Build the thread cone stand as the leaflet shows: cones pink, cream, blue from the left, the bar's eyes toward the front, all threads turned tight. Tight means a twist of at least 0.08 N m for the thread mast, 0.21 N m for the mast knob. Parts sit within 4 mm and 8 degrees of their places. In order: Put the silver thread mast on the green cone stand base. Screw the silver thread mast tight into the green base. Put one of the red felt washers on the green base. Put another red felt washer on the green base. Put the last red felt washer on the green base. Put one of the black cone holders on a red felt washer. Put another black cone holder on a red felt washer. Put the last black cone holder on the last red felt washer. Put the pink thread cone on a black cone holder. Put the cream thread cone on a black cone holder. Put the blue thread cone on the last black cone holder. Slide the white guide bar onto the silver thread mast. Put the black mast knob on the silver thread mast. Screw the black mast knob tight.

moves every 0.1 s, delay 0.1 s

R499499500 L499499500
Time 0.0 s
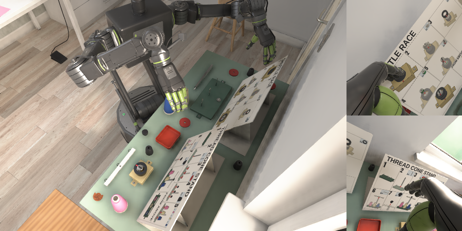C556 R502669388501600500556500417096t515488623i521606624m504606625r487607622l472604602e419655403 L597688462500600501444500583096t515512623i521394624m504394625r487393622l472396602e587683545

R498497500 L499496500
R498491501e500492500 L498491500e500492500
R498483501e500484500 L498483501e500484501
R499477501e501479500 L498476501e500479499
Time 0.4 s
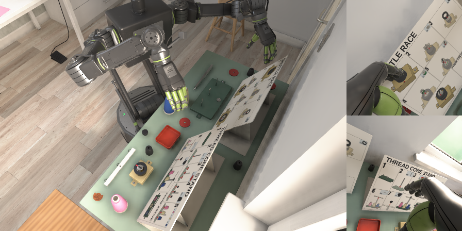C556 R502666389501600500556500417096t515488623i521606624m504606625r487607622l472604602e419651403 L597684462500600501444499583096t515512623i521394624m504394625r487393622l472396602e587679544

R499473500e502477501 L499472500e500477497
R499475500e501478501 L499475500e500478497
R498479500e500481500 L498479500e500481499
R498481501e500482499 L498481500e500482500
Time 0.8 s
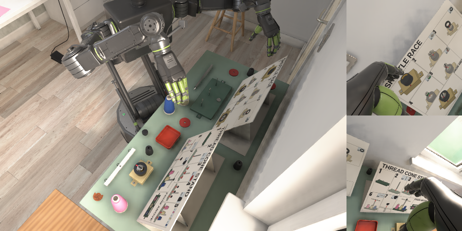C556 R502655388501600500556500417096t515488623i521606624m504606625r487607622l472604602e420642403 L597674462500600501444499583096t515512623i521394624m504394625r487393622l472396602e587670544

R498479501e500480500 L499478501e500480500
R499480500e500480500 L499480501e500480501
R499480500e500480500 L498479501e500480500
R498481500e500481499 L498480500e500481500
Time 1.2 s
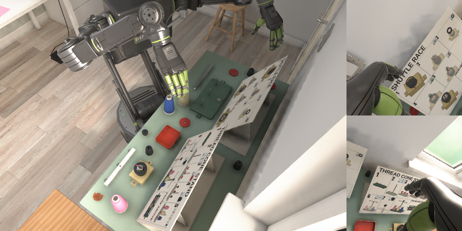C556 R502647388501600500556500417096t515488623i521606624m504606625r487607622l472604602e420633403 L597665462500600501444499583096t515512623i521394624m504394625r487393622l472396602e587661544

R498486500e498485498 L499486500e500483502
hold
hold
hold
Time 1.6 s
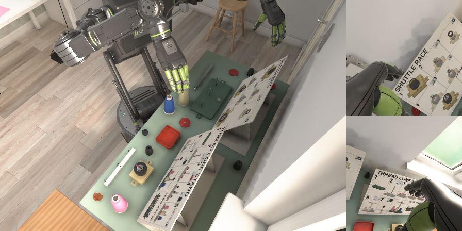C556 R502644388500600500556500417096t515488623i521606624m504606625r487607622l472604602e419629403 L597662462500600501444499583096t515512623i521394624m504394625r487393622l472396602e587657545

hold
hold
B499501501
L498498500 B490506507
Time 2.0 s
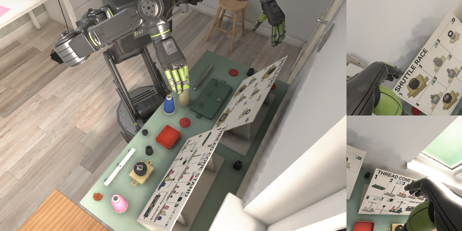C556 R502644388501600500556500417096t515488623i521606624m504606625r487607622l472604602e419629403 L597662462500600501444499583096t515512623i521394624m504394625r487393622l472396602e587657545

B477513518
B466519526
B463521528
B468519524
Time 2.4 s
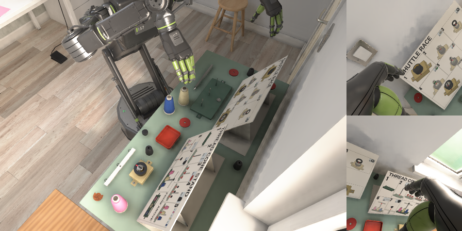C556 R509643407501600500561500421096t515488623i521606624m504606625r487607622l472604602e425628415 L598661487500600500439500579096t515512623i521394624m504394625r487393622l472396602e584657569

B481512515
hold
R499505487
hold
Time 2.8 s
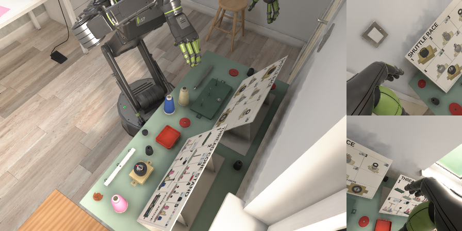C556 R512644412500600501563500422096t515488623i521606624m504606625r487607622l472604602e428629420 L599662494500600501437499578096t515512623i521394624m504394625r487393622l472396602e582657576

hold
hold
hold
hold
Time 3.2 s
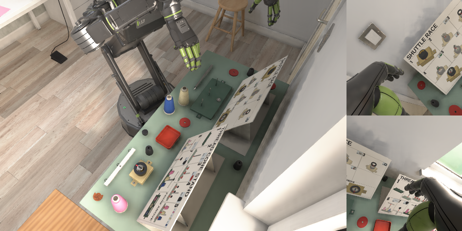C556 R512643415501600500563500423096t515488623i521606624m504606625r487607622l472604602e428629420 L599661496500600500437500577096t515512623i521394624m504394625r487393622l472396602e582657577

hold
hold
hold
Rm500499500
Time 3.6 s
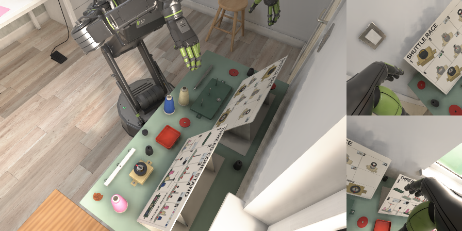C556 R512644413500600501563500423096t515488623i521606624m504606625r487607622l472604602e428629420 L599662495500600501437499577096t515512623i521394624m504394625r487393622l472396602e582657577

Ri498500500m500485500r500492501l500499501
Ri496500500m500453485r500462496l502480507
Ri495500500m501444465r502437471l505448499
Rm502456453r502445450l507437472
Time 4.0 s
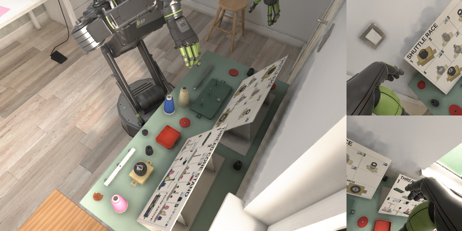C556 R512643414501600500563500423081t515488623i518606624m504563612r487568617l473582609e428629420 L599662496500600501437499577096t515512623i521394624m504394625r487393622l472396602e582657577

Ri498500500m502481463r502471451l505457452
Rr501494471
Rl500500481
Rr501501497
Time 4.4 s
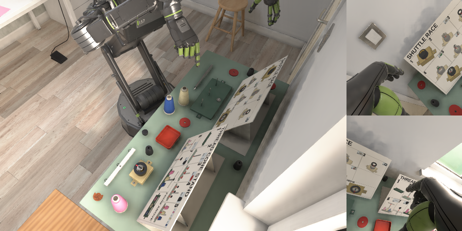C556 R512643414500600500563500423072t515488623i516605624m506544575r490539568l478539562e428629420 L599662496500600501437499577096t515512623i521394624m504394625r487393622l472396602e582657577

R499499501m500500499l501500498
R500500502502500499500r500501499
R501502505504500497500
R503505509507500496500e498502499
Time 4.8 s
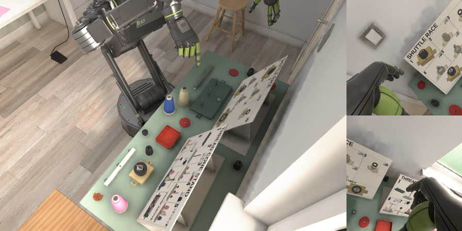C556 R513644415502600503563501422072t515488623i516605624m506544574r490541566l479539560e428629420 L599662496500600501437499577096t515512623i521394624m504394625r487393622l472396602e582657577

R506507514510500495500e498503499
R508507518514500493500e498505498
R509508522517501492500e497510496
R510508525521502491500e497510496
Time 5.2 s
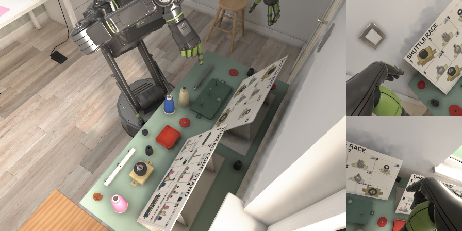C556 R517647423512597523563511423072t515488623i516605624m506544574r490541566l479539560e427632419 L599662496500600501437499577096t515512623i521394624m504394625r487393622l472396602e582657577

R510507529525503490500e495511496
R509504533529504490500e494512496
R509500536533505491500e494513496
R508496537537507492500e494513496
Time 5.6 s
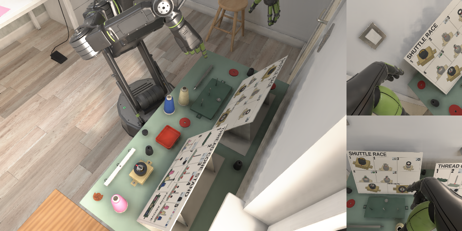C556 R523649439527576560562534429072t515488623i516605624m506544574r490541566l479539560e425636417 L599662496500600501437499577096t515512623i521394624m504394625r487393622l472396602e582657577

R506490536541509494500e493514496
R504485534545510496500e492516496
R503479530548511498500e491517496
R502474523552512501500e490519496
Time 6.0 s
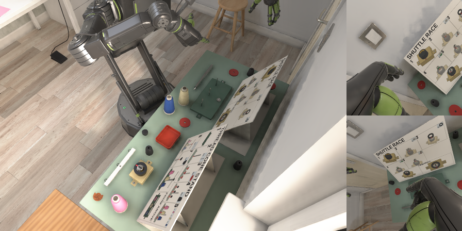C556 R526641455542523588556570456072t515488623i516605624m506544574r490541566l479539560e422643416 L599662496500600501437499577096t515512623i521394624m504394625r487393622l472396602e582657577

R502471515556513504500e490518497
R501470505559513508500e490517498
R501469495561513511500e489518498
R502470485563512513500e491515499
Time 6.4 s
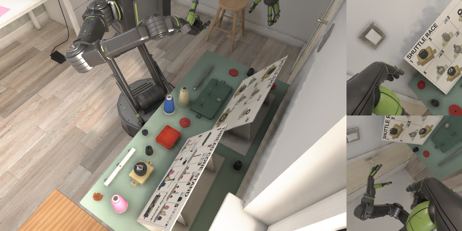C556 R529626457560456567543588519072t515488623i516606624m506544574r490541566l479539560e417650415 L599662496500600501437499577096t515512623i521394624m504394625r487393622l472396602e582657577

R503474476564511515500e491513500
R503483468566510517500e490515500 Le501502499
R503493463568508518500e490514500 Le501499500
R503504460568507519500e490513500
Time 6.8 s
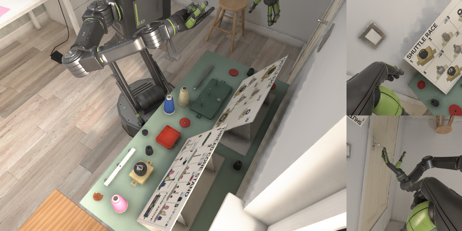C556 R531617441580441499533542584072t515488623i516606624m506544574r490541566l479539560e412655415 L599661496500600500437500577096t515512623i521394624m504394625r487393622l472396602e582657577

R502519459568507521500
R500529463567506521500
R497538469566506520500
R494546476565507520500
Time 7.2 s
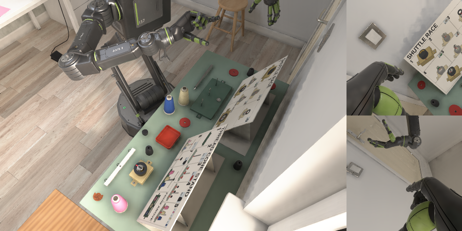C556 R532635421588507454544452576072t515488623i516606624m506544574r490541566l479539560e407660415 L599662495500600501437499577096t515512623i521394624m504394625r487393622l472396602e582657577

R491552483564507521500
R488555492562508521500
R485556501558509521500
R481555507555510521500
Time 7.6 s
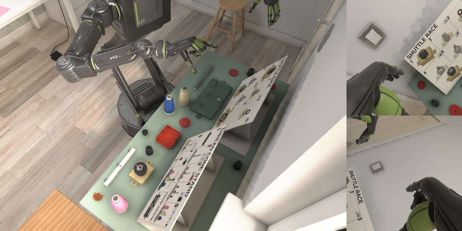C556 R527659419574562475567428518072t515488623i516606624m506544574r490541566l479539560e402664416 L599662495500600501437499577096t515512623i521394624m504394625r487393622l472396602e582657577

R478553508548513522500
R477549502535514524500
R478543492519513523500
R479537483507512522500
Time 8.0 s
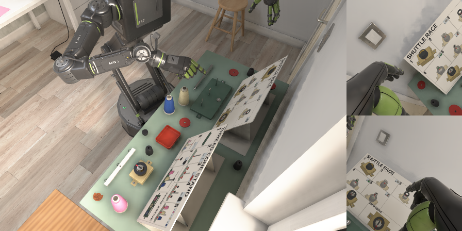C556 R517682420546589504585457468072t515488623i516606624m506544574r490541566l479539560e400665417 L599662495500600501437499577096t515512623i521394624m504394625r487393622l472396602e582657577

R479532481501511521500
R478526483499509518500
R478522486499508516500e502502500
R479518488500507515500
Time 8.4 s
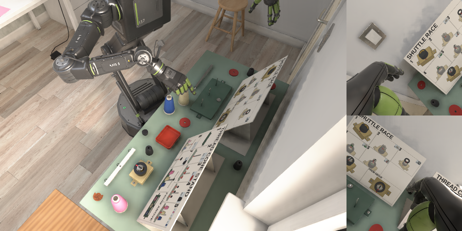C556 R507695413520598501587482455072t515488623i516606624m506544574r490541566l479539560e400665417 L599662495500600501437499577096t515512623i521394624m504394625r487393622l472396602e582657577

R482514491500506513500
R485511493500505511500
R487508494500505508500
R490505496500503506500
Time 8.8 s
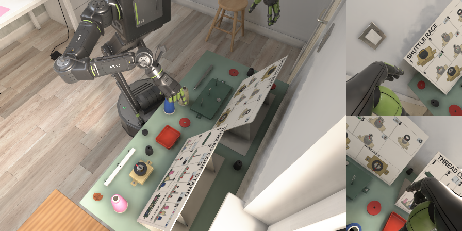C556 R499701409504600500585497447072t515488623i516606624m506544574r490541566l479539560e401665417 L599662495500600501437499577096t515512623i521394624m504394625r487393622l472396602e582657577

R493503498500502504500
hold
hold
hold
hold
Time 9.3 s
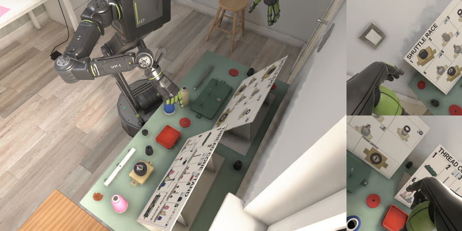C556 R498702408500600500584500446072t515488623i516606624m506544574r490541566l479539560e401664417 L599662495500600501437499577096t515512623i521394624m504394625r487393622l472396602e582657577

hold
R498498501
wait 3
Lm500501500
Li498500500m500515500r500508501l500502501
Li496500500m500547485r500538496l502520507
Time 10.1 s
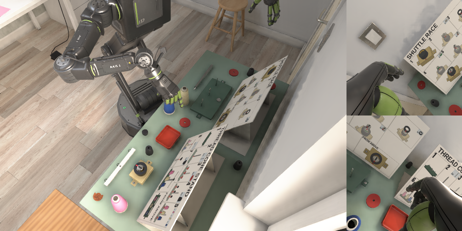C556 R497702408500600500584500446072t515488623i516606624m506544574r490541566l479539560e401664417 L599662495500600501437499577096t515512623i521394624m504397625r488395622l472396602e582657577

Li495500500m501556465r502563471l505552498
Lm502544453r502555450l507563471
Li498500500m502519463r502529450l505543452
Lr501506471l503516462
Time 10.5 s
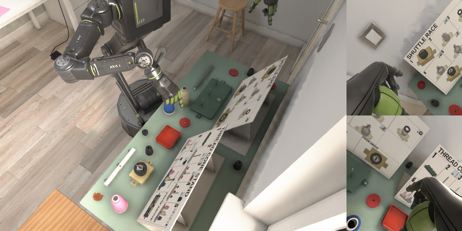C556 R497702408500600500584500446072t515488623i516606624m506544574r490541566l479539560e401664417 L599662495500600501437499577072t515512623i516396624m506455581r490460577l479462579e582657577

hold
Lm500500498r501499497l500499496
R493500503t500511501i500489501 L494505498t500489501i500511501l500499496
R482503507500501500500 L484517494500498500500
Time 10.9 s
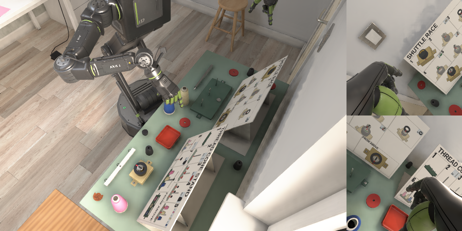C556 R496702409500600500584500446069t515490624i516603625m506544574r490541566l479539560e400664417 L598663495500600501437499577069t515510624i516397625m506456574r490460566l479461562e582657577

R470506511500503500500t500513501i500487501 L474527490500497500500t500487501i500513501
R463507513500504500500t500510497i499487490 L469533488500496500500t500490497i499513490
R460507514500504500500t500511490i499492494 L467536487500496500500t500488490i500513485
R461508514500504500500t500506493i500495492 L466537486500495500500t501487483i501511483
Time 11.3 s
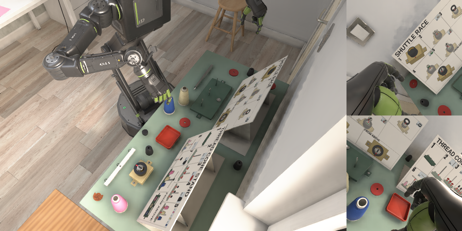C556 R480706415500600500581500441041t515508619i515584619m506544574r490541566l479539560e385664422 L584679489500600500432500573039t515491619i515419614m506456574r491459566l479461560e582662576

R466507513500503500500t500502494i500499495 L467537486500495500500t500491485i501509490
R474505510500502500500t500501499i500499500 L468538486500495500500t501489490i501509496
R484503507t500507498i500495500m500500499r500500499l500500498 L468538486500495500500t500496497i500504500e500514478
R493501503501501501500t498502497i500500499m500500501r500499500l500500499 L467537486500494500500t500496499i500503500
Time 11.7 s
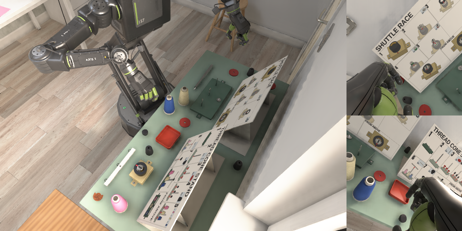C556 R470708418501600500579499439038t515511616i515583617m506544574r490541566l479539560e374663429 L571694483500600500427500568024t516481607i517428607m506456574r491459566l479461560e582669568

R498499501t500500497i500500497m500500501 L467536487500494500500t500497500
R500498501500500500500r500500501l500500501 L467537487500494500500t500498500i500501500
L468538487500495500500t500498499i500504499m500500499r500500499l500500499
R500499501m500500499 L467537487500495500500t500499500i500501500m500501500r499500500l501500500
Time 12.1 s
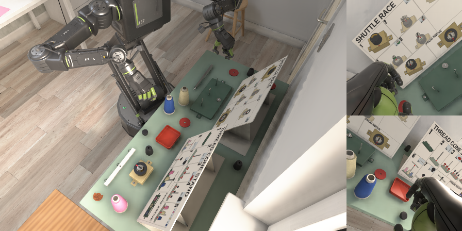C556 R470708418500600500579500438037t515511613i515583614m506544575r490540566l479539560e374663429 L557711477500600500421500562021t516478606i517429608m506456574r491459566l479461559e580679555

L467537487500495500500t501497499i501503499r500500499
L468538487500495500500t501499500i500499500m500500501r500500501
L468538487500495500500e482524471
L468538487500496500500e480523473
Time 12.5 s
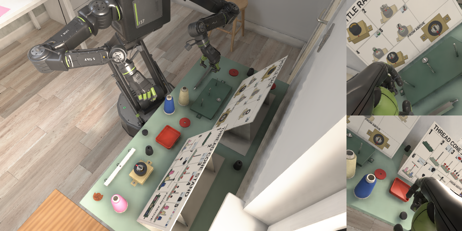C556 R470708418500600500579500438038t515511613i515583614m506544574r490540567l479539560e374663429 L542727471500600500417500555018t517476606i517430607m506457574r490459566l479461560e573690542

L474534489500497500500e481521479
L481529493500498500500e485517487
L489519497
L497508500
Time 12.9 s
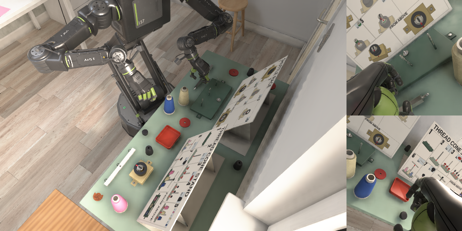C556 R470708418500600500579500438038t515511613i515583614m506544574r490540567l479539560e374663429 L533740467500600500415500553019t517477606i517430607m506456575r490459566l479461560e566698535

hold
hold
hold
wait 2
L500498502
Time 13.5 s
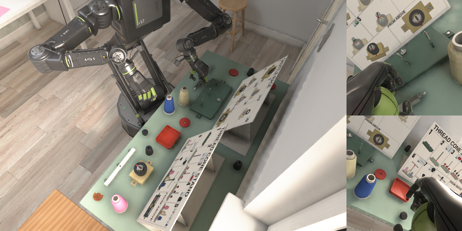C556 R470708418500600500579500438038t515511613i515583614m506544574r490540567l479539560e374663429 L533741467500600500415500553019t517477606i517430607m506456575r490459566l479461560e566698536

hold
hold
hold
L496509503
L493520504
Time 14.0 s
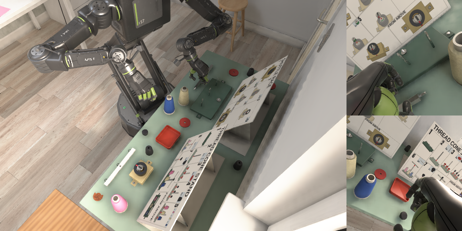C556 R470708418500600500579500438038t515511613i515583614m506544574r490540567l479539560e374663429 L533742468500600500415500553019t517477606i517430607m506456575r490459566l479461560e566699536

L495523503
L499521502
L500515501
L500510502
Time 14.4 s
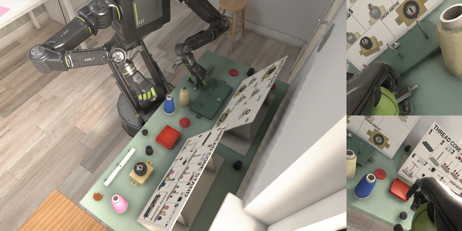C556 R470708418500600500579500438038t515511613i515583614m506544574r490540567l479539560e374663429 L531751468500600500415500553019t517477606i517430607m506456575r490459566l479461560e564703538

L500504501
L501502501i500498501
hold
hold
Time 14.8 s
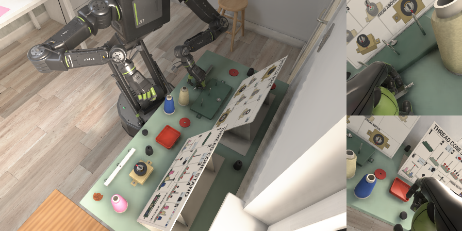C556 R470708418500600500579500438038t515511613i515583614m506544574r490540567l479539560e374663429 L531752468500600500415500553019t517477606i517430607m506456575r490459566l479461560e564703538

L502500501i500497501
L502499501t500495500i500503501
Li500504501
Li500505500
Lt500498500i500505500
Lt500498500i500505500
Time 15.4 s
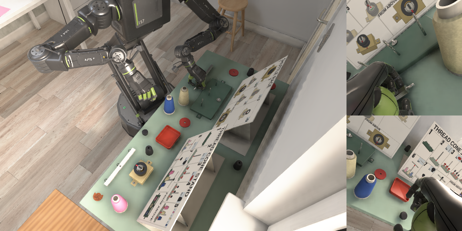C556 R470708418500600500579500438038t515511613i515583614m506544574r490540567l479539560e374663429 L532752468500600500415500553011t517472606i517435608m506457575r490459566l479461560e564703538

Li500505500
Lt500498500i500505500
Lt500497500i500505500
Lt500496500i500499500
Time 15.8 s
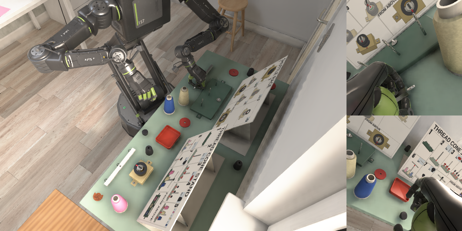C556 R470708418500600500579500438038t515511613i515583614m506544574r490540567l479539560e374663429 L532752468500600500415500553007t517470606i518439608m506457575r490459566l479461560e564703538

Lt500499499i500501499m500500499r500500499l500500499
Lt501498498i501503498m500500497r500500497l500500498
Ll500500497
Li501504499m500500497r500500497
Lm500500497r500500497l500500497
Li500504499m500500497
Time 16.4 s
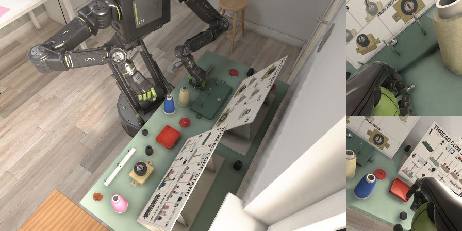C556 R470708418500600500579500438038t515511613i515583614m506544574r490540567l479539560e374663429 L531752468500600500415500553006t518468606i519440608m506456570r491460562l479461556e564703538

L500499501m500500497r500500497l500499498
L500495501m500500497l500499498
L500490502e503494497
L501486502m500499498r499499498l500499499
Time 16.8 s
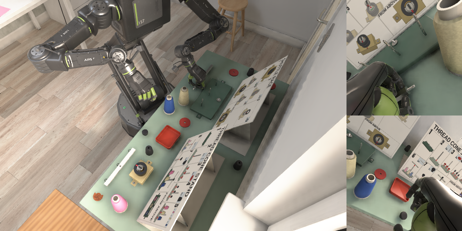C556 R470708418500600500579500438038t515511613i515583614m506544574r490540567l479539560e374663429 L531750468500600500415500553006t518468606i518440608m506456567r491460560l479460554e564702537

L502482503
L503473506
L505463509
L508457514e513482503
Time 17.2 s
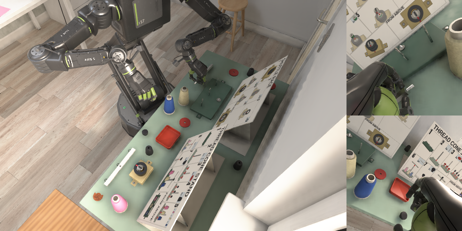C556 R470708418500600500579500438038t515511613i515583614m506544574r490540567l479539560e374663429 L533737471500600500415500553006t518468606i518440608m506455566r490459558l478459553e567698537

L511455519t500498499i501504498r500499499e518472506
L515456524e524460511
L519458527500500500500e527450519
L524462528498500501500e526447533
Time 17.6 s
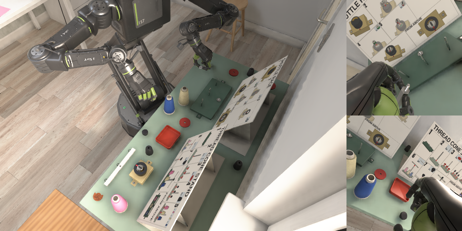C556 R470708418500600500579500438038t515511613i515583614m506544574r490540567l479539560e374663429 L539720480500600500415500553005t519468606i518441608m506455566r490458558l478459553e577682543

L529465524494500504500e521455551
L533472517487500510500e513472574
L535479511479500514500e501484589
L533487512477500514500
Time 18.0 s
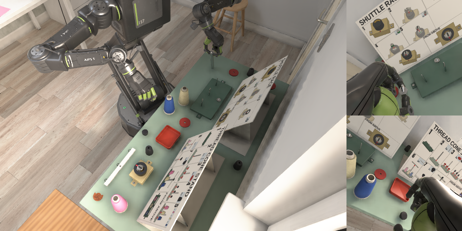C556 R470708418500600500579500438038t515511613i515583614m506544574r490540567l479539560e374663429 L553708487487597481415499553005t519468606i518441608m506455566r490458558l478459553e582668573

L527492515480500513500
L518497513485500510500
L511501509490500506500
L505502504495500502500
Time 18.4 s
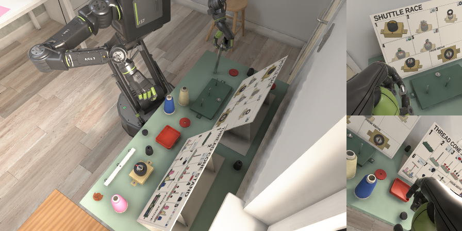C556 R470708419500600500579500438038t515511613i515583614m506544574r490540567l479539560e374663429 L561707491473587459415499553005t518468606i518441608m506455566r490458558l478459553e575664598

L501502502500500500500
L500502500506500497500t498498500
L500501500512500493500
L499501500515500491500
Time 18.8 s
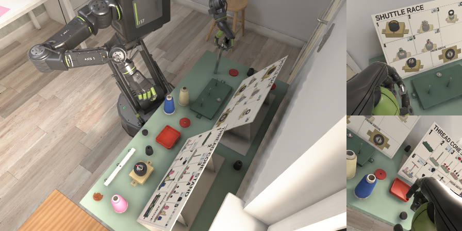C556 R470708419500600500579500438038t515511613i515583614m506544574r490540567l479539560e374663429 L561707492477591466415499553005t518468606i519441607m506455566r490458558l478459553e576664595

L499501499515500491500
L499500499515500491500
L499500500516500490500
L499500501516500490500
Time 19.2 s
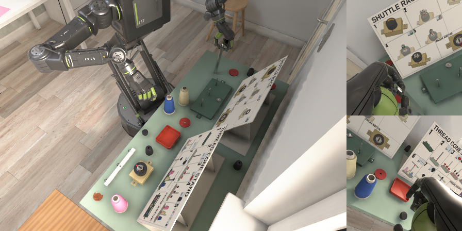C556 R470708418500600500579500438038t515511613i515583614m506544574r490540567l479539560e374663429 L562707492493599490415499553005t517467606i519441607m506455566r490458558l478459553e581666580

L499500500514500491500
L499500500509500495500
hold
hold
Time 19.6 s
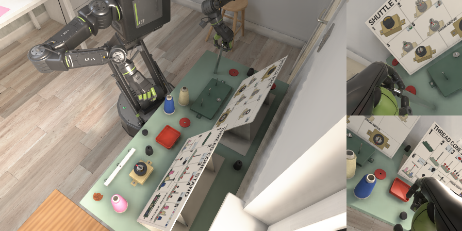C556 R470708418500600500579500438038t515511613i515583614m506544574r490540567l479539560e374663429 L562707492499600501415499553005t516467606i519441607m506455566r490458558l478459553e582667571

hold
L498500505
L496500508t501499499i500503499
L496500506i500501500
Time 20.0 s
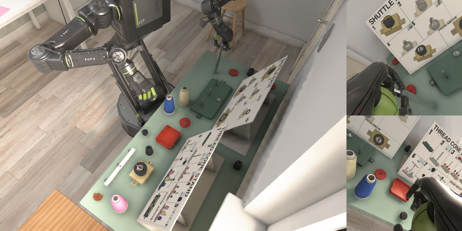C556 R470708418500600500579500438038t515511613i515583614m506544574r490540567l479539560e374663429 L561707494499600500415499553005t517467606i519440607m506455566r490458558l478459553e582667572

Lt500501500i500499500
Lt499504501i500497500
Lt499506502i500495500
Lt499510500i499489500m500501504r500502503l500500502
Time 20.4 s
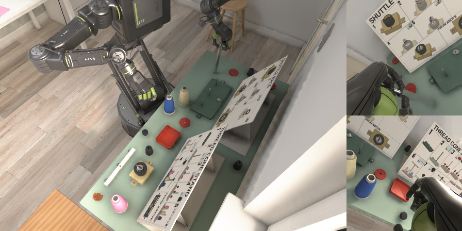C556 R470708418500600500579500438038t515511613i515583614m506544574r490540567l479539560e374663429 L561707494499600501415499553010t517471607i518438607m506455566r490458558l478459553e582667572

Lt500506499i499492500m500501505r500501505
Li499495500m500500506r500501503
L500497501m500500505r500500502l500500502
L500489501m500500503r500500502
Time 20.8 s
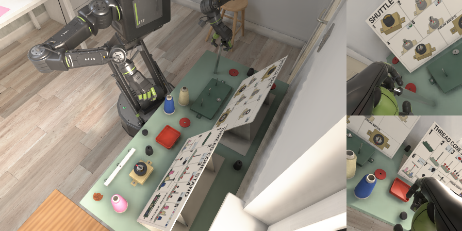C556 R470708418500600500579500438038t515511613i515583614m506544574r490540567l479539560e374663429 L561707494499600501415499553019t517477606i517430607m506456572r490459562l478459555e582666572

L500480501m500500503e501488497
L499474501m500500501r500500502l500500502
L498473501r500500502
L497474500500500499500r500500502
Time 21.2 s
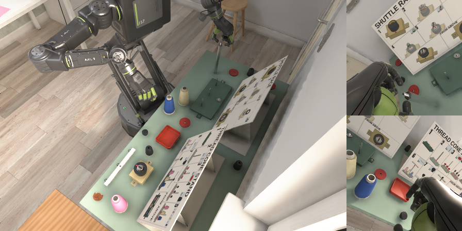C556 R470708418500600500579500438038t515511613i515583614m506544574r490540567l479539560e374663429 L561696494499600500415499553019t517477606i517430607m506456574r490459565l478460558e583662571

L497477500
L499486500l501501501
L500495501
hold
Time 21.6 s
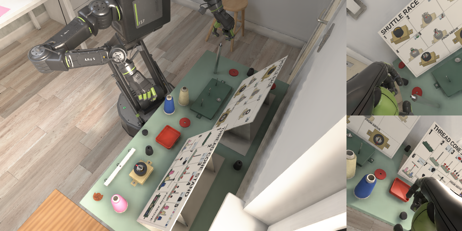C556 R470708418500600500579500438038t515511613i515583614m506544574r490540567l479539560e374663429 L560691494500600501415500553019t517477606i517430607m506456574r490459566l478460559e583659569

hold
hold
hold
hold
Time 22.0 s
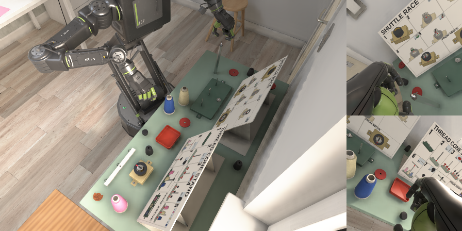C556 R470708418500600500579500438038t515511613i515583614m506544574r490540567l479539560e374663429 L560691494500600501415500553019t517477606i517430607m506456574r490459566l478460559e583659569

L499500500
hold
hold
hold
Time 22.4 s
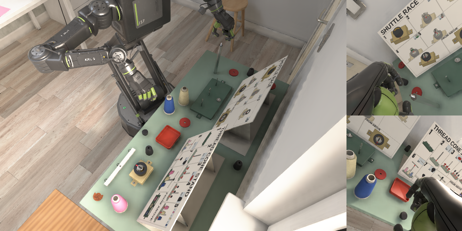C556 R470708418500600500579500438038t515511613i515583614m506544574r490540567l479539560e374663429 L560691494500600501415500553019t517477606i517430608m506456574r490459566l478460559e583659568

hold
Lt501502504i499496506m500500504
Lt501511513i500485515m499495522
Lt502523518i501473517m499472544
Lt498530512i506472510m500448544
Lt499524504i506481502m501448528
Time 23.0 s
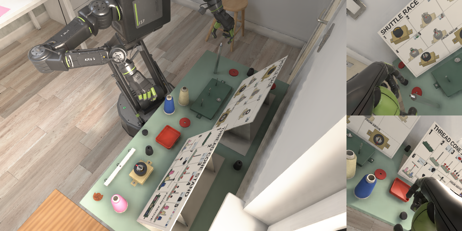C556 R470708418500600500579500438038t515511613i515583614m506544574r490540567l479539560e374663429 L560691494500600501415500553078t517503624i520400625m505421622r490459566l478460559e583659568

Lt497513499i506492499m502462508
Lt499506499i503497499m501482501
hold
Li500499500m500497500
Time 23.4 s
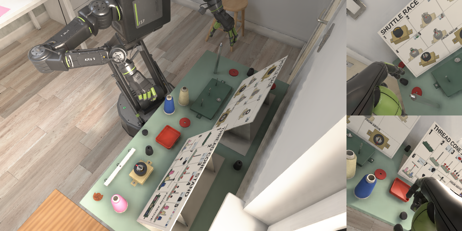C556 R470708418500600500579500438038t515511613i515583614m506544574r490540567l479539560e374663429 L560691494500600501415500553096t516512623i524395624m506394625r490459566l478460559e583659568

hold
hold
hold
L500505501499508500500t499488501i500507501m500507500
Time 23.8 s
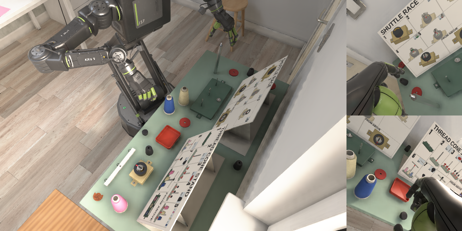C556 R470708418500600500579500438038t515511613i515583614m506544574r490540567l479539560e374663429 L560691494500600500416500554096t516512623i524394624m506394625r490459566l478460559e583659568

L500511501499515500500t499483501i500512501m500512500
L500513502500518500500i500513501m500512500
L501513502500518500500t500487500i500512500m500512500
L501513501499518500500t500485500i500512500m500512500
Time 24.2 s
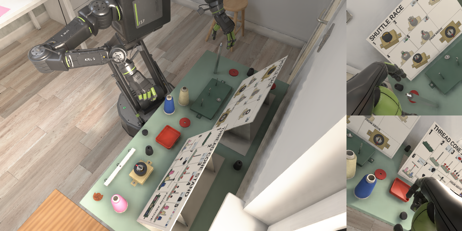C556 R470708418500600500579500438038t515511613i515583614m506544574r490540567l479539560e374663429 L560698494500600500434500575068t515493624i524411626m506409625r490459566l478460559e582662578

L500513501499517500500t500485500i500511500m500512500
L500512501500517500500t500486500i500511500m500512500
L501511501500515500500t500490500i500512500m500512500
L501507501499509500500t500492500i500512500m500512500
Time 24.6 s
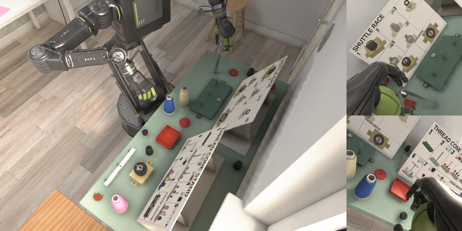C556 R470708418500600500579500438038t515511613i515583614m506544574r490540567l479539560e374663429 L561703494500600501452500588041t515478624i524423626m506422625r490459566l478460559e580663586

Lt500503500i500505500m500505500
Lt501496499i500503499m500503499
L499499500500500500500t500498500i500504500m500505500
Lt501494499i500504499m500504499
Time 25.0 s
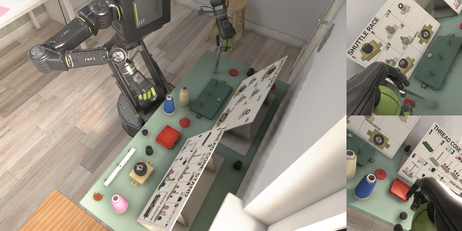C556 R470708418500600500579500438038t515511613i515583614m506544574r490540567l479539560e374663429 L561703494500600500454500589030t515474624i524430625m506430625r490459566l478460559e579663587

Lt501488497i499508498m500507498r500500497l500500498
Lt500499500i500501500m500501500r500501500l500500501
Lt500493499i500503500m500504500r500500499l501500499
Lt499503501i500497501m500499501r500500502l501500501
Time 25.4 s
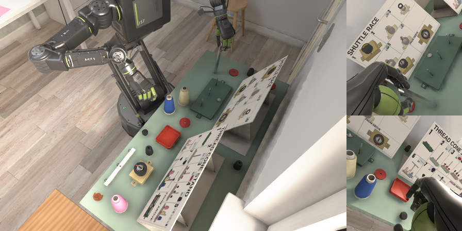C556 R470708418500600500579500438038t515511613i515583614m506544574r490540567l479539560e374663429 L561703494500600500454500589020t516469623i523435625m506434625r490460565l478461559e579663587

Lt500494499i500503499m500503499r500499499l500500499
Lt500501502i500503501m500503501r500500501l500500501
Li501502501
Lt500500501i500502501m500503501
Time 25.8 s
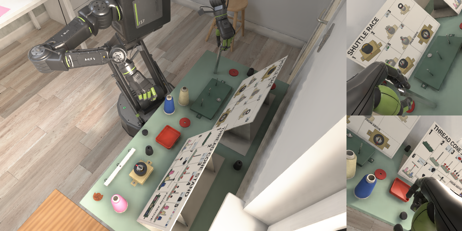C556 R470708418500600500579500438038t515511613i515583614m506544574r490540567l479539560e374663429 L561703494500600500454500589015t515467624i524437625m506438625r490460565l479461559e579663587

Lt500496500i500505500m500505500r500500501
Lt500495500i500506500m500505500
Lt499500500i500506500m500501500
Lt500495498i500502499m500502499
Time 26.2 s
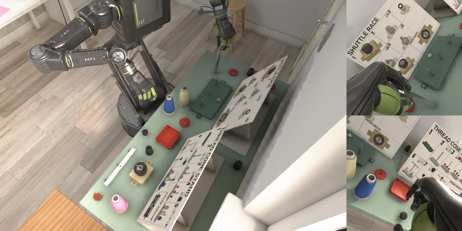C556 R470708418500600500579500438038t515511613i515583614m506544574r490540567l479539560e374663429 L561703494500600500454500589011t515467625i524441626m506441626r490460566l479461559e579663587

Lt501485495i499505498m500506497r500500498l500500498
Lt503477491i498508496m499510495r500500497
Lt503476491i498510496m499511495l501500497
Li498511496m499512495r500500497
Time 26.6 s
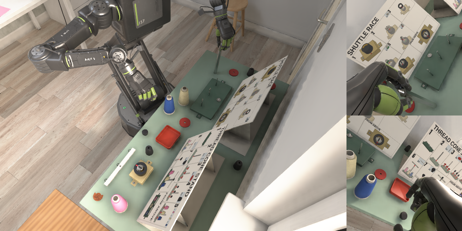C556 R470708418500600500579500438038t515511613i515583614m506544574r490540567l479539560e374663429 L561703494500600500454500589009t515464624i524441625m506441625r490460564l479460557e579664587

Lt502478492r500500497l501499498
Ll500500498
Lr500500497l500500498
L501497500
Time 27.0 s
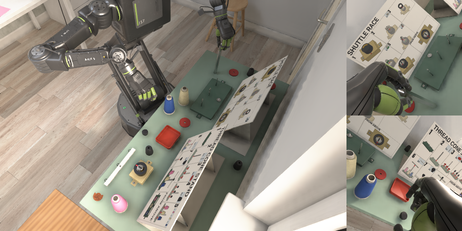C556 R470708418500600500579500438038t515511613i515583614m506544574r490540567l479539560e374663429 L561703494500600500454500589008t515464624i524442625m506441626r490460561l479460555e579664587

L506487496m499512494r500499497l500499498
L514478491500499500500e503491492
L527478483t502482493i498509496m500510495r500499498l500499498
L534484475500498500500t502479492i497510496m500511495r500499498l500499498
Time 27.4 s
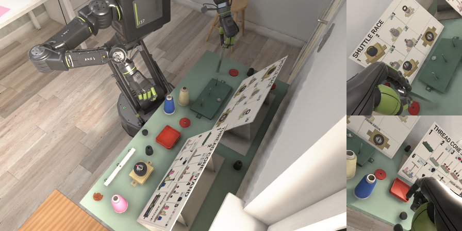C556 R470708418500600500579500438038t515511613i515583614m506544574r490540567l479539560e374663429 L569696488500600500453500588008t515464624i524442625m506441625r490459558l478459552e580661584

L529488466500497500500t502478491i497511496m500512494
L518489459500496500500r499499499
L502490455499496499500r499499499
L488492454499496499500
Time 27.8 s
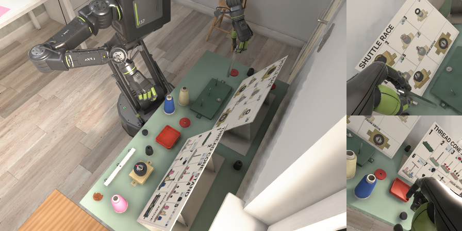C556 R470708418500600500579500438038t515511613i515583614m506544574r490540567l479539560e374663429 L576693473500600500449499586008t515464624i523441625m507441625r490458556l478458551e583661566

L478493456499497499500
L473493458499497499500e494494449
L472495459500496500500e491492450
L474498461500497500500
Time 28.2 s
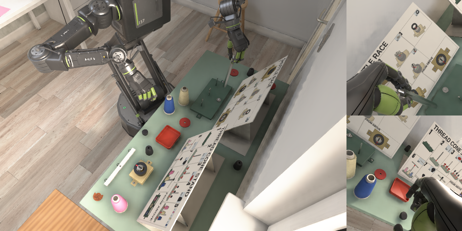C556 R470709418500600500579500438038t515511613i515583614m506544574r490540567l479539560e374663429 L564691451500600501444499583008t515464624i523441625m507441625r490458556l478458551e581659544

L480503470
L486504480499499500500
L493504491499499500500
hold
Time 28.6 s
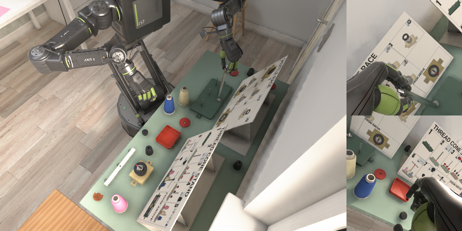C556 R470708418500600500579500438038t515511613i515583614m506544574r490540567l479539560e374663429 L559692443500600500443500582008t515464624i523441625m507441625r490458556l478458551e577660532

hold
L500499502
hold
hold
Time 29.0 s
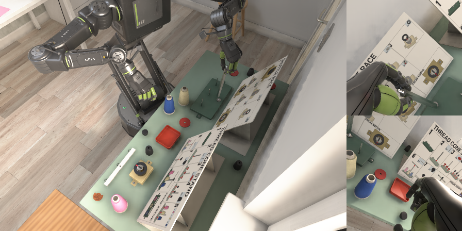C556 R470708418500600500579500438038t515511613i515583614m506544574r490540567l479539560e374663429 L559693443500600500443500582008t515464624i523441625m507441625r490458556l478458551e577660532

hold
L501498502
hold
hold
hold
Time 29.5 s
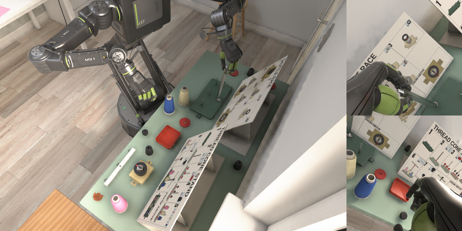C556 R470708418500600500579500438038t515511613i515583614m506544574r490540567l479539560e374663429 L559692443500600500443500582008t515464624i523441625m507441625r490458556l478458551e577660533

L502500500499500499500
L504500499498500499500
hold
hold
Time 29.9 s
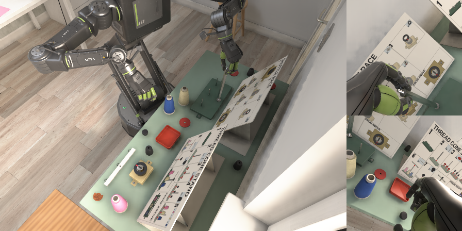C556 R470708418500600500579500438038t515511613i515583614m506544574r490540567l479539560e374663429 L560693442501600498443502582008t515464624i523441625m507441625r490458556l478458551e577660533

hold
L499503502
L499506502
L500506501
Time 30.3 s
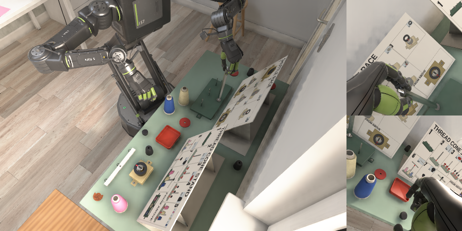C556 R470708418500600500579500438038t515511613i515583614m506544574r490540567l479539560e374663429 L560694443501600498443502582008t515464624i523441625m507441625r490458556l478458551e577661533

L501504501
L500502501
hold
hold
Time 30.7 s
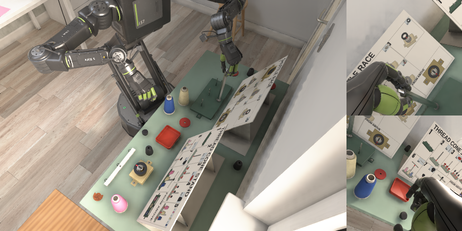C556 R470708418500600500579500438038t515511613i515583614m506544574r490540567l479539560e374663429 L560696442501600498443502582008t515464624i523441625m507441625r490458556l478458551e577662533

hold
L500500502
L500501502
hold
L500500501
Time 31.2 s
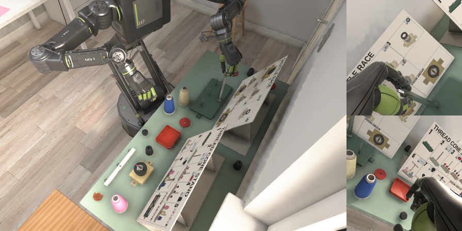C556 R470708418500600500579500438038t515511613i515583614m506544574r490540567l479539560e374663429 L560697443501600498443502582008t515464624i523441625m507441625r490458556l478458551e577663533

hold
hold
L500500502
L500501502500504500500
L501501502500522500500
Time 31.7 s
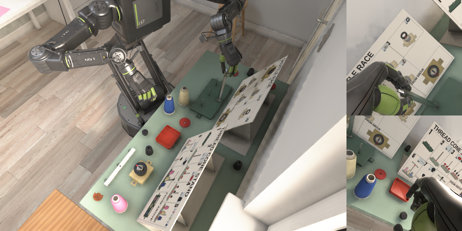C556 R470708418500600500579500438038t515511613i515583614m506544574r490540567l479539560e374663429 L560697443501600498443502582008t515464624i523442625m507441625r490458556l478458551e578663534

L502500502500541500500e508497522
L502499502499547500500e508485522
L502499502499545500500e504489511
L502499501499543500500
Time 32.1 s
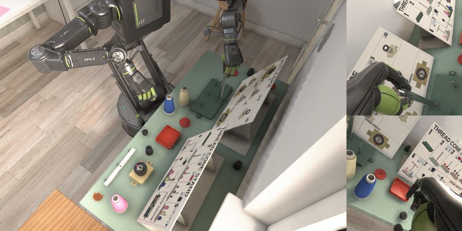C556 R470708418500600500579500438038t515511613i515583614m506544574r490540567l479539560e374663429 L560698443500600499497501600008t516464624i523441626m507441625r490458556l478458551e580660541

L502499501499543501500
L502499501499543501500
L502499501499546500500
L501499500499550500500e482499458
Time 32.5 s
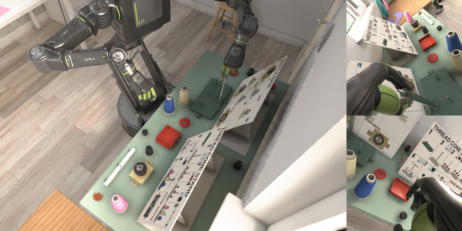C556 R470708418500600500579500438038t515511613i515583614m506544574r490540567l479539560e374663429 L560698443499600499558502581008t516464624i523441626m507441625r490458556l478458551e577664533

L501499500499549500500
L501499500499545500500
L501499500500540500500
L500498501500526500500t501479492r500499500
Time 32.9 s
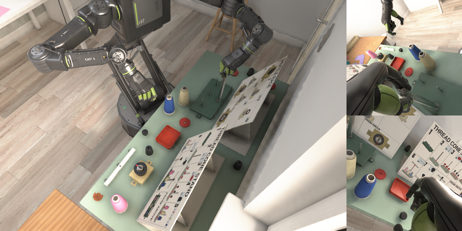C556 R470708418500600500579500438038t515511613i515583614m506544574r490540567l479539560e374662429 L561698442497600499597503524008t516464624i523441626m507441625r490458556l478458551e566660513

L500496501500511499500
hold
L500496502
hold
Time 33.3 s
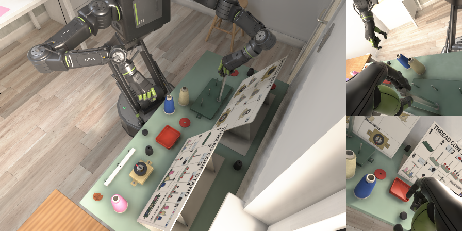C556 R470708418500600500579500438038t515511613i515583614m506544574r490540567l479539560e374662429 L561698442498600500600502508009t516464624i523441626m507441625r490457556l478458551e563658510

hold
Lt500487496i499507498m499508497
Lt500498500i500501500m500501500
Lt500502500i500498500m500498500
Lt500504500i500496500m500496500
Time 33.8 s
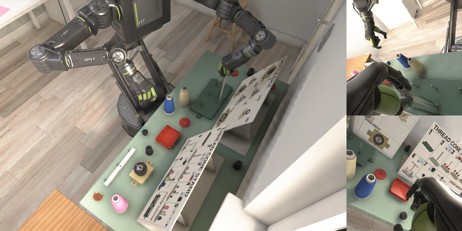C556 R470708418500600500579500438038t515511613i515583614m506544574r490540567l479539560e374662429 L561697442498600500600502508011t517465625i524440626m507440626r490457556l478458551e563658510

Lt500508499i500493499m500493499r500501501l500501501
Lt499515499i500486499m500486499r500500503l500500503
Lt499512500i500490500m500489500r500501504l500501503
Lt499507500i500494500m500494500r500503505l501503504
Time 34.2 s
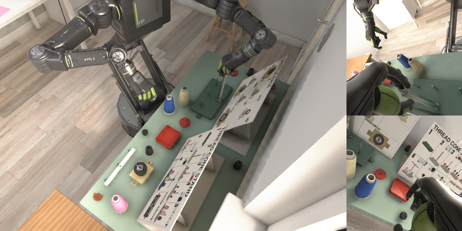C556 R470708418500600500579500438038t515511613i515583614m506544574r490540567l479539560e374662429 L561697442498600500600502508031t516476624i524429625m507430625r490458558l478459553e563658510

Lr500502506l501502505
Ll500500503
L500500502500494500500r500499503l500499503
L500499502500478500500r500500502l500500502e522506526
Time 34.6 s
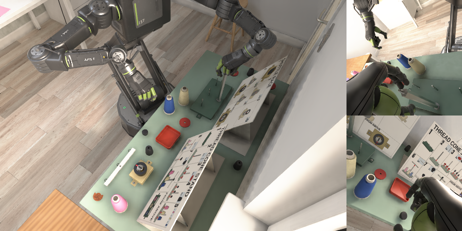C556 R470708418500600500579500438038t515511613i515583614m506544574r490540567l479539560e374662429 L561697442498600500599502512039t515480624i524426625m507426625r490460564l478460558e564659511

L500499502500464500500
L500499503500456501500
L500499502500451501500
L499498501500450500500
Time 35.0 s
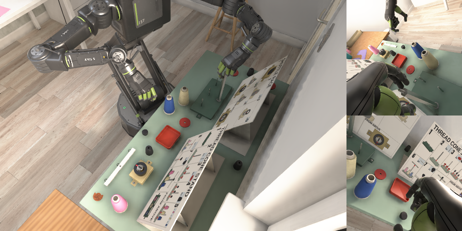C556 R470708418500600500579500438038t515511613i515583614m506544574r490540567l479539560e374662429 L561697442499600500573501568039t515480624i524426625m507427625r490460566l478461559e576662530

L499499501500454500500e513492532
L499499501499457501500
L499499501499457501500
L499500501500457500500
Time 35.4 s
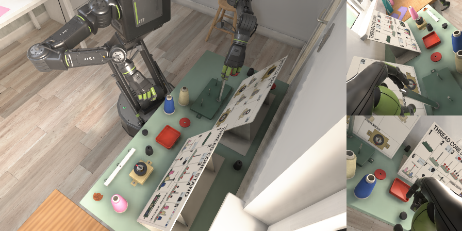C556 R470708418500600500579500438038t515511613i515583614m506544574r490540567l479539560e374662429 L561697442500600499523501597039t515480624i524426625m507427625r490460566l478461559e580659541

L499499501500456500500
L499499501500454501500
L499500501501452501500
L500500500501449500500
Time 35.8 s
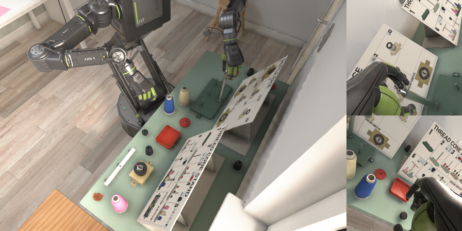C556 R470708418500600500579500438038t515511613i515583614m506544574r490540567l479539560e374662429 L560698442500600499457501590039t515480624i524426625m507427625r490460566l478461559e578655536

L500499500501446500500
L499499501501444500500
L499500501502444500500e471491455
L498501501502444501500e467477458
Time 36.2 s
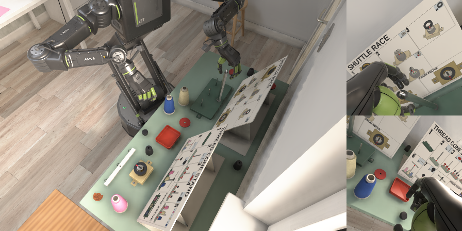C556 R470708418500600500579500438038t515511613i515583614m506544574r490540567l479539560e374662429 L560698442500600499402500521039t515480624i524426625m507427625r490460566l478461559e569653518

L498499502501444501500e463470460
L499498502501444500500e460472465
L500499502501446500500e458481467
L500498501501455501500e463494472
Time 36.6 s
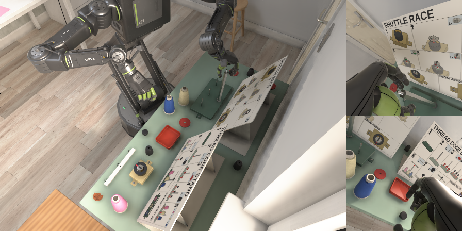C556 R470708418500600500579500438038t515511613i515583614m506544574r490540567l479539560e374663429 L560698442500600500414500449039t515480624i524426625m507427625r490460566l478461559e553642502

L499498501500463501500e468500478
L500500502500467500500e466500479
L500499502500477500500e472500484
L499497501499490500500
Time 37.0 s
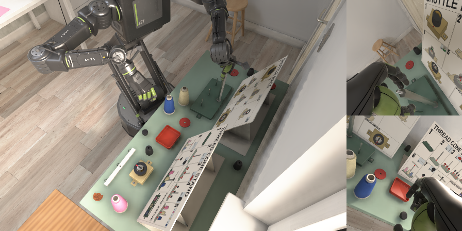C556 R470708418500600500579500438038t515511613i515583614m506544574r490540567l479539560e374663429 L561698442500600500454501411039t515480624i524426625m507427625r490460566l478461559e540642494

hold
hold
hold
hold
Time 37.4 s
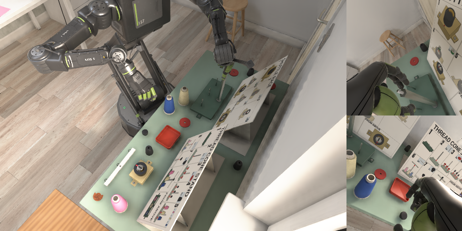C556 R470708418500600500579500438038t515511613i515583614m506544574r490540567l479539560e374663429 L560698442500600500458500409039t515480624i524426625m507427625r490460566l478461559e539642494

hold
L499500502
hold
L500499502
hold
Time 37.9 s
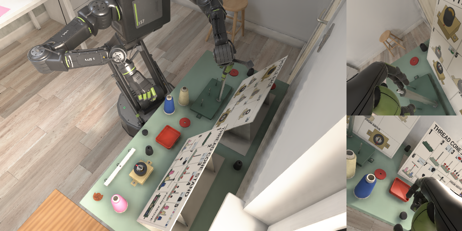C556 R470708418500600500579500438038t515511613i515583614m506544574r490540567l479539560e374663429 L560698442500600500458500409039t515480624i524426625m507427625r490460566l478461559e539642494

hold
L500499503
L500499504t500496500i500505500m499505500
hold
Lt500496500i500505500m500505500
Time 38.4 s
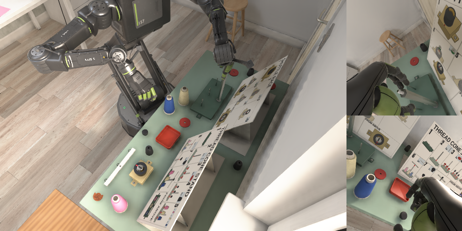C556 R470708418500600500579500438038t515511613i515583614m506544574r490540567l479539560e374663429 L560698442500600500458500409032t515477624i524430625m506430625r490460566l478461559e540641494

Lt500497500i500505500m500505500
Lt499497500i500505500m500505500
Lt499497500i500505500m500505500
Lt500497500i500506500m500505500
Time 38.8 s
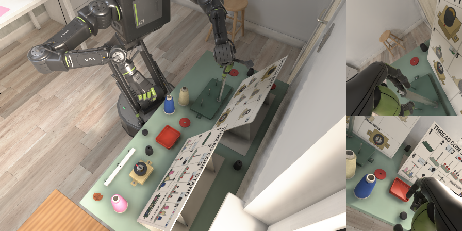C556 R470708418500600500579500438038t515511613i515583614m506544574r490540567l479539560e374663429 L560698442500600500458500409023t515474624i524436626m506436625r490460566l478461559e540641494

Lt500496500i500506500m500505500
Lt500496500i500506500m500505500
Lt500496500i500506500m500505500
Lt500496500i500506500m500505500
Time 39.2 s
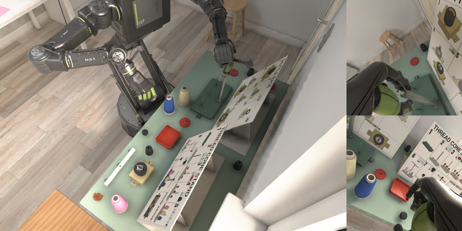C556 R470708418500600500579500438038t515511613i515583614m506544574r490540567l479539560e374663429 L560698442500600500458500409013t515470624i524442626m506442626r490460566l478461559e540641494

Lt500496500i500501499m500506499
Lt500501500i499500499m500503500
Lt501495498i498506498m500502498
Lt501490497i498509498m500504497r500500497l501500497
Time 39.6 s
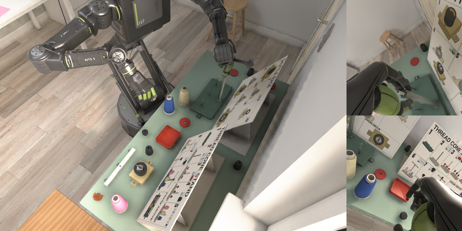C556 R470708418500600500579500438038t515511613i515583614m506544574r490540567l479539560e374663429 L560698443500600500458500409011t515469624i524442626m506444626r490460566l478461559e540641494

Lt501489497
L500499502500503500500r500500497
L500499502500518500500r500500497l501499497e514494509
L500499502500534500500e526490518
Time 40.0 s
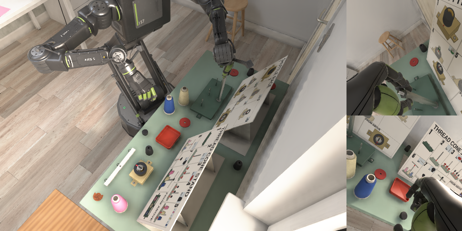C556 R470708418500600500579500438038t515511613i515583614m506544574r490540567l479539560e374663429 L560698443500600500448501415009t515468624i524444626m507445625r490460562l479461556e543640496

L500499502499544500500t501490497m499504498r500500497
L500498501499550500500t501488497i498508497m499505498r500500497l500500498
L500498501499553500500t501487496i498509497l500500498e526479530
L500499501499554500500t501486496m500505498r500499497l500500498
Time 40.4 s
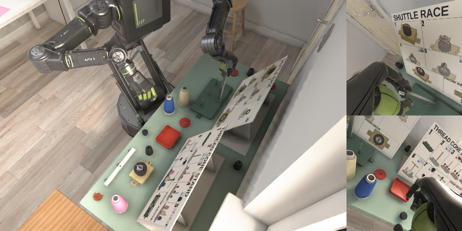C556 R470708418500600500579500438038t515511613i515583614m506544574r490540567l479539560e374663429 L561698442500600500404500472009t515468624i524443626m506445625r490460559l479460553e555632508

L500499501500555500500l500499498e528487538
L500498501500555500500i498510496
L500498501499555500500r500499499e528500541
L500498501499555500500
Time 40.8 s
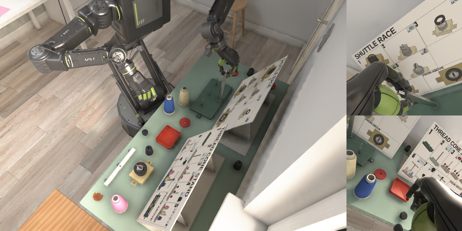C556 R470708418500600500579500438038t515511613i515583614m506544574r490540567l479539560e374663429 L561698442500600501421500561009t515468624i524444626m506445625r490459557l479459551e568629525

L500498501499552500500e523511537
L500498501499546500500r499499499l500499499
L500498501499542501500
L500498501499540501500
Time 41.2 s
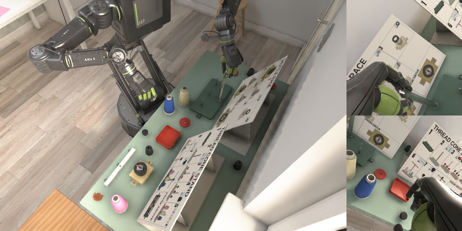C556 R470708418500600500579500438038t515511613i515583614m506544574r490540567l479539560e374663429 L560698442501600501472500596009t515467624i524443626m506445625r490458556l478458551e576634539

L500497501499538501500
L500497501500536500500
L500497501500537500500e505534495
L500497501500540501500
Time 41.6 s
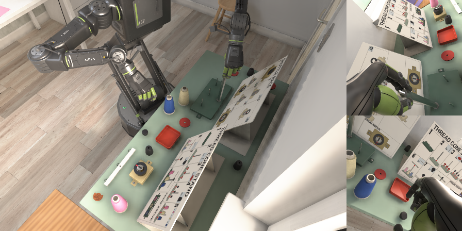C556 R470708418500600500579500438038t515511613i515583614m506544574r490540567l479539560e374663429 L560698442501600500528499596008t515467624i524443626m506445625r490458556l478458550e579646540

L500498502500542501500
L500498502499546500500
L500498502499550500500
L499498502500550500500e474503450
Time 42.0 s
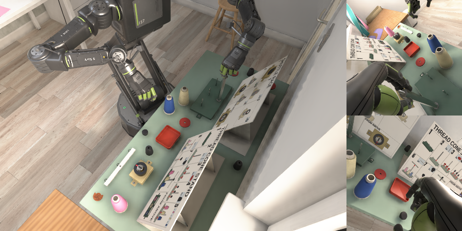C556 R470708418500600500579500438038t515511613i515583614m506544574r490540567l479539560e374663429 L560698442500600500587500549008t515466624i524443626m506445625r490458556l478458550e575655528

L499498501500548499500
L499498502499537500500t501490497r500499500
L500498503500518500500t501489496
Lt502488496
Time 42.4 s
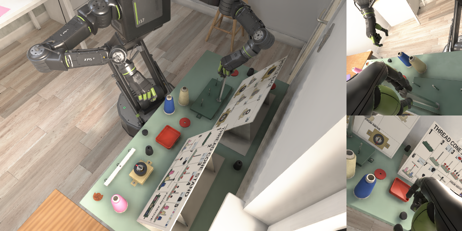C556 R470709418500600500579500438038t515511613i515583614m506544574r490540567l479539560e374662429 L560698442499600500600501508008t515467624i524443626m506445625r490457556l478458550e564654511

Lt501492498i498509497m500503499
Lt501491497m499504498
L500498502t501495499i499505499m500502499
Lt500499500i500501500m500501500
Lt500502500i500498500m500498500
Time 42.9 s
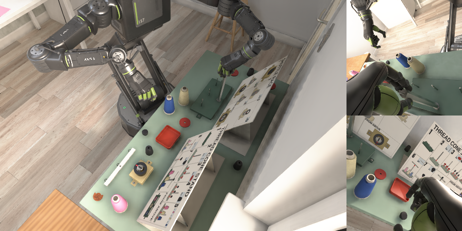C556 R470708418500600500579500438038t515511613i515583614m506544574r490540567l479539560e374662429 L560698442500600500600500508010t515468624i525442627m506445625r490457556l478458550e564654511

Lt500504500i500496500m500496500
Lt500508500i501487500m500489499r500501502l500501501
Li499491499m500489499r500503503l501502505
Lt500501500i499495499m500493500r500501505l500502504
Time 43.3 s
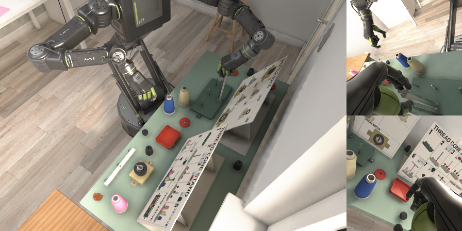C556 R470708418500600500579500438038t515511613i515583614m506544574r490540567l479539560e374662429 L560698442500600500600500508026t514474624i525432627m506435625r490458557l478459552e564654511

Li499501499r500501503l501502504
L500499501500490500500r500500502l500501504
L500499501500471500500r500499504l501500504
L501499502500457500500r500499504
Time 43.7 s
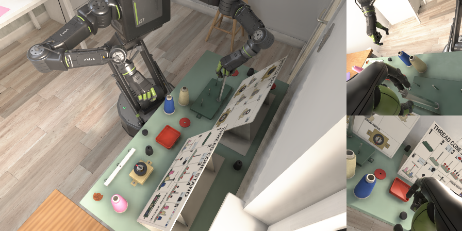C556 R470708418500600500579500438038t515511613i515583614m506544574r490540567l479539560e374662429 L560698442501600501593499536025t515472624i524433626m506433625r490459563l478461558e569655517

L501498503500451500500l501500502e529499549
L500498502499449501500r500500502e522488544
L499498501499452501500r500501501
L499500501500457501500e508481526
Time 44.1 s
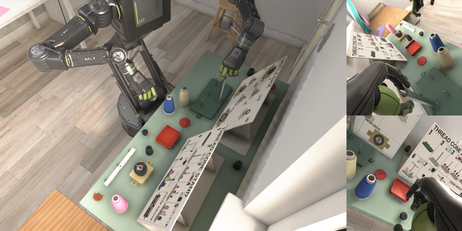C556 R470709419500600500579500438038t515511613i515583614m506544574r490540567l479539560e374663429 L560699442500600501553499585024t515472624i524433626m506433625r490459565l479461559e578652536

L500497500499460500500r500501501
L501500501499461500500
L500500502500462501500
L499498502500461501500e493475494
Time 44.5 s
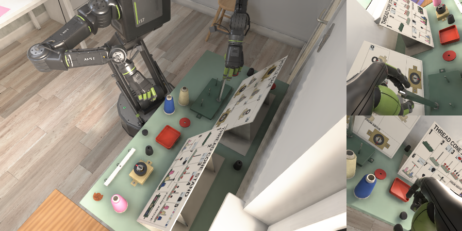C556 R470708418500600500579500438038t515511613i515583614m506544574r490540567l479539560e374662429 L560698442500600500490500599024t515472624i524433626m506433625r490460566l479461559e579642541

L499499501500459500500
L500499501500458500500
L500500501500453500500e485486473
L500499501501448500500
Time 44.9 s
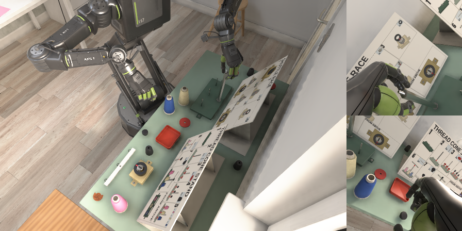C556 R470708418500600500579500438038t515511613i515583614m506544574r490540567l479539560e374662429 L560698442500600500437500578024t515472624i524433626m506433625r490460566l479461559e574634533

L500499502501445500500e474492457
L499500502501444501500
L499499502501444501500
L498499503501444501500e469508459
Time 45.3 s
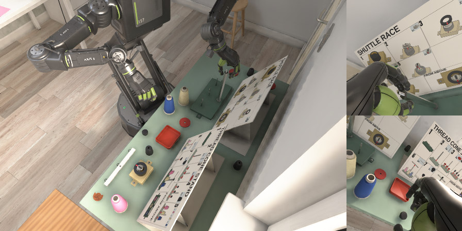C556 R470708418500600500579500438038t515511613i515583614m506544574r490540567l479539560e374662429 L561698442500600499400500506024t515472624i524433626m506433625r490460566l479461559e563633515

L498500503501444500500
L498500502502445501500
L498501502501450501500
L498501503501456501500e470515474
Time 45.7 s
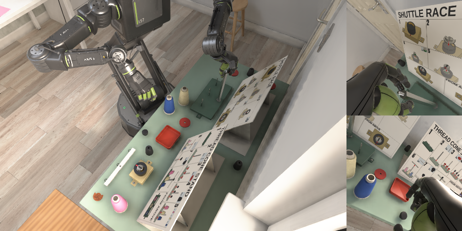C556 R470708418500600500579500438038t515511613i515583614m506544574r490540567l479539560e374662429 L560698442500600500427500432024t515472624i524433626m506433625r490460566l479461559e550640501

L498501503501461501500t500496500i500506500m500505500e465505477
L499498501500476500500
Lt500496500i500506500m500505500
L500499502500499500500t500496500i500506500m500505500
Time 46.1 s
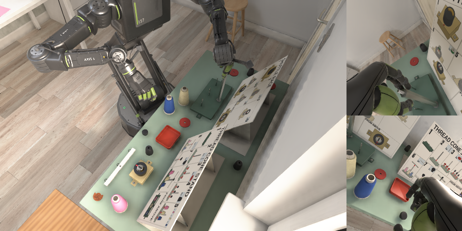C556 R470708418500600500579500438038t515511613i515583614m506544574r490540567l479539560e374662429 L560698442500600500457500410016t515469624i524439626m506438625r490460566l479461559e541642494

Li500506500m500505500
Lt500496500i500507499m500505500
Lt500501500i499501499m500505500
Lm500505500
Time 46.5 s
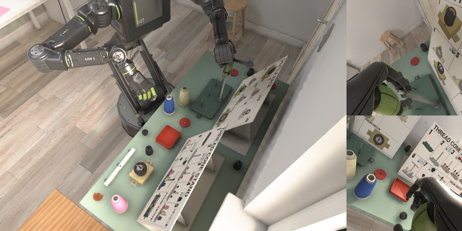C556 R470708418500600500579500438038t515511613i515583614m506544574r490540567l479539560e374662429 L560698442500600500458500409011t514468625i524441626m506444626r490460566l479461559e541642494

Lm500503500
Lt501493499i499506499m500502499
Lt501488497i499508498m500504497r500500497l500500498
Lt502483495i498510497m499506496
L500500502500502500500t501489497i499508497m499505497r500500497l501500497
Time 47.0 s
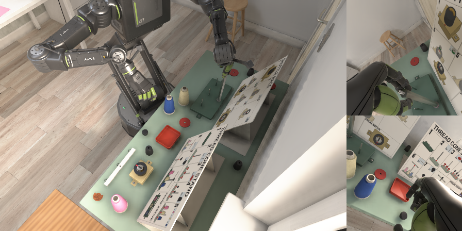C556 R470708418500600500579500438038t515511613i515583614m506544574r490540567l479539560e374662429 L560698442500600500458500409008t514466624i524442626m506445625r490460564l479461558e541642494

L501500502500516500500r500500497l501499497
L501499502499533500500t502490497m500504498r500500497e523484517
L501499502499543500500t502489497r500500497l500500498
L501499501499549500500t502488496i498509497r500500497l500500498
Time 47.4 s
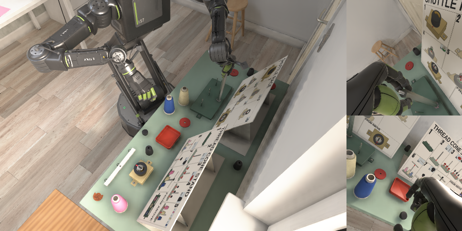C556 R470708418500600500579500438038t515511613i515583614m506544574r490540567l479539560e374662429 L560698443500600500430500429008t514466624i525443626m506445625r490460561l479460555e549636501

L501499501499553500500t502486496m500505498l500500498
L501499500499554500500i497510497r500499497l500499498
L501498500499555500500t503485496l500499498
L501498500499555500500t503485495e528493539
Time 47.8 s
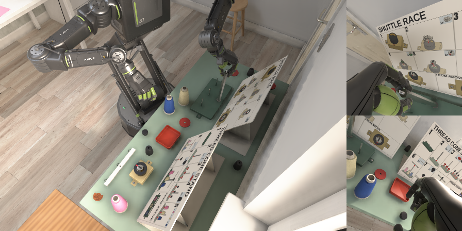C556 R470708418500600500579500438038t515511613i515583614m506544574r490540567l479539560e374662429 L561698443500600500400500501008t514467624i524443626m506445625r490459558l479460553e562630516

L500499500499555500500r500499499l500499499
L500499500499555500500e526505540
L500498500499553500500
L499498500499547500500m500504498r499499499
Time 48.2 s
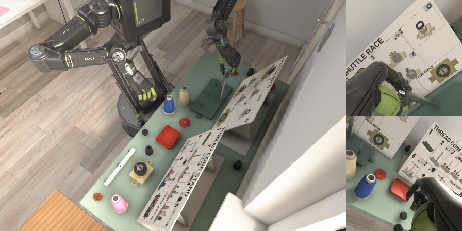C556 R470708418500600500579500438038t515511613i515583614m506544574r490540567l479539560e374662429 L561698442500600501434499575008t514467624i524443626m506446625r490458557l478459551e573631533

L499498500499542500500e512512521
L499498500499540500500
L499498500499538500500
L499498500499536500500
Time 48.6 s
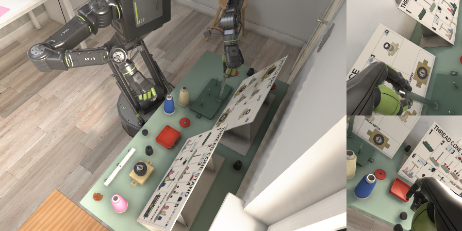C556 R470708418500600500579500438038t515511613i515583614m506544574r490540567l479539560e374662429 L561699442500600501491499600008t514467624i524443626m506446625r490458556l478459551e578638540

L499497500499537500500e505531496
L499497501499539499500
L499498501499541499500
L499498501500546499500
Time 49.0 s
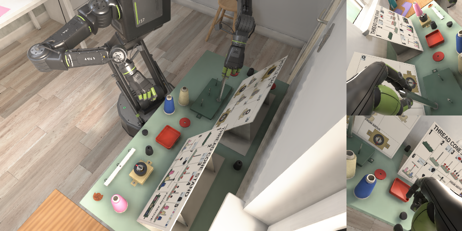C556 R470708418500600500579500438038t515511613i515583614m506544574r490540567l479539560e374662429 L560699442500600500553500585008t515467624i524443626m506446625r490458556l478459551e578650536

L499498501500550500500
L498498501499551500500i498511496m500503499r500499500
L499498502499549500500
L499498502500540499500
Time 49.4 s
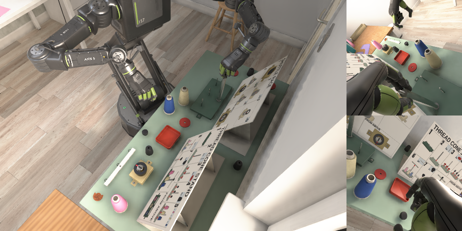C556 R470708418500600500579500438038t515511613i515583614m506544574r490540567l479539560e374662429 L560699442500600499594501535008t515467624i524443626m507446625r490457556l478459551e569655517

L499498502500521499500
hold
L500498503501501499500
Lt501486496i498510496m499501499
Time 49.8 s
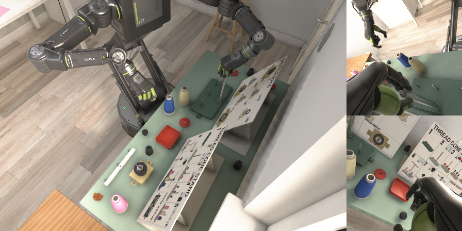C556 R470708418500600500579500438038t515511613i515583614m506544574r490540567l479539560e374662429 L560699442499600499600501508008t515467624i524443626m507446625r490457556l478459551e564655511

Lt501489497i498509497
Lt501493498i499505498m500501500
Lt500499500i500501500m501500500
Lt500502500i500498500m501499500
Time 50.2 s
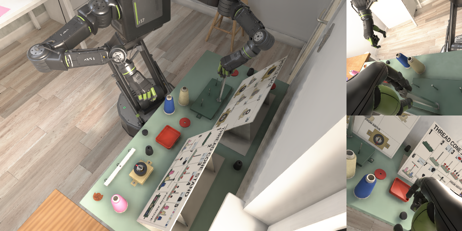C556 R470708418500600500579500438038t515511613i515583614m506544574r490540567l479539560e374662429 L560698442500600500600500508009t515467625i524442626m506445626r490457556l478459551e564654511

Lt500504500i500496500m500496500
Lt501507499i500491499m500489499r500501501l500501501
Lt501507499i499491499m500488499r500500503l500501504
Lt500502500i500494499m500492500r500502506l500501503
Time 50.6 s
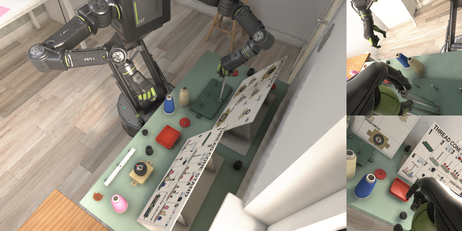C556 R470708418500600500579500438038t515511613i515583614m506544574r490540567l479539560e374662429 L560698442500600500600500508024t515474624i524435626m507436625r490458557l478459552e564654511

Li500499500r500501503l501501506
L500500501500493500500r500503504
L500499501500475500500t500499500m500501500r500502504l501501504e522500528
L501499502500460500500l500500502
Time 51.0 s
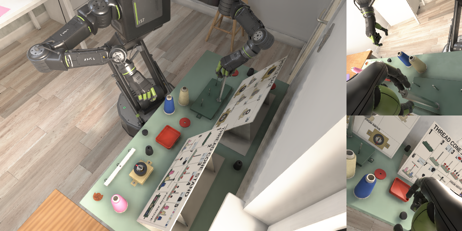C556 R470709418500600500579500438038t515511613i515583614m506544574r490540567l479539560e374662429 L560698441500600500597500525025t515473624i524433626m507433625r490460563l479461558e568654516

L501498503500452500500l500500501
L500497502500448500500r500499501e523489545
L500498501499451501500r500499501e515479536
L500499500499457501500
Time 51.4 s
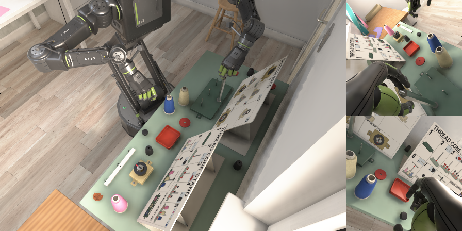C556 R470708418500600500579500438038t515511613i515583614m506544574r490540567l479539560e374662429 L560698442501600501556499583025t515473624i524434626m507434625r490460565l478461559e578649535

L500500501499460501500
L500498501499462500500
L500499501500463500500
L499499501500462501500e496484496
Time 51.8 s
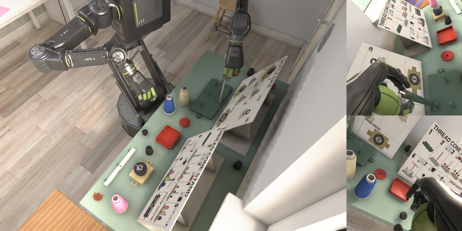C556 R470708418500600500579500438038t515511613i515583614m506544574r490540567l479539560e374662429 L561698442501600500501500600025t515473624i524434626m507434625r490460566l478461559e578640540

L500499502500459501500
L501499502500457500500
L500500501501453500500
L499499501501448500500
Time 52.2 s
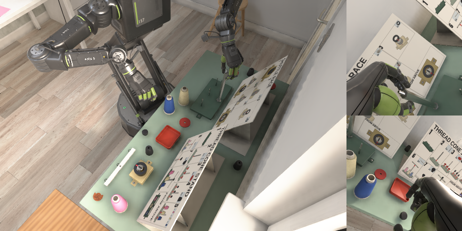C556 R470708418500600500579500438038t515511613i515583614m506544574r490540567l479539560e374662429 L560699442500600500433499574025t515473624i524434626m507434625r490460566l478461559e574635533

L500499502501445500500
L500499502500444500500e473497458
L499500502501444500500
L499499503502444500500
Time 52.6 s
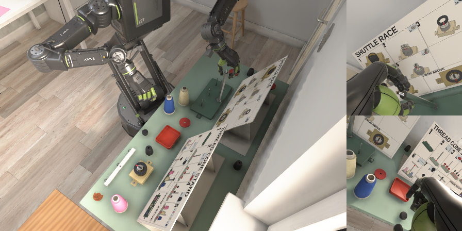C556 R470708418500600500579500438038t515511613i515583614m506544574r490540567l479539560e374662429 L561698442500600499401500510025t515473624i524434626m507434625r490460566l478461559e564634516

L498500503501445501500e469511462
L498500503501445501500
L498499503501448501500e468516468
L498500502501455501500e469515473
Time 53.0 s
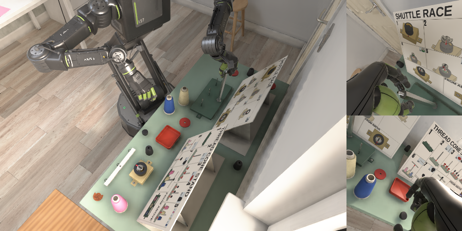C556 R470708418500600500579500438038t515511613i515583614m506544574r490540567l479539560e374662429 L560698442500600500425500434025t515473624i524434626m507434625r490460566l478461559e551640501

L499500502501460501500t500498500i500503500m500502500e465507475
L499500502500473500500t500495500i500506500m500505500
L500497500499489499500
L500499502t500496500i500506500m500505500
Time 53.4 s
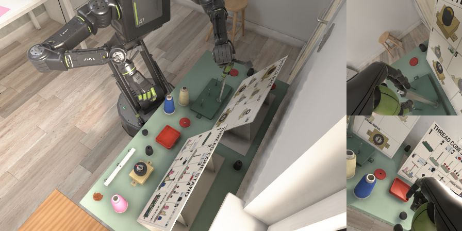C556 R470708418500600500579500438038t515511613i515583614m506544574r490540567l479539560e374662429 L560698442500600500458500409015t515469624i524439626m507438625r490460566l478461559e541642494

Lt500496500i500506500m500505500
Lt500496500i500506500m500505500
Lt500501500i499501499m500505500
Lm500505500
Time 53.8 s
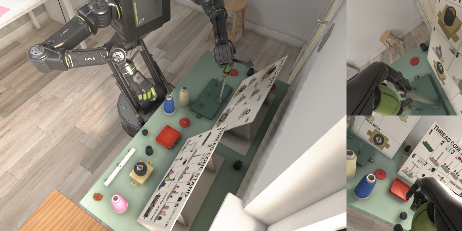C556 R470708418500600500579500438038t515511613i515583614m506544574r490540567l479539560e374662429 L560698442500600500458500409011t515468625i525442626m507443625r490460566l478461559e541642494

Li499500499m500505500
Lt501493499i499506499m499502499
Lt501487497i499508498m499503497r500500498l501500498
Lt501484495i499510497m499505496r500500497
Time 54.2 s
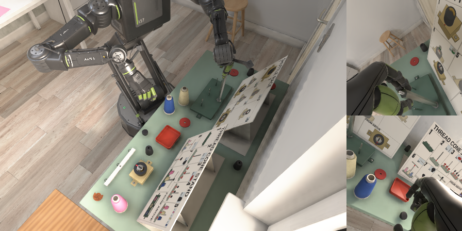C556 R470708418500600500579500438038t515511613i515583614m506544574r490540567l479539560e374662429 L560698443500600500457500410009t515467625i524442626m506445625r490460565l479461559e541642494

Lt501489497i499508498m500504498l501500497
L501499502500513500500r500500497
L501499502500530500500r500500497l501500498e520487515
L501499502499541500500t502489497i498509497l500500498
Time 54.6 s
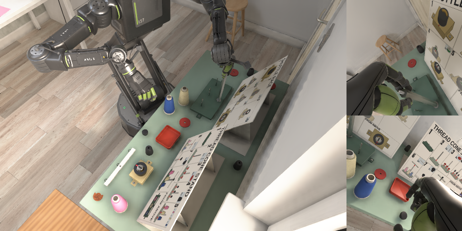C556 R470708418500600500579500438038t515511613i515583614m506544574r490540567l479539560e374662429 L560698443500600500433501426008t514467624i524443626m506445625r490460561l479461556e546639498

L501499501499548500500t502487496r500500497l500500498
L501499500499553500500t502486495i498510496m499505497l500500498
L501499500499554500500t502485495r500499497l500499498
L501499500499554500500t503485495l500499498
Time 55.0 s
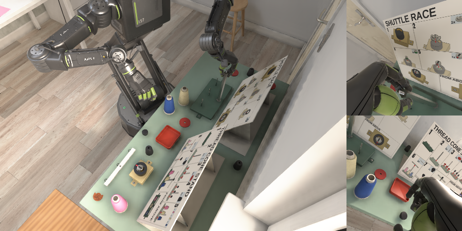C556 R470708418500600500579500438038t515511613i515583614m506544574r490540567l479539560e374662429 L561699442500600500401500486007t514467624i525444626m506446624r490460559l479460553e558631511

L501498500499555500500m500504498l500499498e528491538
L500498499499555500500
L500498499499555500500r500499499l500499499e526503540
L500498499499554500500
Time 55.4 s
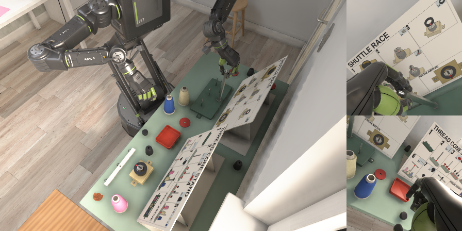C556 R470708418500600500579500438038t515511613i515583614m506544574r490540567l479539560e374661429 L561699442500600501431499572008t514467624i525444626m506446624r490459557l478459551e570630528

L499498499499548500500
L499498500499543500500t504484495i497509497m500503499r499499499e513511523
L499497500499540500500
L499497500499538500500
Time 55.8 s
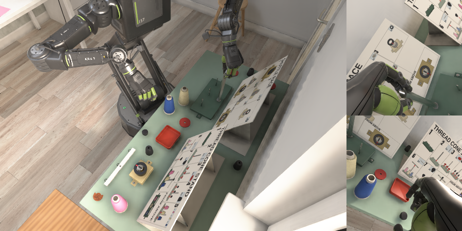C556 R470708418500600500579500438038t515511613i515583614m506544574r490540567l479539560e374661429 L560699442500600501481499598008t514467624i524443626m506446625r490458556l478458551e577635539

L499497500499536500500
L499497500499537500500e505529497
L499497500499539500500e503537492
L499498501499541500500
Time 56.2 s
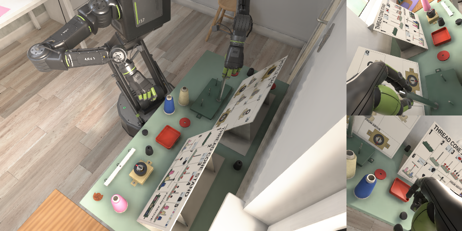C556 R470708418500600500579500438038t515511613i515583614m506544574r490540567l479539560e374662429 L560699442500600500536500593008t515467625i524443626m506446625r490458556l478458551e579648539

L499498501500544500500t502484495i498511496m500501500r500499500
L498498501500549500500
L498498501500551500500
L498498501500550499500e468499448
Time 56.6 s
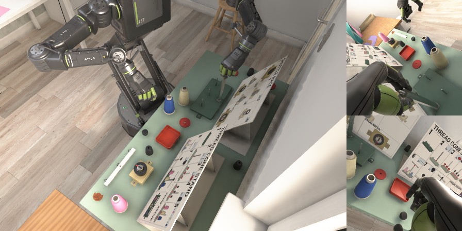C556 R470708418500600500579500438038t515511613i515583614m506544574r490540567l479539560e374661429 L560699441500600500588501547008t516467624i524443626m506446625r490457556l478458551e573655524

L498499502500543499500
L498498502500526499500
Lt500485495i497512495
hold
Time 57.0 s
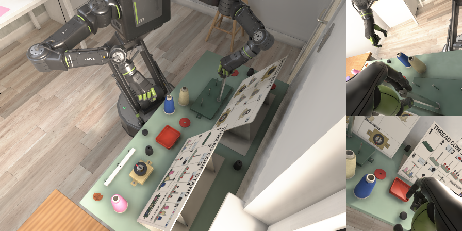C556 R470708418500600500579500438038t515511613i515583614m506544574r490540567l479539560e374661429 L560699442499600499600501509008t516467624i524443626m506446625r490457556l478458551e564654512

hold
Lt500489497i499509497m500501500
Lt500497499i500503499m500501500
Lt500501500i500499500m500499500
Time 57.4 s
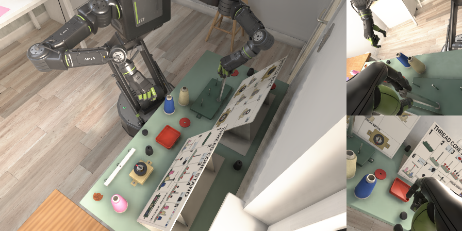C556 R470708418500600500579500438038t515511613i515583614m506544574r490540567l479539560e374661429 L560699442500600499600500509008t515467625i524442626m506446625r490457556l478458551e564654511

Lt500503500i500496500m500496500
Lt500505500i500493500m500493500
Lt500508499i500490499m500489500r500502504l500501504
Lt500506500i500494500r500501503l500501503
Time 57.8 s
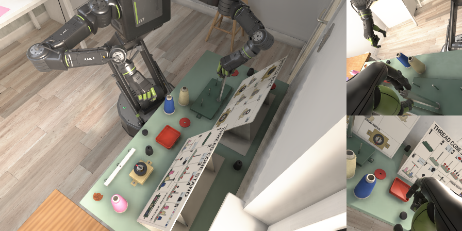C556 R470708418500600500579500438038t515511613i515583614m506544574r490540567l479539560e374661429 L560698441500600500600500508023t515474624i524434626m506437625r490458558l478459553e564654511

Lt500501500i500497500r500502507l501502506
L500500502500496500500t500498500
L501499502501479500500i500501500r500500504l500500503
L501499502501462500500r500500502l500500502e529501540
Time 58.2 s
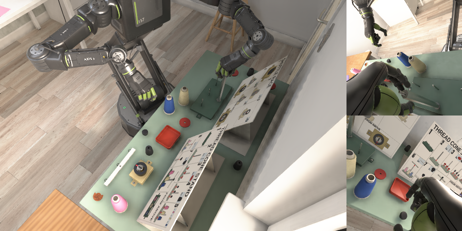C556 R470708418500600500579500438038t515511613i515583614m506544574r490540567l479539560e374661429 L560699441501600500598499522025t515473624i524433626m506434625r490459564l478461558e567655515

L501499502500453501500r500500502
L501498501499449501500e524491546
Re499502500 L500498501499450501500l501500501
L500499501500455501500r500500501
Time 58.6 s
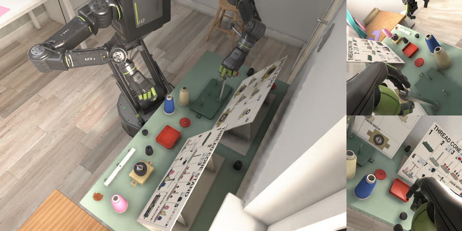C556 R470708419500600500579500438038t515511613i515583614m506544574r490540567l479539560e374662429 L560699442500600501558499581025t515473624i524434626m506434625r490459565l478461559e578650535

L500497500499459500500
L500501501500462500500
L500498501500463501500
L500499502500463501500
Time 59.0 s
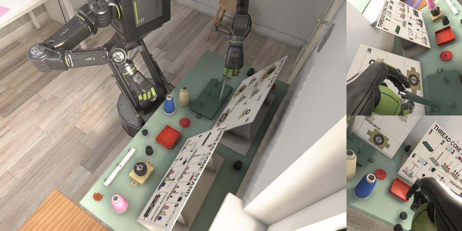C556 R470708418500600500579500438038t515511613i515583614m506544574r490540567l479539560e374662429 L560699441500600501504499600025t515473624i524434626m506434625r490459566l479461559e578640540

L500499502500460500500e495491492
L500499502500457500500
L500500501500454500500
L501499501501449500500e482488467
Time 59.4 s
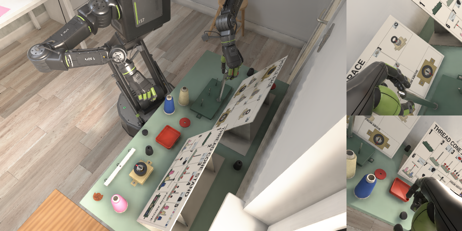C556 R470708418500600500579500438038t515511613i515583614m506544574r490540567l479539560e374662429 L560699442500600500444500583025t515473624i524434626m506434625r490459566l479461559e575636534

L501499502501445500500
L499499503501444500500e473495457
L499500503501444500500
L499500503501444500500
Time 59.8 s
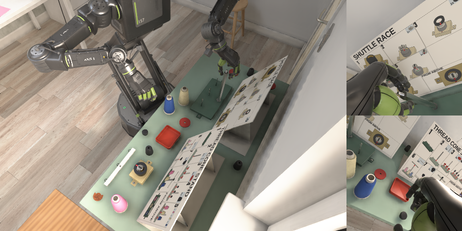C556 R470708418500600500579500438038t515511613i515583614m506544574r490540567l479539560e374662429 L561698442500600499401500514025t515473624i524434626m506434625r490459566l479461559e564634517

L498500503501444501500e468510461
L498500503501444501500
L498499503502447501500e467516467
L498500502501454501500
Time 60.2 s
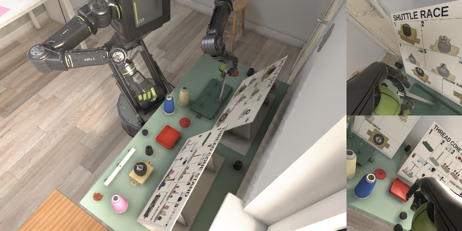C556 R470708418500600500579500438038t515511613i515583614m506544574r490540567l479539560e374662429 L561699442500600500423500436025t515473624i524434626m506434625r490459566l479461559e551640501

L498501502501459501500e467511476
L499500502501470501500t500496500i500507499m500505500e468503481
L499497501499486500500
Lt500496500i500506500m500505500
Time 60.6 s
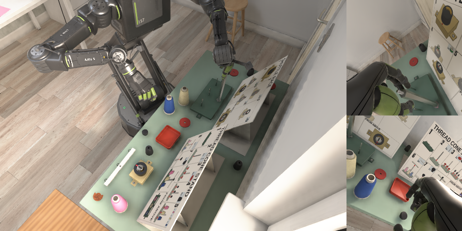C556 R470708418500600500579500438038t515511613i515583614m506544574r490540567l479539560e374662429 L560699442500600500458500409018t515471624i524439625m506437625r490459566l479461559e541642494

L501499502t500496500i500505500m500505500
Lt500496500i500505500m500505500
Lt500496500i500506500m500505500
Lt500501500i499501500m500505500
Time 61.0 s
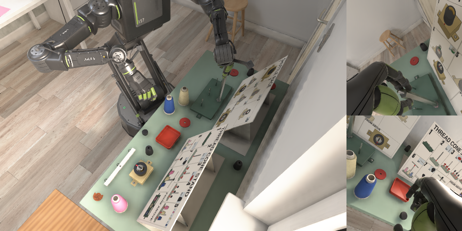C556 R470708418500600500579500438038t515511613i515583614m506544574r490540567l479539560e374662429 L560699442500600500458500409011t515468625i525442626m506443625r490459566l479461559e541642494

Lm500505500
Lt500496499i499505498m500501499
Lt501490498i499508498m500503498r500500499l500500499
Lt501485496i498510497m500505496r500500497l500500497
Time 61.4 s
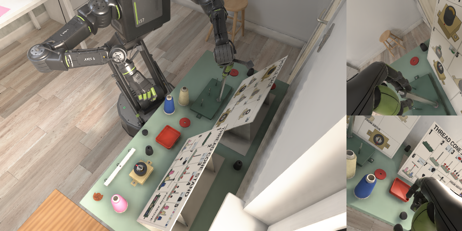C556 R470708418500600500579500438038t515511613i515583614m506544574r490540567l479539560e374662429 L560699442500600500457500409009t515467624i525442626m506445625r490459566l479461559e541642494

Li498510497
L500499502500510500500t501490497i498509497m500504498r500500497
L501499502500527500500r500500497l501499498e520491514
L501499502499539499500t502488497i498510497m499505498l501499498
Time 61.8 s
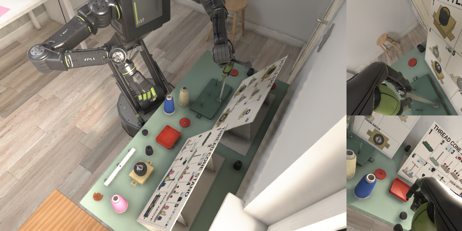C556 R470708418500600500579500438038t515511613i515583614m506544574r490540567l479539560e374662429 L560699442500600501441500419008t515467624i525443626m506445625r490460562l479460556e545640497

L501499501499546499500t502489497i498509497r500500497l501499498
L501499501500552500500t502487496i498510497r500500497l500500498
L501499500500555500500t502486495i497510496l500500498
L501499500499555500500t503485495r500499497l500500498
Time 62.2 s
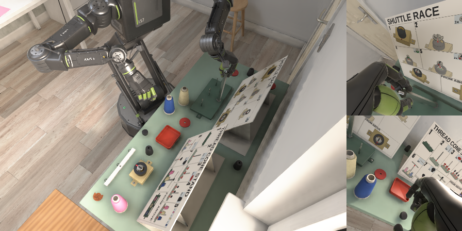C556 R470708418500600500579500438038t515511613i515583614m506544574r490540567l479539560e374662429 L561699442500600501402500483008t514467624i525443626m505446625r490460559l479460554e557632510

L501498500499554500500l500499498e528490538
L501498500499554500500
L500498499499555500500r500499499l500499499e527502541
L500498499499554500500
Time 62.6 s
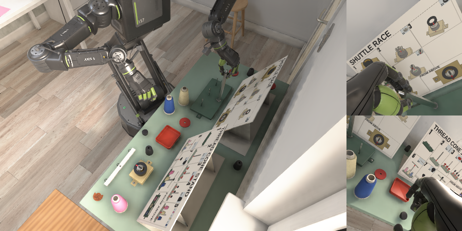C556 R470708418500600500579500438038t515511613i515583614m506544574r490540567l479539560e374662429 L561699442500600501421500561008t514467624i524443626m505446625r490459557l478459552e570630527

L500498499499549500500e519510532
L500498499499544500500t503484495r499499499
L500498499499541501500
L500497499499538501500
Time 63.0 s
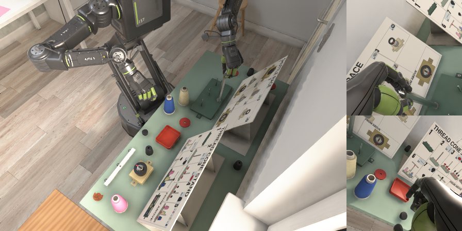C556 R470708418500600500579500438038t515511613i515583614m506544574r490540567l479539560e374662429 L560699442501600501479499598008t515467624i524444626m505446625r490458556l478458551e577636538

L500497499499536501500
L499497499499536500500i498510496m501502499
L499497500499538500500e503533492
L499497500500540501500
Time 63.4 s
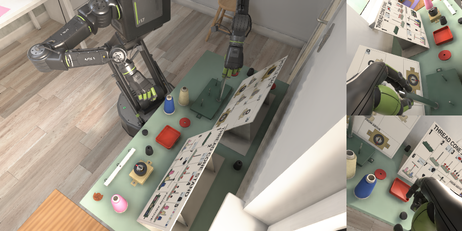C556 R470708418500600500579500438038t515511613i515583614m506544574r490540567l479539560e374662429 L560699442502600500534499594008t516467624i524443626m506446625r489457556l478458551e579647539

L499498500500543501500
L498498500500548501500
L498498501500551501500
L497498501500550501500
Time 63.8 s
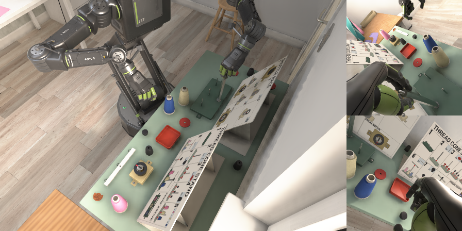C556 R470708418500600500579500438038t515511613i515583614m506544574r490540567l479539560e374662429 L560699442501600500586499550008t517466624i525442626m507446625r489457556l478458551e574655525

L497498501500545501500t500485495i497513496
L497498501501529501500
hold
hold
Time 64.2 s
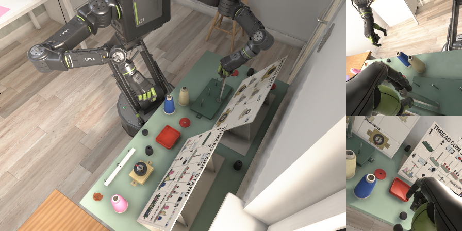C556 R470708418500600500579500438038t515511613i515583614m506544574r490540567l479539560e374662429 L560699442500600500600500509008t516466624i524442627m507446625r489457556l478458551e564655511

L498498502500501500500
hold
Lt500487496i497511496m499501500
Lt500491498i498508497
L499498501t500497499i499503499m500501500
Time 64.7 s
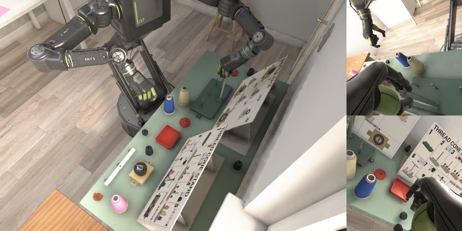C556 R470708418500600500579500438038t515511613i515583614m506544574r490540567l479539560e374662429 L560699442500600500600500508008t516467625i524443627m506446625r489457556l478458551e564655511

Lt500501500i500499500m501499500
Lt500502500i500497500m501497500
Lt500504500i500495500m500495500
Lt500508499i500489499m500489500r500502503l500500502
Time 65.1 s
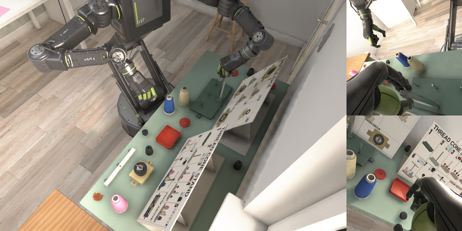C556 R470708418500600500579500438038t515511613i515583614m506544574r490540567l479539560e374662429 L560699441500600500600500508016t516471625i524439627m507442625r489457556l478458551e564655511

Li500492499r500502506l501502505
Lt500501500i500496499r501502506l500501503
L500499502500498500500r500500503l501502505e501497501
L500499502500482500500i500501500r500500502l501501504e517499521
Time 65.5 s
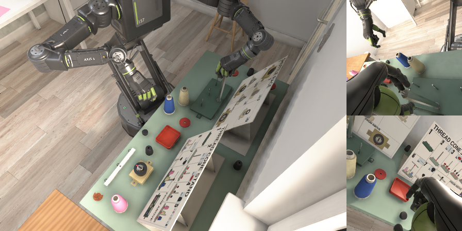C556 R470708418500600500579500438038t515511613i515583614m506544574r490540567l479539560e374662429 L560699441500600500600500509026t516474624i524432626m507434625r490460562l478460555e564654511

Re499500500 L501499502500464500500r500500502l501501503
L502498503500454501500r500501503l500500502
L502497502500450501500t499500500r500500502
L501500501500450501500i500501500r500500502l500500501e518490541
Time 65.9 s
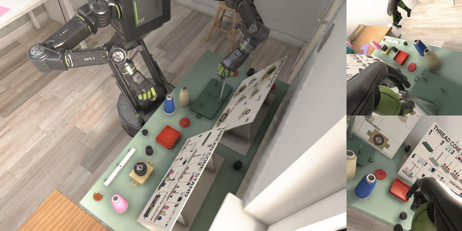C556 R470708419500600500579500438038t515511613i515583614m506544574r490540567l479539560e374662429 L560699442501600501575499566025t516473625i524433626m507434625r490460565l478461559e576653530

L500498500499454501500e511480531
L499498501499458501500
L500499501500461500500
L500499501500463500500
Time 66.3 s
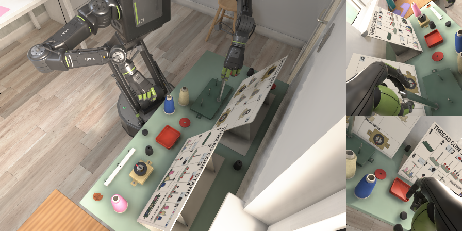C556 R470708418500600500579500438038t515511613i515583614m506544574r490540567l479539560e374662429 L560699442501600501520499598024t515473625i524434626m507434625r490460566l479461560e579644540

L500499501500463501500
L500499502500461501500e495488493
L500499502500458500500
L500499502500454500500
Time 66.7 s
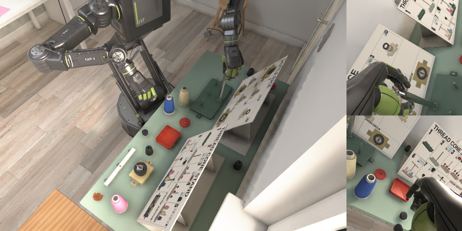C556 R470708418500600500579500438038t515511613i515583614m506544574r490540567l479539560e374662429 L560699442500600500462499593024t515473625i524434626m507434625r490460566l479461560e576637537

L500499502500450500500
L500499502501446500500
L500499501501444500500e474495457
L499500502501444500500
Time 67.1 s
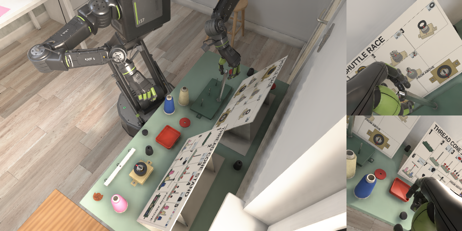C556 R470708418500600500579500438038t515511613i515583614m506544574r490540567l479539560e374662429 L561699442500600500408500538024t515473625i524434626m507434625r490460566l479461560e568634522

L499500503501444500500
L499500503501444501500e469510461
L498500503501445501500
L498500503502446501500e466514467
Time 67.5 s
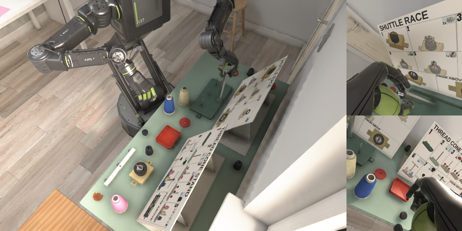C556 R470708418500600500579500438038t515511613i515583614m506544574r490540567l479539560e374662429 L561699442500600499410500457024t515473625i524434626m507434625r490460566l479461560e556638506

L498500502502452501500
L498500502501458500500e467510476
L498500502500467500500t500494500i500506500m500505500e469503481
L500497501499483500500
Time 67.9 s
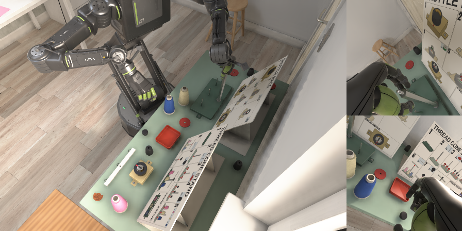C556 R470708418500600500579500438038t515511613i515583614m506544574r490540567l479539560e374662429 L560699443500600501454501411023t515472625i524435626m507435625r490460566l479461560e542642495

Li500506500
Lt500495500i500506500m500505500
Lt500495500i500506500m500505500
L500500502500500500500t500500499i499501499m500505500
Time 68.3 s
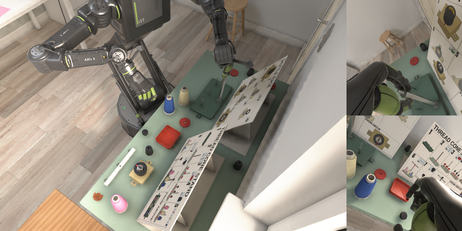C556 R470708418500600500579500438038t515511613i515583614m506544574r490540567l479539560e374662429 L560699442500600500457500410011t515467625i525441626m507441625r490460566l479461560e541642494

Lt500500499m500505500
Lm500505500
L500499501t501496499i500503499m499501499
Lt501490498i500506499m499502498r500500499l500500499
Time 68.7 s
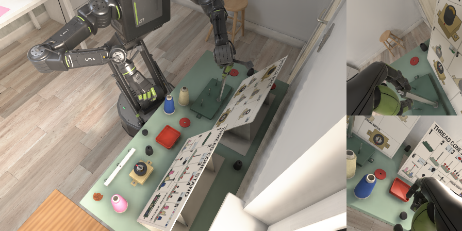C556 R470708418500600500579500438038t515511613i515583614m506544574r490540567l479539560e374662429 L560699442500600500458500409010t515467624i524441625m506444626r490460566l479461560e541642494

Lt501487497i499507499m499503498r500500497l501500497
Lt501489497m500504498
L501499502500507500500i498507498r500500497
L501500503500523500500r500500497l501500497e518491513
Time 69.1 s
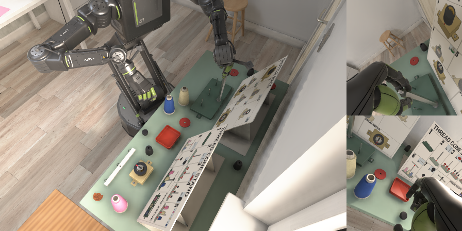C556 R470708418500600500579500438038t515511613i515583614m506544574r490540567l479539560e374662429 L560699442500600501450501414008t514466624i524441626m506445625r490460562l479461557e542642495

L501499502499537500500i499508497
L501499501499546500500t501488496r500500497
L501499501499551500500t502487496i499508497m500505498r500499497l500500498
L501498501499554500500t502485495i498508497l500500498
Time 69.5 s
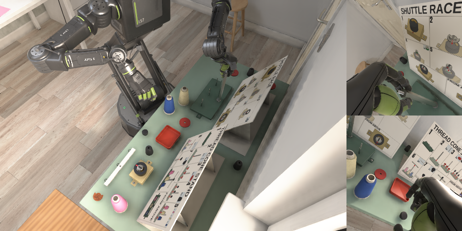C556 R470708418500600500579500438038t515511613i515583614m506544574r490540567l479539560e374662429 L560699442500600500409500459008t514466624i524442625m506445625r490460559l479461554e554634505

L502498500499554500500r500499498
L501498499499554500500t503485495m499505497r500499498l500499498
L501498499499555500500e527494539
L501498499499555500500
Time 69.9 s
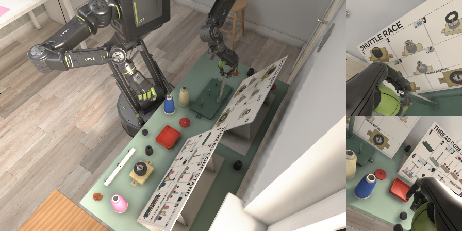C556 R470708418500600500579500438038t515511613i515583614m506544574r490540567l479539560e374662429 L561699442500600501408499540008t514466624i524443625m506445624r490459557l479460552e566630522

L500498499499555500500m500504498r499499499l500499499
L500498499499550500500e520510534
L500497499498545500500
L500497499499541500500
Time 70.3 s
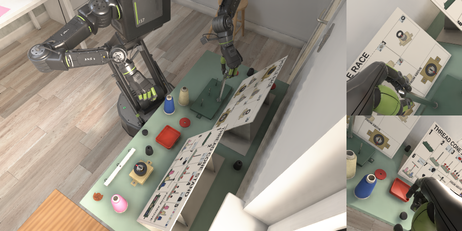C556 R470708418500600500579500438038t515511613i515583614m506544574r490540567l479539560e374662429 L560699442500600501461499592008t514466624i524443625m506445624r490458556l478459551e575634536

L500497499499538500500e508513511
L500497499499536501500
L499497499499536501500
L499497499499538501500e504537493
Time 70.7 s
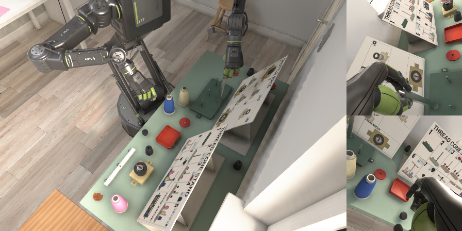C556 R470708418500600500579500438038t515511613i515583614m506544574r490540567l479539560e374662429 L560699442501600500517499599008t515467624i524442625m506446624r490458556l478459551e578641540

Re499498500 L499497499499540501500e500544487
L499497500500542501500
L498498500500547500500
L497498500500550501500
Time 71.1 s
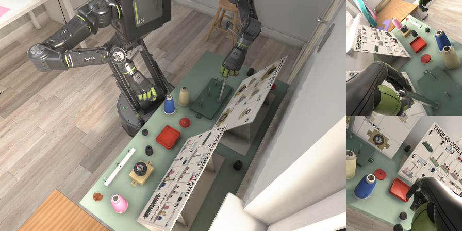C556 R470708418500600500579500438038t515511613i515583614m506544574r490540567l479539560e374662429 L560699442502600500573499569007t516466624i524441626m506446624r490458556l478459551e576655531

L497498501500550501500t499485495m500502499r500499500l500499500
L497498501500547501500
L497498501501533501500
L497498502501514500500
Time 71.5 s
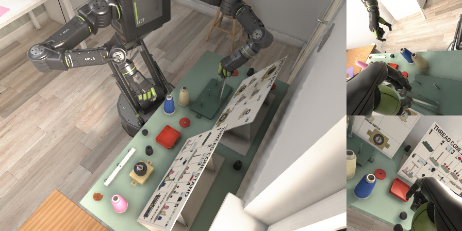C556 R470708418500600500579500438038t515511613i515583614m506544574r490540567l479539560e374662429 L560699441500600499599500511007t516465624i524441626m506446624r490457556l478458551e565656512

hold
hold
hold
hold
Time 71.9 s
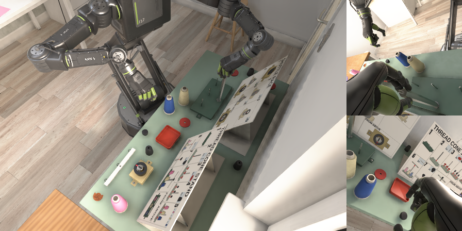C556 R470708418500600500579500438038t515511613i515583614m506544574r490540567l479539560e374662429 L560699442501600500600499509007t515466624i524441626m506446624r490457556l478458551e564656511

Lt500491497i499506498m500502499
Lt500498500i500501500m500501500
Lt500501500i500498500m500498500
L499498501t500503500i500496500m500496500
Lt500505499i500492500m500490500r500500501l500500501
Lt500506500i500493500m500490501r500501502l501502503
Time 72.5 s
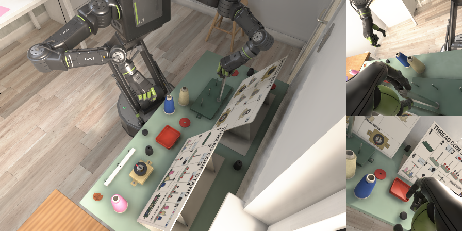C556 R470708418500600500579500438038t515511613i515583614m506544574r490540567l479539560e374662429 L560699441500600500600500509015t515470624i524438626m506442624r490457556l478458551e564656511

Lt500505500i500496500r500502506l501503504
Lt500501500r500501504l500501503
L500499502500495501500l500501502
L501499502500478500500r500500502l500500502e521502525
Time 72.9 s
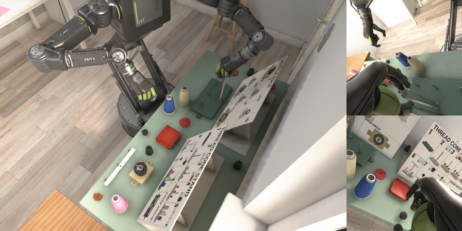C556 R470708418500600500579500438038t515511613i515583614m506544574r490540567l479539560e374662429 L559699441500600500599500512025t515473624i524433626m506434625r490459561l478460555e564656512

L502499502500462500500
L502498503500453501500r500500502l501500502e531500548
L501498502500449501500r500500502
L500498501500451501500r500500502l501500502e517485540
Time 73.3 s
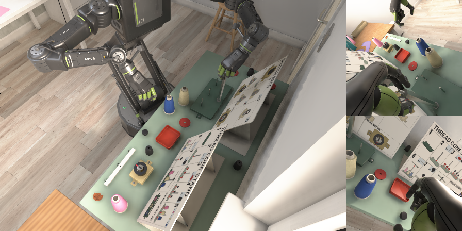C556 R470708419500600500579500438038t515511613i515583614m506544574r490540567l479539560e374662429 L560699442500600501565499576024t515473624i524433626m506434625r490459564l479461557e576655531

L500499501499456501500r500500502l500500502
L500499501499459500500
L500499501500461500500r500501501e501476511
L500499501500462501500r500501501
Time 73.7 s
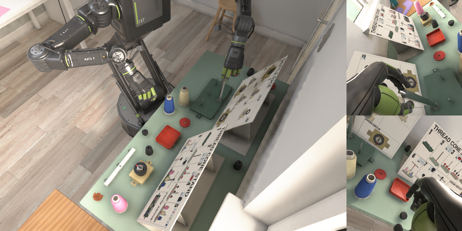C556 R470708418500600500579500438038t515511613i515583614m506544574r490540567l479539560e374662429 L560699442501600501516499599024t515473624i524433626m506434625r490459565l478461559e579646540

L500499502500462501500e495477497
L499499502500460500500
L500499501500458500500
L500500501500456500500e487486476
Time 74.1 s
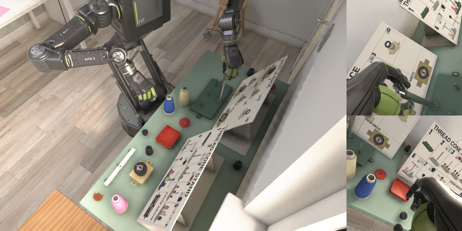C556 R470708418500600500579500438038t515511613i515583614m506544574r490540567l479539560e374662429 L561699442500600500458500591024t515473624i524433626m506434625r490460566l478461559e576638537

L500500502501450501500
L500499502501445500500
L499499502501443500500e473496456
L498499502501443500500
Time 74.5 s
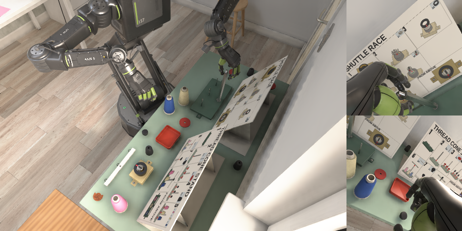C556 R470708418500600500579500438038t515511613i515583614m506544574r490540567l479539560e374662429 L561699442500600500406500534024t515473624i524433626m506434625r490460566l478461559e568634521

L498499502501443500500
L498500503501447501500e470511463
L498501503501467501500
L499500503501488500500
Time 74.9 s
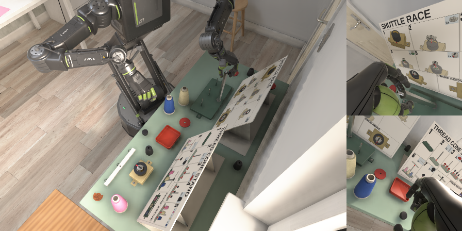C556 R470709418500600500579500438038t515511613i515583614m506544574r490540567l479539560e374662429 L560699442500600500407500465024t515473624i524433626m506434625r490460566l478461559e557637507

hold
hold
L499499501
L498499501t500496500i500506499m500504500
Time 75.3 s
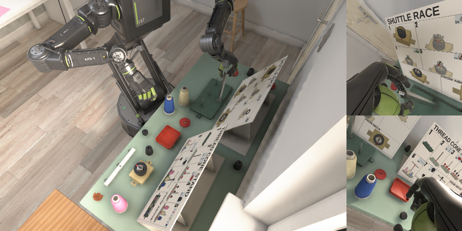C556 R470708418500600500579500438038t515511613i515583614m506544574r490540567l479539560e374662429 L560699443500600500407501463024t515473624i524433626m506434625r490460566l478461559e556637506

hold
Lt500496500i500506500m500505500
Lt500496500i499504500m500505500
Lt500496500i499504500m500505500
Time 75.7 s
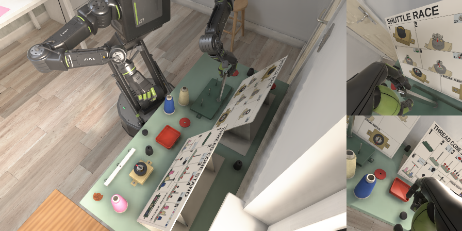C556 R470708418500600500579500438038t515511613i515583614m506544574r490540567l479539560e374662429 L560699443500600500407500463013t515468624i524440625m506440625r490460566l478461559e556637506

L500499501t500496500i500505500m500505500
Lt500501500i500501500m500505500
Lt501496499i500502499m500501499
Lt501488497i498505498m500504498r500500498l501500499
Lt502481494i498508497m499507496r500500497l501500497
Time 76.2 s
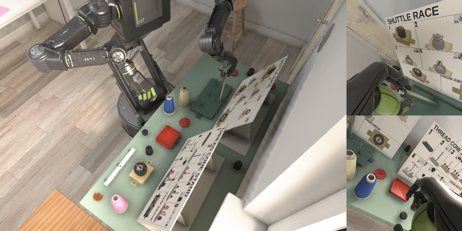C556 R470708418500600500579500438038t515511613i515583614m506544574r490540567l479539560e374662429 L560699442500600500407500463011t515467624i524441625m507443625r490460566l478461559e556637506

L500499501500504500500t502485495m499506497
L501499501499523500500m499507497r500500497
L502499501499544500500t502487496i499509497r500500497l501500498e524489529
L502499501499554500500t502486495l501499498
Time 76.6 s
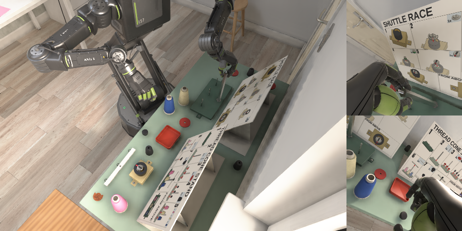C556 R470708418500600500579500438038t515511613i515583614m506544574r490540567l479539560e374662429 L560699442500600500401500486008t515466624i523441625m506444625r490460562l479461556e562635513

L502499500499556500500t502483494i498510496m500506497r500500497l500500498e528495540
L501498499499556500500t502481494m500507497l500500498
L501498499499555500500t502480493i498510497r500499497l500500498
L500498499499551500500l500499498e519509534
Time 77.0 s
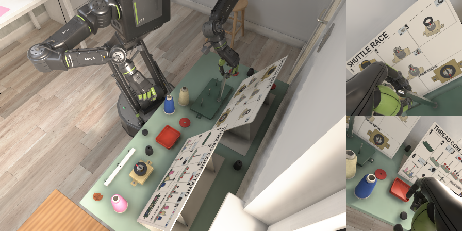C556 R470708418500600500579500438038t515511613i515583614m506544574r490540567l479539560e374662429 L560699442500600501424499565008t515466624i523442625m506445624r490460559l479460554e573636531

L500498499499547500500r500499498l500499498e512504526
L500498499499543500500
L500498499499539500500i498510496r500499499l500499499
L500498499499536501500
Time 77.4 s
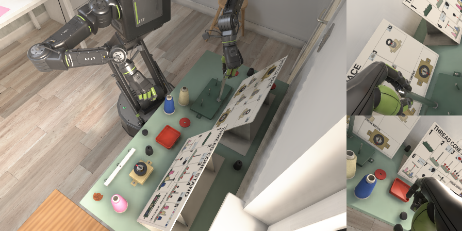C556 R470708418500600500579500438038t515511613i515583614m506544574r490540567l479539560e374662429 L560699442501600501483499599008t515466624i524442626m506445625r490459557l478459552e578639540

L499498499499536501500
L499497499499538500500t501479492r499499499e503537494
L499497499499540500500e499545484
L499498500500544501500e491541474
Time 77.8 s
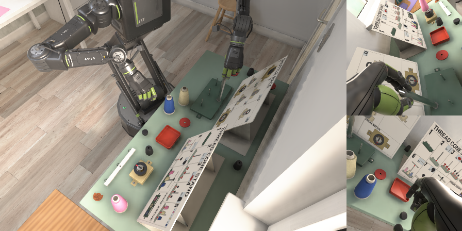C556 R470708418500600500579500438038t515511613i515583614m506544574r490540567l479539560e374661429 L560699442501600500538499592007t516466624i524442626m506446624r490458556l478458551e579654537

L498498500500550500500t499480492m500503498r500499500
L497498501500541501500t497480493i498513495
L497498501500521501500
Lt495481493m500501500
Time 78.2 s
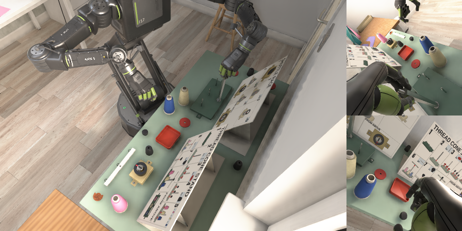C556 R470708418500600500579500438038t515511613i515583614m506544574r490540567l479539560e374662429 L560700442500600500584500555006t519465624i524441626m506448623r490457556l478458551e574660526

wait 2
Lt496491497i498507498m500501500
Lt501500500i500499500m500500499
Lt500502500i500498500m500498500
Lt500504500i500496500m500495500
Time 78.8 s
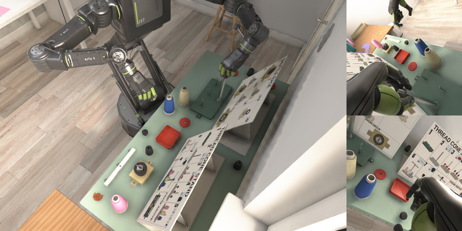C556 R470708418500600500579500438038t515511613i515583614m506544574r490540567l479539560e374662429 L560699442501600499585500553007t520466624i525440626m506448623r490457556l478458551e574660525

Lt498508499i500492499m500487501r500501502l500501501
Lt496508500i499493500m500484502r500502504l500501503
Lt495507500m501489502r500501503l500501503
Lt497501500i499499500m501496501r500501506l501502506
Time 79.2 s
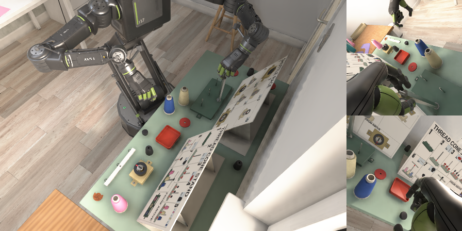C556 R470708418500600500579500438038t515511613i515583614m506544574r490540567l479539560e374662429 L560699441500600500585500553026t518474624i525433625m506434625r490459559l478459553e573660525

L500490502l500500503
L500473502r500501505l500500503
L500463502r500500502l500500502
L500465502r500500502l501501503
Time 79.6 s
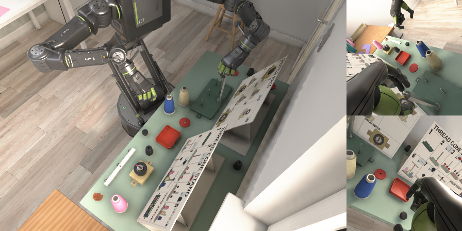C556 R470708418500600500579500438038t515511613i515583614m506544574r490540567l479539560e374662429 L560692441500600500585500553027t516474624i524433625m507433625r490460564l478460557e573656524

L500475502
L500488501
hold
hold
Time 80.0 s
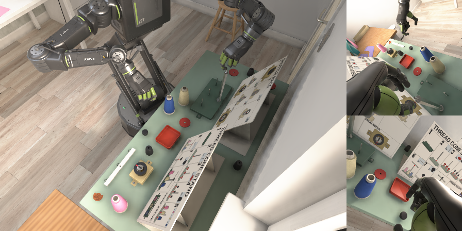C556 R470708418500600500579500438038t515511613i515583614m506544574r490540567l479539560e374662429 L560683441500600500585500553027t516474624i524433625m507433625r490459566l479461560e572652523

hold
Lt499501501i499498501
Lt499509502i498489502m499507496
L500499502t499522502i497476502m498519478
Lt500532499i495470499m499521462
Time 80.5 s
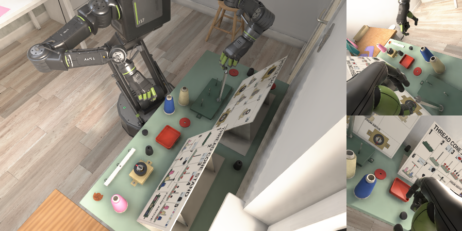C556 R470708418500600500579500438038t515511613i515583614m506544574r490540567l479539560e374662429 L560683441500600500585500553042t514488626i522416628m504447612r490459566l479461560e572652523

Lt500530497i493474496m502514459
Li494484496m502505471
Lm500502489
Lm500501494
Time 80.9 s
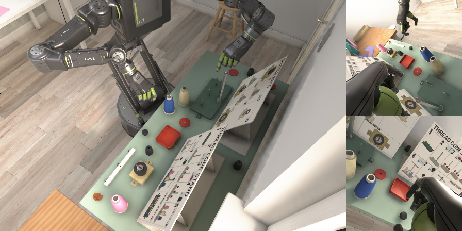C556 R470708418500600500579500438038t515511613i515583614m506544574r490540567l479539560e374662429 L560683441500600500585500553072t515512623i515394624m506456577r490459566l479461560e572652523

hold
R507503500500499500500 L500501507500498500500t500489501i500512502m500500498
R519509497500497500500 L501505518500496500500
R530515495501494500500 L503513529500492500500t500487501i500513501
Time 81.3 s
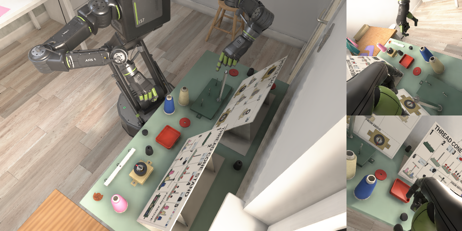C556 R475711417500600501581500441038t515511613i515583614m506544574r490540567l479539560e377664427 L560685446501600500583499556057t515502624i515405626m506456574r490459566l479461560e575654527

R537519494502492499500 L503522537501488501500t501490496i500511492
R540522494502491499500 L502528541502485501500t500489490i500511489
R540522493502490499500 L502529540502484501500t501491496i500504499m500500499e512513552
R539522493502489499500 L504528537501483501500t500491499i500505503m500500497r500500498l500500498e508510549
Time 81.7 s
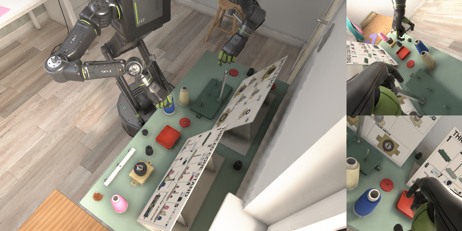C556 R491720414500600504587502452038t515511613i515583614m506544574r490540567l479539560e392670420 L561696461499600502570499572039t515491618i515417618m506456574r490459566l479461560e582660549

R539522492502489499500 L507527534501483501500t500499497i500501496m500500499r500501500l501500500e504508546
R539523492502490499500 L509529533502483502500t500498497i501502498l501500500e501509543
R539522492502491499500 L513526530501483502500t500494496i501505498m500500499r500500499l500500499e499506540
R533523494501493499500 L516529529501483501500t500502497i500498497m500500501r500500501l500500501e497506537
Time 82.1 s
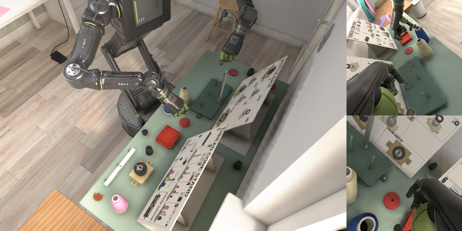C556 R510732410499600509594503467038t515511613i515583614m506544574r490540567l479539560e409676418 L566710477496600503546499589031t515484616i516420619m506456573r490460565l479461559e583664569

R523518496500496499500 L520527526501483501500t500499500i500502498r500499500l499500500e496503532
R512512497500498499500 L523528525501483501500t500496500i500505498m500500498r500499498l500499498
R503506499 L526529524501483501500t500502499i500497499m500500501r500500501l500500501
L528530523501484501500t500499499i500501499m501500500r500501500l501500500
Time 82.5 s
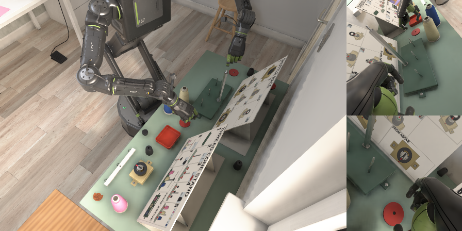C556 R515736409500600509595503470038t515511613i515583614m506544574r490540567l479539560e416680418 L575722486494600503524498597029t515483615i516423616m506456572r490459564l478461558e580665583

L529532522501485501500t500497499i500503499m500500498r500500498l501500498
L525530519500488501500t499504499i499497499m500500501r500500501l500500501
L517525514500492501500r500500501l500500501
L509516508500496500500t500506499
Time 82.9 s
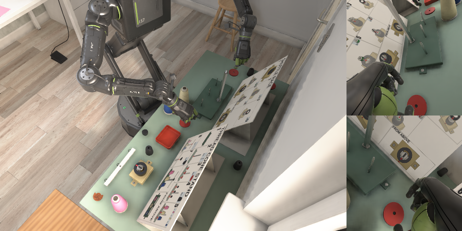C556 R515737409500600509595503470038t515511613i515583614m506544574r490540567l479539560e416680418 L586735495491600503507498600034t515487614i515419615m506457573r490460565l479461559e578667589

L503506503
hold
hold
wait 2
L498498499
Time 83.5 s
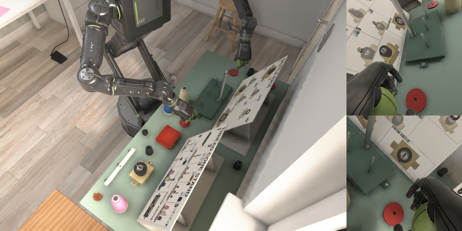C556 R515737409500600509595503470038t515511613i515583614m506544574r490540567l479539560e416680418 L587737495491600503506498600038t515489613i515417614m506457574r490460566l479461559e578668589

L498498498
hold
hold
hold
L500511501
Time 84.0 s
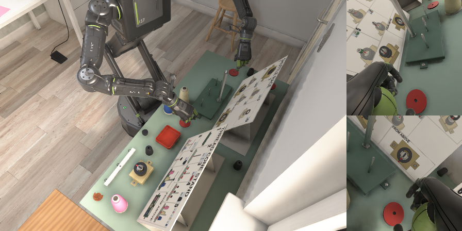C556 R515737409500600509595503470038t515511613i515583614m506544574r490540567l479539560e416680418 L587737495491600503506498600038t515489613i515417614m506457574r490460566l479461559e578668589

L500523502
L500528502
L500525502
L500517501
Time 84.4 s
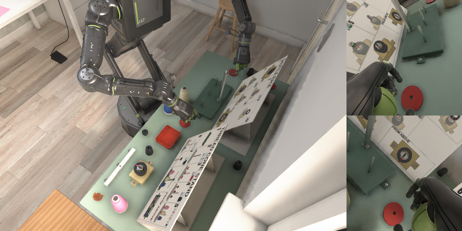C556 R515737409500600509595503470038t515511613i515583614m506544574r490540567l479539560e416680418 L587748495491600503506498600038t515489613i515417614m506457574r490460566l479461559e578672587

L499510500
L499504500
hold
hold
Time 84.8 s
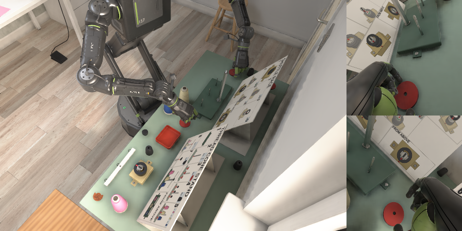C556 R515736409500600509595503470038t515511613i515583614m506544574r490540567l479539560e416680418 L587751495491600503506498600038t515489613i515417614m506457574r490460566l479461559e578673586

L499500500500499500500
L499501500i501500500
hold
hold
hold
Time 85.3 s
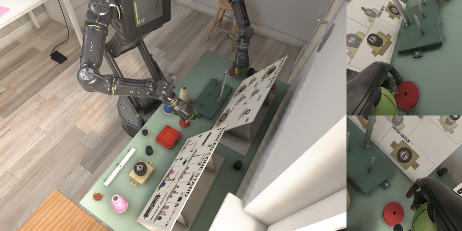C556 R515737409500600509595503470038t515511613i515583614m506544574r490540567l479539560e416680418 L587751495491600502505498600038t516489613i515417614m506457574r490460566l479461559e578673586

L498501501t500496495i501505493
L498503501t500495494
L499504501i500505495
L499502500t501496497i500504499
L499501500t501498500i500501500
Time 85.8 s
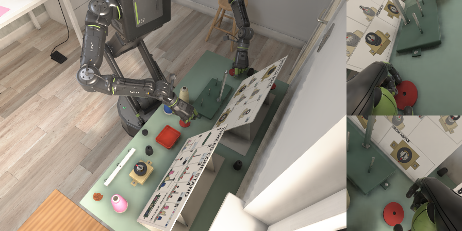C556 R515737409500600509595503470038t515511613i515583614m506544574r490540567l479539560e416680418 L587752496491600503505498600031t516485607i516422607m506457574r490460566l479461559e578674586

Lt500496500i500504499m500500499r500500499l500500499
Lm500500498r500499498l500500498
Li501504499m500500497
Lt500496499m500500497r500499498l500500498
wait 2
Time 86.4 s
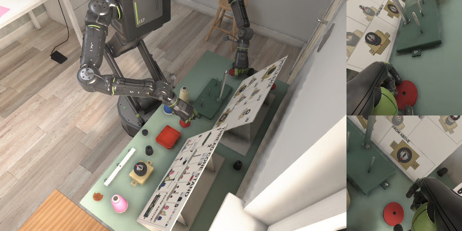C556 R515737409500600509595503470038t515511613i515583614m506544574r490540567l479539560e416680418 L587752495491600502505498600030t516484607i516423607m506457571r490459563l478461557e578674586

L499497501
L499492500
L497485497
L492479492t499494499i500506499m500500499r500500499l501499499e503491496
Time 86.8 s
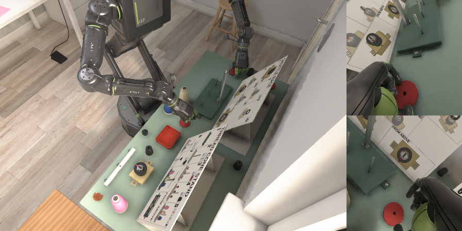C556 R515737409500600509595503470038t515511613i515583614m506544574r490540567l479539560e416680418 L587750495491600503505498600029t516484607i517423607m506457570r490459563l478461557e578673586

L484473482500500501500
L478468472500500503500t500493498i501508498m500500498r500500498
L474467467501500504500
L473467466501501503500t501492498i502509498m500500498r500500498l500500499
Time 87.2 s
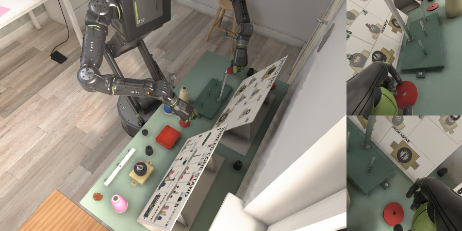C556 R515737409500600509595503470038t515511613i515583614m506544574r490540567l479539560e416680418 L577735482487599503505497600029t516483607i516423608m506457569r490459561l479460556e580670580

L472468466500501503500
L473470467500500503500t499491498i501511497r499499498l500500498
L477478472500500503500t500490497m500499499
L483486479t500489497i501512496m500499498l500499499
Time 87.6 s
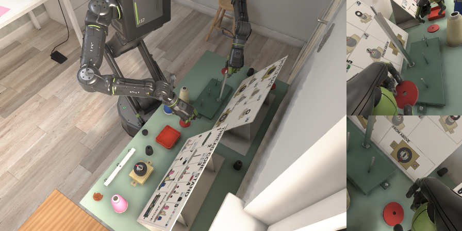C556 R515737409500600509595503470038t515511613i515583614m506544574r490540567l479539560e416680418 L568725470483599504506497600029t516483608i516423608m506456567r490458560l479460554e582669568

L490493489
Lt500488497i502514496r500500499l500499499
hold
Lt500487496i502515495m500500499r500499498
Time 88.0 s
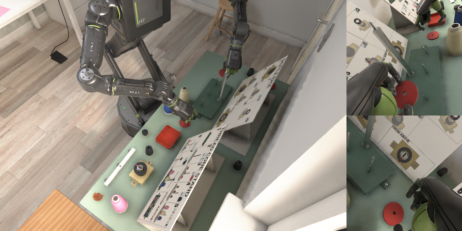C556 R515736409500600509595503470038t515511613i515583614m506544574r490540567l479539560e416680418 L565724467483598503506497600029t516483608i516423608m506456566r490458559l478459553e582669565

hold
Lt500485495i503516494m500500498r500499498l500500499
L500499501
hold
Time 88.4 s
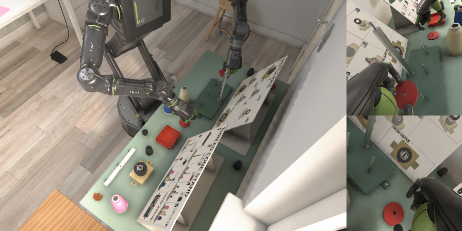C556 R515737409500600509595503470038t515511613i515583614m506544574r490540567l479539560e416680418 L565724467483598503506498600029t516483608i517423608m506455564r490457557l478459552e582669565

L500499501
hold
hold
L491506501
L483512502e500501500
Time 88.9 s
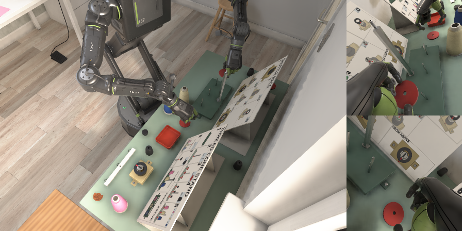C556 R515737409500600509595503470038t515511613i515583614m506544574r490540567l479539560e416680418 L563726467483598503506497600029t516483608i517423608m506456564r490457557l478459552e582670565

L482514503
L488512502
L493512501
L497511501
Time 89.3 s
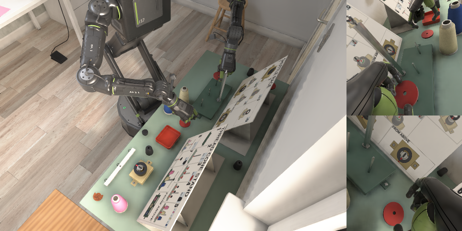C556 R515737409500600509595503470038t515511613i515583614m506544574r490540567l479539560e416680418 L559731468483598503506498600029t516483608i517423608m506456564r490457557l478459552e582671565

L499514501
L500517500
L500523500
L500527501
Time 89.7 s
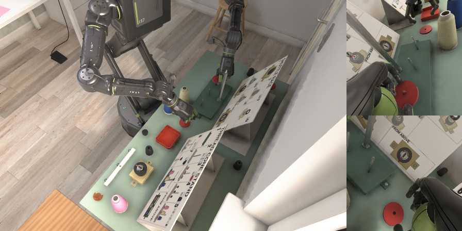C556 R515737409500600509595503470038t515511613i515583614m506544574r490540567l479539560e416680418 L559739468483598503506498600029t516483608i517423608m506456564r490457557l478459552e581675564

L499524501500499500500
L500516500
L500508500
hold
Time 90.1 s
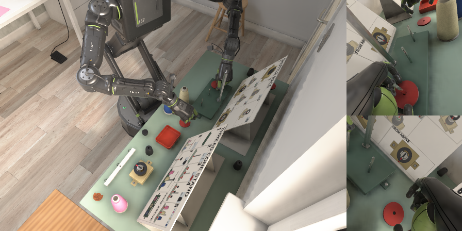C556 R515737409500600509595503470038t515511613i515583614m506544574r490540567l479539560e416680418 L559747468483598503505498600029t517483608i517423608m506456564r490457557l478459552e580678563

hold
hold
R501512500 Lt500492498i501509497
R501524500 L499498501t499500500i500501500
R501527500e506509503 Lt500502500i500498501
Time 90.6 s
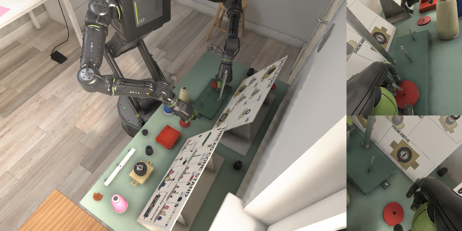C556 R515740409500600509595503470038t515511613i515583614m506544574r490540567l479539560e417682419 L559747468483598503505498600029t516483608i517423608m506456564r490457557l478459552e580678563

R501523500 L500497501t499504503i499495505
R500516500 L500496501t499506505i499494506m500501503r500501502l500500502
R499510501 L499493501t499504504i499496505m500500506r500502504l501502503
R499505501 L499479501t500503503i499499502m500500506r500501503l500501503
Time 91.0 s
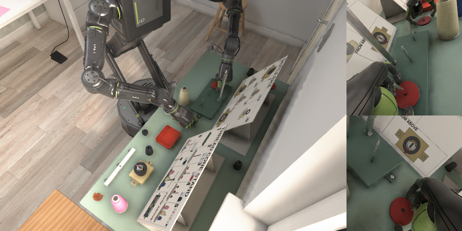C556 R516749409500600509595502470037t515511613i515582614m506544574r490540567l479539560e418685420 L559746468483598503505498600036t515488612i516417613m506456565r490458558l478459553e580678563

R498504501 L500465502t500501501m500500506r500503504l501502503
Ri500501501 L504456509500497500500m500501505r500502504l501502503e505477513
L510454518500493499500l501501503e504475524
L517462529500491499500m500500502
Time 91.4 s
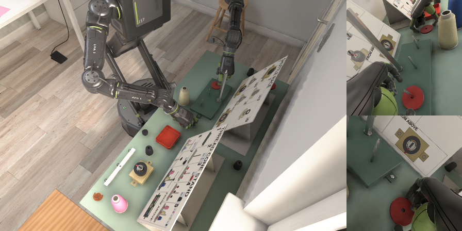C556 R516749409501600509595502470037t515510613i515582613m506544574r490540567l479539560e418685420 L560731471483599502502498600038t515489613i515417615m506457573r490461563l479462557e582669570

L523474538501490499500r500500502l500500501
Rt499501501i500502502 L528486543501490499500l500500501
L531494542500489499500r500499501l500500501
L538498534500488499500r500499501
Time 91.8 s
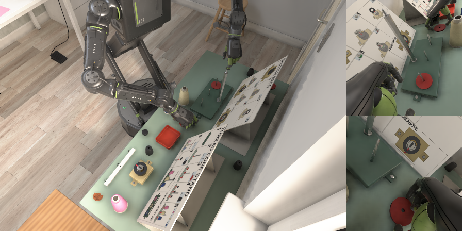C556 R516749409501600509595502470037t515511613i515582614m506544574r490540567l479539560e418685420 L574721489485599499484498599038t515489613i515417615m506457574r490461565l478462559e578664589

L545499524501488499500r500499501l501499501
Ri500503501 L549499509501488499500
L551499495501487499500
L550499483501487499500e509502475
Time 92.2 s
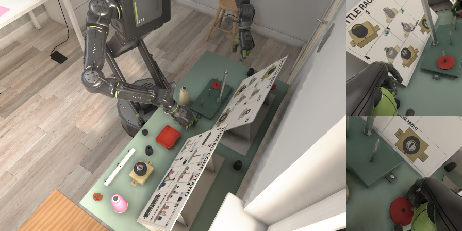C556 R516749409501600509595501470037t515511613i515582614m506544574r490540567l479539560e418685420 L592721495486599498468498595038t515489613i515417615m506457574r490460566l479461559e578663592

L547499476500487498500e510502469
L545498472500488498500
Rt499501500i500504501 L545499471501488498500
L544501470501488498500
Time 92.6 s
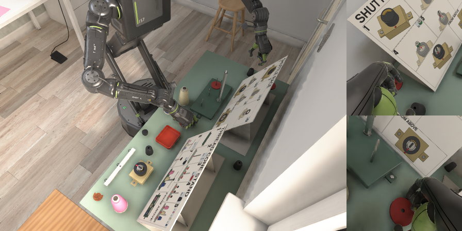C556 R516749409501600509595502470037t515511613i515582614m506544574r490540567l479539560e418685420 L613721485488599496450497587038t515489613i515417615m506457574r490460566l479461560e582665577

L542507470501489498500
L538518473501490498500
L531529478500491498500
Ri500505501 L518532487500494498500
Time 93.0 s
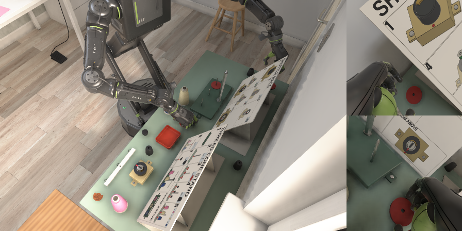C556 R516749409501600509595502470037t515511613i515582614m506544574r490540567l479539560e418685420 L631727473490599496437496578038t515489613i515417615m506457574r490460566l479461560e582670557

L506529495500496498500
L501517499
Rt500501500
hold
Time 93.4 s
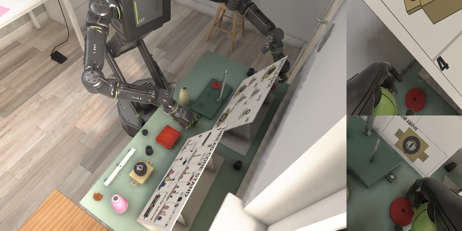C556 R516749409501600509595502470038t515511613i515583614m506544574r490540567l479539560e418685420 L635737471492600496433497574038t515489613i515417615m506457574r490460566l479461560e581673553

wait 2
L499499500
R498503501
R498502501i499504502
Rt501505494i500495494 L499499500
R498504501
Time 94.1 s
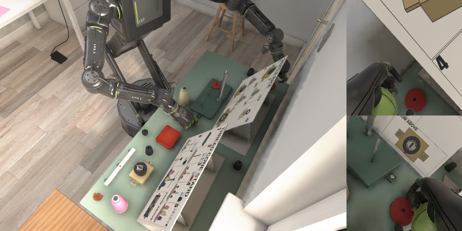C556 R516749409501600509595502470036t515512612i515583614m506544574r490540567l479539560e418685420 L635737471492600496433498574038t515489613i515417615m506457574r490460566l479461560e581673553

R498505500
R499502500t500501502i500498501r500500499
R499502501t499502503i500496502m500500499r500500498l500500498
Rm500500497r500500497
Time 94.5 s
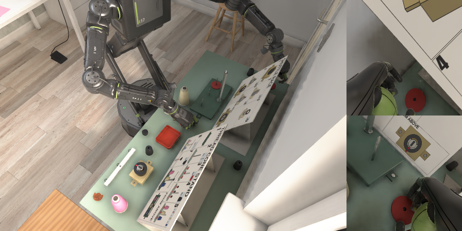C556 R516750409501600509595502470032t516515609i515579610m506544574r490540566l479539560e419685420 L635737471492600496433498574038t515489613i515417615m506457574r490460566l479461560e581673553

Rl501500497
Rt500503501r500501498
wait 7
Rt500502500i500498500
Rt500500499i500499500
Rt499498504i500502504
Rt499498504
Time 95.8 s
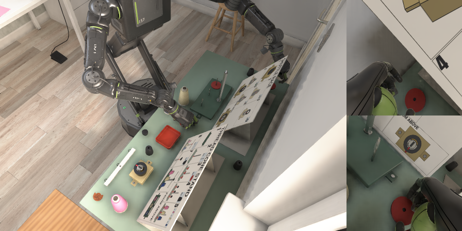C556 R516750409501600509595502470032t515514609i515579610m506544571r490541563l479539557e419685420 L635737471492600496433498574038t515489613i515417615m506457574r490460566l479461560e581673553

hold
hold
R496497501i500503502
R496482501t500498502i500504502
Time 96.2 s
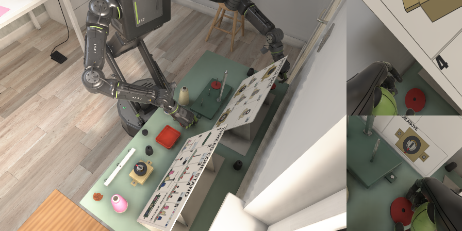C556 R516749409500600509595502470034t515513613i515580614m506544571r490541563l479539557e418685420 L635737471492600496433498574038t515489613i515417615m506457574r490460566l479461560e581674553

R497469501t501499501
R497465501t501499500m500500501r500500501l500500501
R497475502t500499499m500500502r500500502l500500502
R498488501i500500499m500500503
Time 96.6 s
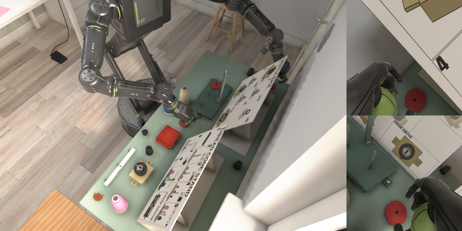C556 R515738409500600509595502470036t516512614i515582615m506544571r490541563l479539557e416680418 L635737471492600496433498574038t515489613i515417615m506457574r490460566l479461560e581673553

Rr500500502l500500502
R500499500r500499501
hold
R500505501
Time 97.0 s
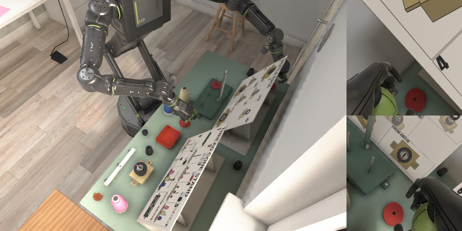C556 R515736409500600509595503470037t515511613i516582614m506544574r490540566l479539559e416680418 L635737471492600496433498574038t515489613i515417615m506457574r490460566l479461560e581673553

R500516501
R500524501
R500524500
R500519500
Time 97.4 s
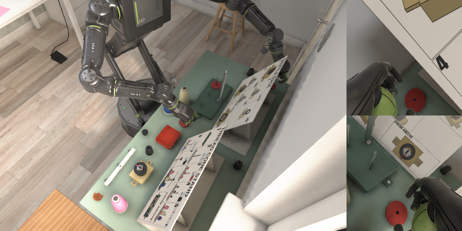C556 R515744409500600509595503470037t515511613i516582614m506544574r490540566l479539559e417684419 L635737471492600496433498574038t515489613i515417615m506457574r490460566l479461560e581673553

R499513501
R499506500
R499502500
hold
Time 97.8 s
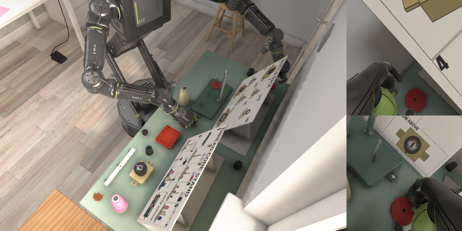C556 R516749409500600509595502470037t515511613i516582614m506544574r490540566l479539559e418686420 L635737471492600496433498574038t515489613i515417615m506457574r490460566l479461560e581673553

Ri499501501
hold
Ri499502501
hold
R499503500t501505494i501496494
R499505500
R498505500i501496495
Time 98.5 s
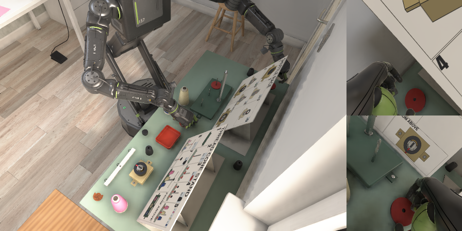C556 R516750409500600509595502470032t516515609i516579609m506544574r490540566l479539559e418686420 L635737471492600496433498574038t515489613i515417615m506457574r490460566l479461560e581673553

R499502501t500501502i500499501
R499502501t499502502i500496501m500500498r500500499l500500499
Rt500504500i501495499m500500497r500501498l500500498
hold
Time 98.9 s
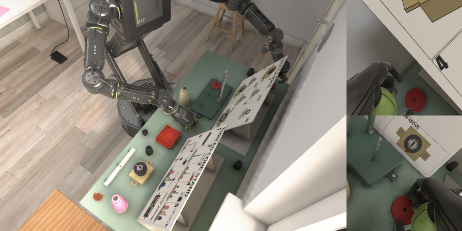C556 R516750409501600509595502470031t515515609i516578609m506544572r490540565l479539559e418686420 L635737471492600496433498574038t515489613i515417615m506457574r490460566l479461560e581673553

Rm500500498r500501498l500501498
R498502501
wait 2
R498497501
R499492501
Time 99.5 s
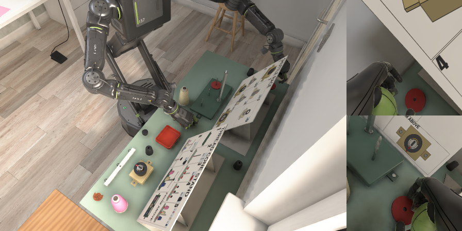C556 R516751409500600509595503470031t516515608i516579608m506544571r490541563l478540557e418686420 L635737471492600496433498574038t515489613i515417615m506457574r490460566l479461560e581673553

R503484503500498500500
R507477507501495499500t500505499i500495499m500500499r500500499
R515471512502490499500
R522468517502485500500t500507499i500494499m500500498r500500498l501500499
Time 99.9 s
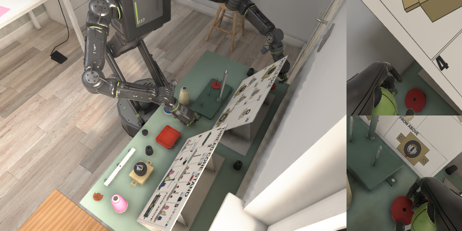C556 R519742412500599511597502478031t516515608i516578608m506544570r490541562l478540557e421683419 L635737471492600496433498574038t515489613i515417615m506457574r490460566l479461560e581673553

R525469519503482500500
R524472519503481500500t500508498i501493498m500500498l500500498
R524472519503481500500
R524472519504482500500t500509498i501491497r499501498
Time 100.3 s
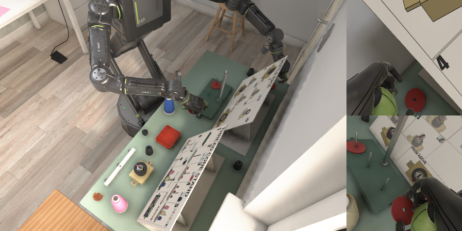C556 R529731420497599514600503502031t516515608i516578608m506544568r490541561l479540555e433679419 L635737471492600496433498574038t515489613i515417615m506457574r490460566l479461560e581673553

R522477518503486500500
R518484515502490500500t500511498i501490497m500500498l500501499
R510491509
R502497503500499499500t500512497i502488496m500501498r500500499l501501498
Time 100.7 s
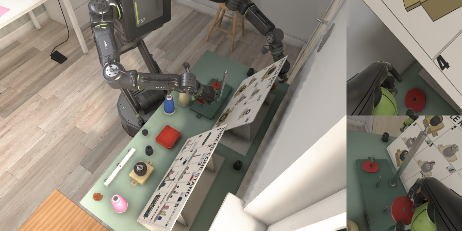C556 R538722427494598517598503522031t516515608i516578608m506544567r490542559l478541554e444677421 L635737471492600496433498574038t515489613i515417615m506457574r490460566l479461560e581673554

hold
Rt500513497i502487496m500501499r500501498
hold
Rt500515496i502486495m500500499l500500499
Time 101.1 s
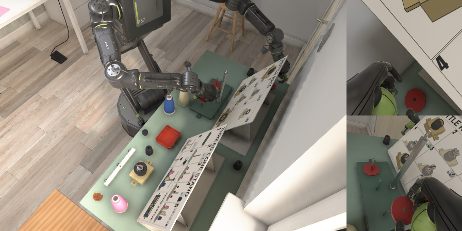C556 R538722427494598516598502522031t516515608i516578608m506545565r490543558l479541552e443677421 L635737471492600496433498574038t515489613i515417615m506457574r490460566l479461560e581673554

R498503505
R496509512
R495513514i503485495m500500498r500500499
R496513511
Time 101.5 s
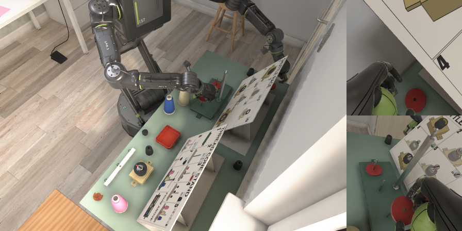C556 R537726431494598516598502522031t516516609i516578608m506545564r490543557l478541552e442679421 L635737471492600496433498574038t515489613i515417615m506457574r490460566l479461560e581673554

R497512507
R498511503
R498512500
R499515500
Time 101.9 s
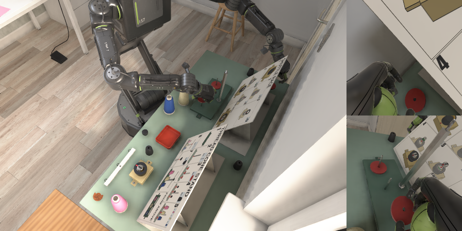C556 R537733433494598516598502521029t516517608i517576608m506545562r490543557l478541551e442682422 L635737471492600496433498574038t515489613i515417615m506457574r490460566l479461560e581673553

R499520501
R499525501t501515495i501486495r500501499l500501499
R498526500
R499520500
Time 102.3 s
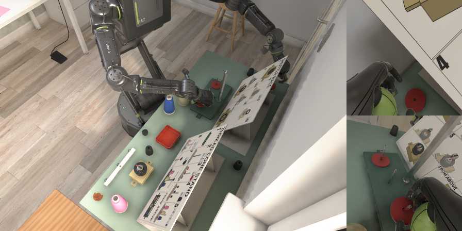C556 R537742433494598517598502522029t517517608i516576608m506545562r490543556l478542551e442687425 L635737471492600496433498574038t515489613i515417615m506457574r490460566l479461560e581673553

R499512500
hold
hold
hold
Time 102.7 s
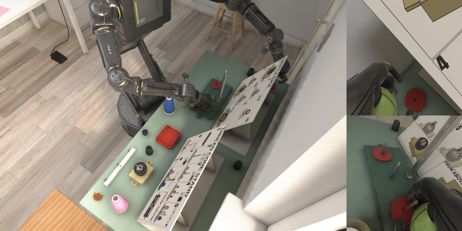C556 R537746433494598516598502522029t517517608i516577608m506545562r490543556l478542551e443689425 L635737471492600496433498574038t515489613i515417615m506457574r490460566l479461560e581673553

Rt500508498i501492498 L499511501
R498498500t499500500i500499500 L500523501
Rt500498501i500502500 L500527501
R499497500t499496503i499504503 L500523501
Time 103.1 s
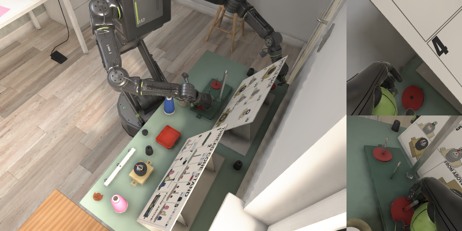C556 R537745433494598516598502522030t516516608i516577608m506545562r490543556l478542551e442689425 L635746471492600496433498575038t515489613i515417615m506457574r490460566l479461560e579678551

R499496500t499495504i499506506m500499503r500499502l500499501 L499517501
R498493500m500499507r500498505l501497503 L499509500
R497481499m500498507r500499504l500498504 L498504500
R495467497500501500500m500499507r500498507l501498506
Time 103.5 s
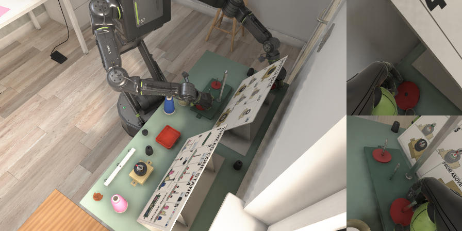C556 R537741432494598516598502522037t515511612i515583614m506543568r490542560l478540553e442687424 L636751471492600495433498574038t515489613i515418614m506457574r490460566l479461560e578680549

R488459489499506500500m500500505
R480460481498511500500i500500499m500501504l501500504
R471468473498514499500r500500502
R466476468498515499500l500500502
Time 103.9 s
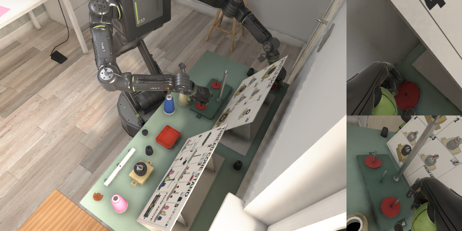C556 R527724423498599514600502504037t515511612i515583613m506544574r490540565l479539559e431680419 L636751471492600495433498574038t515489613i515418614m506457574r490460566l479461560e578680549

R464483466498516500500r500500501
R464487466498517500500
R465489467497518500500
R466489467497518501500 Li500499500
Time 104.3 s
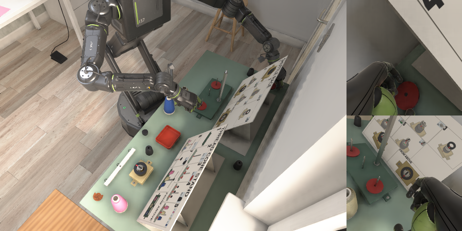C556 R513719409501599511598501481037t515511612i515583613m506544574r490540566l478539559e414676417 L635751471492600495433498574038t515489613i515418614m506457574r490460566l479461560e578681549

R466489468497518501500e471488499 Lt500499500
R466489468497518501500
R466489468497517501500
R467488467497517501500
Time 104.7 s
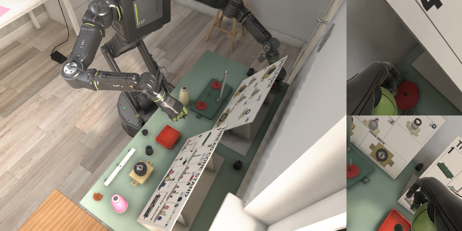C556 R499715395502600506589501455037t515511612i515583613m506544574r490540566l478539560e401672418 L635751471492600496433498574037t515489613i515417614m506457574r490460566l479461560e578681549

R465489467497517501500
R464488466497517502500 Lt500501500
R463488465498516502500
R465488466498514501500
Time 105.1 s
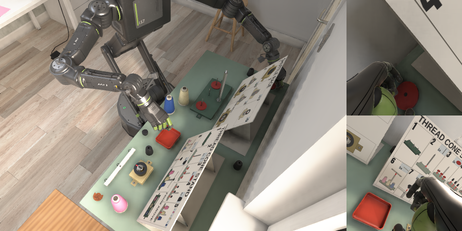C556 R483710379501600502575500434037t515511612i515583613m506544574r490540566l478539560e392669420 L635751471492600496433498574038t515489613i515417614m506457574r490460566l479461560e578681549

R471490472498511501500e489492503
R478493479499508501500
R488495489499504501500
hold
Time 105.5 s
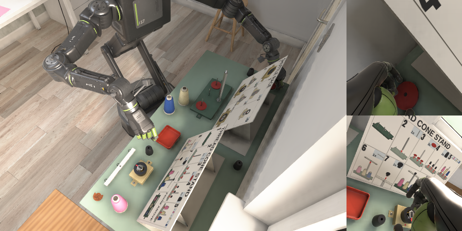C556 R473707370500600500566500425037t515511612i515583613m506544574r490540566l478539560e389666421 L635751471492600496433498574038t515489613i515417614m506457574r490460566l479461560e578681549

R500499501 Li499500501
hold
Li500500501
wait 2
R501499502
hold
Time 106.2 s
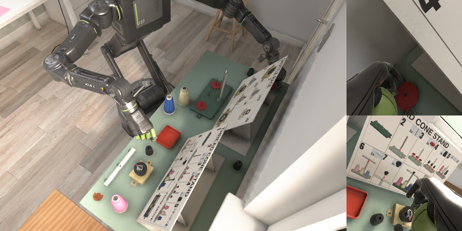C556 R473707370500600500566500425037t515511612i515583613m506544574r490540566l478539560e389666421 L635751471492600495433498574038t515490613i515417614m506457574r490460566l479461560e578681549

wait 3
L499501501t501496496i501505494
L499503501t501494494i501505493
L499504501
L500502501t501496497i501504498
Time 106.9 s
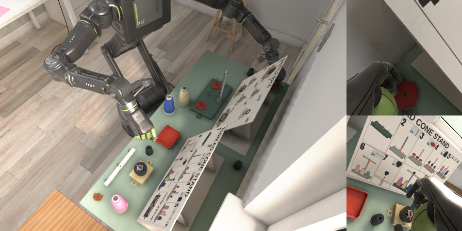C556 R474707370500600500566500425037t515511612i515583613m506544574r490540566l478539560e389666421 L635752471492600496433498575031t516485609i516422608m506457574r490460566l479461560e578682549

L500500501t500498500i500502500
Lt500497500i501504500m500500499r500500498l500500499
L499500501t500496499i501504499m500500498l500500498
Lm500500497r500500497
Li500504499l500500498
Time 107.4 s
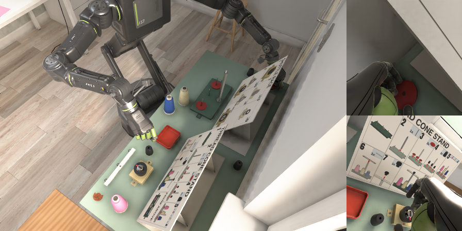C556 R474707370500600500566500425037t515511612i515583613m506544574r490540566l478539560e389666421 L635753471492600496433498574029t516484607i516423607m506456571r490460563l479461557e578682549

hold
hold
Rt500500501i500501502m500500501
Rt501496506i501506508m499501512
Rt503488510i503515511m498513534
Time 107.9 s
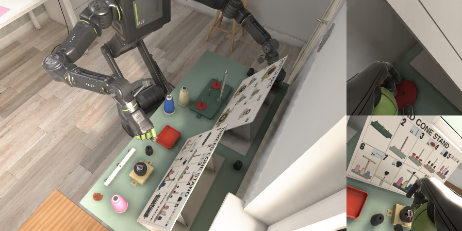C556 R474707370500600500566500425039t515510614i515585616m506543577r490540566l478539560e389666421 L635753471492600496433498575029t516484607i516423607m506456571r490460563l479461557e578682549

Rt497481510i507519509m499544548
Rt499482505i506515503m501558538
Ri506507500m502544517
Rt501495499m502525502
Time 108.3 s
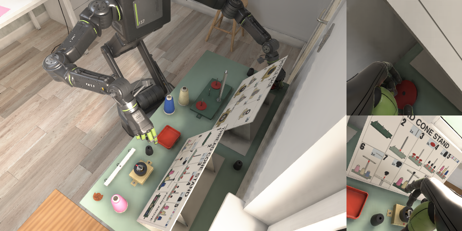C556 R474707370500600500566500425091t515491624i521604624m505590626r490540566l478539560e389666421 L635753471492600496433498575029t516484607i516423607m506456571r490460563l479461557e578682549

Ri502501500m501511499
Rm500507500
hold
R500503500500496500500t500511501i500485501m500488500 L500498501
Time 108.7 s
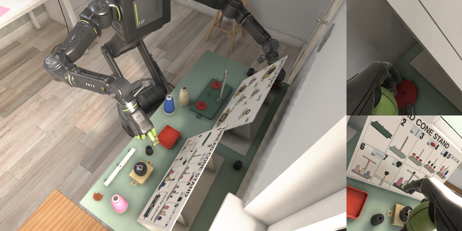C556 R474707370500600500566500425096t515488623i524606624m507606625r490540566l478539560e389666421 L635753471492600496433498575029t516484607i516423607m506456571r490460563l479461557e578682549

R499510500500488500500m500488500 L500494501
R499519501500479500500t500514501i500487500m500488500 L499487501500499500500
R499525501500470500500t500512500i500489500m500488500 L499479501500498500500
R499528501500465500500t500513500i500488500m500488500 L494470504500497500500t500494499i501507499m500500498r500499499l500500499
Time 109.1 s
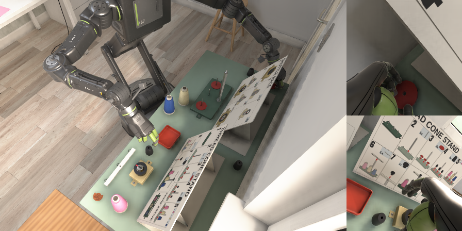C556 R474714370500600500582500443076t515501624i524590625m506594625r490540566l478539560e389669421 L635749471492600496433498574029t516483607i516423608m506456571r490460563l479461557e579680551

R499529501500464500500t500513500i500488500m500488500 L486461510500494501500e509476528
R498528501500469499500t500512500i500490500m500488500 L476461517500491501500t500493499i501508498m500500498r500499498l500499498
R499524501500478499500t500509500i500495500m500495500 L466470523499489501500
R499517502499487500500t500502500i500496500m500495500 L458481527499488501500t500491498i501510497m500500498r500500498
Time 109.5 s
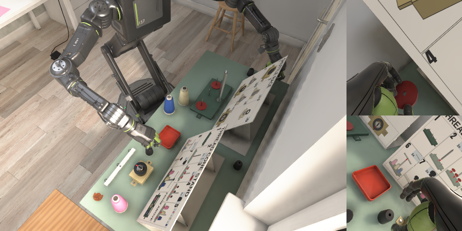C556 R473726370500600501599500488046t515516624i524576625m506578625r490540566l478539560e395675420 L628734476492600495425498566029t516483607i516423608m506456569r490459561l478460555e582671567

R500507502t500502500m500497500 L455488529499487501500
R499500501500499500500i500498500 L454493530500486501500t500490497i502511496r500499498l501500499
Rt500510498i500495499m500495498r500500498l501500498 L454495530500486502500
Rt500503500i500499500m500498500r500500501l501500500 L453496528500486502500t500488497i502512496m500499499l500500499
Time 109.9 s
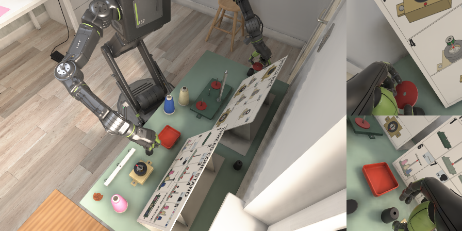C556 R473730370500600500600500495038t515520624i524572625m506574625r490540565l479539559e396676420 L606729490493599491412498547029t517483608i516423608m506456567r490458559l479460554e580668583

R500499500t500499500i500501500m500500501r500500501 L451496526499485501500
Rt500496501m500502501l500500501 L449496518499485501500t500487496i502514495m500499498r500500499l500499499
Ri500502500 L448495508500485501500e503504487
Rt500499500 L448494495500485501500e507509467
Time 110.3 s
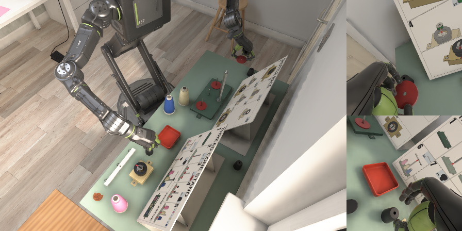C556 R473729370500600500600500495038t515520624i524573625m506574626r490540566l479539559e396676420 L587727497495599487404499529029t517483608i516423608m506455566r490458558l478459553e579669586

L451494481500485501500t499485495i502515494m500500499r499499498l500500499e509513449
L456495471500485501500
L462494462500486501500t500484495i503516494m500500498l500500499
L465495458500487501500e493510425
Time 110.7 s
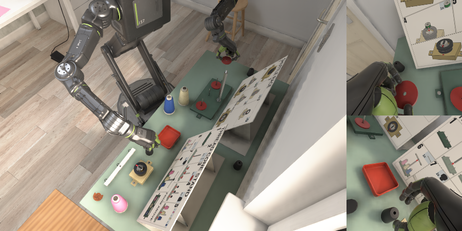C556 R473730370500600500600500495039t515520624i524574625m506574625r490540566l479539560e396676420 L567725488497599485400498506029t516483608i516422608m506455564r490457557l478459552e581675560

L467495456499487501500e489495427
L469495456499488500500e485483431
L470495456499489500500e480476435
L474497461500491500500e478479446
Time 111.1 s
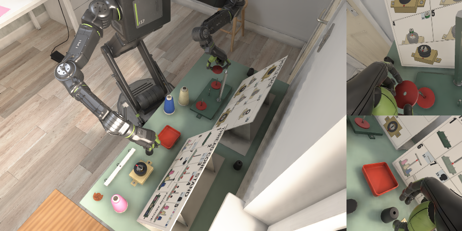C556 R473730370500600500600500495039t515520624i524574625m506574625r490540566l479539560e396676420 L554723468500599483401498487029t516483608i517423608m506455563r490457557l478459552e575670529

L480501471500494500500e480485461
L488502483499497500500e487492478
L495501494e494497491
L499499500e499498498
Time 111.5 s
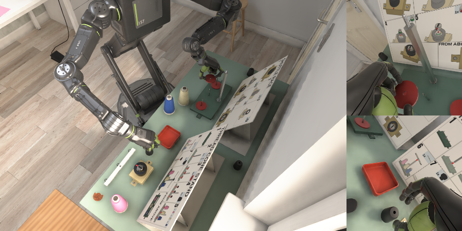C556 R473730370500600500600500495039t515520624i524574625m506574625r490540566l479539560e396676420 L546723456502599483402498479029t516483608i517423608m506455563r490457557l478459552e569665518

hold
hold
hold
hold
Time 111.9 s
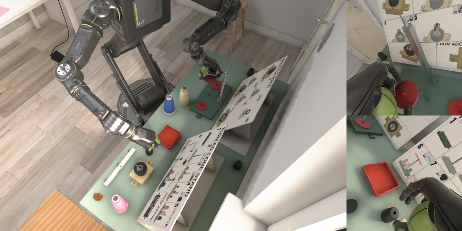C556 R473730370500600500600500495039t515520624i524574625m506574625r490540566l479539560e396676420 L546723457502599483402498480029t516483608i517423608m506455563r490457557l478459552e569665518

R500498501 L501499501
hold
R500498501 L501499502
hold
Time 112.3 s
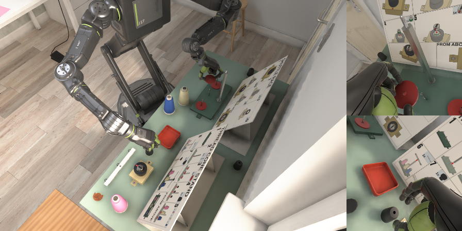C556 R473730369500600500600500495039t515520624i524574625m506574625r490540566l479539560e396676420 L546723457502599483402498480029t516483608i517423608m506455563r490457557l478459552e569665518

hold
L501506493
L502512485
L502514485
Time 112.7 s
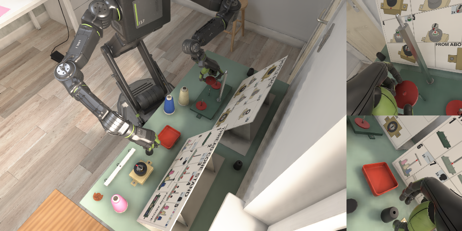C556 R473729370500600500600500495039t515520624i524574625m506574625r490540566l479539560e396676420 L547726453501599483402498480029t516483608i517423608m506455563r490457557l478459552e567667516

L502512490
L501512496
L500512500
L500513501
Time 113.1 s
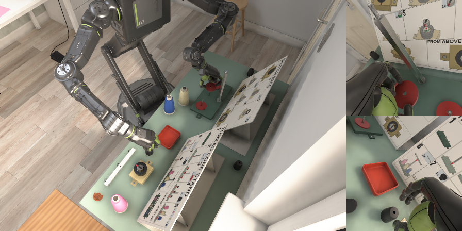C556 R473729369500600500600500495039t515520624i524574625m506574625r490540566l479539560e396676420 L547732450502599483402498480029t516483608i517423608m506455563r490457557l478459552e565670514

L500516501
L500523501e496510498
L501527501e495512498
L500524502e495512498
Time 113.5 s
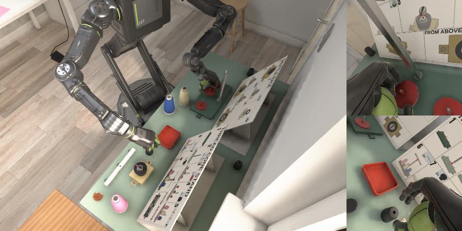C556 R473729369500600500600500495039t515520624i524574625m506574625r490540566l479539560e396676420 L547742450502599483402498480029t516483608i517423608m506455563r490457557l478459552e564675514

L500516502
L500508501
hold
R500498501
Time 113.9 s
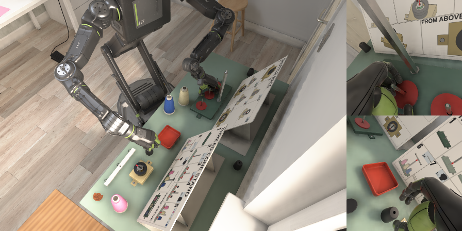C556 R473729369500600500600500495039t515520624i524574625m506574625r490540566l479539560e396676420 L547747450501598483402498480029t516483608i517423608m506455563r490457557l478459552e563677514

hold
R500500501 Lt501488497i501513496l500500499
R501508502 Lt500496499i500505499l500500499
R501516502 L500498502t500501500i500499500l500500501
R501520502 L500497501t499503502i500496503l500500501
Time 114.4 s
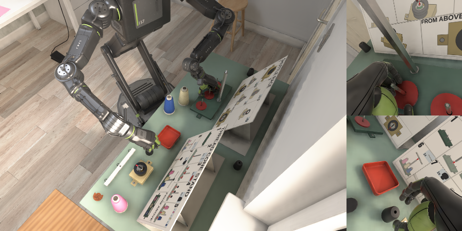C556 R473735370500600500600500495039t515520624i524574625m506574625r490540566l479539560e397678420 L547747450501598483402498480030t516483608i517423608m506455563r489457557l478459552e563677514

R500519502 L500497501t499506505i500494506
R500516502 L500497501t499505504i499495505m500501503r500500502l500500501
R500512502t500505500i500495500m500495500 L501494502m500500506l500500503
R500507501 L502480505i499500500m500500506r501503504l501502505
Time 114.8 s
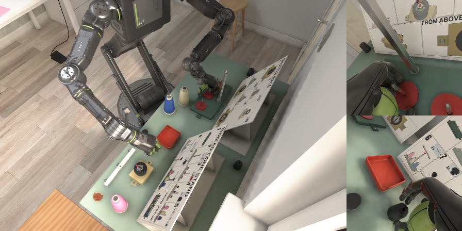C556 R473742370500600500600500495035t515522624i524572625m506572625r490540566l479539560e398681421 L547744450501599483402498480038t515489612i516417614m506456567r490457558l477459554e563676514

Rm500495500 L505466510500502500500i499501500m500500506r500501503l501501503
Rt500504500i500495500m500495500 L512461521501508500500m500501505l501500503
Rt500504500m500495500 L519464532502514500500m500501504r500500502l501500502e529472537
Ri500495500m500495500 L522472537503518500500m500500503r500500502e529473545
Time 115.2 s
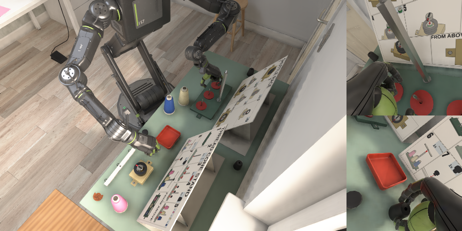C556 R473742369500600500600500495027t515525624i524567625m506567626r490540566l479539560e398681421 L552730458500599484400498491037t515489612i515418614m506457573r490459561l478460557e572667524

Rt500502500i500499500m500499500 L523479537504519500500r500500502e525478549
Rt500508498i499497499m500497498r500500498l500500499 L522484535504519500500r500500502l500500501e520482550
Rt501513496i499495498m500495497r500500497l501500497 L521485534503518499500r500500502
Rt501515496i499494498m500494497 L519486534503518499500r500500502
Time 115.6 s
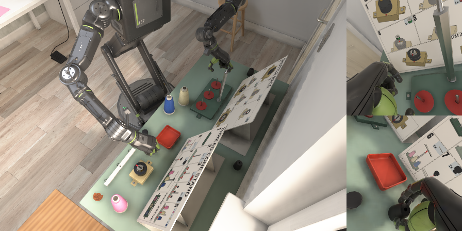C556 R474742370500600500600500495025t515526624i524566625m507566625r490540564l479539558e398681421 L563722476497600491403499523037t515489612i515418614m506456574r490459564l478460559e582658546

Ri499493498m499493497r500500497 L519486533502519499500l501501501
Rm499493498r500500497l501500497 L520487533502519499500r500501501
L520487534503519498500r500501501
Rr500500497 L520486535503519498500
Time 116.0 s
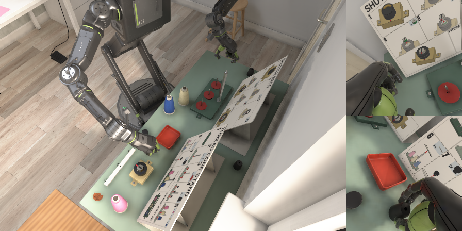C556 R474742370500600500600500495024t515527624i524566625m506565625r490540561l480539555e398681421 L572716491497600496413499550037t515489612i515418614m506456574r490460566l479461560e583655572

Rr500500497l500500498 L521486536502519498500
L523485538502519498500
L523485540502518498500
Rr500501498l500501499 L520486536501514498500
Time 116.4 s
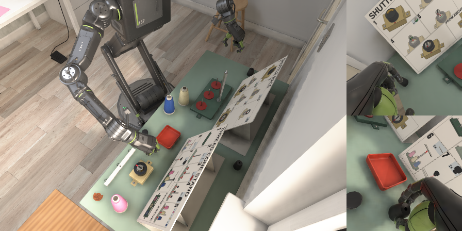C556 R474742370500600500600500495024t515527624i524566625m506565625r490540559l479539553e398681421 L580711505498600499428500570037t515489612i515418614m506456574r490460566l479461560e574656600

L515489528501510498500
L508493515501506499500
Rr499501499l500501499
hold
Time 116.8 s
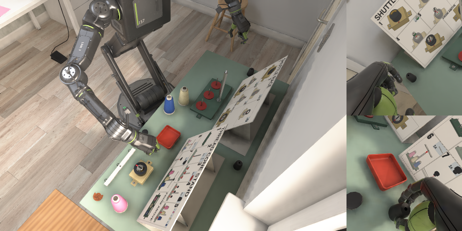C556 R474742370500600500600500495024t515527624i524566625m506565625r490541557l479540552e399681421 L585708513500600500435500576037t515489612i515418614m506456574r490460566l479461560e569658609

hold
Rr500501499l500501499
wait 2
L499500501
hold
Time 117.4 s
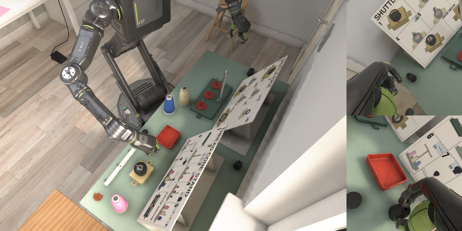C556 R474742370500600500600500495024t515527624i524566625m506565625r490542556l478542551e399681421 L585708513500600500435500576037t515489612i515418614m506456574r490460566l479461560e569657609

L499499501
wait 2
Lt500501501i500499501m500500501
Lt501505506i501493507m499499512
Lt503512510i503485510m498486534
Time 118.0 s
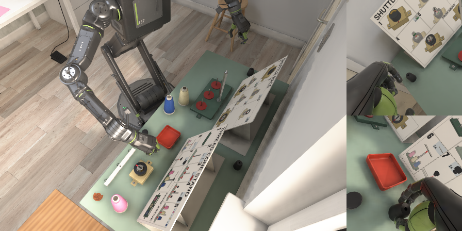C556 R474742370500600500600500495024t515527624i524566625m506565625r490542556l478542551e399681421 L585708513500600500435500576039t515490614i515416616m506456577r490460566l479461560e569658609

Lt497518510i506481509m499464547
Lt499518505i506487505m501443538
Lt500512501i506495502m502455518
Lt501505499i503497500m501473502
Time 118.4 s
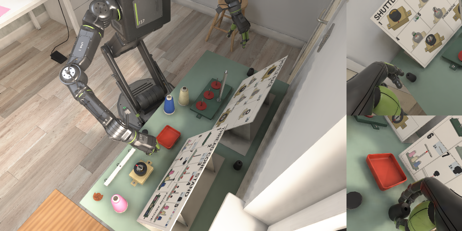C556 R474742370500600500600500495024t515527624i524566625m506565625r490542556l478542551e399681421 L585708513500600500435500576095t515511623i522396625m506406626r490460566l479461560e569658609

Lm500488499
hold
R501490502500501500500 L504500498t499489501i500513501m500513500
R502474504500503500500e492486498 L511503491t500483501i500515501m500512500
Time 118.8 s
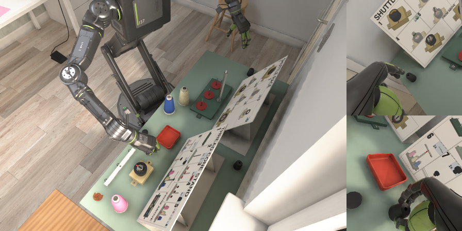C556 R474740370500600500600500495024t515527624i524566625m506565625r490542556l478542551e398681421 L585708512500600500435500576096t515510623i523397625m506397625r490460566l479461560e569657608

R509464510500507500500 L519509485500499500500i500513500m500512500
R520464521500512500500 L525517480t500488500i501510500m500512500
R528472531500516500500e494492500 L528522477499499500500t500486500i501512500m500512500e515496473
R533482536500519500500e501492498 L530524477t500485500i500512500m500512500
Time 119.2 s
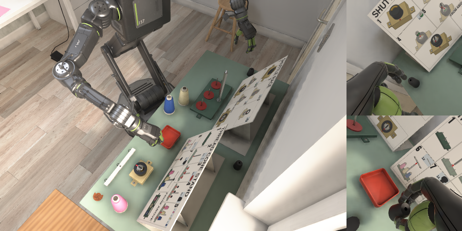C556 R481727378500600500598500478024t515527624i524566625m506565625r490542556l478542551e394675420 L596716504499600500434499575061t515491624i524415626m506416625r490460566l479461560e575656599

R535490539500521500500 L530524477499498499500t500489500i500511500m500510500
R536492540500522499500t500514496i499492498m501494498r500501500 L527525478t500497500i500501500m500503500
R536494540500523499500 L522524482t500499500i500504500m500504500
R536494540500524500500 L516520488t500498500
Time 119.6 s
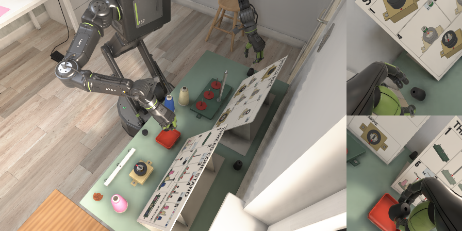C556 R497724395500600500586500448024t514527624i524566625m506565625r490543556l478542551e401674418 L608727494499600500433499575044t515482624i524423626m506423625r490460566l479461560e580657586

R536493539500525500500 L509513493500499499500t500492499i499506499m500505499r500500498l500500498
R536493539500526499500e553509497 Lt500498500i500501500m500501500r500500501l500499500
R535494539500526499500e558506500 L499500500t500501500r500500501l500500501
R535494539500525500500 Ll500500501
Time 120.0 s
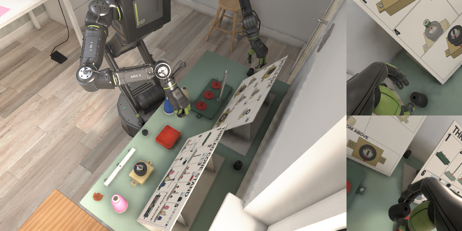C556 R515721414500600500556500417024t514527624i524566625m507566625r490543556l478542551e423678417 L610731492500600500433500574038t515479624i524426625m506426625r490460566l479461560e581658583

R535494539500524500500
R536494539500524500500
R535495539500523500500t502514497e565501524 L499498500
R535495539500521500500e563489527
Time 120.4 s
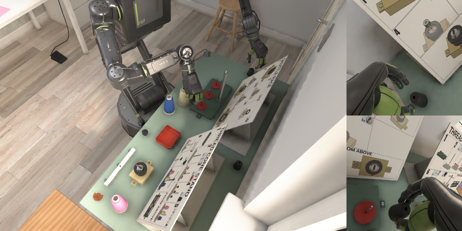C556 R530719429500600500528500404024t514527624i524566625m507566625r490543556l478542551e452681425 L610731492500600500433500574039t515480624i524426625m506426625r490460566l479461560e581658583

R534495539500520500500e559477529
R534495538500518500500e556471533
R530497533500515500500e545475533
R523500526500510500500e534484530
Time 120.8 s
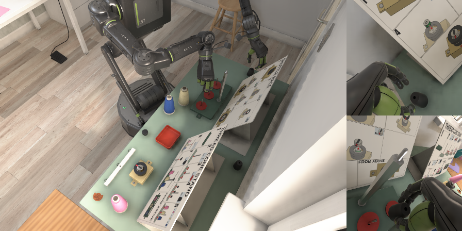C556 R545718446500600500501500400024t514527624i524566625m507565625r490543556l478542551e475670439 L610731492500600500433500574039t515480624i524426625m506426625r490460566l479461560e581658583

R513501516500506499500e520492520
R504501507e509495509
Rt503512497i499494498m499495498e502498502
Rt503510498i499495499m499496499
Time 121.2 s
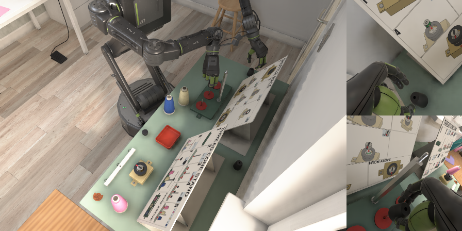C556 R549719450500600500495500400024t515527624i524566625m507565625r490543556l478542551e480668444 L610731492500600500433500574039t515480624i524426625m506426625r490460566l479461560e581658583

hold
Rm500496499
Rt501509498
hold
hold
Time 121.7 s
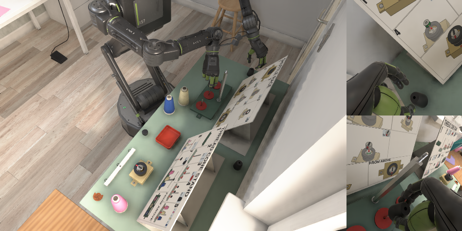C556 R549719450500600500495500400025t516527624i524566625m506566625r490543556l478542551e480668444 L610731492500600500433500574039t515480624i524426625m506426625r490460566l479461560e581658583

R497505499t501510497i499493498
R496510499500500501500
R497511499
R498511500t500511498
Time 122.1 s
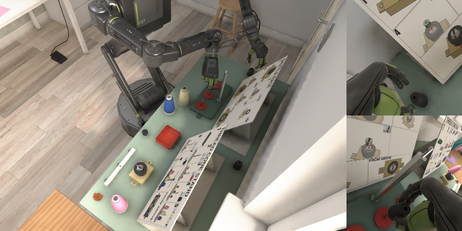C556 R548723450499600500495500400024t516526624i524566625m506565625r490543556l478542551e480670444 L610731492500600500433500574039t515480624i524426625m506426625r490460566l479461560e581658583

R499514501 L499498500
R499518501
R499522500m500495498
R498523500t501512497
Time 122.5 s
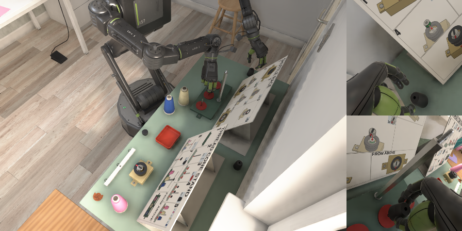C556 R548731450499600500495500400024t515527624i524566625m506566625r490543556l478542551e479675445 L610731492500600500433500574039t515480624i524426625m506426625r490460566l479461560e581658583

R498519501
R498513501
R499506500t501513496i498492498m500494498
R499501500
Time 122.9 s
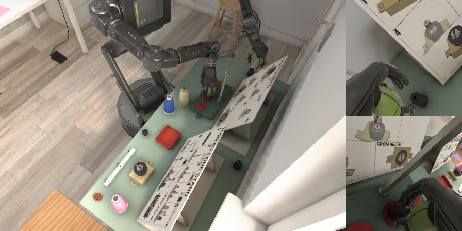C556 R548737450499600500495500400024t515527624i524566625m506566625r490543556l478542551e479678446 L610731492500600500433500574039t515480624i524426625m506426625r490460566l479461560e581658583

hold
Ri499492498
Rt501510498i499494499m500495499 L499500500
Rt500503500i500498500m500498500 L499508500
Rt500499500i500501500m500501500 L499517500
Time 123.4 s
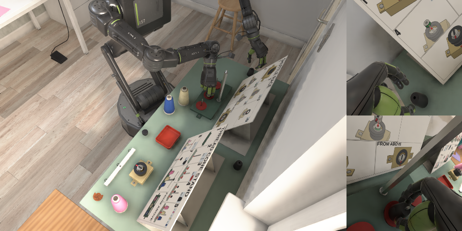C556 R548737450499600500495500400024t515527624i523566625m506566625r490543556l478542551e479678446 L610731492500600500433500574039t515480624i524426625m506426625r490460566l479461560e581659582

Rt500497500i500503500m500503500 L499521501
Rt500495500i500505500m500505500 L500520501e501504495
Rt500494500i500506500m500508500r500499502l500499504 L500517501
R498496500t500496500i500504500m500505500r500498506l500499503 L499513500t500495500i500505500m500505500
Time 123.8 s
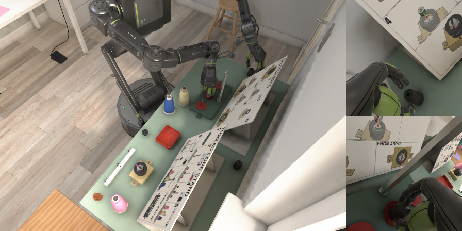C556 R548737450499600500495500400032t515523624i523570626m506569626r490543556l478542551e479678446 L610741492500600500433500574039t515480624i524426625m506426625r490460566l479461560e581661580

R497482500500499500500t500499500r500499504l501498506 L498507500
R495465498500497500500r500499503l500500503e498480490 Li500505500m500505500
R487457495500493500500r500498503l500500503e489476480 Lt500496500i500505500m500505500
R476456491500489500500r500498504l500500502e478469470 Lt500497500i500505500m500505500
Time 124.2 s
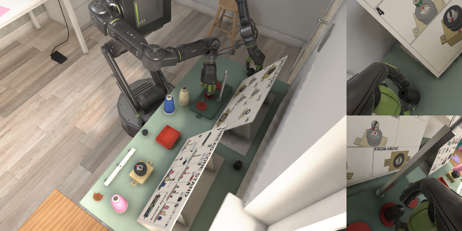C556 R547728449499600500499500400038t515521624i523573626m506573626r490541561l478540556e477671441 L610744492500600500433500574029t515475624i524431625m506431625r490460566l479461560e581662579

R464465486500486500500e467468464 Lt500497500i500506500m500505500
R455476483500484500500e455477462 Lt500498500i500502500m500501500
R451486481501483500500r500501501l500500501e447486464 Lt500492499i499503499m500502499r500500498l500500499
R450492480501482501500r500501501e440491467 Lt501486496i499504498m500504497r500500497l501500497
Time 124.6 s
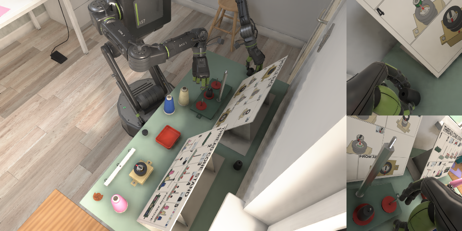C556 R531714443500600499521499402038t515521624i523573626m506573626r490539565l478540558e458661424 L610743492500600500433500574026t515475625i524435626m506434626r490460566l479461560e581662579

R449495481501481501500r500501501e436494473 Lt501485496i499506498m500506497
R450495482500481501500e434493479 Lt501485496i499508498m500508497r500500497
R451494481500481500500l501499501e428500486 Li499509498r500500497l501500497
R450494481501482500500e424502493
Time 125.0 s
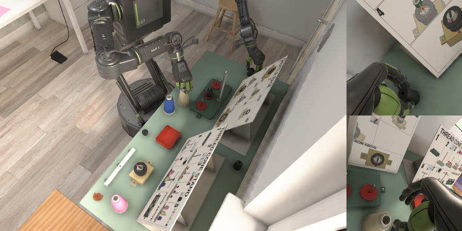C556 R509712434500600499548499412038t515521624i523573626m506573626r490540566l478540559e428659415 L610744492500600500433500574024t515473624i524434625m506434625r490460563l479461557e581662579

R449495480500482500500e420498501 Lr500500497
R449496480500483500500 Lr500500497l500500498
R449494480500485500500
R451494481500486501500
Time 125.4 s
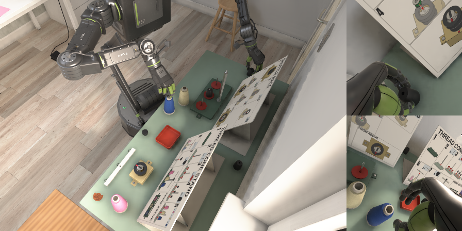C556 R487710426500600500569500428038t515521624i523573626m506573626r490540566l479539560e393658419 L610743492500600500433500574024t515473624i524435625m506434625r490460559l479461554e581662579

R459495484500489501500 Lr500499498l500499498
R469496488501493500500
R483498494500496500500
Lr500499499l500499499
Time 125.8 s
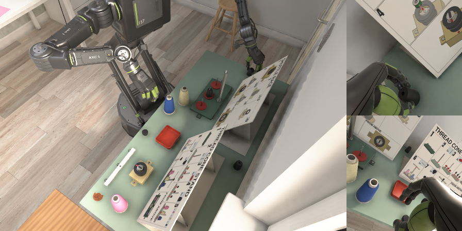C556 R471708419500600500579500438038t515521624i523573626m506573626r490540566l479539560e375658428 L610743492500600500433500574024t515473624i524435625m506434625r490460557l479460552e582662579

hold
hold
R499499500 L499483501t502485496r499498499l500499500
L498467500
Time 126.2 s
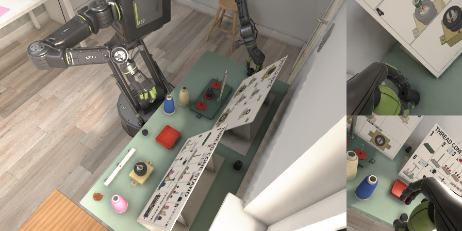C556 R471708419500600500579500439038t515521624i523573626m506573626r490540566l479539560e375658428 L610743492500600501433500574024t515473624i524435625m506434625r490459557l478459551e581661580

L494456498
L488454496
L479457491e499486502
L470465486e501486495
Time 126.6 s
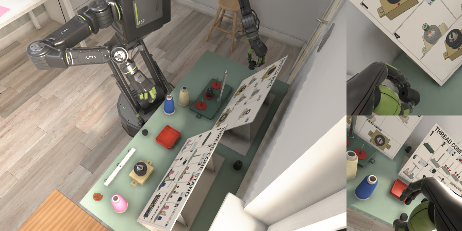C556 R471708419500600500579500439038t515521624i523573626m506573626r490540566l479539560e375658428 L607724491500600500433500574024t516473624i524435626m506434625r490457556l478458551e581656583

L462476482
L457486480
L456493479
L455498479
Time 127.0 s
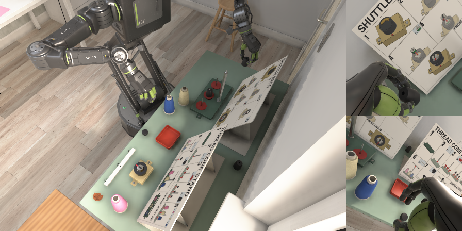C556 R471708419500600500579500439038t515521624i523573626m506573626r490540566l479539560e375658428 L590715482501600500433500574024t516473624i524435626m506434625r490457556l478458551e582653575

L454500479e503496466
L455500479e502494465
L456502479
L457505481
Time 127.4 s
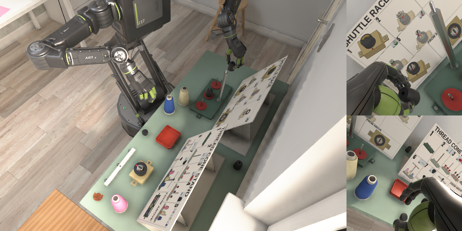C556 R471709419500600500579500439038t515521624i523573626m506573626r490540566l479539560e375658428 L571716473501600500433500574024t516473624i524435626m506434625r490457556l478458551e583652560

L468509486
L481513492
L492509497
L498502500
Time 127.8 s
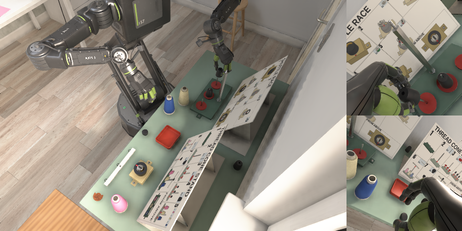C556 R471708419500600500579500439038t515521624i523573626m506573626r490540566l479539560e375658428 L558720467500600500433500574024t516473624i524435626m506434625r490457556l478458551e582655550

L500499501
hold
hold
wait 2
L501500502
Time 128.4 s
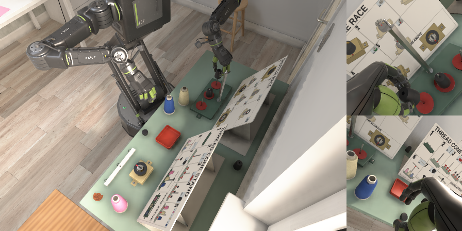C556 R471708419500600500579500439038t515521624i523573626m506573626r490540566l479539560e375658428 L558721467500600500433500574024t516473624i524435626m506434625r490457556l478458551e582655550

hold
L500499501
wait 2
L501505502
L502511502
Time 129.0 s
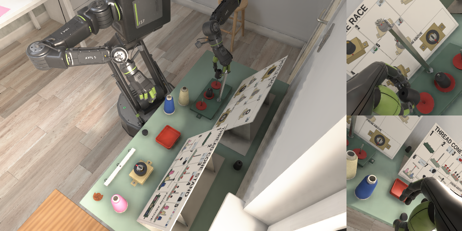C556 R471708419500600500579500439038t515521624i523573626m506573626r490540566l479539560e375658428 L559722467500600500433500574024t516473624i524435626m506434625r490457556l478458551e582655550

L501515502t500485496m500507498
L500516501
L500523501e499510496
L500528501e499513496
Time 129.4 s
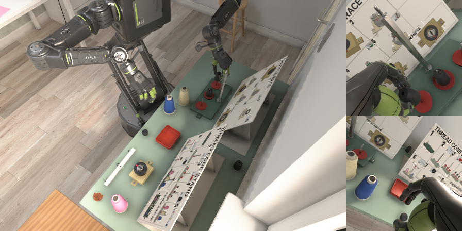C556 R471708419500600500579500439038t515521624i523573626m506573626r490540566l479539560e375658428 L559728467500600500433500574024t515473624i524435625m506434625r490457556l478458551e582660549

L501525501e499513497
L501518501e499508497
L501508501e499505498
Le500501500
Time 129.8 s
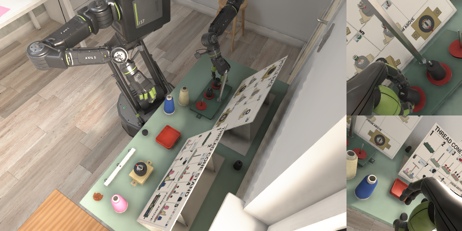C556 R471708419500600500579500439038t515521624i523573626m506573626r490540566l479539560e375658428 L559738467500600500433500574024t515473624i524435625m506435625r490457556l478458551e582664548

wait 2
Lt501489497i499505498m500505498
Lt500496499i500502499m500502499
Lt500501500i500499500m500499500
L500500501t500503500i500497500m500496500
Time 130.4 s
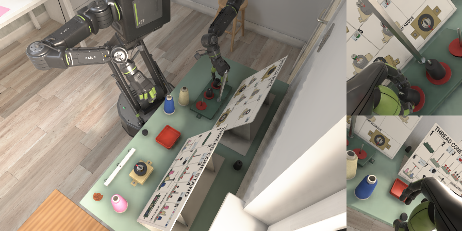C556 R471708419500600500579500439038t515521624i523573626m506573626r490540566l479539560e375658428 L559738467500600500433500574026t516475624i524435625m507434625r490457556l478458551e582663548

Lt500504500i500495500m500494500
Lt499506500i499491500m500493500r500502504l501502502
Li500494500r500501504l500501503
Lt500502500r500502507l501502506
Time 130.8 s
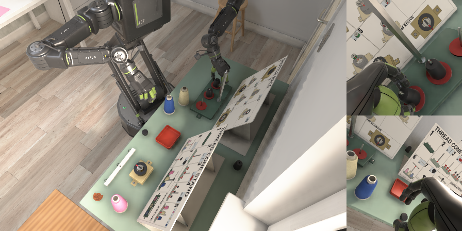C556 R471708419500600500579500439038t515521624i523573626m506573626r490540566l479539560e375658428 L559739467500600500433500574039t515480624i524427625m507427625r490459559l478460553e582664548

L500496501i500499500l500501504
L500484502500501500500r500500504
L501470504500504500500r500500502l500500502
L502460508500514500500r500500502
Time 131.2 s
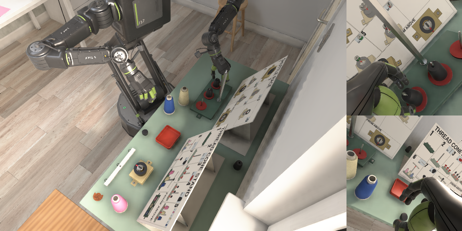C556 R471708419500600500579500439038t515521624i523573626m506573626r490540566l479539560e375658428 L559732468500600500435500576040t515480624i524426625m507426625r490459564l478461557e582660550

L503455511500524500500
L504454513500530500500r500500502l501500501e501472540
L505454513500534501500
L505455513500535501500l500500501
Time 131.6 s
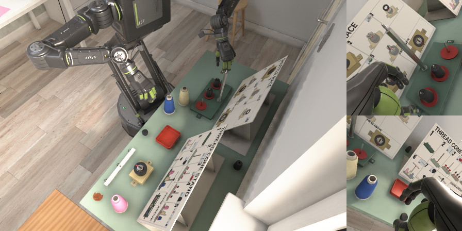C556 R471708419500600500579500439038t515521624i523573626m506573626r490540566l479539560e375658428 L562710474500600500478500598040t515480624i524426625m507426625r490459566l479461559e583649567

L505456512500534500500
L505457512500532500500
L505456513500531501500
L504461512499525501500
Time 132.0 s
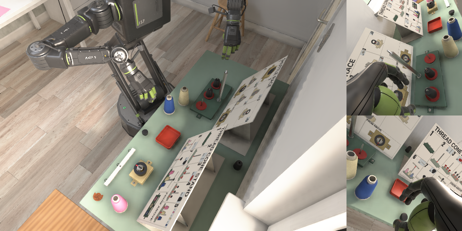C556 R471708419500600500579500439038t515521624i523573626m506573626r490540566l479539560e375658428 L564694478500600500520500598040t515480624i524426625m507426625r490459566l478461559e581645576

L502470509499517500500
L501483506500509500500e499494500
R499499501
hold
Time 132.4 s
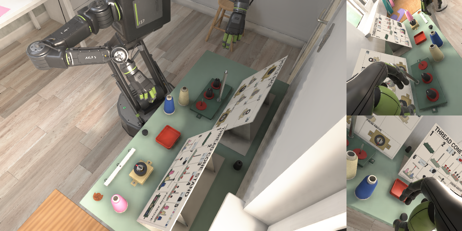C556 R471708419500600500579500439038t515521624i523573626m506573626r490540566l479539560e375658428 L565686480500600499536501593040t515480624i524426625m507426625r490459566l478461559e581644578

L499500501501500500500
hold
hold
R500495501e500494500 L500495501e500497500
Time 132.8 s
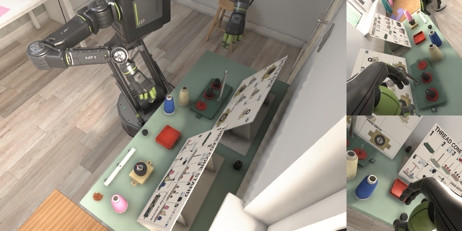C556 R471708419500600500579500439038t515521624i523573626m506573626r490540566l479539560e375658428 L565686480500600500536500593040t515480624i524426625m507426625r490459566l478461559e581644577

R500488501e500487500 L500488501e500490500
R500480501e500483500 L499480501e500483500
R499475501e499480500 L499475500e500479499
R499476501e499479500 L499476500e500479499
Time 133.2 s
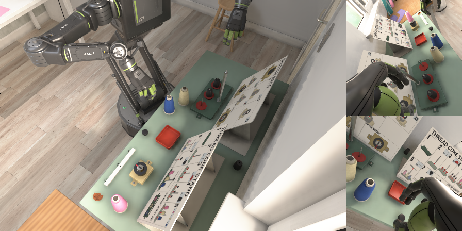C556 R471699419500600499579500439038t515521624i523573626m506573626r490540566l479539560e375651428 L565677480500600500536500593040t515480624i524426625m507426625r490459566l478461559e581637577

R499479501e500480500 L499479501e500481500
R499482501e500482500 L499482502e500482501
R499481501e500482500 L500481502e500482500
R500480501e500482500 L500480501e500482500
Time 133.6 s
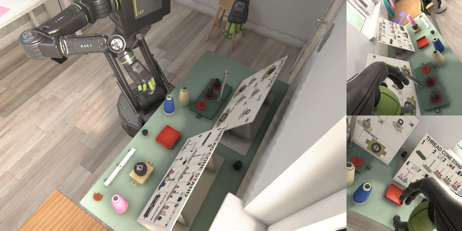C556 R471692419500600500579500439038t515521624i523573626m506573626r490540566l479539560e375642428 L565670480500600500536500593040t515480624i524426625m507426625r490459566l478461559e581629577

R500482501e500483500 L499482501e500483500
R499488501e500484500 L499488501e500485500
Re500490500 Le501491500
hold
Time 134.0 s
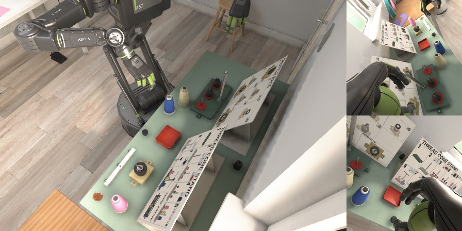C556 R471687419500600500579500439038t515521624i523573626m506573626r490540566l479539560e375636428 L565664480500600500536500593040t515480624i524426625m507426625r490459566l478461559e581623577

hold
hold
hold
R500498501 B501499498
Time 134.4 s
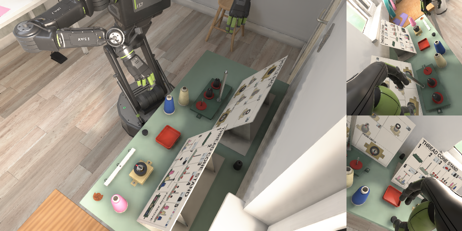C556 R471687419500600500579500439038t515521624i523573626m506573626r490540566l479539560e375636428 L565665480500600500536500593040t515480624i524426625m507426625r490459566l478461559e581623577

B505496491
B512492480
B519486468
R499501496 B525481457
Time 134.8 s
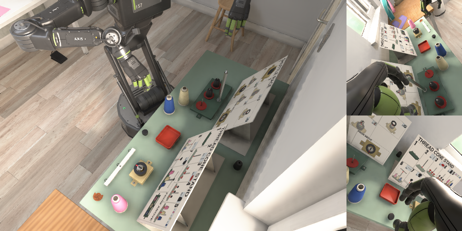C556 R465687414500600499576500435038t515521624i523573626m506573626r490540566l479539560e369636427 L562664470500600499541501591040t515480624i524426625m507426625r490459566l478461559e583623564

B531476447
B536473439
B539469433
B541467428
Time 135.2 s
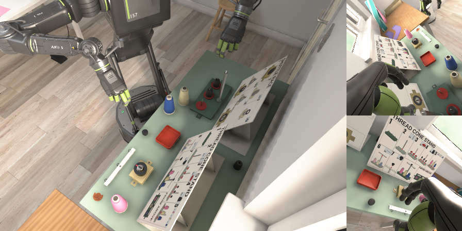C556 R438687391499600500560500420038t515521624i523573626m506573626r490540566l479539560e350636425 L545665426500600500559500581040t515480624i524426625m507426625r490459566l478461559e586623521

B543466424
B544465423
B543465425
B541467428
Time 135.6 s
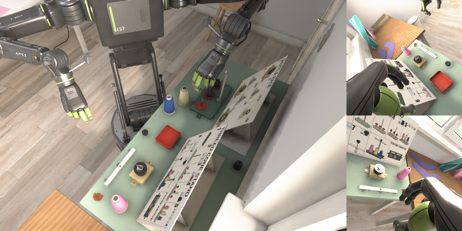C556 R409687376500600500543500410038t515521624i523573626m506573626r490540566l479539560e327636428 L520665388500600500574500567040t515480624i524426625m507426625r490459566l478461559e578623467

B539470432
B535473439
B530476448
R501498502500500500500 B525481457
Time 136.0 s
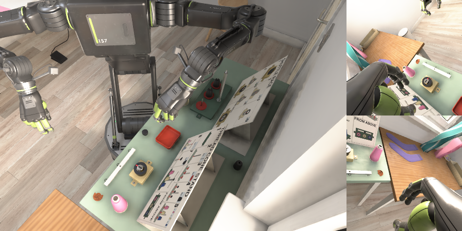C556 R376687367500600500524500403038t515521624i523573626m506573626r490540566l479539560e308636434 L487665356500600500586500550040t515480624i524426625m507426625r490459566l478461559e563623426

B519486468
B512491479
hold
hold
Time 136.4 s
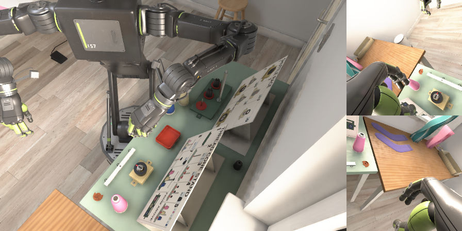C556 R367687366500600500518500402038t515521624i523573626m506573626r490540566l479539560e302636438 L478665349500600500589500546040t515480624i524426625m507426625r490459566l478461559e555623412

hold
hold
hold
hold
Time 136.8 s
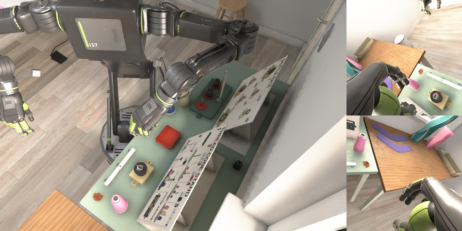C556 R368687367500600500519500402038t515521624i523573626m506573626r490540566l479539560e302636437 L479665350500600500589500546040t515480624i524426625m507426625r490459566l478461559e556623412

hold
hold
hold
hold
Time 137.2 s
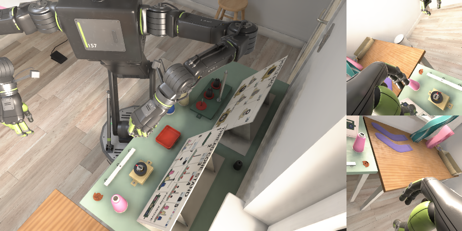C556 R368687367500600500519500402038t515521624i523573626m506573626r490540566l479539560e302636437 L479665350500600500589500546040t515480624i524426625m507426625r490459566l478461559e556623412

L516500501500506497500
L532500501500513495500
L540500502499516494500
L543500503499518493500
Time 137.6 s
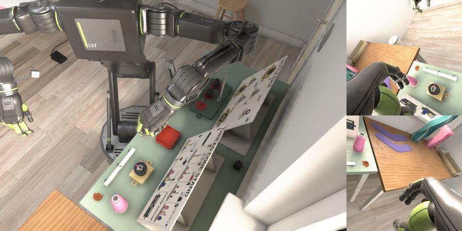C556 R368687366500600500519500402038t515521624i523573626m506573626r490540566l479539560e302636437 L490665350506600499595495532040t515480624i524426625m507426625r490459566l478461559e558625414

L543501503500518492500
L542501503500518492500e502499504
L543501503499518492500e502499504
L543500502499518492500e502500504
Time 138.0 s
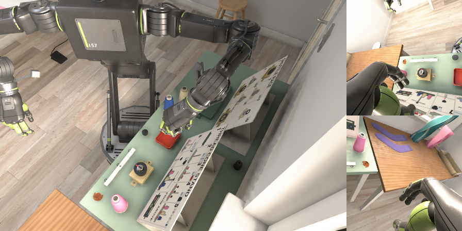C556 R368687367500600500519500402038t515521624i523573626m506573626r490540566l479539560e302636437 L510666351517598495599484505040t515480624i524426625m507426625r490459566l478461559e559625417

L543501503500517492500e501500502
L543501503500517492500e500499500
L543501502499518492500e500500500
L543500502499518492500e500500500
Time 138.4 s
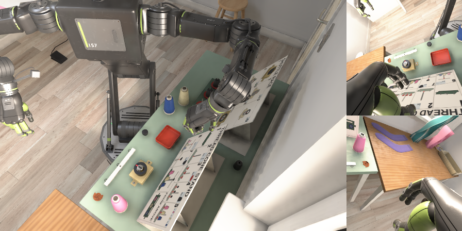C556 R368687367500600500519500402038t515521624i523573626m506573626r490540566l479539560e302636437 L529666351525596489594473479040t515480624i524426625m507426625r490459566l478461559e560626418

L543500503499517492500e500498500
L543501503499517492500
L543501503499518492500
L543501503500518492500
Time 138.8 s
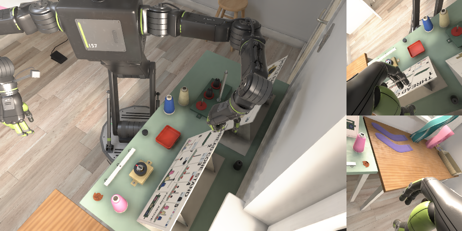C556 R368687367500600500519500402038t515521624i523573626m506573626r490540566l479539560e302636437 L549667352531593480582463455040t515480624i524426625m507426625r490459566l478461559e560626420

L543501503500518492500
L542501502499517492500
L537500502499515492500
L530500502499512494500
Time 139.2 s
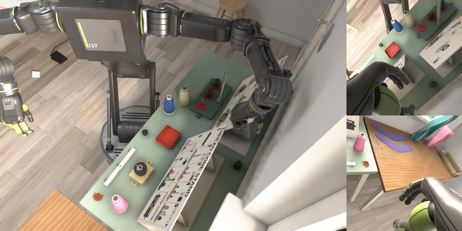C556 R368687367500600500519500402038t515521624i523573626m506573626r490540566l479539560e302636437 L567667353535589472563455437040t515480624i524426625m507426625r490459566l478461559e561626420

L516500502499507496500
L505499501
hold
hold
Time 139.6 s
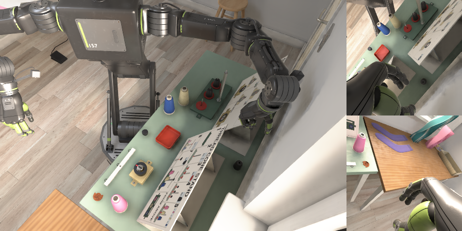C556 R368687367500600500519500402038t515521624i523573626m506573626r490540566l479539560e302636437 L572668353536588469558453433040t515480624i524426625m507426625r490459566l478461559e561626421

hold
hold
L498499501
L497498501
hold
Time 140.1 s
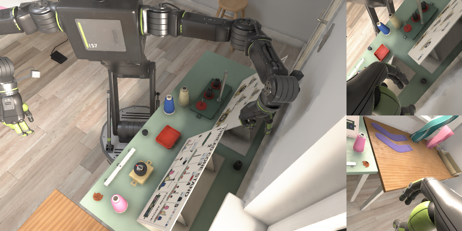C556 R368687367500600500519500402038t515521624i523573626m506573626r490540566l479539560e302636437 L572668353536588469558453433040t515480624i524426625m507426625r490459566l478461559e561626421

hold
hold
L500512502
L500525502e502503503
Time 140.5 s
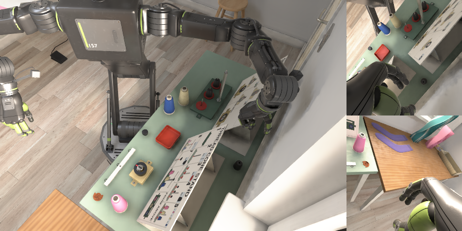C556 R368687367500600500519500402038t515521624i523573626m506573626r490540566l479539560e302636437 L571670353536588469558453433040t515480624i524426625m507426625r490459566l478461559e561627421

L500529502e502504503
L500528501
L500529501
L500530501
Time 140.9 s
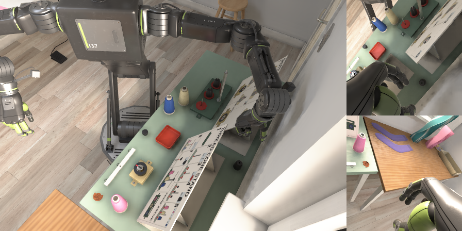C556 R368687367500600500519500402038t515521624i523573626m506573626r490540566l479539560e302637437 L572685353536588469558453433040t515480624i524426625m507426625r490459566l478461559e562630422

L500529501
L500529501
L500529501
L500529501
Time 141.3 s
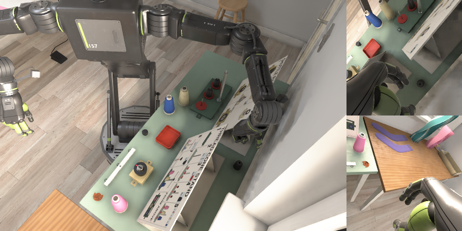C556 R368687367500600500519500402038t515521624i523573626m506573626r490540566l479539560e302637437 L572699353536588469558453433040t515480624i524426625m507426625r490459566l478461559e562633422

L500529502
L500529502
L501529501
L501529500
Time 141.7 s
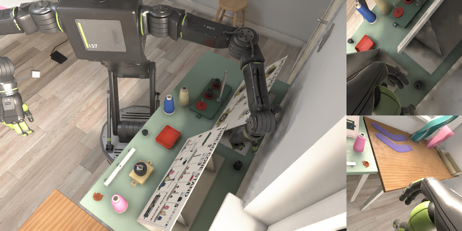C556 R368687367500600500519500402038t515521624i523573626m506573626r490540566l479539560e302637437 L572711353536588469558453433040t515480624i524426625m507426625r490459566l478461559e561637420

L500529501e496505492
L500529501
L500527501
L500524502
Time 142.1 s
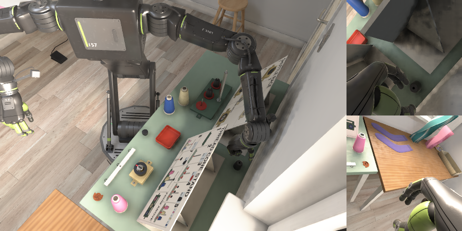C556 R368687366500600500519500402038t515521624i523573626m506573626r490540566l479539560e302636437 L573726353536588469558453433040t515480624i524426625m507426625r490459566l478461559e559640416

L500512501
L499503501
hold
hold
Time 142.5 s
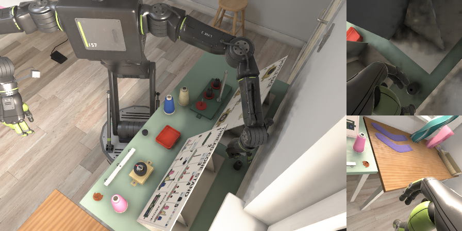C556 R368687367500600500519500402038t515521624i523573626m506573626r490540566l479539560e302636437 L573728353535588469558453433040t515480624i524426625m507426625r490459566l478461559e559642415

L500505501500499499500
L500513501
L499517502500500500500
L499516502
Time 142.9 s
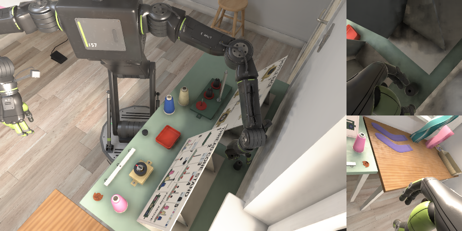C556 R368687367500600500519500402038t515521624i523573626m506573626r490540566l479539560e302636437 L573734354536588469558453433040t515480624i524426625m507426625r490459566l478461559e558644414

L499516501
L499516501
L499515501
L499514502
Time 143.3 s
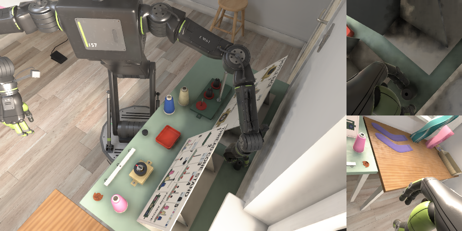C556 R368687367500600500519500402038t515521624i523573626m506573626r490540566l479539560e302636437 L573741354536588469558453433040t515480624i524426625m507426625r490459566l478461559e556648412

L499508502
L499502501
hold
Lt500495500i500505500m500505500
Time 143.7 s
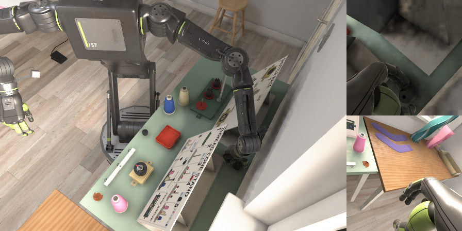C556 R368687367500600500519500402038t515521624i523573626m506573626r490540566l479539560e302636437 L572743354536588469558453433040t515480624i524426625m507426625r490459566l478461559e555649411

hold
Li500505500m500505500
Lt500501500i500505500m500501500
Li500505500
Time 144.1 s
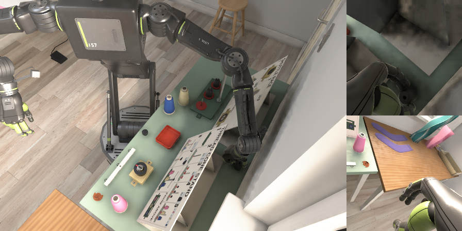C556 R368687367500600500519500402038t515521624i523573626m506573626r490540566l479539560e302636437 L572743354536588469558453433032t515478625i524432625m507430626r490459566l478461559e555649411

Li500505500
Li500505500
Li500505500
Li500506500
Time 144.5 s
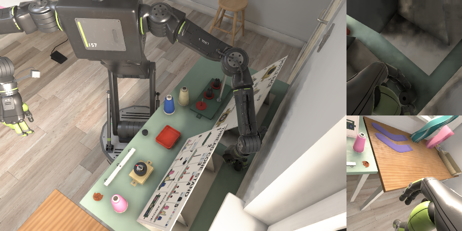C556 R368687367500600500519500402038t515521624i523573626m506573626r490540566l479539560e302636437 L572743354536588469558453433031t515479624i524437626m507430626r490459566l478461559e555649411

Lt500499500i500504500
Lt500494499i499502499m500503499r500500499l501500500
Lt500491499m500504499r500500497l501500498
Li499501499
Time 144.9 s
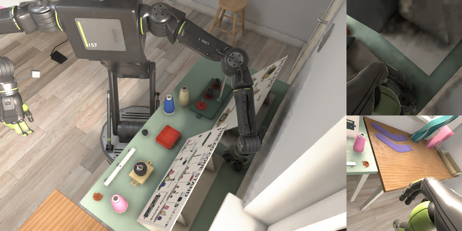C556 R368687367500600500519500402038t515521624i523573626m506573626r490540566l479539560e302636437 L572743354536588469558453433026t515477624i524440625m507432625r490459565l479461559e555649411

Li500503499m500503499r500500497l501500497
Lt501494499i500505499m500504499r500500497
Lt501493499m500505499l500500498
Lt501492498r500500497l500500498
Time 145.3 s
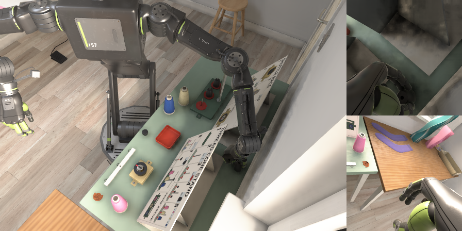C556 R368687367500600500519500402038t515521624i523573626m506573626r490540566l479539560e302636437 L572743354536588469558453433024t515475624i524441625m507433625r490460562l479460556e555649411

Lt501490498i499505499m499506499l500500498
Lr500500497l500499498
L500498501l500499498
L500494501r500499497l500499498
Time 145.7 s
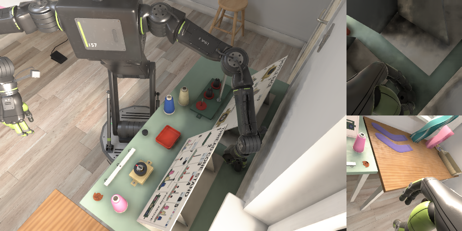C556 R368687367500600500519500402038t515521624i523573626m506573626r490540566l479539560e302636437 L572743354536588469558453433023t515475624i524441625m506434626r490460559l478460553e555649411

L500489501
L499484501
L499479501t500490498i499505498r500499499l500499499
L499471501e506484505
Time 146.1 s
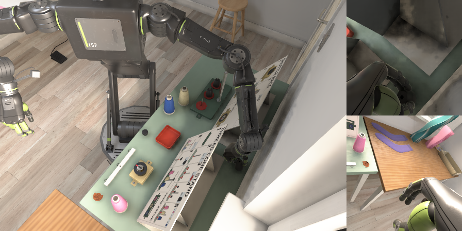C556 R368687367500600500519500402038t515521624i523573626m506573626r490540566l479539560e302636437 L572737354536588469558453433022t515475624i524441625m506434626r490459557l478459552e557646414

L499465501
L499462501m500506498r500499499
L499462501
L499463501t501488497m500507497
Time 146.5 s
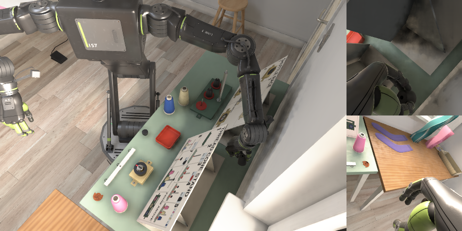C556 R368687367500600500519500402038t515521624i523573626m506573626r490540566l479539560e302636437 L572721354536588469558453433022t515475624i524442625m506434626r490458556l478458551e560639418

L500463502t501487497i499506498
L499462501t501486497m500508497
L499463501t501488497m500507497
L499463501t501486497m500508497
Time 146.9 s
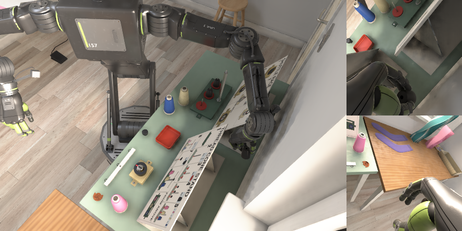C556 R368687367500600500519500402038t515521624i523573626m506573626r490540566l479539560e302636437 L572705354536588469558453433022t515474624i524442625m506434625r490457556l478458551e562636422

L499462501
L499462502t500488497m500507497
L499463502500500500500t501487497m500508497e500490502
L499463501e499489500
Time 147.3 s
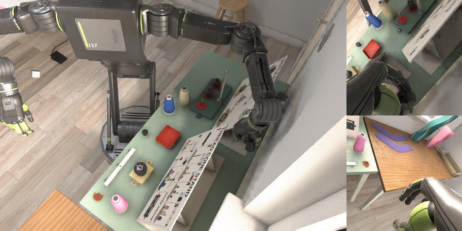C556 R368687367500600500519500402038t515521624i523573626m506573626r490540566l479539560e302636437 L572689354536588469558453434022t515474624i524442625m506434625r490457556l478458551e563632424

L499463501t500489497i499505498m500507497e498489498
L499463501t500490498i499504499
L499463501t500491498m500506498
L499466501t501490498
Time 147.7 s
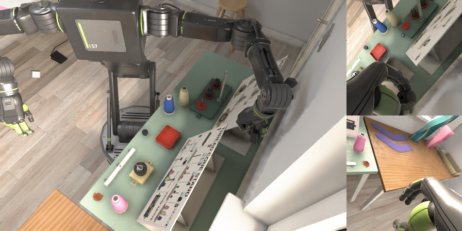C556 R368687367500600500519500402038t515521624i523573626m506573626r490540566l479539560e302637437 L572671354536588469558453434022t515474624i524442625m506434625r490457556l478458551e562628423

L499472501
L499483501
L499494501500501500500
hold
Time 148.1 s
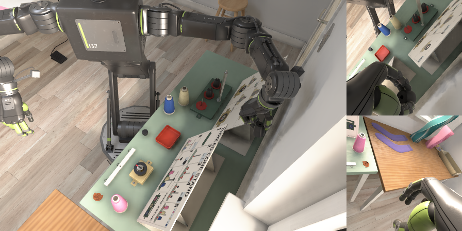C556 R368687367500600500519500402038t515521624i523573626m506573626r490540566l479539560e302637437 L572665354536588469558453433022t515474624i524442625m506434625r490457556l478458551e561626422

hold
L483500504501495500500
L464501506502489501500
L453500507502485501500
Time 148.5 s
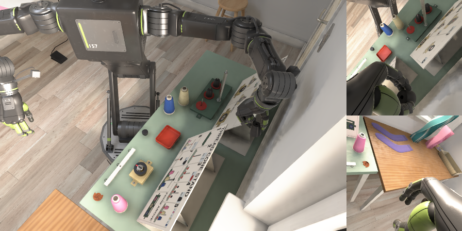C556 R368687367500600500519500402038t515521624i523573626m506573626r490540566l479539560e302637437 L565666355538589473563454437022t515474624i524442625m506434625r490457556l478458551e561626422

L448500508502482501500t500489497m500507497
L446501508502480502500t500488497i498505498m500508497e499497498
L446502508503478503500t501486497i498506498
L446502508503476504500
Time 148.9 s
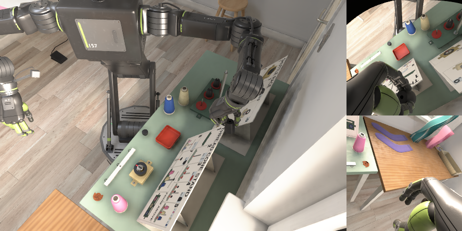C556 R368687367500600500519500402038t515521624i523573626m506573626r490540566l479539560e302636437 L542667359542590487579457457022t515474624i523442625m506434625r490457556l478458551e561625421

L446502508502475504500
L446501508502475504500
L447501508502474504500
L447501508501473505500e496494494
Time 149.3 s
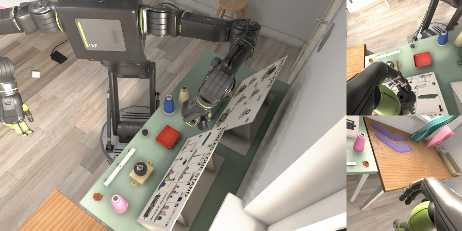C556 R368687367500600500519500402038t515521624i523573626m506573626r490540566l479539560e302636437 L519668363539592506592462489021t515474624i523442625m506434625r490457556l478458551e559625417

L447502508500472505500
L447502508500472505500
L448502508500472505500
L448501508500473505500
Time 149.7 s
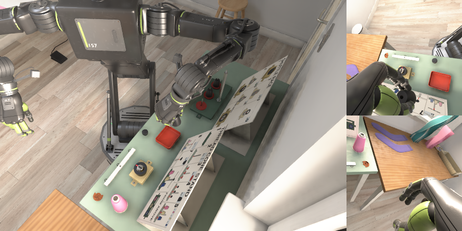C556 R368687367500600500519500402038t515521624i523573626m506573626r490540566l479539560e302636437 L492670367526594521589468532021t515474624i523441625m506434625r490457556l478458551e557623414

L448503508499473505500
L450509508499474504500e490492486
L453517508499475504500e488492484
L462529507498476504500
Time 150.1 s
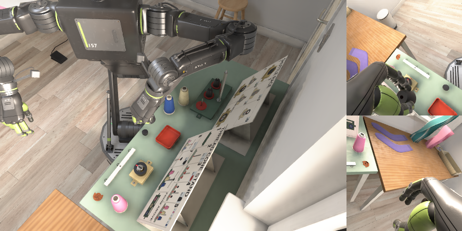C556 R368687367500600500519500402038t515521624i523573626m506573626r490540566l479539560e302636437 L473674370513595527575472560021t515474624i523441625m506434625r490457556l478458551e552620408

L473541505498477503500
L484548503497479503500t501487497m500509496
L492550502497482503500
L498543501498486502500
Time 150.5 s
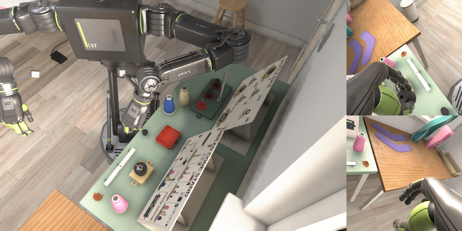C556 R368687367500600500519500402038t515521624i523573626m506573626r490540566l479539560e302636437 L464694372501596526554477581021t515474624i523442625m506434625r490457556l478458551e549626402

L501532500498490501500
L501517501
L500505501499498500500t501489497i500505498m499507497
Lt501491498i500504499
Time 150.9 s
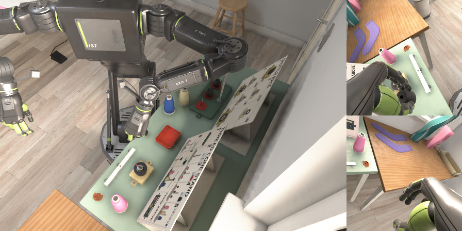C556 R368687367500600500519500402038t515521624i523573626m506573626r490540566l479539560e302636437 L464703371498597525546479586021t515474624i523442625m506434625r490457556l478458551e549631401

L501499501500500500500
Li499503499m500506498
Lt500491498
hold
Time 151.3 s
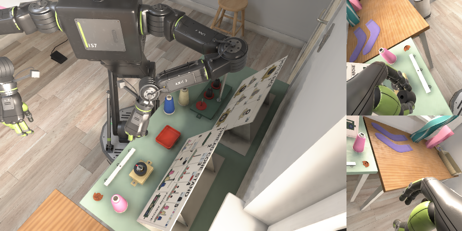C556 R368687367500600500519500402038t515521624i523573626m506573626r490540566l479539560e302636437 L464703372498597525546479586022t515474624i524442625m506434625r490457556l478458551e549631401

hold
L501500501
L502500501
Le500496500
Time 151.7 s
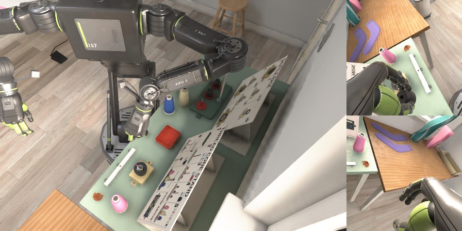C556 R368687367500600500519500402038t515521624i523573626m506573626r490540566l479539560e302636437 L464703371498597525546479586022t515474624i524442625m506434625r490457556l478458551e549631401

hold
hold
hold
B500500502
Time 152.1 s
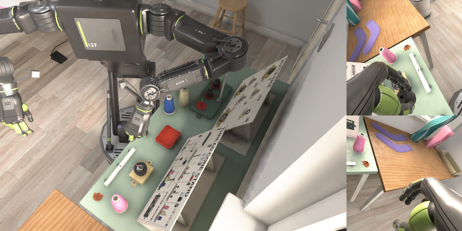C556 R368687367500600500519500402038t515521624i523573626m506573626r490540566l479539560e302636437 L464703371498597525546479586022t515474624i524442625m506434625r490457556l478458551e549630401

B499501508
B497502518
B496503528
B494503536
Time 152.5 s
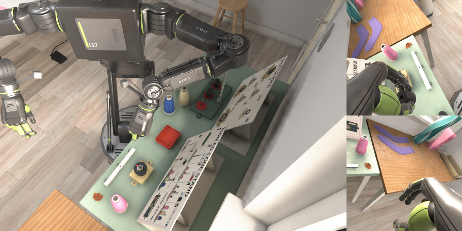C556 R373687364500600500524500403038t515521624i523573626m506573626r490540566l479539560e304636432 L469703374497597525542479588022t515474624i524442625m506434625r490457556l478458551e553630408

B493504544
B492505553
B491505560
B490506565
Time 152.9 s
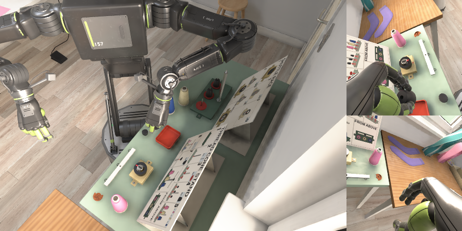C556 R392687360500600500538500408038t515521624i523573626m506573626r490540566l479539560e313636415 L485703384493597524527479594022t515474624i524442625m506434625r490457556l478458551e562630430

L500499501 B489507570
B488507574
B488506578
B487507580
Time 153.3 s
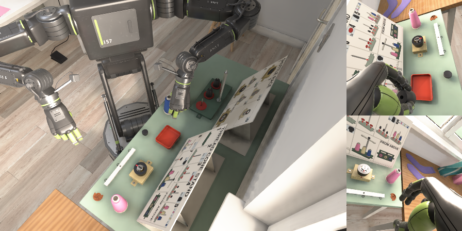C556 R420687358500600500558500419038t515521624i523573626m506573626r490540566l479539560e330636394 L505703403487597522506479598022t515474624i524442625m506434625r490457556l478458551e569630465

B487507580
B488507579
B488507578
B488507576
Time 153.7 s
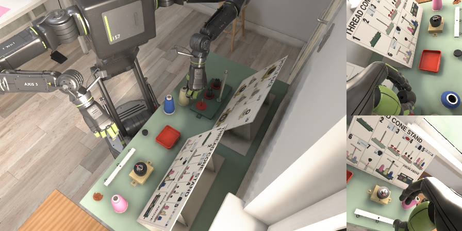C556 R449687363500600500576500435038t515521624i523573626m506573626r490540566l479539560e353636377 L521703427482597518482479596022t515474624i524442625m506434625r490457556l478458551e568630503

B489506572
B490506567
B490506562
B491505555
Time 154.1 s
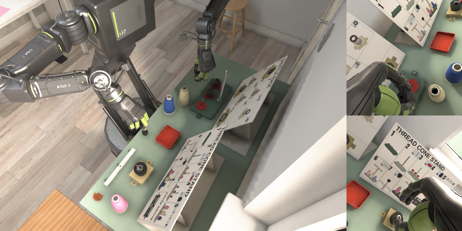C556 R472687373500600500588500452038t515521624i523573626m506573626r490540566l479539560e376636367 L529703451479597514462479590022t515474624i524442625m506434625r490457556l478458551e560630535

B493504548
B494504540
B495503531
Lt499491498 B497502521
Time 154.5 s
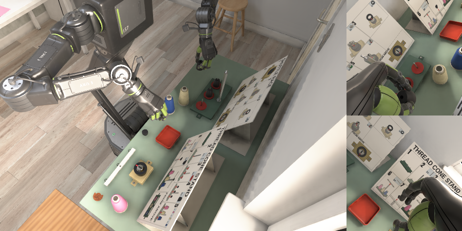C556 R486687382500600500593500464038t515521624i523573626m506573626r490540566l479539560e391636363 L532703467477597511450479584022t515474624i524442625m506434625r490457556l478458551e552630553

B498501512
hold
hold
hold
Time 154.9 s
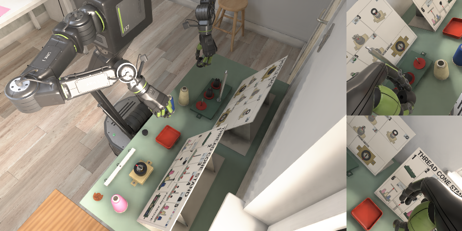C556 R487687383500600500594500466038t515521624i523573626m506573626r490540566l479539560e393636362 L532703468477597511449479584022t514474624i524442625m506434625r490457556l478458551e550630556

hold
hold
L497515500
L495531500
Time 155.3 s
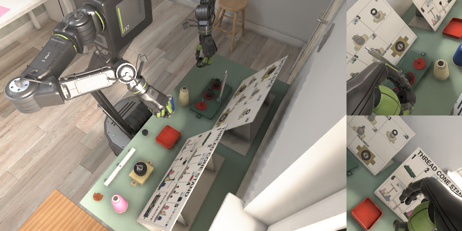C556 R487687383500600500594500466038t515521624i523573626m506573626r490540566l479539560e393636362 L531708468477597511450479584022t514474624i524442625m506434625r490457556l478458551e551632555

L495539499
L495541499t501489497i499504499m500508497
L494542499t501490498i499503499m500507497
L494541499t501489498i499504499e501523486
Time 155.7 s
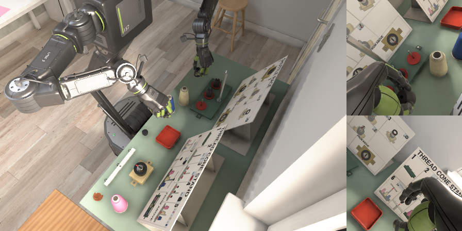C556 R487687383500600500594500466038t515521624i523573626m506573626r490540566l479539560e393636362 L529726467477597511450478584022t514474624i523442625m506434625r490457556l478458551e552642550

L494540499t501487497i499505498m500508496
L495536499t501486497
L496527500
L498517501
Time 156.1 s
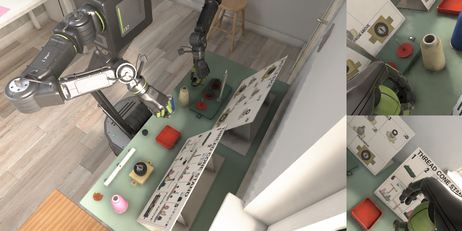C556 R487687383500600500594500466038t515521624i523573626m506573626r490540566l479539560e393636362 L527740466477597511450479584021t514474624i523442625m506434624r490457556l478458551e551652546

L499511501t500489497i500504499m500508497
L500509501t500493499i500502500m500505499
L500505501t500498500i500501500m500502500
Lt500501500i499498500m500499500
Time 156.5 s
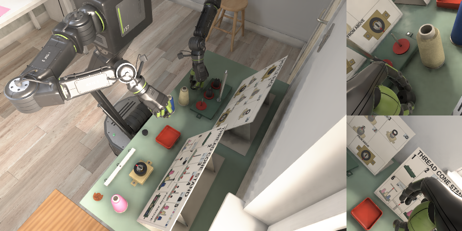C556 R487687383500600500594500466038t515521624i523573626m506573626r490540566l479539560e393636362 L527743466477597510450479584022t514475625i524442625m506435624r490457556l478458551e551654545

Lt500502500i500496500m500496500
Lt500504500i500494500m500494500
Lt501507500i500484500m500489501r500500503l501502502
Lt501504500i500487500m500493501r500501504l500501503
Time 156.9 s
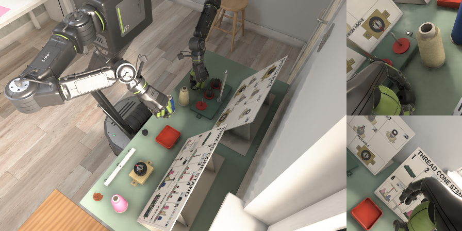C556 R487687383500600500594500466038t515521624i523573626m506573626r490540566l479539560e393636362 L527744466477597511450479584033t514479625i524435625m506428625r490458556l478459551e551655545

Lm500498501r500502507l501502506
Lt500499500r500501504
Lr499500504l500501502
L500498501500500499500t500499500r500500502l500500502
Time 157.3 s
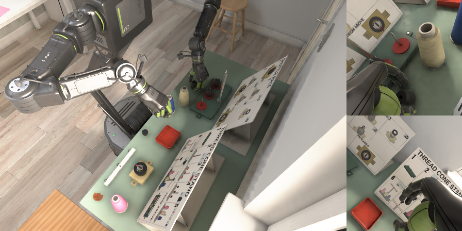C556 R487687383500600500594500466038t515521624i523573626m506573626r490540566l479539560e393636362 L527744466477597511450479584041t515481625i524426625m506426626r490459563l479461557e551655545

L500493501499500498500r500500502
L499488502498500497500r500500502
L499488504497500492500r500500502l500500502
L499489505495500488500r500501501
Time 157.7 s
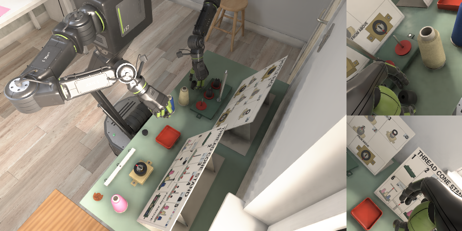C556 R487687383500600500594500466038t515521624i523573626m506573626r490540566l479539560e393636362 L527740467484598508449485584040t515481625i524426625m506426626r490459565l478461559e550655548

L499490506494500487500r500501501
L499491505494500488500e496506508
L499494503496500492500l501500500
hold
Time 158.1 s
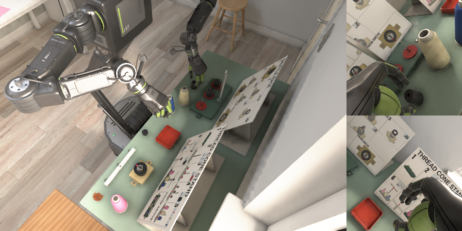C556 R487687383500600500594500466038t515521624i523573626m506573626r490540566l479539560e393636362 L528737468500600500447501585040t515481625i524426625m506426626r490460566l479461560e549657552

hold
hold
hold
hold
L499507501
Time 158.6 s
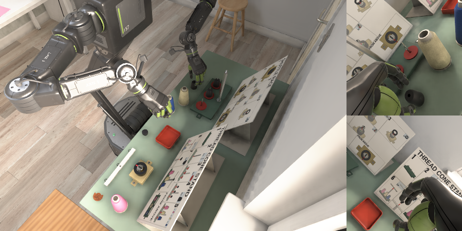C556 R487687383500600500594500466038t515521624i523573626m506573626r490540566l479539560e393636362 L528737468500600500447500585040t515481625i524426625m506426626r490460566l479461560e549657552

L500514501
L500514501
L500511501
hold
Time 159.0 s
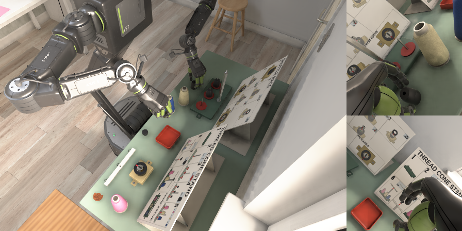C556 R487687383500600500594500466038t515521624i523573626m506573626r490540566l479539560e393636362 L528743468500600500447500585040t515481625i524426625m506426626r490460566l479461560e548661551

L499501501
hold
Lt500494500i500505500m500506500
L500499501
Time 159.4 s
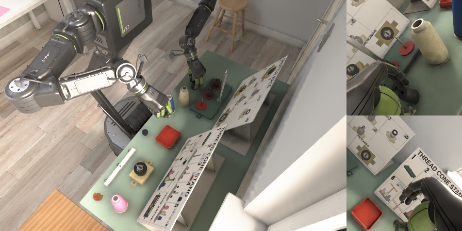C556 R487687383500600500594500466038t515521624i523573626m506573626r490540566l479539560e393636362 L528743468500600500447500585038t515480625i524427625m506427626r490460566l479461560e548661551

Lm500506500
Lt500495500i500505500m500506500
Lt500495500i500505500m500506500
Lt500500499m500501500
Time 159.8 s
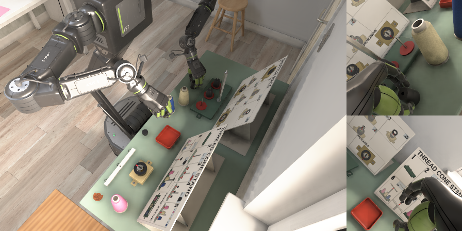C556 R487687383500600500594500466038t515521624i523573626m506573626r490540566l479539560e393636362 L528743468500600500447500585026t515474625i524433625m506434626r490460566l479461560e548661551

Lt500500499i500505500m500500499
Lt500494498i500501499m500504498
Lt501487498i500503499m500507498r500500498l500500498
Lt501486497r500500497
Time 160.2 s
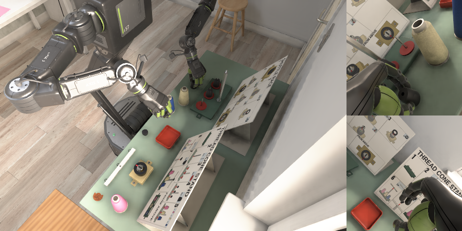C556 R487687383500600500594500466038t515521624i523573626m506573626r490540566l479539560e393636362 L528743468500600500447500585025t515474624i524435625m507434625r490460566l479461559e548661551

Li499504499l501500497
Lm499507498r500500497
Li499505499m499508497r500500497l501500497
hold
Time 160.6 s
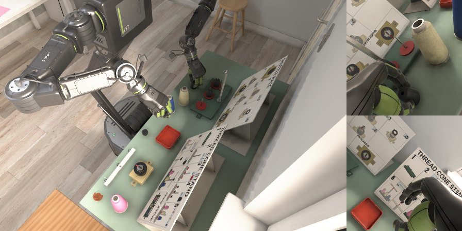C556 R487687383500600500594500466038t515521624i523573626m506573626r490540566l479539560e393636362 L528743468500600500447500585024t516473624i524434625m506434626r490460562l479461556e548661551

Lr500500497l500500498
R496499494t500494500i500505500m500505500 L500490500t500488497m500508497r500500497l500500498
R489499482 L500472500500501500500t500487497l500500498e504483501
R481503469 L501458493r500499498l500499498e508474497
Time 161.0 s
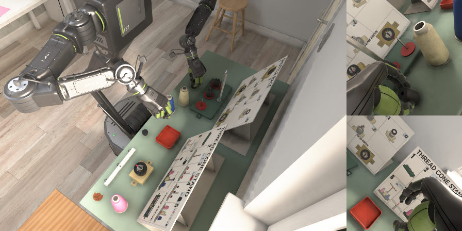C556 R485687379500600500594500466045t515517624i523577626m506577626r490540566l479539560e389636364 L528738468500600500448500585024t515473624i524435625m506434626r490460559l479461553e549658552

R475509460 L503454483500502500500t500486497i499506499m500509497r500499498l500499498
R473514455500499500500 L505459470500504500500t501485496i499506498
R474515454 L509470459500504500500r499499499l500499499
R475516454 L513482451500503500500
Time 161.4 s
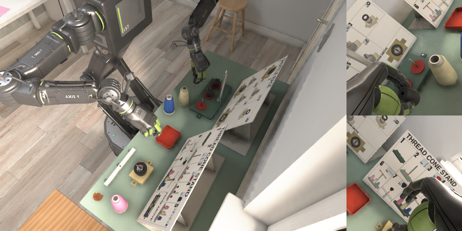C556 R474693360500600500594500467048t515515624i523578626m506578626r490540566l479539560e376636370 L531721456500600500451500587023t515473624i524435625m506435626r490459557l479459552e553648543

R474516455 L514490448500503501500r499498499l500499499e505491453
R473515456500499500500 L512496454500503500500e502493457
R473514456 L509500465
R474514456499499500500 L505502479499501500500
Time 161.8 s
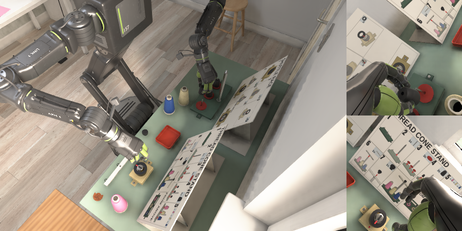C556 R463700339500600501595500467048t515515624i523578626m506578626r490540566l479539560e371636373 L536719435500600501455499589023t516473624i524435625m506435626r490458556l478458551e554645525

R474515457 L502501492
R475515457
R475516457499499500500
R478517462
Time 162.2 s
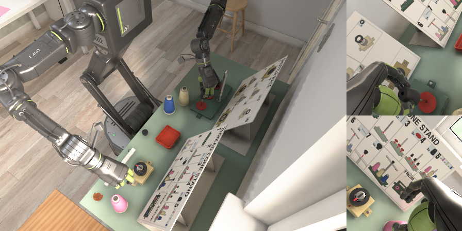C556 R452708320500600501595500468048t515515624i523578626m506578626r490540566l479539560e374637371 L537720433500600500455500589023t516473624i524435625m506435626r490458556l478458551e554646523

R483517472
R490512484
R496505495
R499499500
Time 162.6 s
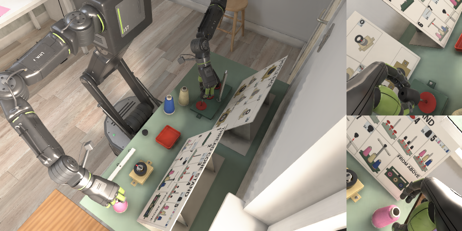C556 R447714311500600500595500469048t515515624i523578626m506578626r490540566l479539560e377638369 L537720433500600500455500589023t516473624i524435625m506435626r490458556l478458551e554646524

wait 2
Lt500485496m500510496r500499500
hold
R501498503
R501498503
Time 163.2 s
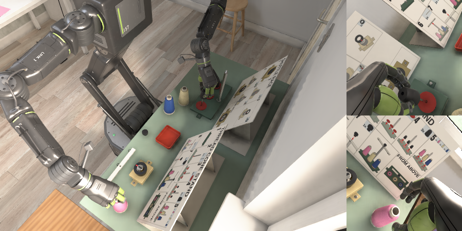C556 R447713311500600500595500469048t515515624i523578626m506578626r490540566l479539560e377638369 L537720433500600500455500589023t515473624i524435625m507435626r490457556l478458551e554646524

hold
hold
L498505501
L497510500499500499500
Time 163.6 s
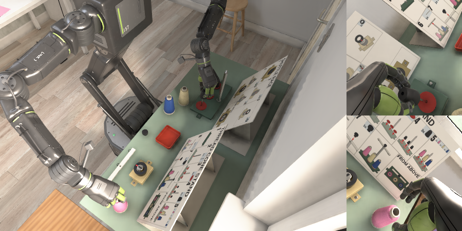C556 R447713311500600500595500469048t515515624i523578626m506578626r490540566l479539560e377638369 L537721433500600500455500589023t515473624i524435625m507435626r490457556l478458551e554647523

L498511501
L500511501
L500515501
L499519501
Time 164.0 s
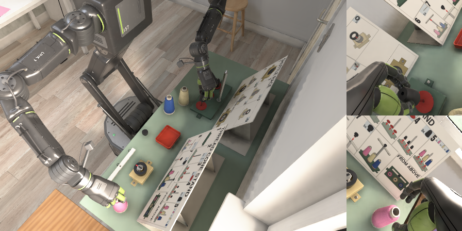C556 R447713311500600500595500469048t515515624i523578626m506578626r490540566l479539560e377638369 L536727433501600499455501589023t515473624i524435625m507435626r490457556l478458551e553651523

L500522502e497511495
L500523502
L500519501
L500514501
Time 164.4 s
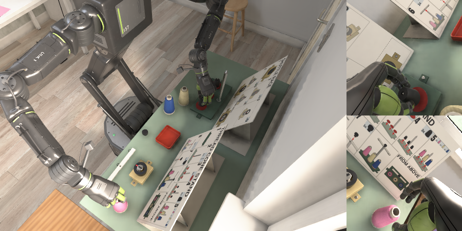C556 R447713311500600500595500469048t515515624i523578626m506578626r490540566l479539560e377638369 L536737433501600499455501590023t516473624i524435625m507435626r490457556l478458551e551657521

L500507501
hold
hold
hold
R502509499 Lt500492498i500502499m500505498
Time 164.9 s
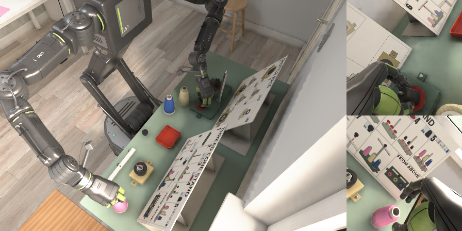C556 R447713311500600500595500469048t515515624i523578626m506578626r490540566l479539560e377638369 L536738433501600499455501589023t515473624i524435625m507435625r490457556l478458551e551658521

R503519498 Lt500499500i500499500m500501500
R502523499 Lt500502500i500498500m500498500
R500522500 Lt500504500i500496500m500496500
R500520501 Lt500506500i500492501m500492500r500501502l500501501
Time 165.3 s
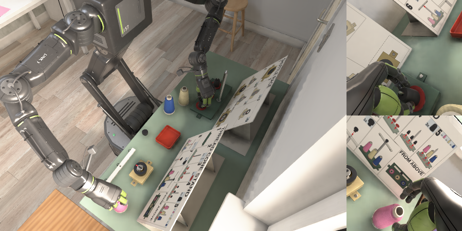C556 R448722310500600500595500469048t515515624i523578626m506578626r490540566l479539560e382640367 L536738433501600499455501589027t516476625i524434625m507434625r490457556l478458551e551658521

R500516502t500506500i500495500m500494500 L500496502t500501500i500497500m500497500r500500503
R499508502e506500496 L500482503500499500500t500508500i500491500m500490500r500502506l501502505
Rt500506500i500495500 L500468506500498500500i500493500r500501504l501501504
Rt500504500i500494500m500499500 L501462517500496500500r500500503
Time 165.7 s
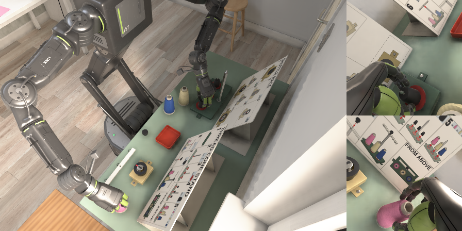C556 R448728310500600500595500469039t515520624i523574626m506574626r490540566l479539560e384641366 L536734433501600499454501589041t515481625i524426625m507425626r490458560l478460554e552654523

Rt500499500 L504463530500494500500r500500502l500500504e506477528
Rt500501500i500499500m500498500 L506472541500492500500r500500502e504479536
Rt501507499i500497499m500495499r500500499l500500499 L506482548501491500500r500500502l500501504
Rt502516497i499495498m500492497r500500497l500500497 L507489550501491500500r500500502l500500502
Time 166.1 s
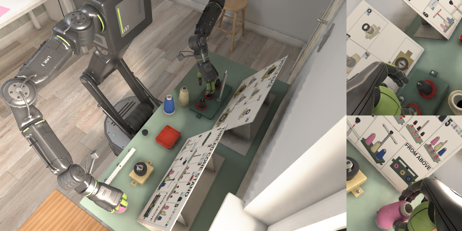C556 R448728310500600500595500469038t515519624i524572626m506572626r490540566l479539560e384641366 L538720447501600499446501584050t515485624i524422625m507421625r490459563l478461558e554646539

Rt502518496i499493498m500492497l501500497 L507493551500490500500l501500501
Rt501512498i499495499m500495498r500500497 L508495552500489501500r500501501
Rt500511498r500500497l501501497 L509494551500489501500e485491547
L512494550501489500500r500501501
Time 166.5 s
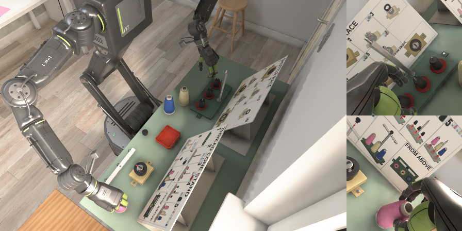C556 R448728310500600500595500469035t516522624i523571625m506571625r490540563l479539557e385641366 L542717469501600499433501574050t515486624i524422625m507421625r490459565l479461560e548644561

Rr500500497 L514494550501488500500
Rr500500497l500500498 L517494549500488500500
L521494547500489500500
Rr500501497l500500498 L525494545500489500500
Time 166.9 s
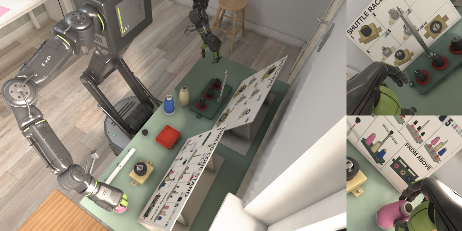C556 R448728310500600500595500469035t515522624i523571625m506572625r491540559l479540554e385641366 L549714490501600499421501561050t515486624i524422625m507421625r490460566l479461560e536641581

L527493543500488500500
L530493542500488501500
Rr499501499l500501499 L532494540500489501500
L534493538500490500500
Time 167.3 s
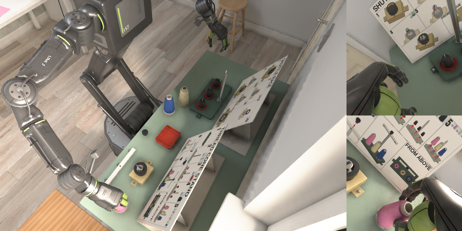C556 R448728310500600500595500469035t515522624i523571625m506572625r491541557l479540552e385641365 L561712509500600500411500546050t515486624i524422625m507421625r490460566l479461560e524638593

L535493537500491500500
Ri500495499r500502499l500501499 L535493537500491500500
L534494536500492499500
L528495530500494499500
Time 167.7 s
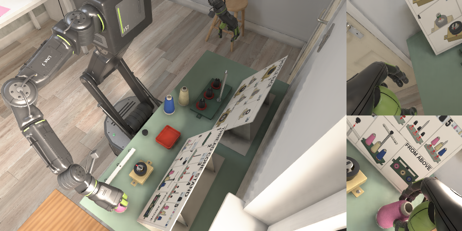C556 R448728310500600500595500469035t515522624i524571625m506572625r490542556l478541551e385641366 L577709525500600500406500533050t515486624i524422625m507421625r490460566l479461560e517637598

L520496522500496500500
L511497512500498500500
hold
hold
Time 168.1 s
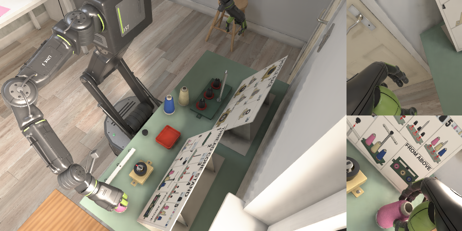C556 R448728310500600500595500469035t515522624i524571625m506572625r490543556l478542551e385641366 L585708532500600500404500529050t515486624i524422625m507421625r490460566l479461560e516636598

hold
hold
hold
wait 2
R500481500
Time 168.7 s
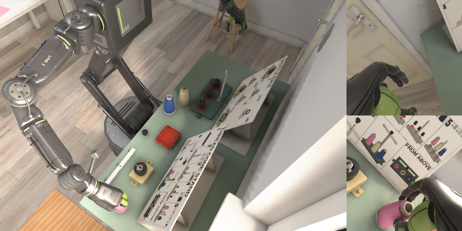C556 R448728310500600500595500469035t515522624i524571625m506572625r490543556l478542551e385641366 L585708532500600500404500529050t515486624i524422625m507421625r490460566l479461560e516636598

R501464502
R505454509500499500500
R510454518t500513497i499494499m500494498
R518463528500498500500t500515497i499493499m500493498
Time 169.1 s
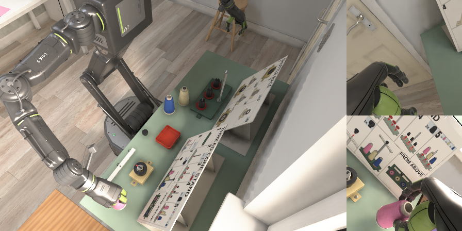C556 R450713313500600500595500469035t515522624i524571625m506572625r490543556l478542551e377637369 L584708532500600500404500529050t515486624i524422625m507421625r490460566l479461560e516636598

R524476537t500516496m500492498
R528488542500498500500t501517496i499491498m500491498
R529495544
R529499545501498500500
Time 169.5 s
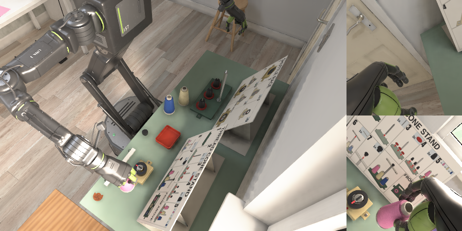C556 R460704329500600499596500472034t514522624i524571625m506572625r490543556l478542551e375637370 L584708532500600500404500529050t515486624i524422625m507421625r490460566l479461560e516636598

R529499545501498500500
R529498545501498499500
R529499545501498499500
R528499545500498500500
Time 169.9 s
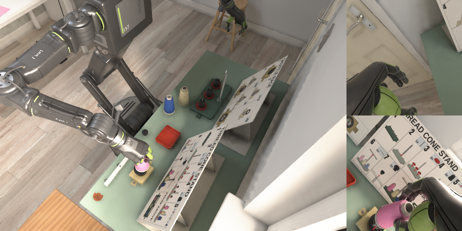C556 R473704349500600500597500475034t514522624i524571625m506571625r490543556l478542551e379637368 L585708532500600500404500529050t515486624i524422625m507421625r490460566l479461560e516636598

R528498545500498500500
R529498545501498500500
R529499545501498500500e532500487
R528499545500497499500
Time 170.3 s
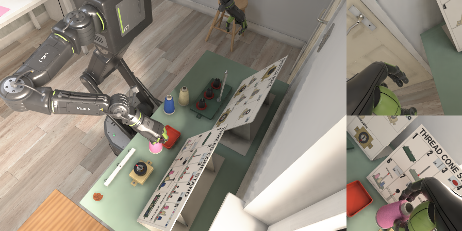C556 R486704368500600500598500478034t514522624i524571625m506571625r490543556l478542551e391638363 L585708532500600500404500529050t515486624i524422625m507421625r490460566l479461560e516636598

R528498544
R528499544500498500500
R528499545501498500500
R528498545501498500500
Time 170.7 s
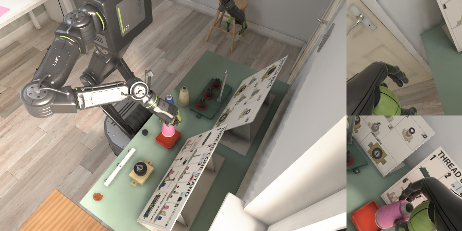C556 R499704388500600500598500482034t514522624i524571625m506571626r490543556l478542551e410641360 L585708532500600500404500529050t515486624i524422625m507421625r490460566l479461560e516636598

R528498544500497500500e554505502
R528498544e554505505
R527498544500498499500t503517496e554505510
R527499544500497499500
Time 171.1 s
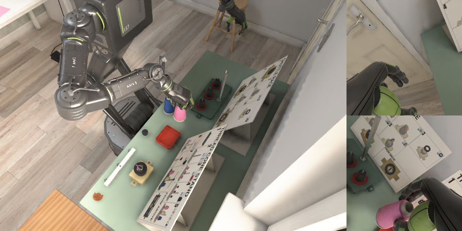C556 R514704410500600500599500485034t515522624i524571625m506571626r490543556l478542551e433644362 L585708533500600500404500529050t515486624i524422625m507421625r490460566l479461560e516636598

R528498544
R528498544500498500500
R527499544500498500500e549504525
R527499544500498499500e546503528
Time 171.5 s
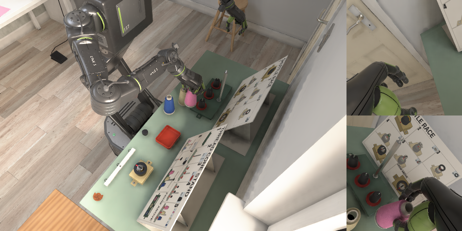C556 R525704427499600500599501488034t516522624i524571625m506571625r490543556l478542551e456646371 L585708533500600500404500529050t515486624i524422625m507421625r490460566l479461560e516636598

R527498544500498499500e543503531
R527498544500498500500e540503534
R527498544500498500500e537502536
R528498543500498499500e534503539
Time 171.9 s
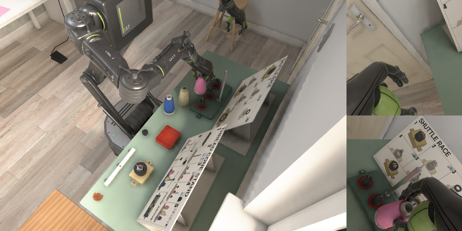C556 R538704447499600500600501491034t516522624i524571625m506571625r490543556l478542551e474648386 L585708533500600500404500529050t515486624i524422625m507421625r490460566l479461560e516636598

R529498542t500517496e531503541
R531498541500498499500e528505544
R532498536e521513542
R527500518501499499500e512513529
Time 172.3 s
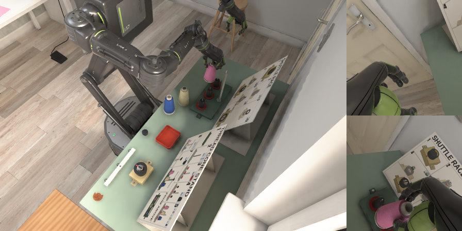C556 R552704465499600499600501494034t516522624i524571625m506571625r490543556l478542551e486651405 L585708533500600500404500529050t515486624i524422625m507421625r490460566l479461560e516636598

R520503500 Le500502499
R511502493
hold
R499499499
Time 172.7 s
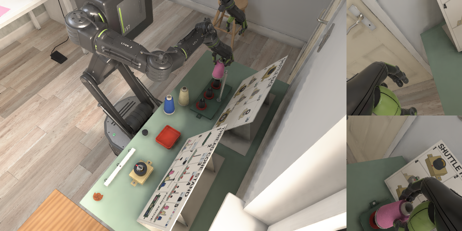C556 R559705467500600500600500494034t515522624i524571625m506571626r490543556l478542551e487652407 L585708532500600500404500529050t515486624i524422625m507421625r490460566l479461560e516637599

R499499500
R499500500
R499504498
R499510497499500500500
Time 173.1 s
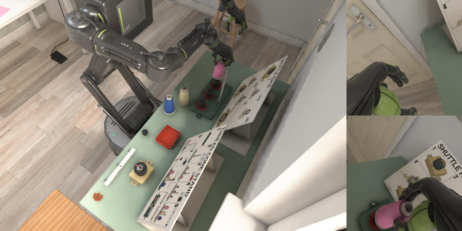C556 R560705467500600500600500494034t515522624i524571625m506571626r490543556l478542551e486653408 L585708533500600500404500529050t515486624i524422625m507421625r490460566l479461560e516637599

R500518497
R499524499
R498526500e495524507
R499525500e494524508
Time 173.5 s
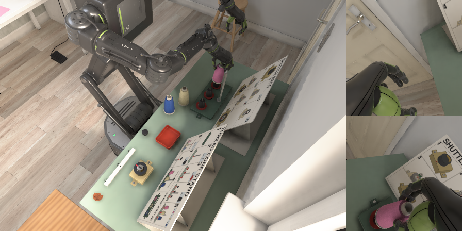C556 R560715466500600499600500494034t515522624i524571625m506571626r490543556l478542551e485660409 L585708533500600500404500529050t515486624i524422625m507421625r490460566l479461560e516636599

R499520500
R498513500
R498506500
hold
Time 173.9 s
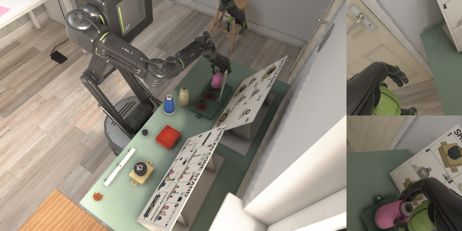C556 R560723466500600499600500494034t515522624i524571625m506571626r490543556l478542551e484665411 L585708533500600500404500529050t515486624i524422625m507421625r490460566l479461560e516636598

hold
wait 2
R498499498
hold
hold
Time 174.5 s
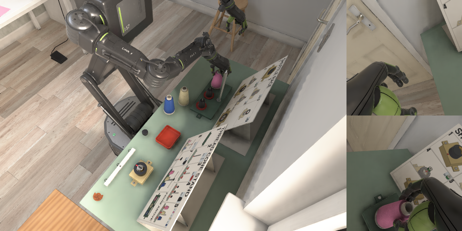C556 R560723466500600499600500494034t515522624i524571625m506571625r490543556l478542551e484665410 L585708533500600500404500529050t515486624i524422625m507421625r490460566l479461560e516636598

hold
Rt500509498i499496499m500495498
Rt499500500i500499500m500499500
Rt500498500i500502500m500502500
Rt500496500i500504500m500504500
Rt500495500i500507500m500507500r500499502l500499501
Rr500496504l500498505
Rt500498500i500503500m500503500r500499505l500499504
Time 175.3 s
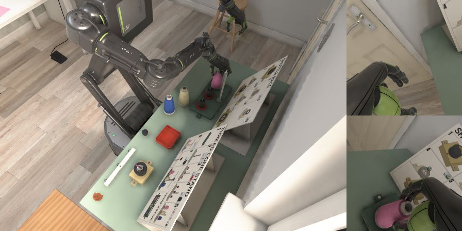C556 R560723466500600499600500494046t515516624i524577625m506578626r490542557l478541552e484665410 L585708533500600500404500529050t515486624i524422625m507421625r490460566l479461560e516636598

R499499500r500499503l501498504
Rr500501505l501499504
Rl501499504
hold
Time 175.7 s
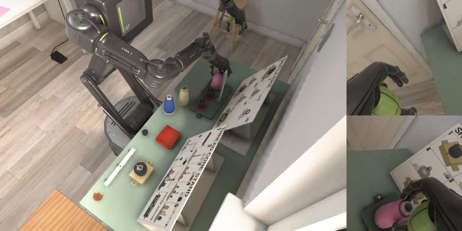C556 R560723466500600499600500494048t515516624i524578625m506578626r490541563l479539558e484665411 L585708533500600500404500529050t515486624i524422625m507421625r490460566l479461560e516636598

Rr500500502
R498490500t500499500i500501500m500501500l500500501
R498474500r500499501
R494462502500501500500r500499501
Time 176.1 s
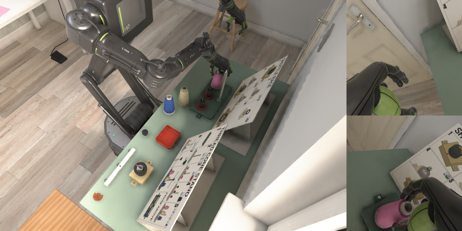C556 R560720466500600499600500494048t515515624i524578625m506579626r490541565l479539559e484663410 L585708533500600500404500529050t515486624i524422625m507421625r490460566l479461560e516636598

R487457507500502500500e506479496
R475464508500502500500e503483493
R463481502500503500500e495494485
R458494489501504501500
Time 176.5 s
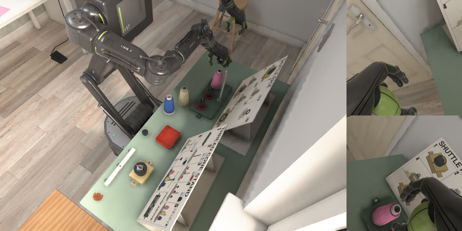C556 R552705469500600499600500492049t515515624i524579625m506579626r490540566l479539559e484657405 L585708533500600500404500529050t515486624i524422625m507421625r490460566l479461560e516636598

R460499473501504501500
R464500462500504501500 L494497493
R467500458500504501500e473500464 L486493483
R469500458500504500500e470497464 L478493473
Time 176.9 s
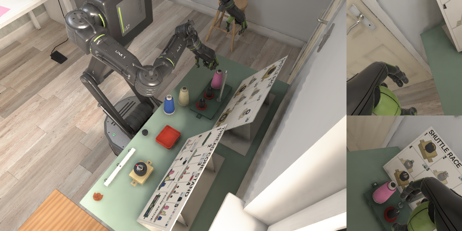C556 R534704454500600500599500485049t515515624i524579625m506579626r490540566l479539560e473658389 L582707529500600500404500529050t515486624i524422625m507421625r490460566l479461560e517636598

R469500457500504500500e467497467 L472497465
R470500456500505501500e464497468 L468501461
R471500456500505501500e461497470 L467502459
R471499457500504501500e458495472 L467502459501501500500e529502476
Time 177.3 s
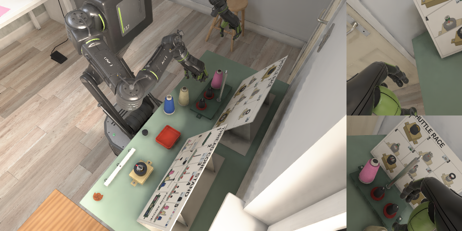C556 R521704435500600500597500478049t515515624i524579625m506579626r490540566l479539560e457657374 L569707513500600499404501529050t515486624i524422625m507421625r490460566l479461560e525638592

R471499457500504500500e455493475 L467501459
R471500457500505500500e452492477 L468501460
R470500457500505500500 L467503460
R470499457500504501500 L467502459
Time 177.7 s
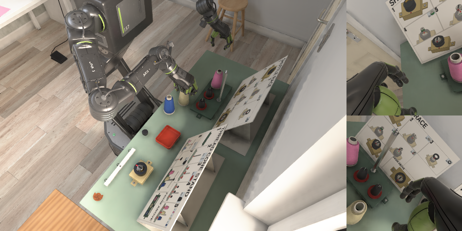C556 R509704416500600500596500471049t515515624i524579625m506579626r490540566l479539560e435654364 L555708495501600500404501529050t515486624i524422625m507421625r490460566l479461560e540639577

R471499457500504501500 L467501459
R471500457500504500500 L467502459500501501500e527507443
R471500457500504500500 L467502459
R471500457500503500500 L468501460
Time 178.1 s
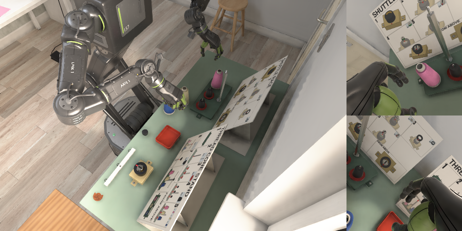C556 R498704399500600500594500466049t515515624i524579625m506579626r490540566l479539560e411649360 L543709479500600500405500530050t515486624i524422625m507421625r490460566l479461560e551644552

R471501458500503500500 L467502460
R475504464499503500500 L467502460500501500500e503512435
R482509475 L468502460
R490509486500501500500 L469503461
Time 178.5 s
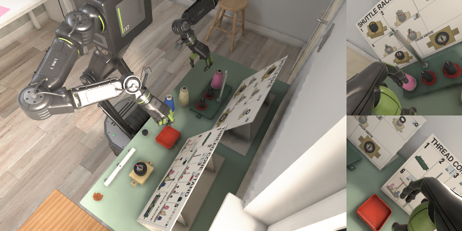C556 R486707381500600500593500462049t515515624i524579625m506579626r490540566l479539559e393644363 L527710459500600500405500531050t515486624i524422625m507421625r490460566l479461560e553650524

R496504495 L469504461
L473505467e485510452
L480508476
L488508487
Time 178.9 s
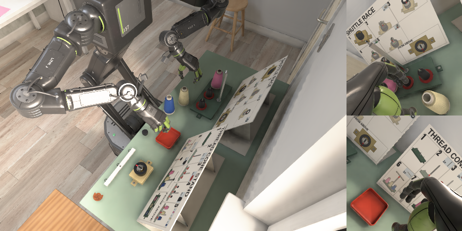C556 R485708379500600500592500461049t515515624i524579625m506579626r490540566l479539560e392644363 L516713445500600500405500531050t515486624i524422625m507421625r490460566l479461560e548655504

L495504496
hold
hold
hold
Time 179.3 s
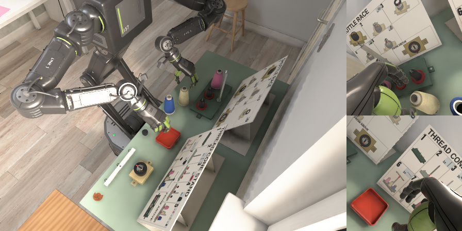C556 R485708380500600500592500461049t515515624i524579625m506579626r490540566l479539560e392644363 L514715442500600500405500531050t515486624i524422625m507421625r490460566l479461560e547656502

hold
hold
R500499502
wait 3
R500499502 L498509501
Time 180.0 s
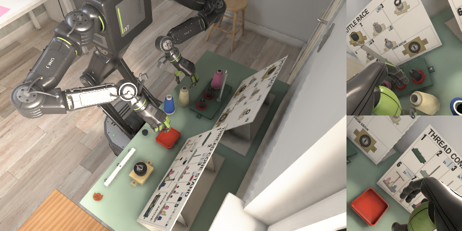C556 R485708380500600500592500461049t515515624i524579625m506579626r490540566l479539560e392644363 L514715442500600500405500531050t515486624i524422625m507421625r490460566l479461560e547656502

L496519501
L497523502
L499522502
L500519501500500500500e497507499
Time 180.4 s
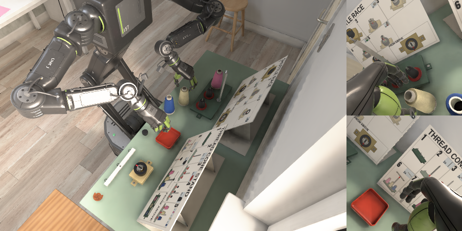C556 R485708380500600500592500461049t515515624i524579625m506579626r490540566l479539560e392644363 L513723442500600500405500531050t515486624i524422625m507421625r490460566l479461560e545662502

L500515501
L500508501
hold
hold
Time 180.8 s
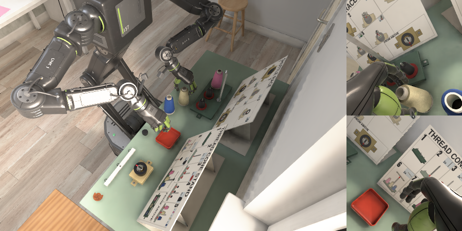C556 R485708380500600500592500461049t515515624i524579625m506579626r490540566l479539560e392644363 L513728442500600500405500531050t515486624i524422625m507421625r490460566l479461560e544663502

Lt500495500i500505500m499505500
hold
Lt500495500i500505500m500505500
Lt500496500i500505500m500505500
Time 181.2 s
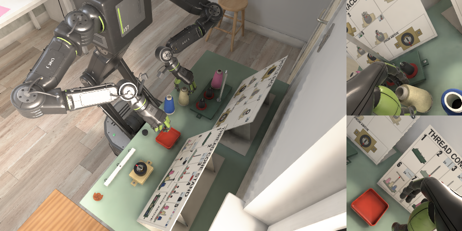C556 R485708380500600500592500461049t515515624i524579625m506579626r490540566l479539560e392644363 L513728442500600500405500531041t515481625i524426625m506425625r490460566l479461560e544663502

Lt500496500i500505500m500505500
Lt500496500i500505500m500505500
Lt500498500i500501500m500501500
Lt500491498i499503499m500504498r500500498l500500499
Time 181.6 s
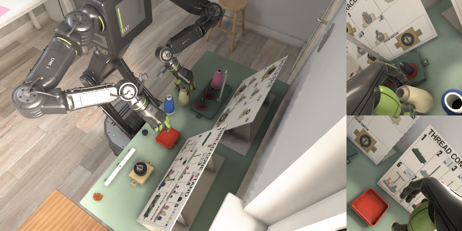C556 R485708380500600500592500461049t515515624i524579625m506579626r490540566l479539559e392644363 L513728442500600500405500531036t515480625i524430626m506429626r490460566l479461560e544663502

Lt501484496i499506498m500506497r500500497l500500497
Lt501482496i499508498m500508497
Lt501483496i499509498m500509497r500500497
L500499501r500500497l501499498
Ll501499498
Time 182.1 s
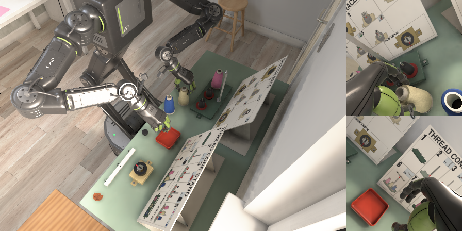C556 R485708380500600500592500461049t515515624i524579625m506579626r490540566l479539560e392644363 L513728442500600500405500531033t515478624i524430625m506429625r490460561l479460556e544663502

Lr500500497l501499498
Ll500500498
L500497501r500499497l500500498
L500485502500499500500
L501470502500497500500r500499498l500499498
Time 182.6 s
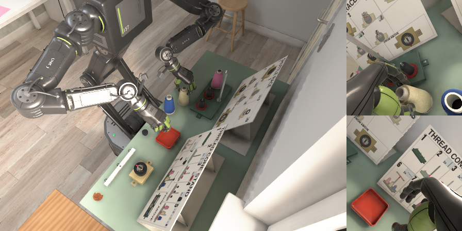C556 R485708380500600500592500461049t515515624i524579625m506579626r490540566l479539559e392644363 L513726442500600500405500531033t515478624i524430625m506429625r490459558l479460553e545662502

L505460502500493500500e506475494
L511457504500488500500e508459491
L520461506500485500500r499499499l500499499e509454497
R500498501 L529469508500484500500e509457506
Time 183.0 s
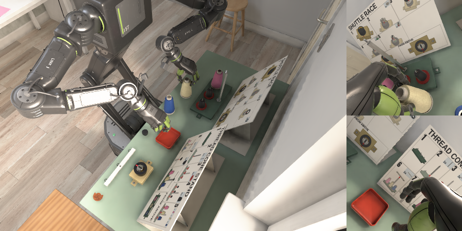C556 R485708380500600500592500461049t515515624i524579625m506579626r490540566l479539560e392644363 L519709444500600500401500515033t515478624i524430625m506429625r490459557l478459552e548647500

L536481509500484500500e507459509
L539490510500484500500e505464511
L542495511500484500500e505477515
L542498511500486500500e506492519
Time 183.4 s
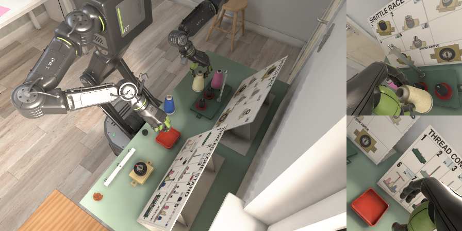C556 R485708380500600500592500462049t515515624i524579625m506579626r490540566l479539559e392644363 L536704447500600500400500490033t515478624i524430625m506429625r490458556l478458551e551633506

L534503509500490500500e504499514
L523504507500494500500
L512502504500497499500
hold
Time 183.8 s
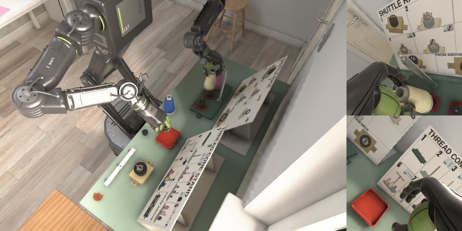C556 R485708380500600500592500461049t515515624i524579625m506579626r490540566l479539559e392644363 L547706450500600500402500479033t515478624i524430625m506429625r490458556l478458551e552633511

hold
hold
L500505501
L501512501
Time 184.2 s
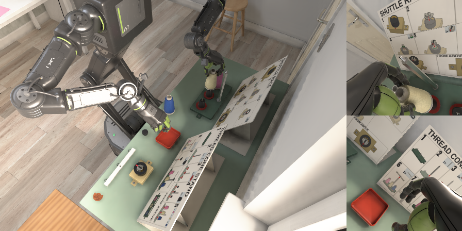C556 R485708380500600500592500461049t515515624i524579625m506579626r490540566l479539560e392644363 L547707450501600500402501480033t515478624i524430625m506429625r490458556l478458551e552633511

L501519501
L500525501
L499526501
L500524501
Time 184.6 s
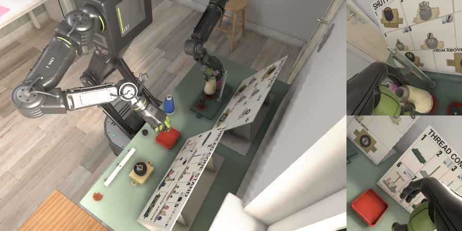C556 R485708380500600500592500461049t515515624i524579625m506579626r490540566l479539560e392644363 L547717450500600501402500480033t515478624i524430625m506429625r490458556l478458551e552640509

L500518501
L500512502e499506498
L500506502e499501497
hold
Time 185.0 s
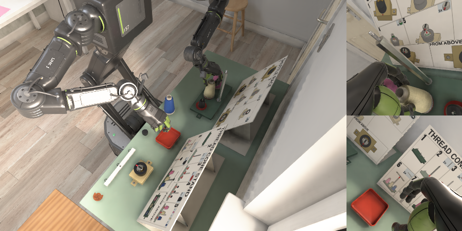C556 R485708380500600500592500461049t515515624i524579625m506579626r490540566l479539560e392644363 L548724450501600500402501480033t515478624i524430625m506429625r490458556l478458551e551643508

hold
hold
R503496516500493500500 Lt501491498i499504499m500505499
R506494533500485500500 Lt501500500i500501500m500501500
R509496545500474500500e518502496 Lt500502500i500498500m500498500
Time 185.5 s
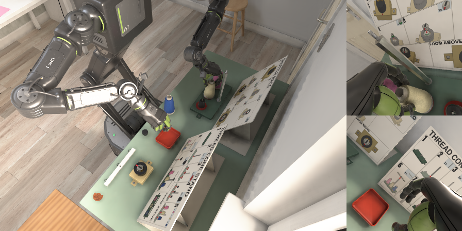C556 R486707386500600500596500472049t515515624i524579625m506579626r490540566l479539560e394645363 L548723450500600500402501480035t515478624i524430625m507429625r490458556l478458551e551643508

R511500553500465500500e525503495 Lt500504500i500496500m500496500
R511503555500460500500e529503494 Lt500505500i500493500m500494500r500500502l500501501
R511504555500458500500 L499497501t500505500i500493500m500494500r500501504l501502505
R511505555500460499500 L500483501t500503500i500496500m500497500l500501503
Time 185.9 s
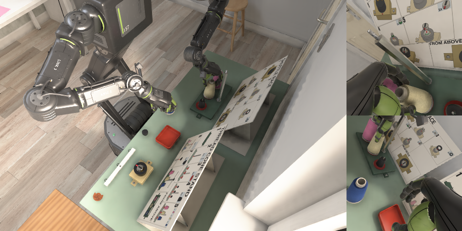C556 R491708407499600500598501521049t515515624i524579625m506579626r490540566l479539560e407646360 L547724450500600500402500480044t515482624i524424625m507424625r490458557l478459552e551643508

R510506554501464499500 L501468503500501500500t500498500i499500500m500501500r500501508l501502507
R508508543501473500500 L503458509500504500500t500493500i500504500m500504500r500501506l501501504
R506510530500484500500 L505455517500508500500t500496500m500504500l501501504e506469527
R502507516500493500500 L509461528500510500500t500495500i500502500e506470541
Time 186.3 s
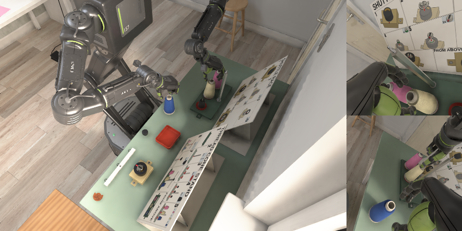C556 R495712427500600500577500564049t515515624i524579625m506579626r490540566l479539560e424650361 L549710452501600500401501484041t515480624i524424625m507424625r490460565l479461559e553633516

L513472537500511500500t500489498i499505499m500505499r500500498l500500498e504478552
R499499502 L516484544500512500500t500498500i500501500m500501500r501500500l500500501e500488561
L518492546500513500500t500503500r500500501l500500501e496494569
L518498547500513501500e489500570
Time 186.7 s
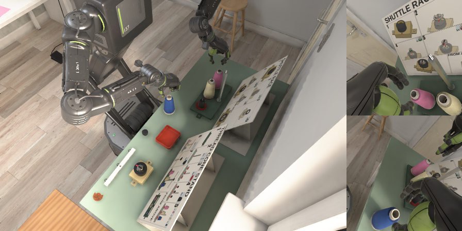C556 R495713429500600500575500567049t515515624i524579625m506579626r490540566l479539560e425651361 L555699469501600500400501501031t515474624i523428625m507428625r490460565l479461559e553626542

L519499547500513500500e482502572
L518500548500513500500e474507570
L517498548500513500500e466510569
L517500547500513500500e461514563
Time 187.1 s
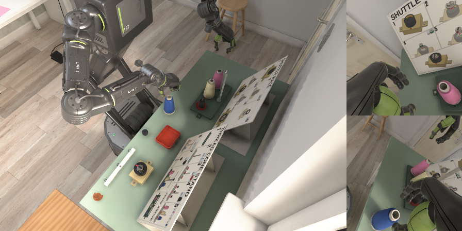C556 R496713429500600500575500566049t515515624i524579625m506579626r490540566l479539560e425651361 L563699490500600500402500521038t515479624i524427625m507427625r490460566l478461560e542629573

L517501547500513499500e457516555
L518506546500511499500
L516513542500510500500
L510519528500508500500
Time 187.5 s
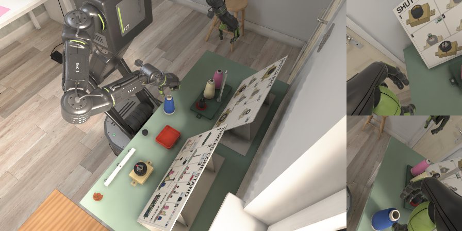C556 R496713430500600500575500566049t515515624i524579625m506579626r490540566l479539560e425651361 L571701510500600500408500539038t515479624i524427625m507427625r490460566l478461560e524636593

L505520513500505499500
L501513504
R499499499
hold
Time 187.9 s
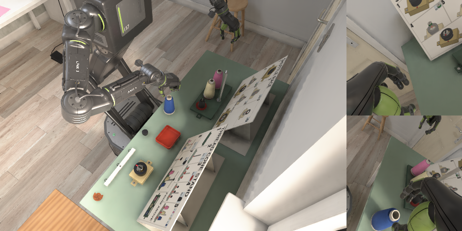C556 R496713430499600500575500566049t515515624i524579625m506579626r490540566l479539560e425650361 L574708516500600500411500545038t515479624i524427625m507427625r490460566l478461560e522637595

hold
hold
hold
R499499499 L499498499
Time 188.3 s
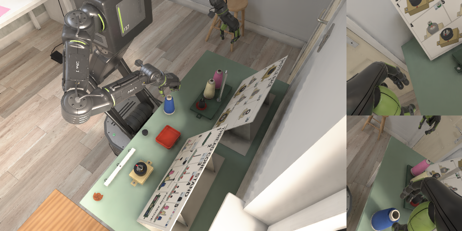C556 R496713430500600500575500566049t515515624i524579625m506579626r490540566l479539560e425650361 L574708516500600500411501545038t515479624i524427625m507427625r490460566l478461560e522637595

R498500498
L498498499
hold
hold
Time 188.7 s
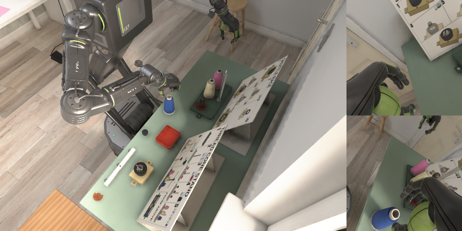C556 R495713429500600500575500566049t515515624i524579625m506579626r490540566l479539560e425650361 L573708515500600500411501545038t515479624i524427625m507427625r490460566l478461560e522637595

hold
R500509499
R501519498
R500523498
R499523499
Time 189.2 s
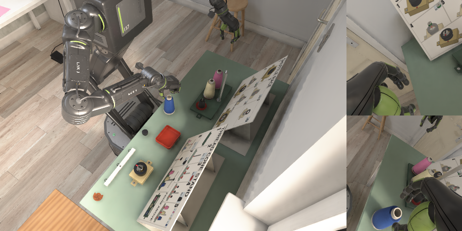C556 R496719429499600500575500566049t515515624i524579625m506579626r490540566l479539560e425654362 L573708515500600500410500545038t515479624i524427625m507427625r490460566l478461560e522637595

R498520500
R498516500
R499509500
hold
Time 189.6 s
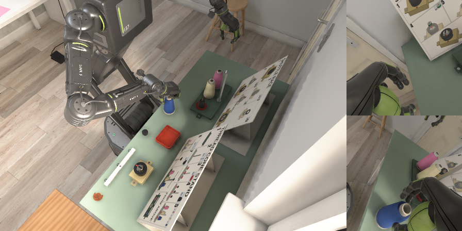C556 R496727428499600500575501566049t515515624i524579625m506579626r490540566l479539560e425658363 L573708515500600500411500545038t515479624i524427625m507427625r490460566l478461560e522637595

R499499500
Rt500505500i500495500m500495500
hold
Rt500505500i500495500m500495500
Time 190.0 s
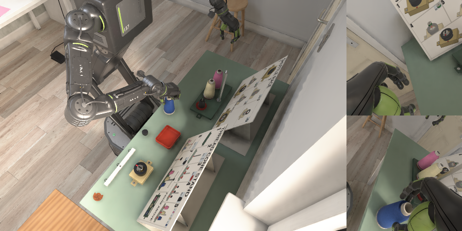C556 R496727428500600500575500566043t515518624i524575625m506576626r490540566l479539560e425658363 L573708515500600500410500545038t515479624i524427625m507427625r490460566l478461560e522637595

Rt500504500i500495500m500495500
Rt500503500i500495500m500495500
Rt500503500i500495500m500494500
Rt500499500i500495500m500500499
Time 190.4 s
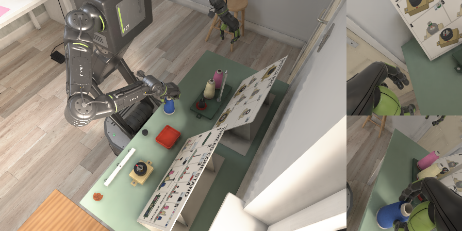C556 R496727429500600500575500566036t515520624i524570626m506571626r490540566l479539560e425658363 L573708515500600500410500545038t515479624i524427625m507427625r490460566l478461560e522637595

Rt500506499i499498499m500497498
Rt501513498i499496499m500494498r500500497l500500498
Rt501517496i499495498m500493498l501500497
Rt501512498i499496499m500494499
Rt500512498i499494499m500493498r500500497l501501497
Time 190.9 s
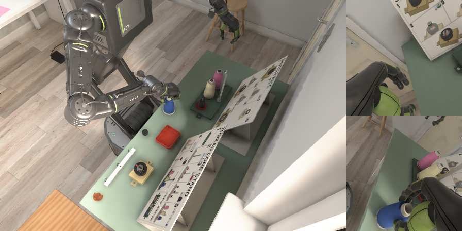C556 R496727428499600500575500566034t516522624i524570625m506571625r490540563l479539557e425658363 L573708515500600500411500545038t515479624i524427625m507427625r490460566l478461560e522637595

hold
Rr500500497l500500498
Rr500500497l500500498
R499497500
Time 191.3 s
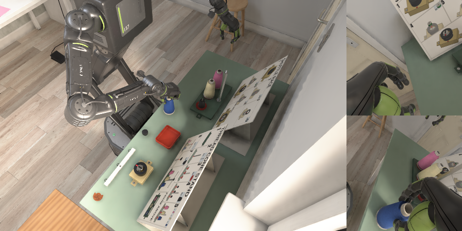C556 R496727428500600500575500566034t515522624i524570625m506571625r491540560l479539555e425658363 L573708515500600500411500545038t515479624i524427625m507427625r490460566l478461560e522637595

R500485500500501499500r500501497l500501498
R503471500500503499500
R512463501500507500500e510484497
R523462502500511500500t501514497m500493498r499501499l500501499
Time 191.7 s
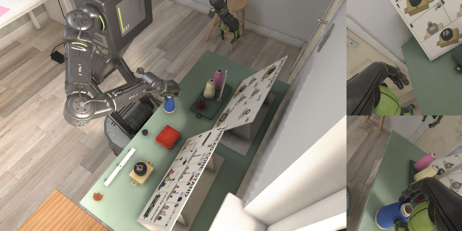C556 R497719429500600500577500564034t515521624i524569625m506571625r491541557l479540552e427653362 L573708515500600500411500545038t515479624i524427625m507427625r490460566l478461560e522637595

R533469503500515500500t501516497i499493499m500492498
R538478504500516500500t501517496i499492498m500491498r499501499l500501499
R541485505500516500500r500501499
R543488505500517500500
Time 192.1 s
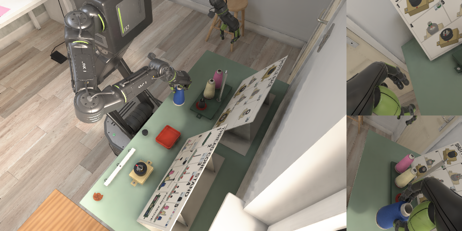C556 R515707431500600500591500542033t515522624i524569625m506571626r490542556l478541551e440652365 L574708515500600500410500545038t515479624i524427625m507427625r490460566l478461560e522638595

R544491505500516500500r500501499
R543493504499514499500e537499518
R535496503499510499500
R524500503500506499500
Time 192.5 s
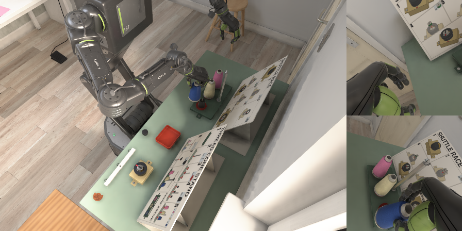C556 R534704433499600500597501523033t515522624i524569625m506571626r490543556l478542551e456653372 L574708515500600500410501545038t515479624i524427625m507427625r490460566l478461560e522637595

R511501501
hold
hold
hold
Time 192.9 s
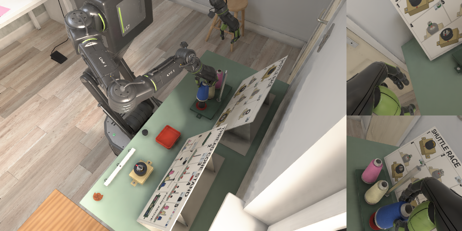C556 R537705433500600500598500521033t515522624i524569625m506571626r490543556l478542551e458653374 L573708515500600500411500545038t515479624i524427625m507427625r490460566l478461560e522637595

R501504498
R503510497
R502518498
R500524499
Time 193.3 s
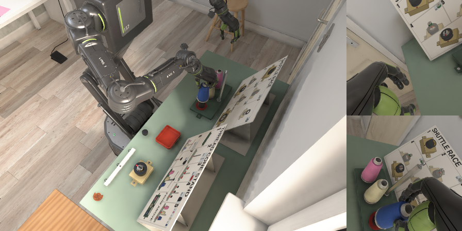C556 R538710432500600500598500521033t515522624i524569625m506571626r490543556l478542551e458656375 L573708515500600500410500545038t515479624i524427625m507427625r490460566l478461560e522637595

R498526500
R498525500
R499520500
R499513500
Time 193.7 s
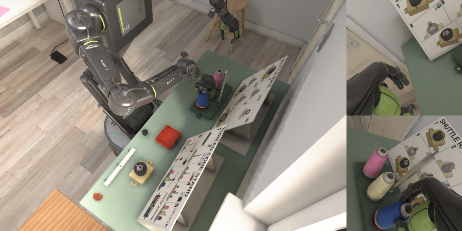C556 R538720432500600500598500521033t515522624i524569625m506571626r490543556l478542551e457662377 L573708515500600500411500545038t515479624i524427625m507427625r490460566l478461560e522637595

R499506500
hold
hold
hold
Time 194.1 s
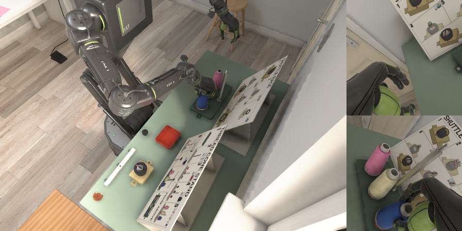C556 R538722432500600500598500521033t516522624i524569625m506571626r490543556l478542551e457663377 L573708515501600500410501545038t515479624i524427625m507427625r490460566l478461560e522637595

Rt500509498i500496499m500496498
Rt499500500i500500501m500499500
Rt500498500i500502500m500502500
R498501499t500496500i500504500m500504500
Rt500494500i500508499m500508500r500499502l500499501
Ri500508500r500497503l500499504
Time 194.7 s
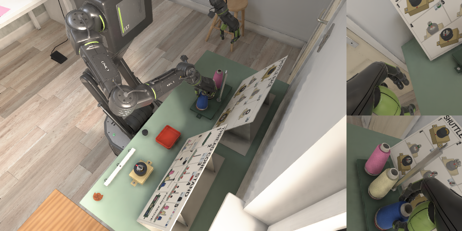C556 R538723432500600500598500521040t516518624i524572625m506574625r490543556l478542551e457663377 L573708515500600500411500545038t515479624i524427625m507427625r490460566l478461560e522637595

Rt500498500i500505500m500503500r500498506l500499503
Ri500501500r500499504l501499505
R499490500r500500503l500500503e503491498
R499474499r500500502l500500503
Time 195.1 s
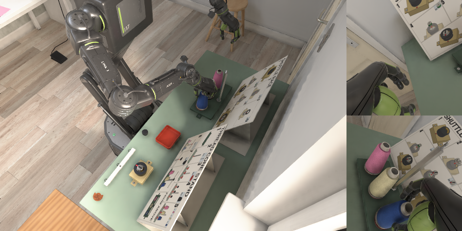C556 R538722432500600500598500521048t516515624i524578625m507578625r490540561l478540556e457662377 L573708515500600500411500545038t515479624i524427625m507427625r490460566l478461560e522637595

R499465499r500500502l500500502
R498466500r500500502
R499475500r500500502
Rr500500502l501500501
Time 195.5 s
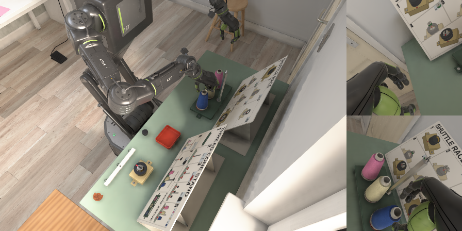C556 R538709432500600500598500521048t516515624i524578625m507578625r490540564l478540558e458655374 L573708515500600500411501545038t515479624i524427625m507427625r490460566l478461560e522637595

R499497500r500500502
hold
Rl500499501
Rt499500500i499501500m500499500
Rt499494501i498508502m499489495
Rt499484501i495518501m498474480
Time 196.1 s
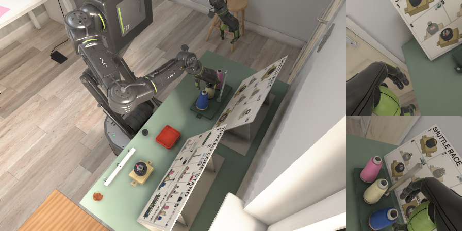C556 R538708432500600500598500521049t515514625i523580626m506575625r490540566l479539560e458655375 L573708515500600500411500545038t515479624i524427625m507427625r490460566l478461560e522637595

Rt500477500i494521500m499468460
Rt501479498i494519497m501479460
Ri496511497m501490473
Rm501498487
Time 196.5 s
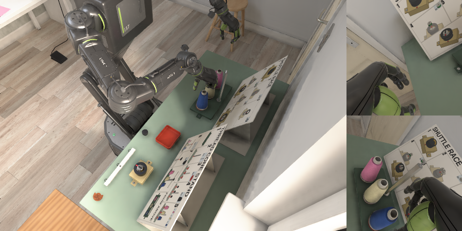C556 R538708432500600500598500521068t515491624i517603625m506545584r490540566l478539560e458655375 L573708515500600500411500545038t515479624i524427625m507427625r490460566l478461560e522637595

Rt500498499m500499494
Rm500500496
hold
R498498499e502500500 L499498500e500504500
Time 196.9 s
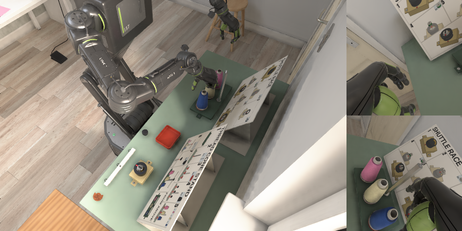C556 R538708432500600500598500521071t515488623i516604624m506543575r490540566l478539560e458655375 L573708515500600500411500545038t515479624i524427625m507427625r490460566l478461560e522637595

Re502502499 Le498509501
Re502505499 L498498500e497514502
R499498500e503507499 Le497517502
Re503508500 Le497518502
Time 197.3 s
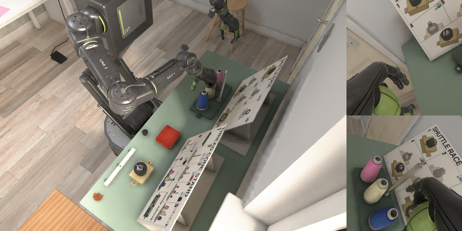C556 R538708432500600500598500521071t515488623i516604624m506543575r490540566l478539560e458657374 L573708515500600500410501544038t515479624i524427625m507427625r490460566l478461560e521643596

Re503508500 Le498518502
Re503508500 Le498518501
R499499499e502507500 L498499499e499516501
Re502506500 Le499512500
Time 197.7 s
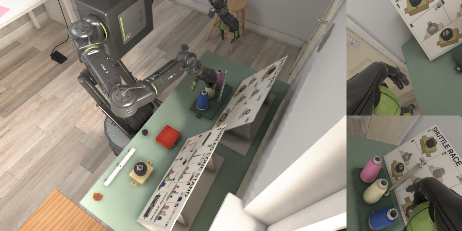C556 R538708432500600500598500521071t515488623i516604624m506543575r490540566l478539560e459660373 L573708515501600500410501544038t515479624i524427625m507427625r490460566l478461560e519651596

R499499500 L499499500
L499500500
hold
hold
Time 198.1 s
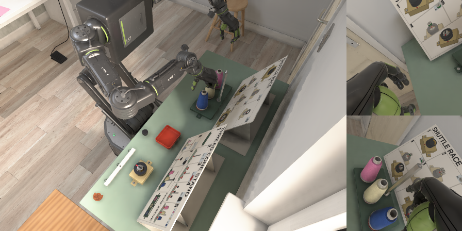C556 R538707432500600500598500521071t515488623i516604624m506543575r490540566l478539560e459661373 L573708515501600500410501544038t515479624i524427625m507427625r490460566l478461560e519652596

hold
hold
B499500500
B491500500
B476500501
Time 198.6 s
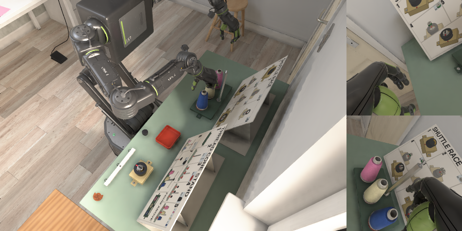C556 R538708432500600500598500521071t515488623i516604624m506543575r490540566l478539560e458661374 L573708515500600500410500544038t515479624i524427625m507427625r490460566l478461560e518652597

B461500501
B452500501
B449500501
B454499501
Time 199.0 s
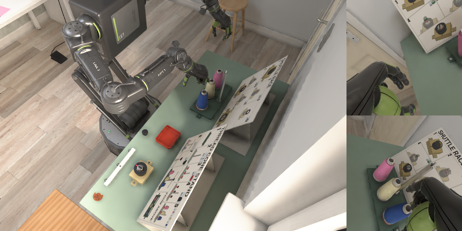C556 R523707443500600500598500521071t515488623i516604624m506543575r490540566l478539560e442661384 L558708526501600500410501544038t515479624i524427625m507427625r490460566l478461560e501652609

R503502497500501501500 B466499500
B482500500
hold
hold
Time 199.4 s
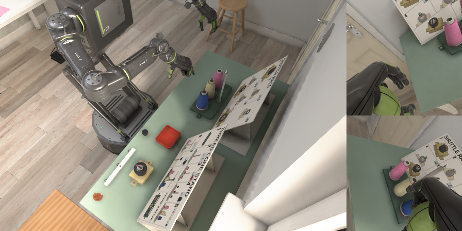C556 R512707449500600500598500520071t515488623i516604624m506543575r490540566l478539560e434661390 L547708533501600500410501544038t515479624i524427625m507427625r490460566l478461560e494652613

hold
L497497501500500500500
hold
hold
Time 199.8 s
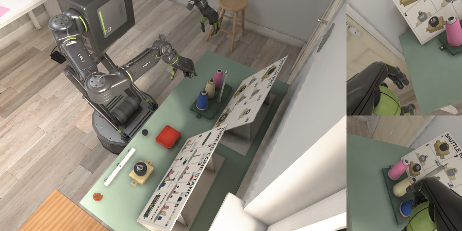C556 R513708449500600500598501521071t515488623i516604624m506543575r490540566l478539560e435661390 L548708532500600500410500544038t515479624i524427625m507427625r490460566l478461560e494652613

hold
hold
hold
hold
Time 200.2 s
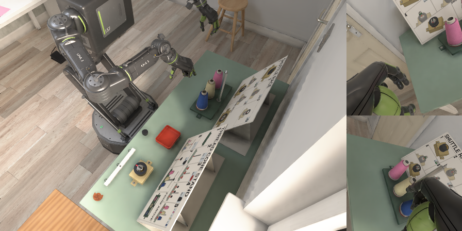C556 R513708449499600500598501520071t515488623i516604624m506543575r490540566l478539560e435661390 L548708532500600500410500544038t515479624i524427625m507427625r490460566l478461560e494652613

hold
hold
hold
hold
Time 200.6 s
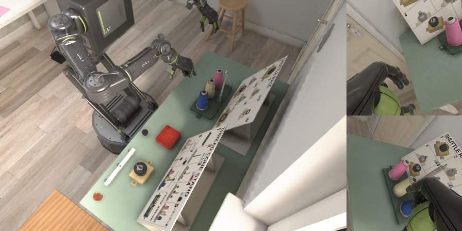C556 R513708449500600500598501520071t515488623i516604624m506543575r490540566l478539560e435661390 L548708532500600500410500544038t515479624i524427625m507427625r490460566l478461560e494652613

hold
R490497487500502500500t499508502i499495501
R480496474500503500500t500517500i499488501
R472500464500505500500t500517498i500488501
R468505459500507500500t500513494i500492499
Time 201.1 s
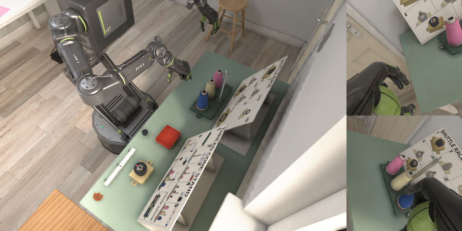C556 R506707439499600500599501516051t515502623i515593626m506543575r490540566l478539560e425661384 L548708532500600500410500544038t515479624i524427625m507427625r490460566l478461560e494652613

R467507456500508500500t500511487i500492490
R467508456500508500500t501510486i500489485e452498485
R468509456500509500500t501512488i501489483e451496488
R468509456500510500500t500505494i501490490
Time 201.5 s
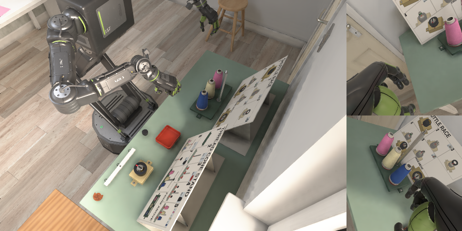C556 R492711420500600500600500503031t516516609i515579612m506543575r490540566l478539560e403661377 L548708532500600500410500544038t515479624i524427625m507427625r490460566l478461560e494652613

R467509456500510500500t500506498i501495496
R467509456500510500500i501496499
R467508457500511500500t500502499i500499499m500500499
R467508457500511500500t501503499i501496499m500500498r500500498l500500498
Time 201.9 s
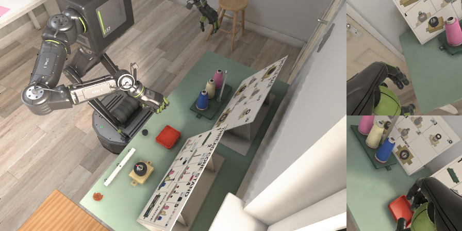C556 R478715400500600500599500487022t516521607i517573607m506543575r490540566l478539560e382660376 L548708532500600500410500544038t515479624i524427625m507427625r490460566l478461560e494652613

R467509456500511500500t500498500i500499500m500500499r500501500l501500500
R468509456500511501500t500502499i500495499m500500499r500500499l501500499
R468509456500510501500t500499500i500498500m500500501r500500501l500500501
R468509456500510500500t501504499i501495499m500500499r500500499l500500499
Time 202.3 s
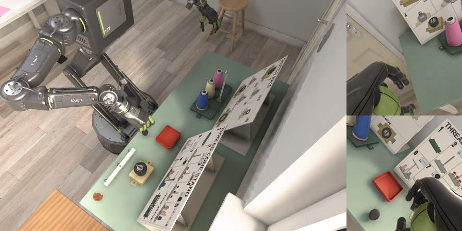C556 R464719381500600500596500471019t516522606i517570607m506543573r490540565l479539559e366657379 L548708532500600500410500544038t515479624i524427625m507427625r490460566l478461560e494652613

R467509456500510500500t501500501i500502501m500500501r500500501l500500501
R467509457499510500500t500500501
R468511457500510500500
R469514458500509500500
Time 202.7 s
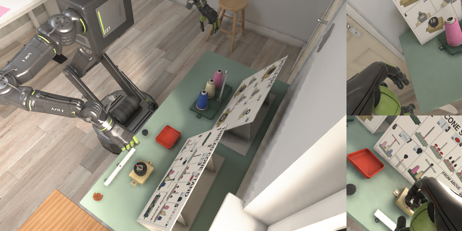C556 R450724362500600501590500457020t517523607i517571607m506543574r490540566l479539560e356654383 L548708532500600500410500544038t515479624i524427625m507427625r490460566l478461560e494652613

R472522462500508500500
R476531469500507500500
R486533481499505500500
R494529492499503500500
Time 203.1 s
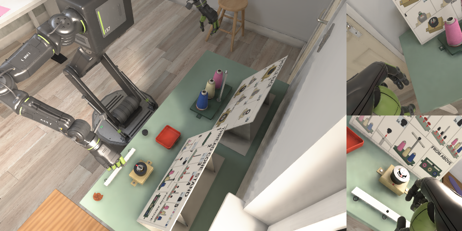C556 R439738348500600500585500447020t517523607i517571608m506543574r490540566l479539560e355655384 L548708532500600500410500544038t515479624i524427625m507427625r490460566l478461560e494652613

R499516499 L500499501
R500504500
hold
R500499501
R500501501
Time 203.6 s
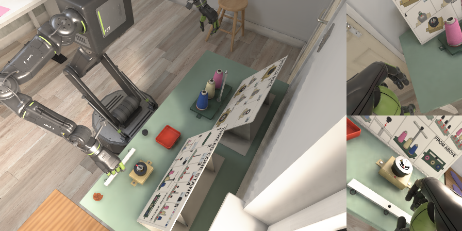C556 R439741347500600500585500447020t517523607i517571608m506543574r490540566l479539560e356656383 L548708532500600500410500544038t515479624i524427625m507427625r490460566l478461560e494652613

R502509500
R503518500
R502520500e510506496
R501517500e510504496
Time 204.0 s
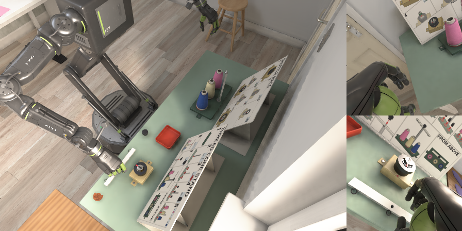C556 R440746347500600500585500447020t517523607i517571608m506543574r490540566l479539560e360659382 L548708532500600500410500544038t515479624i524427625m507427625r490460566l478461560e494652613

R500512499
R500508501
R499504500
hold
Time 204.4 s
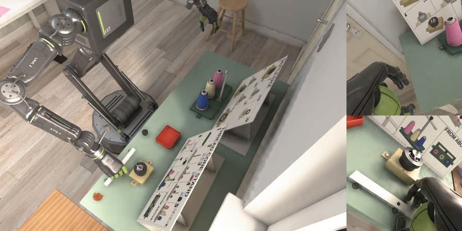C556 R441751347500600500585499447020t517523606i517571607m506543574r490540566l479539560e362660381 L548708532500600500410500544038t515479624i524427625m507427625r490460566l478461560e494652613

hold
Ri499501501
hold
R499500501
Rt501505500i500496501
R499500500
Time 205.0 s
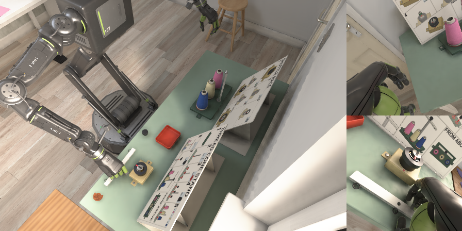C556 R441751347501600500585499447019t517523607i517571607m506543574r490540566l479539560e362660381 L548708532500600500410500544038t515479624i524427625m507427625r490460566l478461560e494652613

Ri501495500
Ri500495500
Rt500501500i500495500
Rt500501500
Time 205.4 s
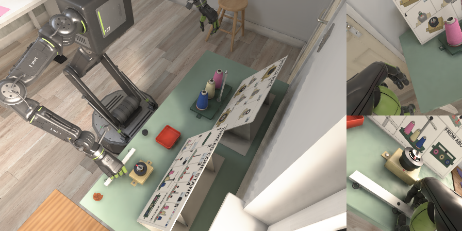C556 R440751347500600500585500447011t517528606i518564607m506543574r490540566l479539560e362660381 L548708532500600500410500544038t515479624i524427625m507427625r490460566l478461560e494652613

Rt500502500i500496501
Rt500503500i500496501
Rt500504500i500495500
Rt500504500i500495500
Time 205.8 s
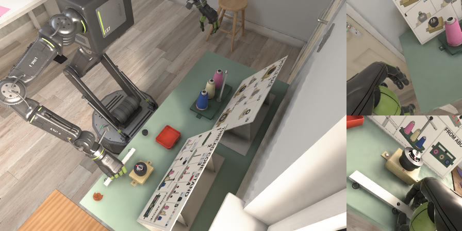C556 R440751347500600500585500447007t517531607i518561608m506543574r490540566l479539560e362660381 L548708532500600500410500544038t515479624i524427625m507427625r490460566l478461560e494652613

Rt500501499i500498499l500500499
Rt501505497i501494497m500500498r500500498l500500498
Rt501510495i502490495m500500497r500500497l501500497
Rt501511495i502490495m500500497
Rt501512494i502488494m500500497r500500497l501501497
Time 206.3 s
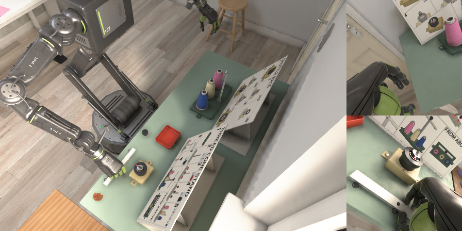C556 R440751347500600500585500447005t518531606i518560608m506543571r490540564l479539557e361660381 L548708532500600500410500544038t515479624i524427625m507427625r490460566l478461560e494652613

Rm500500497r500500497
Rm500500497l500500498
Rm500500497r500500497l500500498
hold
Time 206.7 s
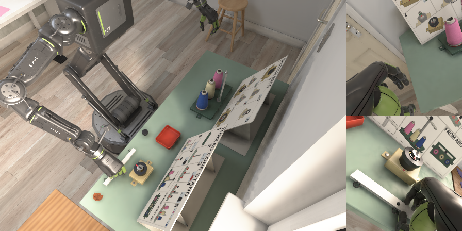C556 R440751347500600500585500447005t518532606i518560608m506543568r490540561l479539555e361660381 L548708532500600500410500544038t515479624i524427625m507427625r490460566l478461560e494652613

R500499500m500500497r500501497l500501498
R500496500
R500491500m500500497r500501498l500501498
R501482500
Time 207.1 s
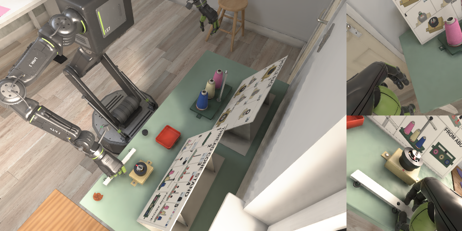C556 R440749347500600500585500447005t518532606i518561608m506543564r490541558l479541552e361659382 L548708532500600500410500544038t515479624i524427625m507427625r490460566l478461560e494652613

R502474502
R509464507m500501499r499501499l500501499
R517458513500499500500
R527460520
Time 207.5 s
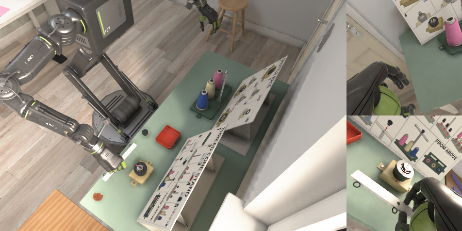C556 R444735350500600500585500447006t518532606i518561608m506544563r490542557l478542551e357655383 L548708532500600500410500544038t515479624i524427625m507427625r490460566l478461560e494652613

R535468526500498500500m500501500r500502499
R540476530
R541480531500498500500
R542481531
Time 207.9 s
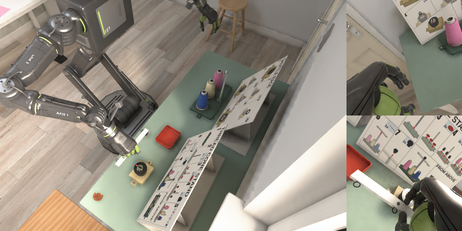C556 R463723364500600500586500450006t518532606i518561608m506545563r490543556l478542551e366657380 L548708532500600500410500544038t515479624i524427625m507427625r490460566l478461560e494652613

R542482531500498500500e535505491
R541482532e539502492
R541482532500498500500e542503494
R541482532500498500500e543502496
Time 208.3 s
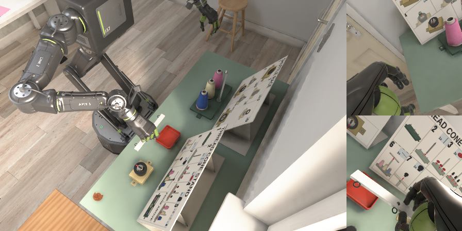C556 R481715378500600500588500452006t518532606i518561608m506545563r490543556l478542551e382659376 L548708532500600500410500544038t515479624i524427625m507427625r490460566l478461560e494652613

R541482531500498499500e546501499
R541482531500498499500e545498501
R540482532500498500500e546498504
R540481532500498500500
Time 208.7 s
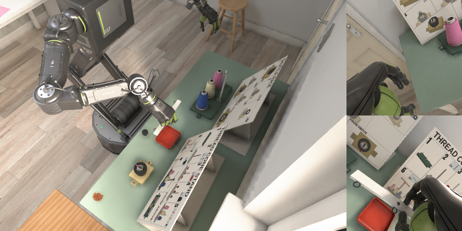C556 R498709390500600500589500454006t518532606i518561608m506545563r490543556l478542551e403659377 L548708532500600500410500544038t515479624i524427625m507427625r490460566l478461560e494652613

R541481532500498499500
R541482531500498499500
R540482531500498500500
R540482531500498500500e545489520
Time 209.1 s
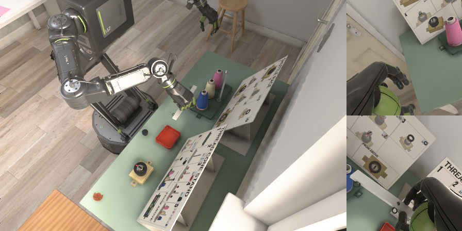C556 R516701404500600500590500457006t518532606i518561608m506545563r490543556l478542551e424657383 L548708532500600500410500544038t515479624i524427625m507427625r490460566l478461560e493652613

R540482531500498499500
R540481531500498499500
R540481531500498499500
R540482531499498499500
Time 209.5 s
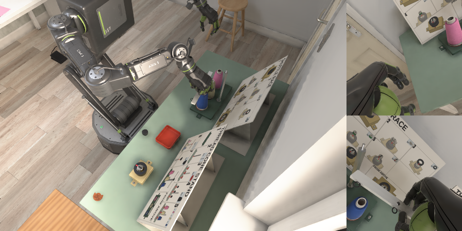C556 R537693420500600500592500460006t518532606i518561608m506545563r490543556l478542551e442653395 L548708532500600500410500544038t515479624i524427625m507427625r490460566l478461560e493652613

R540482531
R539482531500499499500e536488543
R538484529500498499500e533487546
R532489524e526487543
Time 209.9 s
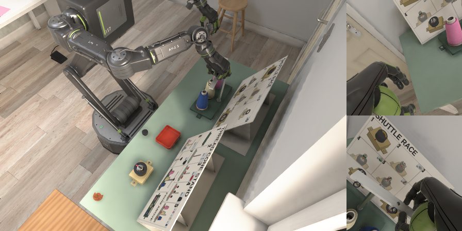C556 R553687432500600500593500462006t518532606i518561608m506545563r490543556l478542551e458648414 L548708532500600500410500544038t515479624i524427625m507427625r490460566l478461560e493652613

R523494518e518489535
R511497508e508493519
Rt500511495i503487493
hold
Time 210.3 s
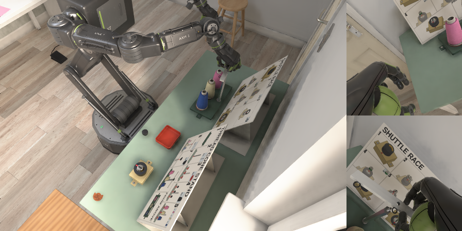C556 R559685437500600500593500462006t518532607i519560608m506545563r490543556l478542551e463644423 L548708532500600500410500544038t515479624i524427625m507427625r490460566l478461560e494652613

R498499499
R499500500
R498505501500499499500
R497510500501497499500
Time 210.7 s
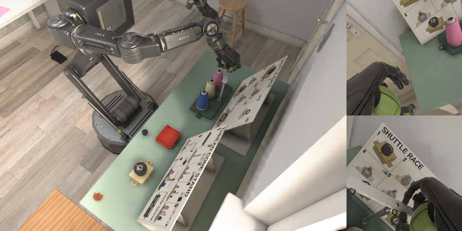C556 R559686437501600500593499463006t517532607i521560608m506545563r490543556l478542551e462645422 L548708532500600500410500544038t515479624i524427625m507427625r490460566l478461560e493652613

R497512499501498499500
R498509499501499499500
R498507500
R498505500
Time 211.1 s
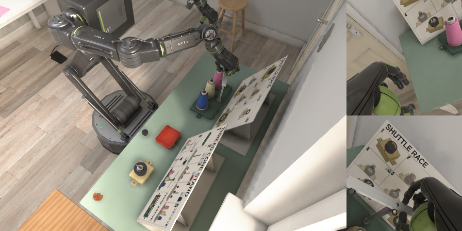C556 R559691437502600501594499465006t517532607i521560608m506545563r490543556l478542551e462648420 L548708532500600500410500544038t515479624i524427625m507427625r490460566l478461560e493652613

R498504500
R498503500
R499502500
hold
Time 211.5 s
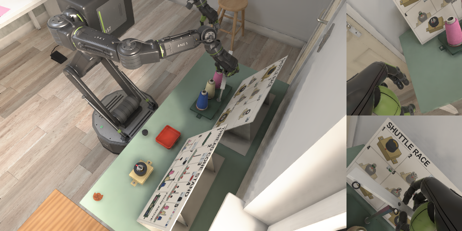C556 R559693437502600501594499465005t517532607i521560608m506545563r490543556l478542551e462649420 L548708532500600500410500544038t515479624i524427625m507427625r490460566l478461560e493652613

Rt503511495
hold
hold
hold
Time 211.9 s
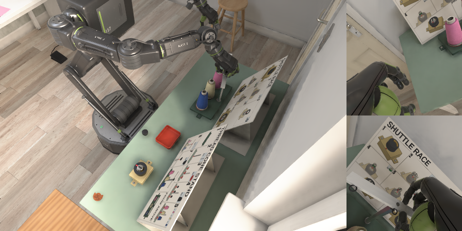C556 R559693437502600501594499465006t518532607i521560608m506545563r490543556l478542551e462649420 L548708532500600500410500544038t515479624i524427625m507427625r490460566l478461560e493652613

R498498500
hold
R498498500
hold
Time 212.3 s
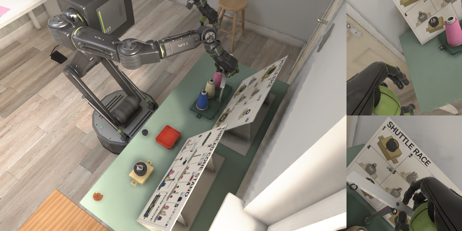C556 R559693437502600501594499465006t518532607i521560608m506545563r490543556l478542551e462649420 L548708532500600500410500544038t515479624i524427625m507427625r490460566l478461560e493652613

hold
R498501500
R498504500
R498507500
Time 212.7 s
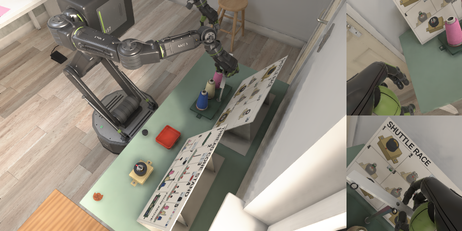C556 R559694437502600501594498465006t518532607i521560608m506545563r490543556l478542551e462649420 L548708532500600500410500544038t515479624i524427625m507427625r490460566l478461560e493652613

R498507500
hold
R498500500
hold
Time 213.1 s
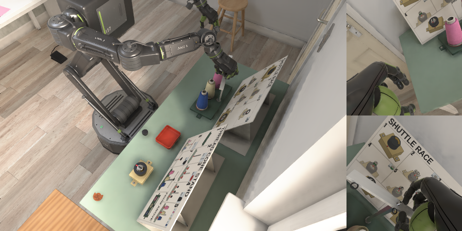C556 R559696437502600501594499465006t518532607i521560608m506545563r490543556l478542551e462651420 L548708532500600500410500544038t515479624i524427625m507427625r490460566l478461560e493652613

hold
R498499500500503499500
R497499500500506499500
hold
hold
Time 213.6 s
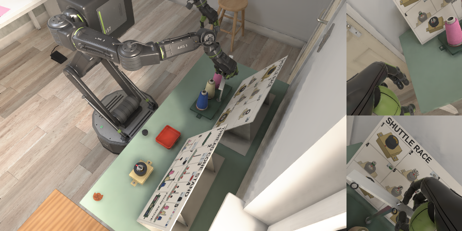C556 R559696437503600501592498460006t519532607i521560608m506545563r490543556l478542551e462651420 L548708532500600500410500544038t515479624i524427625m507427625r490460566l478461560e493652613

hold
R498499500500500500500t501506497i499493496
Rt500501500i500499500
Rt500498500i500502500
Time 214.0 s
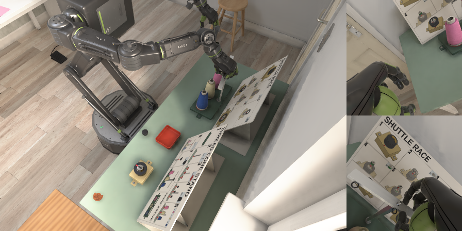C556 R559696437503600501592498460006t519532607i520561609m506545563r490543556l478542551e462650420 L548708532500600500410500544038t515479624i524427625m507427625r490460566l478461560e493652613

Rt500495501i501504500
Rt499490500i500511499m500499503r500499502l500499501
Rt498490501i498511499m500499507r500496504l500500503
Rt498496500i497506500m500498507r500499505l500499503
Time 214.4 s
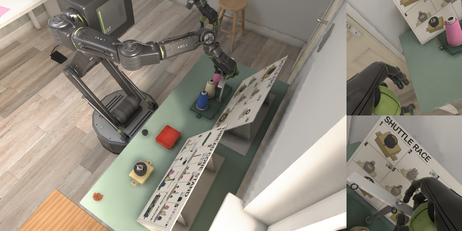C556 R559696437503600501592498460019t518523607i520570608m506544566r490542558l478541552e462651420 L548708532500600500410500544038t515479624i524427625m507427625r490460566l478461560e494652613

Rt499500499i497501500m500499507r500499503l501498506
R494492497t500501499i498500500m500500505r500501505
R487479493500501500500l500500503
R476476485500502500500l500500502
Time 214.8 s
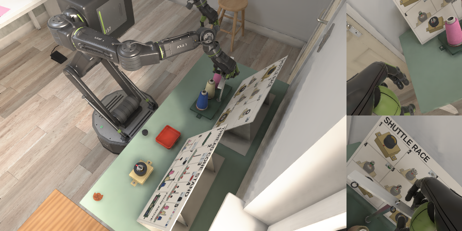C556 R555691435503600501591498459020t517522607i517572608m506543574r490541564l478540558e460649417 L548708532500600500410500544038t515479624i524427625m507427625r490460566l478461560e493652613

R463483478500503500500r500500502e476489463
R455491472500503501500e468491458
R453496471501503501500r500499501l501500501
R453499471501504501500r500499501
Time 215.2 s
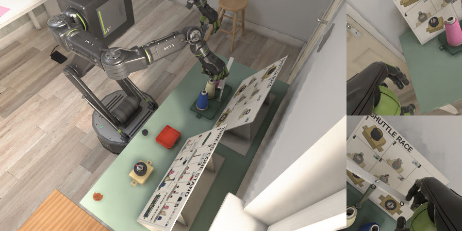C556 R539688425503600501590498456020t517522607i517572608m506544574r490541565l479539559e447645399 L548708532500600500410500544038t515479624i524427625m507427625r490460566l478461560e493652613

R453499471500505501500
R453500472500505501500
R453500471500504501500e460499474
R452500471500505501500e457499476
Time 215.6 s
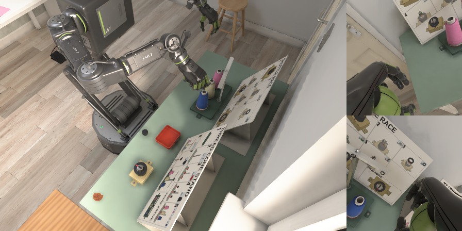C556 R519688412503600500586498449021t517522607i517572608m506544574r490540566l479539559e430646386 L548708532500600500410500544038t515479624i524427625m507427625r490460566l478461560e493652613

R452499471500505501500e455499479
R453500471500505501500
R453500471500505501500
R453499471501506501500
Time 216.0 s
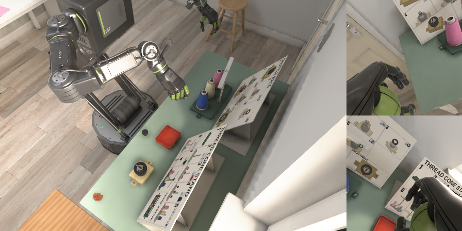C556 R499688400502600500582498443021t517522607i517572608m506544574r490540566l479539559e409647378 L548708532500600500410500544038t515479624i524427625m507427625r490460566l478461560e493652613

R453499471501506501500
R454499471500505501500
R454499471500505501500e449500499
R453499472500505501500e449500503
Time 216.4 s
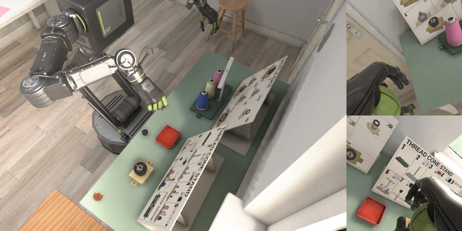C556 R476688385502600500576499435021t517522607i517572608m506544574r490540566l479539559e387648376 L548708532500600500410500544038t515479624i524427625m507427625r490460566l478461560e493652613

R453499472500505501500e450500507
R454500472500505501500
R454499472500505501500
R454499472500505501500
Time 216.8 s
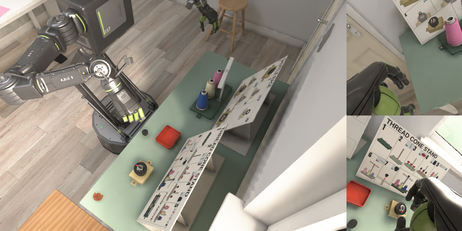C556 R458688375501600500572500430021t517522607i517572608m506544574r490540566l479539559e364648380 L548708532500600500410500544038t515479624i524427625m507427625r490460566l478461560e494652613

R454499472500505500500
R454502472500505500500
R455506472500505501500
R460515475500504501500
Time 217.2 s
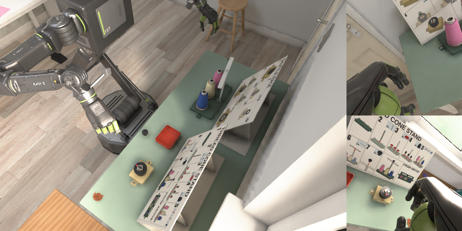C556 R436690361500600500566500425021t517522607i517572608m506544574r490540566l479539559e346650389 L548708532500600500410500544038t515479624i524427625m507427625r490460566l478461560e494652613

R467528480500503500500
R478535486500503500500
R490533494
R498523499500502500500
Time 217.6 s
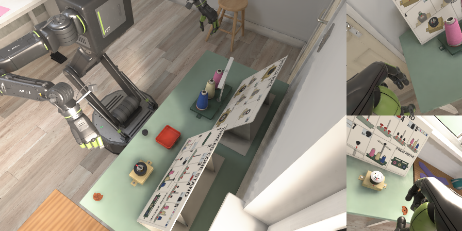C556 R428704356500600501563500422021t517522607i517572608m506544574r490540566l479539559e339649395 L548708532500600500410500544038t515479624i524427625m507427625r490460566l478461560e493652613

R500510500
hold
hold
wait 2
R502500500
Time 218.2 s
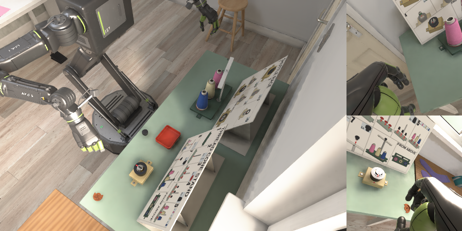C556 R428705356500600500562500422021t517522607i517572608m506544574r490540566l479539559e339649394 L548708532500600500410500544038t515479624i524427625m507427625r490460566l478461560e494652613

hold
R501500500
R501500501
hold
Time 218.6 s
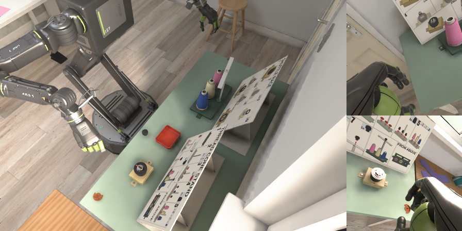C556 R428706356500600500562500422021t517522607i517572608m506544574r490540566l479539559e339649394 L548708532500600500410500544038t515479624i524427625m507427625r490460566l478461560e494652613

hold
B502498500
B509490500
B520479500
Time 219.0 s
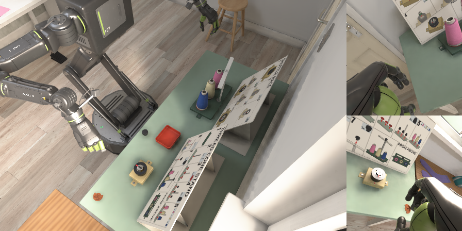C556 R429705356500600500562500422021t517522607i517572608m506544574r490540566l479539559e340649392 L548708532500600500410501544038t515479624i524427625m507427625r490460566l478461560e494652611

B529469499
B535462499
B538459499
B537461500
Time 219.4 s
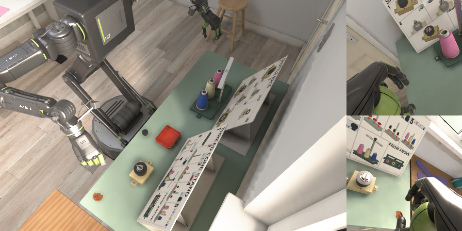C556 R432706336500600501562500422021t517522607i517572608m506544574r490540566l479539559e343649371 L551708511500600500410500544038t515479624i524427625m507427625r490460566l478461560e498652590

R499497503499500500500 B532467500
B524475500
B514486499
R499496504
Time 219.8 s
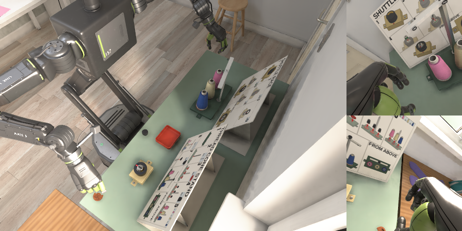C556 R435706316500600500562500422021t517522607i517572608m506544574r490540566l479539559e346649356 L555708492500600501410500544038t515479624i524427625m507427625r490460566l478461560e500652575

hold
hold
hold
hold
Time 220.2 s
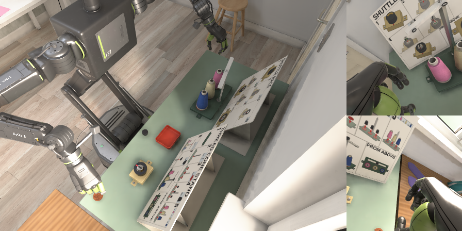C556 R435705318500600500562499422021t517522607i517572608m506544574r490540566l479539559e346649356 L555708494500600500410501544038t515479624i524427625m507427625r490460566l478461560e501652575

hold
hold
hold
hold
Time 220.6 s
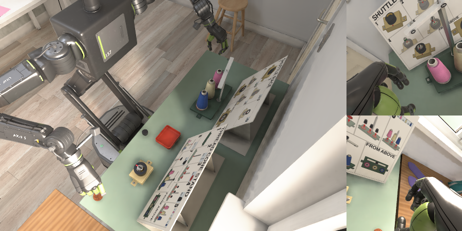C556 R435706317500600500562500421021t517522607i517572608m506544574r490540566l479539559e346649356 L555708493500600500410500545038t515479624i524427625m507427625r490460566l478461560e501652574

L490498489500501500500
L479497476500503500500
L471502466500505500500
L467508461500505500500
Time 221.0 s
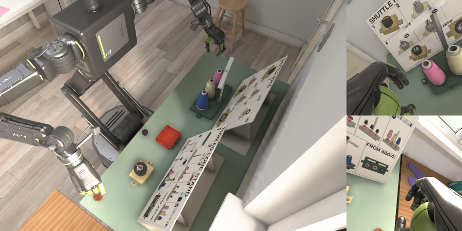C556 R435706318500600500562500421021t517522607i517572608m506544574r490540566l479539559e346649356 L549707486500600500412500547038t515479624i524427625m507427625r490460566l478461560e506650571

L465510459500506500500
L465510459500507500500
L465511460500508500500e534493458
L465511460500508500500e534494453
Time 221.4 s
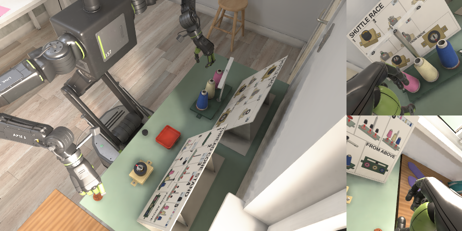C556 R435706317500600500562500421021t517522607i517572608m506544574r490540566l479539559e346649356 L533712468501600500417501556038t515479624i524427625m507427625r490460566l478461560e521647556

L465510459500509500500e532496446
L464510459500509501500
L464511460500509501500
L464511460500509500500
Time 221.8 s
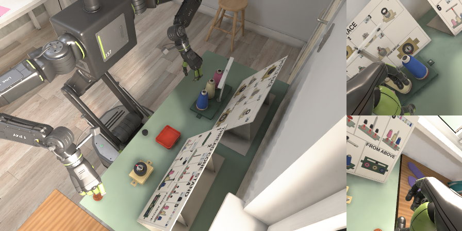C556 R435706317500600500562500421021t517522607i517572608m506544574r490540566l479539559e346649356 L516718448500600500426500568038t515479624i524427625m507427625r490460566l478461560e533648530

L465510460500509500500e512510436
L465510460500509500500e505509436
L464510460499509500500e500510439
L464510460499509500500
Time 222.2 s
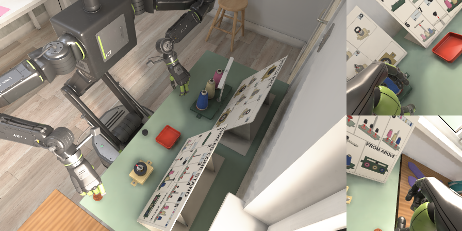C556 R435706317500600500562500421021t517522607i517572608m506544574r490540566l479539559e346649356 L502722432500600501435500576038t515479624i524427625m507427625r490460566l478461560e536652502

L465510461500508500500
L465510461500508500500e486513447
L464510461499508500500e483511450
L464510461499507501500e479512453
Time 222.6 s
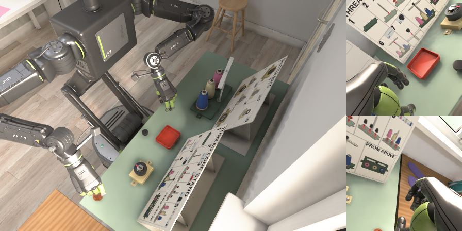C556 R435706317500600500562500421021t517522607i517572608m506544574r490540566l479539559e346649356 L486727414500600501445500584038t515479624i524427625m507427625r490460566l478461560e530658478

L465511461499507501500e475514456
L467512463500506500500e474513460
L473513471500504500500e477513469
L481513480499503500500e483517482
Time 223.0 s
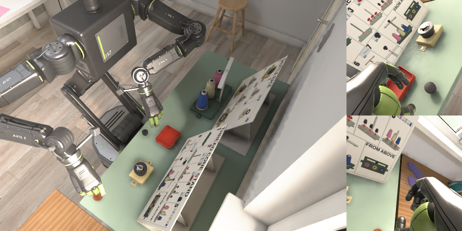C556 R435706317500600500562500421021t517522607i517572608m506544574r490540566l479539559e346649356 L471732397500600501453499588038t515479624i524427625m507427625r490460566l478461560e520664461

L491508491e491515493
hold
hold
hold
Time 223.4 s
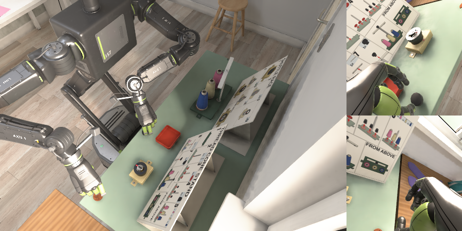C556 R435706317500600500562500421021t517522607i517572608m506544574r490540566l479539559e346650356 L468735393500600500455500589038t515479624i524427625m507427625r490460566l478461560e518668460

hold
hold
L501500502
hold
hold
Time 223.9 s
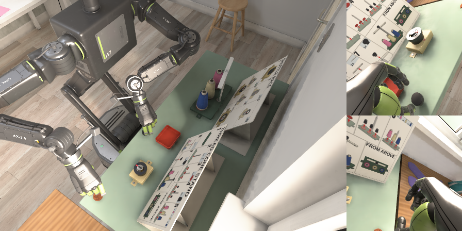C556 R435706317500600500562500422021t517522607i517572608m506544574r490540566l479539559e346650356 L468736393500600500455500589038t515479624i524427625m507427625r490460566l478461560e518668460

hold
L497510503e497514502
L495520504e494527505
L496522503e494525504
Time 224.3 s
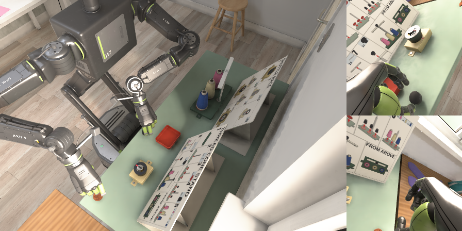C556 R435706317500600500562500421021t517522607i517572608m506544574r490540566l479539559e346649356 L467740394500600500455500589038t515479624i524427625m507427625r490460566l478461560e517673461

L499517502
L500510501
hold
hold
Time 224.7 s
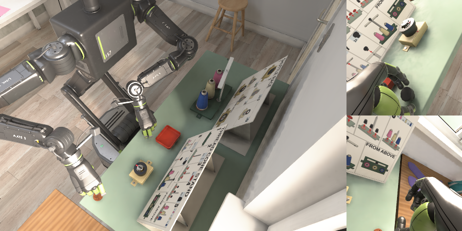C556 R435706317500600500562500421021t517522607i517572608m506544574r490540566l479539559e346650356 L467745394500600500455500589038t515479624i524427625m507427625r490460566l478461560e516678462

Lt500496500i500504500m500505500
hold
Li500504500m500505500
Lt500497500i500504500m500505500
Lt499497500i500504500m500505500
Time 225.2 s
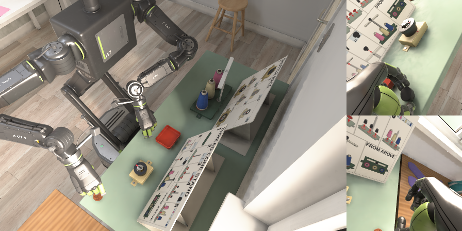C556 R435706317500600500562500421021t517522607i517572608m506544574r490540566l479539559e346650356 L466745394500600500455500589030t516476624i524431625m506432625r490460566l478461560e516678462

Li500504500m500505500
Lt499500500i500504500m500502500
Lt500501500i500505500m500499500
Lt500499500i499500500m500501499
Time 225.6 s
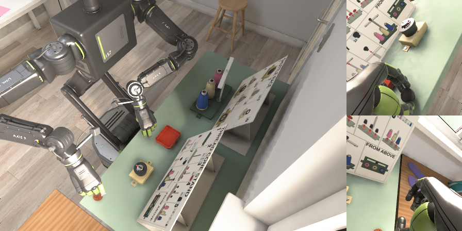C556 R435706317500600500562500421021t517522607i517572608m506544574r490540566l479539559e346650356 L467745394500600500455500589026t515475624i524435625m507435626r490460566l478461560e516677462

Lt501491498i499502499m500505498r500500499l500500499
Lt502484496i499504498m499508497r500500497l501500497
Lt501487497m499506498
Lr500500497
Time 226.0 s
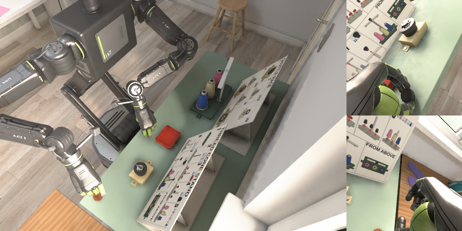C556 R435706317500600500562500421021t517522607i517572608m506544574r490540566l479539559e346650356 L467745394500600500455500589023t515473624i523435625m506436625r490460565l479461558e516678462

Li499506499m500506498r500500497l501499497
Lt501488497
Lm500507498r500500497
Lt501487497r500499497l500500498
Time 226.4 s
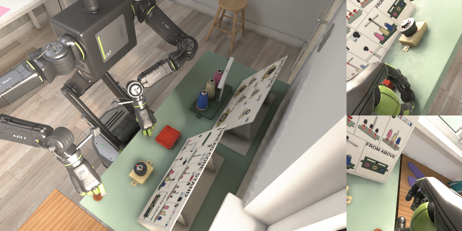C556 R435706317500600500562500421021t517522607i517572608m506544574r490540566l479539559e346650356 L467745394500600500455500589023t515473624i523435625m506436625r490460561l479460555e516678462

L500496502l500500498
L502483503t501486497r500499497l500500498
L506468504500499500500i499506498l500499498
L516462509500498500500m500507497r500499498e515474508
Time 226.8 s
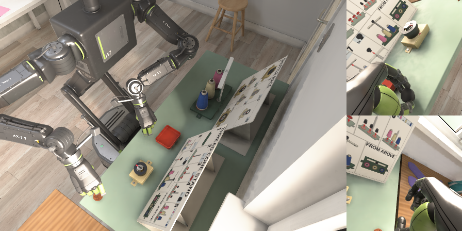C556 R435706317500600500562500421021t517522607i517572608m506544574r490540566l479539559e346650356 L468738394500600500454500589023t515473624i523435625m506436625r490459558l479460552e518674463

L526462515500497500500
L534466519500497500500t500485496i499507498m500508497r500499499l500499499
L538470521500496500500t501484496i499508498r500499499
L539473522500496500500
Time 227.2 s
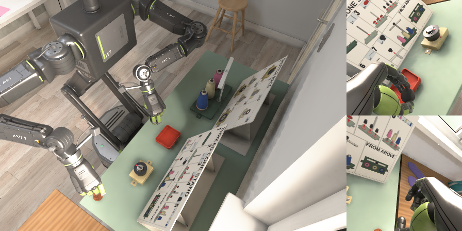C556 R435706317500600500562500422021t517522607i517572608m506544574r490540566l479539559e346649356 L482723402500600500450500587023t515473624i523435625m506437625r490458556l478458551e528663474

L539475522500496500500e518479537
L540475522500495500500e516477539
L540474522500495500500
L540475522501495500500
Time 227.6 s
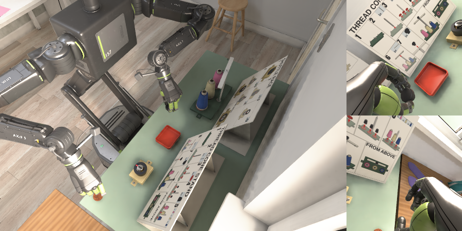C556 R435706317500600500562500422021t517522607i517572608m506544574r490540566l479539559e346649356 L500713411500600499444500583022t515473624i523436625m506436625r490458556l478458551e535654492

L540475522500495500500
L540475522500495500500
L540475522500495500500e501482538
L540475522500495500500
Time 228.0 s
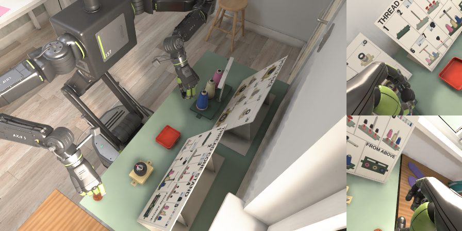C556 R435706317500600500562500421021t517522607i517572608m506544574r490540566l479539559e346650356 L518702420500600500438500578022t515473624i523436625m506436625r490458556l478458551e536647510

L540475522500495500500
L540475522500496500500
L540476522500496500500
L540475522500495500500
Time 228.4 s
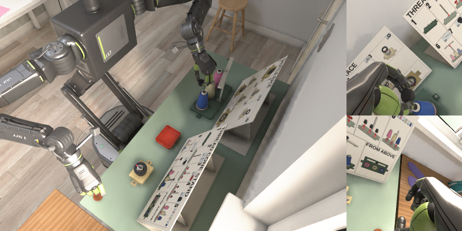C556 R435706317500600500562500421021t517522607i517572608m506544574r490540566l479539559e346650356 L536692429500600500432500574022t515473624i523436625m506436625r490458556l478458551e535643524

L540475523500496500500e493489523
L540476523500497499500
L539477522500497499500
L532484518500497500500
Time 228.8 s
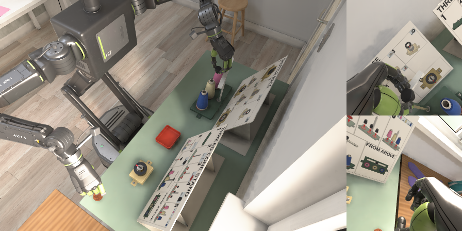C556 R435706317500600500562500421021t517522607i517572608m506544574r490540566l479539559e346650356 L553682439500600500428500570022t515473624i523436625m506436625r490458556l478458551e532640533

L523491513
L512496507500499500500
hold
L500499501
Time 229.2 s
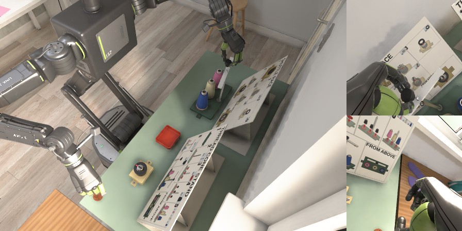C556 R435706317500600500562500421021t517522607i517572608m506544574r490540566l479539559e346650356 L560679442500600500427500568022t515473624i523436625m506436625r490458556l478458551e531640535

hold
L500500501
L500505502
L501509502
L502510502t500484496r499499500
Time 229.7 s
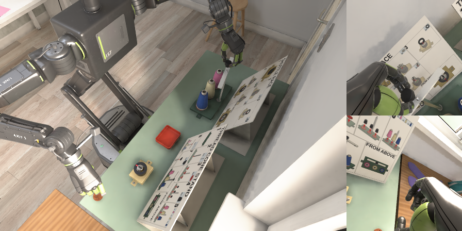C556 R435706317500600500562500421021t517522607i517572608m506544574r490540566l479539559e346650356 L560682442500600500427500568022t515473624i523436625m506436625r490458556l478458551e531641535

L502510501
L501508501
L500505502
L499504502
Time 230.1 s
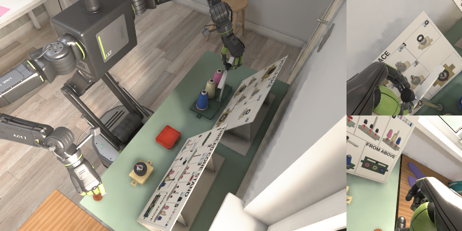C556 R435706317500600500562500422021t517522607i517572608m506544574r490540566l479539559e346650356 L561686442500600500427500569022t513473624i523436625m506436625r489457556l478458551e531643536

L499503501
hold
L499501501
hold
L500501501
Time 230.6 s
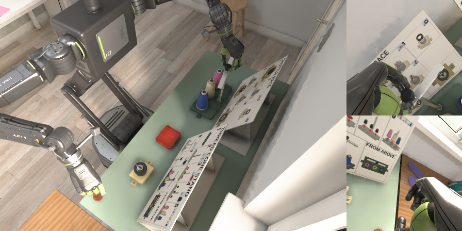C556 R435706317500600500562500422021t517522607i517572608m506544574r490540566l479539559e346650356 L561686442500600500427500568022t513473624i523436625m506436625r489457556l478458551e531643536

L500500501t503484495i500507498m500509496
L499496501
L499492501
L500492501t502489498i499504499m499506498
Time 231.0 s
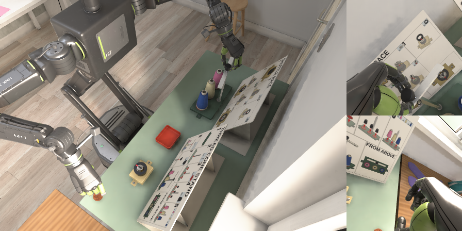C556 R435706317500600500562500421021t517522607i517572608m506544574r490540566l479539559e346650356 L561685442500600500427500569022t514473624i524436625m507437625r489457556l478458551e531643536

hold
hold
hold
L500502501
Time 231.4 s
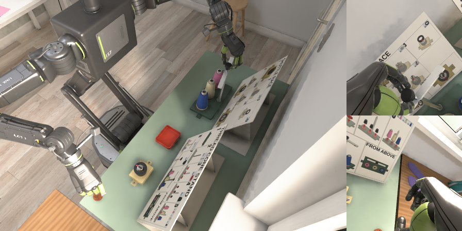C556 R435706317500600500562500421021t517522607i517572608m506544574r490540566l479539559e346650356 L561684442500600500427500568023t515473624i524436625m506437625r489457556l478458551e531643536

L500505501
L500506501
L500505501
hold
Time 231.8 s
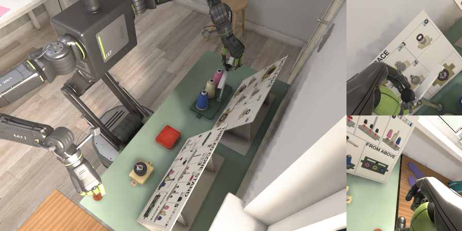C556 R435706317500600500562500421021t517522607i517572608m506544574r490540566l479539559e346650356 L561686442500600500427500569023t515473624i524436625m506437625r489457556l478458551e531643536

Lt501487496i499505498m500507497
Lt501485496i499506498
Lt501484496i499507498m500508497
L500500501t502484496
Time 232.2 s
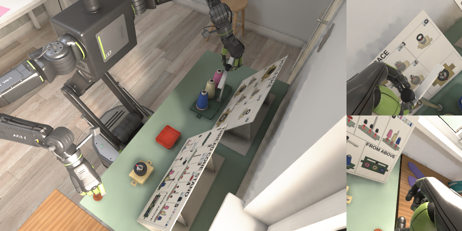C556 R435706317500600500562500421021t517522607i517572608m506544574r490540566l479539559e346650356 L561686442500600500427500569022t514473624i524436625m506437625r489457556l478458551e531644536

L500496501
L500491501
L499491501
L499496502
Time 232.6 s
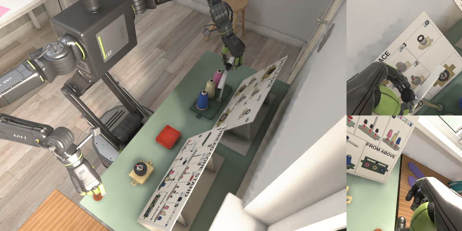C556 R435706317500600500562500421021t517522607i517572608m506544574r490540566l479539559e346650356 L561684442500600500427500568022t515473624i524435625m506437625r489457556l478458551e531643535

hold
hold
L499502501
L498504501e500499500
L498504501e500499500
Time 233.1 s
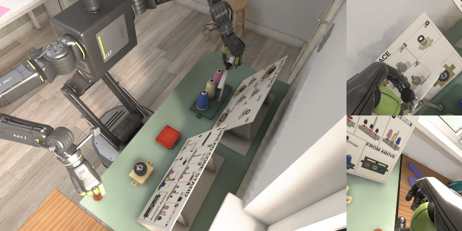C556 R435706317500600500562500421021t517522607i517572608m506544574r490540566l479539559e346650356 L561685442500600500427500569022t515473624i524435625m506437625r489457556l478458551e531643536

L499503501e500499500
L499504502
L500502501
L500501501
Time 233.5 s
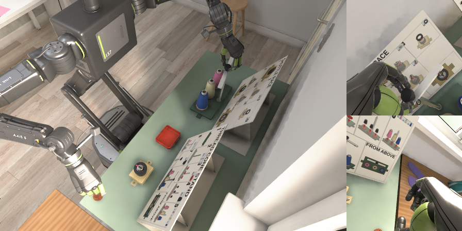C556 R435706317500600500562500421021t517522607i517572608m506544574r490540566l479539559e346649356 L560687442500600500427500569022t515473624i524435625m506437625r489457556l478458551e531643536

hold
hold
L499501501
L499502501500503500500
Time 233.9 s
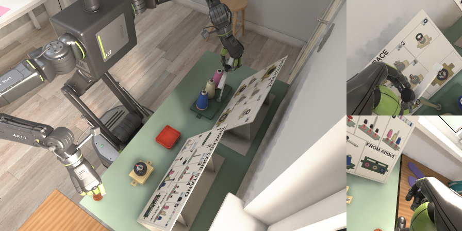C556 R435706317500600500562500421021t517522607i517572608m506544574r490540566l479539559e346649356 L561687442500600500427500569022t515473624i524435625m506437625r489457556l478458551e531643536

L500502501500518500500
L500500501500534500500
L499500501499541500500
L499500500499542500500
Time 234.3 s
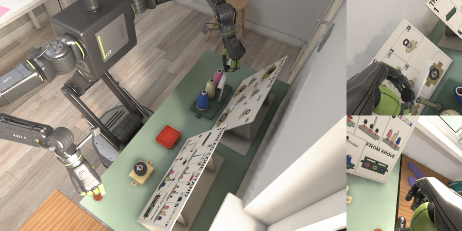C556 R435706317500600500562500422021t517522607i517572608m506544574r490540566l479539559e346649356 L560688442500600501462499592022t515473624i524435625m506437625r489457556l478458551e531646537

L499500500499543500500
L499500500499546499500
L498500500500549499500t500485496
L498500500500552499500
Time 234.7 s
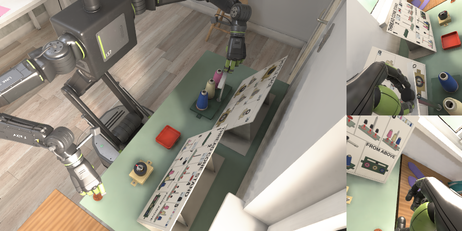C556 R435706317500600500562500421021t517522607i517572608m506544574r490540566l479539559e346649356 L560688442500600501538499593022t515473624i524435625m506437625r489457556l478458551e534650529

L498500500500554500500
L497501500500555500500e506497444
L497501501500556499500
L497499501500542499500
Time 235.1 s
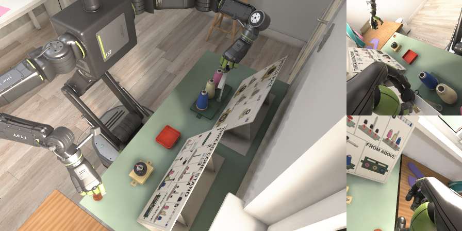C556 R435706317500600500562500421021t517522607i517572608m506544574r490540566l479539559e346649356 L560688442500600499593500537022t515474624i524436625m506438625r489457556l478458551e537649505

L497497501501519500500
L498496501
hold
Lt500482495
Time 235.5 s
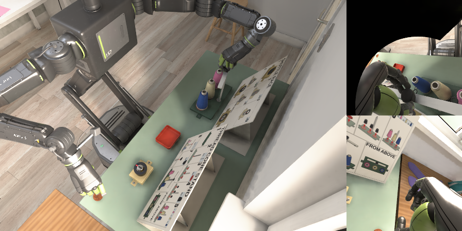C556 R435706317500600500562500421021t517522607i517572608m506544574r490540566l479539559e346649356 L560688442499600500596501529022t515474624i524436625m506438625r489457556l478458551e536648500

hold
Lt500483495i499505498m500506497
Lt500492498i499503499m500503499
Lt500501500i500499500m500499500
Lt500502500i500498500m500498500
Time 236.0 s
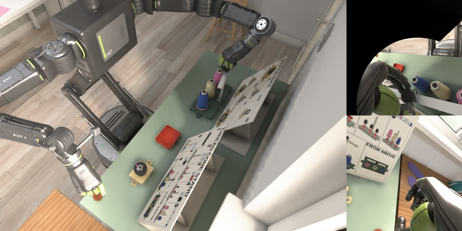C556 R435706317500600500562500421021t517522607i517572608m506544574r490540566l479539559e346649356 L560688442499600500596501529024t515475624i524436625m506437625r489457556l478458551e536648500

Lt500504500i500495500m500495500
Lt500510499i500488500m500486500r500501502l500501502
Lt501513499i500486500m500484500r500502504l501502503
Lt501509500r500502507l501502505
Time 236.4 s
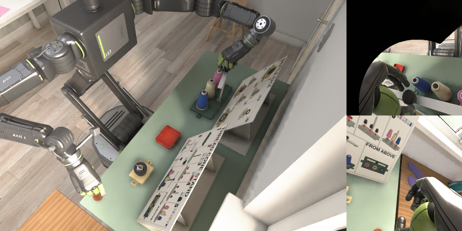C556 R435706317500600500562500421021t517522607i517572608m506544574r490540566l479539559e346649356 L559687441500600500596500529049t515487624i524423625m506423625r490458559l478460553e536648500

Lt500503500i500494500l500501503
Lt500499500l500500502
Lt500498500r500500502l500500502
L500499502500485500500r500500502
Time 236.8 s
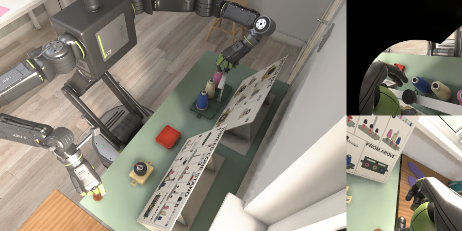C556 R435706317500600500562500421021t517522607i517572608m506544574r490540566l479539559e346649356 L559687441500600500596500529053t515488624i524420625m506420625r490459563l478460556e536648500

Re501500501 L500499502500461500500e502504545
L500499504500446500500r500500502l501500502
L500499504500442500500
L500498503499445500500r500501501e491499552
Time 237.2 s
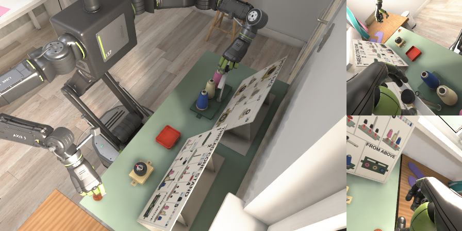C556 R435706318500600500562500422021t517522607i517572608m506544574r490540566l479539559e346649356 L560687442501600502554498584053t515487624i524420625m506420625r490459566l479461559e535650522

L500499501499449501500
L500499501499451500500
L499500501499454500500
L499499501499456500500e494489515
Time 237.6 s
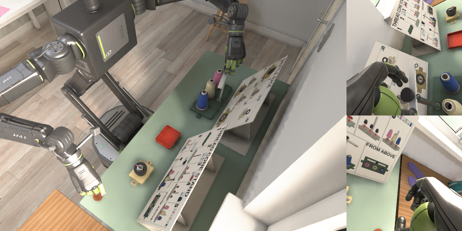C556 R435706317500600500562500421021t517522607i517572608m506544574r490540566l479539559e346649356 L560688442500600501484499599053t515487624i524420625m506420625r490460566l479460559e531648536

L500499501499457500500
L499499501499458500500
L500500502500457501500
L500500501500453501500
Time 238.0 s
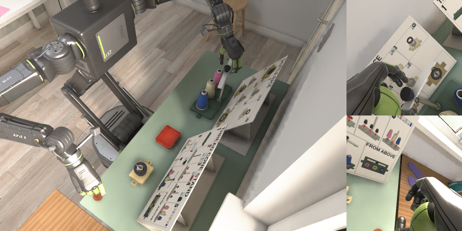C556 R435706317500600500562500421021t517522607i517572608m506544574r490540566l479539559e346649356 L560687443499600500422499562053t515487624i524420625m506420625r490460566l479460559e531644536

L500501501500448500500
L500500501501444500500
L500499501501443501500
L500500501501442501500e505487447
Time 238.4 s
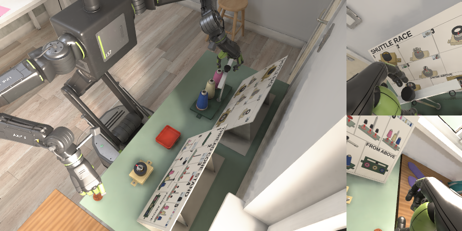C556 R435706317500600500562500421021t517522607i517572608m506544574r490540566l479539559e346649356 L560688442500600499400500495053t515487624i524420625m506420625r490460566l479460559e535642520

L499501501501442501500e498469446
L499500501502442501500e492462447
L499498502501443501500e487463448
L499497502501459500500e488475464
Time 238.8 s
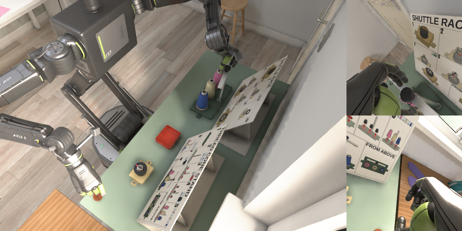C556 R435706317500600500562500421021t517522607i517572608m506544574r490540566l479539559e346649356 L560688443500600500440500420053t515487624i524420625m506420625r490460566l479460559e533628497

L500498501500483500500
hold
L500499502500500500500
hold
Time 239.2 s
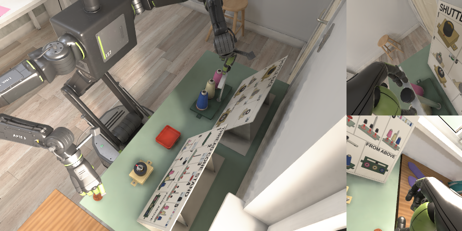C556 R435706317500600500562500422021t517522607i517572608m506544574r490540566l479539559e346649356 L561688443500600500453500412053t515487624i524420625m506420625r490460566l479460559e531626494

L499499501
L499499500
L499498499t500497500i500502500m500502500e497494496
Lt500495500i500505500m500505500
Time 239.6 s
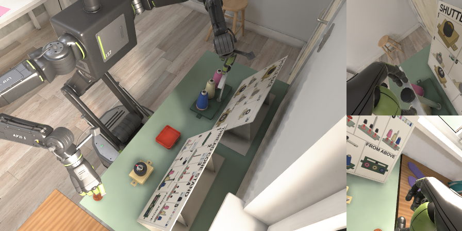C556 R435706317500600500562500421021t517522607i517572608m506544574r490540566l479539559e346649356 L560688442500600500453500412052t515487624i524420625m506420625r490460566l479460559e531625493

L500498501
Lt500496500i500505500m500505500
Lt500496500i500504500m500505500
Li500504500m500505500
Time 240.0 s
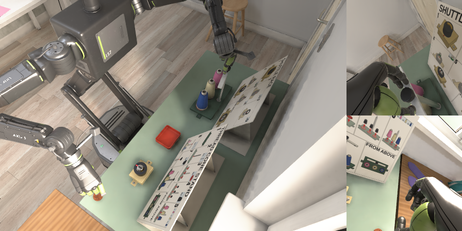C556 R435706317500600500562500421021t517522607i517572608m506544574r490540566l479539559e346649356 L560688442500600500453500412041t515481624i524426625m506426625r490460566l479460559e531624493

Lt500496500i500504500m500505500
Lt500496500i500504500m500505500
Li500504500m500505500
Lt500496500i500504500m500505500
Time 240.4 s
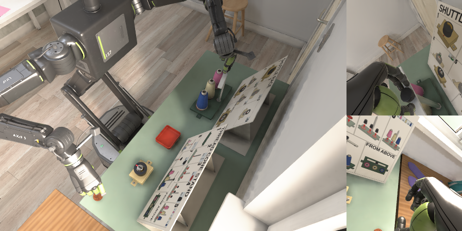C556 R435706317500600500562500422021t517522607i517572608m506544574r490540566l479539559e346649356 L560688442500600500453500412031t516477624i524431625m506432625r490460566l479460559e531624493

Lt499496500i500504500m500505500
Lt499496500i500504500m500505500
Lt500496500i500504500m500499500
Lt500498499i499500500m500501499
Lt501493498i499502499m500504498r500500498l500500499
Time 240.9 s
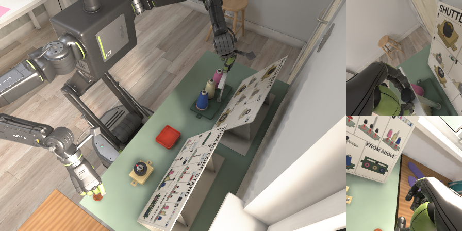C556 R435706317500600500562500422021t517522607i517572608m506544574r490540566l479539559e346649356 L560688442500600500453500412025t515474624i523434625m506435625r490460566l479460559e531624493

Lt501490498i499504499m500507498r500500497l500500497
Lt501491498m500506498
L500499501499517500500r500500497
L500499501499541500500r500500497l501499498
L500499501499554500500l501499498e502492541
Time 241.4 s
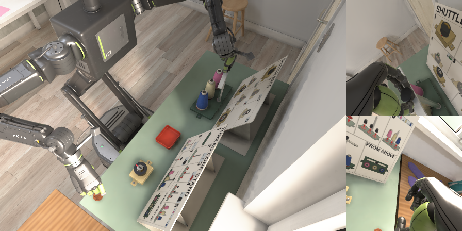C556 R435706317500600500562500422021t517522607i517572608m506544574r490540566l479539559e346649356 L560688442500600500437500423023t516473624i523434625m506436625r490460563l478460556e531623499

L501499501499557499500t500491498i500505499m500506498r500500497l501499498
L501499501499557499500t500489497i500506498r500499497l500500498e499501551
L500499500500557499500t500487497m500507498l500500498
L500498500500555499500r500499497l500500498
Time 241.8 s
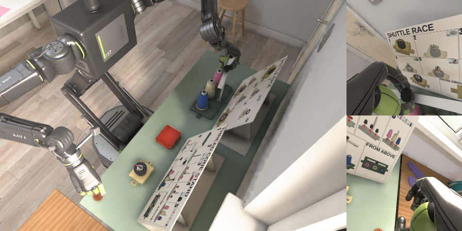C556 R435706317500600500562500422021t517522607i517572608m506544574r490540566l479539559e346649356 L561688442500600500400500498023t516473624i524435625m506436625r490460559l479459553e531623520

L500498500499552500500l500499498e495514543
L500498500499549500500r500499498
L499498500499544499500
L499498500499540499500
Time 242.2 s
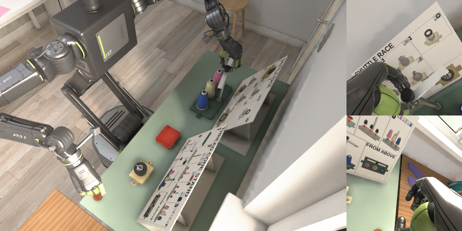C556 R435706317500600500562500421021t517522607i517572608m506544574r490540566l479539559e346649356 L561688442500600501426499568023t515473624i524435625m506436625r490459557l478459551e529630535

L500498500499538500500r500498499
L500498500499538500500
L499498501499537499500e506522496
L499498501499539499500
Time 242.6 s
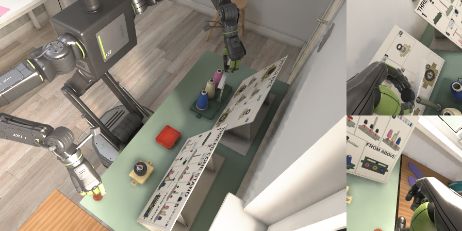C556 R435706317500600500562500421021t517522607i517572608m506544574r490540566l479539559e346649356 L561688442500600501475499597023t516473624i524435625m506437625r490457556l478458551e530637536

L499498501500543500500
L499498501500546499500
L499498501499550499500
L499498501500555499500e510502447
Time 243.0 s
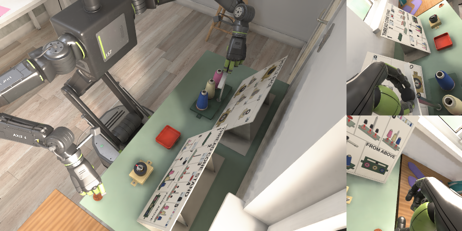C556 R435706317500600500562500421021t517522607i517572608m506544574r490540566l479539559e346649356 L561688442500600500539500592022t516473624i524435625m506436626r490457556l478458551e535644524

L499498501500558499500
L498498501500557499500
L498498501501538500500
L498498501501515500500t498488497m500507497
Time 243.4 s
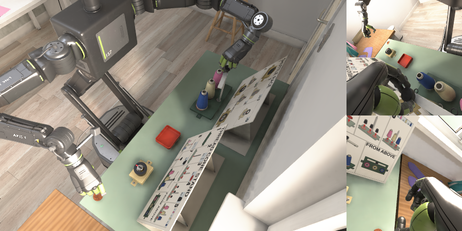C556 R435706317500600500562500421021t517522607i517572608m506544574r490540566l479539559e346649356 L560688442499600499595501532022t517473624i524435625m506437626r490457556l478458551e536644501

hold
hold
Lt498489497i499505499m500505497
Lt500495499i500502500m500502499
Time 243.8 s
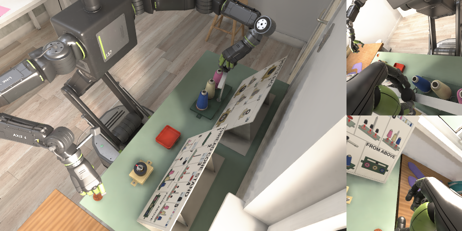C556 R435706317500600500562500421021t517522607i517572608m506544574r490540566l479539559e346649356 L560688442500600499596500529022t516473624i524435625m506437626r490457556l478458551e536644500

Lt501501500i500499500m500499500
Lt501503500i500497500m500497500
Lt500504500i500495500m500495500
Lt499505500i500494500m500492500r500502504l500500502
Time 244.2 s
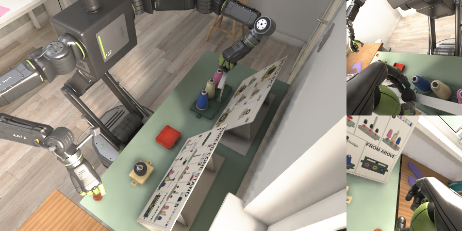C556 R435706317500600500562500421021t517522607i517572608m506544574r490540566l479539559e346649356 L560688442500600500596500529027t517476625i524433625m506435625r490457556l478458551e536644500

Li500496500m500494500l500501503
Lt499501500r500502507l501503504
L500500502500499500500l501502505
L501500502500481500500l500500503e502498520
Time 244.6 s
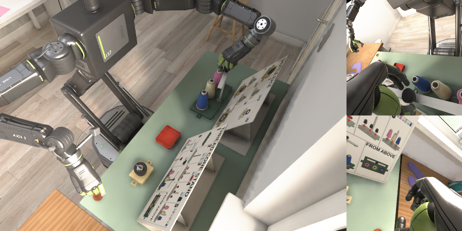C556 R435706317500600500562500421021t517522607i517572608m506544574r490540566l479539559e346649356 L560688442500600500596500529037t516479625i524428625m506428625r490459561l478461555e536644500

L501499502501458500500r500500502l500500503
L501498503500445500500r500500502
L500498503499442501500r500500502l500500502e493495560
L499498502499445501500r500500502l500500502
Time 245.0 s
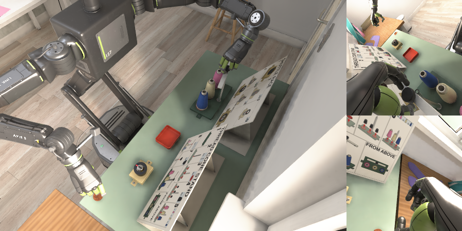C556 R435706317500600500562500422021t517522607i517572608m506544574r490540566l479539559e346649356 L561688442501600501560499580036t515479625i524428625m506428625r490459565l478461558e535643523

L499499500499450501500
L500499500499454500500e489487530
L500499500499458500500
L499499501499461500500
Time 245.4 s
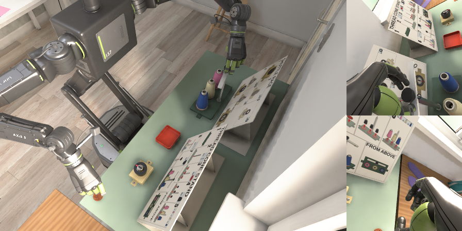C556 R435706317500600500562500421021t517522607i517572608m506544574r490540566l479539559e346649356 L561688442500600501483499599036t515479625i524428625m506428625r490459566l478461560e530637536

L499499501500462500500e495483504
L499499501500461501500
L499499501500461501500e501493494
L499500501500460500500
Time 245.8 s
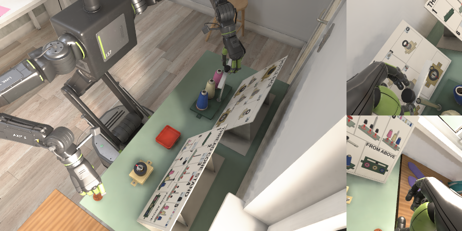C556 R435706317500600500562500421021t517522607i517572608m506544574r490540566l479539559e346649356 L561688442499600500438499578036t515479625i524428625m506428625r490459566l478461560e529632536

L500500501500455500500
L500499501500450500500
L499499501501446501500
L499499501501444501500e505488448
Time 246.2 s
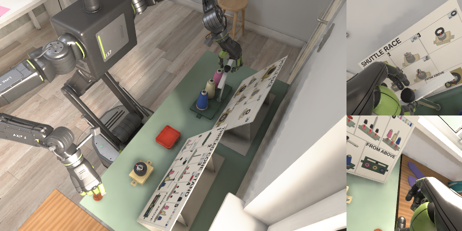C556 R435706317500600500562500421021t517522607i517572608m506544574r490540566l479539559e346649356 L561688442500600499400500509036t515479625i524428625m506428625r490459566l478461560e532628522

L499500501501442501500
L499499501501442501500e500497446
L498500501501442501500e494491447
L497500501501446501500t500494500i499504500m500505500e488484451
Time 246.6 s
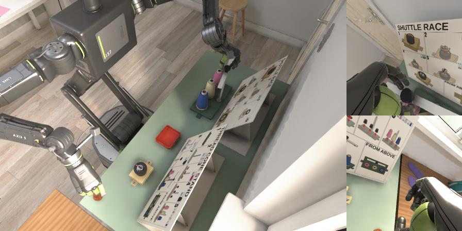C556 R435706317500600500562500421021t517522607i517572608m506544574r490540566l479539559e346649356 L561688442500600499421499438036t515479625i524428625m506428625r490459566l478461560e532625500

L498498501501466501500
Li500504500m500505500
Lt499495500i500504500m500505500
Lt499495500i500504500m500506500
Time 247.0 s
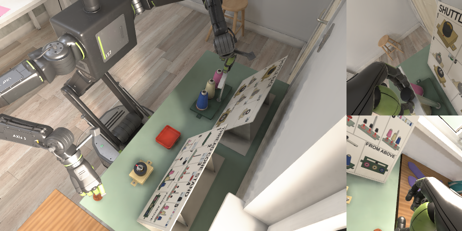C556 R435706317500600500562500422021t517522607i517572608m506544574r490540566l479539559e346649356 L560687442500600500453500412026t516473625i524432625m506432626r490459566l478461560e530623492

L499500501500500500500t499500500i500504500m500506500
L499500501t500494498i500501499m500502498l501500499
Lt501488497i499503499m500504498r500500497l501500497
L499500501500504500500t501483495i499505498m500506496
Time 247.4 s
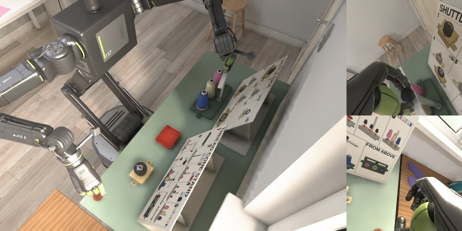C556 R435706317500600500562500421021t517522607i517572608m506544574r490540566l479539559e346649356 L560688442500600500453500412024t515473625i524434625m506435626r490459566l479461559e530623492

L500500502499524500500t501485496e500491516
L501499502499546500500i499507498m500508497r500500497l501500497
L501499502499556499500
L501499502499557499500r500500497e501498549
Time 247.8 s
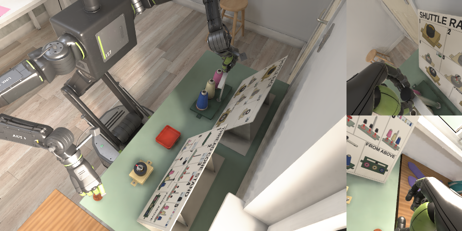C556 R435706317500600500562500421021t517522607i517572608m506544574r490540566l479539559e346649356 L560688442500600500418500443023t516471624i524434625m506434625r490460562l479461556e530620505

L501499501499557499500r500500497l500500498
L501499500499557499500e498510552
L501499500499554499500i499506499r500499497l500500498
L501499500499551499500
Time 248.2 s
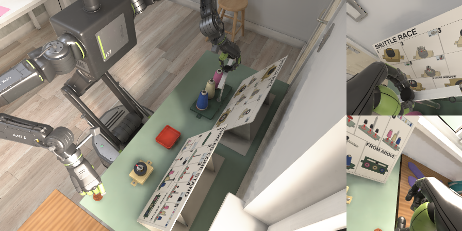C556 R435706317500600500562500422021t517522607i517572608m506544574r490540566l479539559e346649356 L560688442500600500406500534023t516472624i524434625m506435625r491460559l479461553e530623527

L501499500499546499500e496515529
L501498500499541500500t500485496m500507498r499499498l500499499
L501498500499538500500
L501498499499537499500
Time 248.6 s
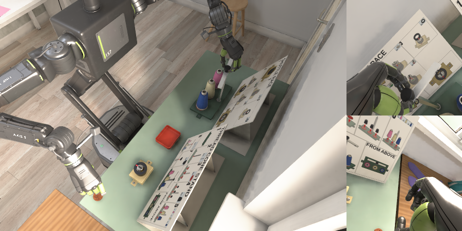C556 R435706317500600500562500421021t517522607i517572608m506544574r490540566l479539559e346649356 L560688442499600501440499580023t516472624i523434625m506435625r490458557l479460552e528630536

L500498499499537499500e505524502
L500498500499538500500m499506498r500499499l500499499
L500498500500540500500
L500498500500543499500
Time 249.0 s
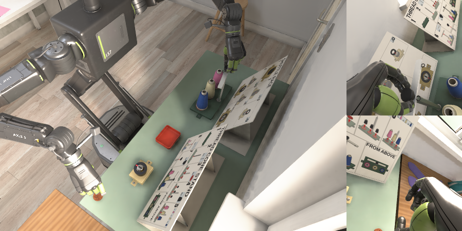C556 R435706317500600500562500421021t517522607i517572608m506544574r490540566l479539559e346649356 L561688442500600500492500600023t516472625i523434625m506435626r490458556l478459551e531638534

L500498499499547500500
L499498499500552500500e511509456
L499499500500556500500
L498499500500558500500t498485496r500499500e506501436
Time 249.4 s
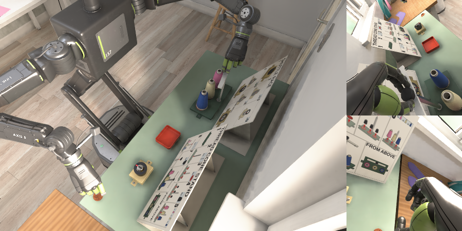C556 R435706317500600500562500421021t517522607i517572608m506544574r490540566l479539559e346649356 L561688442501600500560499580022t517471625i523434625m506435626r490457556l478459551e536643517

L498499500500554500500
L498498500500534500500
L497498500501513500500t497486496i499508498
hold
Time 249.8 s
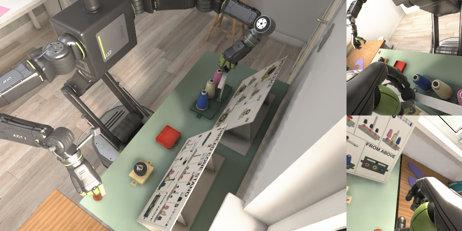C556 R435706317500600500562500422021t517522607i517572608m506544574r490540566l479539559e346649356 L561688442500600499595500530022t517471625i524433625m506435626r490457556l478459551e536643501

hold
Lt498489497i500505499m500505498
Lt500496499i500502499m500502499
Lt501501500i500499500m500499500
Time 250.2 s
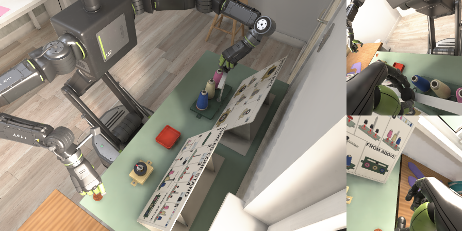C556 R435706317500600500562500421021t517522607i517572608m506544574r490540566l479539559e346649356 L561688442500600500596500529023t516472625i524434625m505435626r490457556l478459551e536643500

Lt500503500i500496500m500497500
L499499501t500504500i500494500m500494500
Lt499505500i500494500m500493500r500502504l500500503
Lt498504500i500498500m500496500l500501503
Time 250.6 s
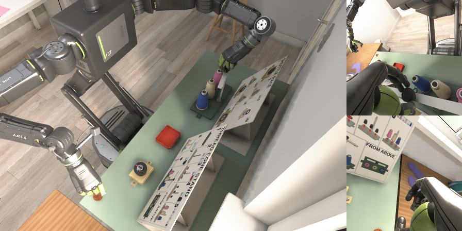C556 R435706317500600500562500421021t517522607i517572608m506544574r490540566l479539559e346649356 L560688442500600500596500529033t517477625i524428625m506430626r490457556l478459551e536643500

Lt498502500m501498500r500502507l501502506
L500499502500496500500r500500504l500501504
L500499502500476500500r500500504l500500503
L501499502500454501500r500500502l500500502e501497551
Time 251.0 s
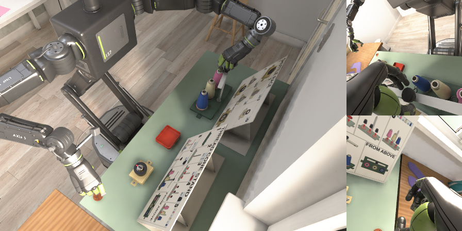C556 R435706317500600500562500421021t517522607i517572608m506544574r490540566l479539559e346649356 L560688441501600500594499535036t515479625i524428625m506428626r490459562l478460557e536643505

L501499504500444501500r500500502
L500498504500442501500r500500502
L500498502499446500500l501500501
L500498501499450500500r500501501e488488539
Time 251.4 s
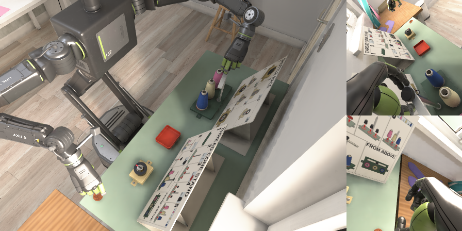C556 R435706318500600500562500421021t517522607i517572608m506544574r490540566l479539559e346649356 L561688442500600501538499592036t515479625i524428625m507428626r490459565l478461558e533641529

L499499500499454500500r500501501l500500501e488480528
L499499500499459500500
L499499501499462501500
L499499501499462501500
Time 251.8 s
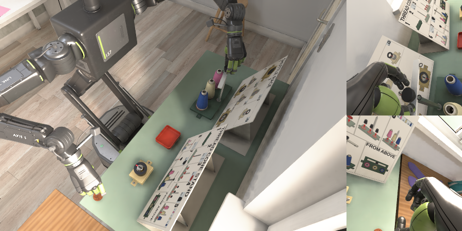C556 R435706317500600500562500421021t517522607i517572608m506544574r490540566l479539559e346649356 L561688442500600501473499596036t515479625i524428625m507428626r490460566l478461559e529634537

L499500502500463500500
L499499502500463500500e501492492
L500499501500460500500
L500500500500455501500
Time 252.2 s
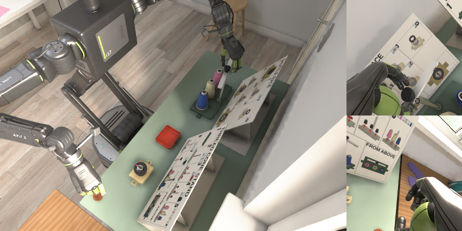C556 R435706317500600500562500421021t517522607i517572608m506544574r490540566l479539559e346649356 L561688442500600500426500567036t515479625i524428625m507428626r490460566l478461559e529630534

L499499500501450501500
L499499501501446501500e506486453
L499499501501443500500
L499500501501442500500e502493445
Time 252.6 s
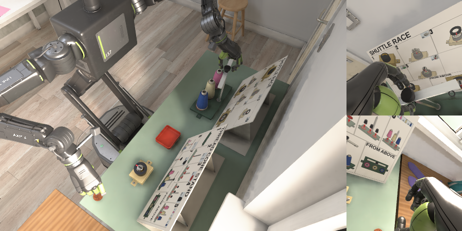C556 R435706317500600500562500421021t517522607i517572608m506544574r490540566l479539559e346649356 L561688442500600499400500497036t515479625i524428625m507428626r490460566l478461559e532624516

L498500501501442501500
L498500501501442502500e496500449
L498500501501448502500t500494500i500505500m500506500e492495454
L498498500501469501500
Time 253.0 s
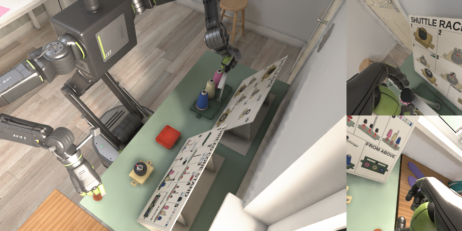C556 R435706317500600500562500422021t517522607i517572608m506544574r490540566l479539559e346649356 L561688442500600500438500422036t515479625i524428625m507428626r490460566l478461559e531623495

L499498501500489500500t500494500i500505500m500506500
Lt500494499i500505500m500506499
Lt500499499i500505500m500501499
Lt500498499i500501500m500502499
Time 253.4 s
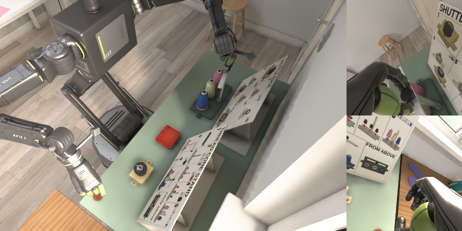C556 R435706317500600500562500422021t517522607i517572608m506544574r490540566l479539559e346649356 L560688442500600500453500412025t515473625i524434626m507434626r490460566l478461559e530623492

Lt500492498i499502499m500503499r500500499l501500500
Lt501486497i499504498m499506498r500500497l501500498
L499499501500506500500t501483496i499507498m499508498e499496502
L500499501500527500500t501485496r500500497l501500497
L501499502499547500500m500508497r500500497e501490535
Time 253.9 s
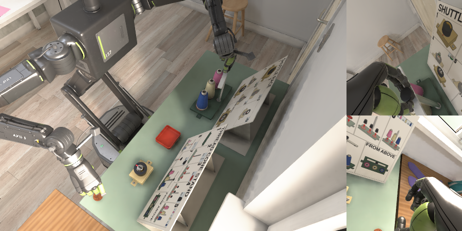C556 R435706317500600500562500421021t517522607i517572608m506544574r490540566l479539559e346649356 L560688442500600500445500416023t515472624i524434625m506435626r490460564l479461557e530622495

L500499503499556499500r500500497l500500498
L500499502499557499500r500500497l500500498e501498550
L501499501499557500500
L501499501499557500500m500507498r500500497l500499498e498511552
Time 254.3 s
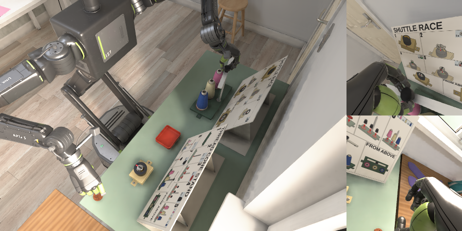C556 R435706317500600500562500422021t517522607i517572608m506544574r490540566l479539559e346649356 L560688442499600500400499495022t516472624i524435625m506435625r490460560l479460554e530621517

L501499501499554499500
L501499501499551499500t500485496m500506498r500499498l500499498e495515540
L501499501499546499500
L501498501499540500500
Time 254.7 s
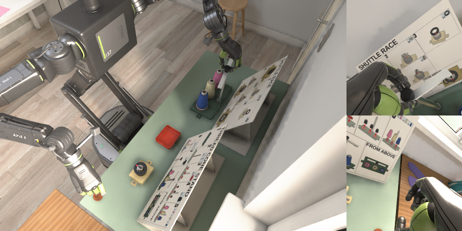C556 R435706317500600500562500422021t517522607i517572608m506544574r490540566l479539559e346649356 L560688442500600501420499560022t516472624i524435625m506435626r491460558l479459553e529627534

L501498501499537500500t499485496r499499499l500499499
L501498500499537500500
L501498500499537500500e505523501
L501498501499537500500r500499499
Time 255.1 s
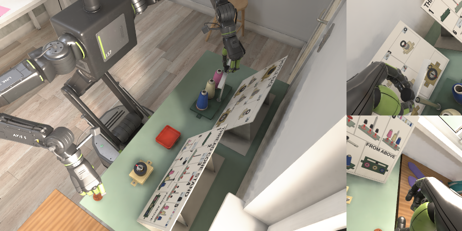C556 R435706317500600500562500421021t517522607i517572608m506544574r490540566l479539559e346649356 L560688442500600501466499594023t516472624i524435625m506435626r490459557l478458552e530635537

L501498501499540500500
L501498500499543500500
L501498500499547500500
L500498500500552500500
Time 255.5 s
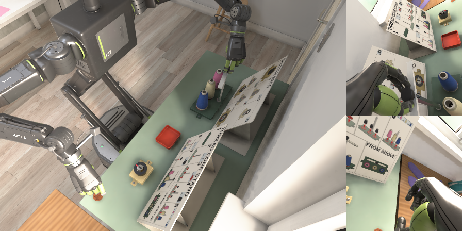C556 R435706317500600500562500421021t517522607i517572608m506544574r490540566l479539559e346649356 L561688442500600500526500596022t516472624i524434625m506435626r490458556l478458551e534642528

L500498500500556499500e509503444
L500499500500558500500
L499499500500553500500t498487496i498508497m500507497r500499499
L498498500500531500500
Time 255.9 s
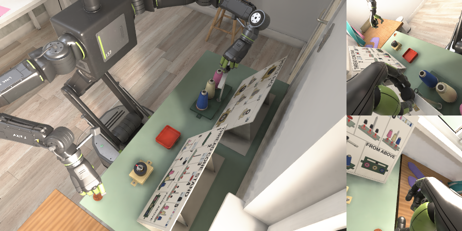C556 R435706317500600500562500421021t517522607i517572608m506544574r490540566l479539559e346649356 L561688442500600500589500546022t516471624i524433626m506434626r490458556l478458551e536644503

L499498501501511500500
L499498501
hold
Lt499491498i499506499m500505498
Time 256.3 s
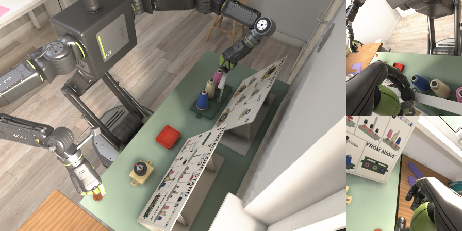C556 R435706317500600500562500422021t517522607i517572608m506544574r490540566l479539559e346649356 L561688442500600500596500529023t516471624i524434625m506434626r490457556l478458551e536644500

Lt500497500i500502500m500501500
Lt500501500i500498500m500499500
Lt500503500i500496500m500496500
Lt499505500i500494500m500494500r500500501
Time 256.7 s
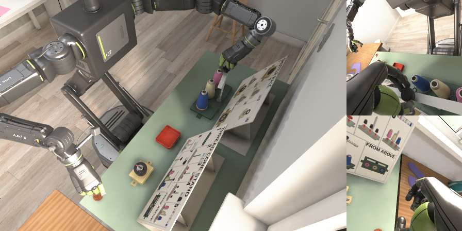C556 R435706317500600500562500421021t517522607i517572608m506544574r490540566l479539559e346649356 L561688442500600500596500529027t516474625i524432625m506433626r490457556l478458551e536643499

Lt499506500i500495500r500501502l500500503
Lt499504500i500499500m500497500r500502506l500502505
Lr500501504l500501503
L500499502500494500500i500501500r500501506l501502505
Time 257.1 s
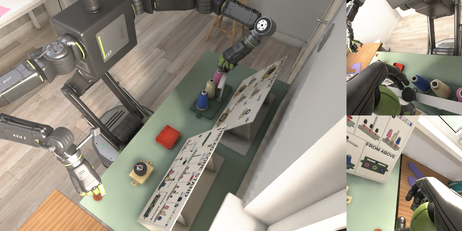C556 R435706317500600500562500421021t517522607i517572608m506544574r490540566l479539559e346649356 L560688441500600500596500528036t515479625i524428625m506428626r490459560l478460555e536643499

L501499503500473500500r500501505e503498530
L501500503500453500500
L500499504500444501500l500500502e496498563
L499498503499443501500r500500501e491493559
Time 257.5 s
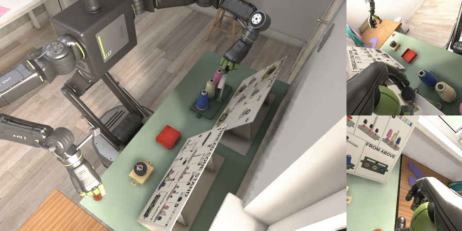C556 R435706317500600500562500422021t517522607i517572608m506544574r490540566l479539559e346649356 L561689442500600502564499577036t515479625i524428625m506428626r490460565l479461559e536643519

L499497501499446500500
L499498500499450500500e488489538
L499498500499455500500e489483526
L499499501499459501500
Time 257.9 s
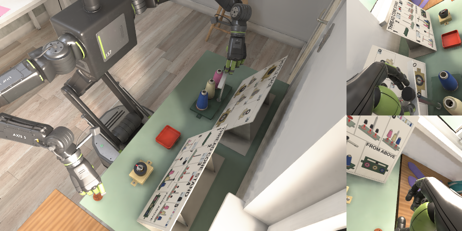C556 R435706317500600500562500421021t517522607i517572608m506544574r490540566l479539559e346649356 L561688442500600501486499599036t515479625i524428625m506428626r490460566l478461560e531637535

L499499501499462501500
L499499501499463500500
L499500501500463500500
L499500501500462500500e502493491
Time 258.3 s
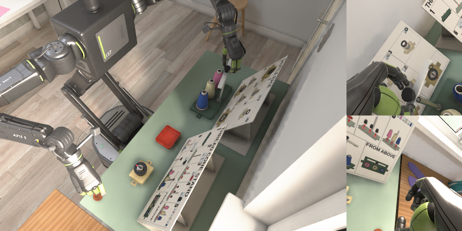C556 R435706317500600500562500421021t517522607i517572608m506544574r490540566l479539559e346649356 L561688442500600500441500581036t515479625i524428625m506428626r490460566l478461560e529631537

L499499501500459500500
L500499501500454501500
L500499500500450501500e506485462
L499500500501446501500
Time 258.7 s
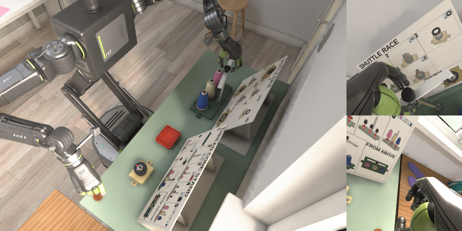C556 R435706317500600500562500421021t517522607i517572608m506544574r490540566l479539559e346649356 L561688442499600499403500526036t515479625i524428625m506428626r490460566l478461560e531627526

L499499501501443500500
L499499501501442501500e502494445
L498500501501442501500
L498500501501442501500e496499448
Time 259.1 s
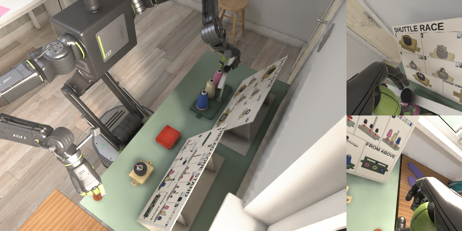C556 R435706317500600500562500421021t517522607i517572608m506544574r490540566l479539559e346649356 L561688442501600499418500443036t515479625i524428625m506428626r490460566l478461560e532625504

L498500501501449502500t500494500i500505500m500506500e491493455
L498499500501471501500
Lt500494500i500505500m500506500
Lt500495500i500505500m500506500
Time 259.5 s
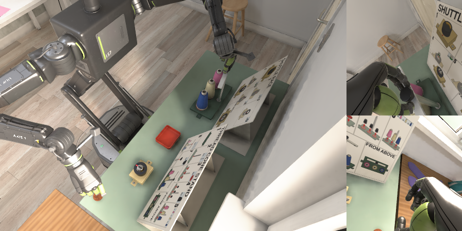C556 R435706317500600500562500421021t517522607i517572608m506544574r490540566l479539559e346649356 L560688442501600500453501412026t515474625i524433625m506433626r490460566l478461560e530623492

Lt500498500i499500500m500501499
Lt500495498i499502499m500503498
Lt501489497i499504499m500505498r500500498l501500497
Lt501485495i499507498m499508497r500500497
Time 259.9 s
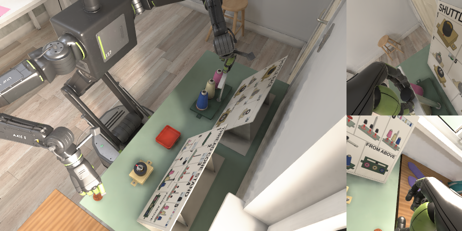C556 R435706317500600500562500421021t517522607i517572608m506544574r490540566l479539559e346649356 L560688442500600500452500412024t515472624i524433625m507434625r490460565l479461559e530623492

L500499502500507500500t501486496
L500499502499528500500i499507498r500500497l501500497e501492520
L501499503499548500500r500500497
L501499503499556499500e502493546
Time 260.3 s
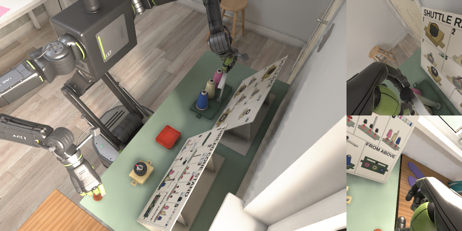C556 R435706317500600500562500422021t517522607i517572608m506544574r490540566l479539559e346649356 L560688442500600500422500437023t516472624i523434625m505435625r490460561l479461555e530621501

L501498502499557499500r500500497l500500498
L501498502499558499500e499505553
L501498501499557499500
L501498501499553499500t499486496r499499498l500499498
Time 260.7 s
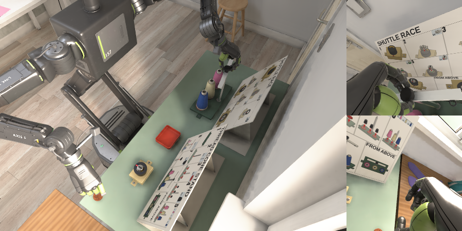C556 R435706317500600500562500422021t517522607i517572608m506544574r490540566l479539559e346649356 L560688442500600500402500519023t516472624i523434625m505435625r491460559l479461553e530623523

L501498501499549500500e495515538
L501498501499544500500
L501498501499540499500m501506498r500499499l500499499
L501498501499537499500
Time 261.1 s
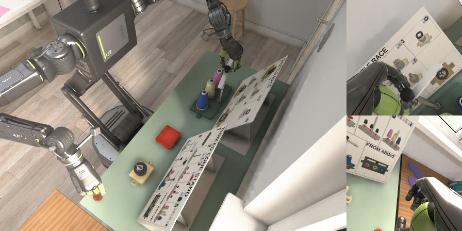C556 R435706317500600500562500421021t517522607i517572608m506544574r490540566l479539559e346649356 L560689442500600501441499581023t516472624i524434625m506435625r490459557l479459552e529629536

L502497501499537500500
L502497501499537500500t499486496r500498499l500499499e505523501
L501497501499537500500
L501497501499539500500
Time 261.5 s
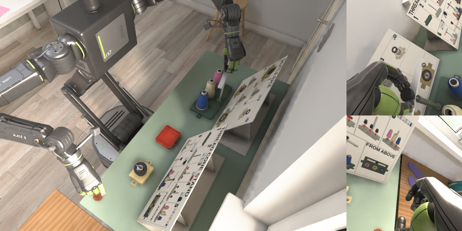C556 R435706317500600500562500421021t517522607i517572608m506544574r490540566l479539559e346649356 L561689442500600501486499599023t516472624i524434625m507435625r490457556l478458551e530637536

L501497500499543500500
L501497500499547500500
L501497500499552500500e510507456
L500498500500556500500
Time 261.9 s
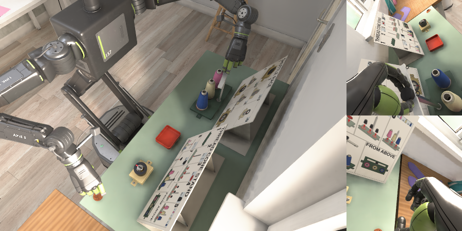C556 R435706317500600500562500421021t517522607i517572608m506544574r490540566l479539559e346649356 L561689442500600500554500584023t516471624i524433625m507434626r490457556l478458551e535643523

L500498500500558500500
L499498500500552500500t497488497i499508498e500500438
L499498501500531500500
L499497501
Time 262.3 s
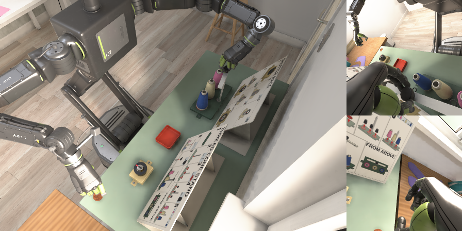C556 R435706317500600500562500422021t517522607i517572608m506544574r490540566l479539559e346649356 L561689442500600499595500530023t516471624i524433625m507434626r490457556l478458551e536643501

L499498502501502500500
hold
hold
Lt500487496
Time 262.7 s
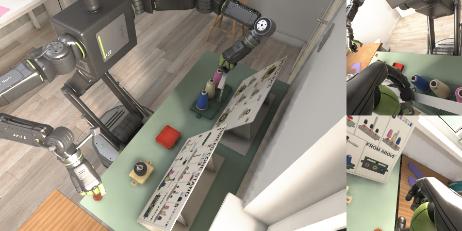C556 R435706317500600500562500421021t517522607i517572608m506544574r490540566l479539559e346649356 L561689442500600500596500529023t514471624i524434625m507434626r490457556l478458551e536643500

Li499507498
Lt500494499i499503499m500503499
Lt500501500i500499500m500499500
Lt500503500i500498500m500498500
L500498501t500504500i500496500m500496500
Lt500505500i500495500m500494500r500501502l500501502
Lm500496500r500501504l500501503
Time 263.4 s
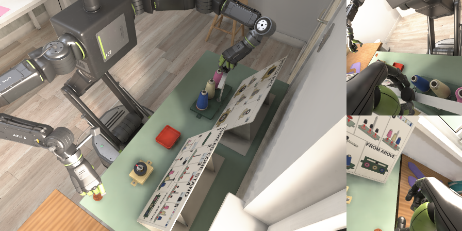C556 R435706317500600500562500421021t517522607i517572608m506544574r490540566l479539559e346649356 L561688442500600500596500529029t514475624i524431625m507431626r490457556l478458551e536643499

Li500498500l501502506
Lr500501506l500501503
L500499502500485500500r500500504l500501502
L500499502500461500500r500500503l500500502e503500544
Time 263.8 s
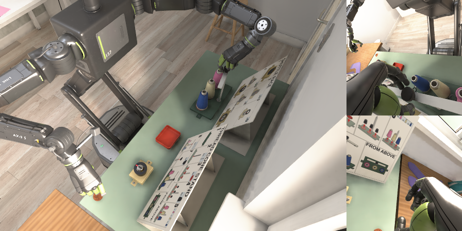C556 R435706317500600500562500421021t517522607i517572608m506544574r490540566l479539559e346649356 L561688442500600501595500531035t514478624i524428625m507428626r490459562l478460556e536643502

L500499503500446501500t501500500r500500502
L499498504499442501500e493496564
L499498503499445500500r500500502l500500502e490492554
L499499501499449500500r500501501
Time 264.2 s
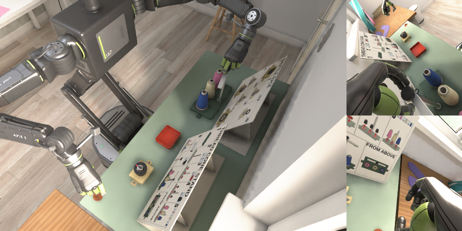C556 R435705318500600500562500421021t517522607i517572608m506544574r490540566l479539559e346649356 L561688443500600501537499593036t515478624i524428625m507428626r490459565l478460558e534641527

L499499500499452501500r500501501e488485532
L499499500499457501500r500501501l501501501
L498499501499461500500
L498499501500462500500
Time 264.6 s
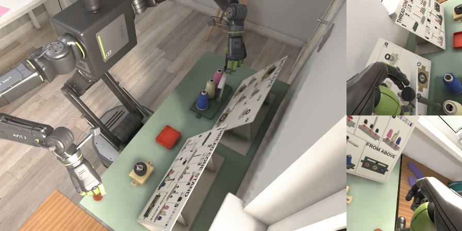C556 R435706317500600500562500421021t517522607i517572608m506544574r490540566l479539559e346649356 L561689442500600501479499598036t515478624i524428625m507428626r490460566l478461559e529635537

L499499501500463500500
L499499501500463500500
L499499501500461501500
L500499501500457501500
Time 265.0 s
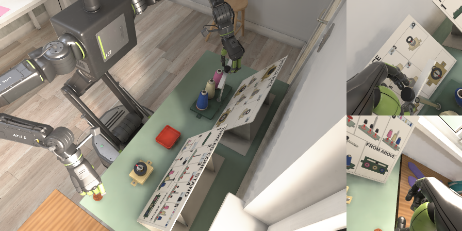C556 R435706317500600500562500421021t517522607i517572608m506544574r490540566l479539559e346649356 L560688443500600500430500571036t515478624i524428625m507428626r490460566l479461559e529630535

L500500501500452500500
L499500500501448500500
L499499500501444501500
L499499500501442501500
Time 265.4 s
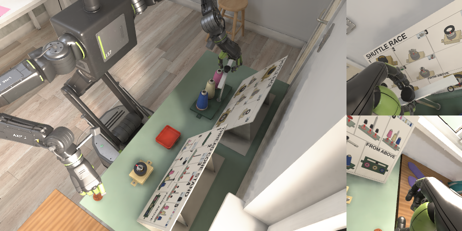C556 R435706317500600500562500421021t517522607i517572608m506544574r490540566l479539559e346649356 L561688442500600500400500506036t515478624i524428625m507428626r490460566l479461559e532625518

L499500501501442501500e501496445
L499500501501442501500
L498500501501443501500t500498500i500502500m499503499e493496450
L497500501501460501500t500495500i500505500m499506499e492494464
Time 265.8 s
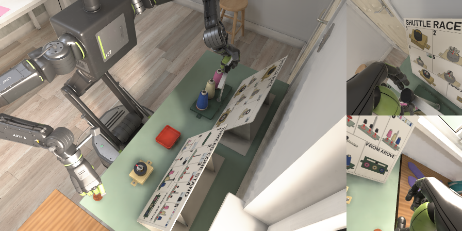C556 R435706317500600500562500421021t517522607i517572608m506544574r490540566l479539559e346649356 L561688442500600499432500427036t515478624i524428625m507428626r490460566l479461559e531624496

L498498500500483500500
L499499502t500496500i500505500m500505500
Lt500496500i500505500m500504500
Lt500501500i500505500m500504500
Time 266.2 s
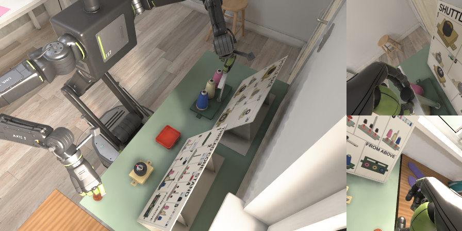C556 R435706317500600500562500421021t517522607i517572608m506544574r490540566l479539559e346649356 L560688442501600500453500412026t515474624i524433625m506434625r490460566l479461559e530623493

Lt500498500i499501500m501500500
Lt500492498i499502499m500502499r500500499l500500499
Lt501486496i499505498m500504498r500500497l500500497
Lt501485496i499507498m499506498l501500497
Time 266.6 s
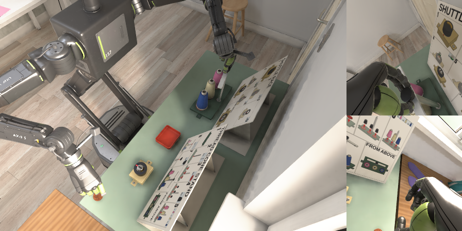C556 R435706317500600500562500421021t517522607i517572608m506544574r490540566l479539559e346649356 L560688442500600500452500412024t515472624i524434625m506434625r490460565l479461558e530624492

Li499508498m500507497r500500497
L500499502500517500500r500500497l501499497
L501499502500541500500e501490528
L501499502499554500500m500507498r500500497
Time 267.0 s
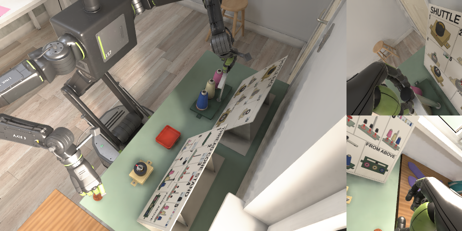C556 R435706317500600500562500422021t517522607i517572608m506544574r490540566l479539559e346649356 L560688442500600500429500430023t515472624i524434625m506435625r491460561l479460555e531622498

L500499502499557499500r500500497l500500498e501495548
L500499502499557499500
L501499501500557500500e498508553
L501499501500555500500r499499498l500499498
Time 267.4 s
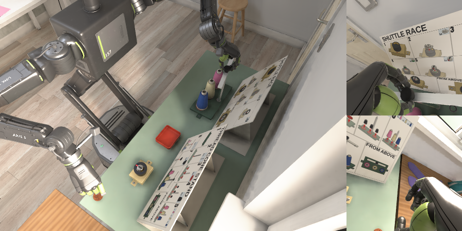C556 R435706317500600500562500422021t517522607i517572608m506544574r490540566l479539559e346649356 L560689442499600501400499509023t515472624i524435625m506435625r491460559l479460553e530622520

L500499501499552499500e495515544
L500499501498548499500
L501498501499542500500
L501498501499538500500r500498499l500499499
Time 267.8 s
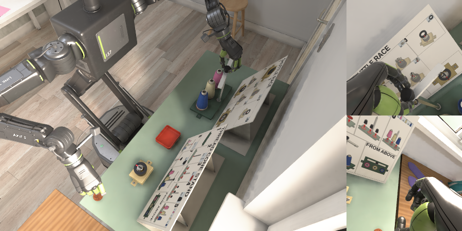C556 R435706317500600500562500421021t517522607i517572608m506544574r490540566l479539559e346649356 L560689442500600501431499573023t516472624i524435625m506435625r490459557l479459551e529629535

L500498501499537500500
L500498501499537500500
L501498501499538499500e506522497
L500498502499539499500
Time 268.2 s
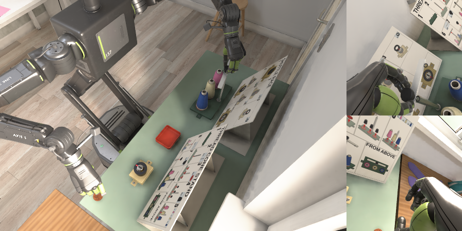C556 R435706317500600500562500421021t517522607i517572608m506544574r490540566l479539559e346649356 L561689442500600500480500598023t516472624i524434625m506436625r490458556l478458551e530636537

L500498502500542499500
L500498501500545499500
L500498501500550499500
L500498501500555499500e510504448
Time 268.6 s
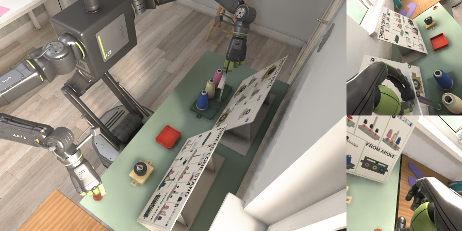C556 R435706317500600500562500421021t517522607i517572608m506544574r490540566l479539559e346649356 L561689442500600500546500589023t517472624i524434626m506435625r490458556l478458550e534643525

L500499501500557500500
L499499501500557500500
L499498501500541500500t498487497
L499498502501518499500
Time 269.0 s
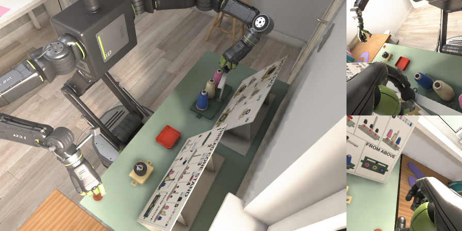C556 R435706317500600500562500422021t517522607i517572608m506544574r490540566l479539559e346649356 L561689442499600499595501530023t517472624i524434626m506435625r490458556l478458550e536644501

hold
hold
hold
Lt500488496
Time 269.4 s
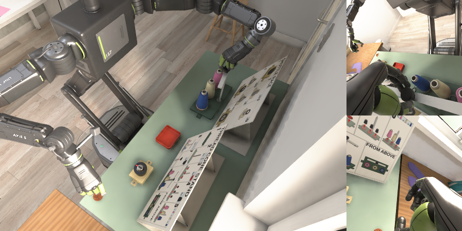C556 R435706317500600500562500421021t517522607i517572608m506544574r490540566l479539559e346649356 L561689442500600500596500529023t515472624i524434626m506435625r490458556l478458550e536644500

Lt500492498i499506499m500505498r500499499
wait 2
L500498502t500494499i499504499m500503499
Lt500498500i500501500m500501500
Lt500501500i500498500m500499500
Lt500504500i500496500m500497500
Lt500506499i500494499m500494499r500501501l500500501
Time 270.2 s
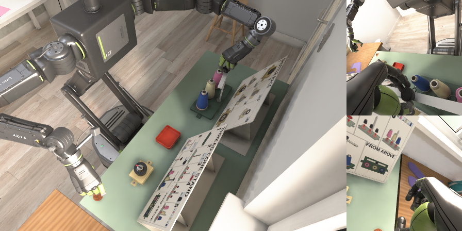C556 R435706317500600500562500421021t517522607i517572608m506544574r490540566l479539559e346649356 L561688442500600500596500529028t515474625i524431626m506432626r490457555l478458550e536644500

Lm500494499r500501502l501503503
Lt500503500i500498500m500496500r500502506l500501504
Lm500499500r500501504l501502506
L499500502500493500500r500502507l500501505
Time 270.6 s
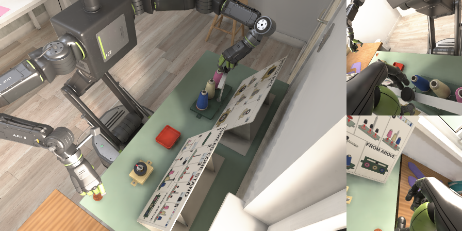C556 R435706317500600500562500422021t517522607i517572608m506544574r490540566l479539559e346649356 L561688442500600500596500529037t515479624i524427626m506427625r490459560l478460554e536644500

L500499502500471500500r500501505l500500503e503499532
L501499503500452501500r500501504l500500502
L500498503500444501500l500500502e495497561
L499499502500443501500r500500501
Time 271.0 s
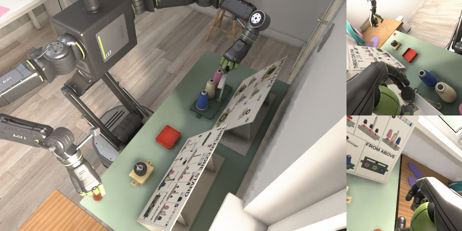C556 R435706317500600500562500422021t517522607i517572608m506544574r490540566l479539559e346649356 L561689442500600502562499579036t515479624i524428626m506428625r490460565l478461558e535643519

L499498501499446501500e488490548
L499498501499450500500
L499498501499455500500l501500500e489483526
L499499500499460500500
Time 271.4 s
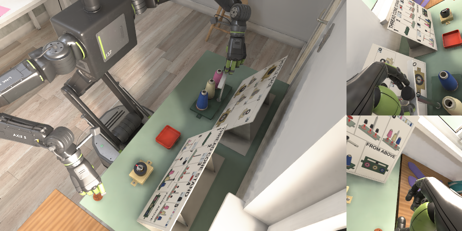C556 R435706317500600500562500421021t517522607i517572608m506544574r490540566l479539559e346649356 L561689443500600501491499600036t515479624i524428626m506428625r490460566l478461559e531637536

L499499501499462500500
L499499501499463500500e495484503
L499499501500463500500
L499499501500463501500e503496489
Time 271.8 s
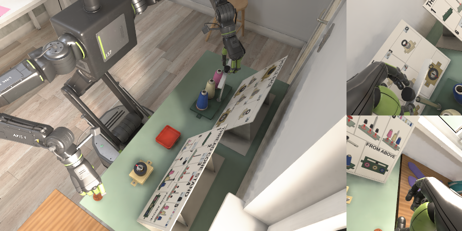C556 R435706317500600500562500421021t517522607i517572608m506544574r490540566l479539559e346649356 L561688443500600500439500580036t515479624i524428626m506428625r490460566l479461559e529631537

L499499501500459501500
L500500501500453501500
L500500500501449500500
L499500500501446500500e506485451
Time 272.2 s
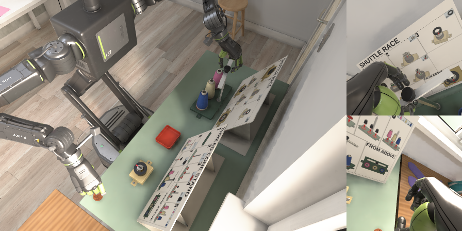C556 R435706317500600500562500421021t517522607i517572608m506544574r490540566l479539559e346649356 L561689443499600500403499524036t515479624i524428626m506428625r490460566l479461559e531628526

L499499501501443500500
L499499501501442501500e501493445
L499500501501442501500
L498500501501442501500e495497448
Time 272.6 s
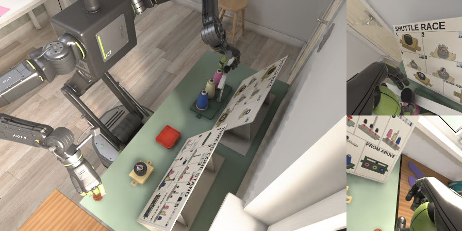C556 R435706317500600500562500421021t517522607i517572608m506544574r490540566l479539559e346649356 L561688442501600499419500442036t515479624i524428626m506428625r490460566l479461559e532625504

L498499501501451501500t500495500i499507500m500505500e492493457
L498498501501473501500
Lt500495500i500507499m500505500
Lt500495500i500507499m500505500
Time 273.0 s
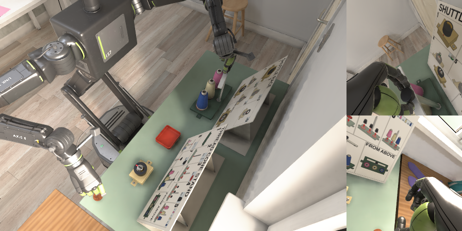C556 R435706317500600500562500422021t517522607i517572608m506544574r490540566l479539559e346649356 L560688442500600500453500412027t515475625i524434626m506433625r490460566l479461559e530624493

Lt500501500i500502500m500505500
Lm500505500
Lm500505500
Lt500493499i499504499m500501499
Lt501488498i499507498m500504498r500499498l500500498
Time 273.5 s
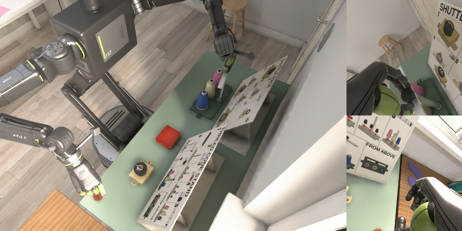C556 R435706317500600500562500421021t517522607i517572608m506544574r490540566l479539559e346649356 L560688443500600501453500412024t515474625i524435626m507436625r490460566l479461559e530624493

Lt501483496i499509497m499506497r500500497
L500499501499509500500i499509497m499507497l501500497
L500499501499531500500r500500497e501492522
L501499502499550499500r500500497l501499498
L501499502499557499500l500500498e501493546
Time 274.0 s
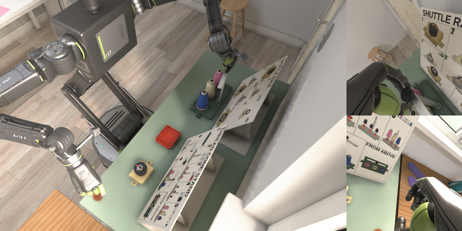C556 R435706317500600500562500422021t517522607i517572608m506544574r490540566l479539559e346649356 L561688442500600500414500448022t515473624i524435625m506437625r491460561l479460555e531621502

L500499502499557499500r500500497l500500498
L500499501500557499500
L500499501500556500500i499509498r500500497l500499498e497511551
L500499501499553500500
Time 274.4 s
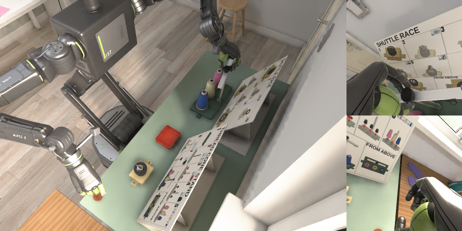C556 R435706317500600500562500422021t517522607i517572608m506544574r490540566l479539559e346649356 L561689442500600501402499521022t515473624i524435626m506437625r491460559l479460554e530623524

L500499501499550500500
L500499502499545500500i498510497r499499499l500499498e495513528
L500498502499540500500
L500498501499537500500
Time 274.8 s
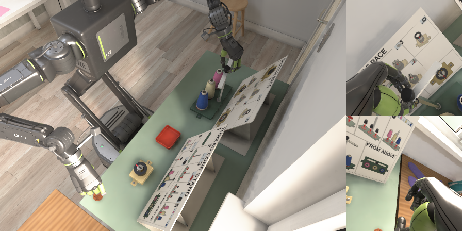C556 R435706317500600500562500421021t517522607i517572608m506544574r490540566l479539559e346649356 L561689442500600501438499579022t516473624i524435626m506437625r490459557l479459551e529629536

L500498501499536500500t500486496r500499499l500499499
L500498502499536500500e505523500
L500498502499537500500
L500498502499541500500r500498499
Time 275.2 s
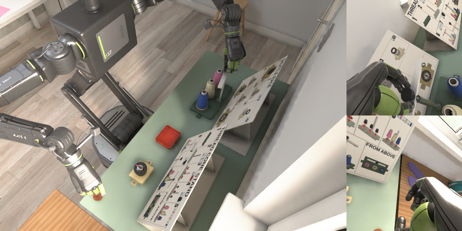C556 R435706317500600500562500421021t517522607i517572608m506544574r490540566l479539559e346649356 L561689442500600500489500599022t516472624i524435626m506437625r490459556l478458551e530638536

L500498502500544500500
L500498501500548500500
L500498501500553500500
L500498502500556500500e508503443
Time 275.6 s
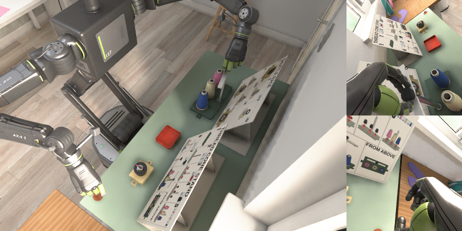C556 R435706317500600500562500421021t517522607i517572608m506544574r490540566l479539559e346649356 L561689442500600500557500582022t516472624i524434626m506436625r490457556l478458550e535644521

L500499502500558500500
L500498502500549500500
L499498502500527500500t499487497
hold
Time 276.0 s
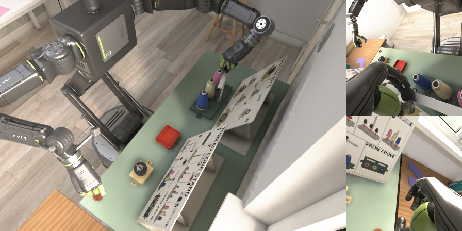C556 R435706317500600500562500422021t517522607i517572608m506544574r490540566l479539559e346649356 L561689442500600499595501530022t516472624i524434626m506437625r490457556l478458550e536644501

hold
hold
Lt499492498i499507498m501504499
L500498502501500500500t500499500i500501500m500501500
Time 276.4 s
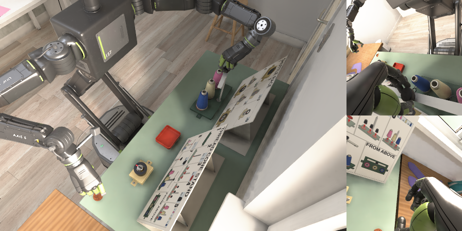C556 R435706317500600500562500421021t517522607i517572608m506544574r490540566l479539559e346649356 L560689442500600499596500529022t516472624i524434626m506436625r490457556l478458550e536644500

Lt500502500i500498500m500498500
Lt500504500i500496500m499496500
Lt500506499i500493499m500493499r500501501l500501501
Lm500493499r500501502l501503503
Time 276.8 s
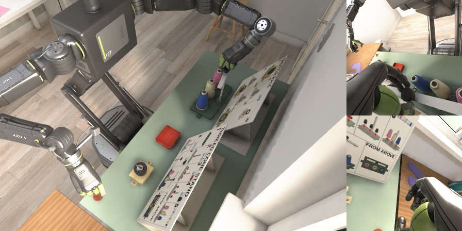C556 R435706317500600500562500421021t517522607i517572608m506544574r490540566l479539559e346649356 L561688442500600500596500529030t516476624i524430626m505432626r490457556l478458551e536644500

Lt500502500i500497500m501496500r500502506l500501504
Lr500501504l501502504
L500500501500491500500i500501500r500503504l500501505
L500500502500468500500i500501500r500501505e503499536
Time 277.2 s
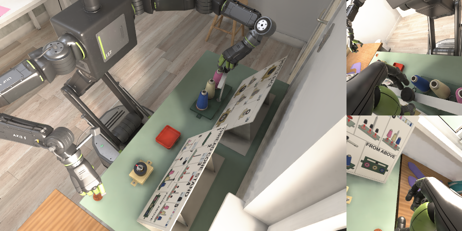C556 R435706317500600500562500421021t517522607i517572608m506544574r490540566l479539559e346649356 L561689442500600500594500534036t516478624i524427626m506428625r490459561l479461556e536644501

L500499503500450500500l500500503
L500497504500443501500e494495563
L499498503499443501500r500500502l501500502e491494556
L499498501499448501500r500500501
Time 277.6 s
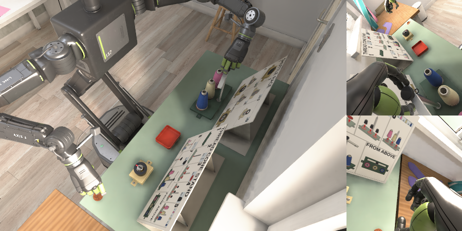C556 R435706318500600500562500422021t517522607i517572608m506544574r490540566l479539559e346649356 L561689443500600501541499591036t516478624i524428626m506428625r490460565l479461559e534642526

L499498500499452500500e488485534
L499499500499456500500
L499499501499460500500
L499499501500462500500
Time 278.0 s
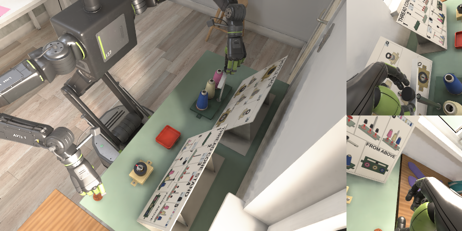C556 R435706317500600500562500421021t517522607i517572608m506544574r490540566l479539559e346649356 L561689443500600501469500595036t516478624i524428626m506428625r490460566l479461560e530636537

L499499501500462501500e496482500
L499499501500462501500e499487495
L499499501500463500500e504501491
L500499501499472500500
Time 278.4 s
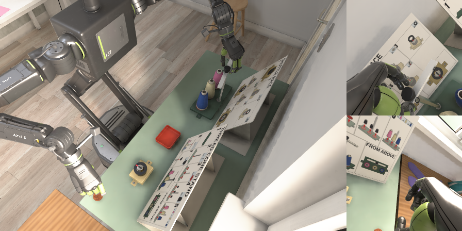C556 R435706317500600500562500421021t517522607i517572608m506544574r490540566l479539559e346649356 L560689443500600500428499569036t516478624i524428626m506428625r490460566l479461560e529632536

L501499501499487500500e503506495
hold
hold
hold
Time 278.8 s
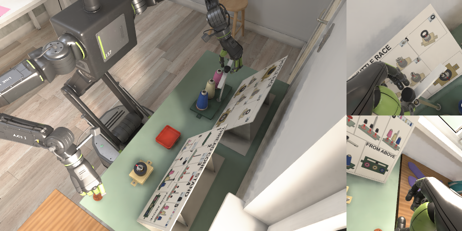C556 R435706317500600500562500422021t517522607i517572608m506544574r490540566l479539559e346649356 L561689443500600500420500561036t516478624i524428626m506428625r490460566l479461560e530634535

L498499501
Lt499495500i500506500m500505500
hold
Lt500495500i500507500m500505500
Lt500495500i500507500m500506500
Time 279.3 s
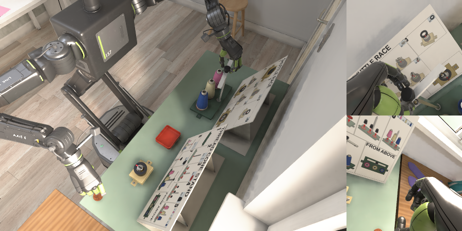C556 R435706317500600500562500422021t517522607i517572608m506544574r490540566l479539559e346649356 L560689442500600500421500561027t515474624i524433626m506433626r490460566l479461560e530634535

Lt500501500i500502500m500505500
Lt500501500m500506500
Lt501492498i499507498m500503498
Lt502477493i498514496m500509496r500500498l500500498
Lt504465486i497520493m499514492r500500497
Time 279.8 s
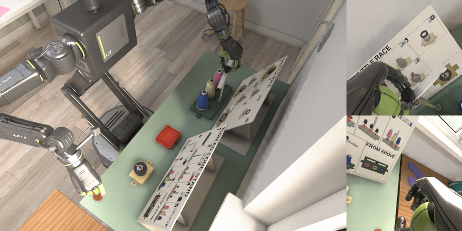C556 R435706317500600500562500421021t517522607i517572608m506544574r490540566l479539559e346649356 L561689442500600500421500561022t515473624i524435626m506436625r490460566l479461559e530634535

Lt503468488i497518494m499514494l501500497
L499499501500502500500t504468488r500500497l501499497
L499499501500516500500t504468487i497519493r500500497e497498507
L499499501500531500500i497520493m500514493r500500497l500500498
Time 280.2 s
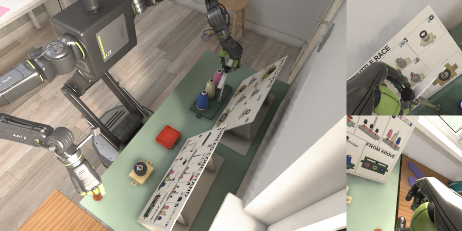C556 R435706317500600500562500421021t517522607i517572608m506544574r490540566l479539559e346649356 L560689442500600500427500568021t515471624i524435626m506437625r490460562l479460556e530633536

L500499501500538499500t504465484i497521492m500516492r500500497l500500498
L499499501500539499500t504465485l500500498
L499498501499539500500t503465485r500499497l500499498
L499498501499539500500i496522492l500499498e507520490
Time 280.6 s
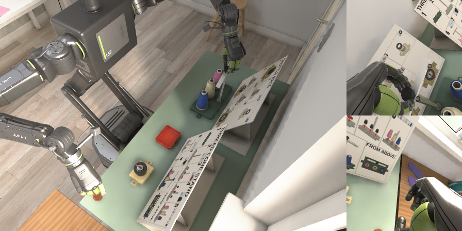C556 R435706317500600500562500421021t517522607i517572608m506544574r490540566l479539559e346649356 L561689442500600500475500597020t517471624i525435626m506437625r491460559l479460553e530638537

L498498501500537499500
L498498501500535499500t501465485m499515493r499499499l500499499
L498498501499532500500
L497498501499529500500t498465484m499514493r499499499l500499499
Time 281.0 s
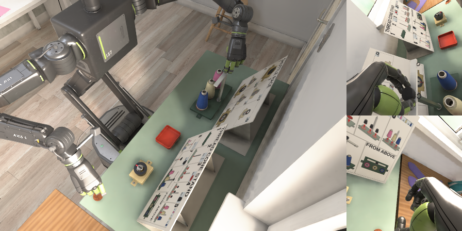C556 R435706317500600500562500421021t517522607i517572608m506544574r490540566l479539559e346649356 L561689442500600500526500597020t520471624i524434626m506439625r490459557l478459552e533644530

L497498501500527499500
L497498502500523499500t495465484i497523491m500512494r500499499
L497498502500514500500
Lt493466485i497524491r500498499
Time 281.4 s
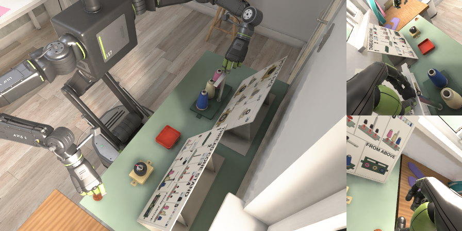C556 R435706317500600500562500421021t517522607i517572608m506544574r490540566l479539559e346649356 L561689442500600499554501584019t522470624i524434626m505440624r490458556l478458551e535646523

hold
Lt492466485
L497498502501503500500
L497498502501510499500t490466485
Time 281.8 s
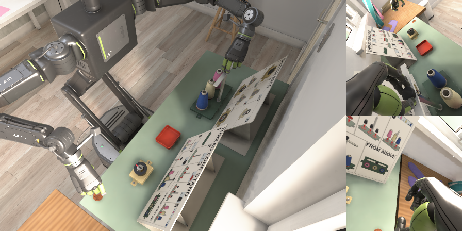C556 R435706317500600500562500421021t517522607i517572608m506544574r490540566l479539559e346649356 L561689442499600499555501583019t521470624i524434626m505440624r490457556l478458551e535646522

L497498502501516499500
L497498502501512500500
Lt489466484
hold
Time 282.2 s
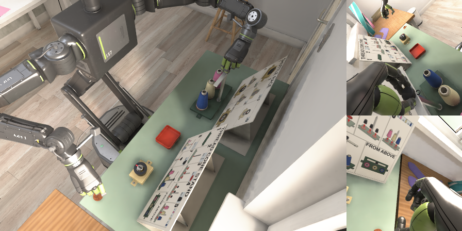C556 R435706317500600500562500421021t517522607i517572608m506544574r490540566l479539559e346649356 L561689442499600500566501575019t520470624i524434626m504440624r490457556l478458551e536646518

hold
L497498502500511499500t488466484i497523491
L497498502500518499500e502495480
L497498502501513500500
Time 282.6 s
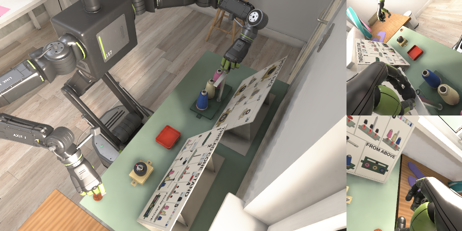C556 R435706317500600500562500421021t517522607i517572608m506544574r490540566l479539559e346649356 L561689442500600499575501567019t518470624i524434626m504440625r490457556l478458551e536646515

L497498502501506500500
hold
hold
Lt496483494i499512496m501506497
Lt501500500i500501500m500501500
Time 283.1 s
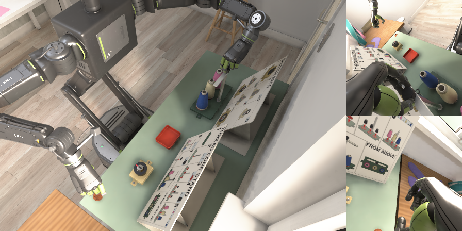C556 R435706317500600500562500422021t517522607i517572608m506544574r490540566l479539559e346649356 L561689442499600500577501564019t518471624i524434626m504440625r490457556l478458551e536645513

Lt500502500i500498500m500498500
Lt499503500i499495500m500495500
Lt498507500i500491500m500489500r500501502l500501501
Lt497507500i500493500m501488500r500504504l501503503
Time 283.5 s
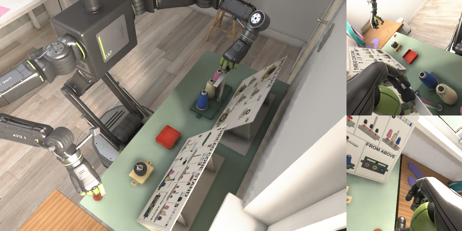C556 R435706317500600500562500421021t517522607i517572608m506544574r490540566l479539559e346649356 L560688442499600500578501563029t518476624i524429626m504434625r490457556l478458551e536645513

Lt497505500i500497499m502491500r500501505l501502505
Lt498501500m502497500r500501503l500501503
L500491505500499499500t499509500i500491499m501491500r500499505l500500502
L498476511500497499500t500510500i500489500m500490500l500500502
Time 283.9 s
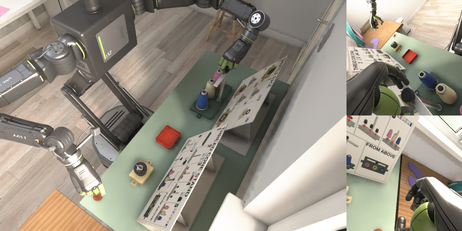C556 R435706317500600500562500421021t517522607i517572608m506544574r490540566l479539559e346649356 L560687442500600500578500563042t515482624i524425625m506425625r490459561l478461555e536645513

L496469523500490500500
L494474539500481501500m500496500r500500502
L493482551500473500500l501500502
L492488555500468500500t500501500
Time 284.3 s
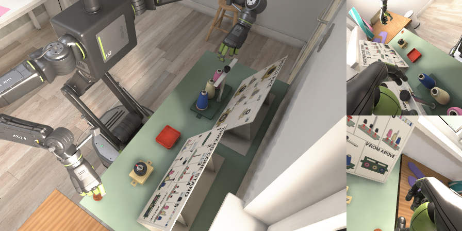C556 R435706317500600500562500422021t517522607i517572608m506544574r490540566l479539559e346649356 L558676457501600500558499581060t515490624i524416625m506416625r490459565l478461557e532642534

L491491555500466501500r500501501e468502568
L491493554500465501500l500500501
L491494553500466501500l500500501
L492494553500469501500
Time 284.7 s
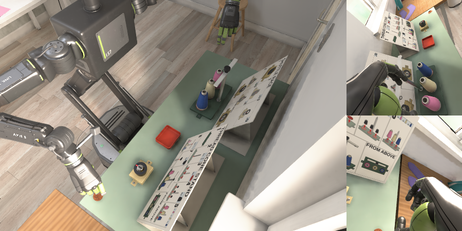C556 R435706317500600500562500421021t517522607i517572608m506544574r490540566l479539559e346649356 L555673481500600500510500600061t515491624i524416625m506416625r490460566l479461559e516645562

L493494548500474500500
L494495539500482500500
L496497526500490501500
L499499511500496501500
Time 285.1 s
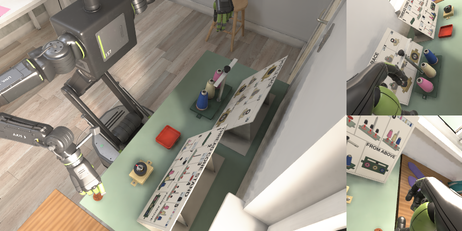C556 R435705318500600500562500421021t517522607i517572608m506544574r490540566l479539559e346649356 L552671499500600499480501598061t515491624i524416625m506416625r490460566l479461559e502649574

hold
L500499499501500500500
L500499499
hold
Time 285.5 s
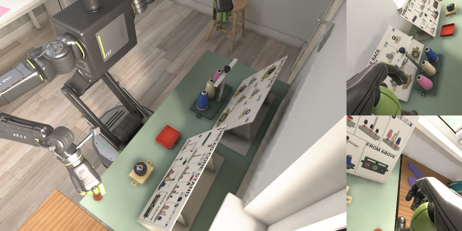C556 R435706317500600500562500421021t517522607i517572608m506544574r490540566l479539559e346649356 L552671498500600500480500598061t515491624i524416625m506416625r490460566l479461559e502649574

hold
hold
hold
hold
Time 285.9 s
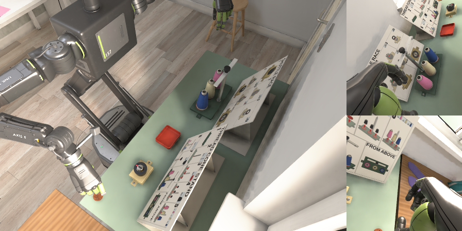C556 R435706318500600500562500421021t517522607i517572608m506544574r490540566l479539559e346649356 L552671498500600500480500598061t515491624i524416625m506416625r490460566l479461559e502649574

hold
hold
hold
hold
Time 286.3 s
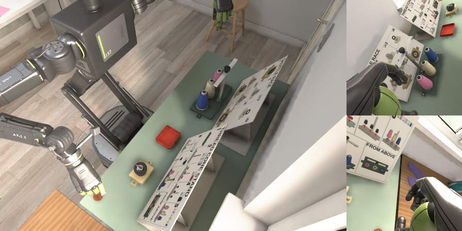C556 R435706317500600500562500421021t517522607i517572608m506544574r490540566l479539559e346649356 L552671498500600500480500598061t515491624i524416625m506416625r490460566l479461559e502649574

done
